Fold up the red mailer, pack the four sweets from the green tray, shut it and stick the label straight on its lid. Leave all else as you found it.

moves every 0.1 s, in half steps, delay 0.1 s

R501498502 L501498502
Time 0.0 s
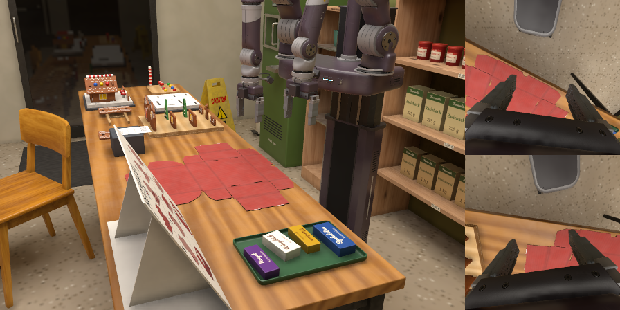C521 R518620645500600500564500423094e524494651 L557605590500600500564500423094e581483601

B502504495
B506514484
L503500497 B512527469
B517539456
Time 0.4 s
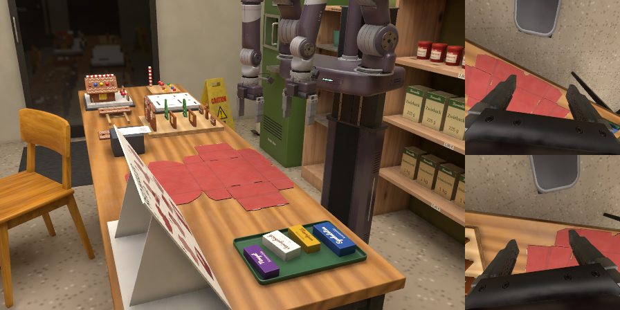C521 R519620645500600499560499420094e526494649 L555605587500600499560500420094e580483595

B522548446
B524552441
B525552440
B523548444
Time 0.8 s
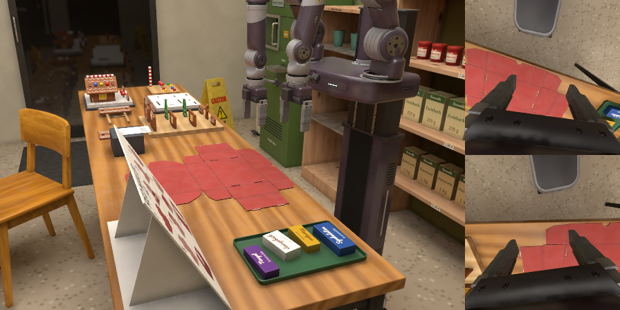C521 R522620634500600500545500411094e530494639 L548605571499600500545500411094e573483577

B519540452
B514531464
B508518479
hold
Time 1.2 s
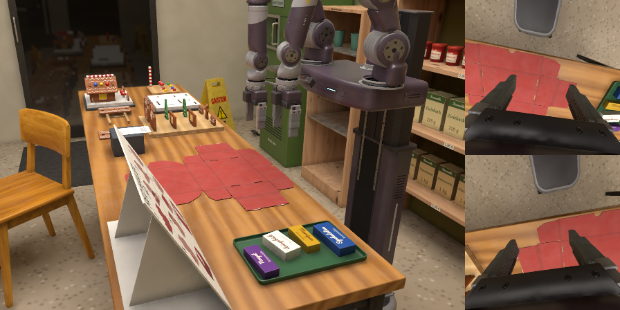C521 R523620629500600500534500406094e531494633 L541606563500600500534500406094e567483566

hold
hold
hold
hold
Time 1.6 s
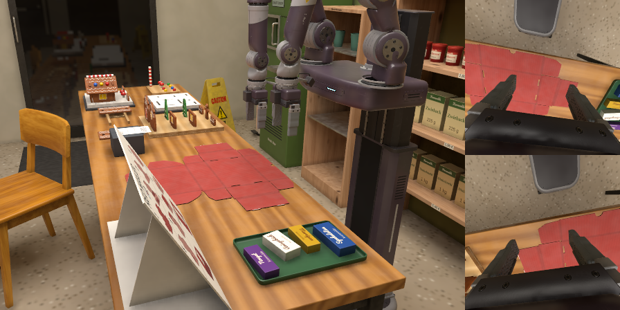C521 R523620630500600500534500406094e531494633 L542605565500600500534500406094e567483566

hold
hold
hold
hold
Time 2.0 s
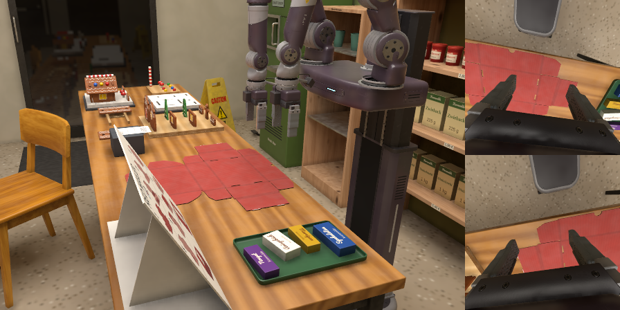C521 R523620629500600500534500406094e531494633 L542605564500600500534500406094e567483566

hold
R502502501 L502502501
R501514498e500514500 L501514498e500514500
R501530498e502530501 L501530498e501532498
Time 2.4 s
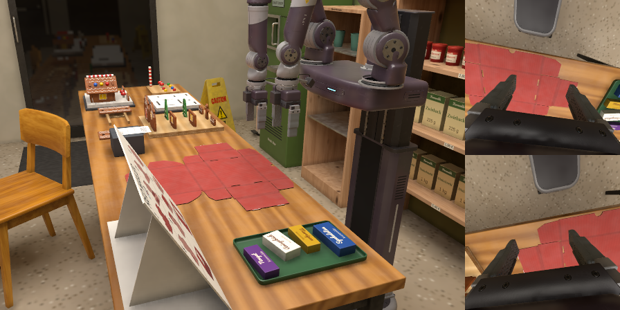C521 R523622630500600500534500406094e531496633 L542607564500600500534500406094e567484566

R502540501e500542500 L502540501e500542500
R502544501e497544498 L503544502e497544501
R502542501e498544499 L502542501e497542501
R502530501e505534503 L502532501e504536500
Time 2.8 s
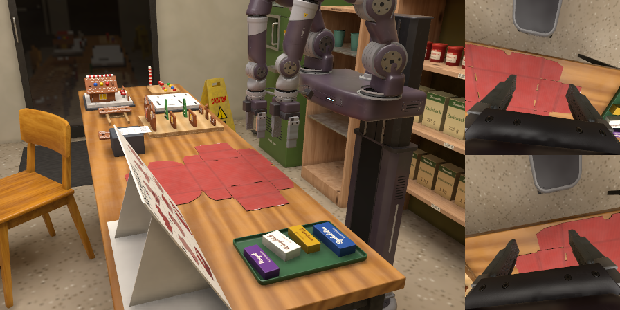C521 R523632630500600500534500406094e530506632 L542617564500600500534500406094e566494566

R502514501e505516503 L503514499e507518499
hold
hold
hold
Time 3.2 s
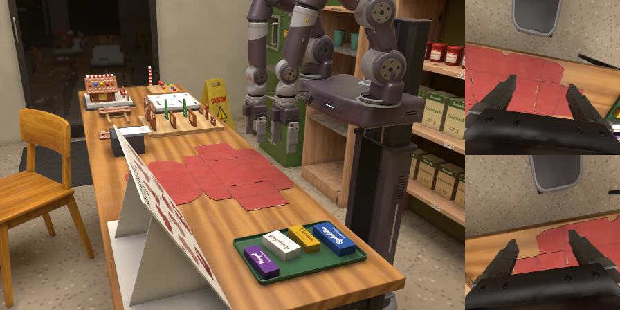C521 R523634630500600500534500406094e531508633 L542618564500600500534500406094e567496566

hold
R498496499500500500472 L486508501500524500500
R496492495 L469516501500548500500
R492490493498500499500 L463518500500556500500
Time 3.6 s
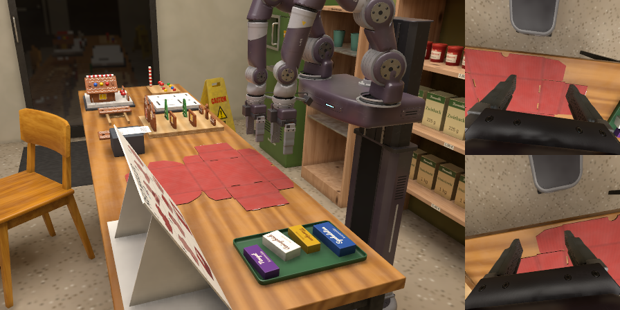C521 R522633629500600500534500406066e531507633 L538620564500600500517500401094e564499566

R491490492497500498500 L462520499500558500500
R492488491 L462520499500558500500
R492486491496500500500 L463518500499558502500
R490484490496500500500 L462518499501560503500
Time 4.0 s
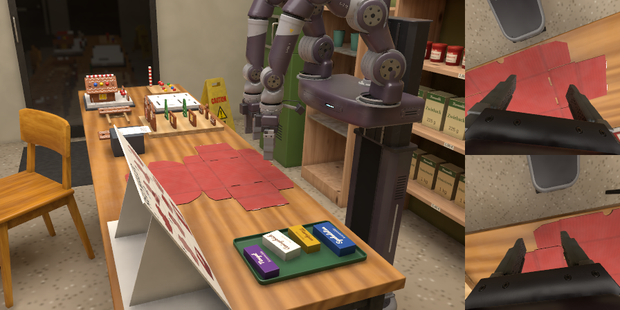C521 R520631627501600497534497406066e534506635 L529625564500600500472500404094e558504566

R490484490497498498500 L462520499502560501500
R489486491497498498500 L462520499500558500500
R489488491e513500510 L462518499499558502500e484516500
R492488493498500499500 L462518499499558502500e473526499
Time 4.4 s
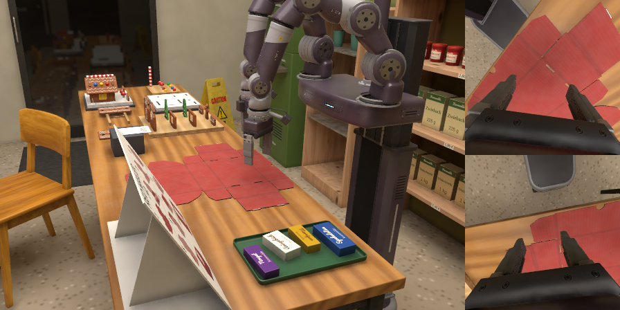C521 R517628625502600495535495407066e536505637 L520630563500600500432500426094e552511566

R494488494498500499500 L462518499500558500500e473528499
R494492494 L463518500502556501500e476528498
R496494495498500499500 L468518500501550503500e482528499
L482510499499530502500e490516501
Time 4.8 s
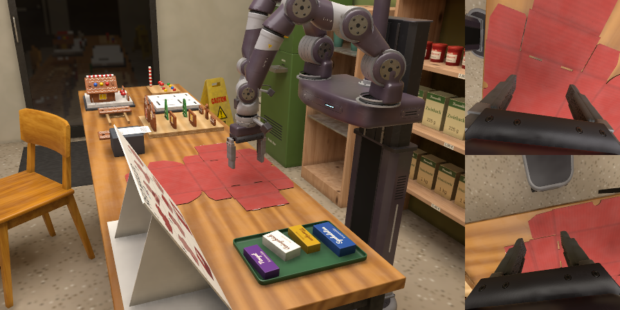C521 R515626624503600494535493407066e537504637 L511634563500600500408501461094e547517565

Le497506501
hold
hold
hold
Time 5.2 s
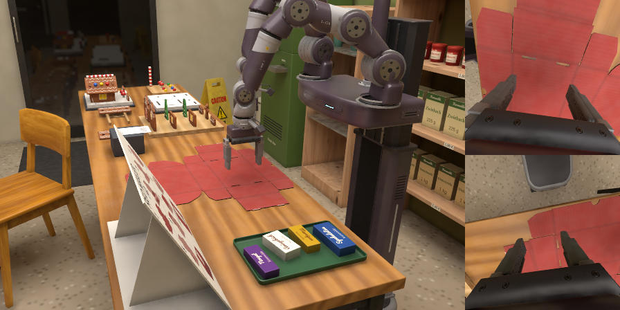C521 R516626624503600493535493407066e537504638 L511634563500600500406500465094e547517566

hold
hold
R503498499
L503496499
hold
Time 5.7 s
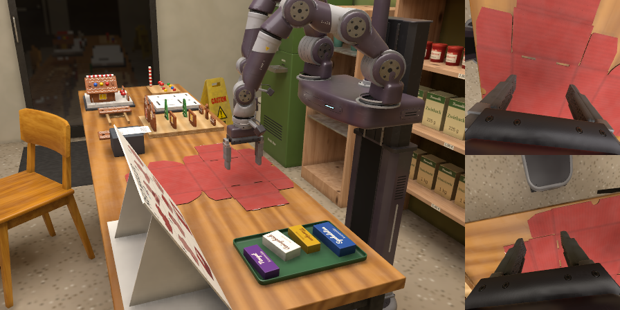C521 R516626624503600493535493407066e537504637 L511634563500600500406500465094e547517566

hold
hold
L501522503500502500500
R502504501 L497544505500504500500
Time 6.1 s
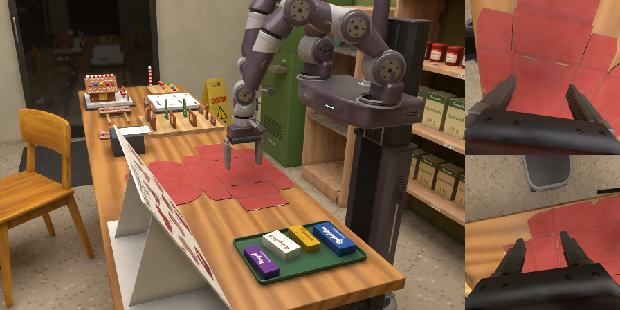C521 R516626624503600493535493407066e537504637 L511636563500600500406500465094e546519566

R501530503 L497548505
R498558503 L498540503
R495570504499502502500 L502532501
R497568505 L503524499
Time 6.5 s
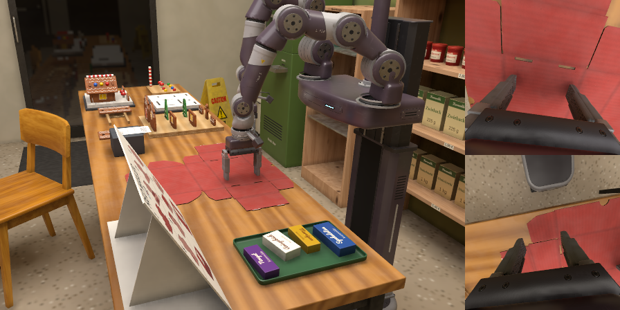C521 R515637624503600493534493406066e532513636 L510646564500600500406500466094e542527566

R502552504 L503514499
R503532499
R500518496
R499510495
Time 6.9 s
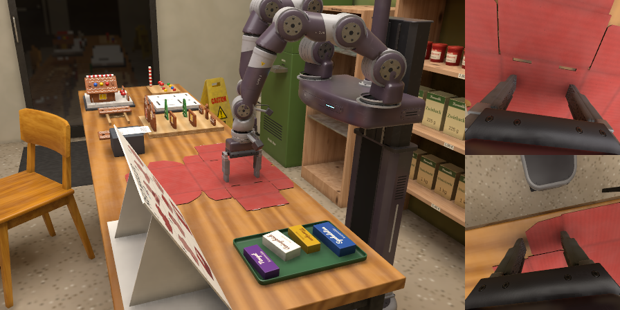C521 R515645624502600493534493406066e530521635 L510646564500600500406500466094e542527566

R502506488
R507502479
R505492480
R499480486
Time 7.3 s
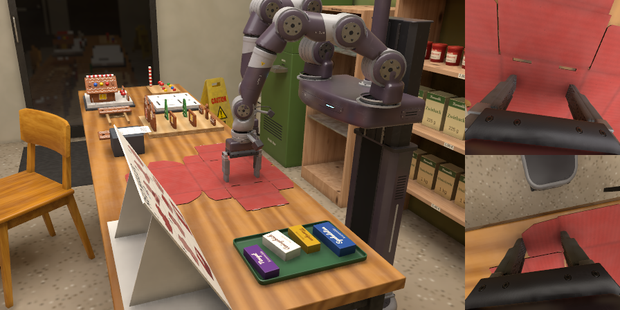C521 R516645623502600495534494406067e530521632 L510646564500600500406499466094e542527566

R499468486
R501464482
R501462478
R501468478
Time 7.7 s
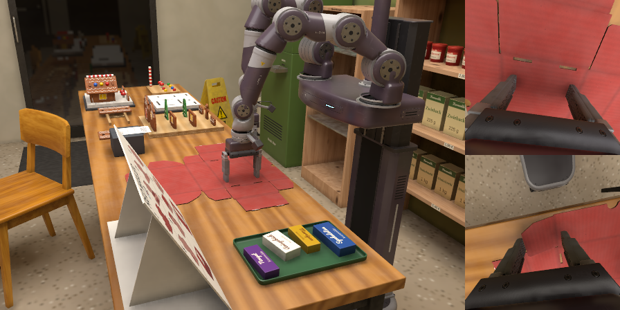C521 R517638621502600494534494406068e532514632 L510646564500600500406500466094e542527566

R495492497
R487518515
R486534520
R495536513
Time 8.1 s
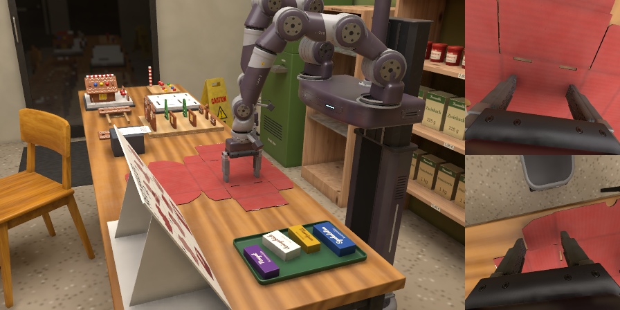C521 R515641623502600493534493406066e530517634 L510646564500600500406500466094e542527566

R502520497
R508498482
R509480480
R506470481
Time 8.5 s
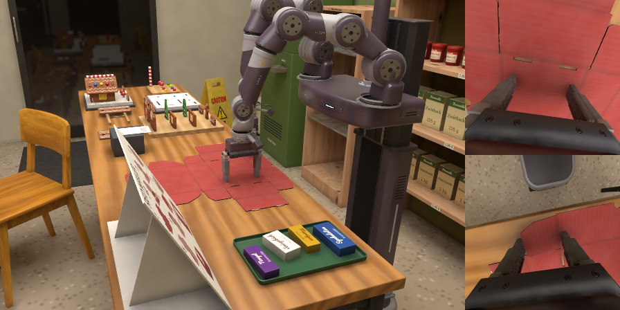C521 R516642621502600493534493406067e531518632 L510646564500600500406500467094e542527566

R509466473
R512466463
R513470452
R517480445498498499484
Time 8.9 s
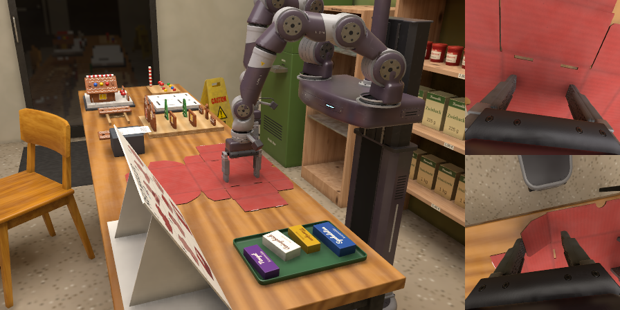C521 R518635615501600494534494406066e534511628 L510646564500600499406500467094e542527566

R517490445
R516496452498500499488
R515510458
R514526460
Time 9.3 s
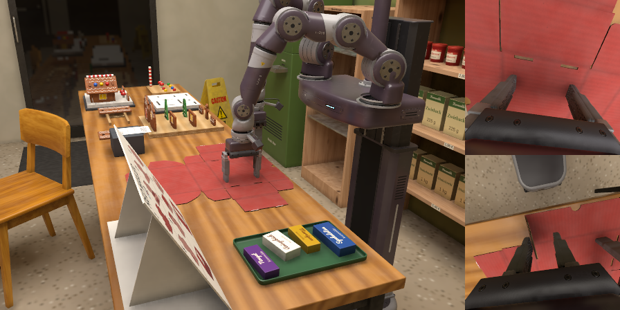C521 R522635605502600494534494406041e537512621 L510646564500600500406500467094e542527566

R513540466
R510540474
R502504492
R493460512
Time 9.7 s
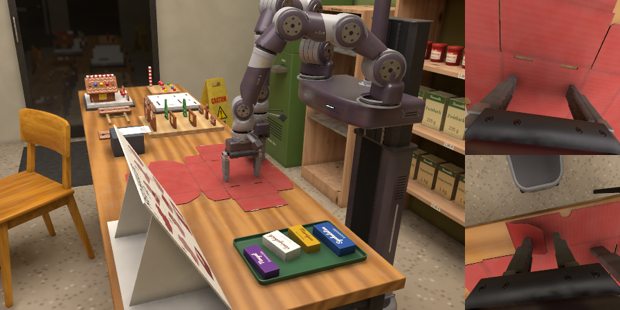C521 R524641599502600494534494406041e537517616 L510646564500600500406500467094e542527566

R481436537
R467430555498500499509
R439444546
R414464529503500499516
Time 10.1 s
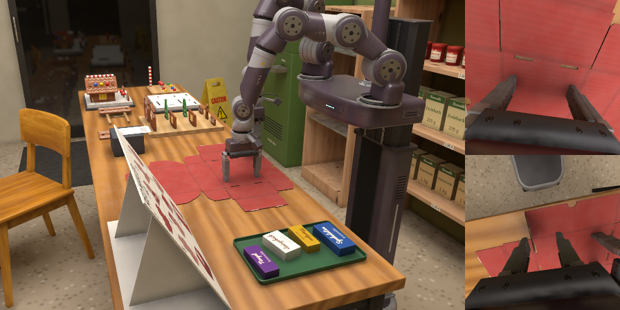C521 R516627608502600492534492406050e536506627 L510646564500600500406500467094e542527566

R398488513
R394506504
R395516498
R395520495
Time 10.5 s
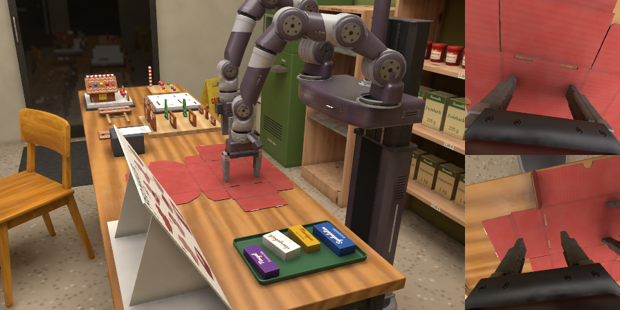C521 R493627610503600493534493406066e526512630 L510646564500600500406499467094e542527566

R397522494
R399528495
R416540494
R442548492 L504512500501500498500
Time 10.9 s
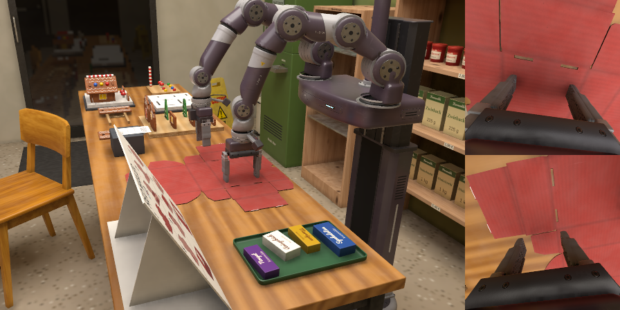C521 R472634608503600494534493406066e515527630 L510646564500600500406499467094e542527566

R471532495
R489510499
hold
hold
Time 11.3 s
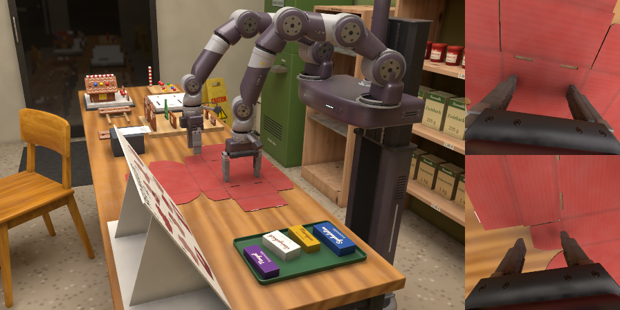C521 R468638608502600494534493406066e512532629 L510646564500600500406500467094e542527566

R501514498500502500500
R502530497
R504532498500502500500
R502526497
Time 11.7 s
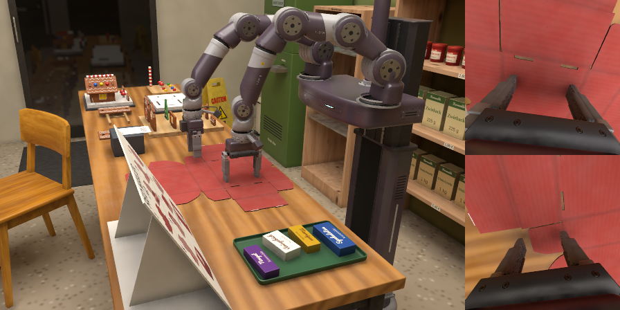C521 R468643607503600494533493406066e511536629 L510646564500600500406500467094e542527566

R502518497
R502510497499500502500
R505508487
R509504480
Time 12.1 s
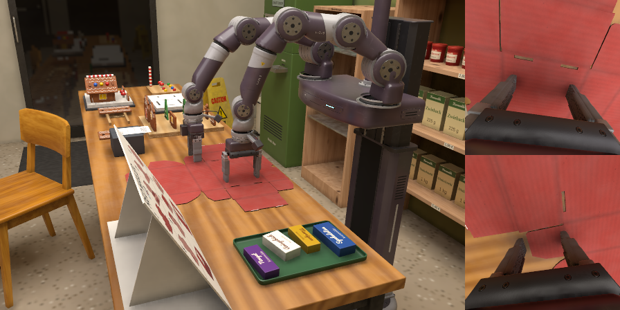C521 R469645607501600494533494406067e511538628 L510646564500600500406500467094e542527566

R509494480
R505482487
R506470490
R508466486
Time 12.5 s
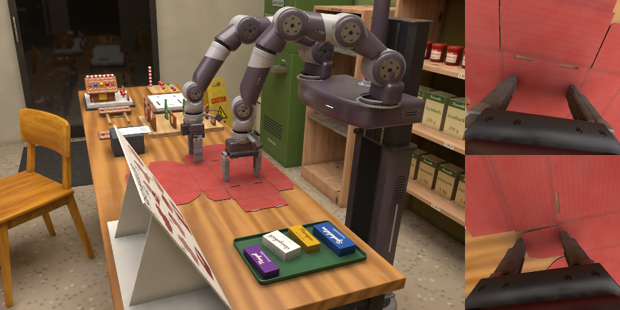C521 R469642605501600494533494406067e513535627 L510646563500600500406500466094e542527566

R508466482
R508470482
R503494499
R495520520
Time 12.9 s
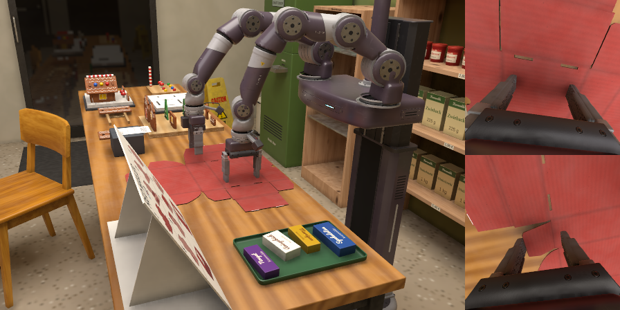C521 R470637603501600494533494406066e514531626 L510646563500600500406500466094e542527566

R493536524
R497540514
R503524495
R506498481
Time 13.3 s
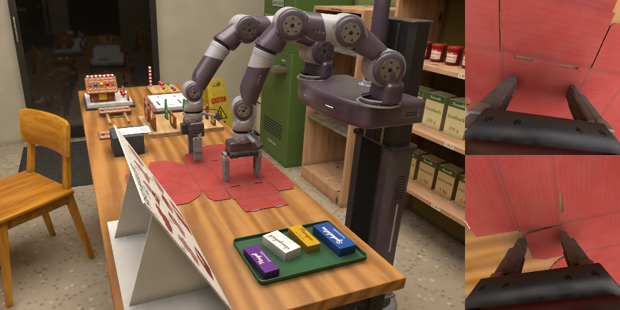C521 R469644606502600493533493406066e512537628 L510646563500600500406500466094e542527566

R507480479
R509470480
R511466472
R514466464
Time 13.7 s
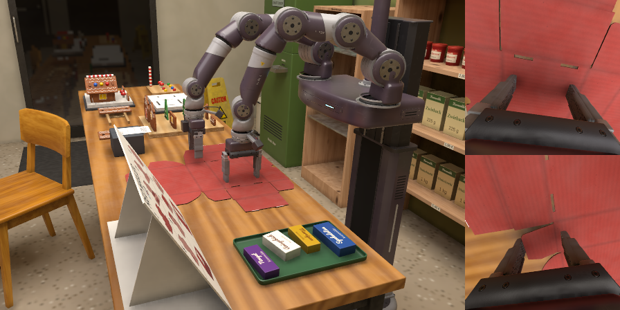C521 R470638602501600494533494406067e514532626 L510646564500600500406499466094e542527566

R519472455
R521482447498500499485 L503512502
R517490450
R517498454498500499488
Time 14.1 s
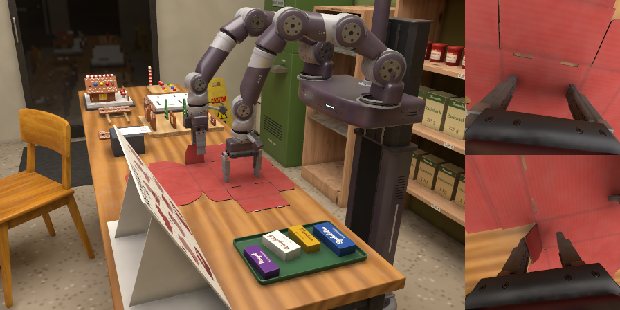C521 R474634592502600494533494406052e517530620 L510646564500600500406500466094e542527566

R517512459
R516526461
R513540466
R509542475
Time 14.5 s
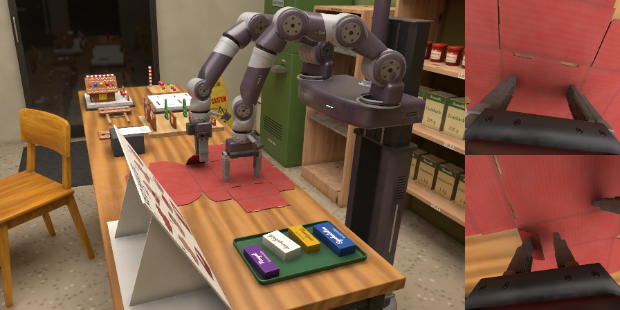C521 R477639583502600494533493406040e518536615 L510646564500600500406500466094e542527566

R504506493
R497462514
R489438540
R490434559500500500510
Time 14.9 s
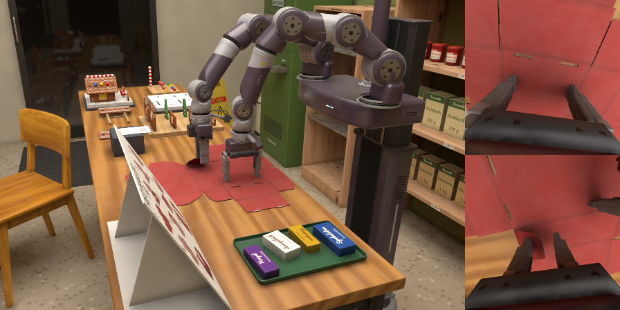C521 R476634586502600493533493406040e519531617 L510646564500600500406500466094e542527566

R510444572
R531460580501500498516
R536482587501500498500
R529498595
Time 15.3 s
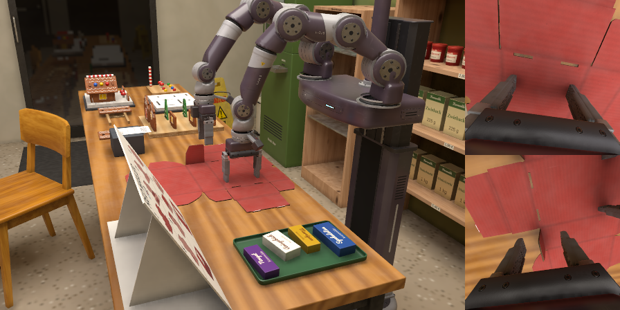C521 R481625603502600493533493406066e522518628 L510646564500600500406500466094e542527566

R518510598
R513516599
R510522600
R508528595
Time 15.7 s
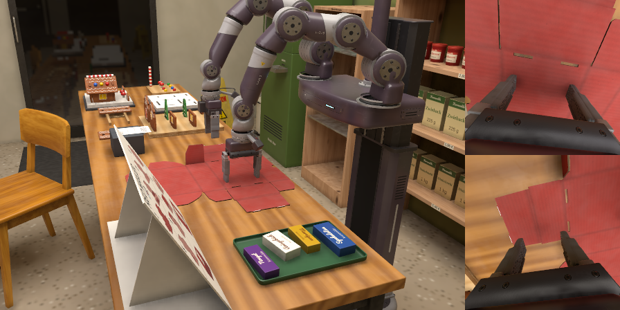C521 R484629624502600493533492406066e520515639 L510646564500600500406500466094e542527566

R505540572
R500550548
R498534524
hold
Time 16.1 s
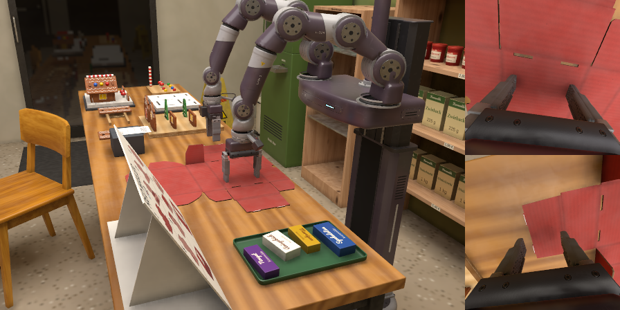C521 R484638636502600493533493406066e516520645 L510646564500600500406500466094e542527566

hold
R503498499
R503502499
R502516497
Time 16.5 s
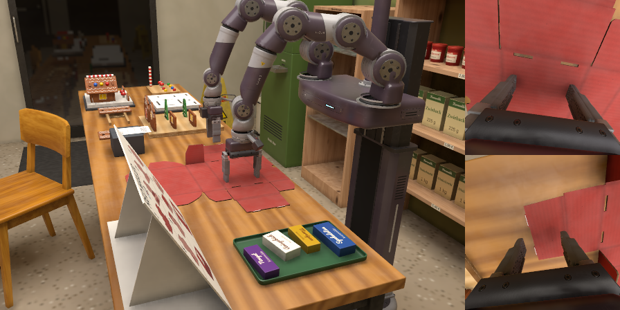C521 R484638636502600493533493406066e516520645 L510646564500600500406500466094e542527566

R502530492
R502532492
R504528498
R501518498
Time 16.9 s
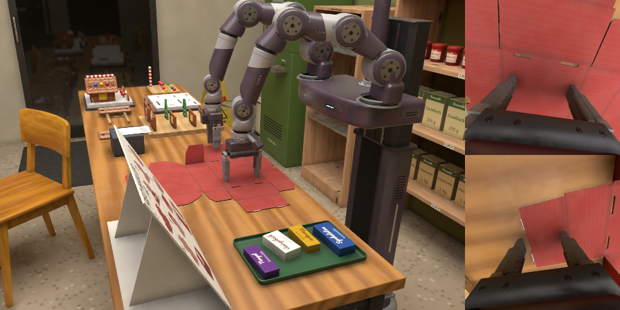C521 R485645634502600494533493406066e514526644 L510646564500600500406500466094e542527566

R502510497
R503506486
R507504479
R506492481
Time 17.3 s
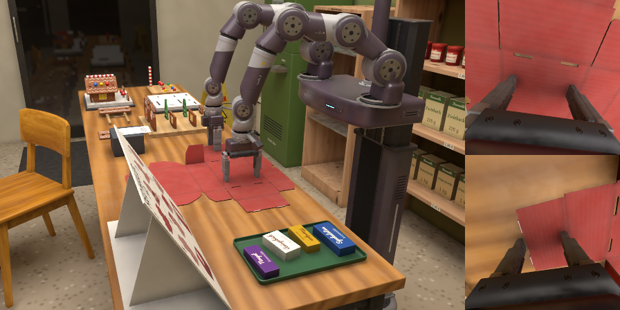C521 R485645633501600495532495405067e514526642 L510646564500600500406500466094e542527566

R503478486
R504462484
R507452479
R511452472
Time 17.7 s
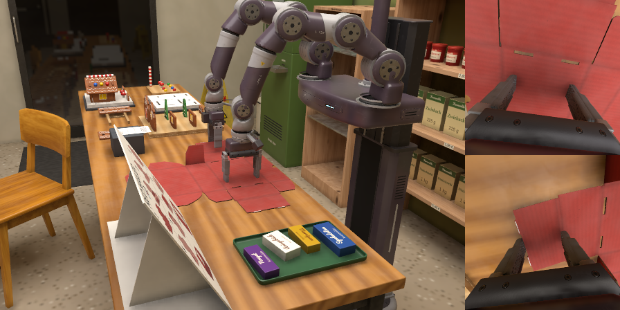C521 R486638631501600495533494406067e517520641 L510646564500600500406500466094e542527566

R511462472
R500500500
R489538531497500498500
R488556533
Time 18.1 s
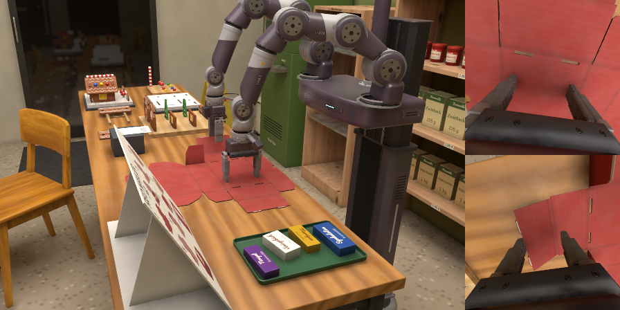C521 R486638631502600494533494406066e517520642 L510646564500600500406500466094e542527566

R495552518
R502528497
R508500482
R510476478
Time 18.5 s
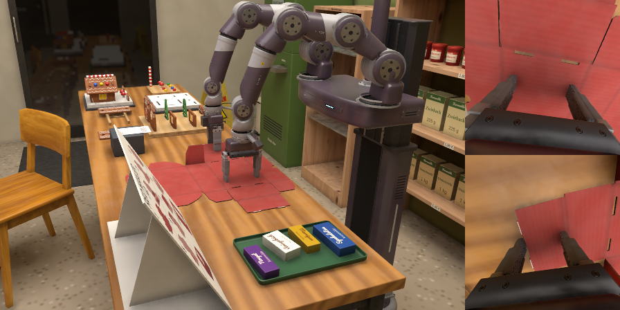C521 R486645632502600493533493406067e514526642 L510646564500600500406500466094e542527566

R507460479
R510458471
R514462464
R514472464
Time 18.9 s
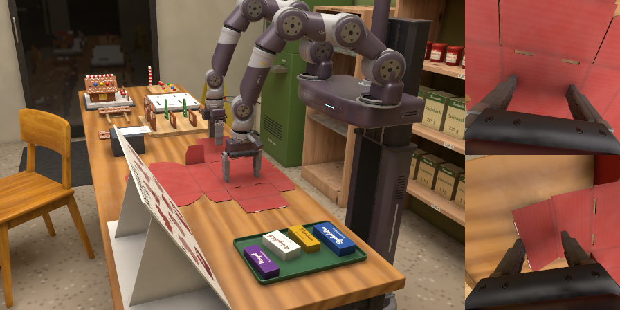C521 R487635628502600495533495406068e519518639 L510646564500600499406500466094e542527566

R513484466498500499460
R507492479504500500460
R502496492510500503500
R502500497507500504500
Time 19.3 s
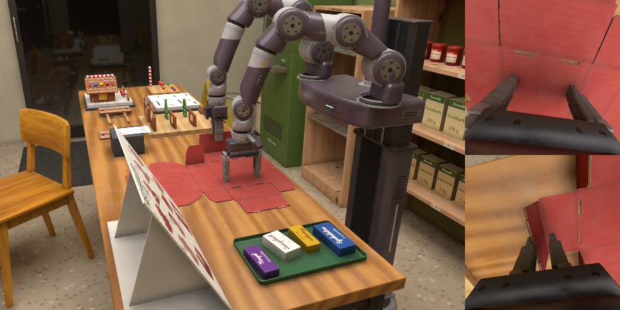C521 R488633624501600499533499406027e521516635 L510646564500600500406500466094e542527566

hold
hold
R500500500500500500473
hold
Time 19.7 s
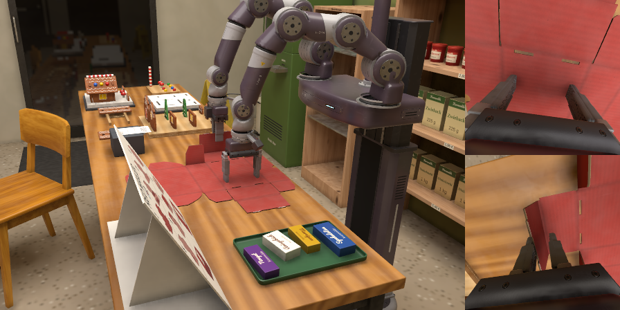C521 R488633623500600500533500406003e521516635 L510646564500600500406500466094e542527566

hold
hold
hold
hold
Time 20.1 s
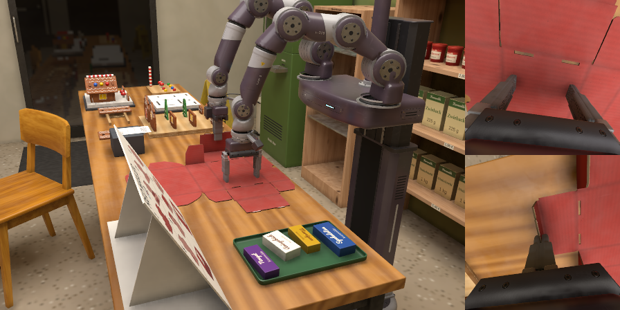C521 R488633623500600500534500406002e521516635 L510646564500600500406500466094e542527566

hold
R503472495
R505446487
R509438473500502500500
R514440460
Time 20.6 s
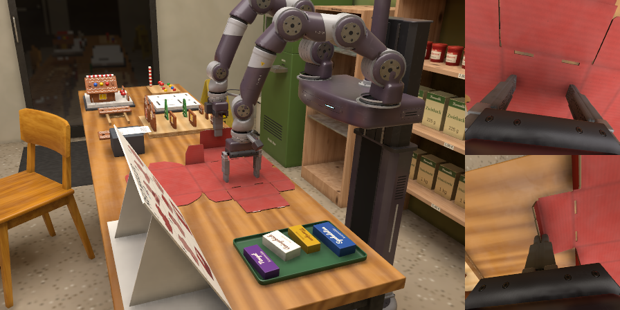C521 R489626621500600500533500406002e526510634 L510646564500600500406500466094e542527566

R520450445
R521462434
R524478429
R522494432496502500524
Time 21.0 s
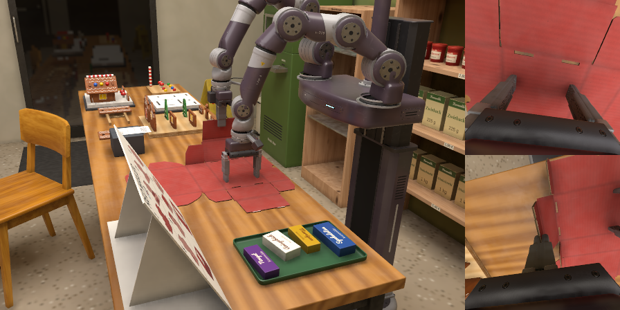C521 R493615610500600502533502406002e533505629 L510646564500600500406500466094e542527566

R512500459
R502492492496500500540
R500462509497494498540
R503444511498484499538 L504506500
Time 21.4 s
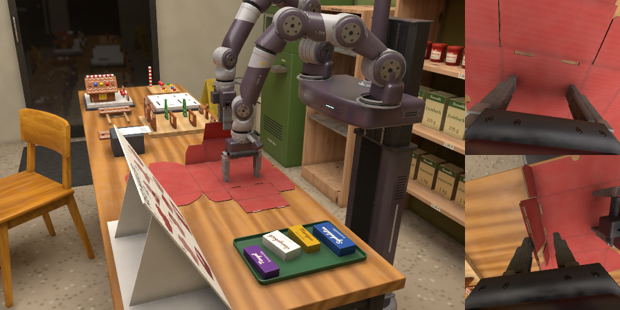C521 R495613604500600501534501406066e535503628 L510646564500600500406500466094e542527566

R503460502500464500500 L507480499
R503488495500446500500 L511450497501498498472
R504504489500440500500 L518448492501480498500
R507510488500438500500 L530468487501460498500
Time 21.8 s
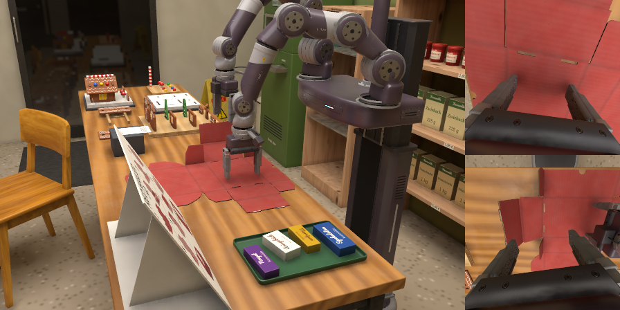C521 R495607603500600500561500421094e537501629 L511639563500600500407500464066e545520565

R507512488500438500500 L538486482503448499500
R506512485500438500500 L541496480503442499500
R504512484500438500500 L543502481501440498500
R503512486500438500500 L544502479502440497500
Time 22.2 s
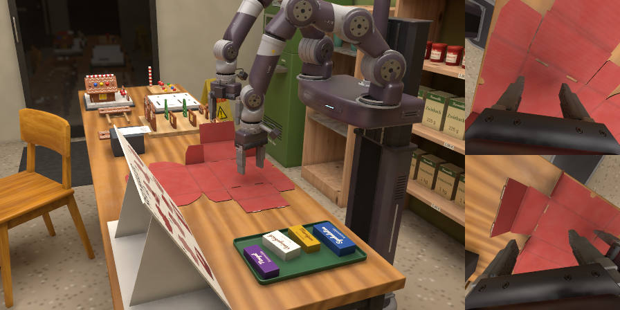C521 R496609600500600500591500458094e536503627 L519637559500600502429502429066e549516561

R504514489500438500500 L544500479504440498500
R504516489500438500500 L543500481503440499500
R504516489500438500500 L543500481501442498500
R504522489498442499500 L546502480502442497500
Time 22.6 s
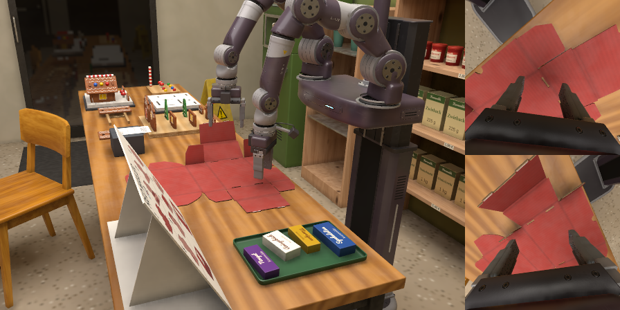C521 R497613597500600501600500505094e535505624 L528637555500600504469504405066e552514556

R505546487498458499500 L544502479503442499500
R506572485500478500500 L543502481503442499500
R505588487499492502500 L540500482502444497500
R505594491 L537500484502450497500
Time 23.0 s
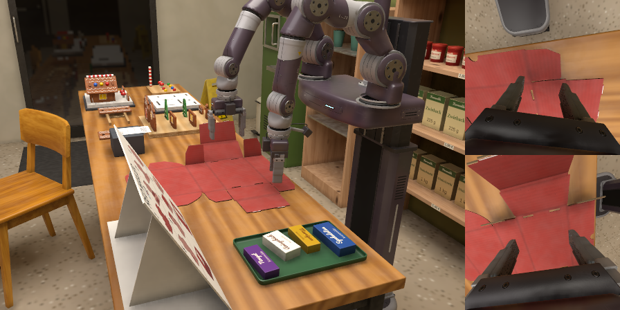C521 R498625594501600501595499532094e530515618 L538638550498600506514507401066e556513551

R506584494 L524502491500470500500
R505570499
R502554501
R502542501
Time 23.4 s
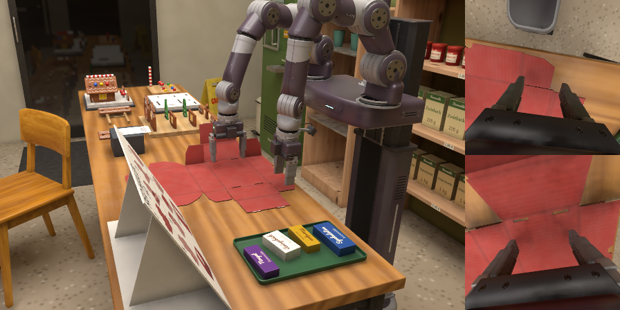C521 R498643592500600500595499532094e526528614 L541638548497600506532507405066e558513550

R502522501
R502502501 L502498501500500500500
L502498501
hold
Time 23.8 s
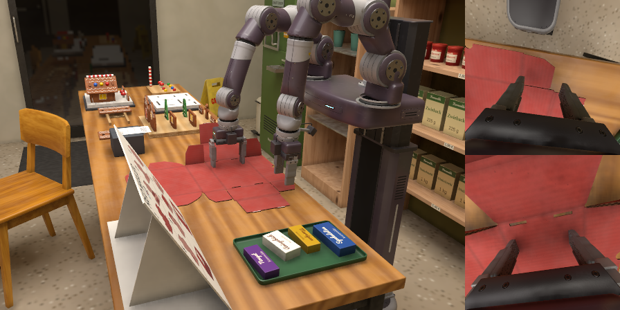C521 R498645592500600500595500532094e526528614 L541638548498600506532507405066e558513550

hold
hold
R500508504500496500500 L504516509500498500500
R499514506500492500500 L503532515500496500500
R501516507 L500534512
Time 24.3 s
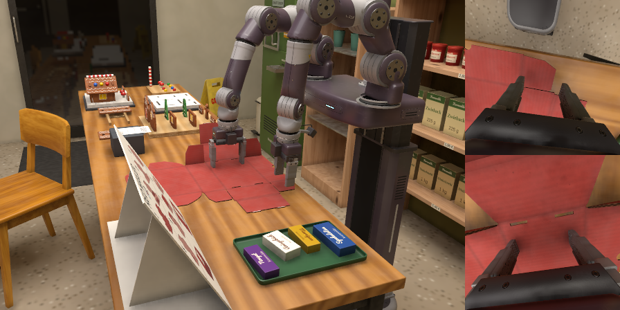C521 R498645592500600500594500534094e526529614 L542642549498600506533507406066e557517551

L499528506
L498518503
L497508505
L494504515
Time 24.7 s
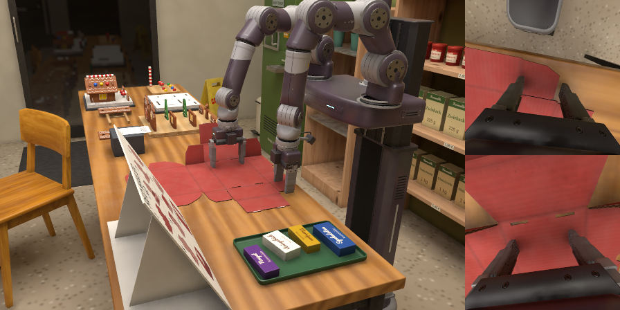C521 R498645592500600499594500535094e526529614 L542646550497600506534506406066e557521551

L492502523
L493492521
L491478511
L491468511
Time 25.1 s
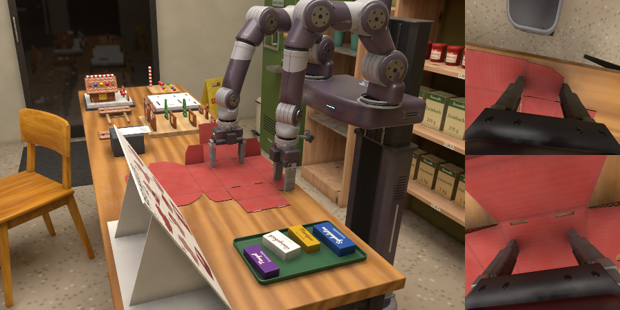C521 R497645593500600500594500535094e525529614 L542644553498600505534506406067e555519554

L490464513
L488464516
L488468516
L496490500
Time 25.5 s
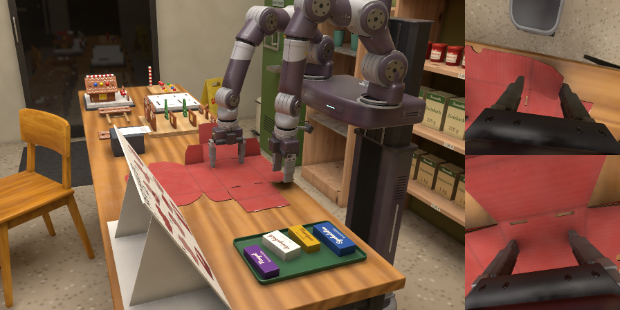C521 R497645593500600500594500535094e525529614 L541637555498600506534506406067e556512556

L503518479
L505534475
L503536486
L497520505
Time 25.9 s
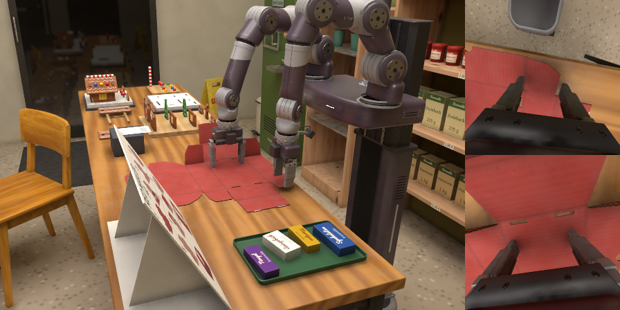C521 R497645593500600500594500535094e526529614 L542644551498600507533507406066e557519552

L494498519
L493480521
L493470521
L490466526
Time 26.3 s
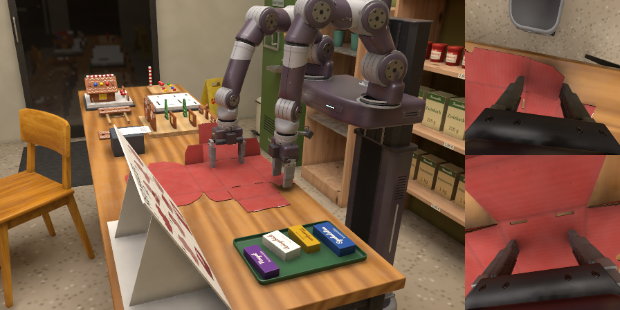C521 R497645593500600500593500536094e525529614 L541641554498600506534506406067e556516555

L487466534
L481470545
L478478554504502500484
L477488553
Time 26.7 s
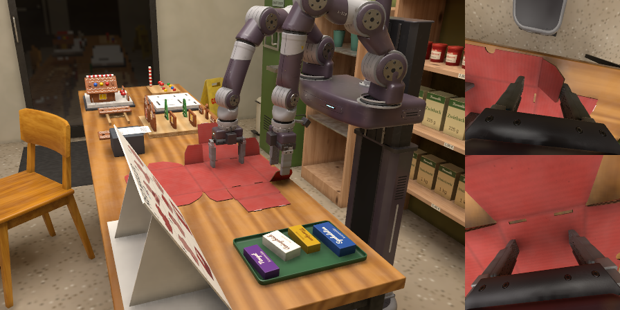C521 R497645593500600500593500536094e526529614 L538635563497600505534506406066e555510562

L478498547502500501474
L482510543
L484524539
L486538533
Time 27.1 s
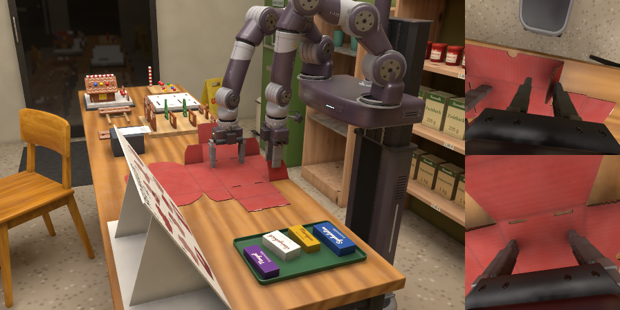C521 R497645593500600500593500536094e526529614 L534637572497600506534506406040e552512569

L490540526
L495504509
L503460486
L509436459
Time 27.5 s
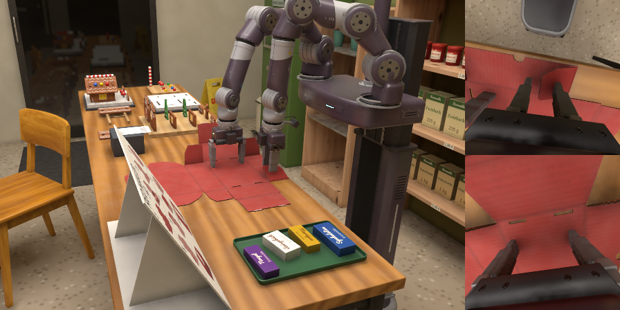C521 R497645593500600500593500536094e526529614 L533638574497600506534507406040e551513571

L508432438501500498510
L482446427501500498500
L452466422500500500516
L432488425
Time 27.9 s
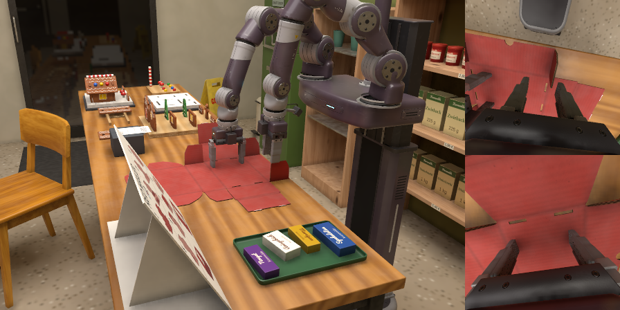C521 R497645593500600500593500536094e526529614 L529626559497600507534508406066e555504559

L423504429498500499500
L419514433
L417520436
L416524438
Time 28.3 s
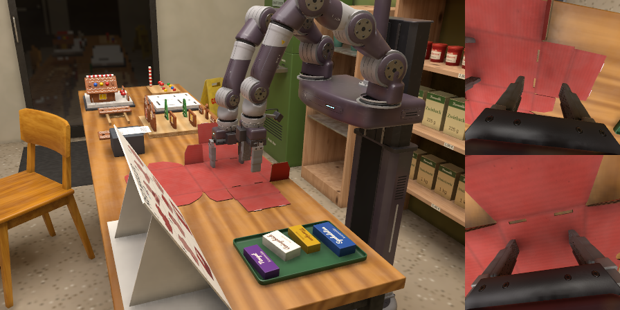C521 R497645593500600500593500536094e526529614 L512629544498600507534508406066e549513551

L419528440
L433538452
L449546469
L472532484
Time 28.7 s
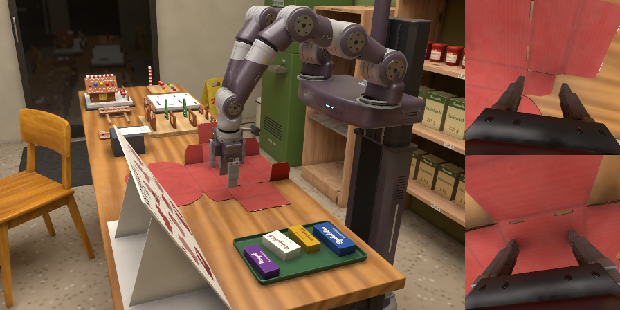C521 R497645593500600500593500536094e526529614 L497637534498600507534507406066e542529545

L490510494
hold
hold
hold
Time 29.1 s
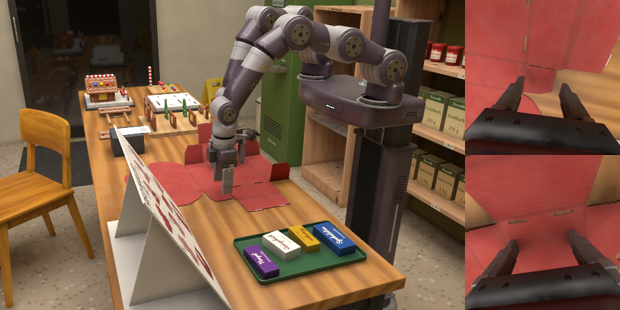C521 R497645593500600500593500536094e526529614 L496638533497600506534507406066e542530545

hold
L499500502
hold
L499500502
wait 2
L502516504500498500500
L506532506500496500500
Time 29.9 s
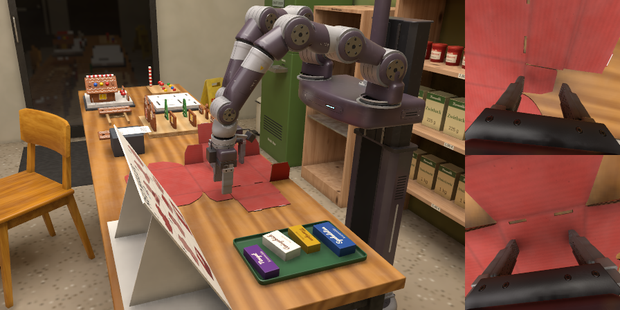C521 R497645593500600500593500536094e526529614 L495639533497600506534507406066e541532545

L506532506
L502526504
L501518503
L498510503
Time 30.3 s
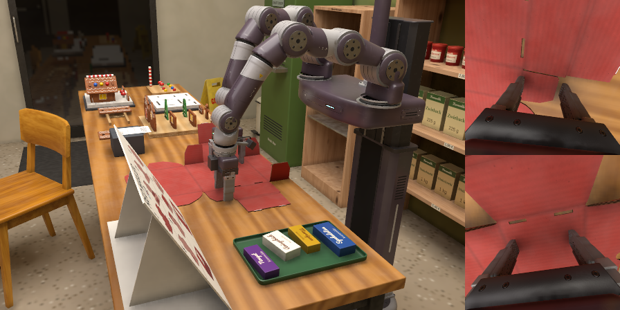C521 R497645593500600500593500536094e526529614 L496646534497600507536507407066e540536545

L495506513
L493504521
L494494519
L495480513
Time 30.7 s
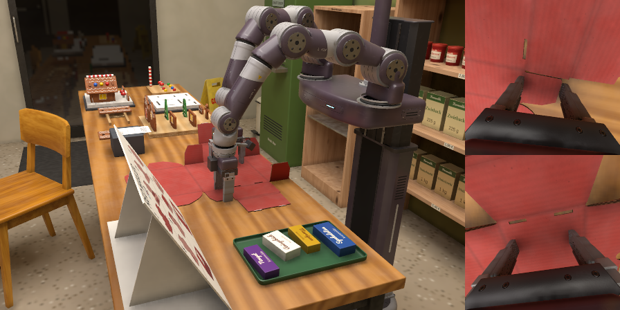C521 R497645593500600500593500536094e526529614 L496646536497600505536506407068e540535547

L495470513
L496466516
L495466520
L495470520
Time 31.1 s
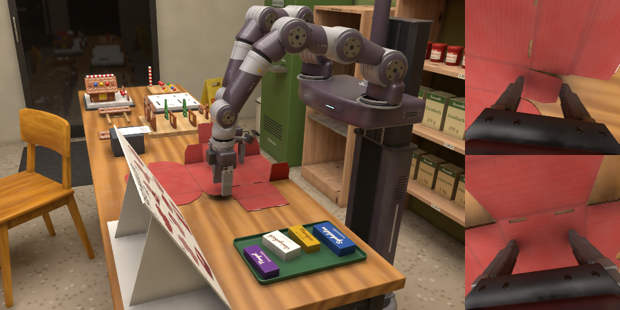C521 R497645593500600500594500535094e526529614 L495640537497600505535506407067e541530548

L503494502
L510520483
L508538477
L505540487
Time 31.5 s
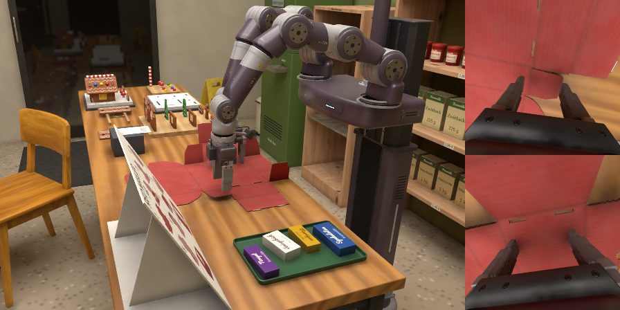C521 R497645593500600500594500535094e526529614 L495640536497600506535507407066e541533546

L500522504
L495498518
L493480521
L493470521
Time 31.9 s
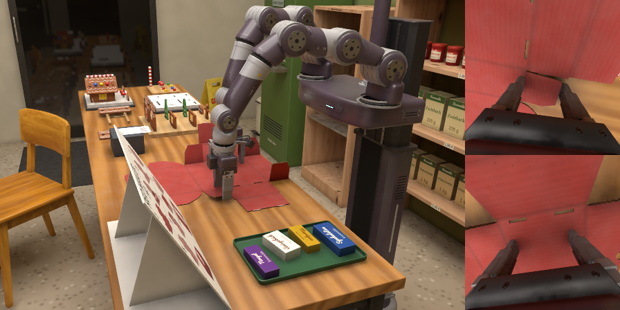C521 R497645593500600500594500535094e526529614 L495644537497600506535507407068e540533547

L490466529
L488468537
L484474548
L480484555503500499485
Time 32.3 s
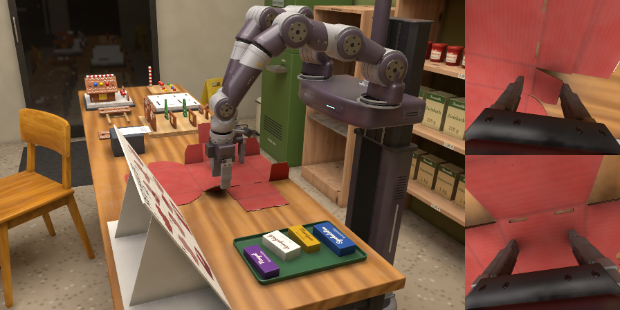C521 R497645593500600500594500535094e525529614 L493636542498600505535506407067e541528552

L479492553
L482498547502500501479
L485512542
L486526540
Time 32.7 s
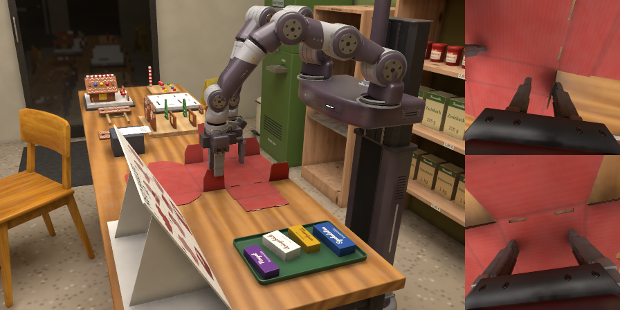C521 R497645593500600500594500535094e526529614 L489635553498600506535506407040e539530558

L487540534
L491542525
L498506508
L507462488
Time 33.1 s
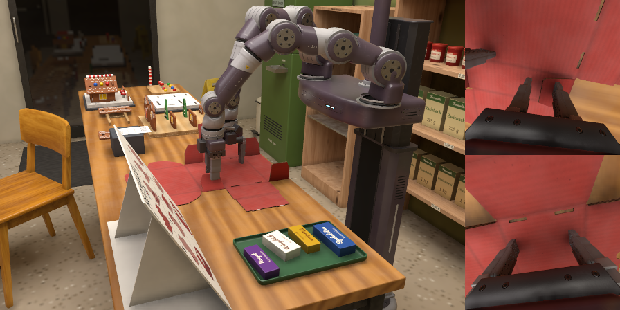C521 R497645593500600500594500535094e526529614 L487642559498600506535506407040e537535561

L518438464
L530434448500500500510
L554444450
L576462460501500498515
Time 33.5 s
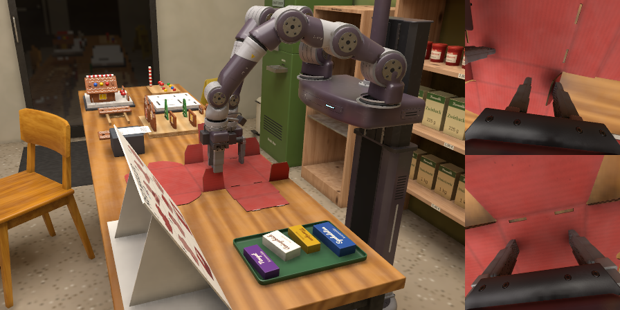C521 R497645593500600500594500535094e526529614 L492629551497600506536507407050e543521556

L585482456
L584498446
L577510438
L573516433
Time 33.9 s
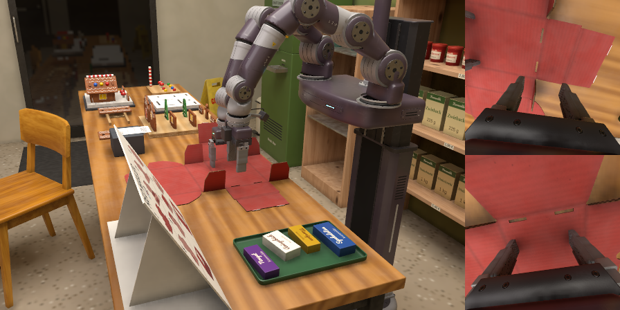C521 R497645593500600500594500535094e526529614 L509627540497600507535507407066e551513548

L571522432
L565528434
L550542445
L532550463
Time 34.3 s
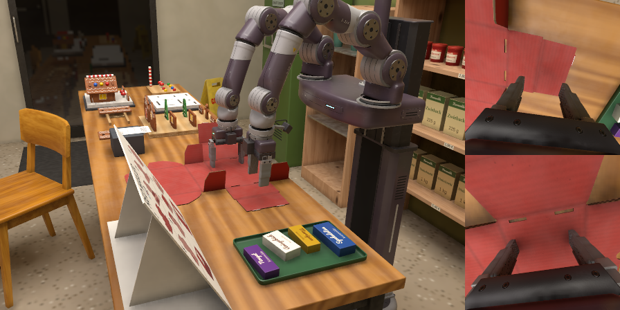C521 R497645593500600500594500535094e526529614 L524632526497600507535508407066e555515537

L515532481
hold
L502500501
hold
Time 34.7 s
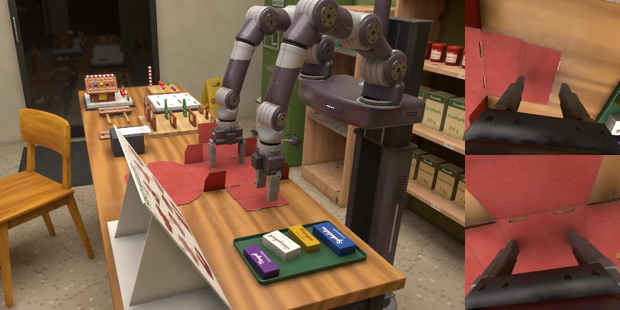C521 R497645593500600500594500535094e526529614 L527638522498600507535507407066e554519535

L500502500
L496518502
L495532504500502500500
L495532504
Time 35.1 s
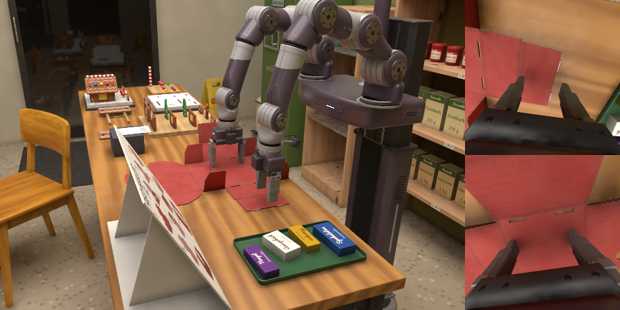C521 R497645593500600500594500535094e526529614 L526641522498600507535507407066e553522534

L500526504
L498518503
L500510504
L495506513
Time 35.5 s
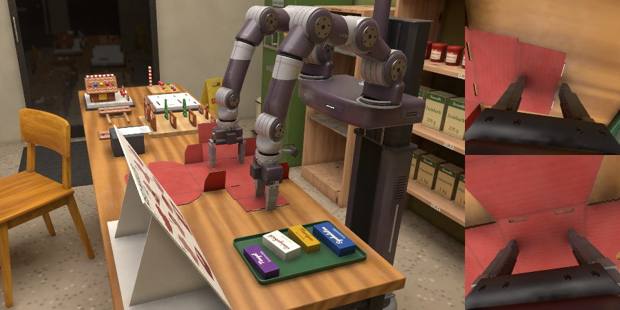C521 R497645593500600500594500535094e526529614 L526646523498600506535507406066e551525534

L493504521
L494492519
L495478513
L495462518
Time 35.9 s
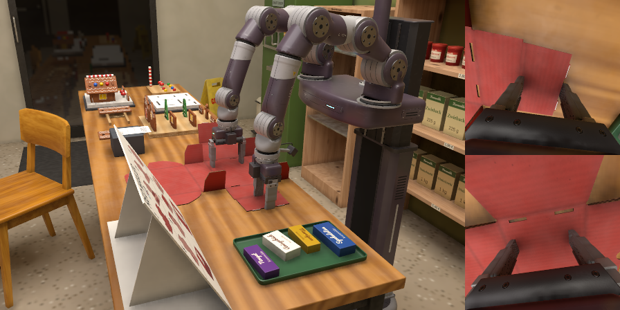C521 R497645593500600500594500535094e526529614 L525645525498600505535506406067e551523536

L493452524
L489452531
L489464531
L501502503
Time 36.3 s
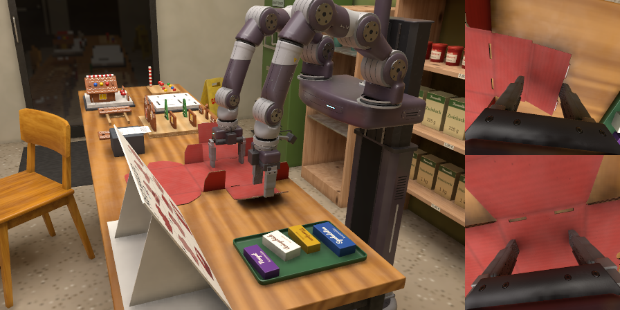C521 R497645593500600500594500535094e525529614 L524635528498600505535505406067e553515541

L511540472
L512558470
L506552485
L500528504
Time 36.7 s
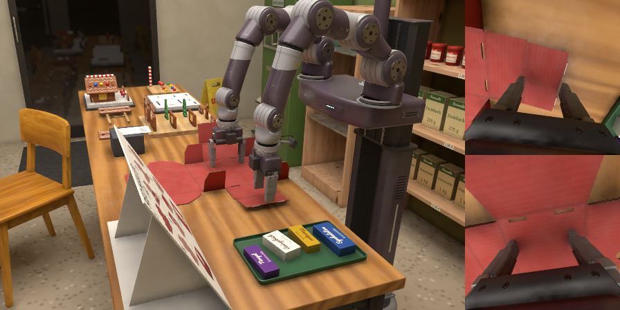C521 R497645593500600500594500535094e526529614 L526643524498600507534507406066e551524535

L495500518
L493476521
L493462524
L490460534
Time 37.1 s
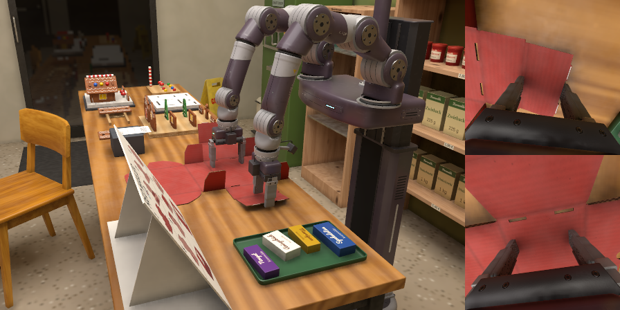C521 R497645593500600500594500535094e525529614 L525642526498600506535506406067e552521538

L487462539
L487474539
L489486535502500501460
L493492521497500498460
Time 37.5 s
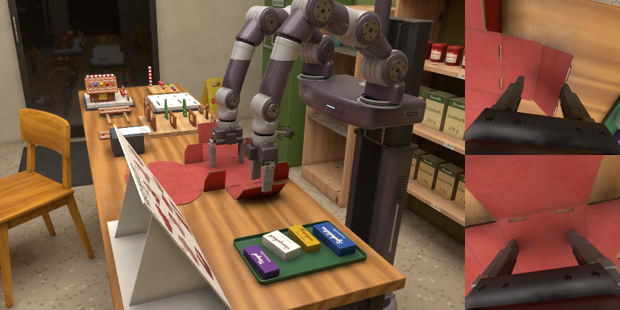C521 R497645593500600500594500535094e526529614 L523635532498600505535505406066e552515543

L498496508491500495500
L499498502492500498500
L499500502
hold
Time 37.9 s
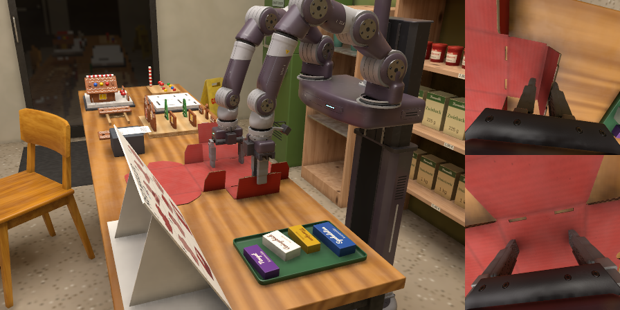C521 R497645593500600500594500535094e526529614 L522634534500600500535500406026e552515546

L499500502500500500474
hold
hold
hold
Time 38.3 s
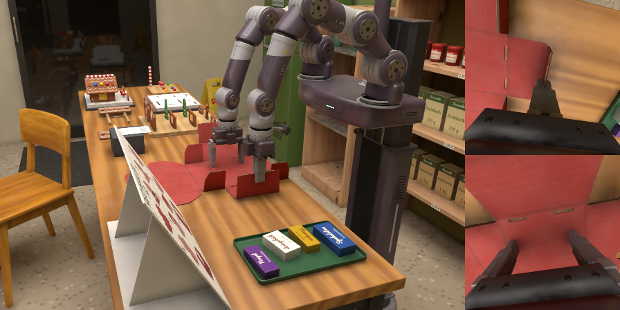C521 R497645593500600500594500535094e526529614 L522634534500600499535500406002e552515546

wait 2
L498474508
L496448516
L489438531
L486440545
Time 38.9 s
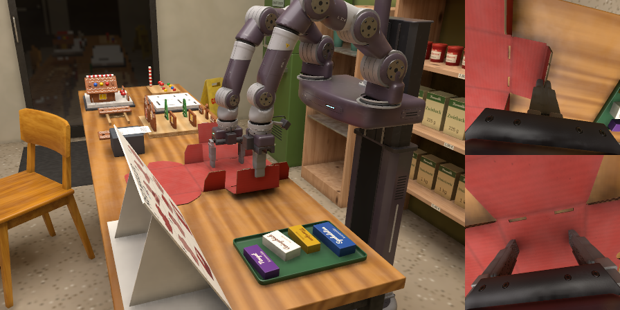C521 R497645593500600500594500535094e526529614 L521627536500600499535499406002e555508550

L481448558
L478462568
L475480573
L477494569504502500524
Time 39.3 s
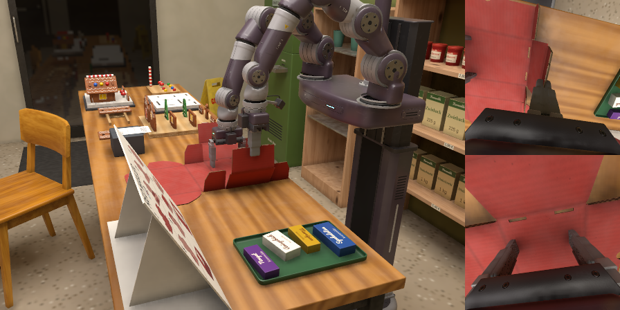C521 R497645593500600500594500535094e525529614 L517616547501600498535498406002e557503559

L488502541
L496492507503500502540
L500462491502504504540
L501442489502514501538
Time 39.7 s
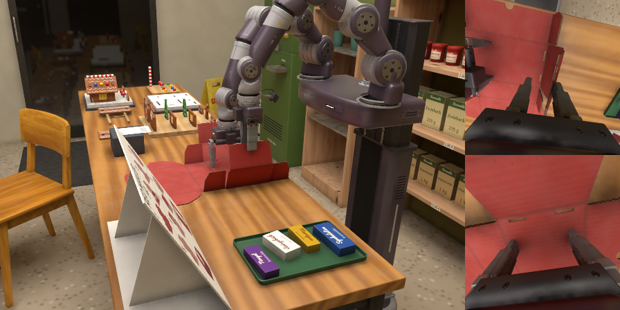C521 R497645593500600500594500535094e526529614 L514614554500600499534499406066e558501561

L496460495502534501500
L486490501500554500500
L478508506500560500500
L475512507500560500500
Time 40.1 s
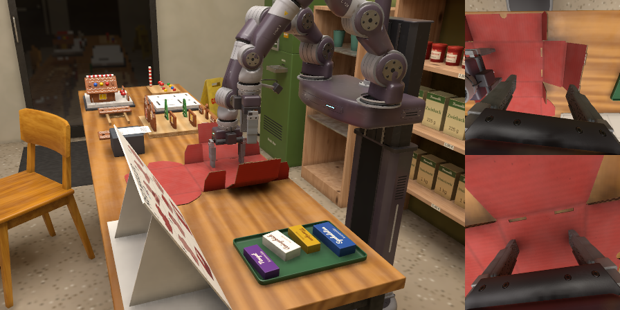C521 R497645593500600500594500535094e526529614 L513607553500600500504500400094e559500561

L474514508500562500500
L474514508500562500500
L475514507500562500500
L475512507500562500500
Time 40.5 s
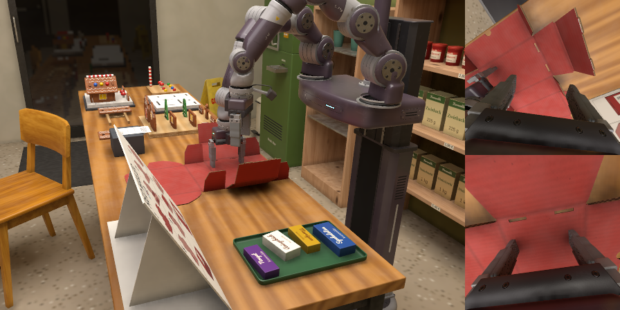C521 R497645593500600500594500535094e526529614 L507611555500600500458500409094e554504562

L477514508500560500500
L479516509500560500500
L480518507501562503500
R503510502 L480524507501558503500
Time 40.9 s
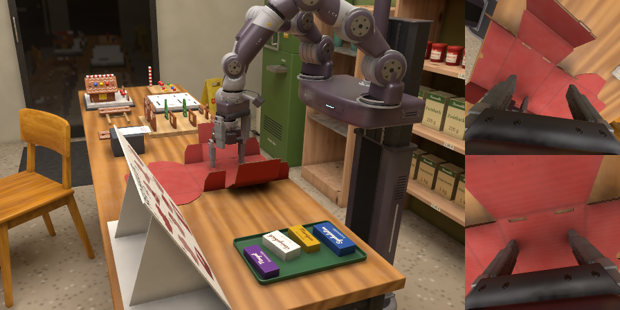C521 R497645593500600500594500535094e526529614 L502614556501600500421500439094e550509562

R503484502 L478544506500544500500
R510454503501500498472 L475564507500528500500
R540448507 L483582506499512502500
R574464515 L490592506
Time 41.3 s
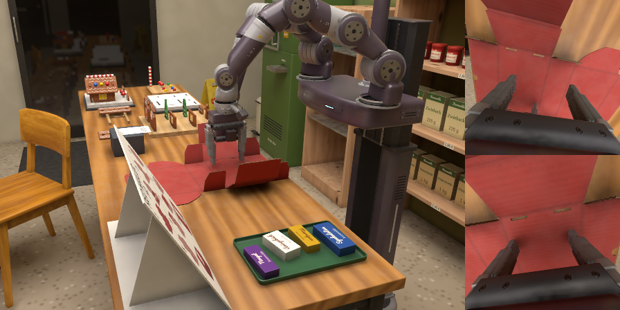C521 R499639593500600500594500535066e529521616 L496626557501600500406501465094e543520563

R591480517 L494588503501500503500
R595488515 L495576501
R596494509500498500500 L497554501
R592496497 L499530502
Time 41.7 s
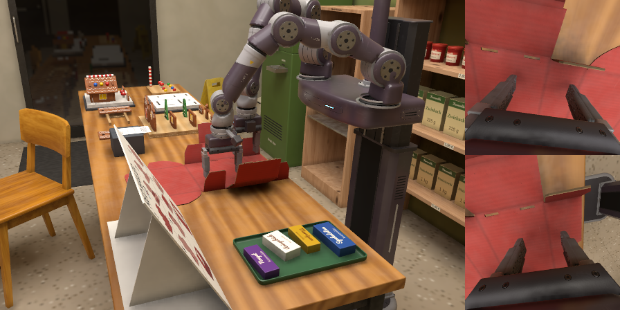C521 R518635596500600500594500535066e540514615 L494644558501600500406501466094e538534563

R576502467498500503500 L502518501
R559508437499500506500 L504520500
R542512427497500505500
R527512437497500505500 L504520500
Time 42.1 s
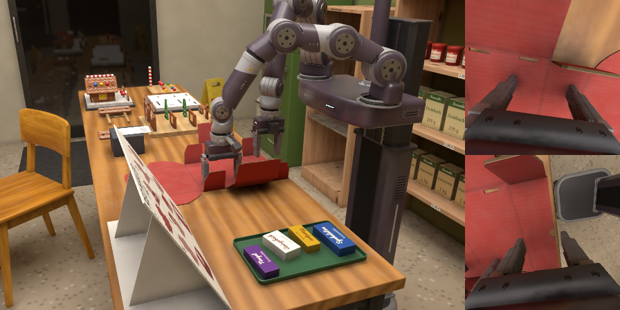C521 R533636587495600499593505536066e550515607 L494646558499600500406499466094e538535563

R515506462
hold
hold
hold
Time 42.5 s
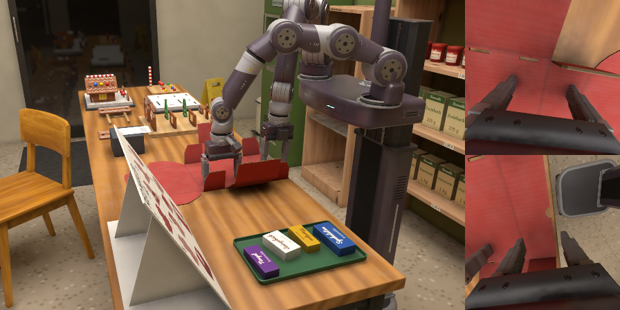C521 R536637580494600498593507536066e552516604 L494646558499600500406499466094e538535563

hold
R498500499
R496500500
hold
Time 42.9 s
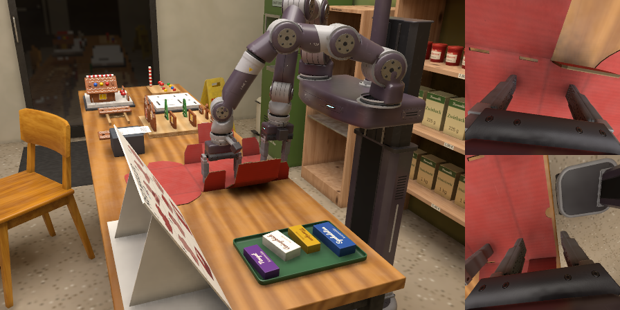C521 R536637580494600498593507536066e552516604 L494646558499600500406499466094e538535563

hold
hold
R498518496
R494534494497502501500
R494534494
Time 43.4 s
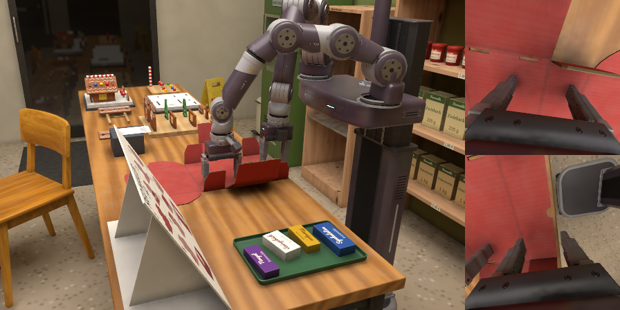C521 R535640580494600498593507536066e551520603 L494646558499600500406499466094e538535563

R495526497
R496518500
R496510500
R489504496
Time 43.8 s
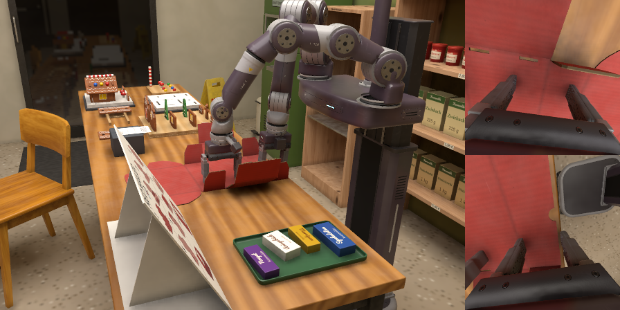C521 R534645579493600497593507535066e550524601 L494646558499600500406499466094e538535563

R482500492500500500500
R482490492
R485476494
R483466493
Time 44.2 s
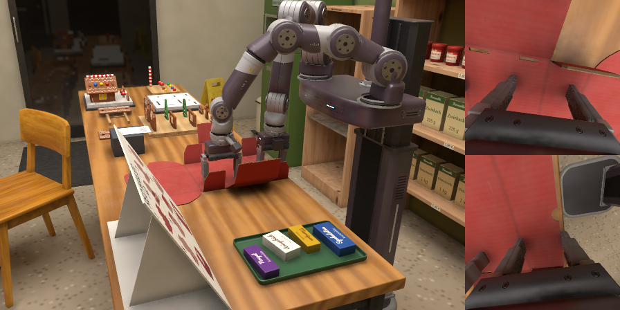C521 R533644579495600498594506535067e549522602 L494646558499600500406499465094e538535563

R483464490 L506520501
R477460487
R476464489
R496490495
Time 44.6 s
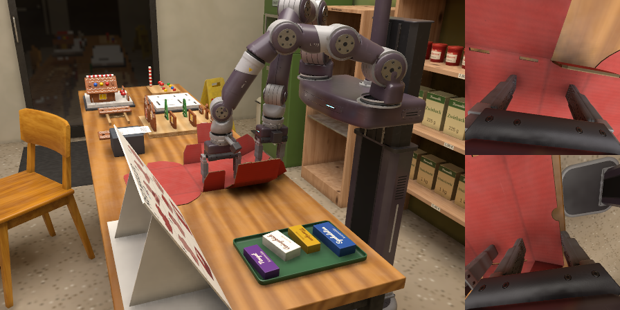C521 R531637578495600498593506535067e549517604 L493646558499600500406499465094e538535563

R519522504
R523544508
R515550506
R497528498
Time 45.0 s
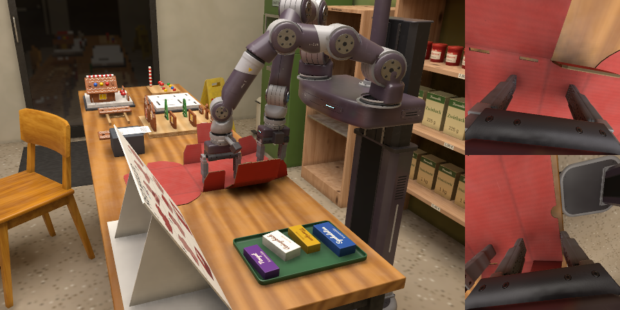C521 R534643579494600498593507535066e550522602 L493646558499600500406499465094e538535563

R482500495
R477476492
R475460491
R468454487
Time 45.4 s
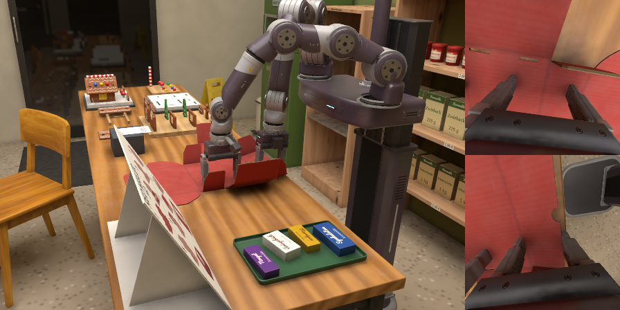C521 R532641578494600498593506535067e549520603 L493646558499600500406499465093e537535563

R462460485497500501500
R463472484484500496500
R466484487471500490460
R473494494471500490460
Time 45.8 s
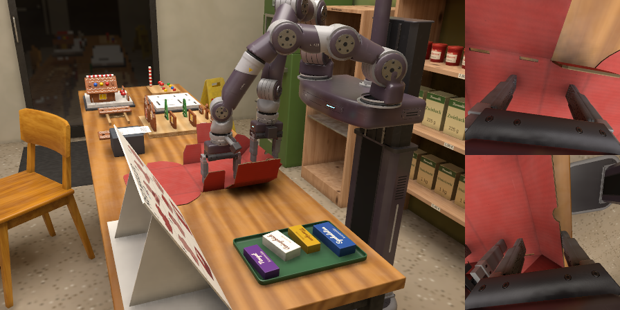C521 R526634576499600490594505535067e544516608 L493646558499600500406499465093e538535563

R486498497475500488468
R497502498477500484500
R497504501479498484473
R496506502485498489500
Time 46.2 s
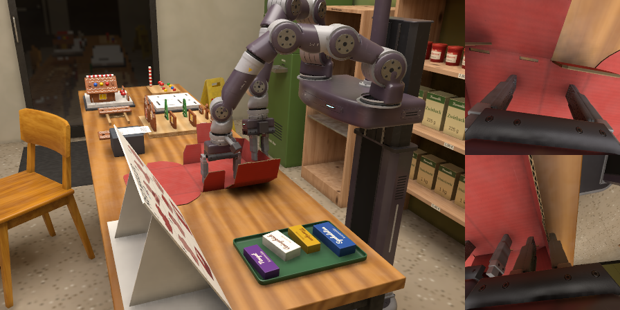C521 R524633575509596472594501535012e542519617 L493646558499600500406499465093e537535562

R498512503 L506516501
L502490497
L493462489
L470452464
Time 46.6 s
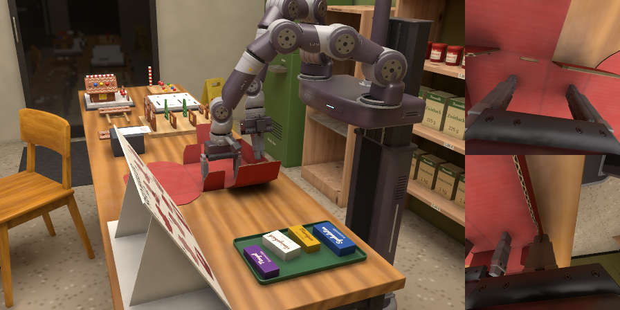C521 R524632575512594468593500536003e542519618 L493644557500600500406500465094e538533562

L463466440500502500500
L481484432
L504494436
L509498464
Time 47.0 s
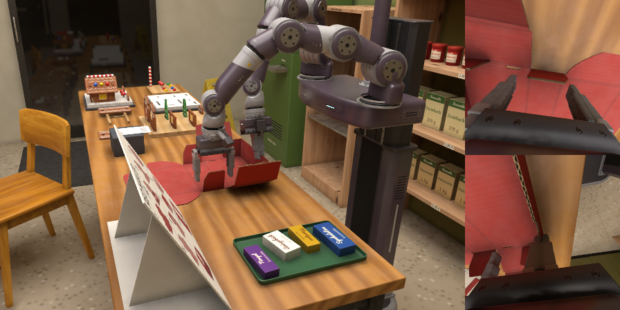C521 R524632575512594468593500536003e542519618 L489638544500600501406500466094e539534554

L505498491
hold
hold
hold
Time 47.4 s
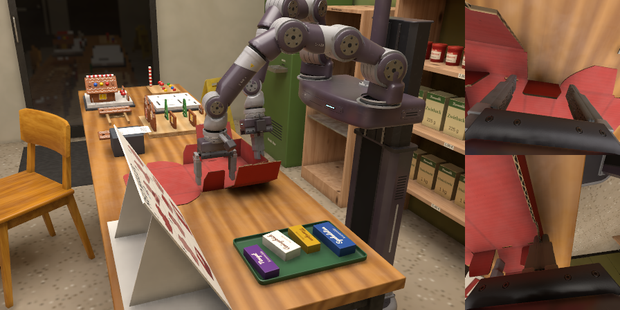C521 R524632575512594468593501536003e542519618 L490638541500600500406500466094e539533553

hold
L503506499498498499500
L510510499498496499500
L522506506500496500500
L530498512
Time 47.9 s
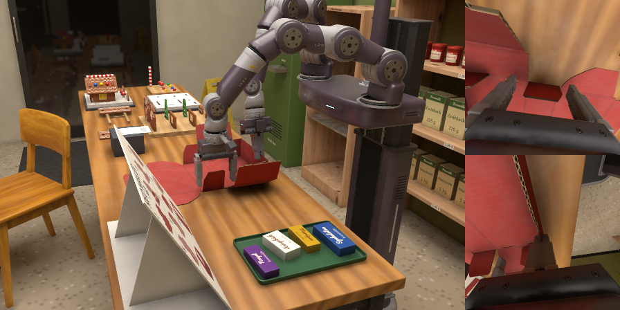C521 R524632575512594468593500536003e542519618 L491639541500600500407500465094e540533553

L529488514
L532480513
L538476515
L543476518
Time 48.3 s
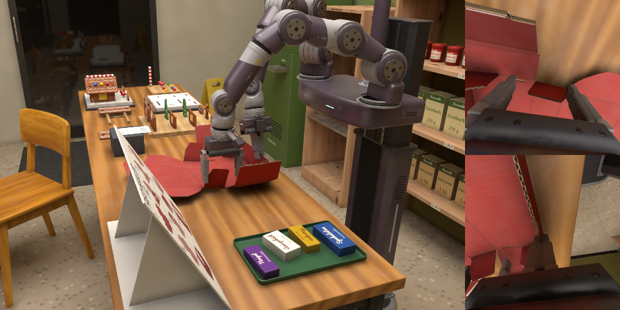C521 R524632575513594468593500536003e541519618 L496635543497600499407497464094e543524554

L547480518
R499514502 L553486521
L557490521
R499514502500504500500 L561496523
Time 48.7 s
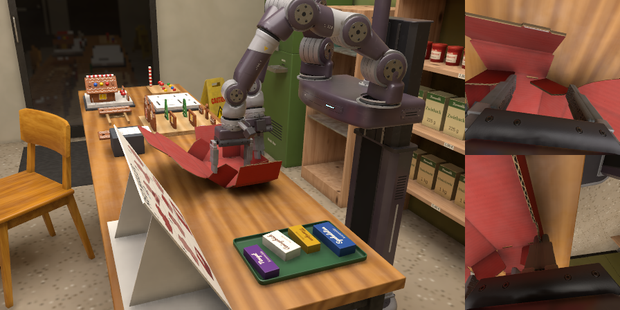C521 R524632575512594468593500537003e541519618 L504629546496600499407496464094e548516556

L562504524
L557508521
L536508514
hold
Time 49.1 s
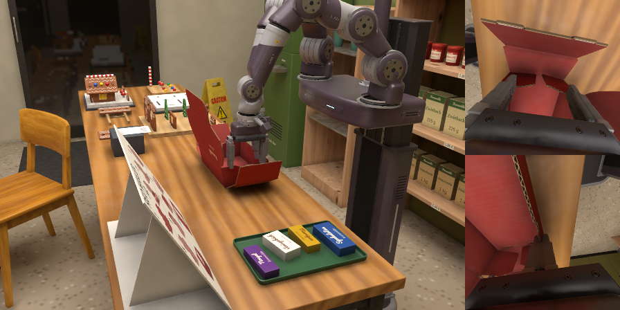C521 R524632575512594468593500536003e541519618 L515629550498600499407498464094e551512558

hold
L503504502
L502504501499500497466
L498506499
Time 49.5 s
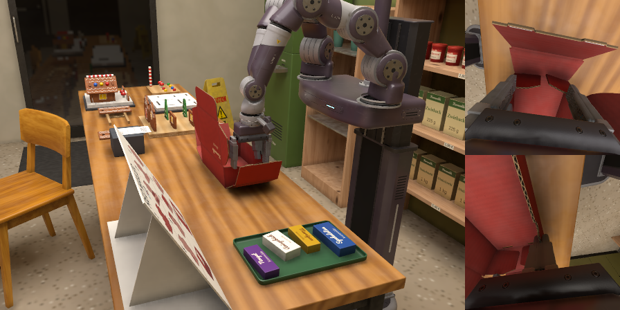C521 R524632575512594468593500536003e541519618 L516629551499600499407499464092e551512558

L496510500502500497472
L498512499
R499512502498504499527 L503516502
R496508502498500499500
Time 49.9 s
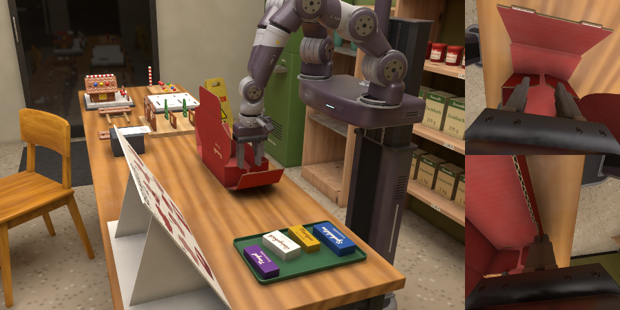C521 R524632575512594468593501536003e541519618 L515629550499600500407499464048e550512558

R494496503499498497540
R488456505500500500526
R486430513503508499500
R478446522506530497500
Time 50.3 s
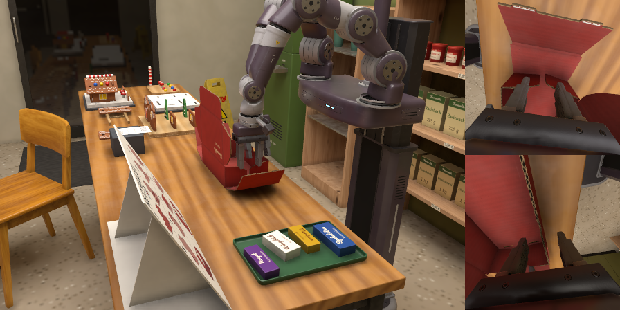C521 R522627576512594468593500536056e542513621 L515629550499600500407499464048e551512558

R469478531510552494500
R460494537513560494500
R455498543515562495500
R454498545516562496500
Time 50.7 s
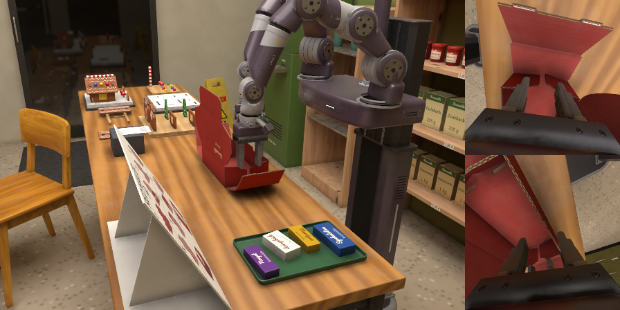C521 R515622584505596473600494499056e540508624 L515629550499600500407499464048e551512558

R455498546515560495500
R455498546515560495500e490496506 Le485508498
R455498546515560495500
R455498546515560495500
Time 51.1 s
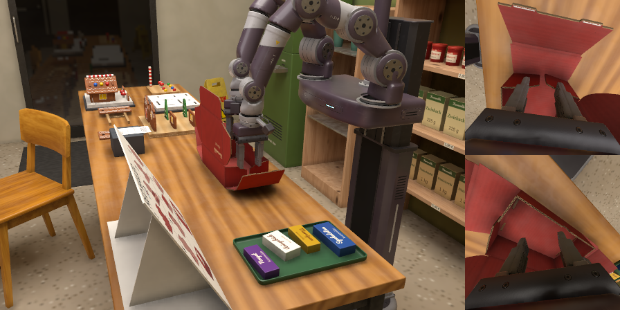C521 R505621594499598482588492453056e535507626 L515629550499600500407499464048e550512557

R458498545516562496500
R459498543516562496500
R463504541515558495500
R469522535512548495500
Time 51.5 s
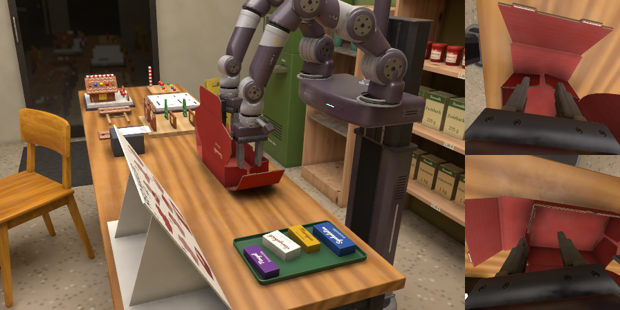C521 R496621604499600494557496418056e530509628 L515629550499600500407499464048e550512557

R473542526511534497500
R482560511505518499500
R494566499502506501460
R503546490499500502460
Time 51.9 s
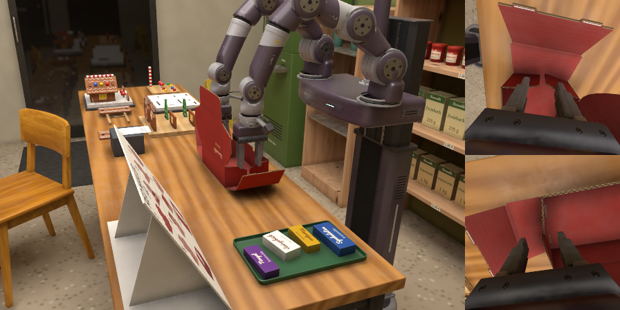C521 R491632608501600500537500407055e523519626 L515629550499600500407499464048e550512557

R506522485499498502460
R504508489
R503506495
R501508498
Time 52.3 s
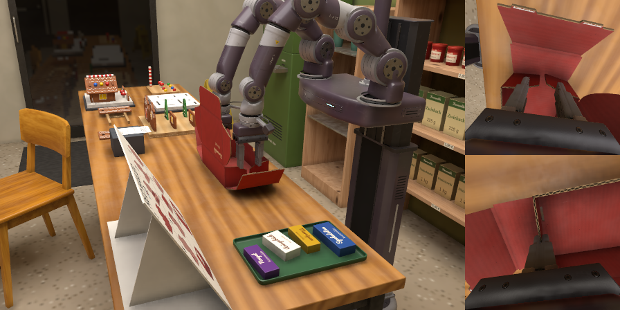C521 R492636606500600500537500407002e523521624 L515629550499600500407499464049e550512557

L503510499
L504480498
L505446496499498497475
L508428486498478499500
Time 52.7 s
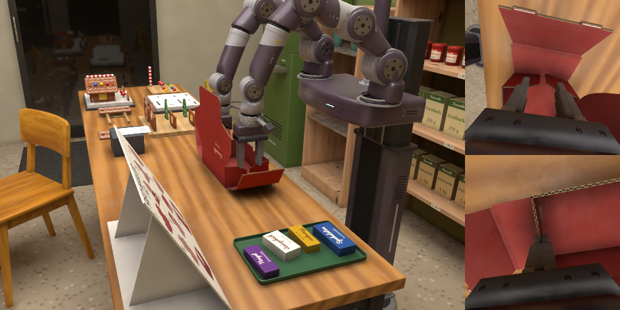C521 R492636606500600500537500407002e524520624 L515626550499600500407499464048e553508558

R502508501 L516434477501454498500
L520442470501442498500
L520448465500436500500
L519458458498434499500
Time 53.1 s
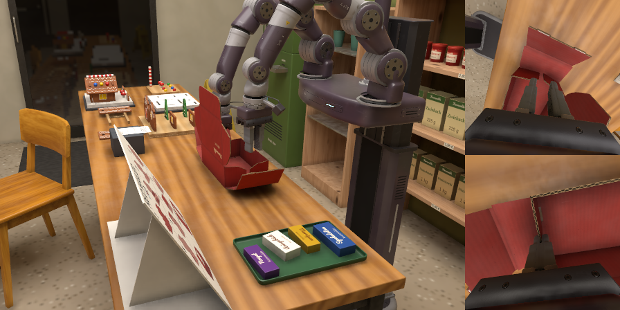C521 R492636605500600500537500407002e524520624 L519612544499600500425499434024e561498555

L519468451499436497500
L517482445501436498500
Re491500492 L515492442500436500500e509500484
L514498439498436499500
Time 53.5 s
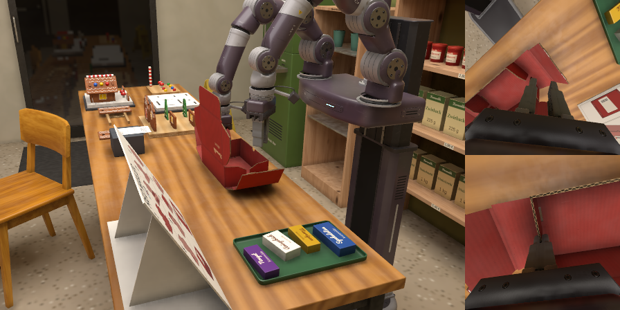C521 R492636605500600500537500407002e523520623 L523606533500600500467500406024e566497550

L515502437500436500500
L516506440500436500500
L513512445498440499500
L510534455498452499500
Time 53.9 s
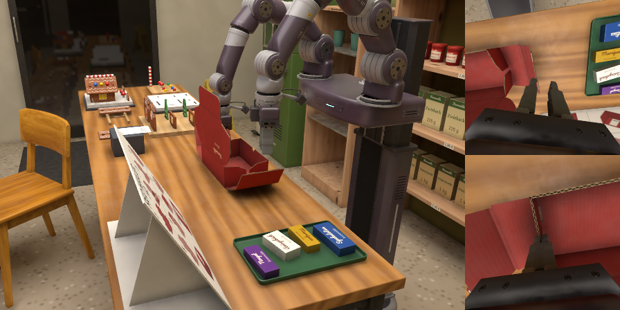C521 R492636605499600500537500407002e523520623 L526607519500600500516500401024e567499542

L507560467498468499500
L504584484498484499500
L501596498
L499594506
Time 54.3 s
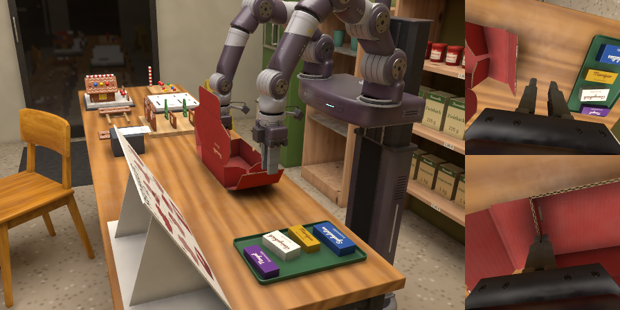C521 R491636605499600499537500407002e523520623 L527622512501600500537500407024e560510535

L500580509
L501548507
hold
hold
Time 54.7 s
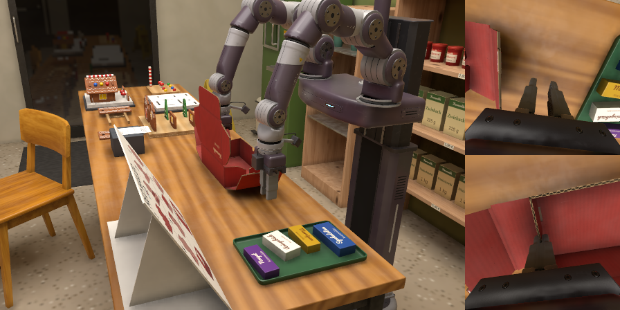C521 R491636605499600499537500407002e523519623 L527636513501600500536500407024e556518533

hold
hold
hold
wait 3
L488486521497500505500
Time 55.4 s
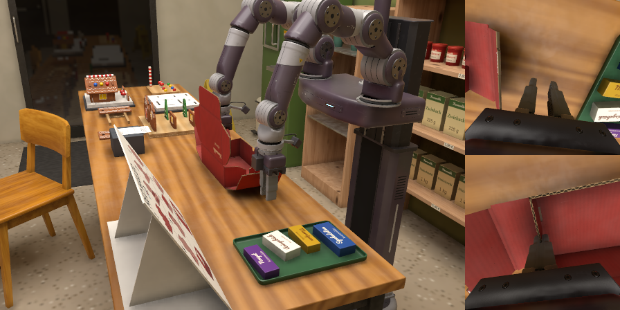C521 R491636605499600499537500407002e523520623 L527636513500600500536500407024e556518533

L477472540495500513500
L470458549492500518500
L465452554490500522500
L467458557490500526500
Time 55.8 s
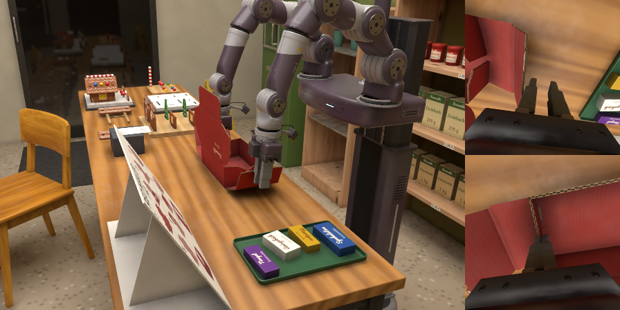C521 R491636605499600499537500407002e523520623 L521628523487599493536498407024e558510542

L470470557490500529500
L470480557493502533500
L470488557494504535526
L474490550495502534500
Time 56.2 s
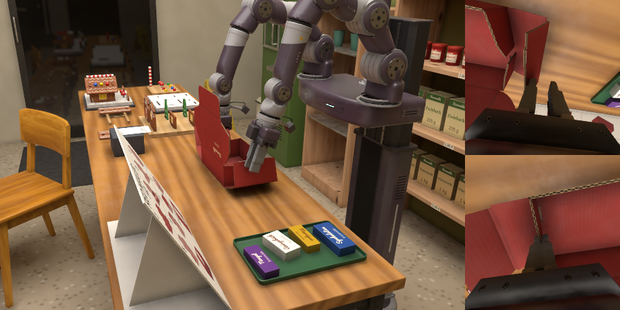C521 R491636605499600499537499407002e522520623 L514623535463592487535501406032e559506551

L479488536495502529540e493500521
L485486526494500519531
L489486524490498510500
L487492534489496503500
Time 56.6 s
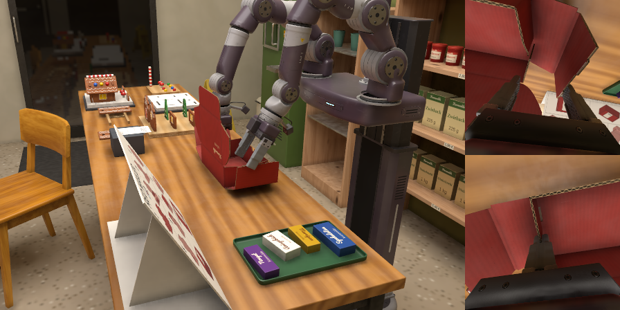C521 R491636605499600499537500407002e522519623 L510621542450584482535501406081e558505557

L485500547491494500500
L485518547492494498500
L489534535494496499500
L495542518
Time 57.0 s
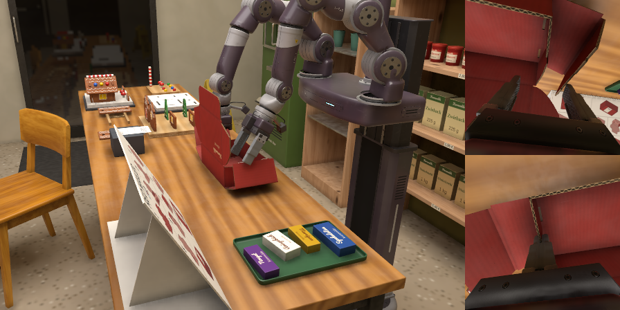C521 R491636605499600499537500407002e522519623 L507624551451583474539494408081e553509567

L502548501500500500500
L508552486
L510554478501500498460
L502542492500500500460
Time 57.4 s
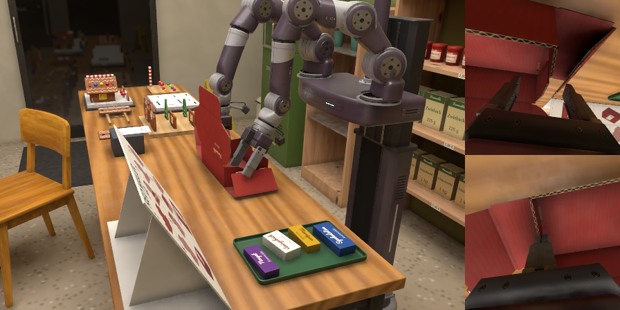C521 R491636605499600499537500407002e522519623 L508636548452584474539494408063e548519565

L497528510500500500460
L497516510502500501470
L499512502
L503514495
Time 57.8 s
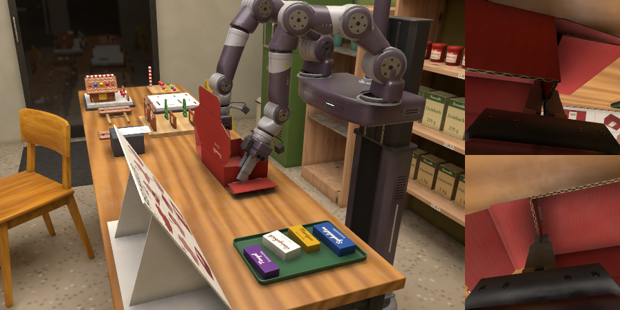C521 R491636605499600499537500407002e522519623 L507640549451583474539494408011e546524566

L504518493
L503520495
L504522493
L504520493
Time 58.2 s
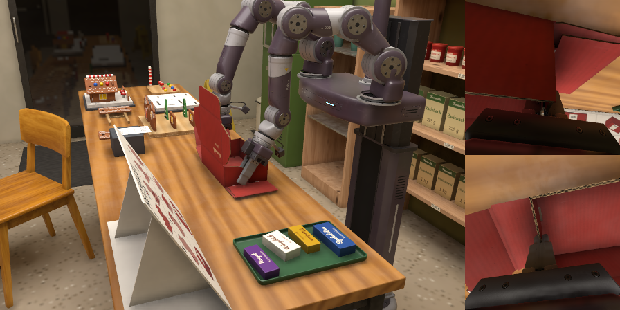C521 R491636605499600499537500407002e522520623 L507643549450583475538495408012e545527565

L504516493
L505516491
L505516491499498497503
L505518491
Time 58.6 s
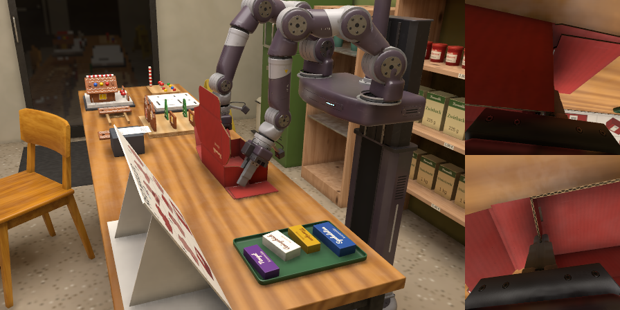C521 R491636606499600499537500407002e522520623 L507643549450583475538495408013e545527564

hold
hold
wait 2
L504502498499498497516
L502488504499498497526
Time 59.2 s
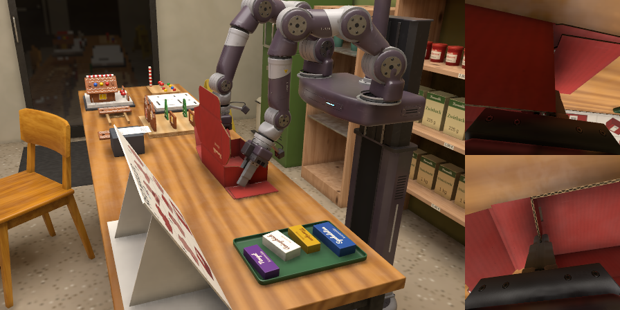C521 R491636606499600499537500407002e522519623 L508643549451584475539495408028e545527565

L503482506
L509476508502502501500
L521450512511508501500
L532424516521512503504
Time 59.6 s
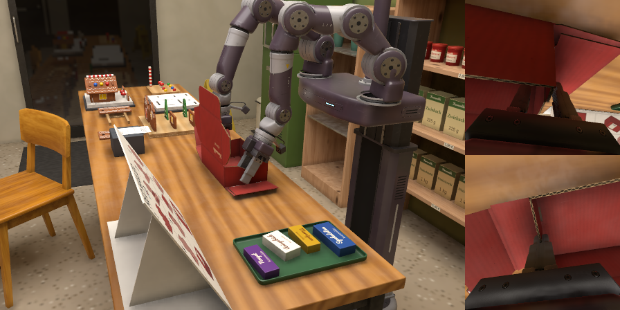C521 R491636605499600499537500407002e522519623 L510637551451584479537498407040e549520564

L535420511522510494500
L530426503518506480500
L521440496515502462500
L512452491512498447500
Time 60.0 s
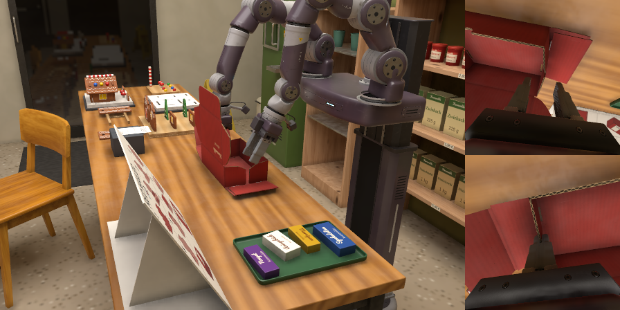C521 R491636605499600499537500407002e522519623 L516621552462592493533507406044e560502560

L509456489511496440500
L509458484511498444516
L511474460506500465500
L514494439
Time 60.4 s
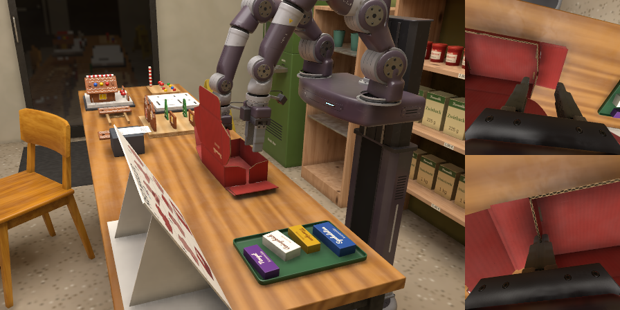C521 R491636605499600499537500407002e522519623 L518613546498600500535500407060e560500557

L516504428
L514504427
L512502435
L511502449
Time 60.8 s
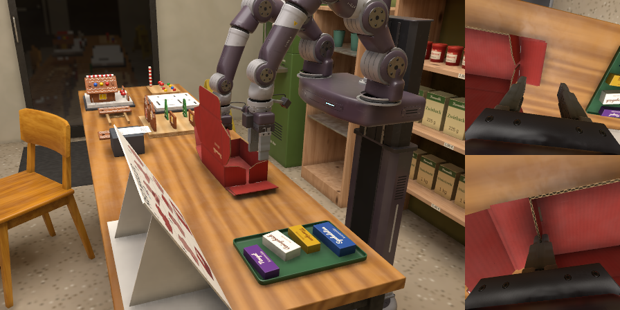C521 R491636605499600499537500407002e522519623 L521614531499600500535500406060e561502548

L507502472
L502500492
hold
hold
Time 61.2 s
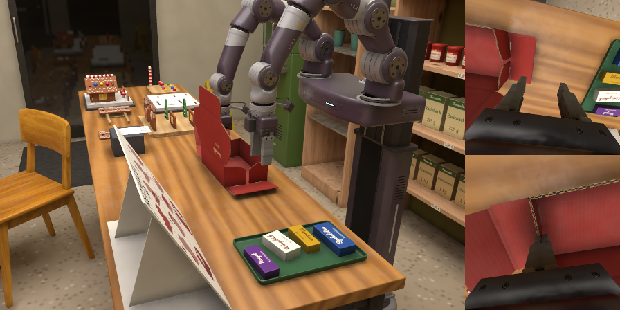C521 R491636605498600499537500407002e522519623 L522614527500600500535500406060e561502546

L491508532500498500480
L481518565
L477522581
L475528585500498500500
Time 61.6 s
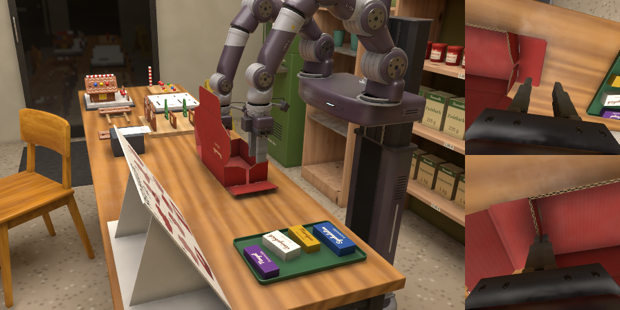C521 R491636605499600499537500407002e522519623 L519618539500600500536500407040e557504552

L477544577
L479558562
L475566536
L462562515
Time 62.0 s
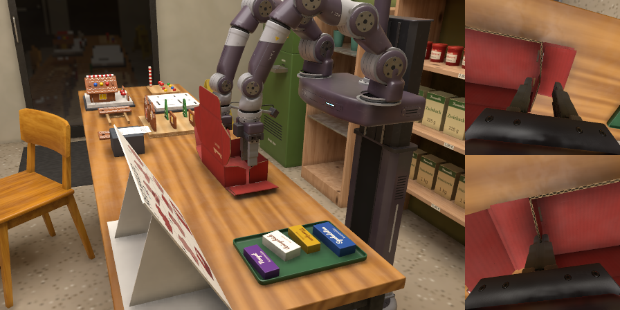C521 R491636605498600499537500407002e522519623 L513630552500600499537499407040e549513559

L437538501
L413512494
L405502492
L404500491
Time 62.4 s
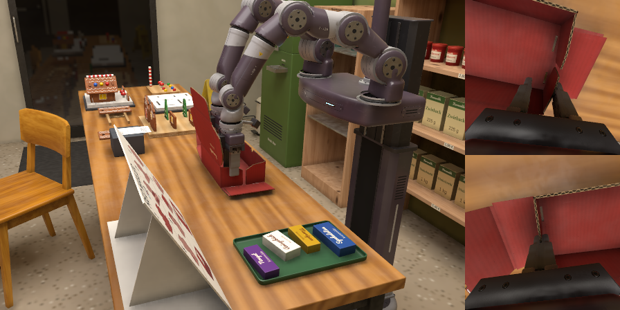C521 R491636605499600499536500407003e522519623 L496635551500600500537500407040e541526559

L412498493
L423498493
L456500496
L487500499
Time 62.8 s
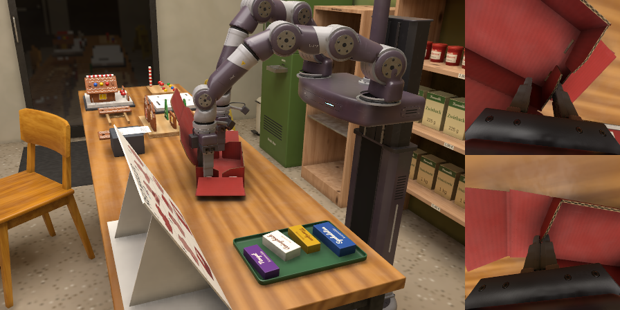C521 R491636605499600499536500407005e522519623 L481635550500600500537500407040e537537559

hold
hold
L522496501
L545492502
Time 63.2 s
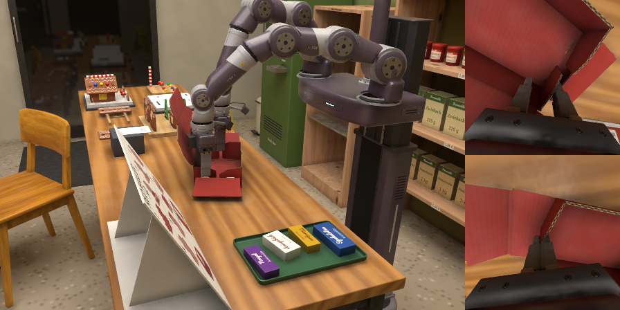C521 R491636605498600499536500407005e522519623 L482635550499600500537500407040e537535559

L557490505
L559488506
L559482506
L558476508
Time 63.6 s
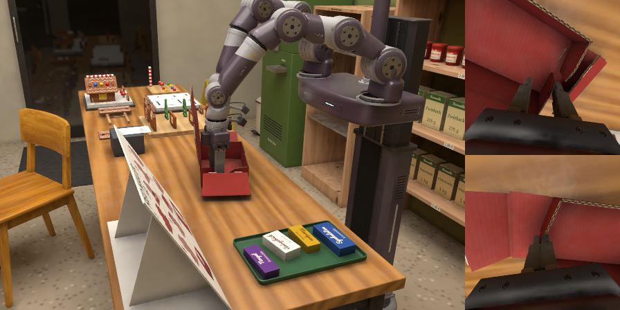C521 R491636606499600500537500407004e522519623 L494632551499600500537500407040e542524559

L560472509
L561468510
L561464502
L561458493
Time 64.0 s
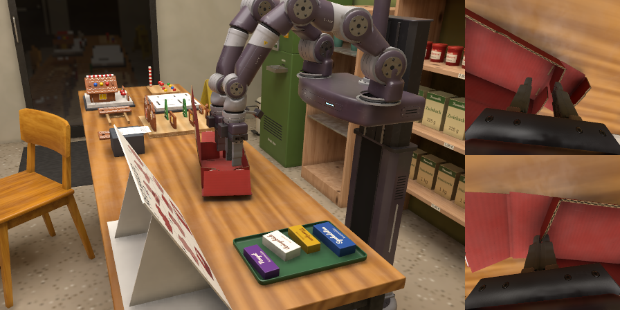C521 R491636606499600500537500407004e522520623 L506625552499600500537500407040e549513560

L559450474
L557446452499500497510
L552456433
L546472423501500498500
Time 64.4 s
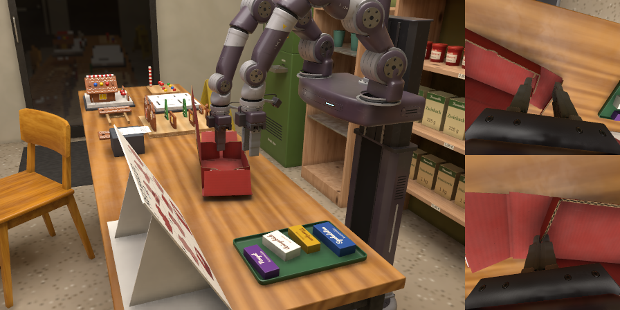C521 R491636605500600500537500407004e522520623 L518615543499600500537500407050e559502554

L538486425
L529494433
L518496460
hold
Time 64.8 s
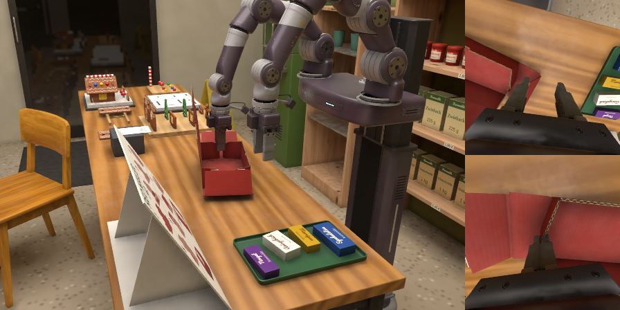C521 R491636605499600500537500407004e522520623 L524613529500600501537501407050e563500547

hold
hold
R505504503
R505500503501496498500
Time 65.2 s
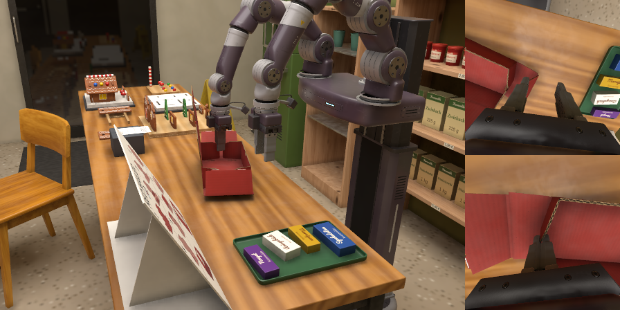C521 R491636605499600500537500407004e522519623 L525613529500600500537500407050e563500547

R505500503501490498500
R506500501501484498500
R506502501500482500500 L502498501
R503502502501482498500
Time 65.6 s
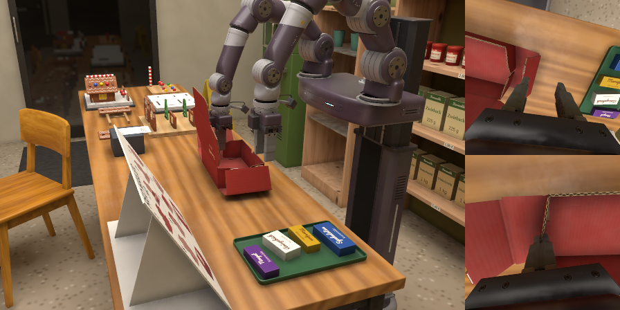C521 R492636605500600500545500411003e522519623 L525613529500600500537500407050e563500547

R503502502501488498500
R503502502500494500500
hold
hold
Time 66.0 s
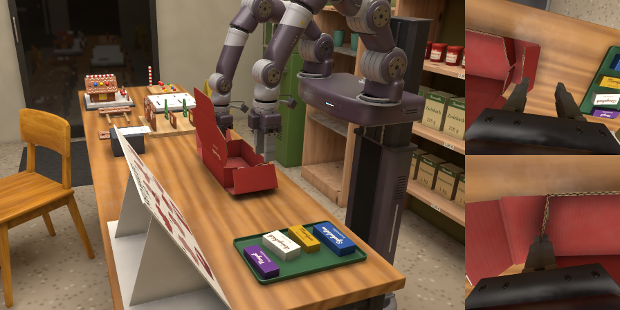C521 R491636605500600500549500413003e522519623 L525613529500600500537500407050e563500547

hold
hold
hold
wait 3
R503506502 L494514494491500516460
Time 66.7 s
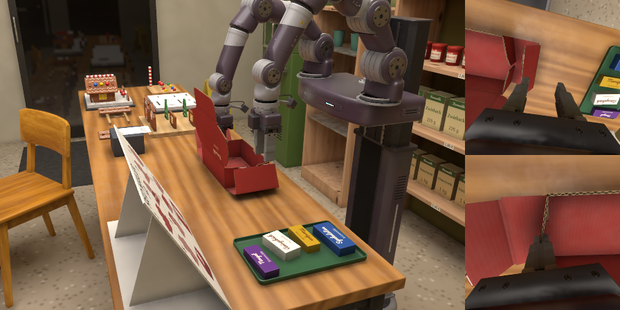C521 R491636605500600500549500413003e522519623 L525613529500600500537500407050e563500547

R503508502500500500500 L488528484483500534460
R503508502500506500500 L484532484481502542475
R503508502500514500500 L483532481478502543500
R503508502500514500500 L485534478475500543500
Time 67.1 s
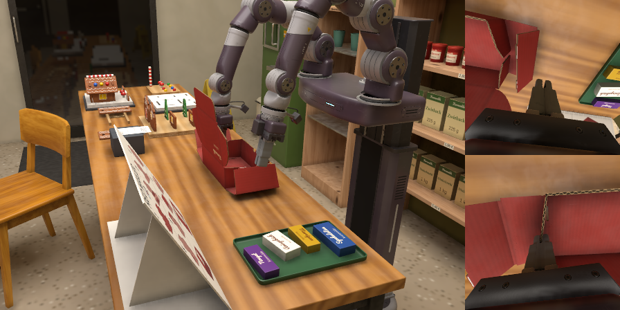C521 R491636605500600499545500411003e522519623 L521620525472595487537498407004e564503546

L484534479474500545500
L487538486496500539500
L492546498526502527500
L497552505545504519500
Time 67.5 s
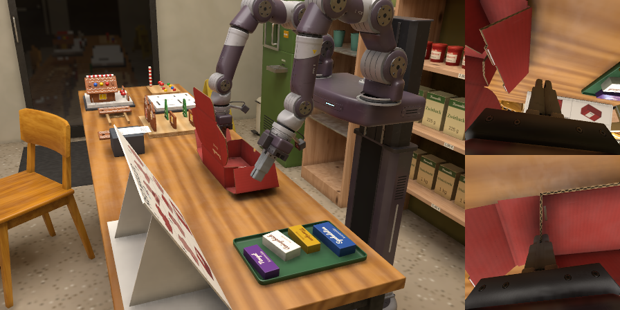C521 R492636605500600499542499409003e522519623 L518629522448584486536507407004e562513539

L499552506548504516500
L499550511541504512500
L497548517530502508500
L497532517516500504500
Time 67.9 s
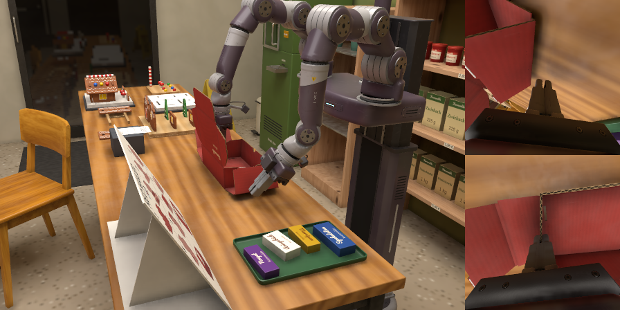C521 R492636605500600500542500409002e522519623 L517641524441579512532538413004e560527525

L500512509506500501500
hold
hold
L495498513
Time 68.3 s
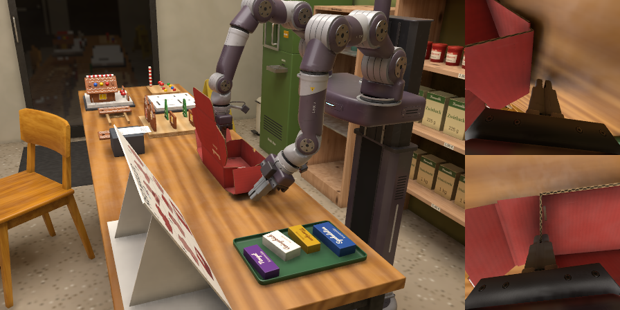C521 R492636605500600499542499409002e522519623 L517643525440579515532540414004e560529524

L491496525499500502500
L491486527
L493474524
L493468524
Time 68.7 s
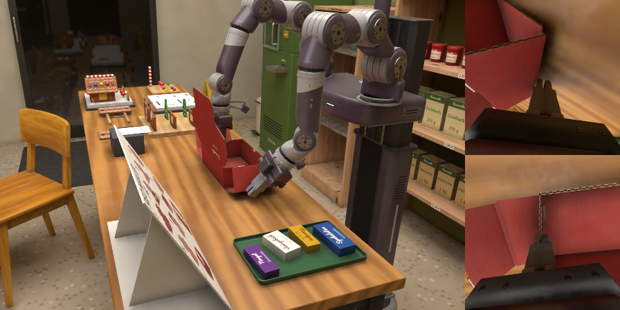C521 R492636605500600500542500409002e522519623 L515640529439578514532540414003e559526528

L492464530
L487462534
L486466536
L485472535
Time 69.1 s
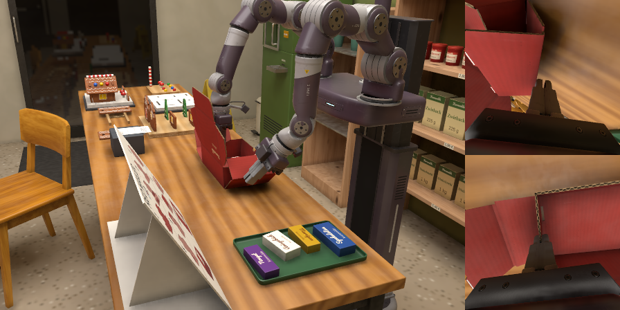C521 R491636605500600500541500409002e522519623 L513632536440578514532540414004e558519534

L486476533502502501506
L490476526
L491478520500500500516
L487484527497500498500
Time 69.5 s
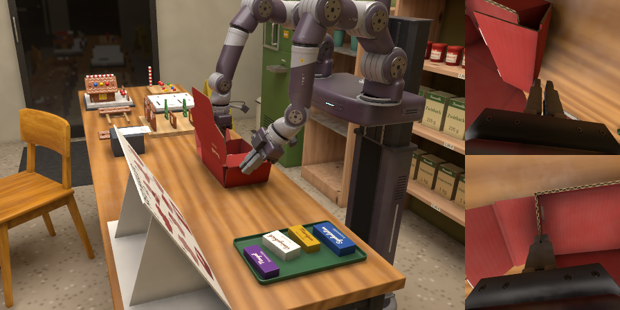C521 R491636605500600499541499409002e522519623 L510627541440579514532540414025e558514540

L483490541494500499517
L483496550492500498500
L483498550492500498500
L490500534
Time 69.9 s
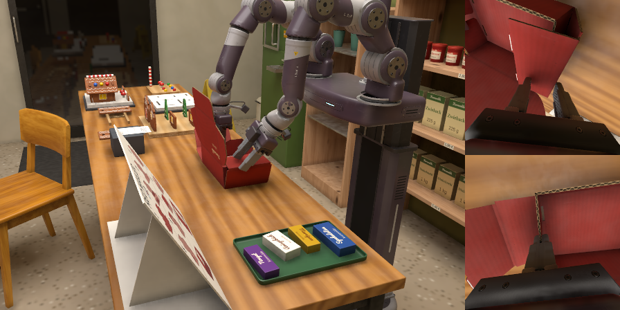C521 R491636605500600500541500409002e522519623 L506626551441580510533535412043e555512550

L498500512498502499500
hold
hold
L500506504490498497513
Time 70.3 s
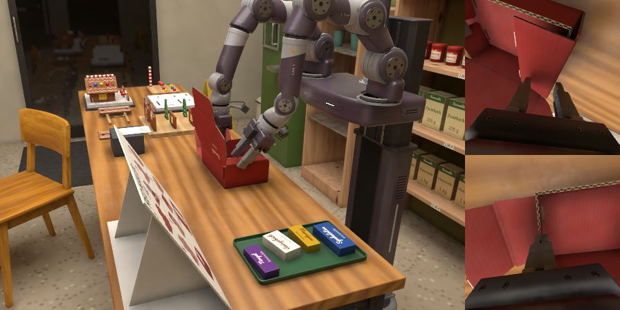C521 R491636605500600500541500409002e522519623 L506626552442581509532534411043e555512552

L498514508478498494500
L499516511474498492500
L501516510474498492514
L502514504474496492500
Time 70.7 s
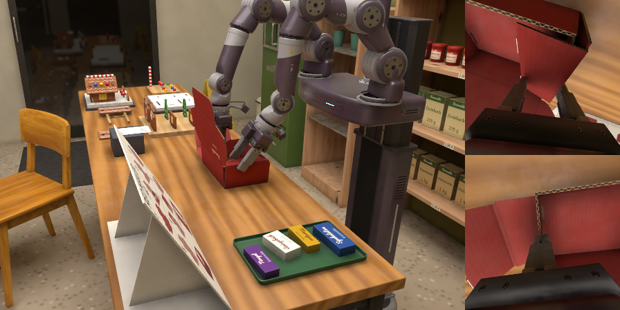C521 R491636605500600500541500409002e522519623 L505629554445584494535516408070e553514560

L504514493474496492500
L503516490477496492500
L505520487479494493500
L509536475485496494500
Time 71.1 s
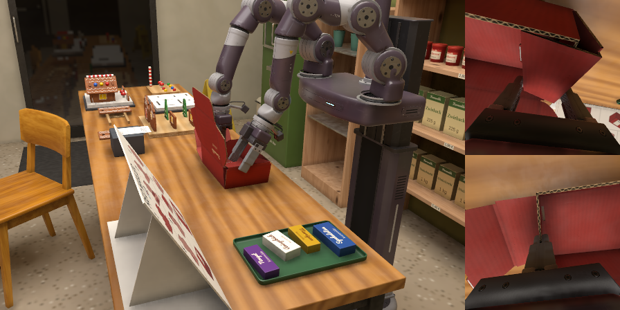C521 R491636606500600499542500409002e522520623 L506630553449583478538498407071e551515567

L512554467492496493460
L511564469495496493460
R495502493 L497502494501500498460
L497502494500498496460
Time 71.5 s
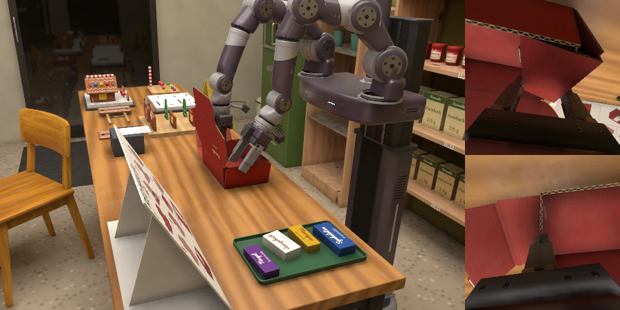C521 R492636606499600499542499409002e522520623 L506630553447582481536502407069e552516565

L493504492495498497460
hold
hold
R505502503
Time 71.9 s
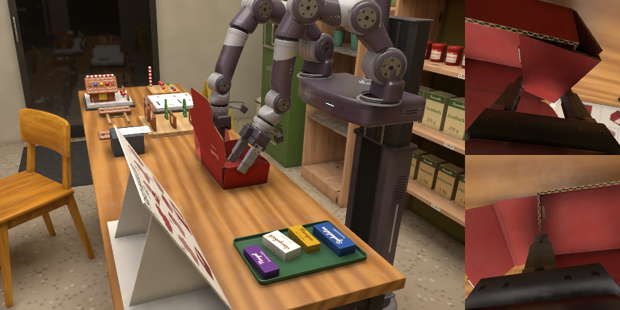C521 R490636604499600499542500409002e522520623 L505630552447582480536501407069e552515565

hold
hold
R505504503 L505498499497498494519
L506494501503498490500
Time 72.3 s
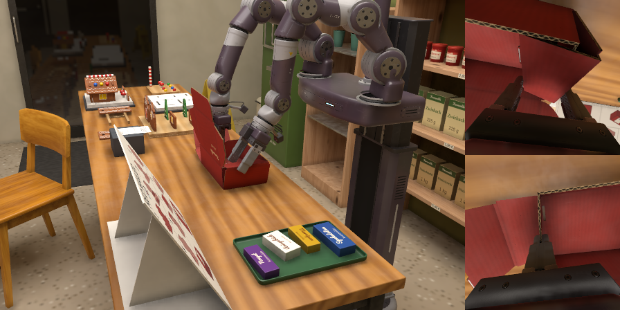C521 R490636605500600499542500409002e522520623 L505630552448583480536500407081e552515565

L503484499522498501500
L502476497542498515500
L504474493553500521500
L506476494556500523500
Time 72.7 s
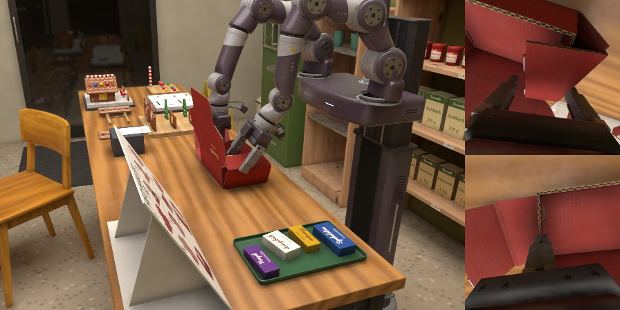C521 R490636605500600499542500409002e522520623 L505626551442581502536528411088e556512555

L507488499540500514500
L504502505514500503482
L501510507494500499500
L501512507487502495475
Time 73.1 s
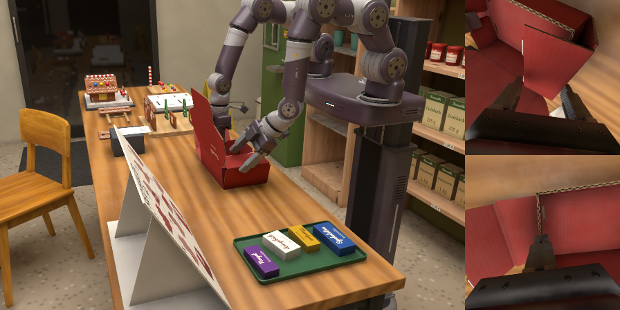C521 R491636605499600499542500409002e522519623 L506626551437577514534542416070e556514549

L500510504485500494500
L501506503487500495500
L501504503492500498500
hold
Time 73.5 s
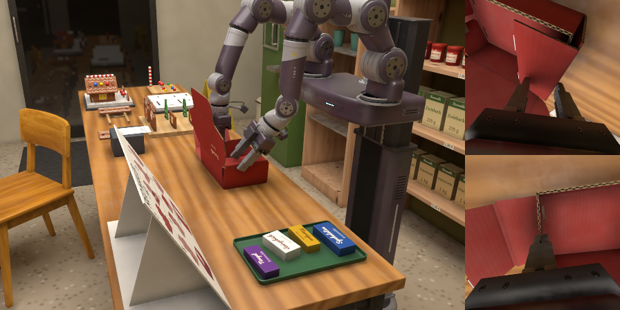C521 R491636605500600499542500409002e522519623 L506628552440580507535533413047e556514552

hold
L501504507489500496497
L499508513477500492500
L499512513474500490500
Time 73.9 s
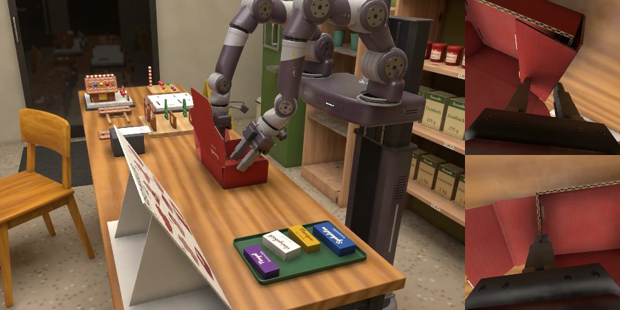C521 R491636605500600500541500409002e522519623 L505629553443582500536525410044e555514557

L500516509472500489500
L501520505470500488500
L502524504473500487500
L502524504484500491500
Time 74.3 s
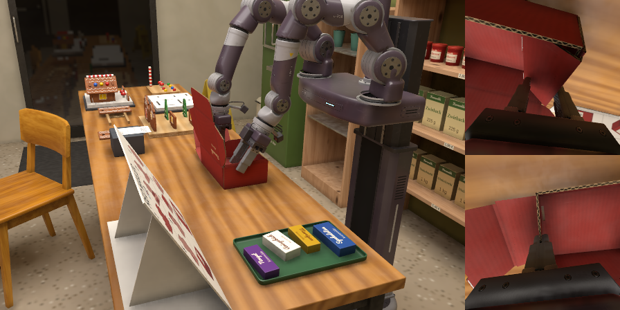C521 R491636605500600499541500409002e522519623 L505633554450585482537502407044e552517566

L503524502495500497500
L504518498
L505512491500500500495
L505510487496500500496
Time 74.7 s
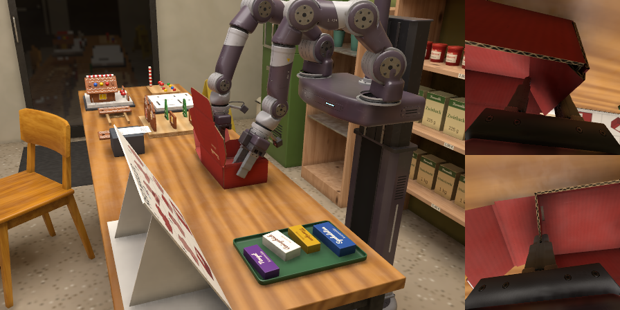C521 R491636605499600499541500409002e522519623 L506637553452585480537499407039e550520566

L505510487492500498490
L503508486491496500500
L502508485493492501472
L501508487
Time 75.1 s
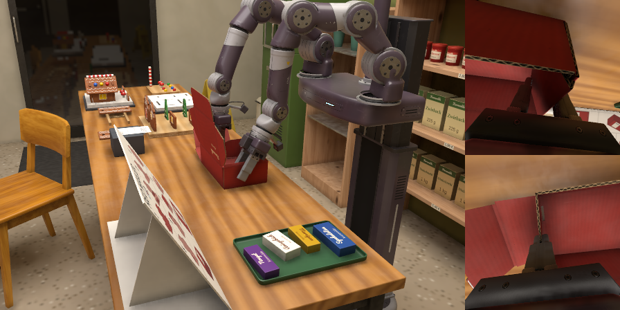C521 R490636605499600499542500409002e522520623 L507639550453584474539494408019e549523566

L499506493
L500506496495496501500
hold
L499504497496496500495
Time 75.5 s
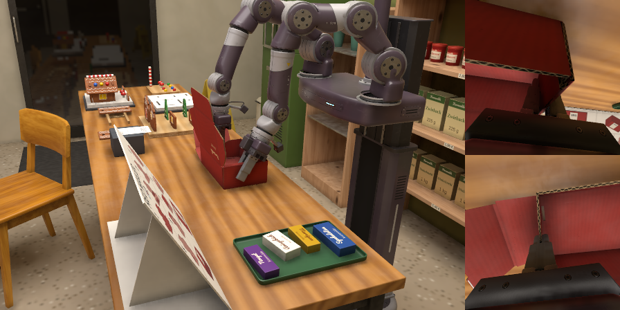C521 R490636605499600499542500409002e522520623 L507639550452584475539495408015e549523565

hold
L499504497
hold
hold
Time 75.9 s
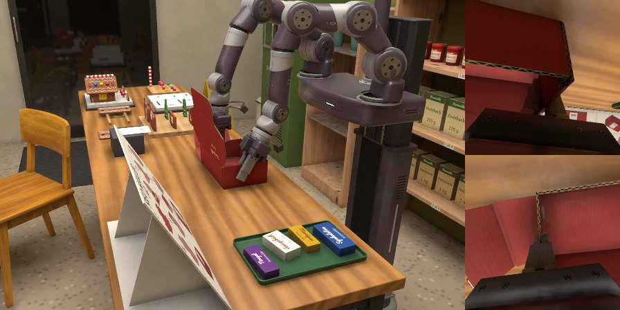C521 R490636605499600499542500409002e522520623 L507639549452584475539495408015e549523565

hold
L500508496
L501514494
L500520491
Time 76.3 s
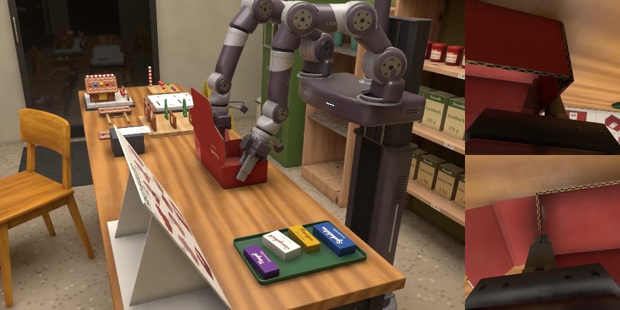C521 R490636605499600499542500409002e522520623 L507639549452584475539494408015e548523565

L501524489
L504528489
L504528489
L504526489497496498500
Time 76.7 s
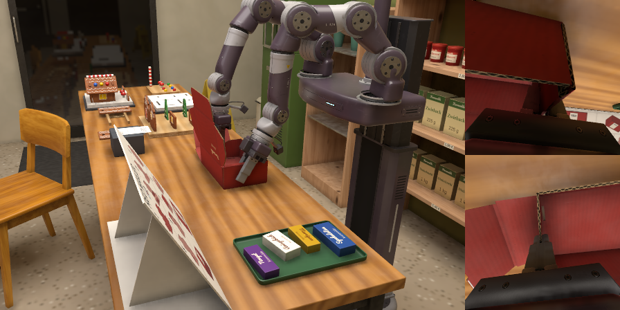C521 R490636605499600499542499409002e522520623 L506641549452584475539495408016e548525565

L506522490497496498504
L506520490
hold
hold
hold
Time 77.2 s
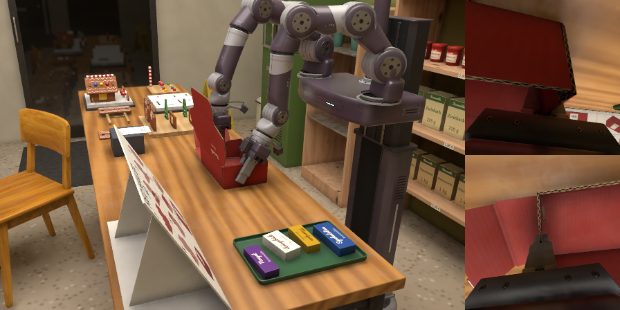C521 R490636605499600499542500409002e522520623 L506641549451584475539495408015e548525565

L507524488
L507526488
L507528488
L507530488497496498509
L508530486
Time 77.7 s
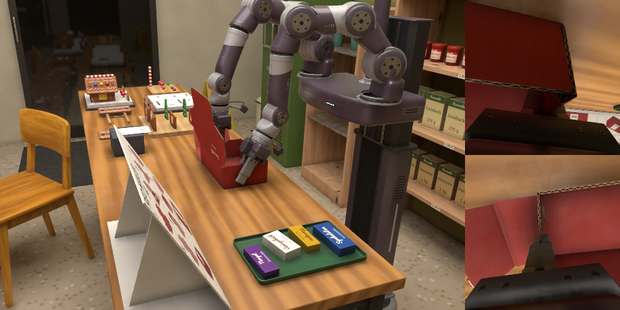C521 R490636605499600499542500409002e522520623 L506642549452584475539495408015e547526565

L506528485
L506526485
L506526485
hold
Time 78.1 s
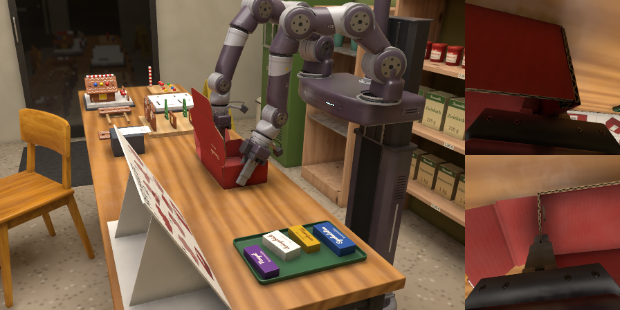C521 R491636605499600499542499409002e522520623 L507643549453584474539494408017e547526565

hold
R503500499501500498522 L505518491497498501504
R503494499 L502512497
R502476497 L502510497496498502504
R502454501 L502510497
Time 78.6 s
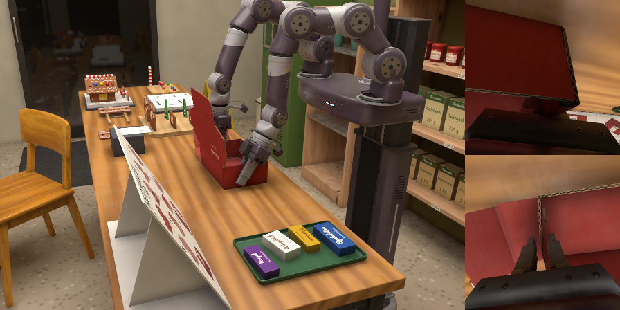C521 R491635605500600499542499409024e523518623 L507643549453585474540494408015e547526565

R508428514500506500500
R511414529501512498500
R501428558
R488454581501504503500
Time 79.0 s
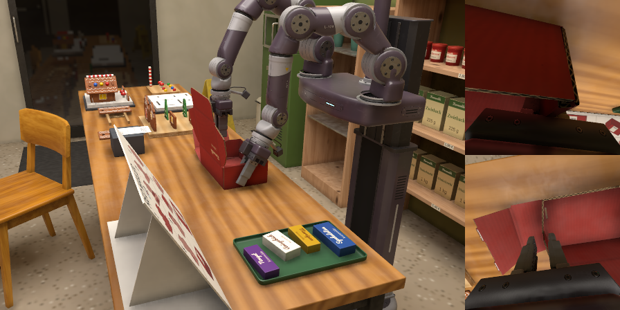C521 R492619610500600499537499407024e528505631 L507643549453585474540494408015e547526565

R487482587495502520500
R493502581491502536483
R497506570492502539500
R500504557492502534500
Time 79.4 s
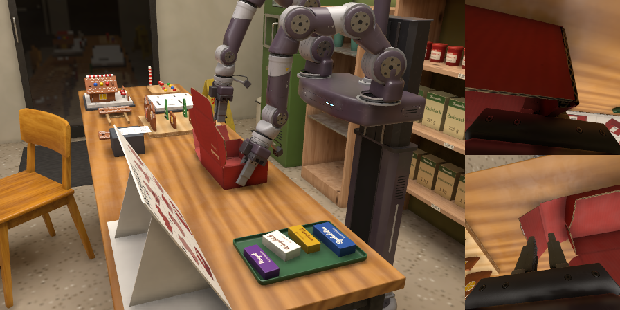C521 R490616628482598495535502406004e533499642 L507643549453585475540494408015e547526565

R499504550491502532500
R498502547497502530500
R498502545499502530500
R498504545500504528500
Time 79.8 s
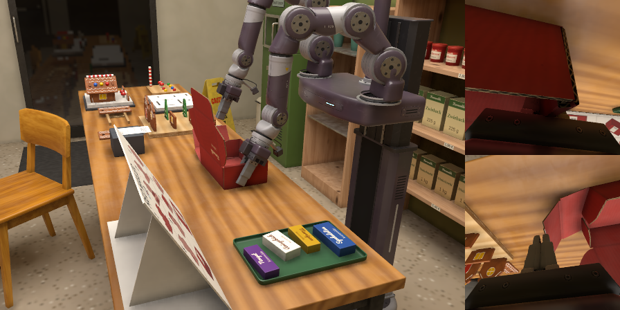C521 R490617639459591491533505406004e538501650 L507643549453585475540495408015e547526565

R498508540499504522500
R500520521488500509500
R504532500477498496500
R505536491472496489500
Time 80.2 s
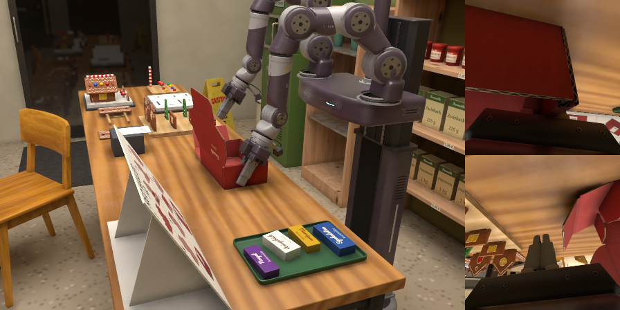C521 R489621646448584485531503405004e535506655 L507643549453585475540495408015e547526565

R506540490468494487500
R509558480463494484500
R514572467458494481500
R522568457466496483500
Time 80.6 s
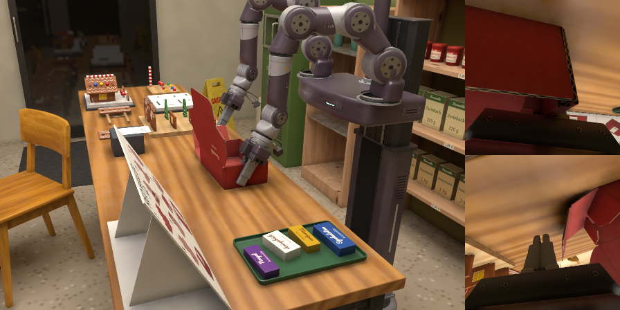C521 R491632642459583462534475409004e521519664 L507643549454585475540495408015e547526565

R521552455476498489500
R515528469
Re540516495
R501500498500500500500
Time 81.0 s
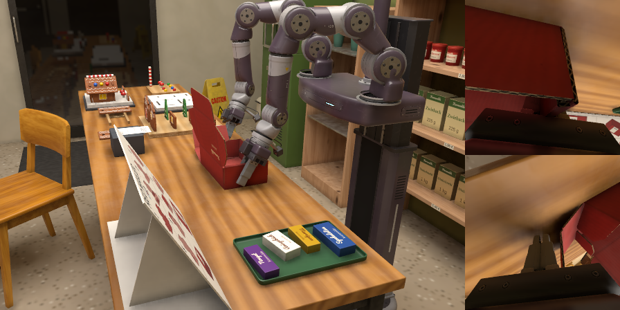C521 R494642635465579449533459415004e516528664 L507643549454585475540495408015e547526565

hold
hold
R503498499
hold
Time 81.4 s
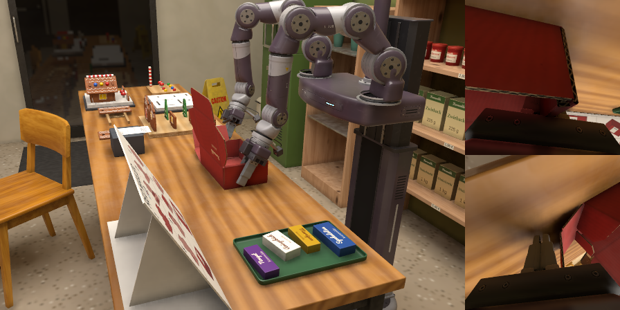C521 R494642635465579449533459415004e516528664 L507643549454585475540495408015e547526565

R501498494
R505500475
R510498458499500502500
R510486462
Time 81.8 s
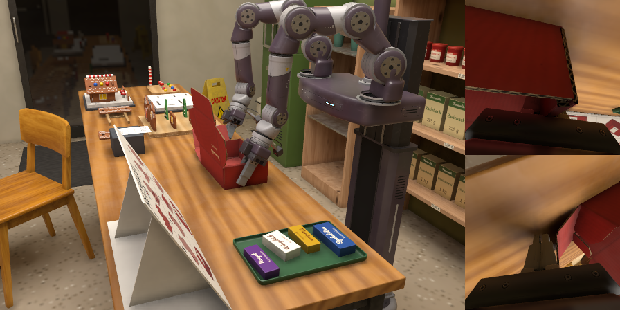C521 R495642630465578449533459415004e516528659 L507643549454585475540495408015e547526565

R506474473
R504468477
R500464475
R492464466
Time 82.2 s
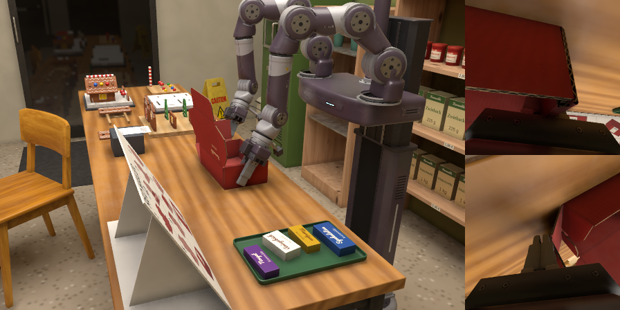C521 R495635624464578449533459415004e519521654 L507643549454585475540495408015e547526565

R485466457
R478472450
R470474451500498500506
R466474462497498498500
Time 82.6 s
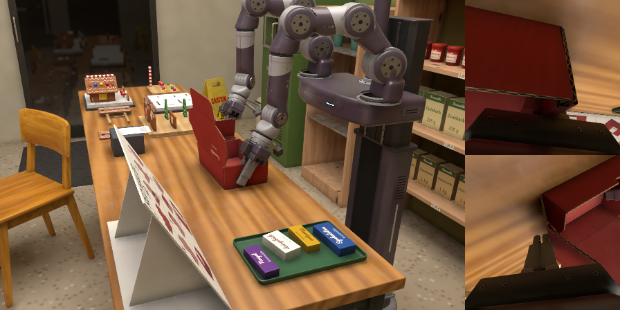C521 R491628614465578449533459415010e522516646 L507643549454585475540495409015e547526565

R466474471492500498516
R476482470492500498500
R491494460494500499519
R505506447502502504500
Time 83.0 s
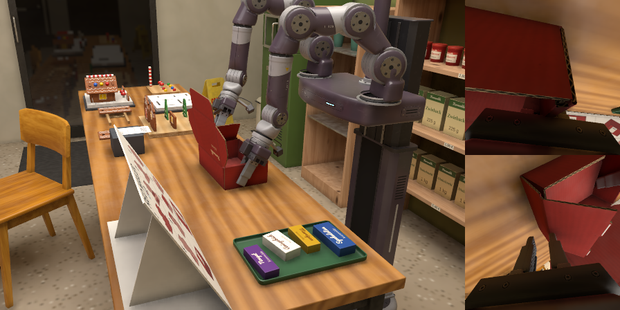C521 R485625607466576445533455417045e522514643 L507643549454585475541495409015e547526565

R515512442511502509500
R516510461510500506500
hold
R503502499
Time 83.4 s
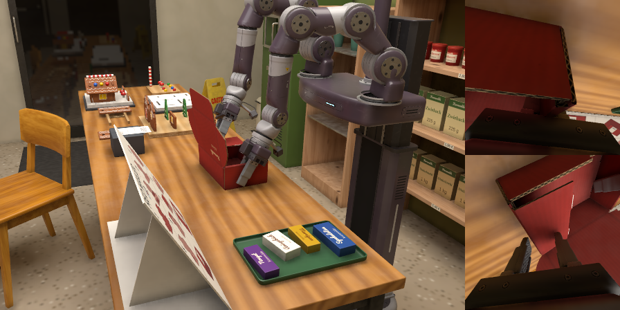C521 R487626599463578450533461414045e525515634 L507643549454585475541495409015e547526565

hold
R502502501503500502500
R502506497515496506500
R501512494527492513500
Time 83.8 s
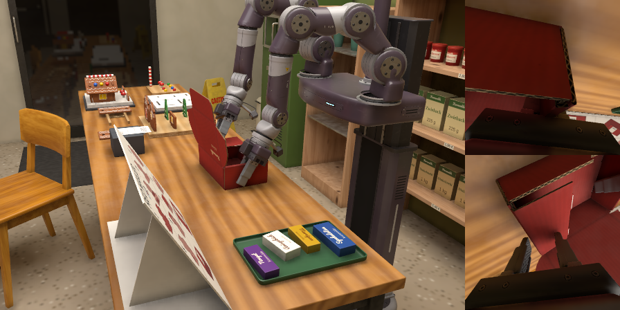C521 R487627598462580453535465413045e526515633 L507643549453585475541495409015e547526565

R500516496533494514500
R500520496533498514500
R500522496533500514500
R501524498530500512500
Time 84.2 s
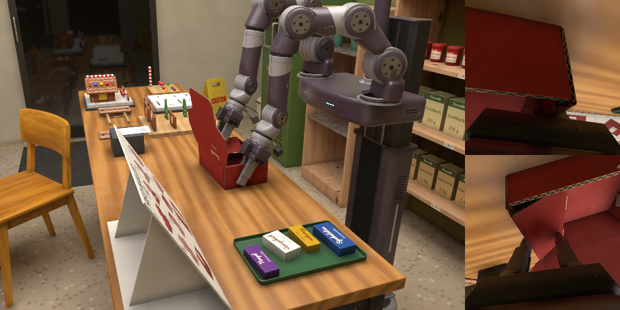C521 R487630597454584472540492409045e532517625 L507643549453585475541495409015e547526565

R500526500517500507500
R500528500506500501497
R496524502
R494516506500500500492
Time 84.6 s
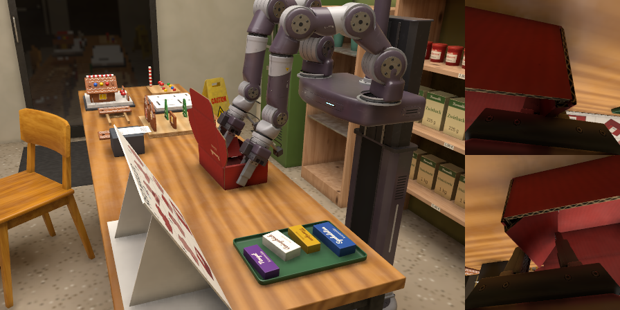C521 R487635597452585479540500408045e532521621 L507643549453585475541495409015e547526565

R492512509503500502500
R493510512507502504490
R490510513506506506490
R490510513504508505475
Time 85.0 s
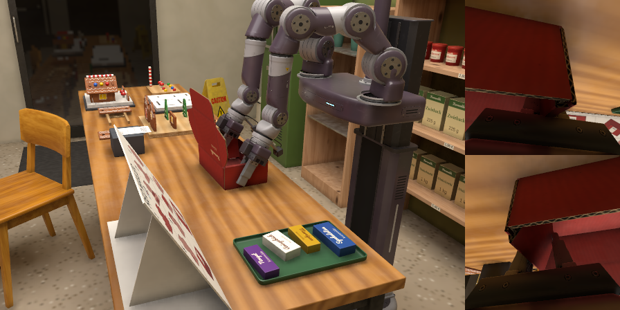C521 R486637600449584482538504408029e530523620 L507643549453585475540495409015e547526565

R491508508502506504500
R495510501
hold
hold
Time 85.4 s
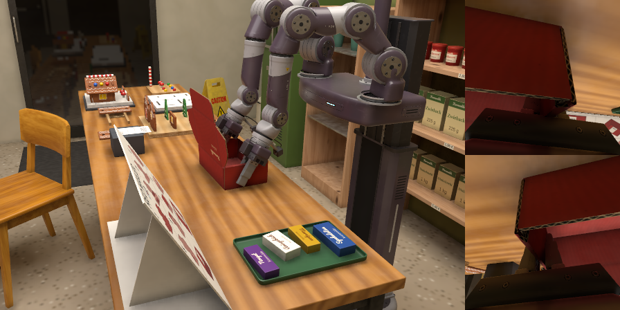C521 R485638601449584483537504407015e530523621 L507643549453585475540495409015e547526565

R497508498504504505495
hold
hold
R494514499
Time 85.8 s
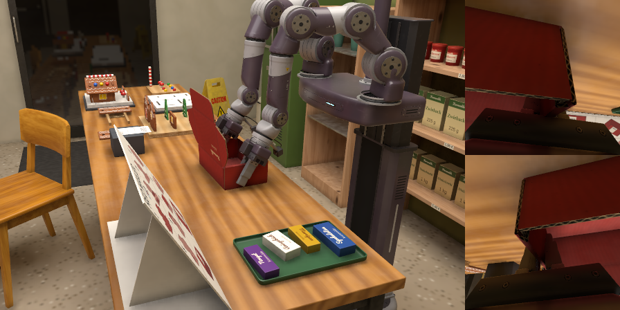C521 R485638601449584484537504407015e530523621 L507643549453585475540495409015e547526565

R493518501
R492522502
R491526504
R493530505
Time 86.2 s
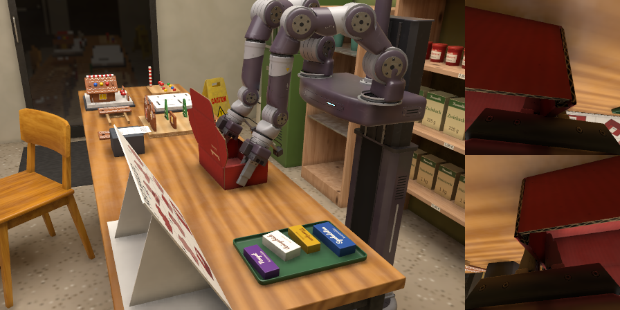C521 R485639601448584483537505407015e529524621 L507643549453585475540495409015e547526565

R493528505
R494526506
hold
hold
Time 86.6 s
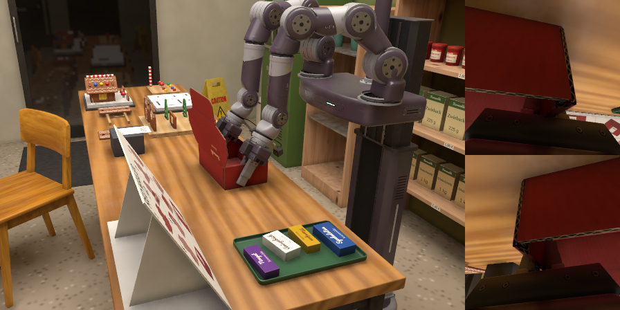C521 R484640601448584483537505407015e529526621 L507643549453585475540495409015e547526565

hold
R495524509
R495528509
R494528510
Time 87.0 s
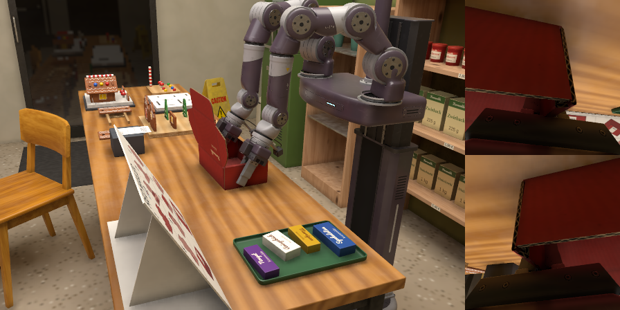C521 R484641601448584483537505407015e529526621 L507643549453585475540495409015e547526565

R495528513503504499508
R495528513
R492526514
R493526512
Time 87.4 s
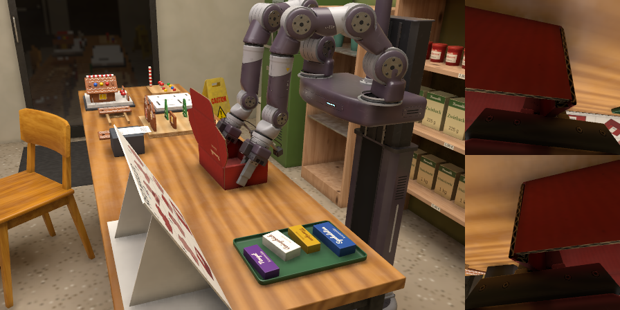C521 R484642601448584484536505407016e528527620 L507643549453585475540495409015e547526565

R493526512501500503500
hold
hold
R495508504501502503514 L501502498495496501515
R498496496 L501494498495494501500
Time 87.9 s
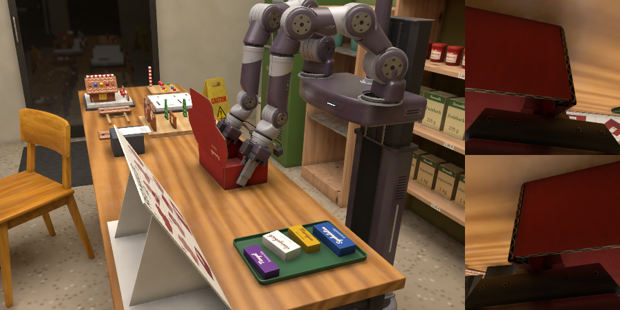C521 R484642601448584485536505407021e528527620 L507643549453585475541495409016e547526565

R497492494 L498494499
Le482502508
L502498501496498502500
R503496499499500502510 L502498501499498502510
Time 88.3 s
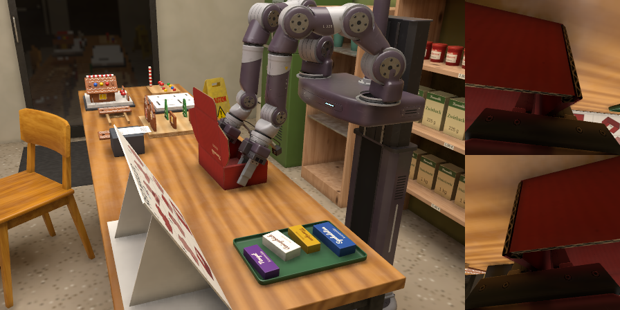C521 R483641601448584485536506407030e529526619 L507642548454584472543493410030e546525566

R506492501 L505494503
R510486503 L509486505
R521460507493494496500 L518460513510506503500
R534428513485488489500 L530430520523514504500
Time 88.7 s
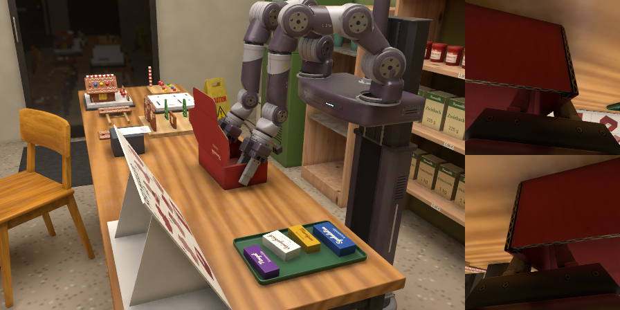C521 R485639601448584484537505407040e531522622 L508640549453584473543494410040e549521566

R542416515488490484500 L538418522527514497500
R540424514498494478500 L539424520521508487500
R526446508506498478500 L525446512513504482500
R512472502509500480500 L512472507507500479500
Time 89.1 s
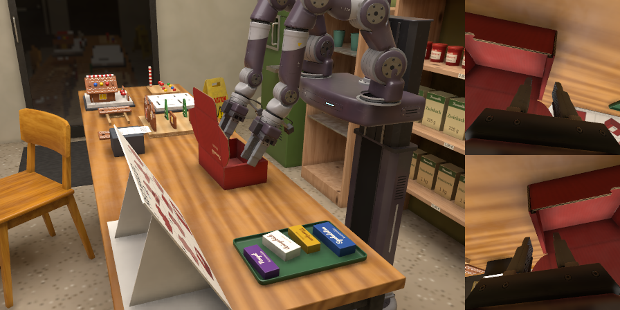C521 R493622604460588476542495409040e538506631 L515623554456589491536508407040e561504562

R508486502511500481500 L505484507505498480500
R509486500510500483500 L504486505504500481500
R512484500510500483500 L507484508505500482500
R512484502512500484500 L509484517507500483500
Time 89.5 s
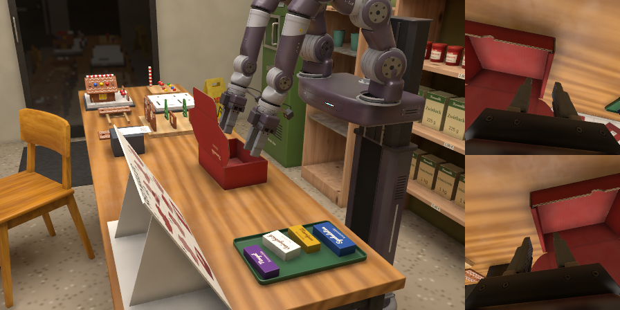C521 R495618604473595482541495409040e538502631 L516619555469595494537506407040e561499562

R512480502515502478500 L512480511505498475500
R520468502523502464500e478482478 L516468509503496458500e494492503
R525464517524502461500 L527464497503502454522
R522480550515502478500 L547482467501522473500
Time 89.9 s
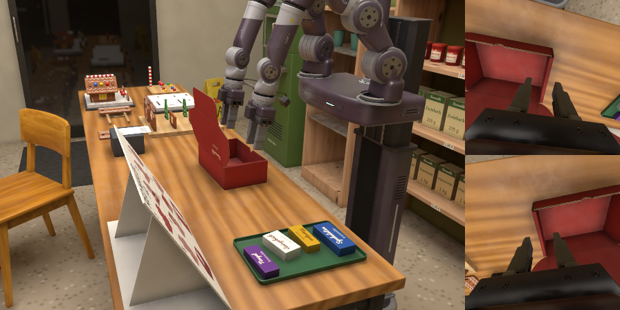C521 R499612604494600496540499408040e536498628 L519613557493600498539501408040e560497563

R520496578504502493500 L563502437500538491500
R520500590501502498500 L571506428501544498500
R518500591 L570508425500546500500
R516502590500502500500 L569510424500546500500
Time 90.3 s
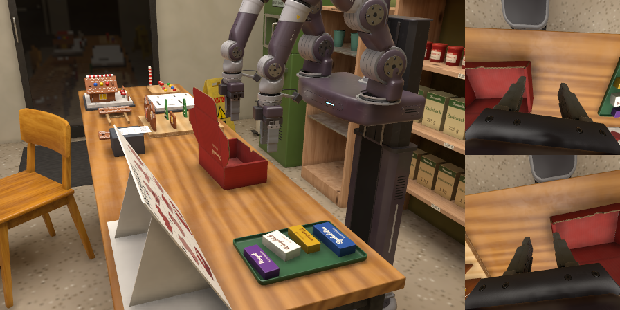C521 R503611621500600500538500408040e536495638 L533613544501600500512500401062e565495553

R516502590500504500500 L567510423500544500500
R516502590 L567508423498544499500
R517502588502502501500 L569508424498544499500
R517500583 L570508425498544499500
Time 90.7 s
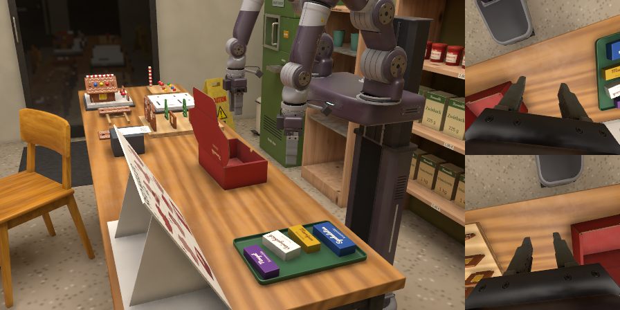C521 R506612641500600499537499407040e537492649 L547616527501600500478500402062e572495541

R514500565502502501500 L570510422497546501500
R508500534 L568510421497546501500
R503500511 L567510423498544499500
L567510423498544499500
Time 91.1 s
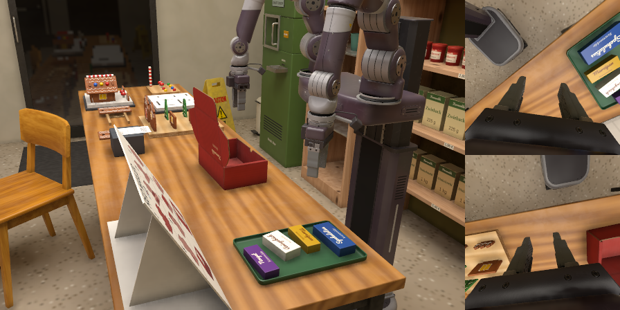C521 R508612652500600499536499407040e538492654 L562618510500600500446500416062e581496529

L568508421498544499500
L570508422498544499500
L569508424497544501500
L568508426497544501500
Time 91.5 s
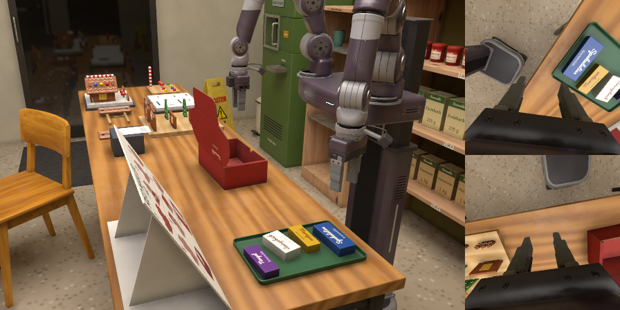C521 R508612651500600500536500407040e538492654 L577620493500600501421501438062e591500518

L555506439497536498500
L530502467497520498500
hold
hold
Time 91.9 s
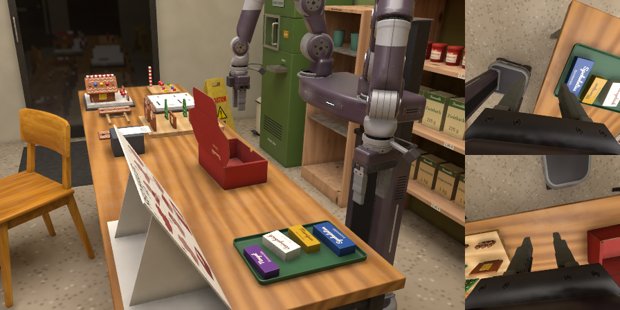C521 R508612651500600500536500407040e538492654 L586621483500600500410500456062e596502514

hold
hold
hold
R502498504
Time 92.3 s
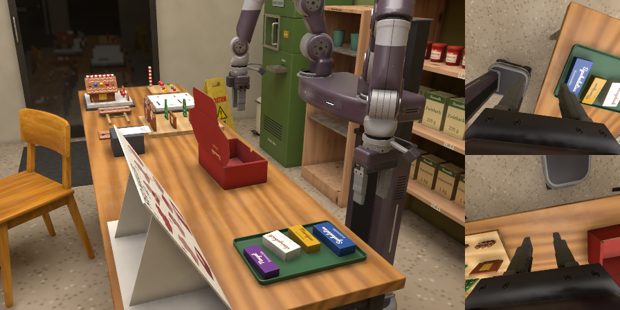C521 R508612651500600500536500407040e538492654 L586621483501600499410500456062e595502514

hold
hold
hold
B507502498
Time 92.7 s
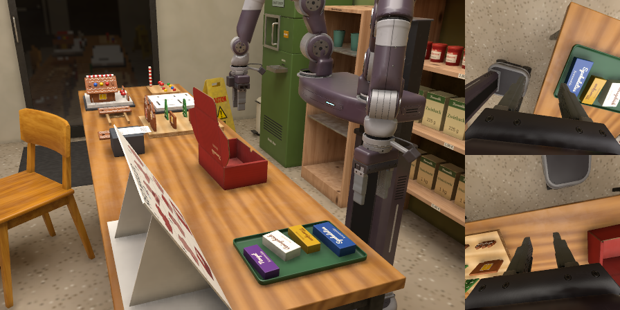C521 R508612652500600500536500407040e538492654 L586621483501600499410500456062e595502514

B521506493
B534509489
B540511488
B537511490
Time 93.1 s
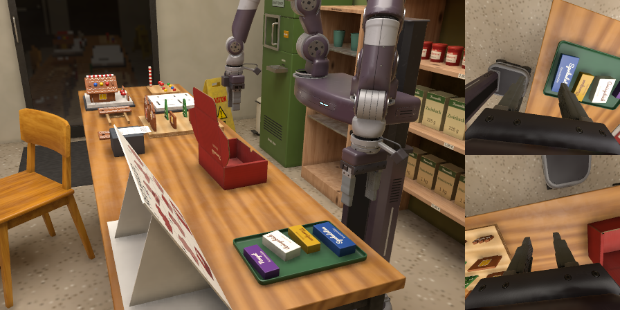C521 R499612647500600500533500406040e528492648 L572621476501600499409500459062e582502507

B526507493
hold
hold
hold
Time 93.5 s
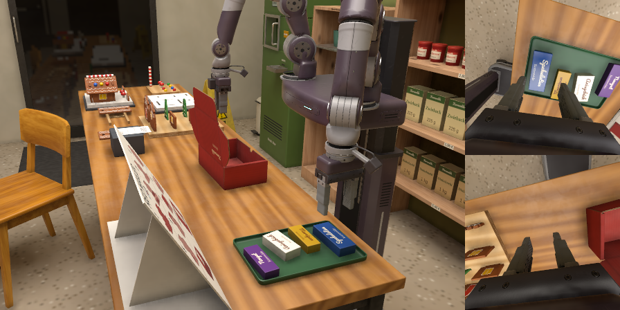C521 R493612644500600500532500405040e523491646 L564621472501600499408500460062e575501503

hold
hold
L491504495
hold
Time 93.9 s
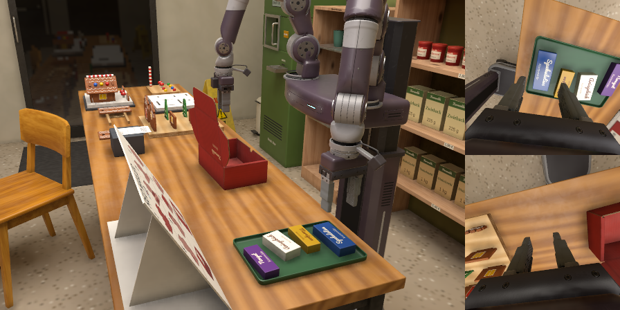C521 R493612644500600500532500405040e523492646 L564621472501600499408500460062e575502503

R504498505
hold
hold
L501534503
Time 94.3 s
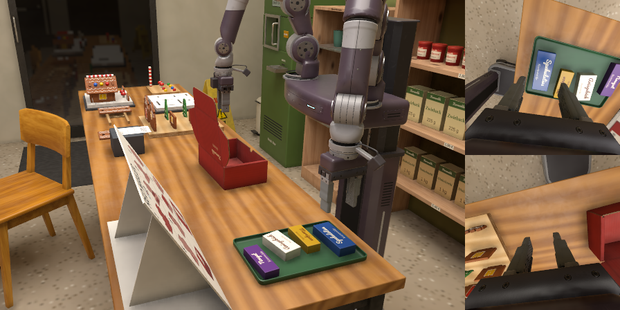C521 R494612645500600500532500405040e523492646 L565621472501600499408500460062e575502503

L501568503502502501500
L501576503
L502570501
L503558504
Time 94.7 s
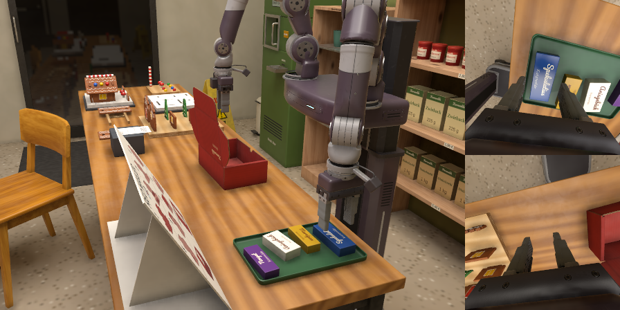C521 R493612644500600500532500405040e523492646 L564637472500600500408500461062e572514495

L503546504
L501526503
L501508503
hold
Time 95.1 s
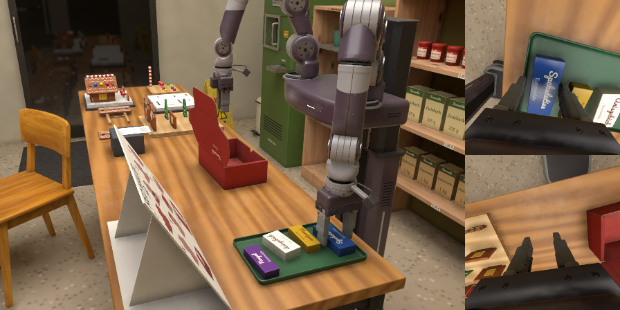C521 R493612645500600500532500405040e523492646 L565643473501600500408500461062e571520493

L502504501499500502481
hold
hold
hold
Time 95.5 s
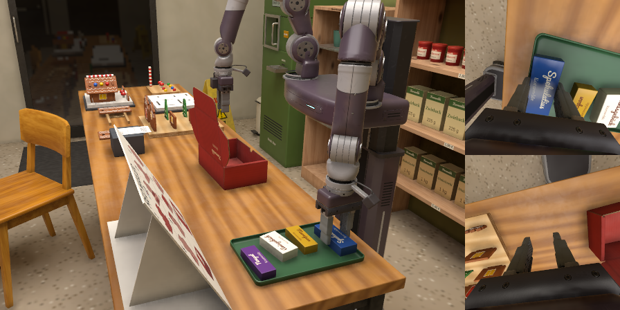C521 R493612645500600500532500405040e523492646 L565643473501600500408500461045e571520493

hold
L499504502502500501497
hold
L499502502499500502500
hold
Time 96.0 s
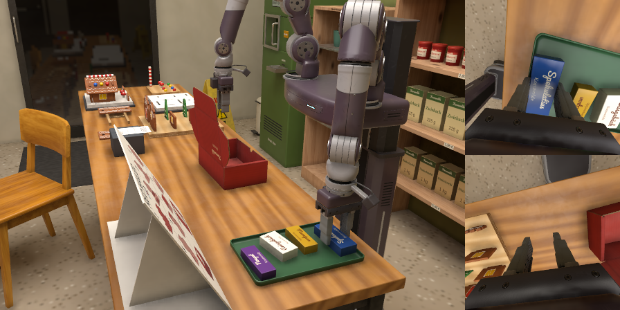C521 R494612645500600500532500405040e523492646 L565643473501600500408501461045e571520493

hold
L500466500
L499430502
L498406508
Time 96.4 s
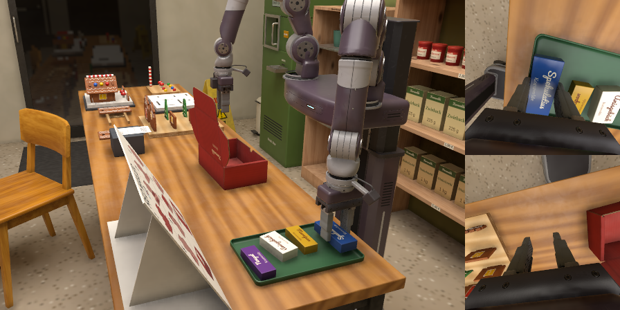C521 R493612644500600500532500405040e523492646 L564636472500600500408500461045e572513496

L497402519500498500500
L486420545500482500500
L475446570502468501500
L468472587502460501500
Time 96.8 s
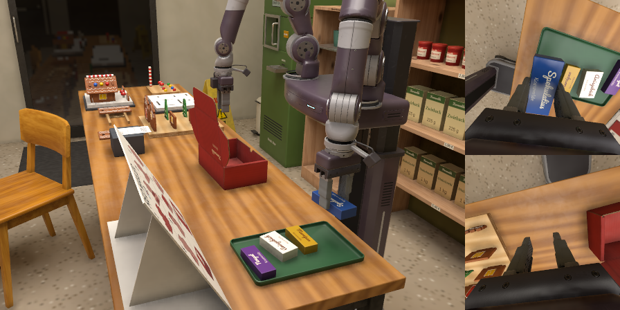C521 R494612645500600500532500405040e523492646 L561620481500600500414500450045e573499508

L465490594500458500500
L465498599503458499500
L464498601502458501500
L466498600502458501500
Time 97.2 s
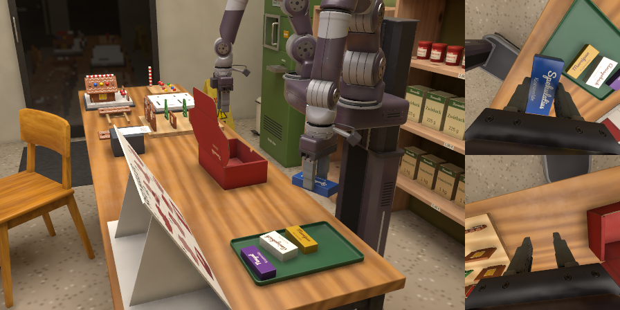C521 R493612644500600500532500405040e523492646 L553619502500600499434500425045e565495519

L465498599502458501500
L461498597502458501500
L458496595500458500500
L449496591500458500500
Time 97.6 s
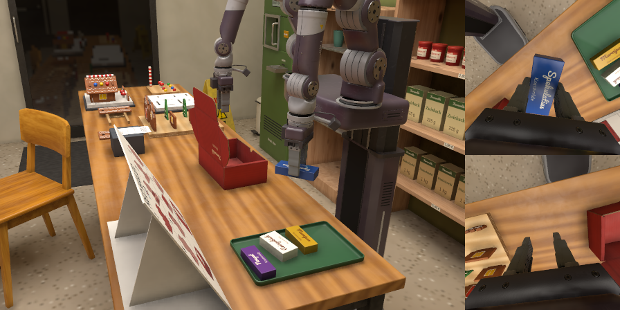C521 R493612645500600500532500405040e523492646 L544619523500600499461499408045e556493532

L442498587502458501500
L438500585502458501500
L434498580502458501500
L435498579502458501500
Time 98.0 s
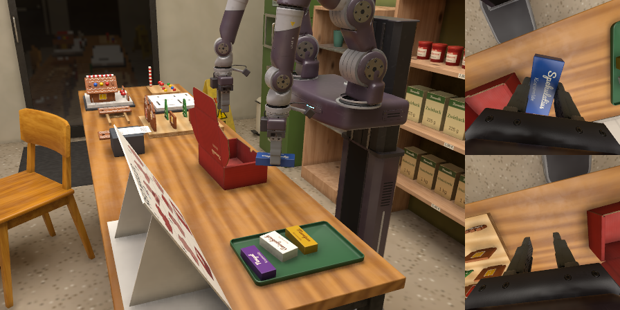C521 R493612645500600500532500405040e523492646 L530619541501600499492499400045e548494546

L434498580502458501500
L432498580504458502500
L433498578504458502500
L437498573501462503500
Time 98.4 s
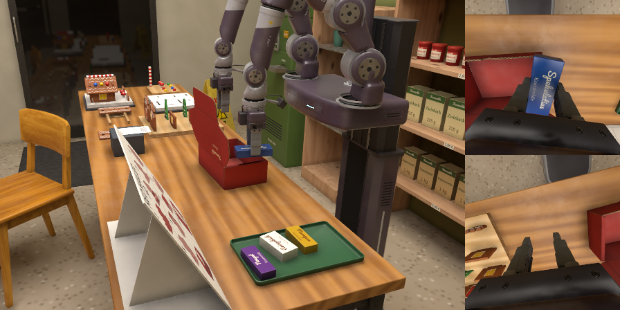C521 R493612645500600500532500405040e523492646 L514619558501600500524499403045e542497558

L446498565501466503500
L468496540502478501500
hold
L501498503
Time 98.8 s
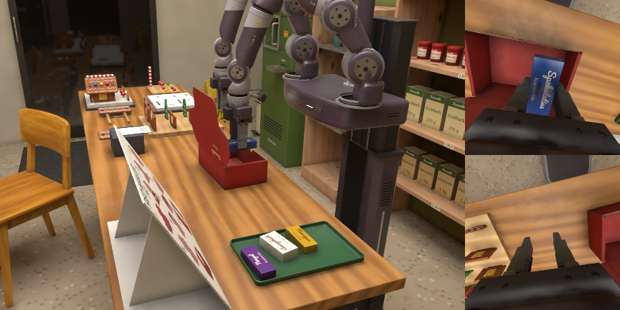C521 R493612645500600500532500405040e523492646 L507619567501600499540499408045e539500564

hold
L501504498
L493536496502500501500
L488570494
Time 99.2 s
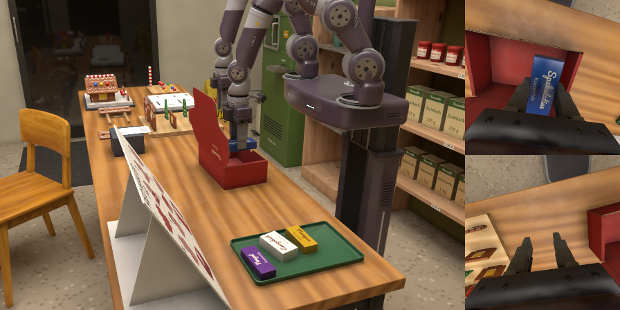C521 R494612645500600500532500405040e523492646 L506622567500600500540500408045e537503564

L492588494
L497590496
L503568499
L504538500
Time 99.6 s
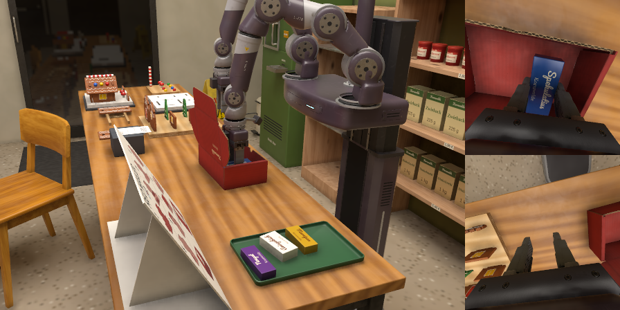C521 R493612645500600500532500405040e523492646 L504640566501600501540500408045e527517564

L504516500
L500506500499500502513
hold
L503498499
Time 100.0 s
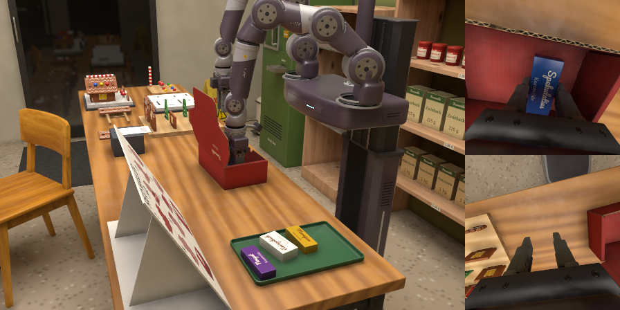C521 R493612645500600500532500405040e523492646 L504643566500600500540500408058e526519564

hold
L503496499
L503484499
L503468499
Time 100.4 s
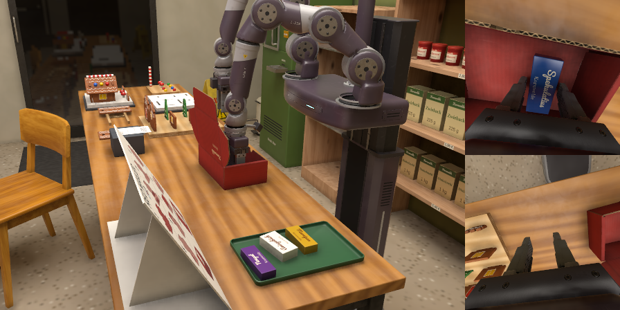C521 R493612645500600500532500405040e523492646 L505642566500600500540500408058e527518564

L501436498
L505408498
L520400492500504500500
L534408482500508500500
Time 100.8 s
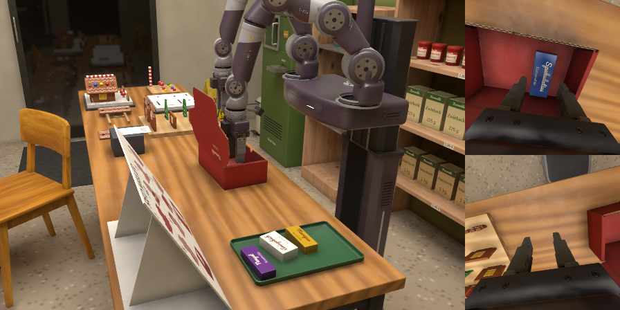C521 R493612645500600500532500405040e523492646 L506624566499600500539500408058e536504563

L550426465501512498500
L562446446501518498500
L556468427501530498500
L542486414498542499500
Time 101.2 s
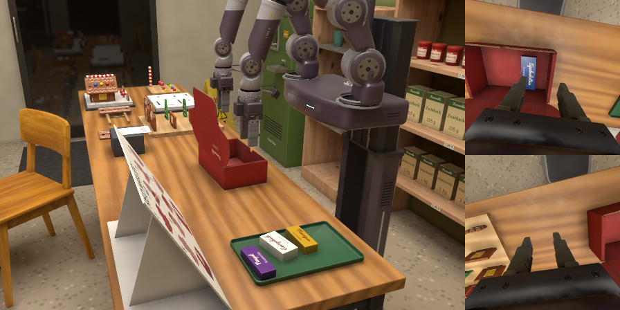C521 R493612645500600500532500405040e523492646 L517612554499600501524501403058e549492556

L534496405498544499500
L530500398498542499500
L531502397498542499500
L530504398498542499500
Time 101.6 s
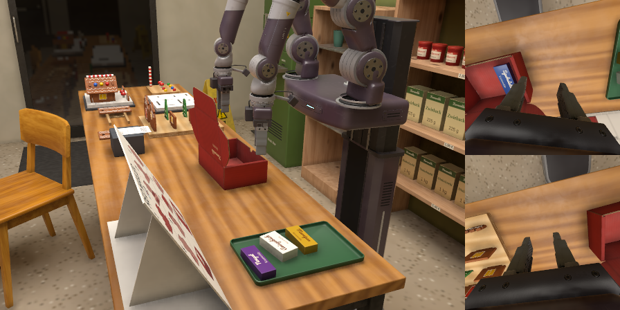C521 R493612645500600500532500405040e523492646 L524611533499600501492501400058e553491543

L530504398498540499500
L528502398497540501500
L528502398497540501500
L528502398498540499500
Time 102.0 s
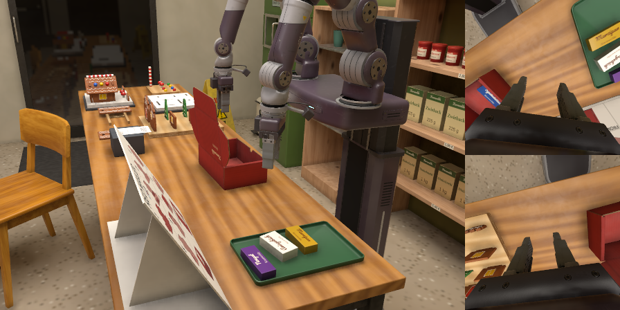C521 R493612645500600500532500405040e523492646 L530612510499600502462501408058e556494529

L528502398496542498500
L528504398496542500500
L527504399497546501500
L522508401497548501504
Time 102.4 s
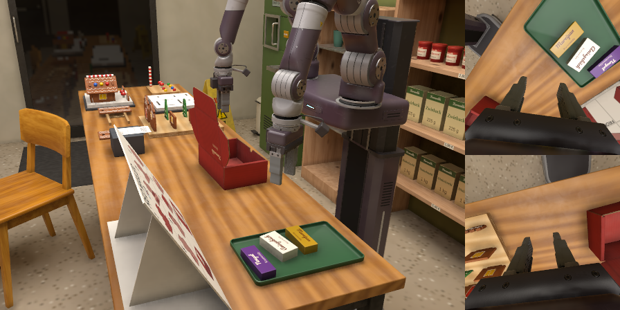C521 R493612645500600500532500405040e523492646 L535613488499600501434501425058e560498517

L507522404497538501500
L491536410498526499500
L478542425498518499500
L474542446497514501500
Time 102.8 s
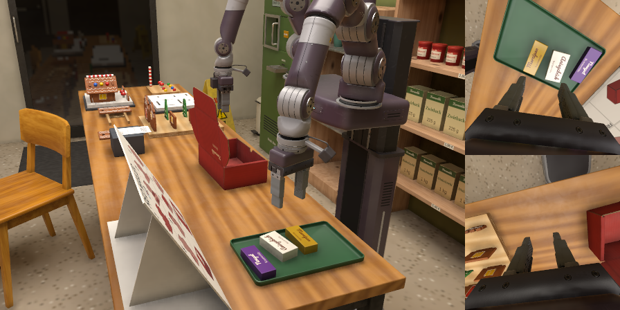C521 R493612644500600500532500405040e523492646 L534620469500600502419501442062e559509505

L483526471497508501500
hold
hold
L501498503
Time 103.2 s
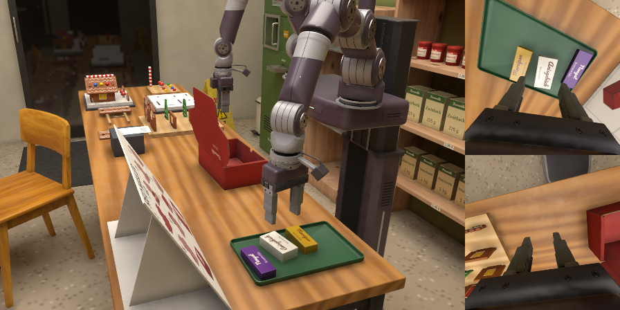C521 R493612644500600500532500405040e523492646 L532624465500600501417500445062e557513502

L500504500
L496530495
L494558495
L494566495
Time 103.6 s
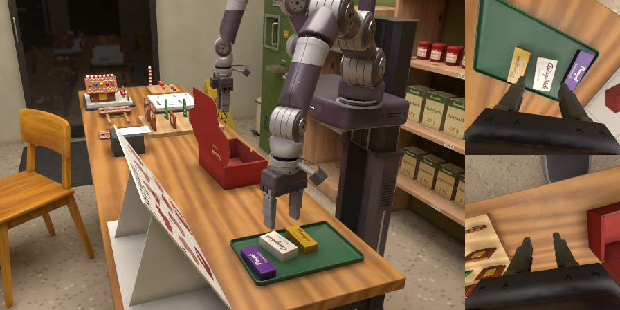C521 R493612645500600500532500405040e523492646 L531631464500600501417501445062e555519500

L496562498497500501500
L500552500
L502540501
L501524503
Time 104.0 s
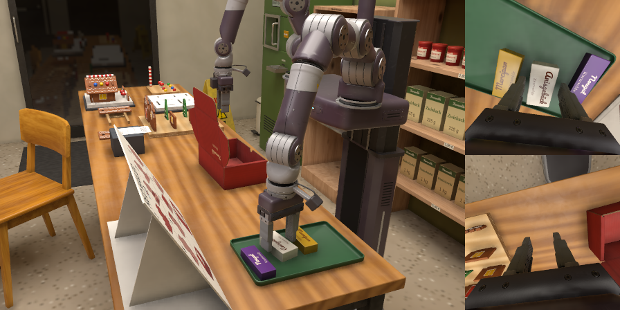C521 R493612644500600500532500405040e523492646 L530643463500600500417500445062e553529497

L503510504500500500481
hold
hold
L503496504
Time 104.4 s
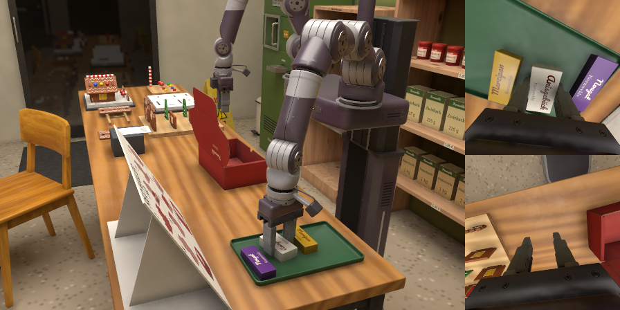C521 R493612644500600500532500405040e523492646 L530644464500600500417500445045e553530497

hold
L502498501499500502497
hold
hold
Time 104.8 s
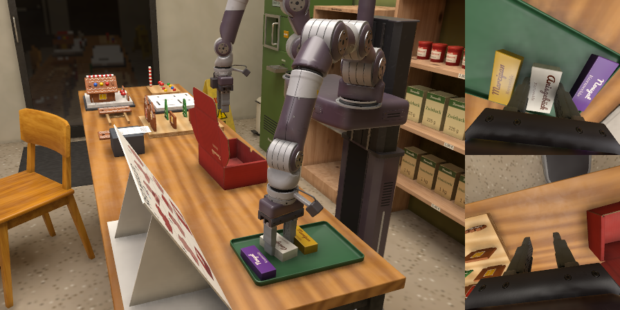C521 R493612644500600500532500405040e523492646 L530644464499600500417499445045e553530497

hold
L501458503
L501418503
L503398511
L508398524501498498500
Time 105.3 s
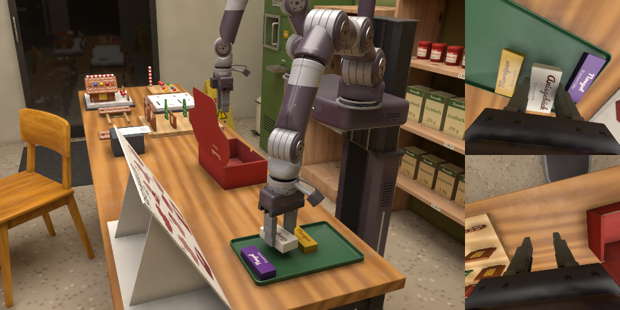C521 R493612644500600500532500405040e523492646 L530633464499600500417499445045e555518501

L517424554501486498500
L525454583501476498500
Re502500501 L529476601501472498500e506442546
L533492607502470501500
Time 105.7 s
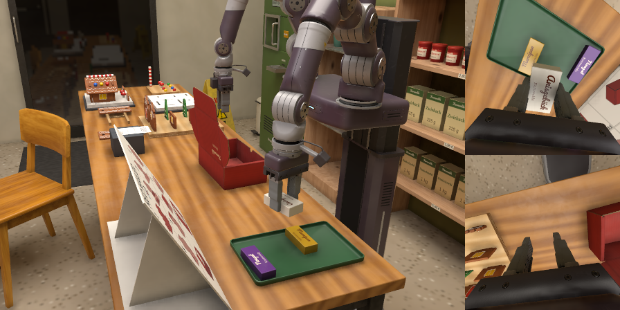C521 R493612644500600500532500405040e523492646 L534619477500600499424499435045e558503511

L529498610502470501500
L520500609501472498500
L506498611501468498500
L492498611503464499500
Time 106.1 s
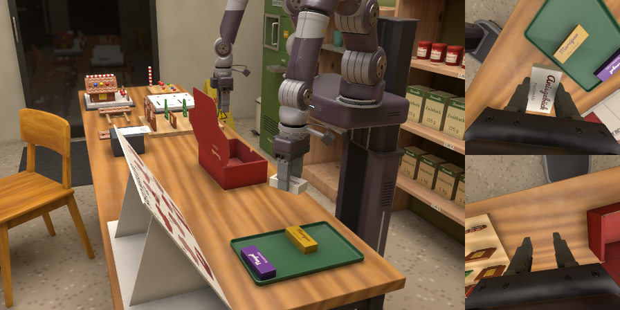C521 R493612644500600500532500405040e523492646 L539619501500600499441499419045e557496523

L482498610503464499500
L477500610503466499500
L475500609502466501500
L474498606502466501500
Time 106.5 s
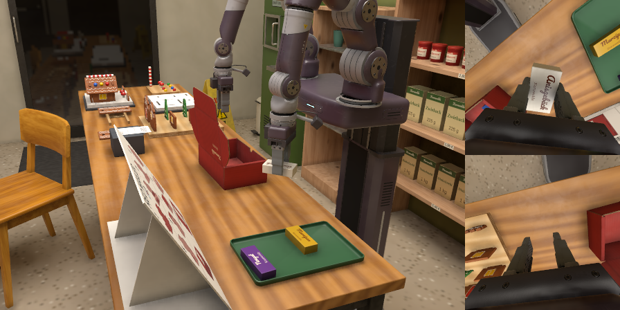C521 R493612645500600500532500405040e523492646 L534619524500600499464499407045e551495537

L473498608502466501500
L472498607502464501500
L470498606502464501500
L466500604502464501500
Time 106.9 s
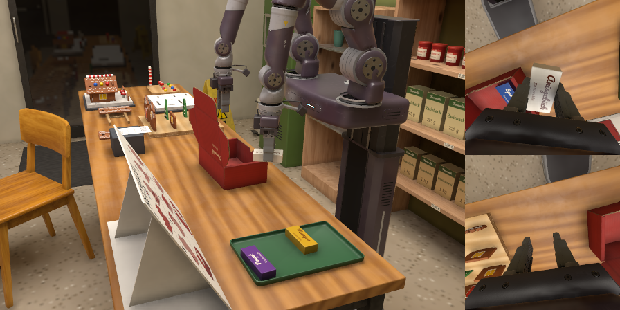C521 R493612645500600500532500405040e523492646 L527619547500600498491498400045e547495553

L455500600502466501500
L442500594504468500500
L432500584504470500500
L424500578502472501500
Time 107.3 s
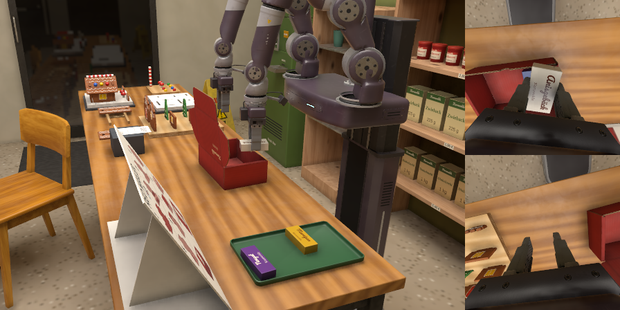C521 R493612645500600500532500405040e523492646 L516619568501600499516499401045e542498567

L422498577502472501500
L424504573502472501500
L442536556502478501500
L465572534503486504500
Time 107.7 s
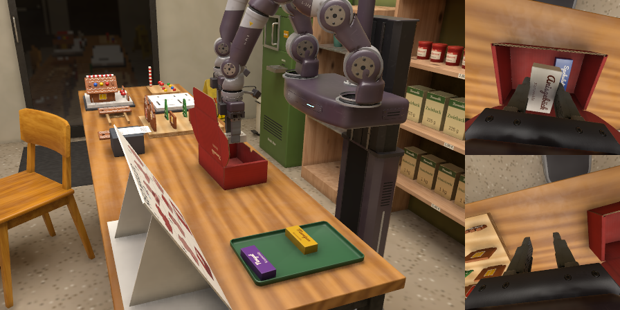C521 R493612645500600500532500405040e523492646 L499620584501600499536498407045e535507575

L485596515503494504500
L498598504
L503572499
L503542499
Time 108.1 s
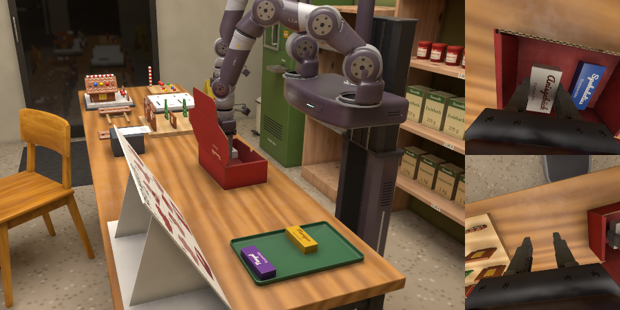C521 R493612645500600500532500405040e523492646 L495640587501600500540499408045e527523578

L503520499
L503508499500500500513
hold
L502498501
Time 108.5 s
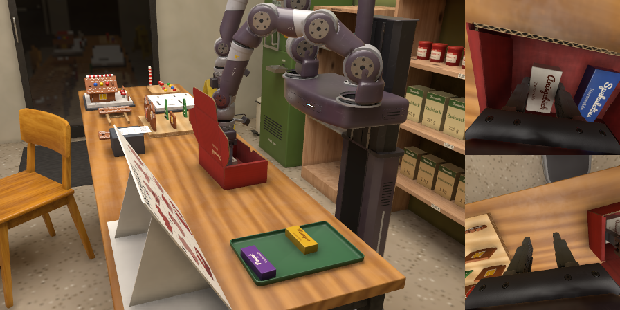C521 R493612645500600500532500405040e523492646 L495645587501600500540499408058e526525579

hold
L503494499
L503484499
L503468499
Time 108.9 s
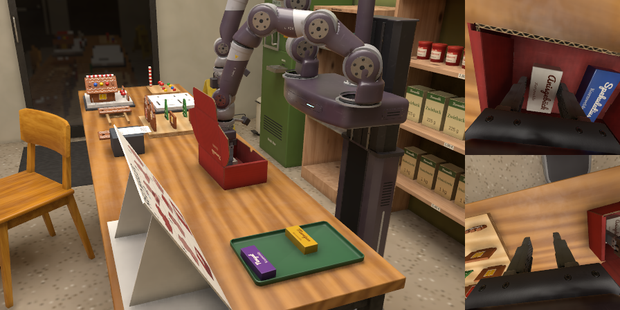C521 R493612645500600500532500405040e523492646 L495644587501600500540499408058e526524579

L503436499
L505408496
L515402485500506500500
L528412467500514500500
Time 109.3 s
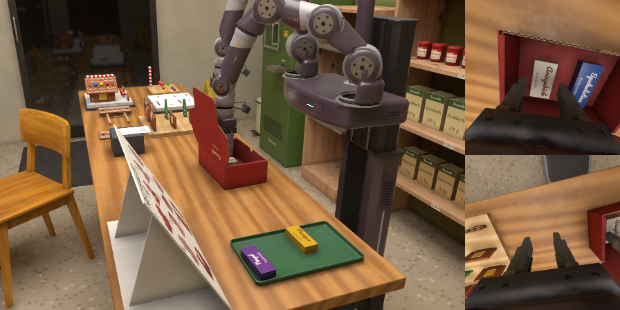C521 R493612645500600500532500405040e523492646 L496628587500600500539500408058e533510576

L546436445500524500500
L561460430499532497500
L567468422499534497500
L568472420498534499500
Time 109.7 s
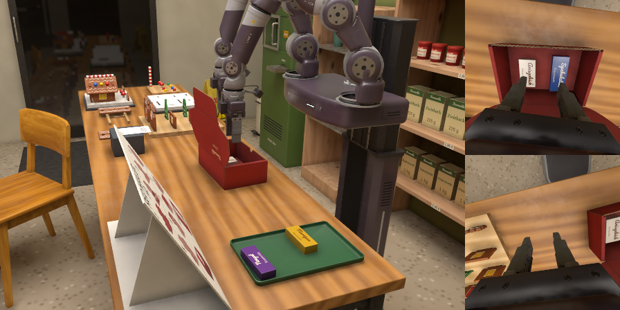C521 R493612645500600500532500405040e523492646 L506616575500600500521500402058e543497567

L566478415498536499500
L560484410499536497500
L553490406499538497500
L548496403498540499500
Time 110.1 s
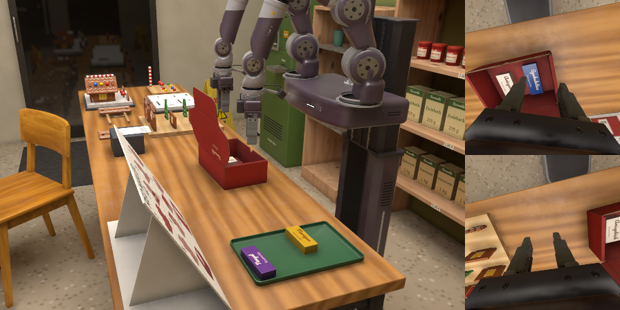C521 R493612645500600500532500405040e523492646 L519611556500600500494500400058e551491555

L546500402498540499500
L543500403498538499500
L544500401498538499500
L546500402498538499500
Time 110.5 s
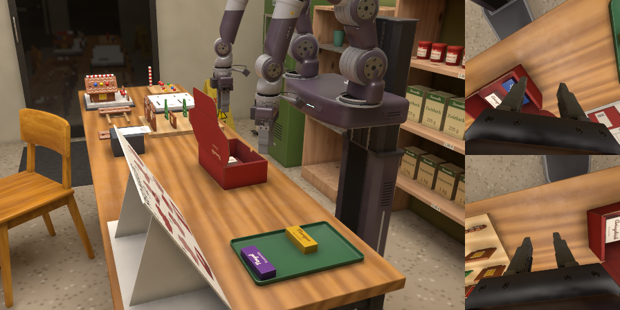C521 R493612645500600500532500405040e523492646 L528611534500600501464501407058e556490542

L544500401498538499500
L543502400498540499494
L540506401498540499500
L536510399496540500500
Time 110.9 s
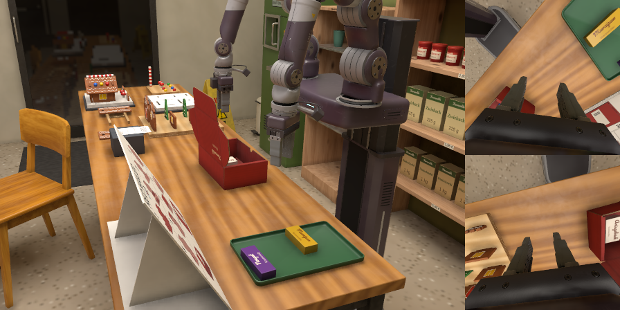C521 R493612645500600500532500405040e523492646 L538612513500600501439501421052e561492529

L528516398496538500500
L518522399498534499500
L514528399498534499500
L514530399498536499500
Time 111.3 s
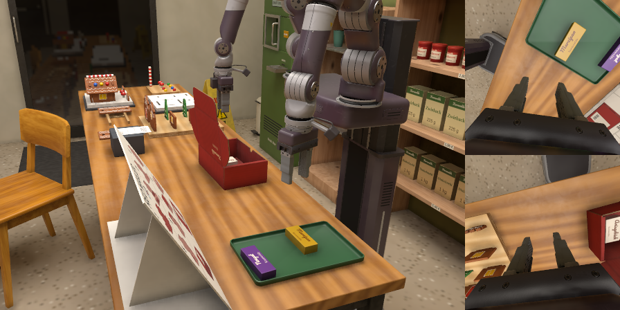C521 R493612645500600500532500405040e523492646 L543616491500600501419501441052e563499515

L512528407497532501500
L511524422497526501500
L508512454497516501500
L503504486
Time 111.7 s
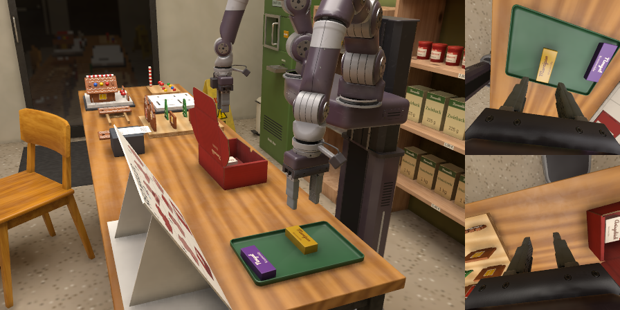C521 R493612644500600500532500405040e523492646 L545622472500600501408500460052e564507505

hold
L501498503498502499500
hold
hold
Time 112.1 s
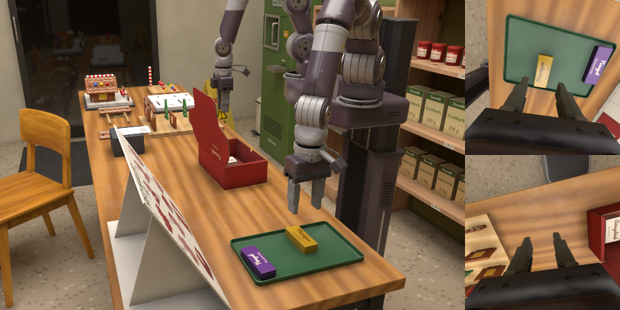C521 R493612645500600500532500405040e523492646 L545622471500600500408500462052e564507505

L502532501
L502566501
L500576500
L500568500
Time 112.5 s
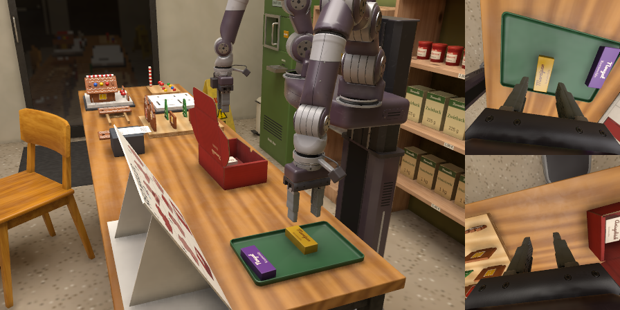C521 R493612645500600500532500405040e523492646 L545632471500600500408500462052e561515500

L502558501
L503546504
L503526504
L502510501
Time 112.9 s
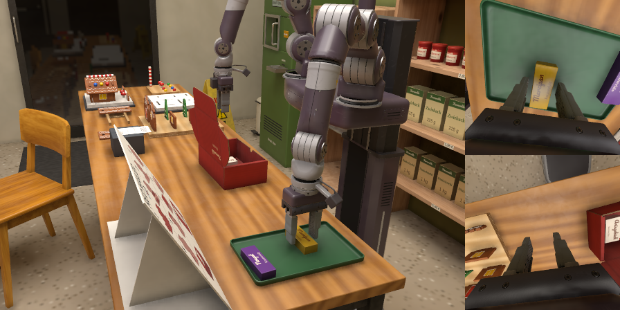C521 R493612644500600500532500405040e523492646 L545644471500600501408501462052e559524497

hold
hold
L501498503500502500481
hold
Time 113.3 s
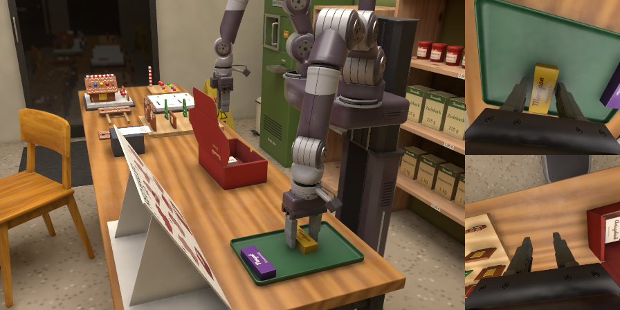C521 R493612644500600500532500405040e523492646 L545645471500600500408500462051e559524497

hold
hold
hold
L501496503500500500497
hold
hold
L502498501
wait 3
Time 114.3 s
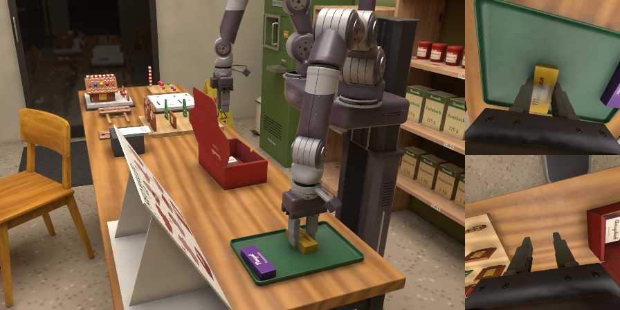C521 R493612644500600500532500405040e523492646 L545645471500600500407500462035e559524497

L504496502
hold
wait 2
L499460502
L501420503
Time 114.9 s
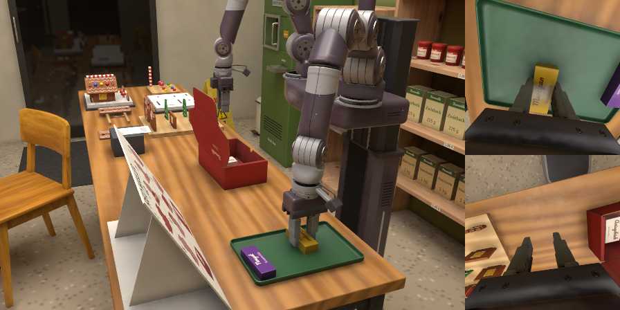C521 R493612644500600500532500405040e523492646 L545644471500600501407501462035e560521498

L502400510
L501398521500496500500
L499420554500480500500
L499450585500462500500
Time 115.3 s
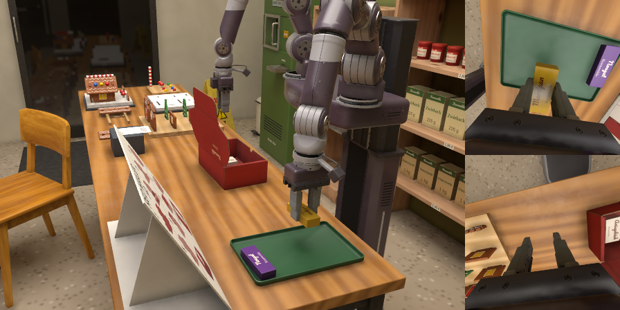C521 R494612644500600500532500405040e523492646 L545623474500600499409499459035e564504508

L495476601500456500500
L492492606501456498500
L487498608503454499500
L478500608502450501500
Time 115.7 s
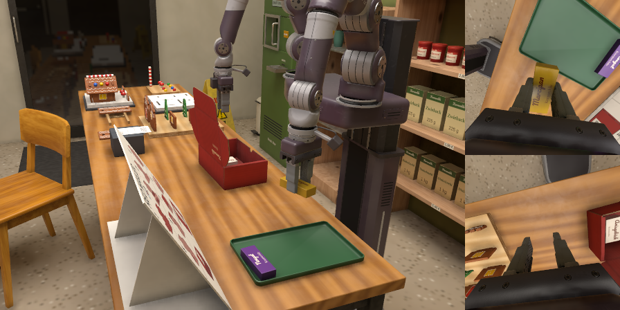C521 R493612645500600500532500405040e523492646 L543619496500600499427500432035e561497521

L471498604502450501500
L465498603502452501500
L460500603502452501500
L459500601502450501500
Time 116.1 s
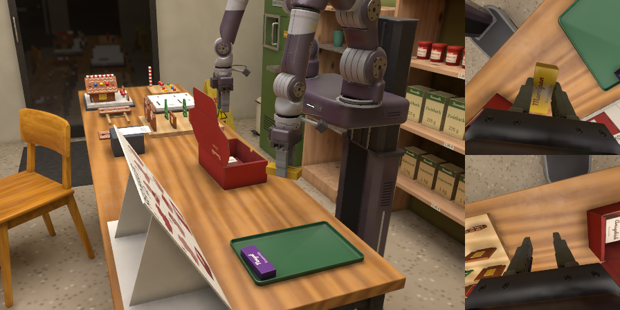C521 R493612645500600500532500405040e523492646 L535619519500600499457499410035e554496534

L459498601502450501500
L457498600502450501500
L452498597502450501500
L444498595502452501500
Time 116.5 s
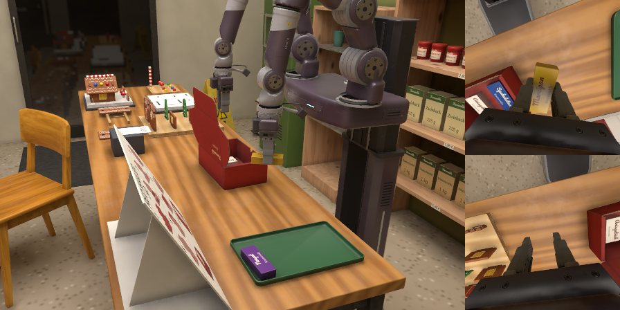C521 R493612645500600500532500405040e523492646 L525619541500600498494498400035e547496549

L434500588504454502500
L431502581504456502500
L435514574502460501500
L443532563501464503500
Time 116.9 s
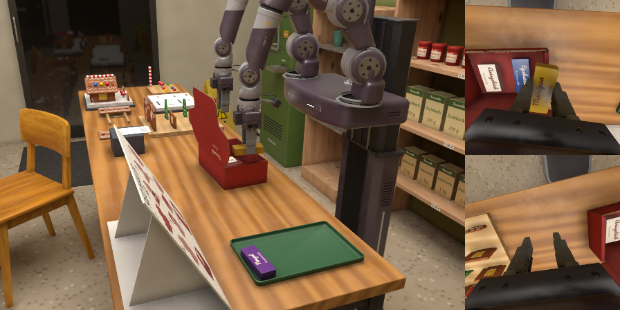C521 R493612645500600500532500405040e523492646 L511619559501600499528499404035e540501561

L465564538501478503500
L488588514
L500572500
L504542497
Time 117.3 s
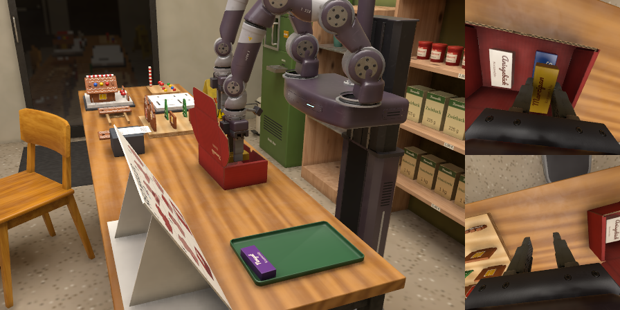C521 R493612645500600500532500405040e523492646 L504634566501600499540498408035e531514564

L503518499
L503506499502500501513
hold
hold
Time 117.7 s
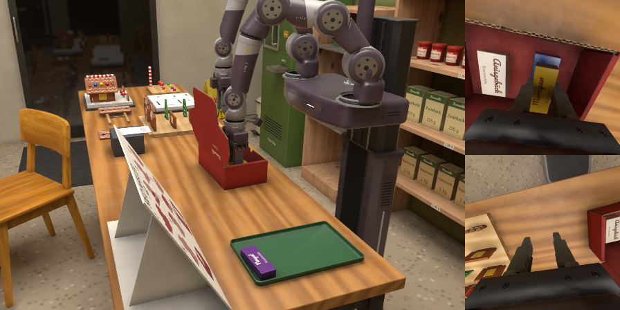C521 R493612645500600500532500405040e523492646 L504638566500600500540500408048e530516564

L502498501
L502496501
L503484499
L503468499
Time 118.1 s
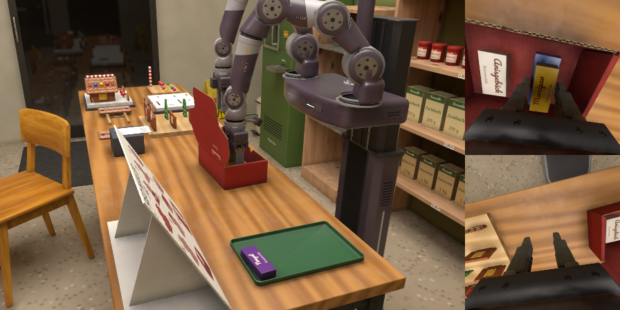C521 R493612645500600500532500405040e523492646 L504637566500600500540500408048e530515564

L506436497
L510408489500502500500
L532418465500514500500
L555444438500526500500
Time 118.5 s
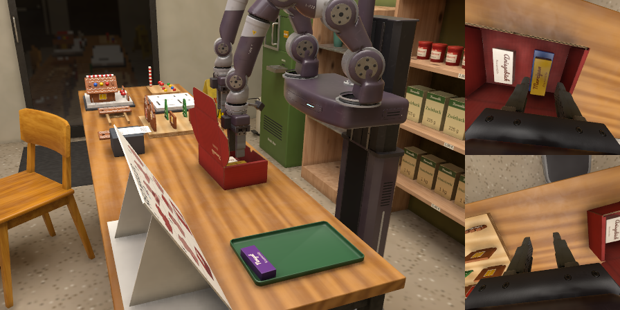C521 R493612645500600500532500405040e523492646 L507621563499600500536500407048e540502561

L566460424500532500500
L569468419499534497500
L566474415499534497500
L560478410498534499500
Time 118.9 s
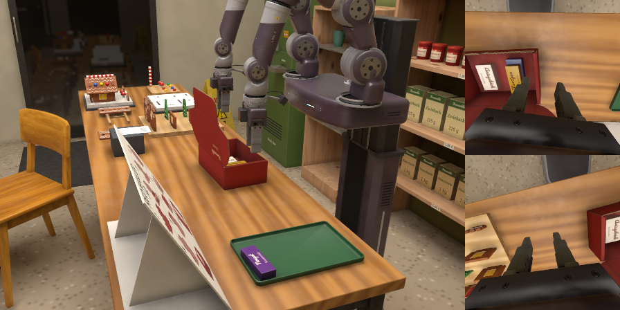C521 R493612645500600500532500405040e523492646 L521614545499600501512501401048e551493550

L546484402498538499500
L534492396498542499500
L522498392498544499500
L517500389496544498500
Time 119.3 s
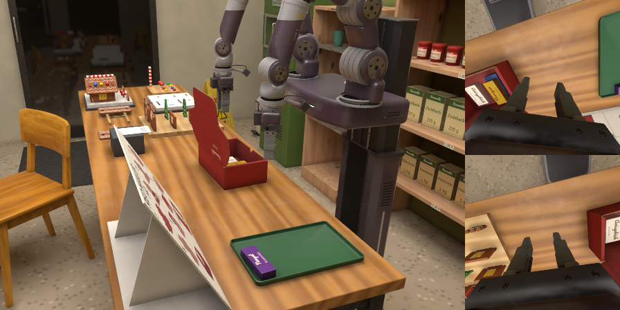C521 R493612645500600500532500405040e523492646 L529612523499600501481501402048e556492537

L514500390496542498500
L514500390498542499500
L514500390498542499500
L512502389497542501504
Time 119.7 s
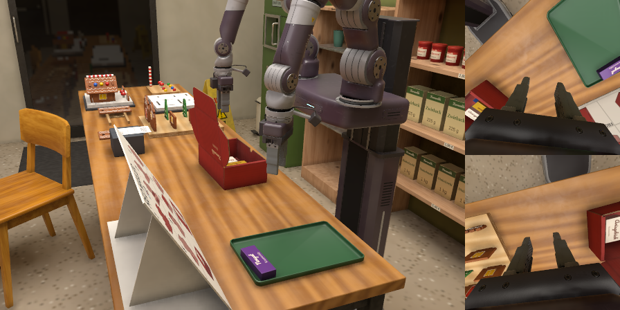C521 R493612645500600500532500405040e523492646 L531612499500600501451501413048e559496524

L505506390497544501500
L493510391498544499500
L477518396496540498500
L466524401497534501500
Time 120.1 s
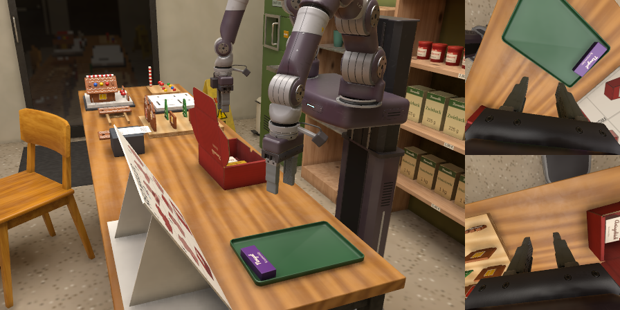C521 R493612644500600500532500405040e523492646 L530614475500600501426501433052e558505511

L457528404497532501500
L454530406497534501500
L454528415497532501500
L461524428496526503500
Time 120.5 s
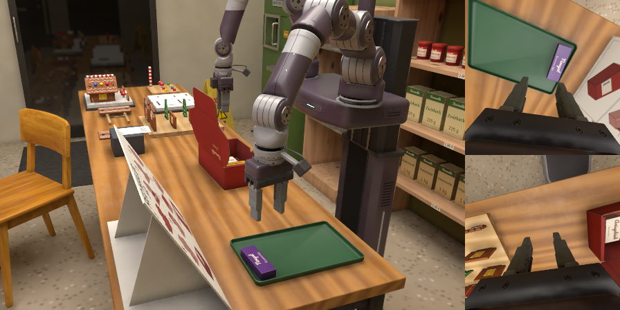C521 R493612644500600500532500405040e523492646 L520620455501600501412501453052e552522500

L479514458496516503500
hold
L500498500
hold
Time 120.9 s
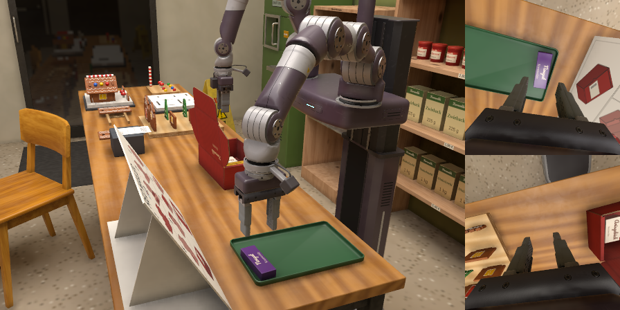C521 R494612644500600500532500405040e523492646 L517622449500600500409500460052e551528497

hold
L499500502500500500500
hold
L502514501
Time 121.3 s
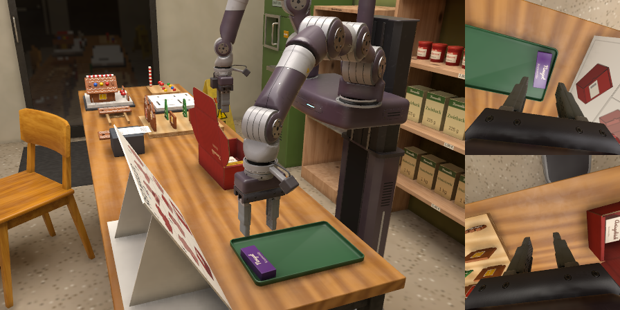C521 R493612644500600500532500405040e523492646 L517623449500600500409500460052e551528497

L504544500500498500500
L504564500500496500500
L504568502
L502560501500498500500
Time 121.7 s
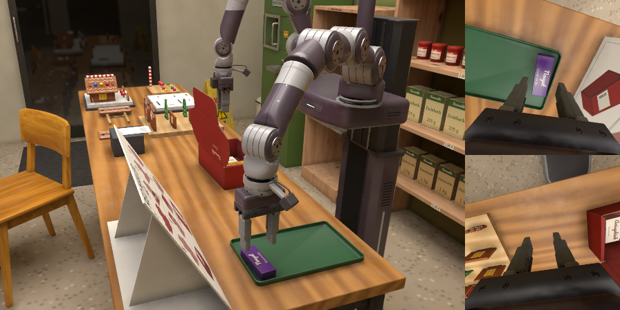C521 R493612644500600500532500405040e523492646 L517635449500600500409500458052e550538495

L502548501
L503534504
L503516504
hold
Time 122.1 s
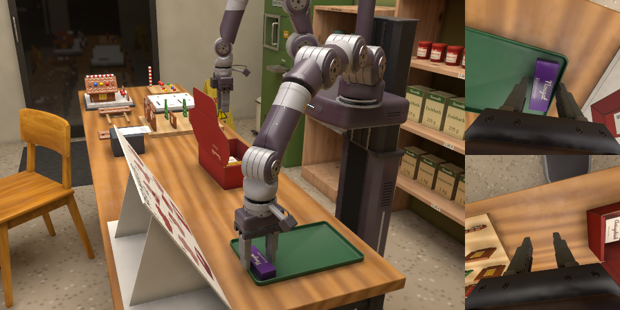C521 R493612644500600500532500405040e523492646 L517643449500600500410500457052e549544494

L501502503
hold
L501502503500500500481
hold
hold
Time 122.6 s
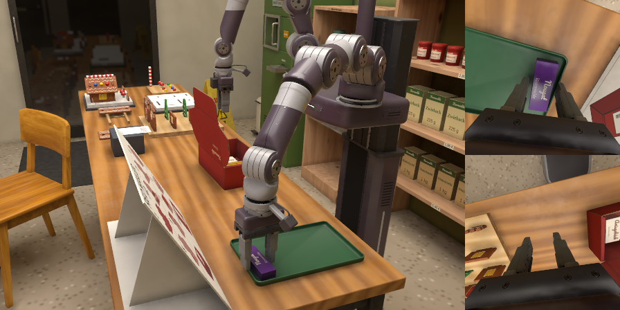C521 R493612645500600500532500405040e523492646 L517643448500600499409500457036e549544494

hold
hold
L504500502500500500497
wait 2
L503464504
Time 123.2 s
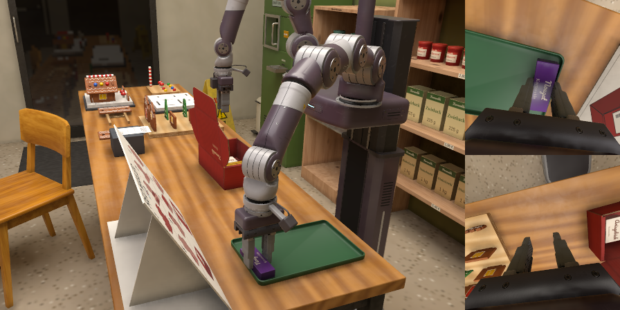C521 R493612645500600500532500405040e523492646 L517643448500600499409500458035e549544494

L503426504
L504402509
L510400521501498498500
L518420548501486498500
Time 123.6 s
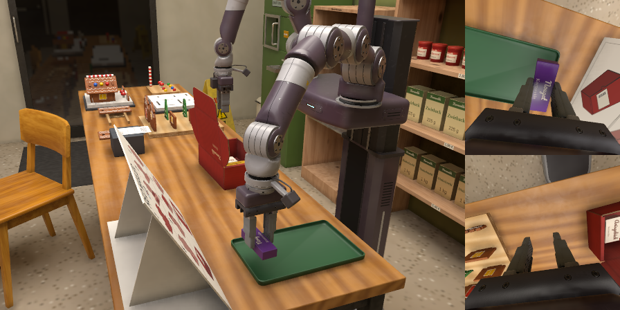C521 R493612644500600500532500405040e523492646 L518625450500600499410500457035e551528497

L528450577502476501500
L535474593502472501500
L539488599501470498500
L539496603501470498500
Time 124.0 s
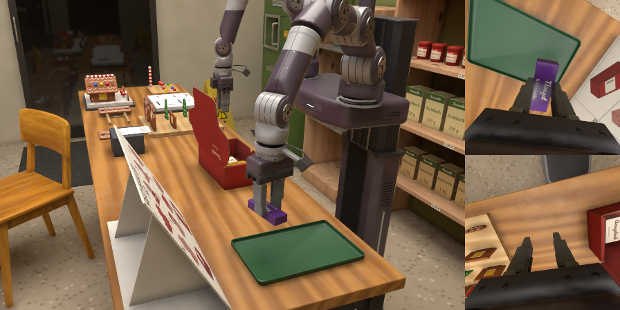C521 R493612644500600500532500405040e523492646 L525619469500600499420499440035e555511507

L534498603503472499500
Re502500501 L525496603503470499500e499458542
L516496605501468498500
L503498607501468498500
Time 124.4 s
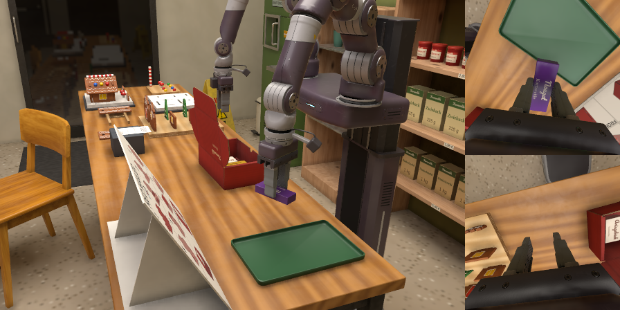C521 R493612644500600500532500405040e523492646 L530619491500600499436499423035e555501518

L491498608503466499500
L488498606502466501500
L486498605500466500500
L486498605503466499500
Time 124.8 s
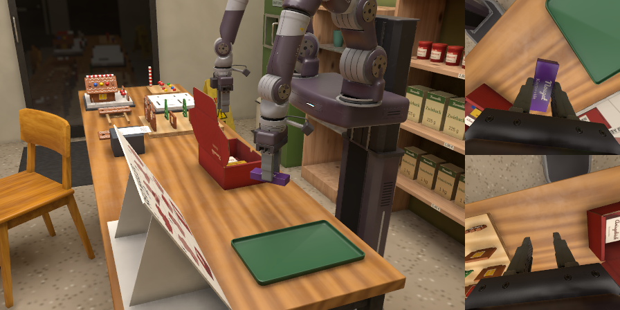C521 R493612645500600500532500405040e523492646 L527619514500600499458499409035e551498530

L486498605502466501500
L486498605502468501500
L486498605502468501500
L485496603502466501500
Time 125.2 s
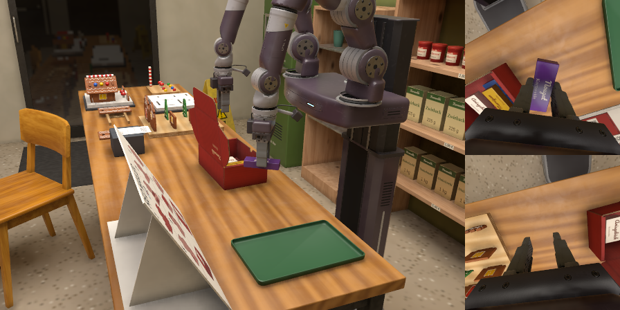C521 R493612645500600500532500405040e523492646 L523619537500600499482499402035e547496545

L482498604502464501500
L473498601503466499500
L461498597503470499500
L449498591502472501500
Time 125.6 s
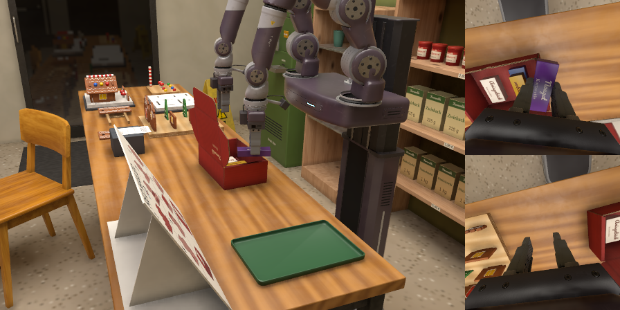C521 R493612645500600500532500405040e523492646 L516619559501600499508499400035e544497559

L442498587502470501500
L438498585504470502500
L438500581504472502500
L440510577502474501500
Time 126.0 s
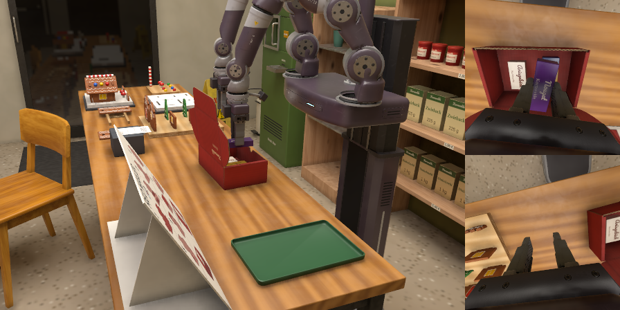C521 R493612645500600500532500405040e523492646 L503619577501600499530499404035e539502570

L446528569502476501500
L469560543501484503500
L490582515
L501568503
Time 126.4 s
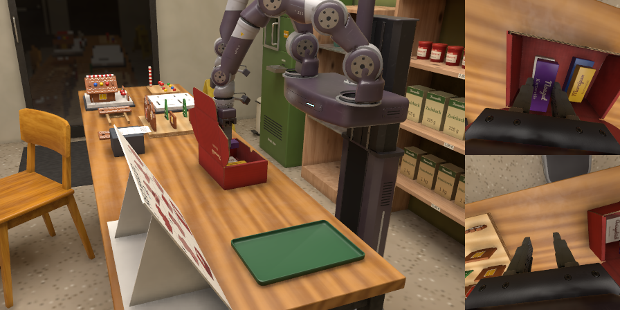C521 R493612645500600500532500405040e523492646 L495631587501600499541499409035e531515577

L503540499
L504518497
L503506499502500501513
hold
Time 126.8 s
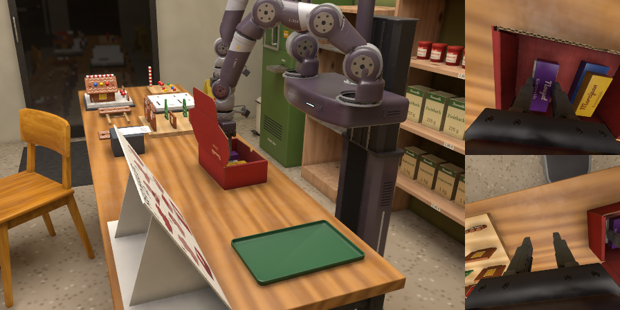C521 R493612645500600500532500405040e523492646 L495637587500600500541500409048e529520578

L503498499500500500500
hold
L501496498
L503484499
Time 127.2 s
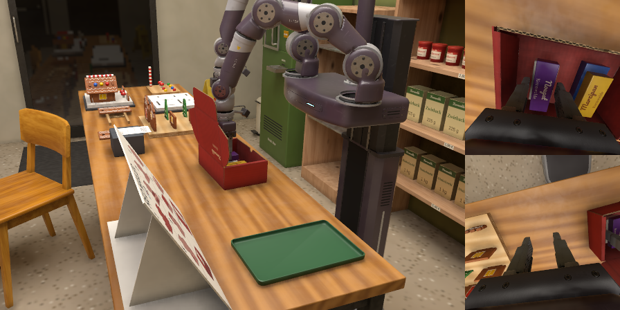C521 R493612645500600500532500405040e523492646 L495637587500600500541500409048e529520578

L503466499
L505438496
L510418489500502500510
L533428467500512500500
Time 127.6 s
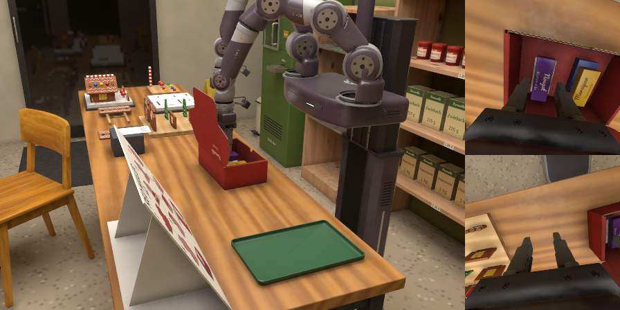C521 R493612645500600500532500405040e523492646 L496625586500600500540500408053e534510576

L554450444500522500500
L564466434501528498500
R504496493500496500518 L568474429499528497500
R510494467500478500500 L569478428498528499500
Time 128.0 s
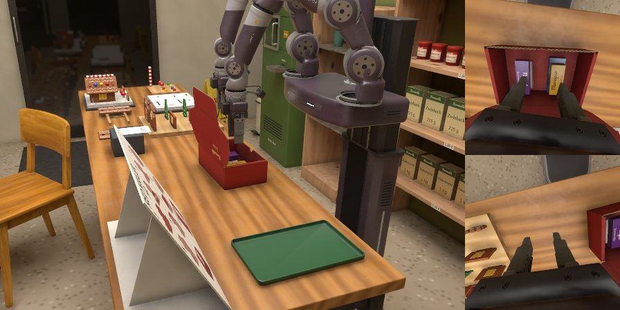C521 R493612644500600500533500406045e523492645 L508616573500600501522501402058e543498567

R519490438500458500500 L571478429498530499500
R525488421500446500500 L572478427498528499500
R527486413500442500500 L570478426498528499500
R527488417500446500500 L566478433498528499500
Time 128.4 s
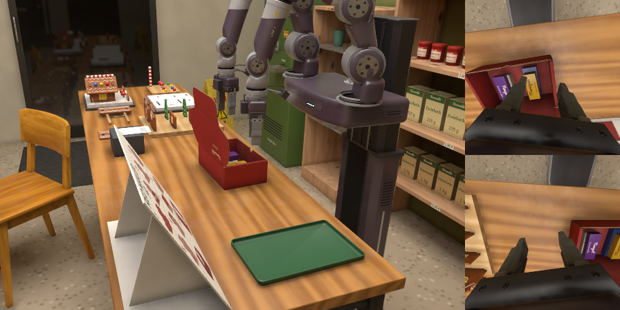C521 R498610628500600500565500424058e527490636 L523612557499600500501500400058e552491558

R522490431498454499500 L557482442499524497500
R514494460498472499500 L535490466499514497500
R505496487
hold
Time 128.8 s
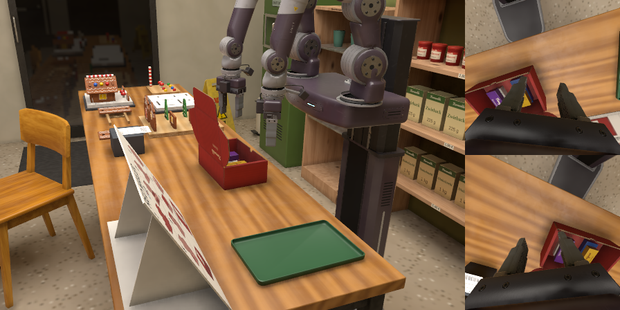C521 R501608618500600501580500440058e530490631 L531609549500600501489501401058e558488553

L502498501
R499500502497496501508 L502498496499504502500
R483500502495478506500 L495496484499520506500
R464502504493460510500 L486494470498540512500
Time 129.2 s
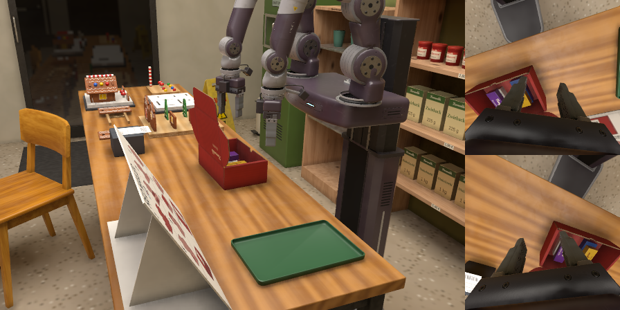C521 R498608619498600498585501447066e529490632 L530609548498600500482500402058e558488552

R456504507492448512500 L479494462497552514500
R452504506489444512500 L479494462496556516500
R452504506489444512500 L479494462498556517500
R453504507490444515500 L480494460498556517500
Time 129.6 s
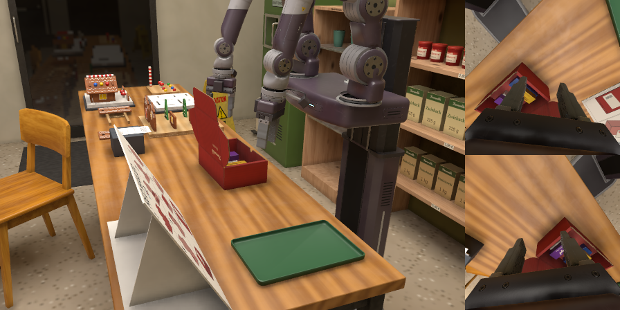C521 R488610620492599489599506484066e525493636 L525608539487599502445494417058e562488548

R453504507490444515500 L480492460495558518500
R453502507488442514500 L481492463495558518500
R454502506488442514500 L480492465496558516500e515518481
R452502502491448513500e474524516 L477492466497552514500e501512476
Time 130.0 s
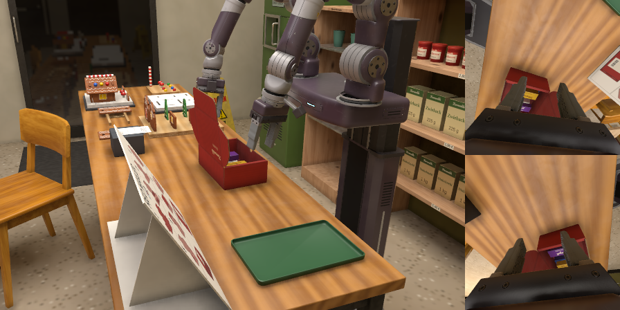C521 R477611622489596476595517526066e522499641 L520606531476597508416483448058e567492544

R438494488495468509500e463516501 L466492469497532510500
R425484475e463518490 L453488473
R426482469 L449486476
R435482469 L449488485500500500500
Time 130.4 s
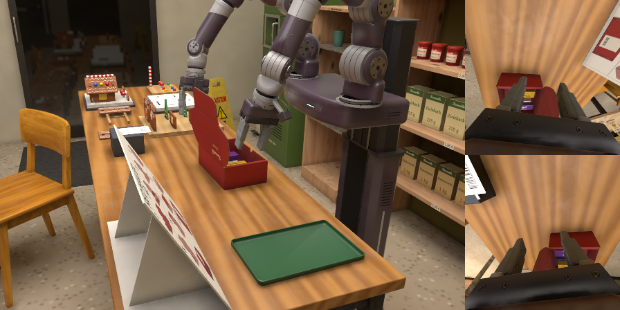C521 R461608617490596473590521539066e514503640 L510604524473596510410479461058e563494540

R449486472 L456494524
R464488474 L462500566503502504500
R485490477 L467506589525506513500
R504494475 L472510594550510521500
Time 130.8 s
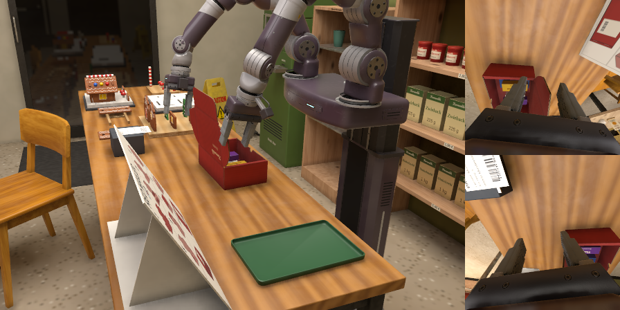C521 R453606611490596473590521539066e510506637 L501605536471594518410480461058e558496542

R515498467 L473510592560514527500
R520500465 L476508582560514529460
R514498478 L488506557539508520460
L504504531518502509460
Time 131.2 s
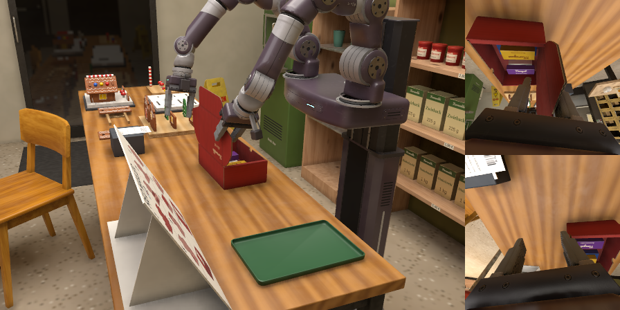C521 R456606605489596473590521539066e512505633 L496607552460574554410480461018e555508539

L510502516507500504482
R503498504
hold
hold
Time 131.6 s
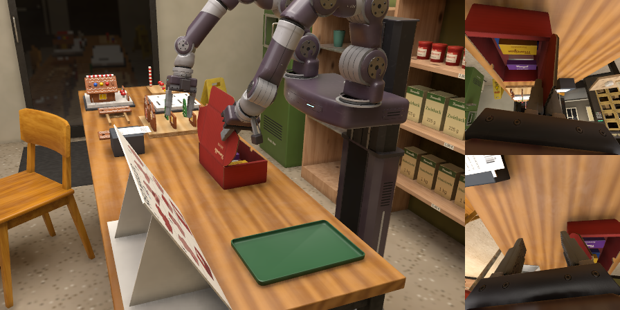C521 R456606605489596473590521539066e512505633 L497608554459572556410480461007e555508539

hold
hold
R503498499
hold
R501498498
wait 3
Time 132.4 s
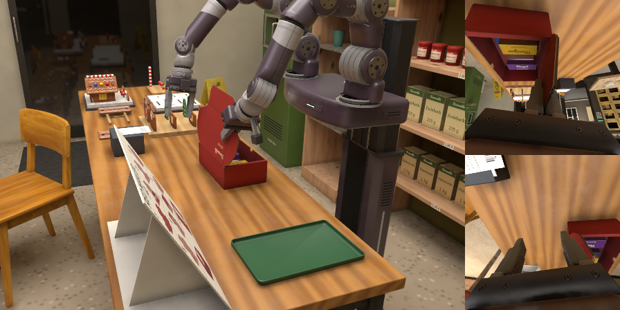C521 R455606605489596472590521539066e512505633 L497608554459572556410479461007e555508539

R528502508
R553508516
R558510514
R553508507499498497500
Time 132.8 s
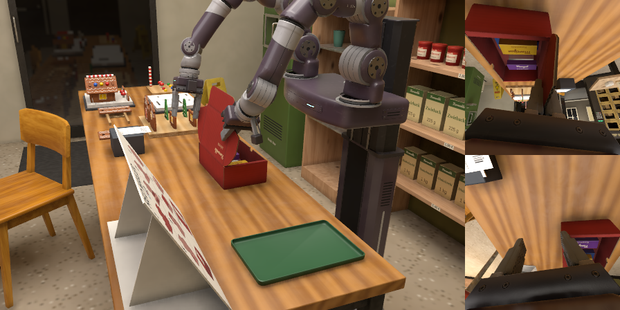C521 R464608607489595472590522539066e516502634 L497608554459572556410479461007e555508539

R551510497492496494500
R551510488482496491500
R549510476473494486500
R543508464468492483500
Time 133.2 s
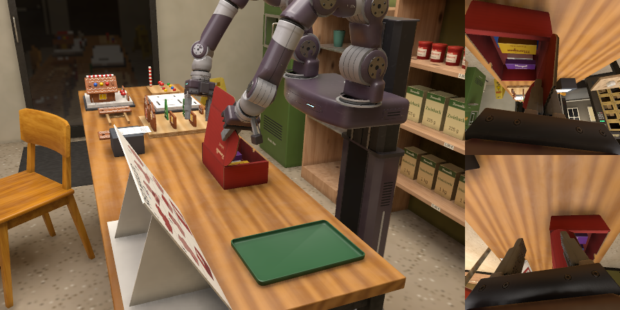C521 R474610604496592460589521540066e518503636 L497608554460572556410480462007e555508538

R531504453464492483500
R522502448463492485500
R516500452467494485500
R510500458471496487460
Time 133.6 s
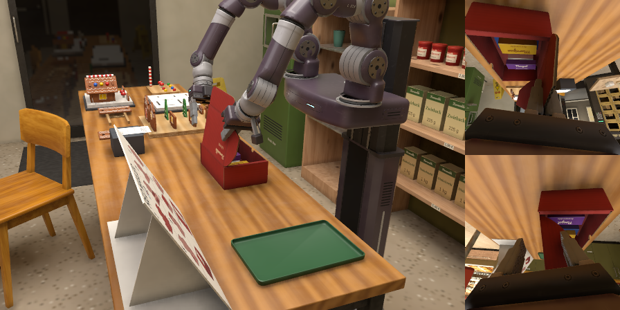C521 R479611594510578438589521540066e514511637 L497608554459573555410480461007e555508539

R506498471481496493460
R505498487491498495460
R502498496496500498472
hold
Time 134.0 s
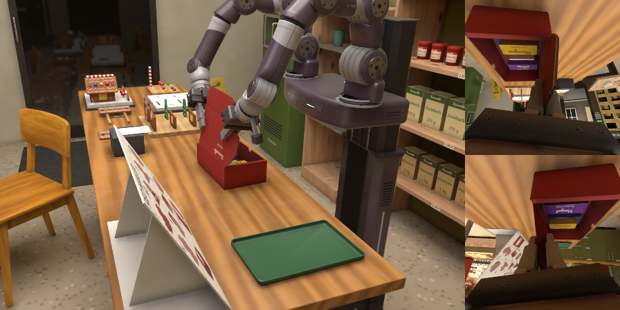C521 R480611590514572432589520540008e512514637 L497608554459573555410479461007e556508539

hold
R501498498
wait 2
L506500492496500498537
L513502480488498494540
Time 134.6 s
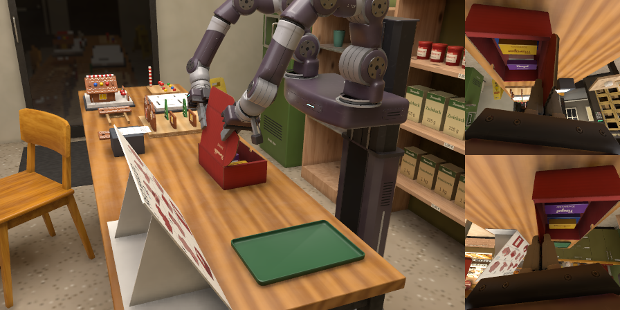C521 R480611590515572432589520541008e511514637 L497608554459573555410479461007e556508539

L519498463474494489540
L525492452464492486500
L527490448460490482500
L527490444460490482508
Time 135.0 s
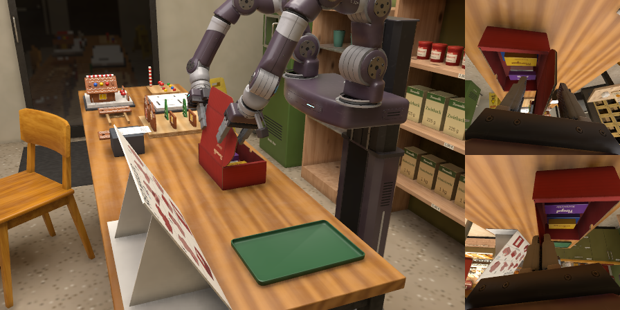C521 R480611589515572432589520540008e512514637 L501607545464586537410479461058e560500542

L531496422463492485500
L531502406468494488500
L506506418481496493500
L475506440493498496500
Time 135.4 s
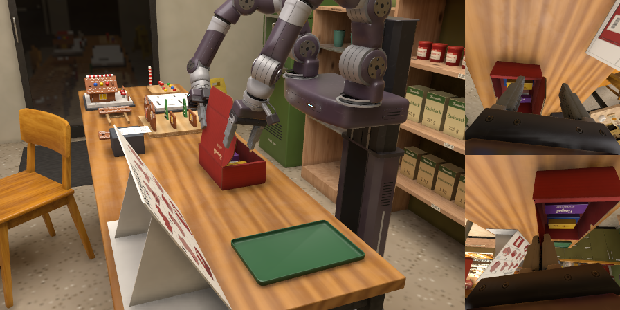C521 R480611590514572432589520540008e512514637 L507607528472595513410479461066e559497539

L450502461
L438496481
L448494514
L471496539
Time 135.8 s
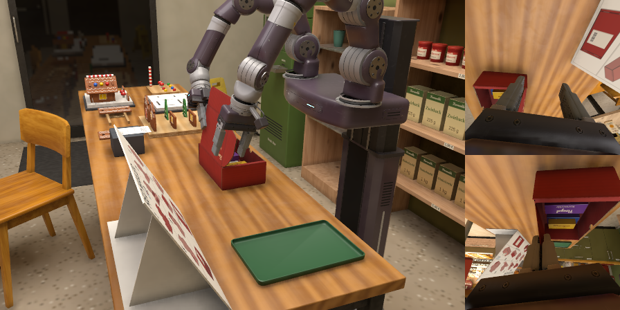C521 R480611589515572432589520540008e512514637 L496607521473596511410480461066e552500536

L503500542
L528504533
L539508529
L540510532502500501500
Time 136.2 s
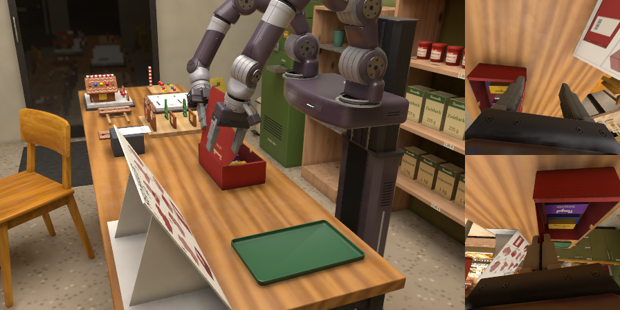C521 R480611589515572432589520540008e512514637 L497608529473596510410479461066e554499541

L534510538510502503500
L526510545517506506500
L514508552526506511500
L503508555536508514500
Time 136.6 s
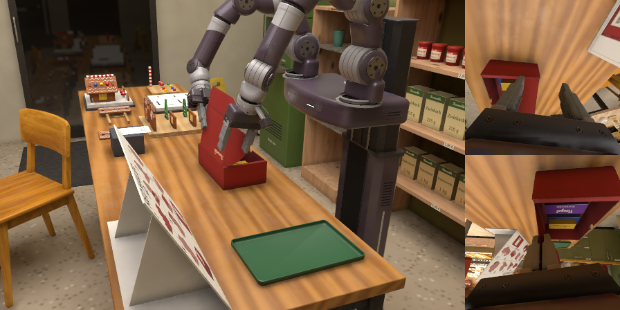C521 R480611589515572432589520541008e511514637 L503611538470593520410479461066e558501542

L488504554538510518500
L476500551536508517500
L473498543533508515500
L475498535529506513460
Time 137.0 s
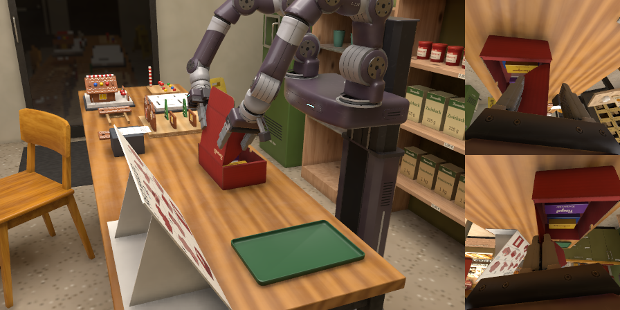C521 R480611590515572432589520540008e511514637 L500612549462580545410479461066e557509539

L485498521520504510460
L493498510511502506460
L501500507504500502490
L502500505500498500490
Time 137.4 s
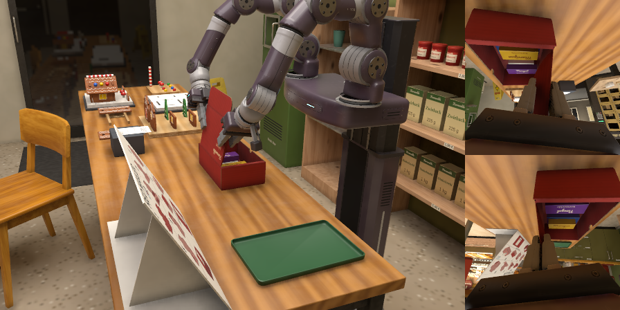C521 R480611590515572432589520540008e512514637 L496612553459572556410479461013e555513538

L503500504500500500483
L504500502
hold
hold
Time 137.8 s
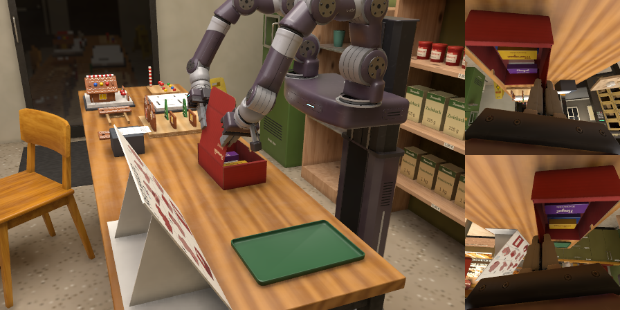C521 R480611590515572432589520541008e511514637 L497612554460572557410479462008e555513538

R514502516504504505538
R525504533512506506500
R509500548526508511500
R483492554538510518500
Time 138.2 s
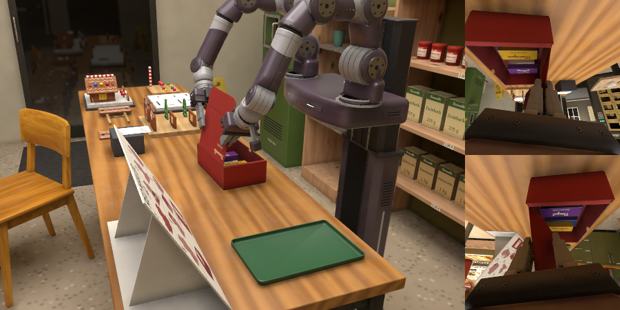C521 R483612594510577437590521540046e516510638 L497612554460572557410479462008e555513538

R470468554547512522500
R463438546550512526500
R460416516540510527500
R462404487530508525500
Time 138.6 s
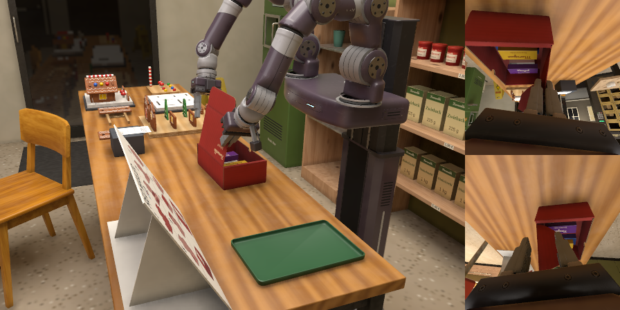C521 R476603605491593465589523539046e526495636 L497612554460572556410480462008e555513538

R465398477527508523500
R470402471525508522500
R496426446517506515500
R526454423509504509500
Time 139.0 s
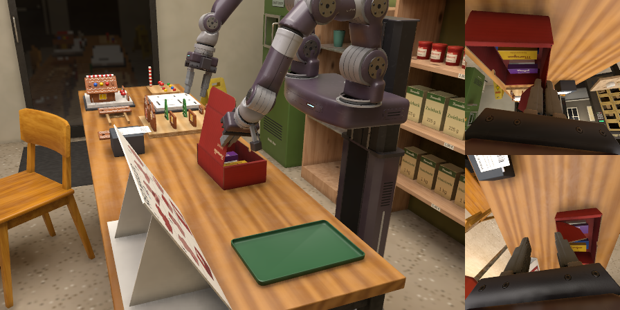C521 R470582599474595485587530539046e536486631 L497612554460572556410480462008e555513538

R543476412
R554490413500500500516
R565500430499500497500
R573510450500500496500
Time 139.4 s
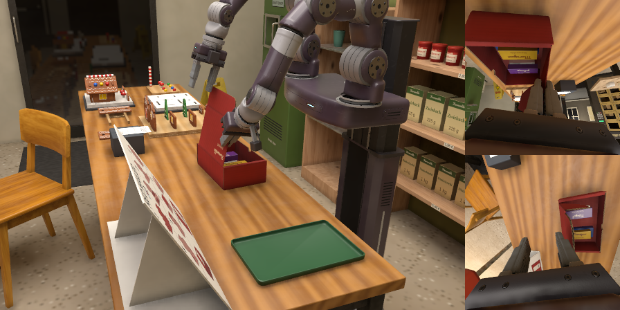C521 R479577580472595488587531538062e541486625 L497612554460572556410480462008e555513538

R569526466502500492500
R562544476505500487500
R549556480505500487500
R532562485503500490500
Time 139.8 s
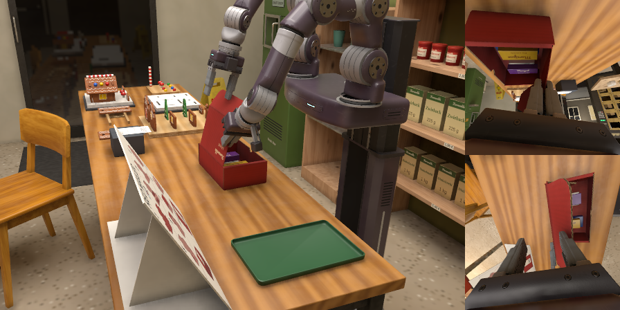C521 R493584573477597491589525539061e542488619 L497612554460572557410479463008e555513538

R523564490499500493500
R519560494 L499500502500496500538
R513536497 L518502500495496497500
L538506497488494494500
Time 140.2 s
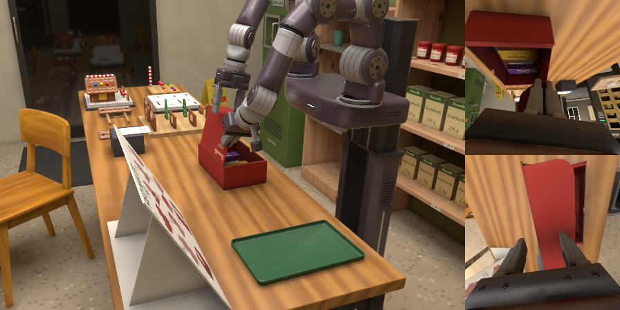C521 R497596571481598492589521540062e540492614 L498612553459572556410479462026e556512539

L540500475475492487500
R502502501 L534496452464490482534
L533498445460490477500
L541504456465492475500
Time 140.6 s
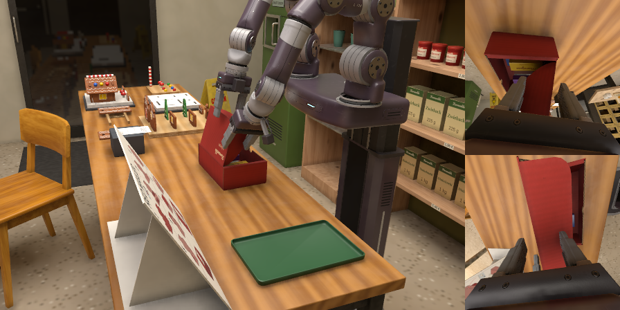C521 R498596570481598491589521540062e540493614 L506613546465586537410480460080e561504542

L556520493494498472500
L561536529522502471500
L538548540521502481500
L509550534
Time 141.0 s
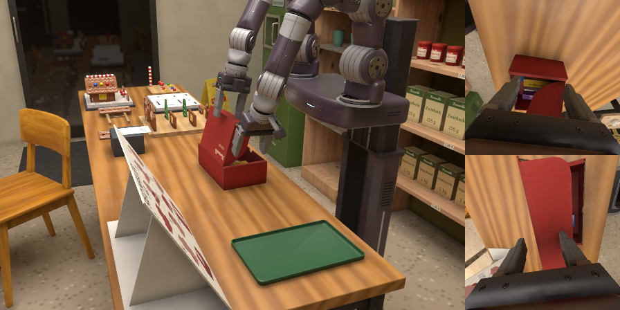C521 R497596570481598491589521540062e540492614 L517619547482591537408498460080e556506540

L498544521
L500534509
L501526503
L502518501
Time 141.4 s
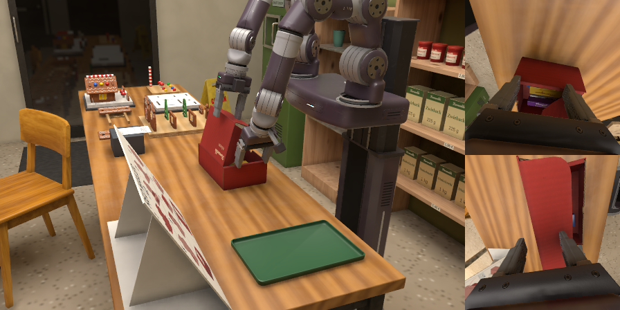C521 R497596570481598491589521540062e540492614 L517628551483591538408500460080e552513540

L502514501
hold
hold
R511530506500502500500
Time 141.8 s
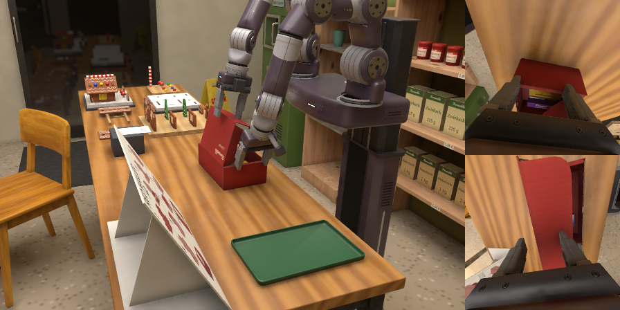C521 R498596571481598491589521540062e540492614 L517628551483590539408500460079e552513539

R523556512500504500500
R528566515
R527564514
R520558510
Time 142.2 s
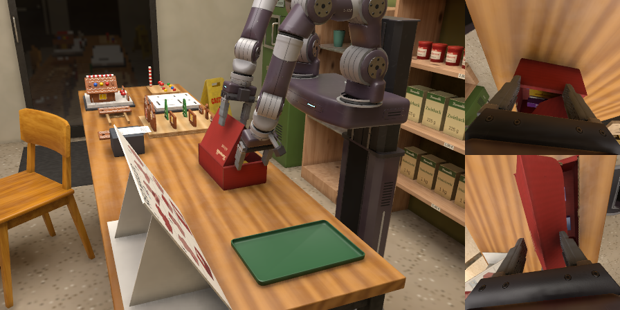C521 R503607573481598492590521538063e539497611 L517628551482590539408500460079e552513539

R511550506
R504542505
R503534504
R503528504
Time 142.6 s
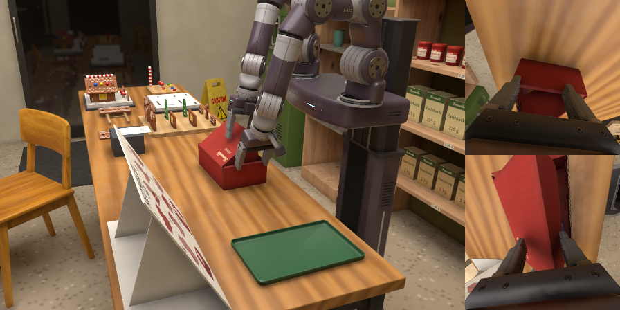C521 R507617574481598492590520538063e538502608 L517628551482590539408500460079e552513539

R504522505
R507516504
R511516506500500500513
R523516512503500495500
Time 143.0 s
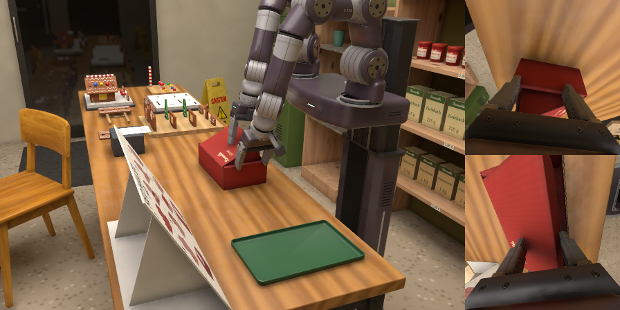C521 R509621575480598492590521538064e539505607 L517628551482590539408500460079e552513539

R536514518504500488508 L503508499
R537518519506500485500 L505488491
R532522517507500486504 L509462482
R525522513506500489500 L512438472
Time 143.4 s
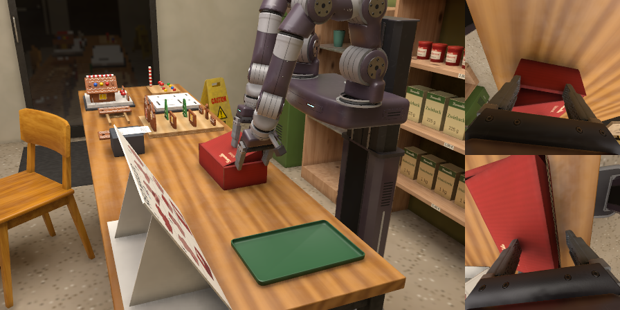C521 R515624578488599495591513539089e538505604 L517626549483591539408500460080e555510539

R520520510505500491500e494508490 L517432466e528446490
R513514509 L518438469
R506510505 L514450473
Re488502489 L507472486501500498500
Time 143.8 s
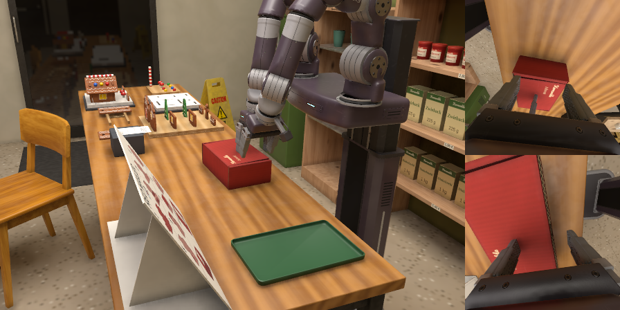C521 R519628579493600497592508539088e537507603 L520613542483591538408499460080e561500538

R501502503
L502498501
hold
R501494503 L504498502498496499500
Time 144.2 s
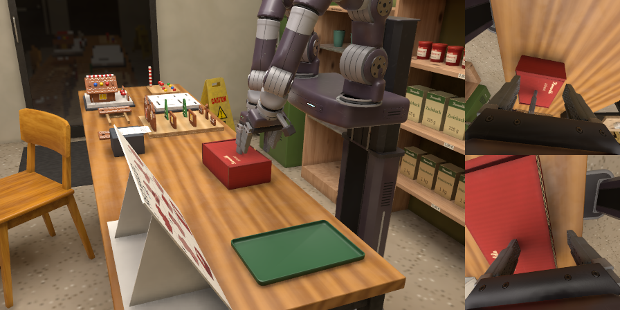C521 R519628579493600497592508539088e537507602 L521611541483591539408500460080e561499537

R501464503 L507498490497478494500
R494432503500502500460 L514500478495460488500
R468434519499504502460 L517500471492450485500
R438452538497504505468 L518500469491446482500
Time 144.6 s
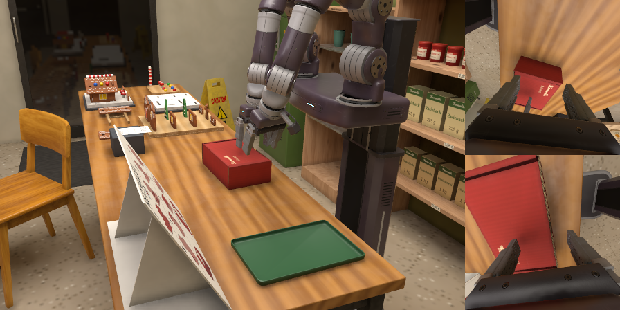C521 R517619580493600497592508538061e538499608 L523611537481593532419504441080e563497538

R416476549498506508500 L516502470491446482500
R407492553498508508500 L516502470492444485500
R404498554497506510500 L518500469492444485500
R404498554498506512500 L521500468491446482500
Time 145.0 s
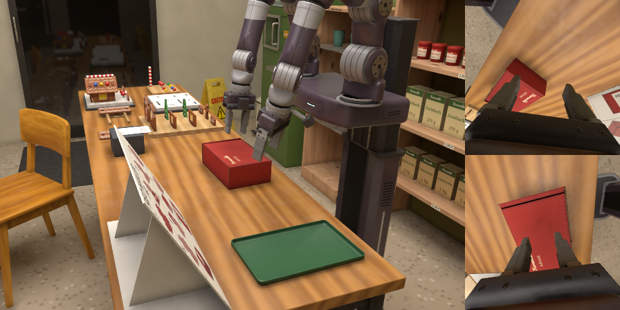C521 R499615591488599495593513534045e530497617 L526611530482597519452508413080e564494537

R406496555499508511500 L522500471491446482500
R404496556499508511500 L522500471491446482500
R404498556498506512500 L522500471491446482500
R404498556498506512500 L522502471493446483500
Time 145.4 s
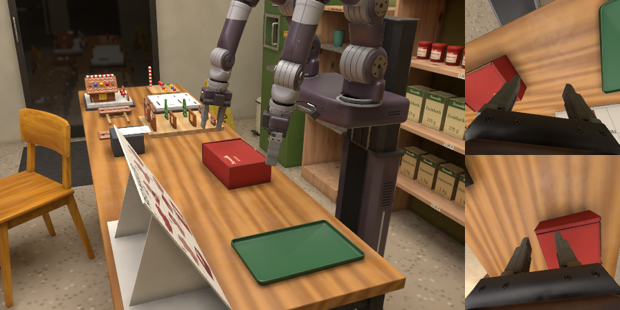C521 R478614602480598494594521529045e520500624 L531611523490599507493507400080e561491535

R404496556499508511500 L521502473492448485500
R405496557499508511500 L520500474492452485500
R405496557498508512500 L513498484494472490500
R404496556498508512500 L506498497497490496500
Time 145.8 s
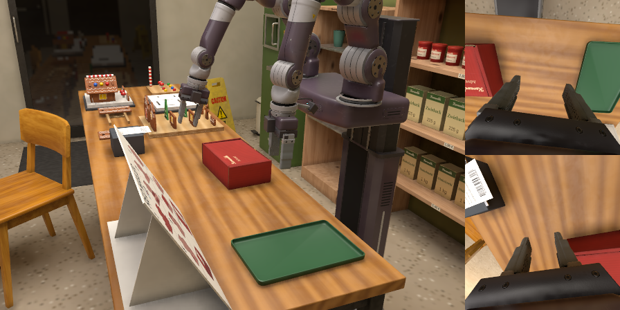C521 R457614614473596494593527524045e511504631 L535612517499600500530500405080e559491533

R405498557498506512500
R405498557498506512500
R404496556497508510500
R404496556497508510500
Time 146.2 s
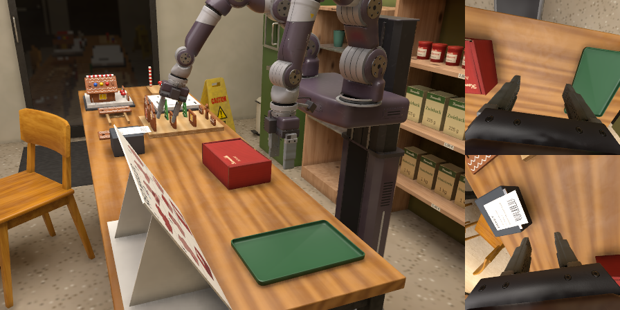C521 R436614626466594493592535518045e502512638 L535612517500600500532500405080e559491533

R408496556498506512500
R415496551498506512500
R450496531
R485498512
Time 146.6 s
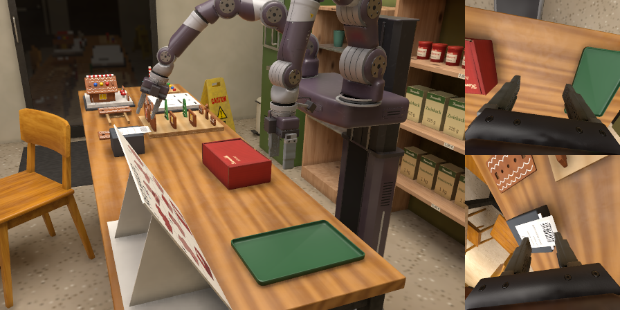C521 R417614637460591493590541514045e496520644 L535612517500600500532500405080e559491533

R499496502501502503500
hold
hold
hold
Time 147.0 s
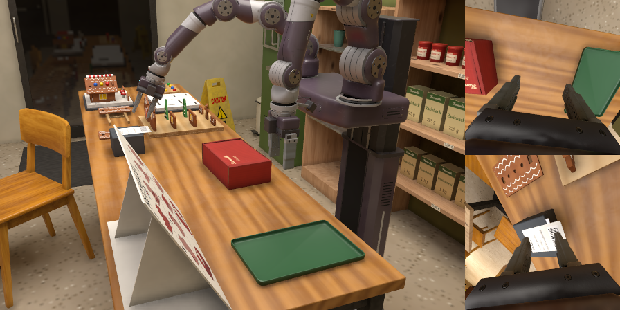C521 R417614638459591494590542513045e496520644 L535612517500600500532500405080e559491533

hold
B498497503
B490488513
B481476527
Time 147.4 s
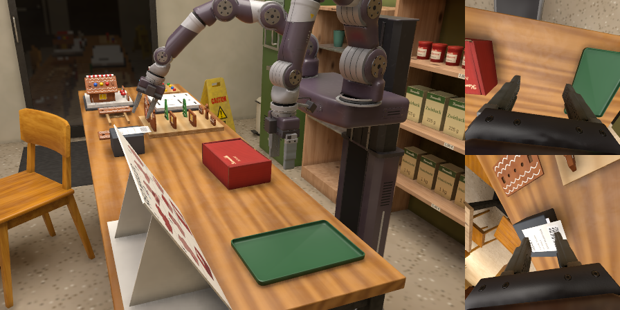C521 R416614636459591494590541515045e496520645 L537612517500600500533500406080e561491535

B473465538
B469459543
B468458545
B471462541
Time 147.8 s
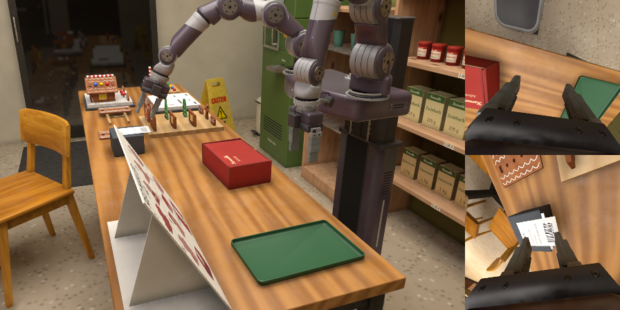C521 R422613636460591488587542525045e499520652 L556611533500600499545499411080e577490552

B477470533
B486482521
hold
hold
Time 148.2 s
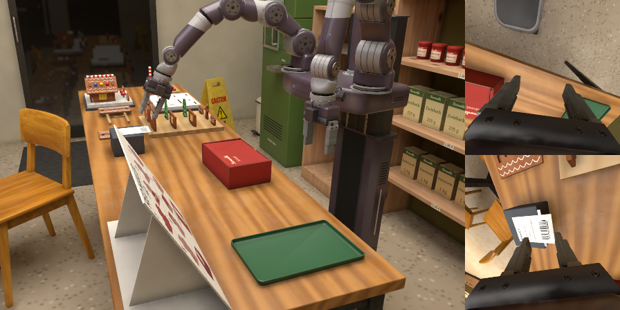C521 R423614635461591485585542531045e499520656 L565611541500600499551499414080e584491561

L501502493
hold
hold
hold
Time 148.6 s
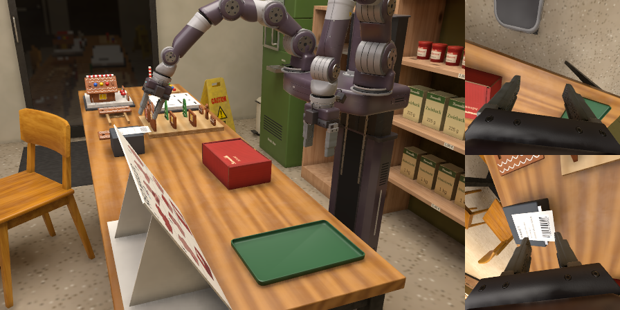C521 R423614633461591485585542531045e499520656 L564612539500600500551500414080e584491561

hold
hold
R497522500
R492546504
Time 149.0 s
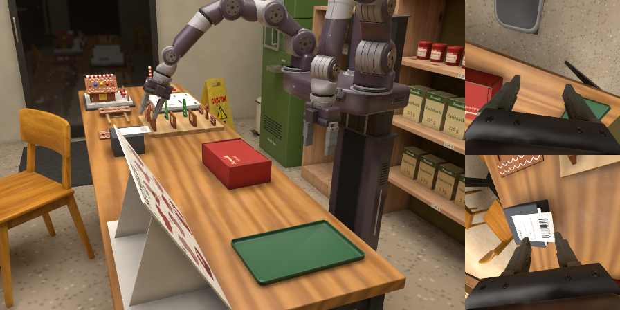C521 R423616634461591485585542532045e499521656 L564612540500600500551500414080e584491561

R482562500
R474562494500500503500
R481532492
R489494494
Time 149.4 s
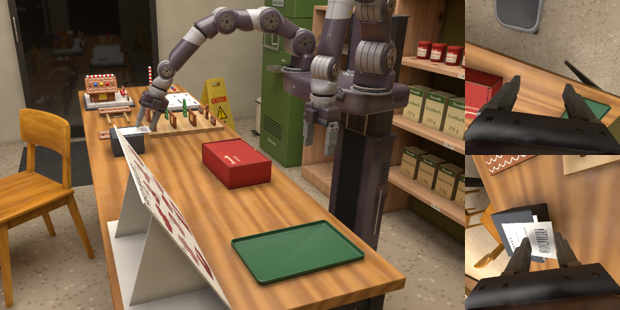C521 R418628633461591486585542532045e494533655 L564612540500600500551500414080e584491561

R493472496
R488466495
R493476496
R498484499500500500478
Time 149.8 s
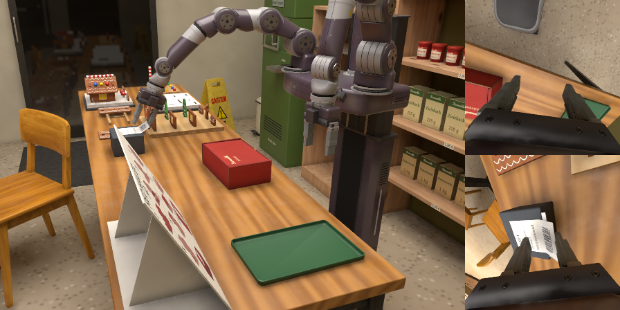C521 R416622632460591486585542532045e495531654 L564612540500600500551500414080e584491561

R503488503
hold
R504496501
hold
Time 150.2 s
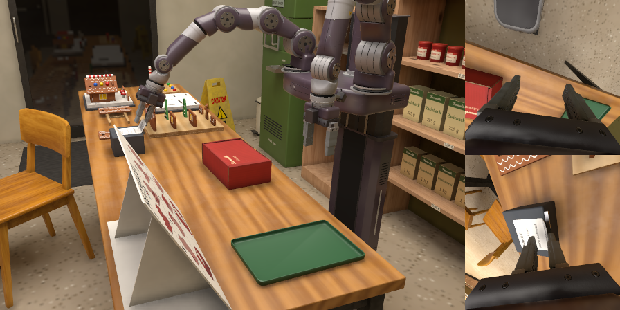C521 R416621632460591486585542532023e495530655 L565612540500600500551500414080e584491561

R503498500500500500477
R502500501
hold
hold
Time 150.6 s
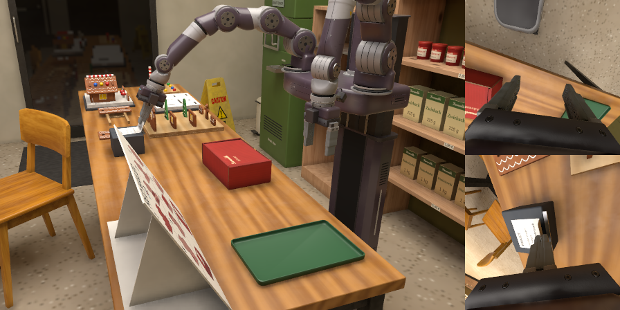C521 R417621632461591486585542532000e495530655 L565612540500600500551500414080e584491561

hold
hold
hold
hold
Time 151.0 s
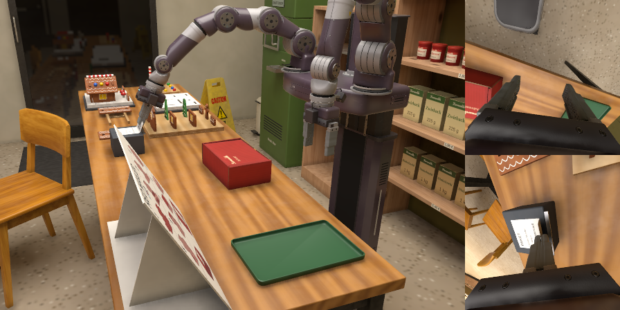C521 R416621632460591486585542532000e495530655 L564612540500600500551500414080e584491561

hold
R504498501
hold
hold
R496476499
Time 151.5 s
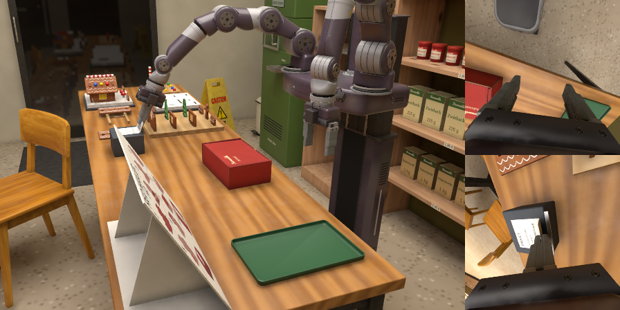C521 R416621632460591486585542532000e495530655 L564612540500600500551500414080e584491561

R488456495
R481446495
R479448493
R478446492
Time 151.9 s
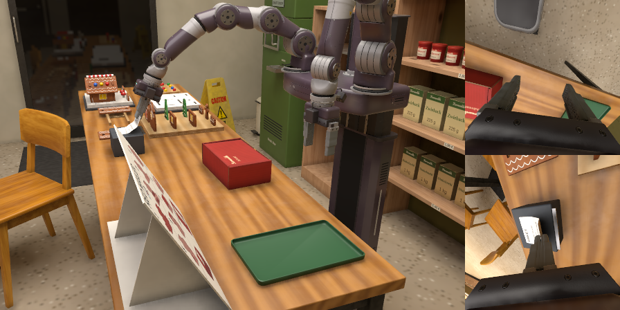C521 R413612631460591486585542532000e495527655 L565612540500600500551500414080e584491561

R476442491498502499500
R470434489
R473434486
R522456474501498498500
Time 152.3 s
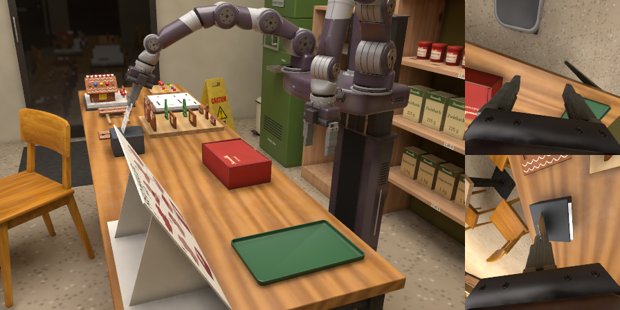C521 R407599629461591485585542531000e494528654 L564612540500600500551500414080e584491561

R577478460503498497500
R604486456503498497500
R608488454502498494500
R607490456501500493500
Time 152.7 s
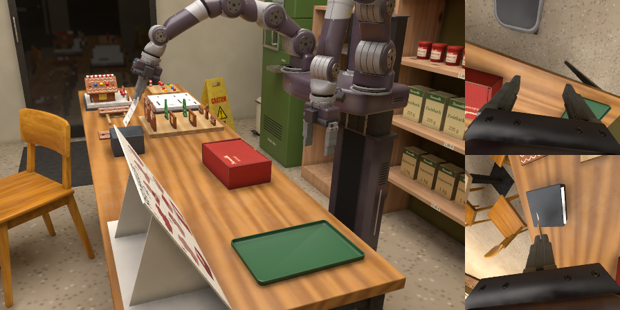C521 R423594620463592486586540533000e505512649 L565612540500600500551500414080e584491561

R602492457502500494500
R602494457504498493500
R604494456502498491500
R607494456502498491500
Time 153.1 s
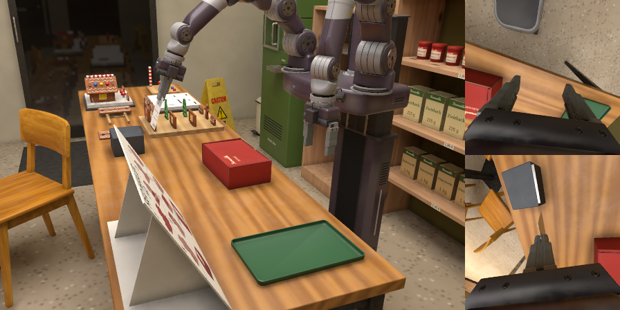C521 R445593610467594488587535534000e517502645 L564612540500600500551500414080e584491561

R607498456
R601502456498498506500
R597504455493498518500
R597508455488498524500
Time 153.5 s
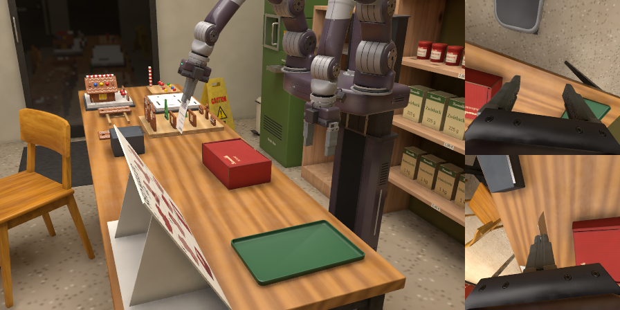C521 R467593599465593487586537534000e531495641 L564612540500600500551500414080e584491561

R599512452486498527500
R599514452484498529500
R594514455486498530500
R583516462488500527500e562548507 Le498500499
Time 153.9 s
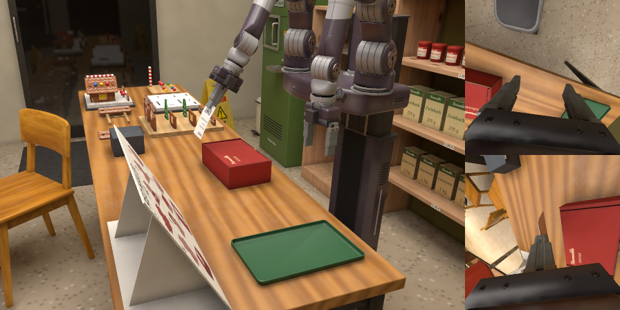C521 R488595588445581478575559531000e549503643 L565612540500600500551500414080e584491561

R571514468489500522500e543530492
R542506480491498514500e523514491
R515502494e507504498
Re498500499
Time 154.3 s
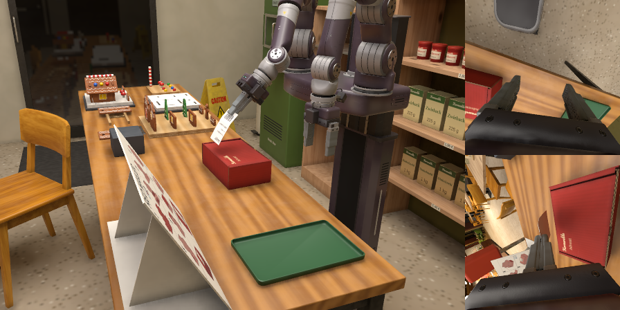C521 R501597582434570473565571527000e555507642 L565612539500600500551500414080e584491561

hold
hold
hold
hold
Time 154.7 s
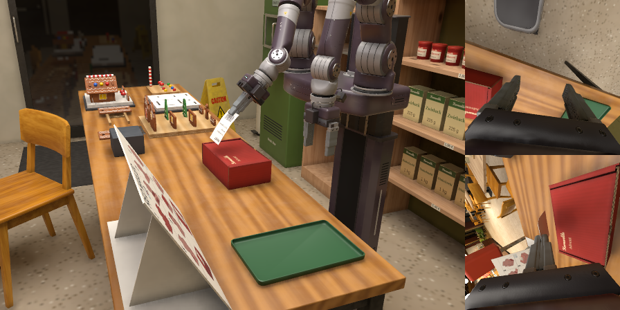C521 R500598582435571472565571527000e555507642 L565612540500600500551500414080e584491561

R500498503
R497498503
hold
hold
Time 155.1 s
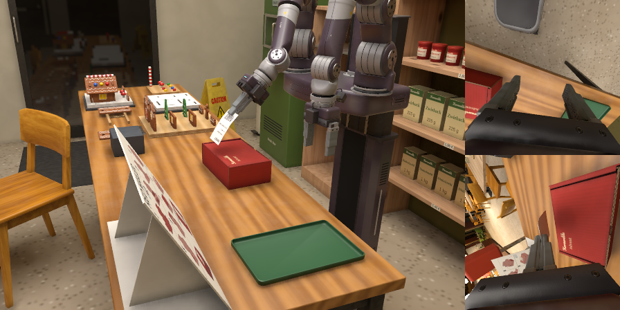C521 R500598582435571472565571527000e555507642 L565612540500600500551500414080e584491561

hold
R508528509
R513554516502498501500e496526486
R508548512e496526486 Le497498497
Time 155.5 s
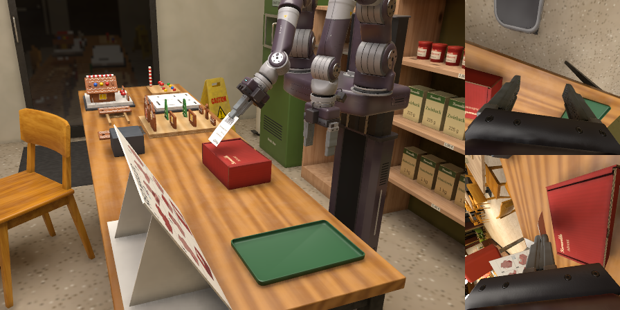C521 R501604583435571473565571528000e555510640 L565612540500600500551500414080e584491561

R505534507
R515530510
R527532514e508514491
R529534516e506512484
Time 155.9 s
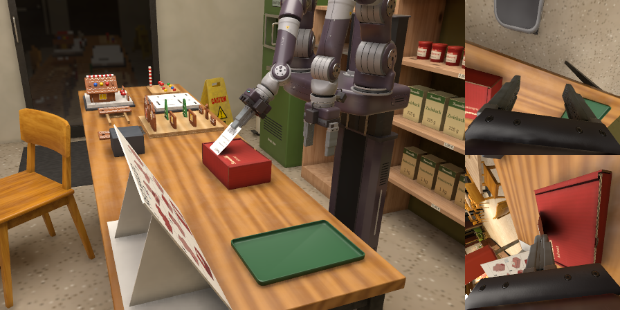C521 R504611585435570472565571528000e555515638 L564612540500600500551500414080e584490560

R525538513e504516480 Le503500503
R520544511e499522479
R512542507e500528482 Le502502501
R508534506e496522483
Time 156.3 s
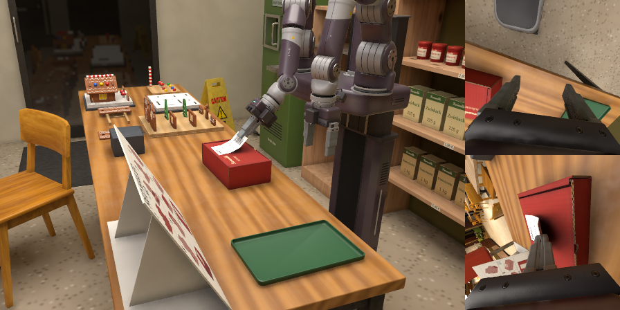C521 R508621587435570473565571528000e556520634 L565612540500600500551500414080e584491561

R505526504
hold
hold
R502508504
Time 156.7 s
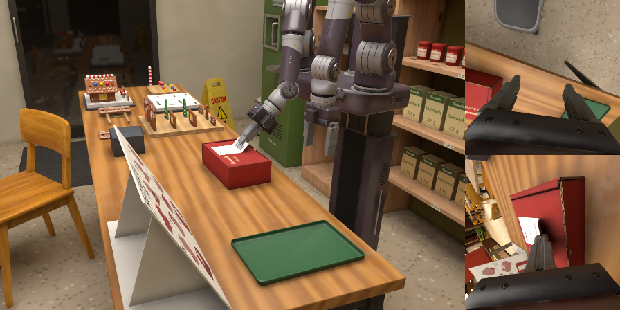C521 R509623587434569472564572527000e556522632 L565612540500600500551500414080e584491561

hold
R502506504
R500502503
R502496501502498494514
R503492503
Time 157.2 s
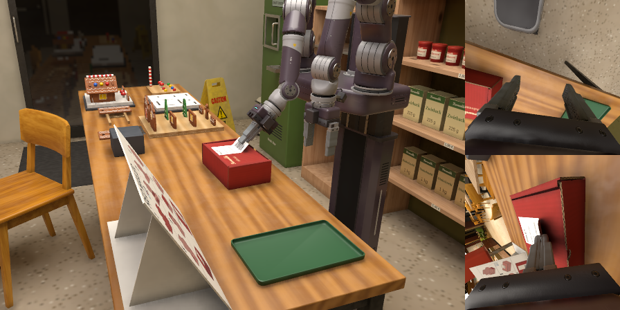C521 R509623587434570472564572527000e556521632 L565612540500600500551500414080e584491561

R506488505
R515484507500500500500
R524480512
R531472515504500493500
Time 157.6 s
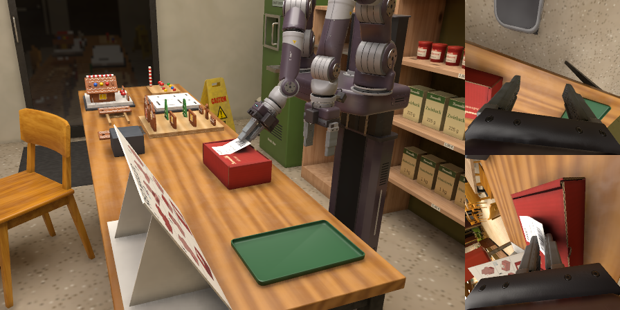C521 R511621588435571472565571528014e557518634 L564612539500600500551500414080e584491561

R533470517506500484500
R520480511505500488500
R506494505502500494500
hold
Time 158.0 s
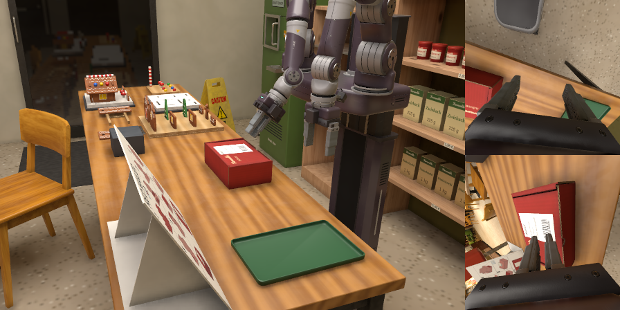C521 R516616590441576474570565530014e558511636 L565612540500600500551500414080e584491561

hold
hold
hold
R496506502511504478486
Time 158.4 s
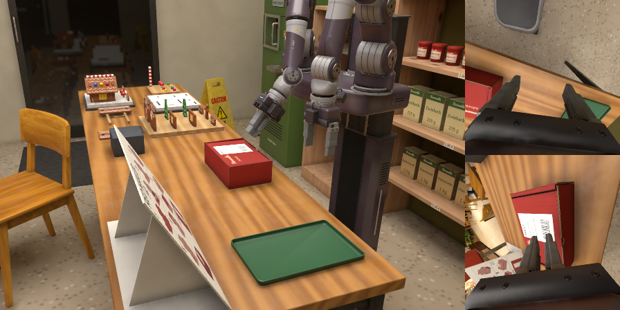C521 R516616590441577474571564530014e558511636 L565612540500600500551500414080e584491561

R492512501521506455500
R491514498521504452500
R491512498516502459500
R491510498514502465500e442484455 Le502500501
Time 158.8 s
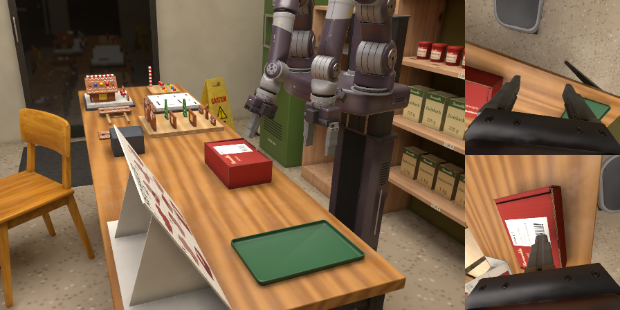C521 R514620590469595489588533535000e545504625 L564612539500600500551500414080e584491561

R490514497514502467500
R488520498514502467500
R487526497512500466500
R494526495506500474500
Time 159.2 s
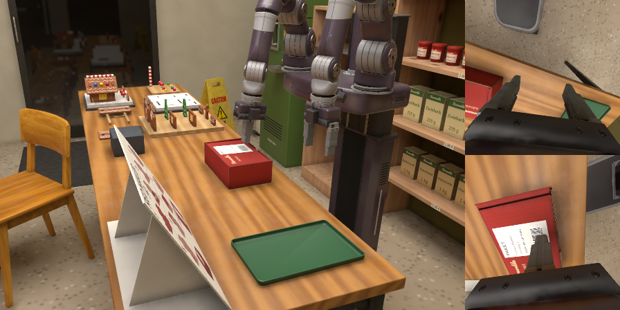C521 R512625589495600500593505536000e533507618 L565612540500600500551500414080e584491561

R500526497502500488500
R502516501
R503506503
hold
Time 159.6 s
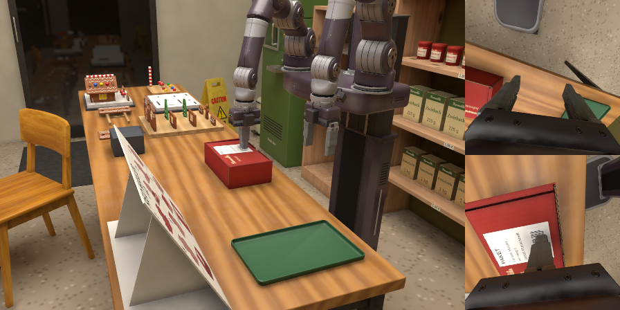C521 R511628588500600500593500536000e531511617 L565611540500600500551500414080e584491561

hold
R502494501
R496484499
R466484488
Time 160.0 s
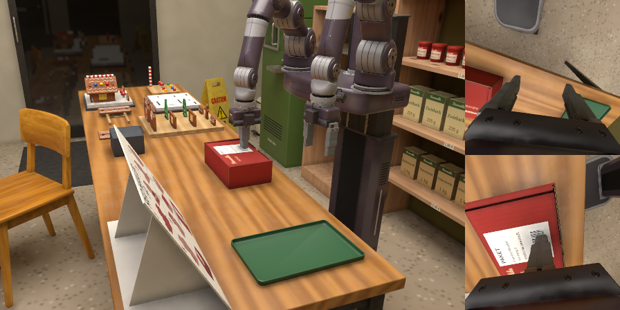C521 R511626588500600501593500536000e531510618 L564612539500600500551500414080e584491561

R440494479
R457510486
R487518497
R502510501
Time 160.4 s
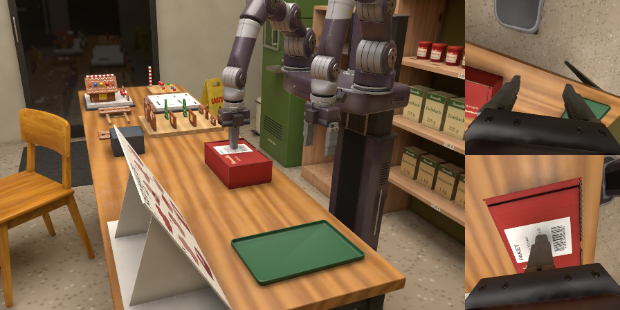C521 R502627585500600500593500536000e527514617 L564612540500600500551500414080e584491561

R503506503
R503496503
R496486499
R466484488
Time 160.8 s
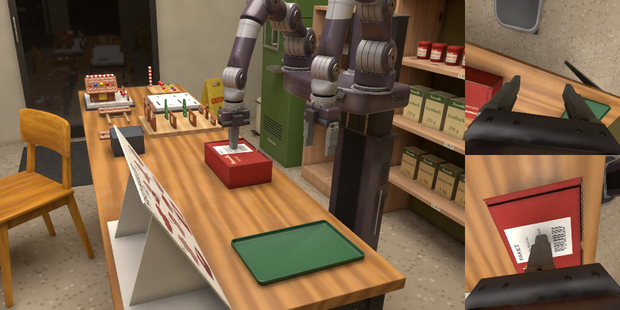C521 R502626585500600501593500536000e527513618 L564612539500600500551500414080e584491561

R440492479
R458510488
R488518498
R503512503
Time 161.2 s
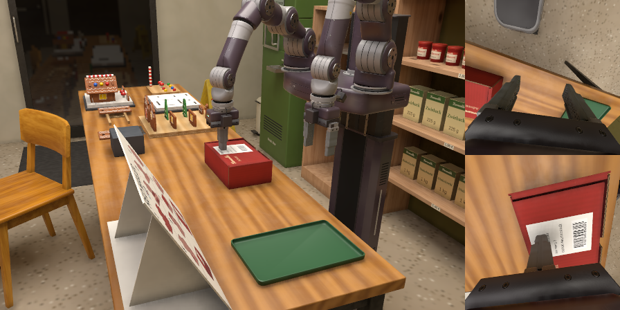C521 R494627582500600500593500536000e523518617 L564612540500600500551500414080e584490561

R503506503
R503496503
R506480502500500500540
R513450506500500500540
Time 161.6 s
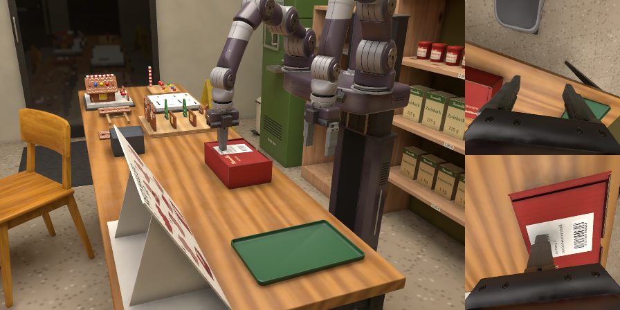C521 R494625581500600500593500536000e523517618 L564612539500600500551500414080e584491561

R525426513500500500540
R542422519500500500540
R552430522500500500540
R556436523501500498526
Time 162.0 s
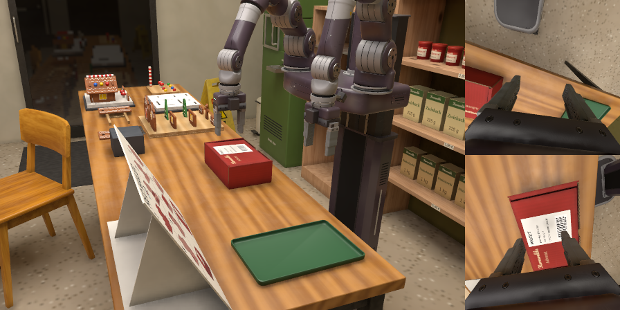C521 R502610585499600500593501536080e531503623 L565612540500600500551500414080e584491561

R558438524501500498500
R553446523
R546454520
R528474513
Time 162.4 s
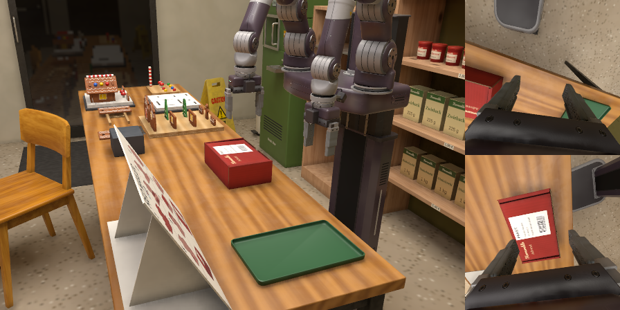C521 R513598589499600500593501536094e540492630 L565612540500600500551500414080e584491561

R511490506
hold
hold
hold
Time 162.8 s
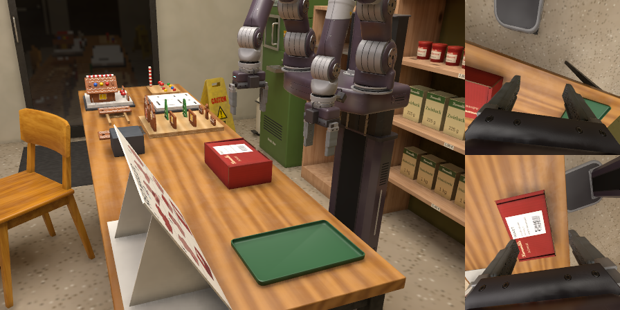C521 R514597589500600500593500536094e540491630 L564612539500600500551500414080e584491561

hold
hold
hold
hold
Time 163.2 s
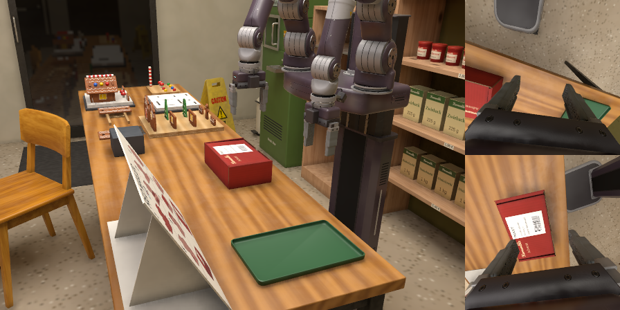C521 R515597589500600500593500536094e540491630 L565612540500600500551500414080e584491561

hold
hold
hold
hold
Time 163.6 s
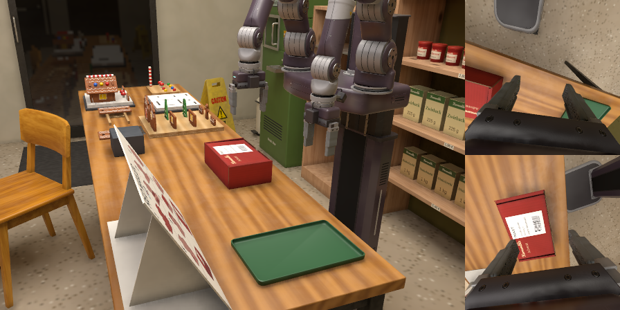C521 R515597589500600500593500536094e540491630 L565612540500600500551500414080e584491561

hold
hold
hold
hold
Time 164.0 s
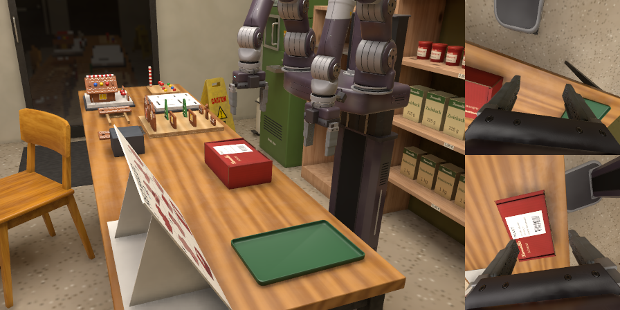C521 R515597589500600500593500536094e540491630 L565612540500600500551500414080e584491561

done
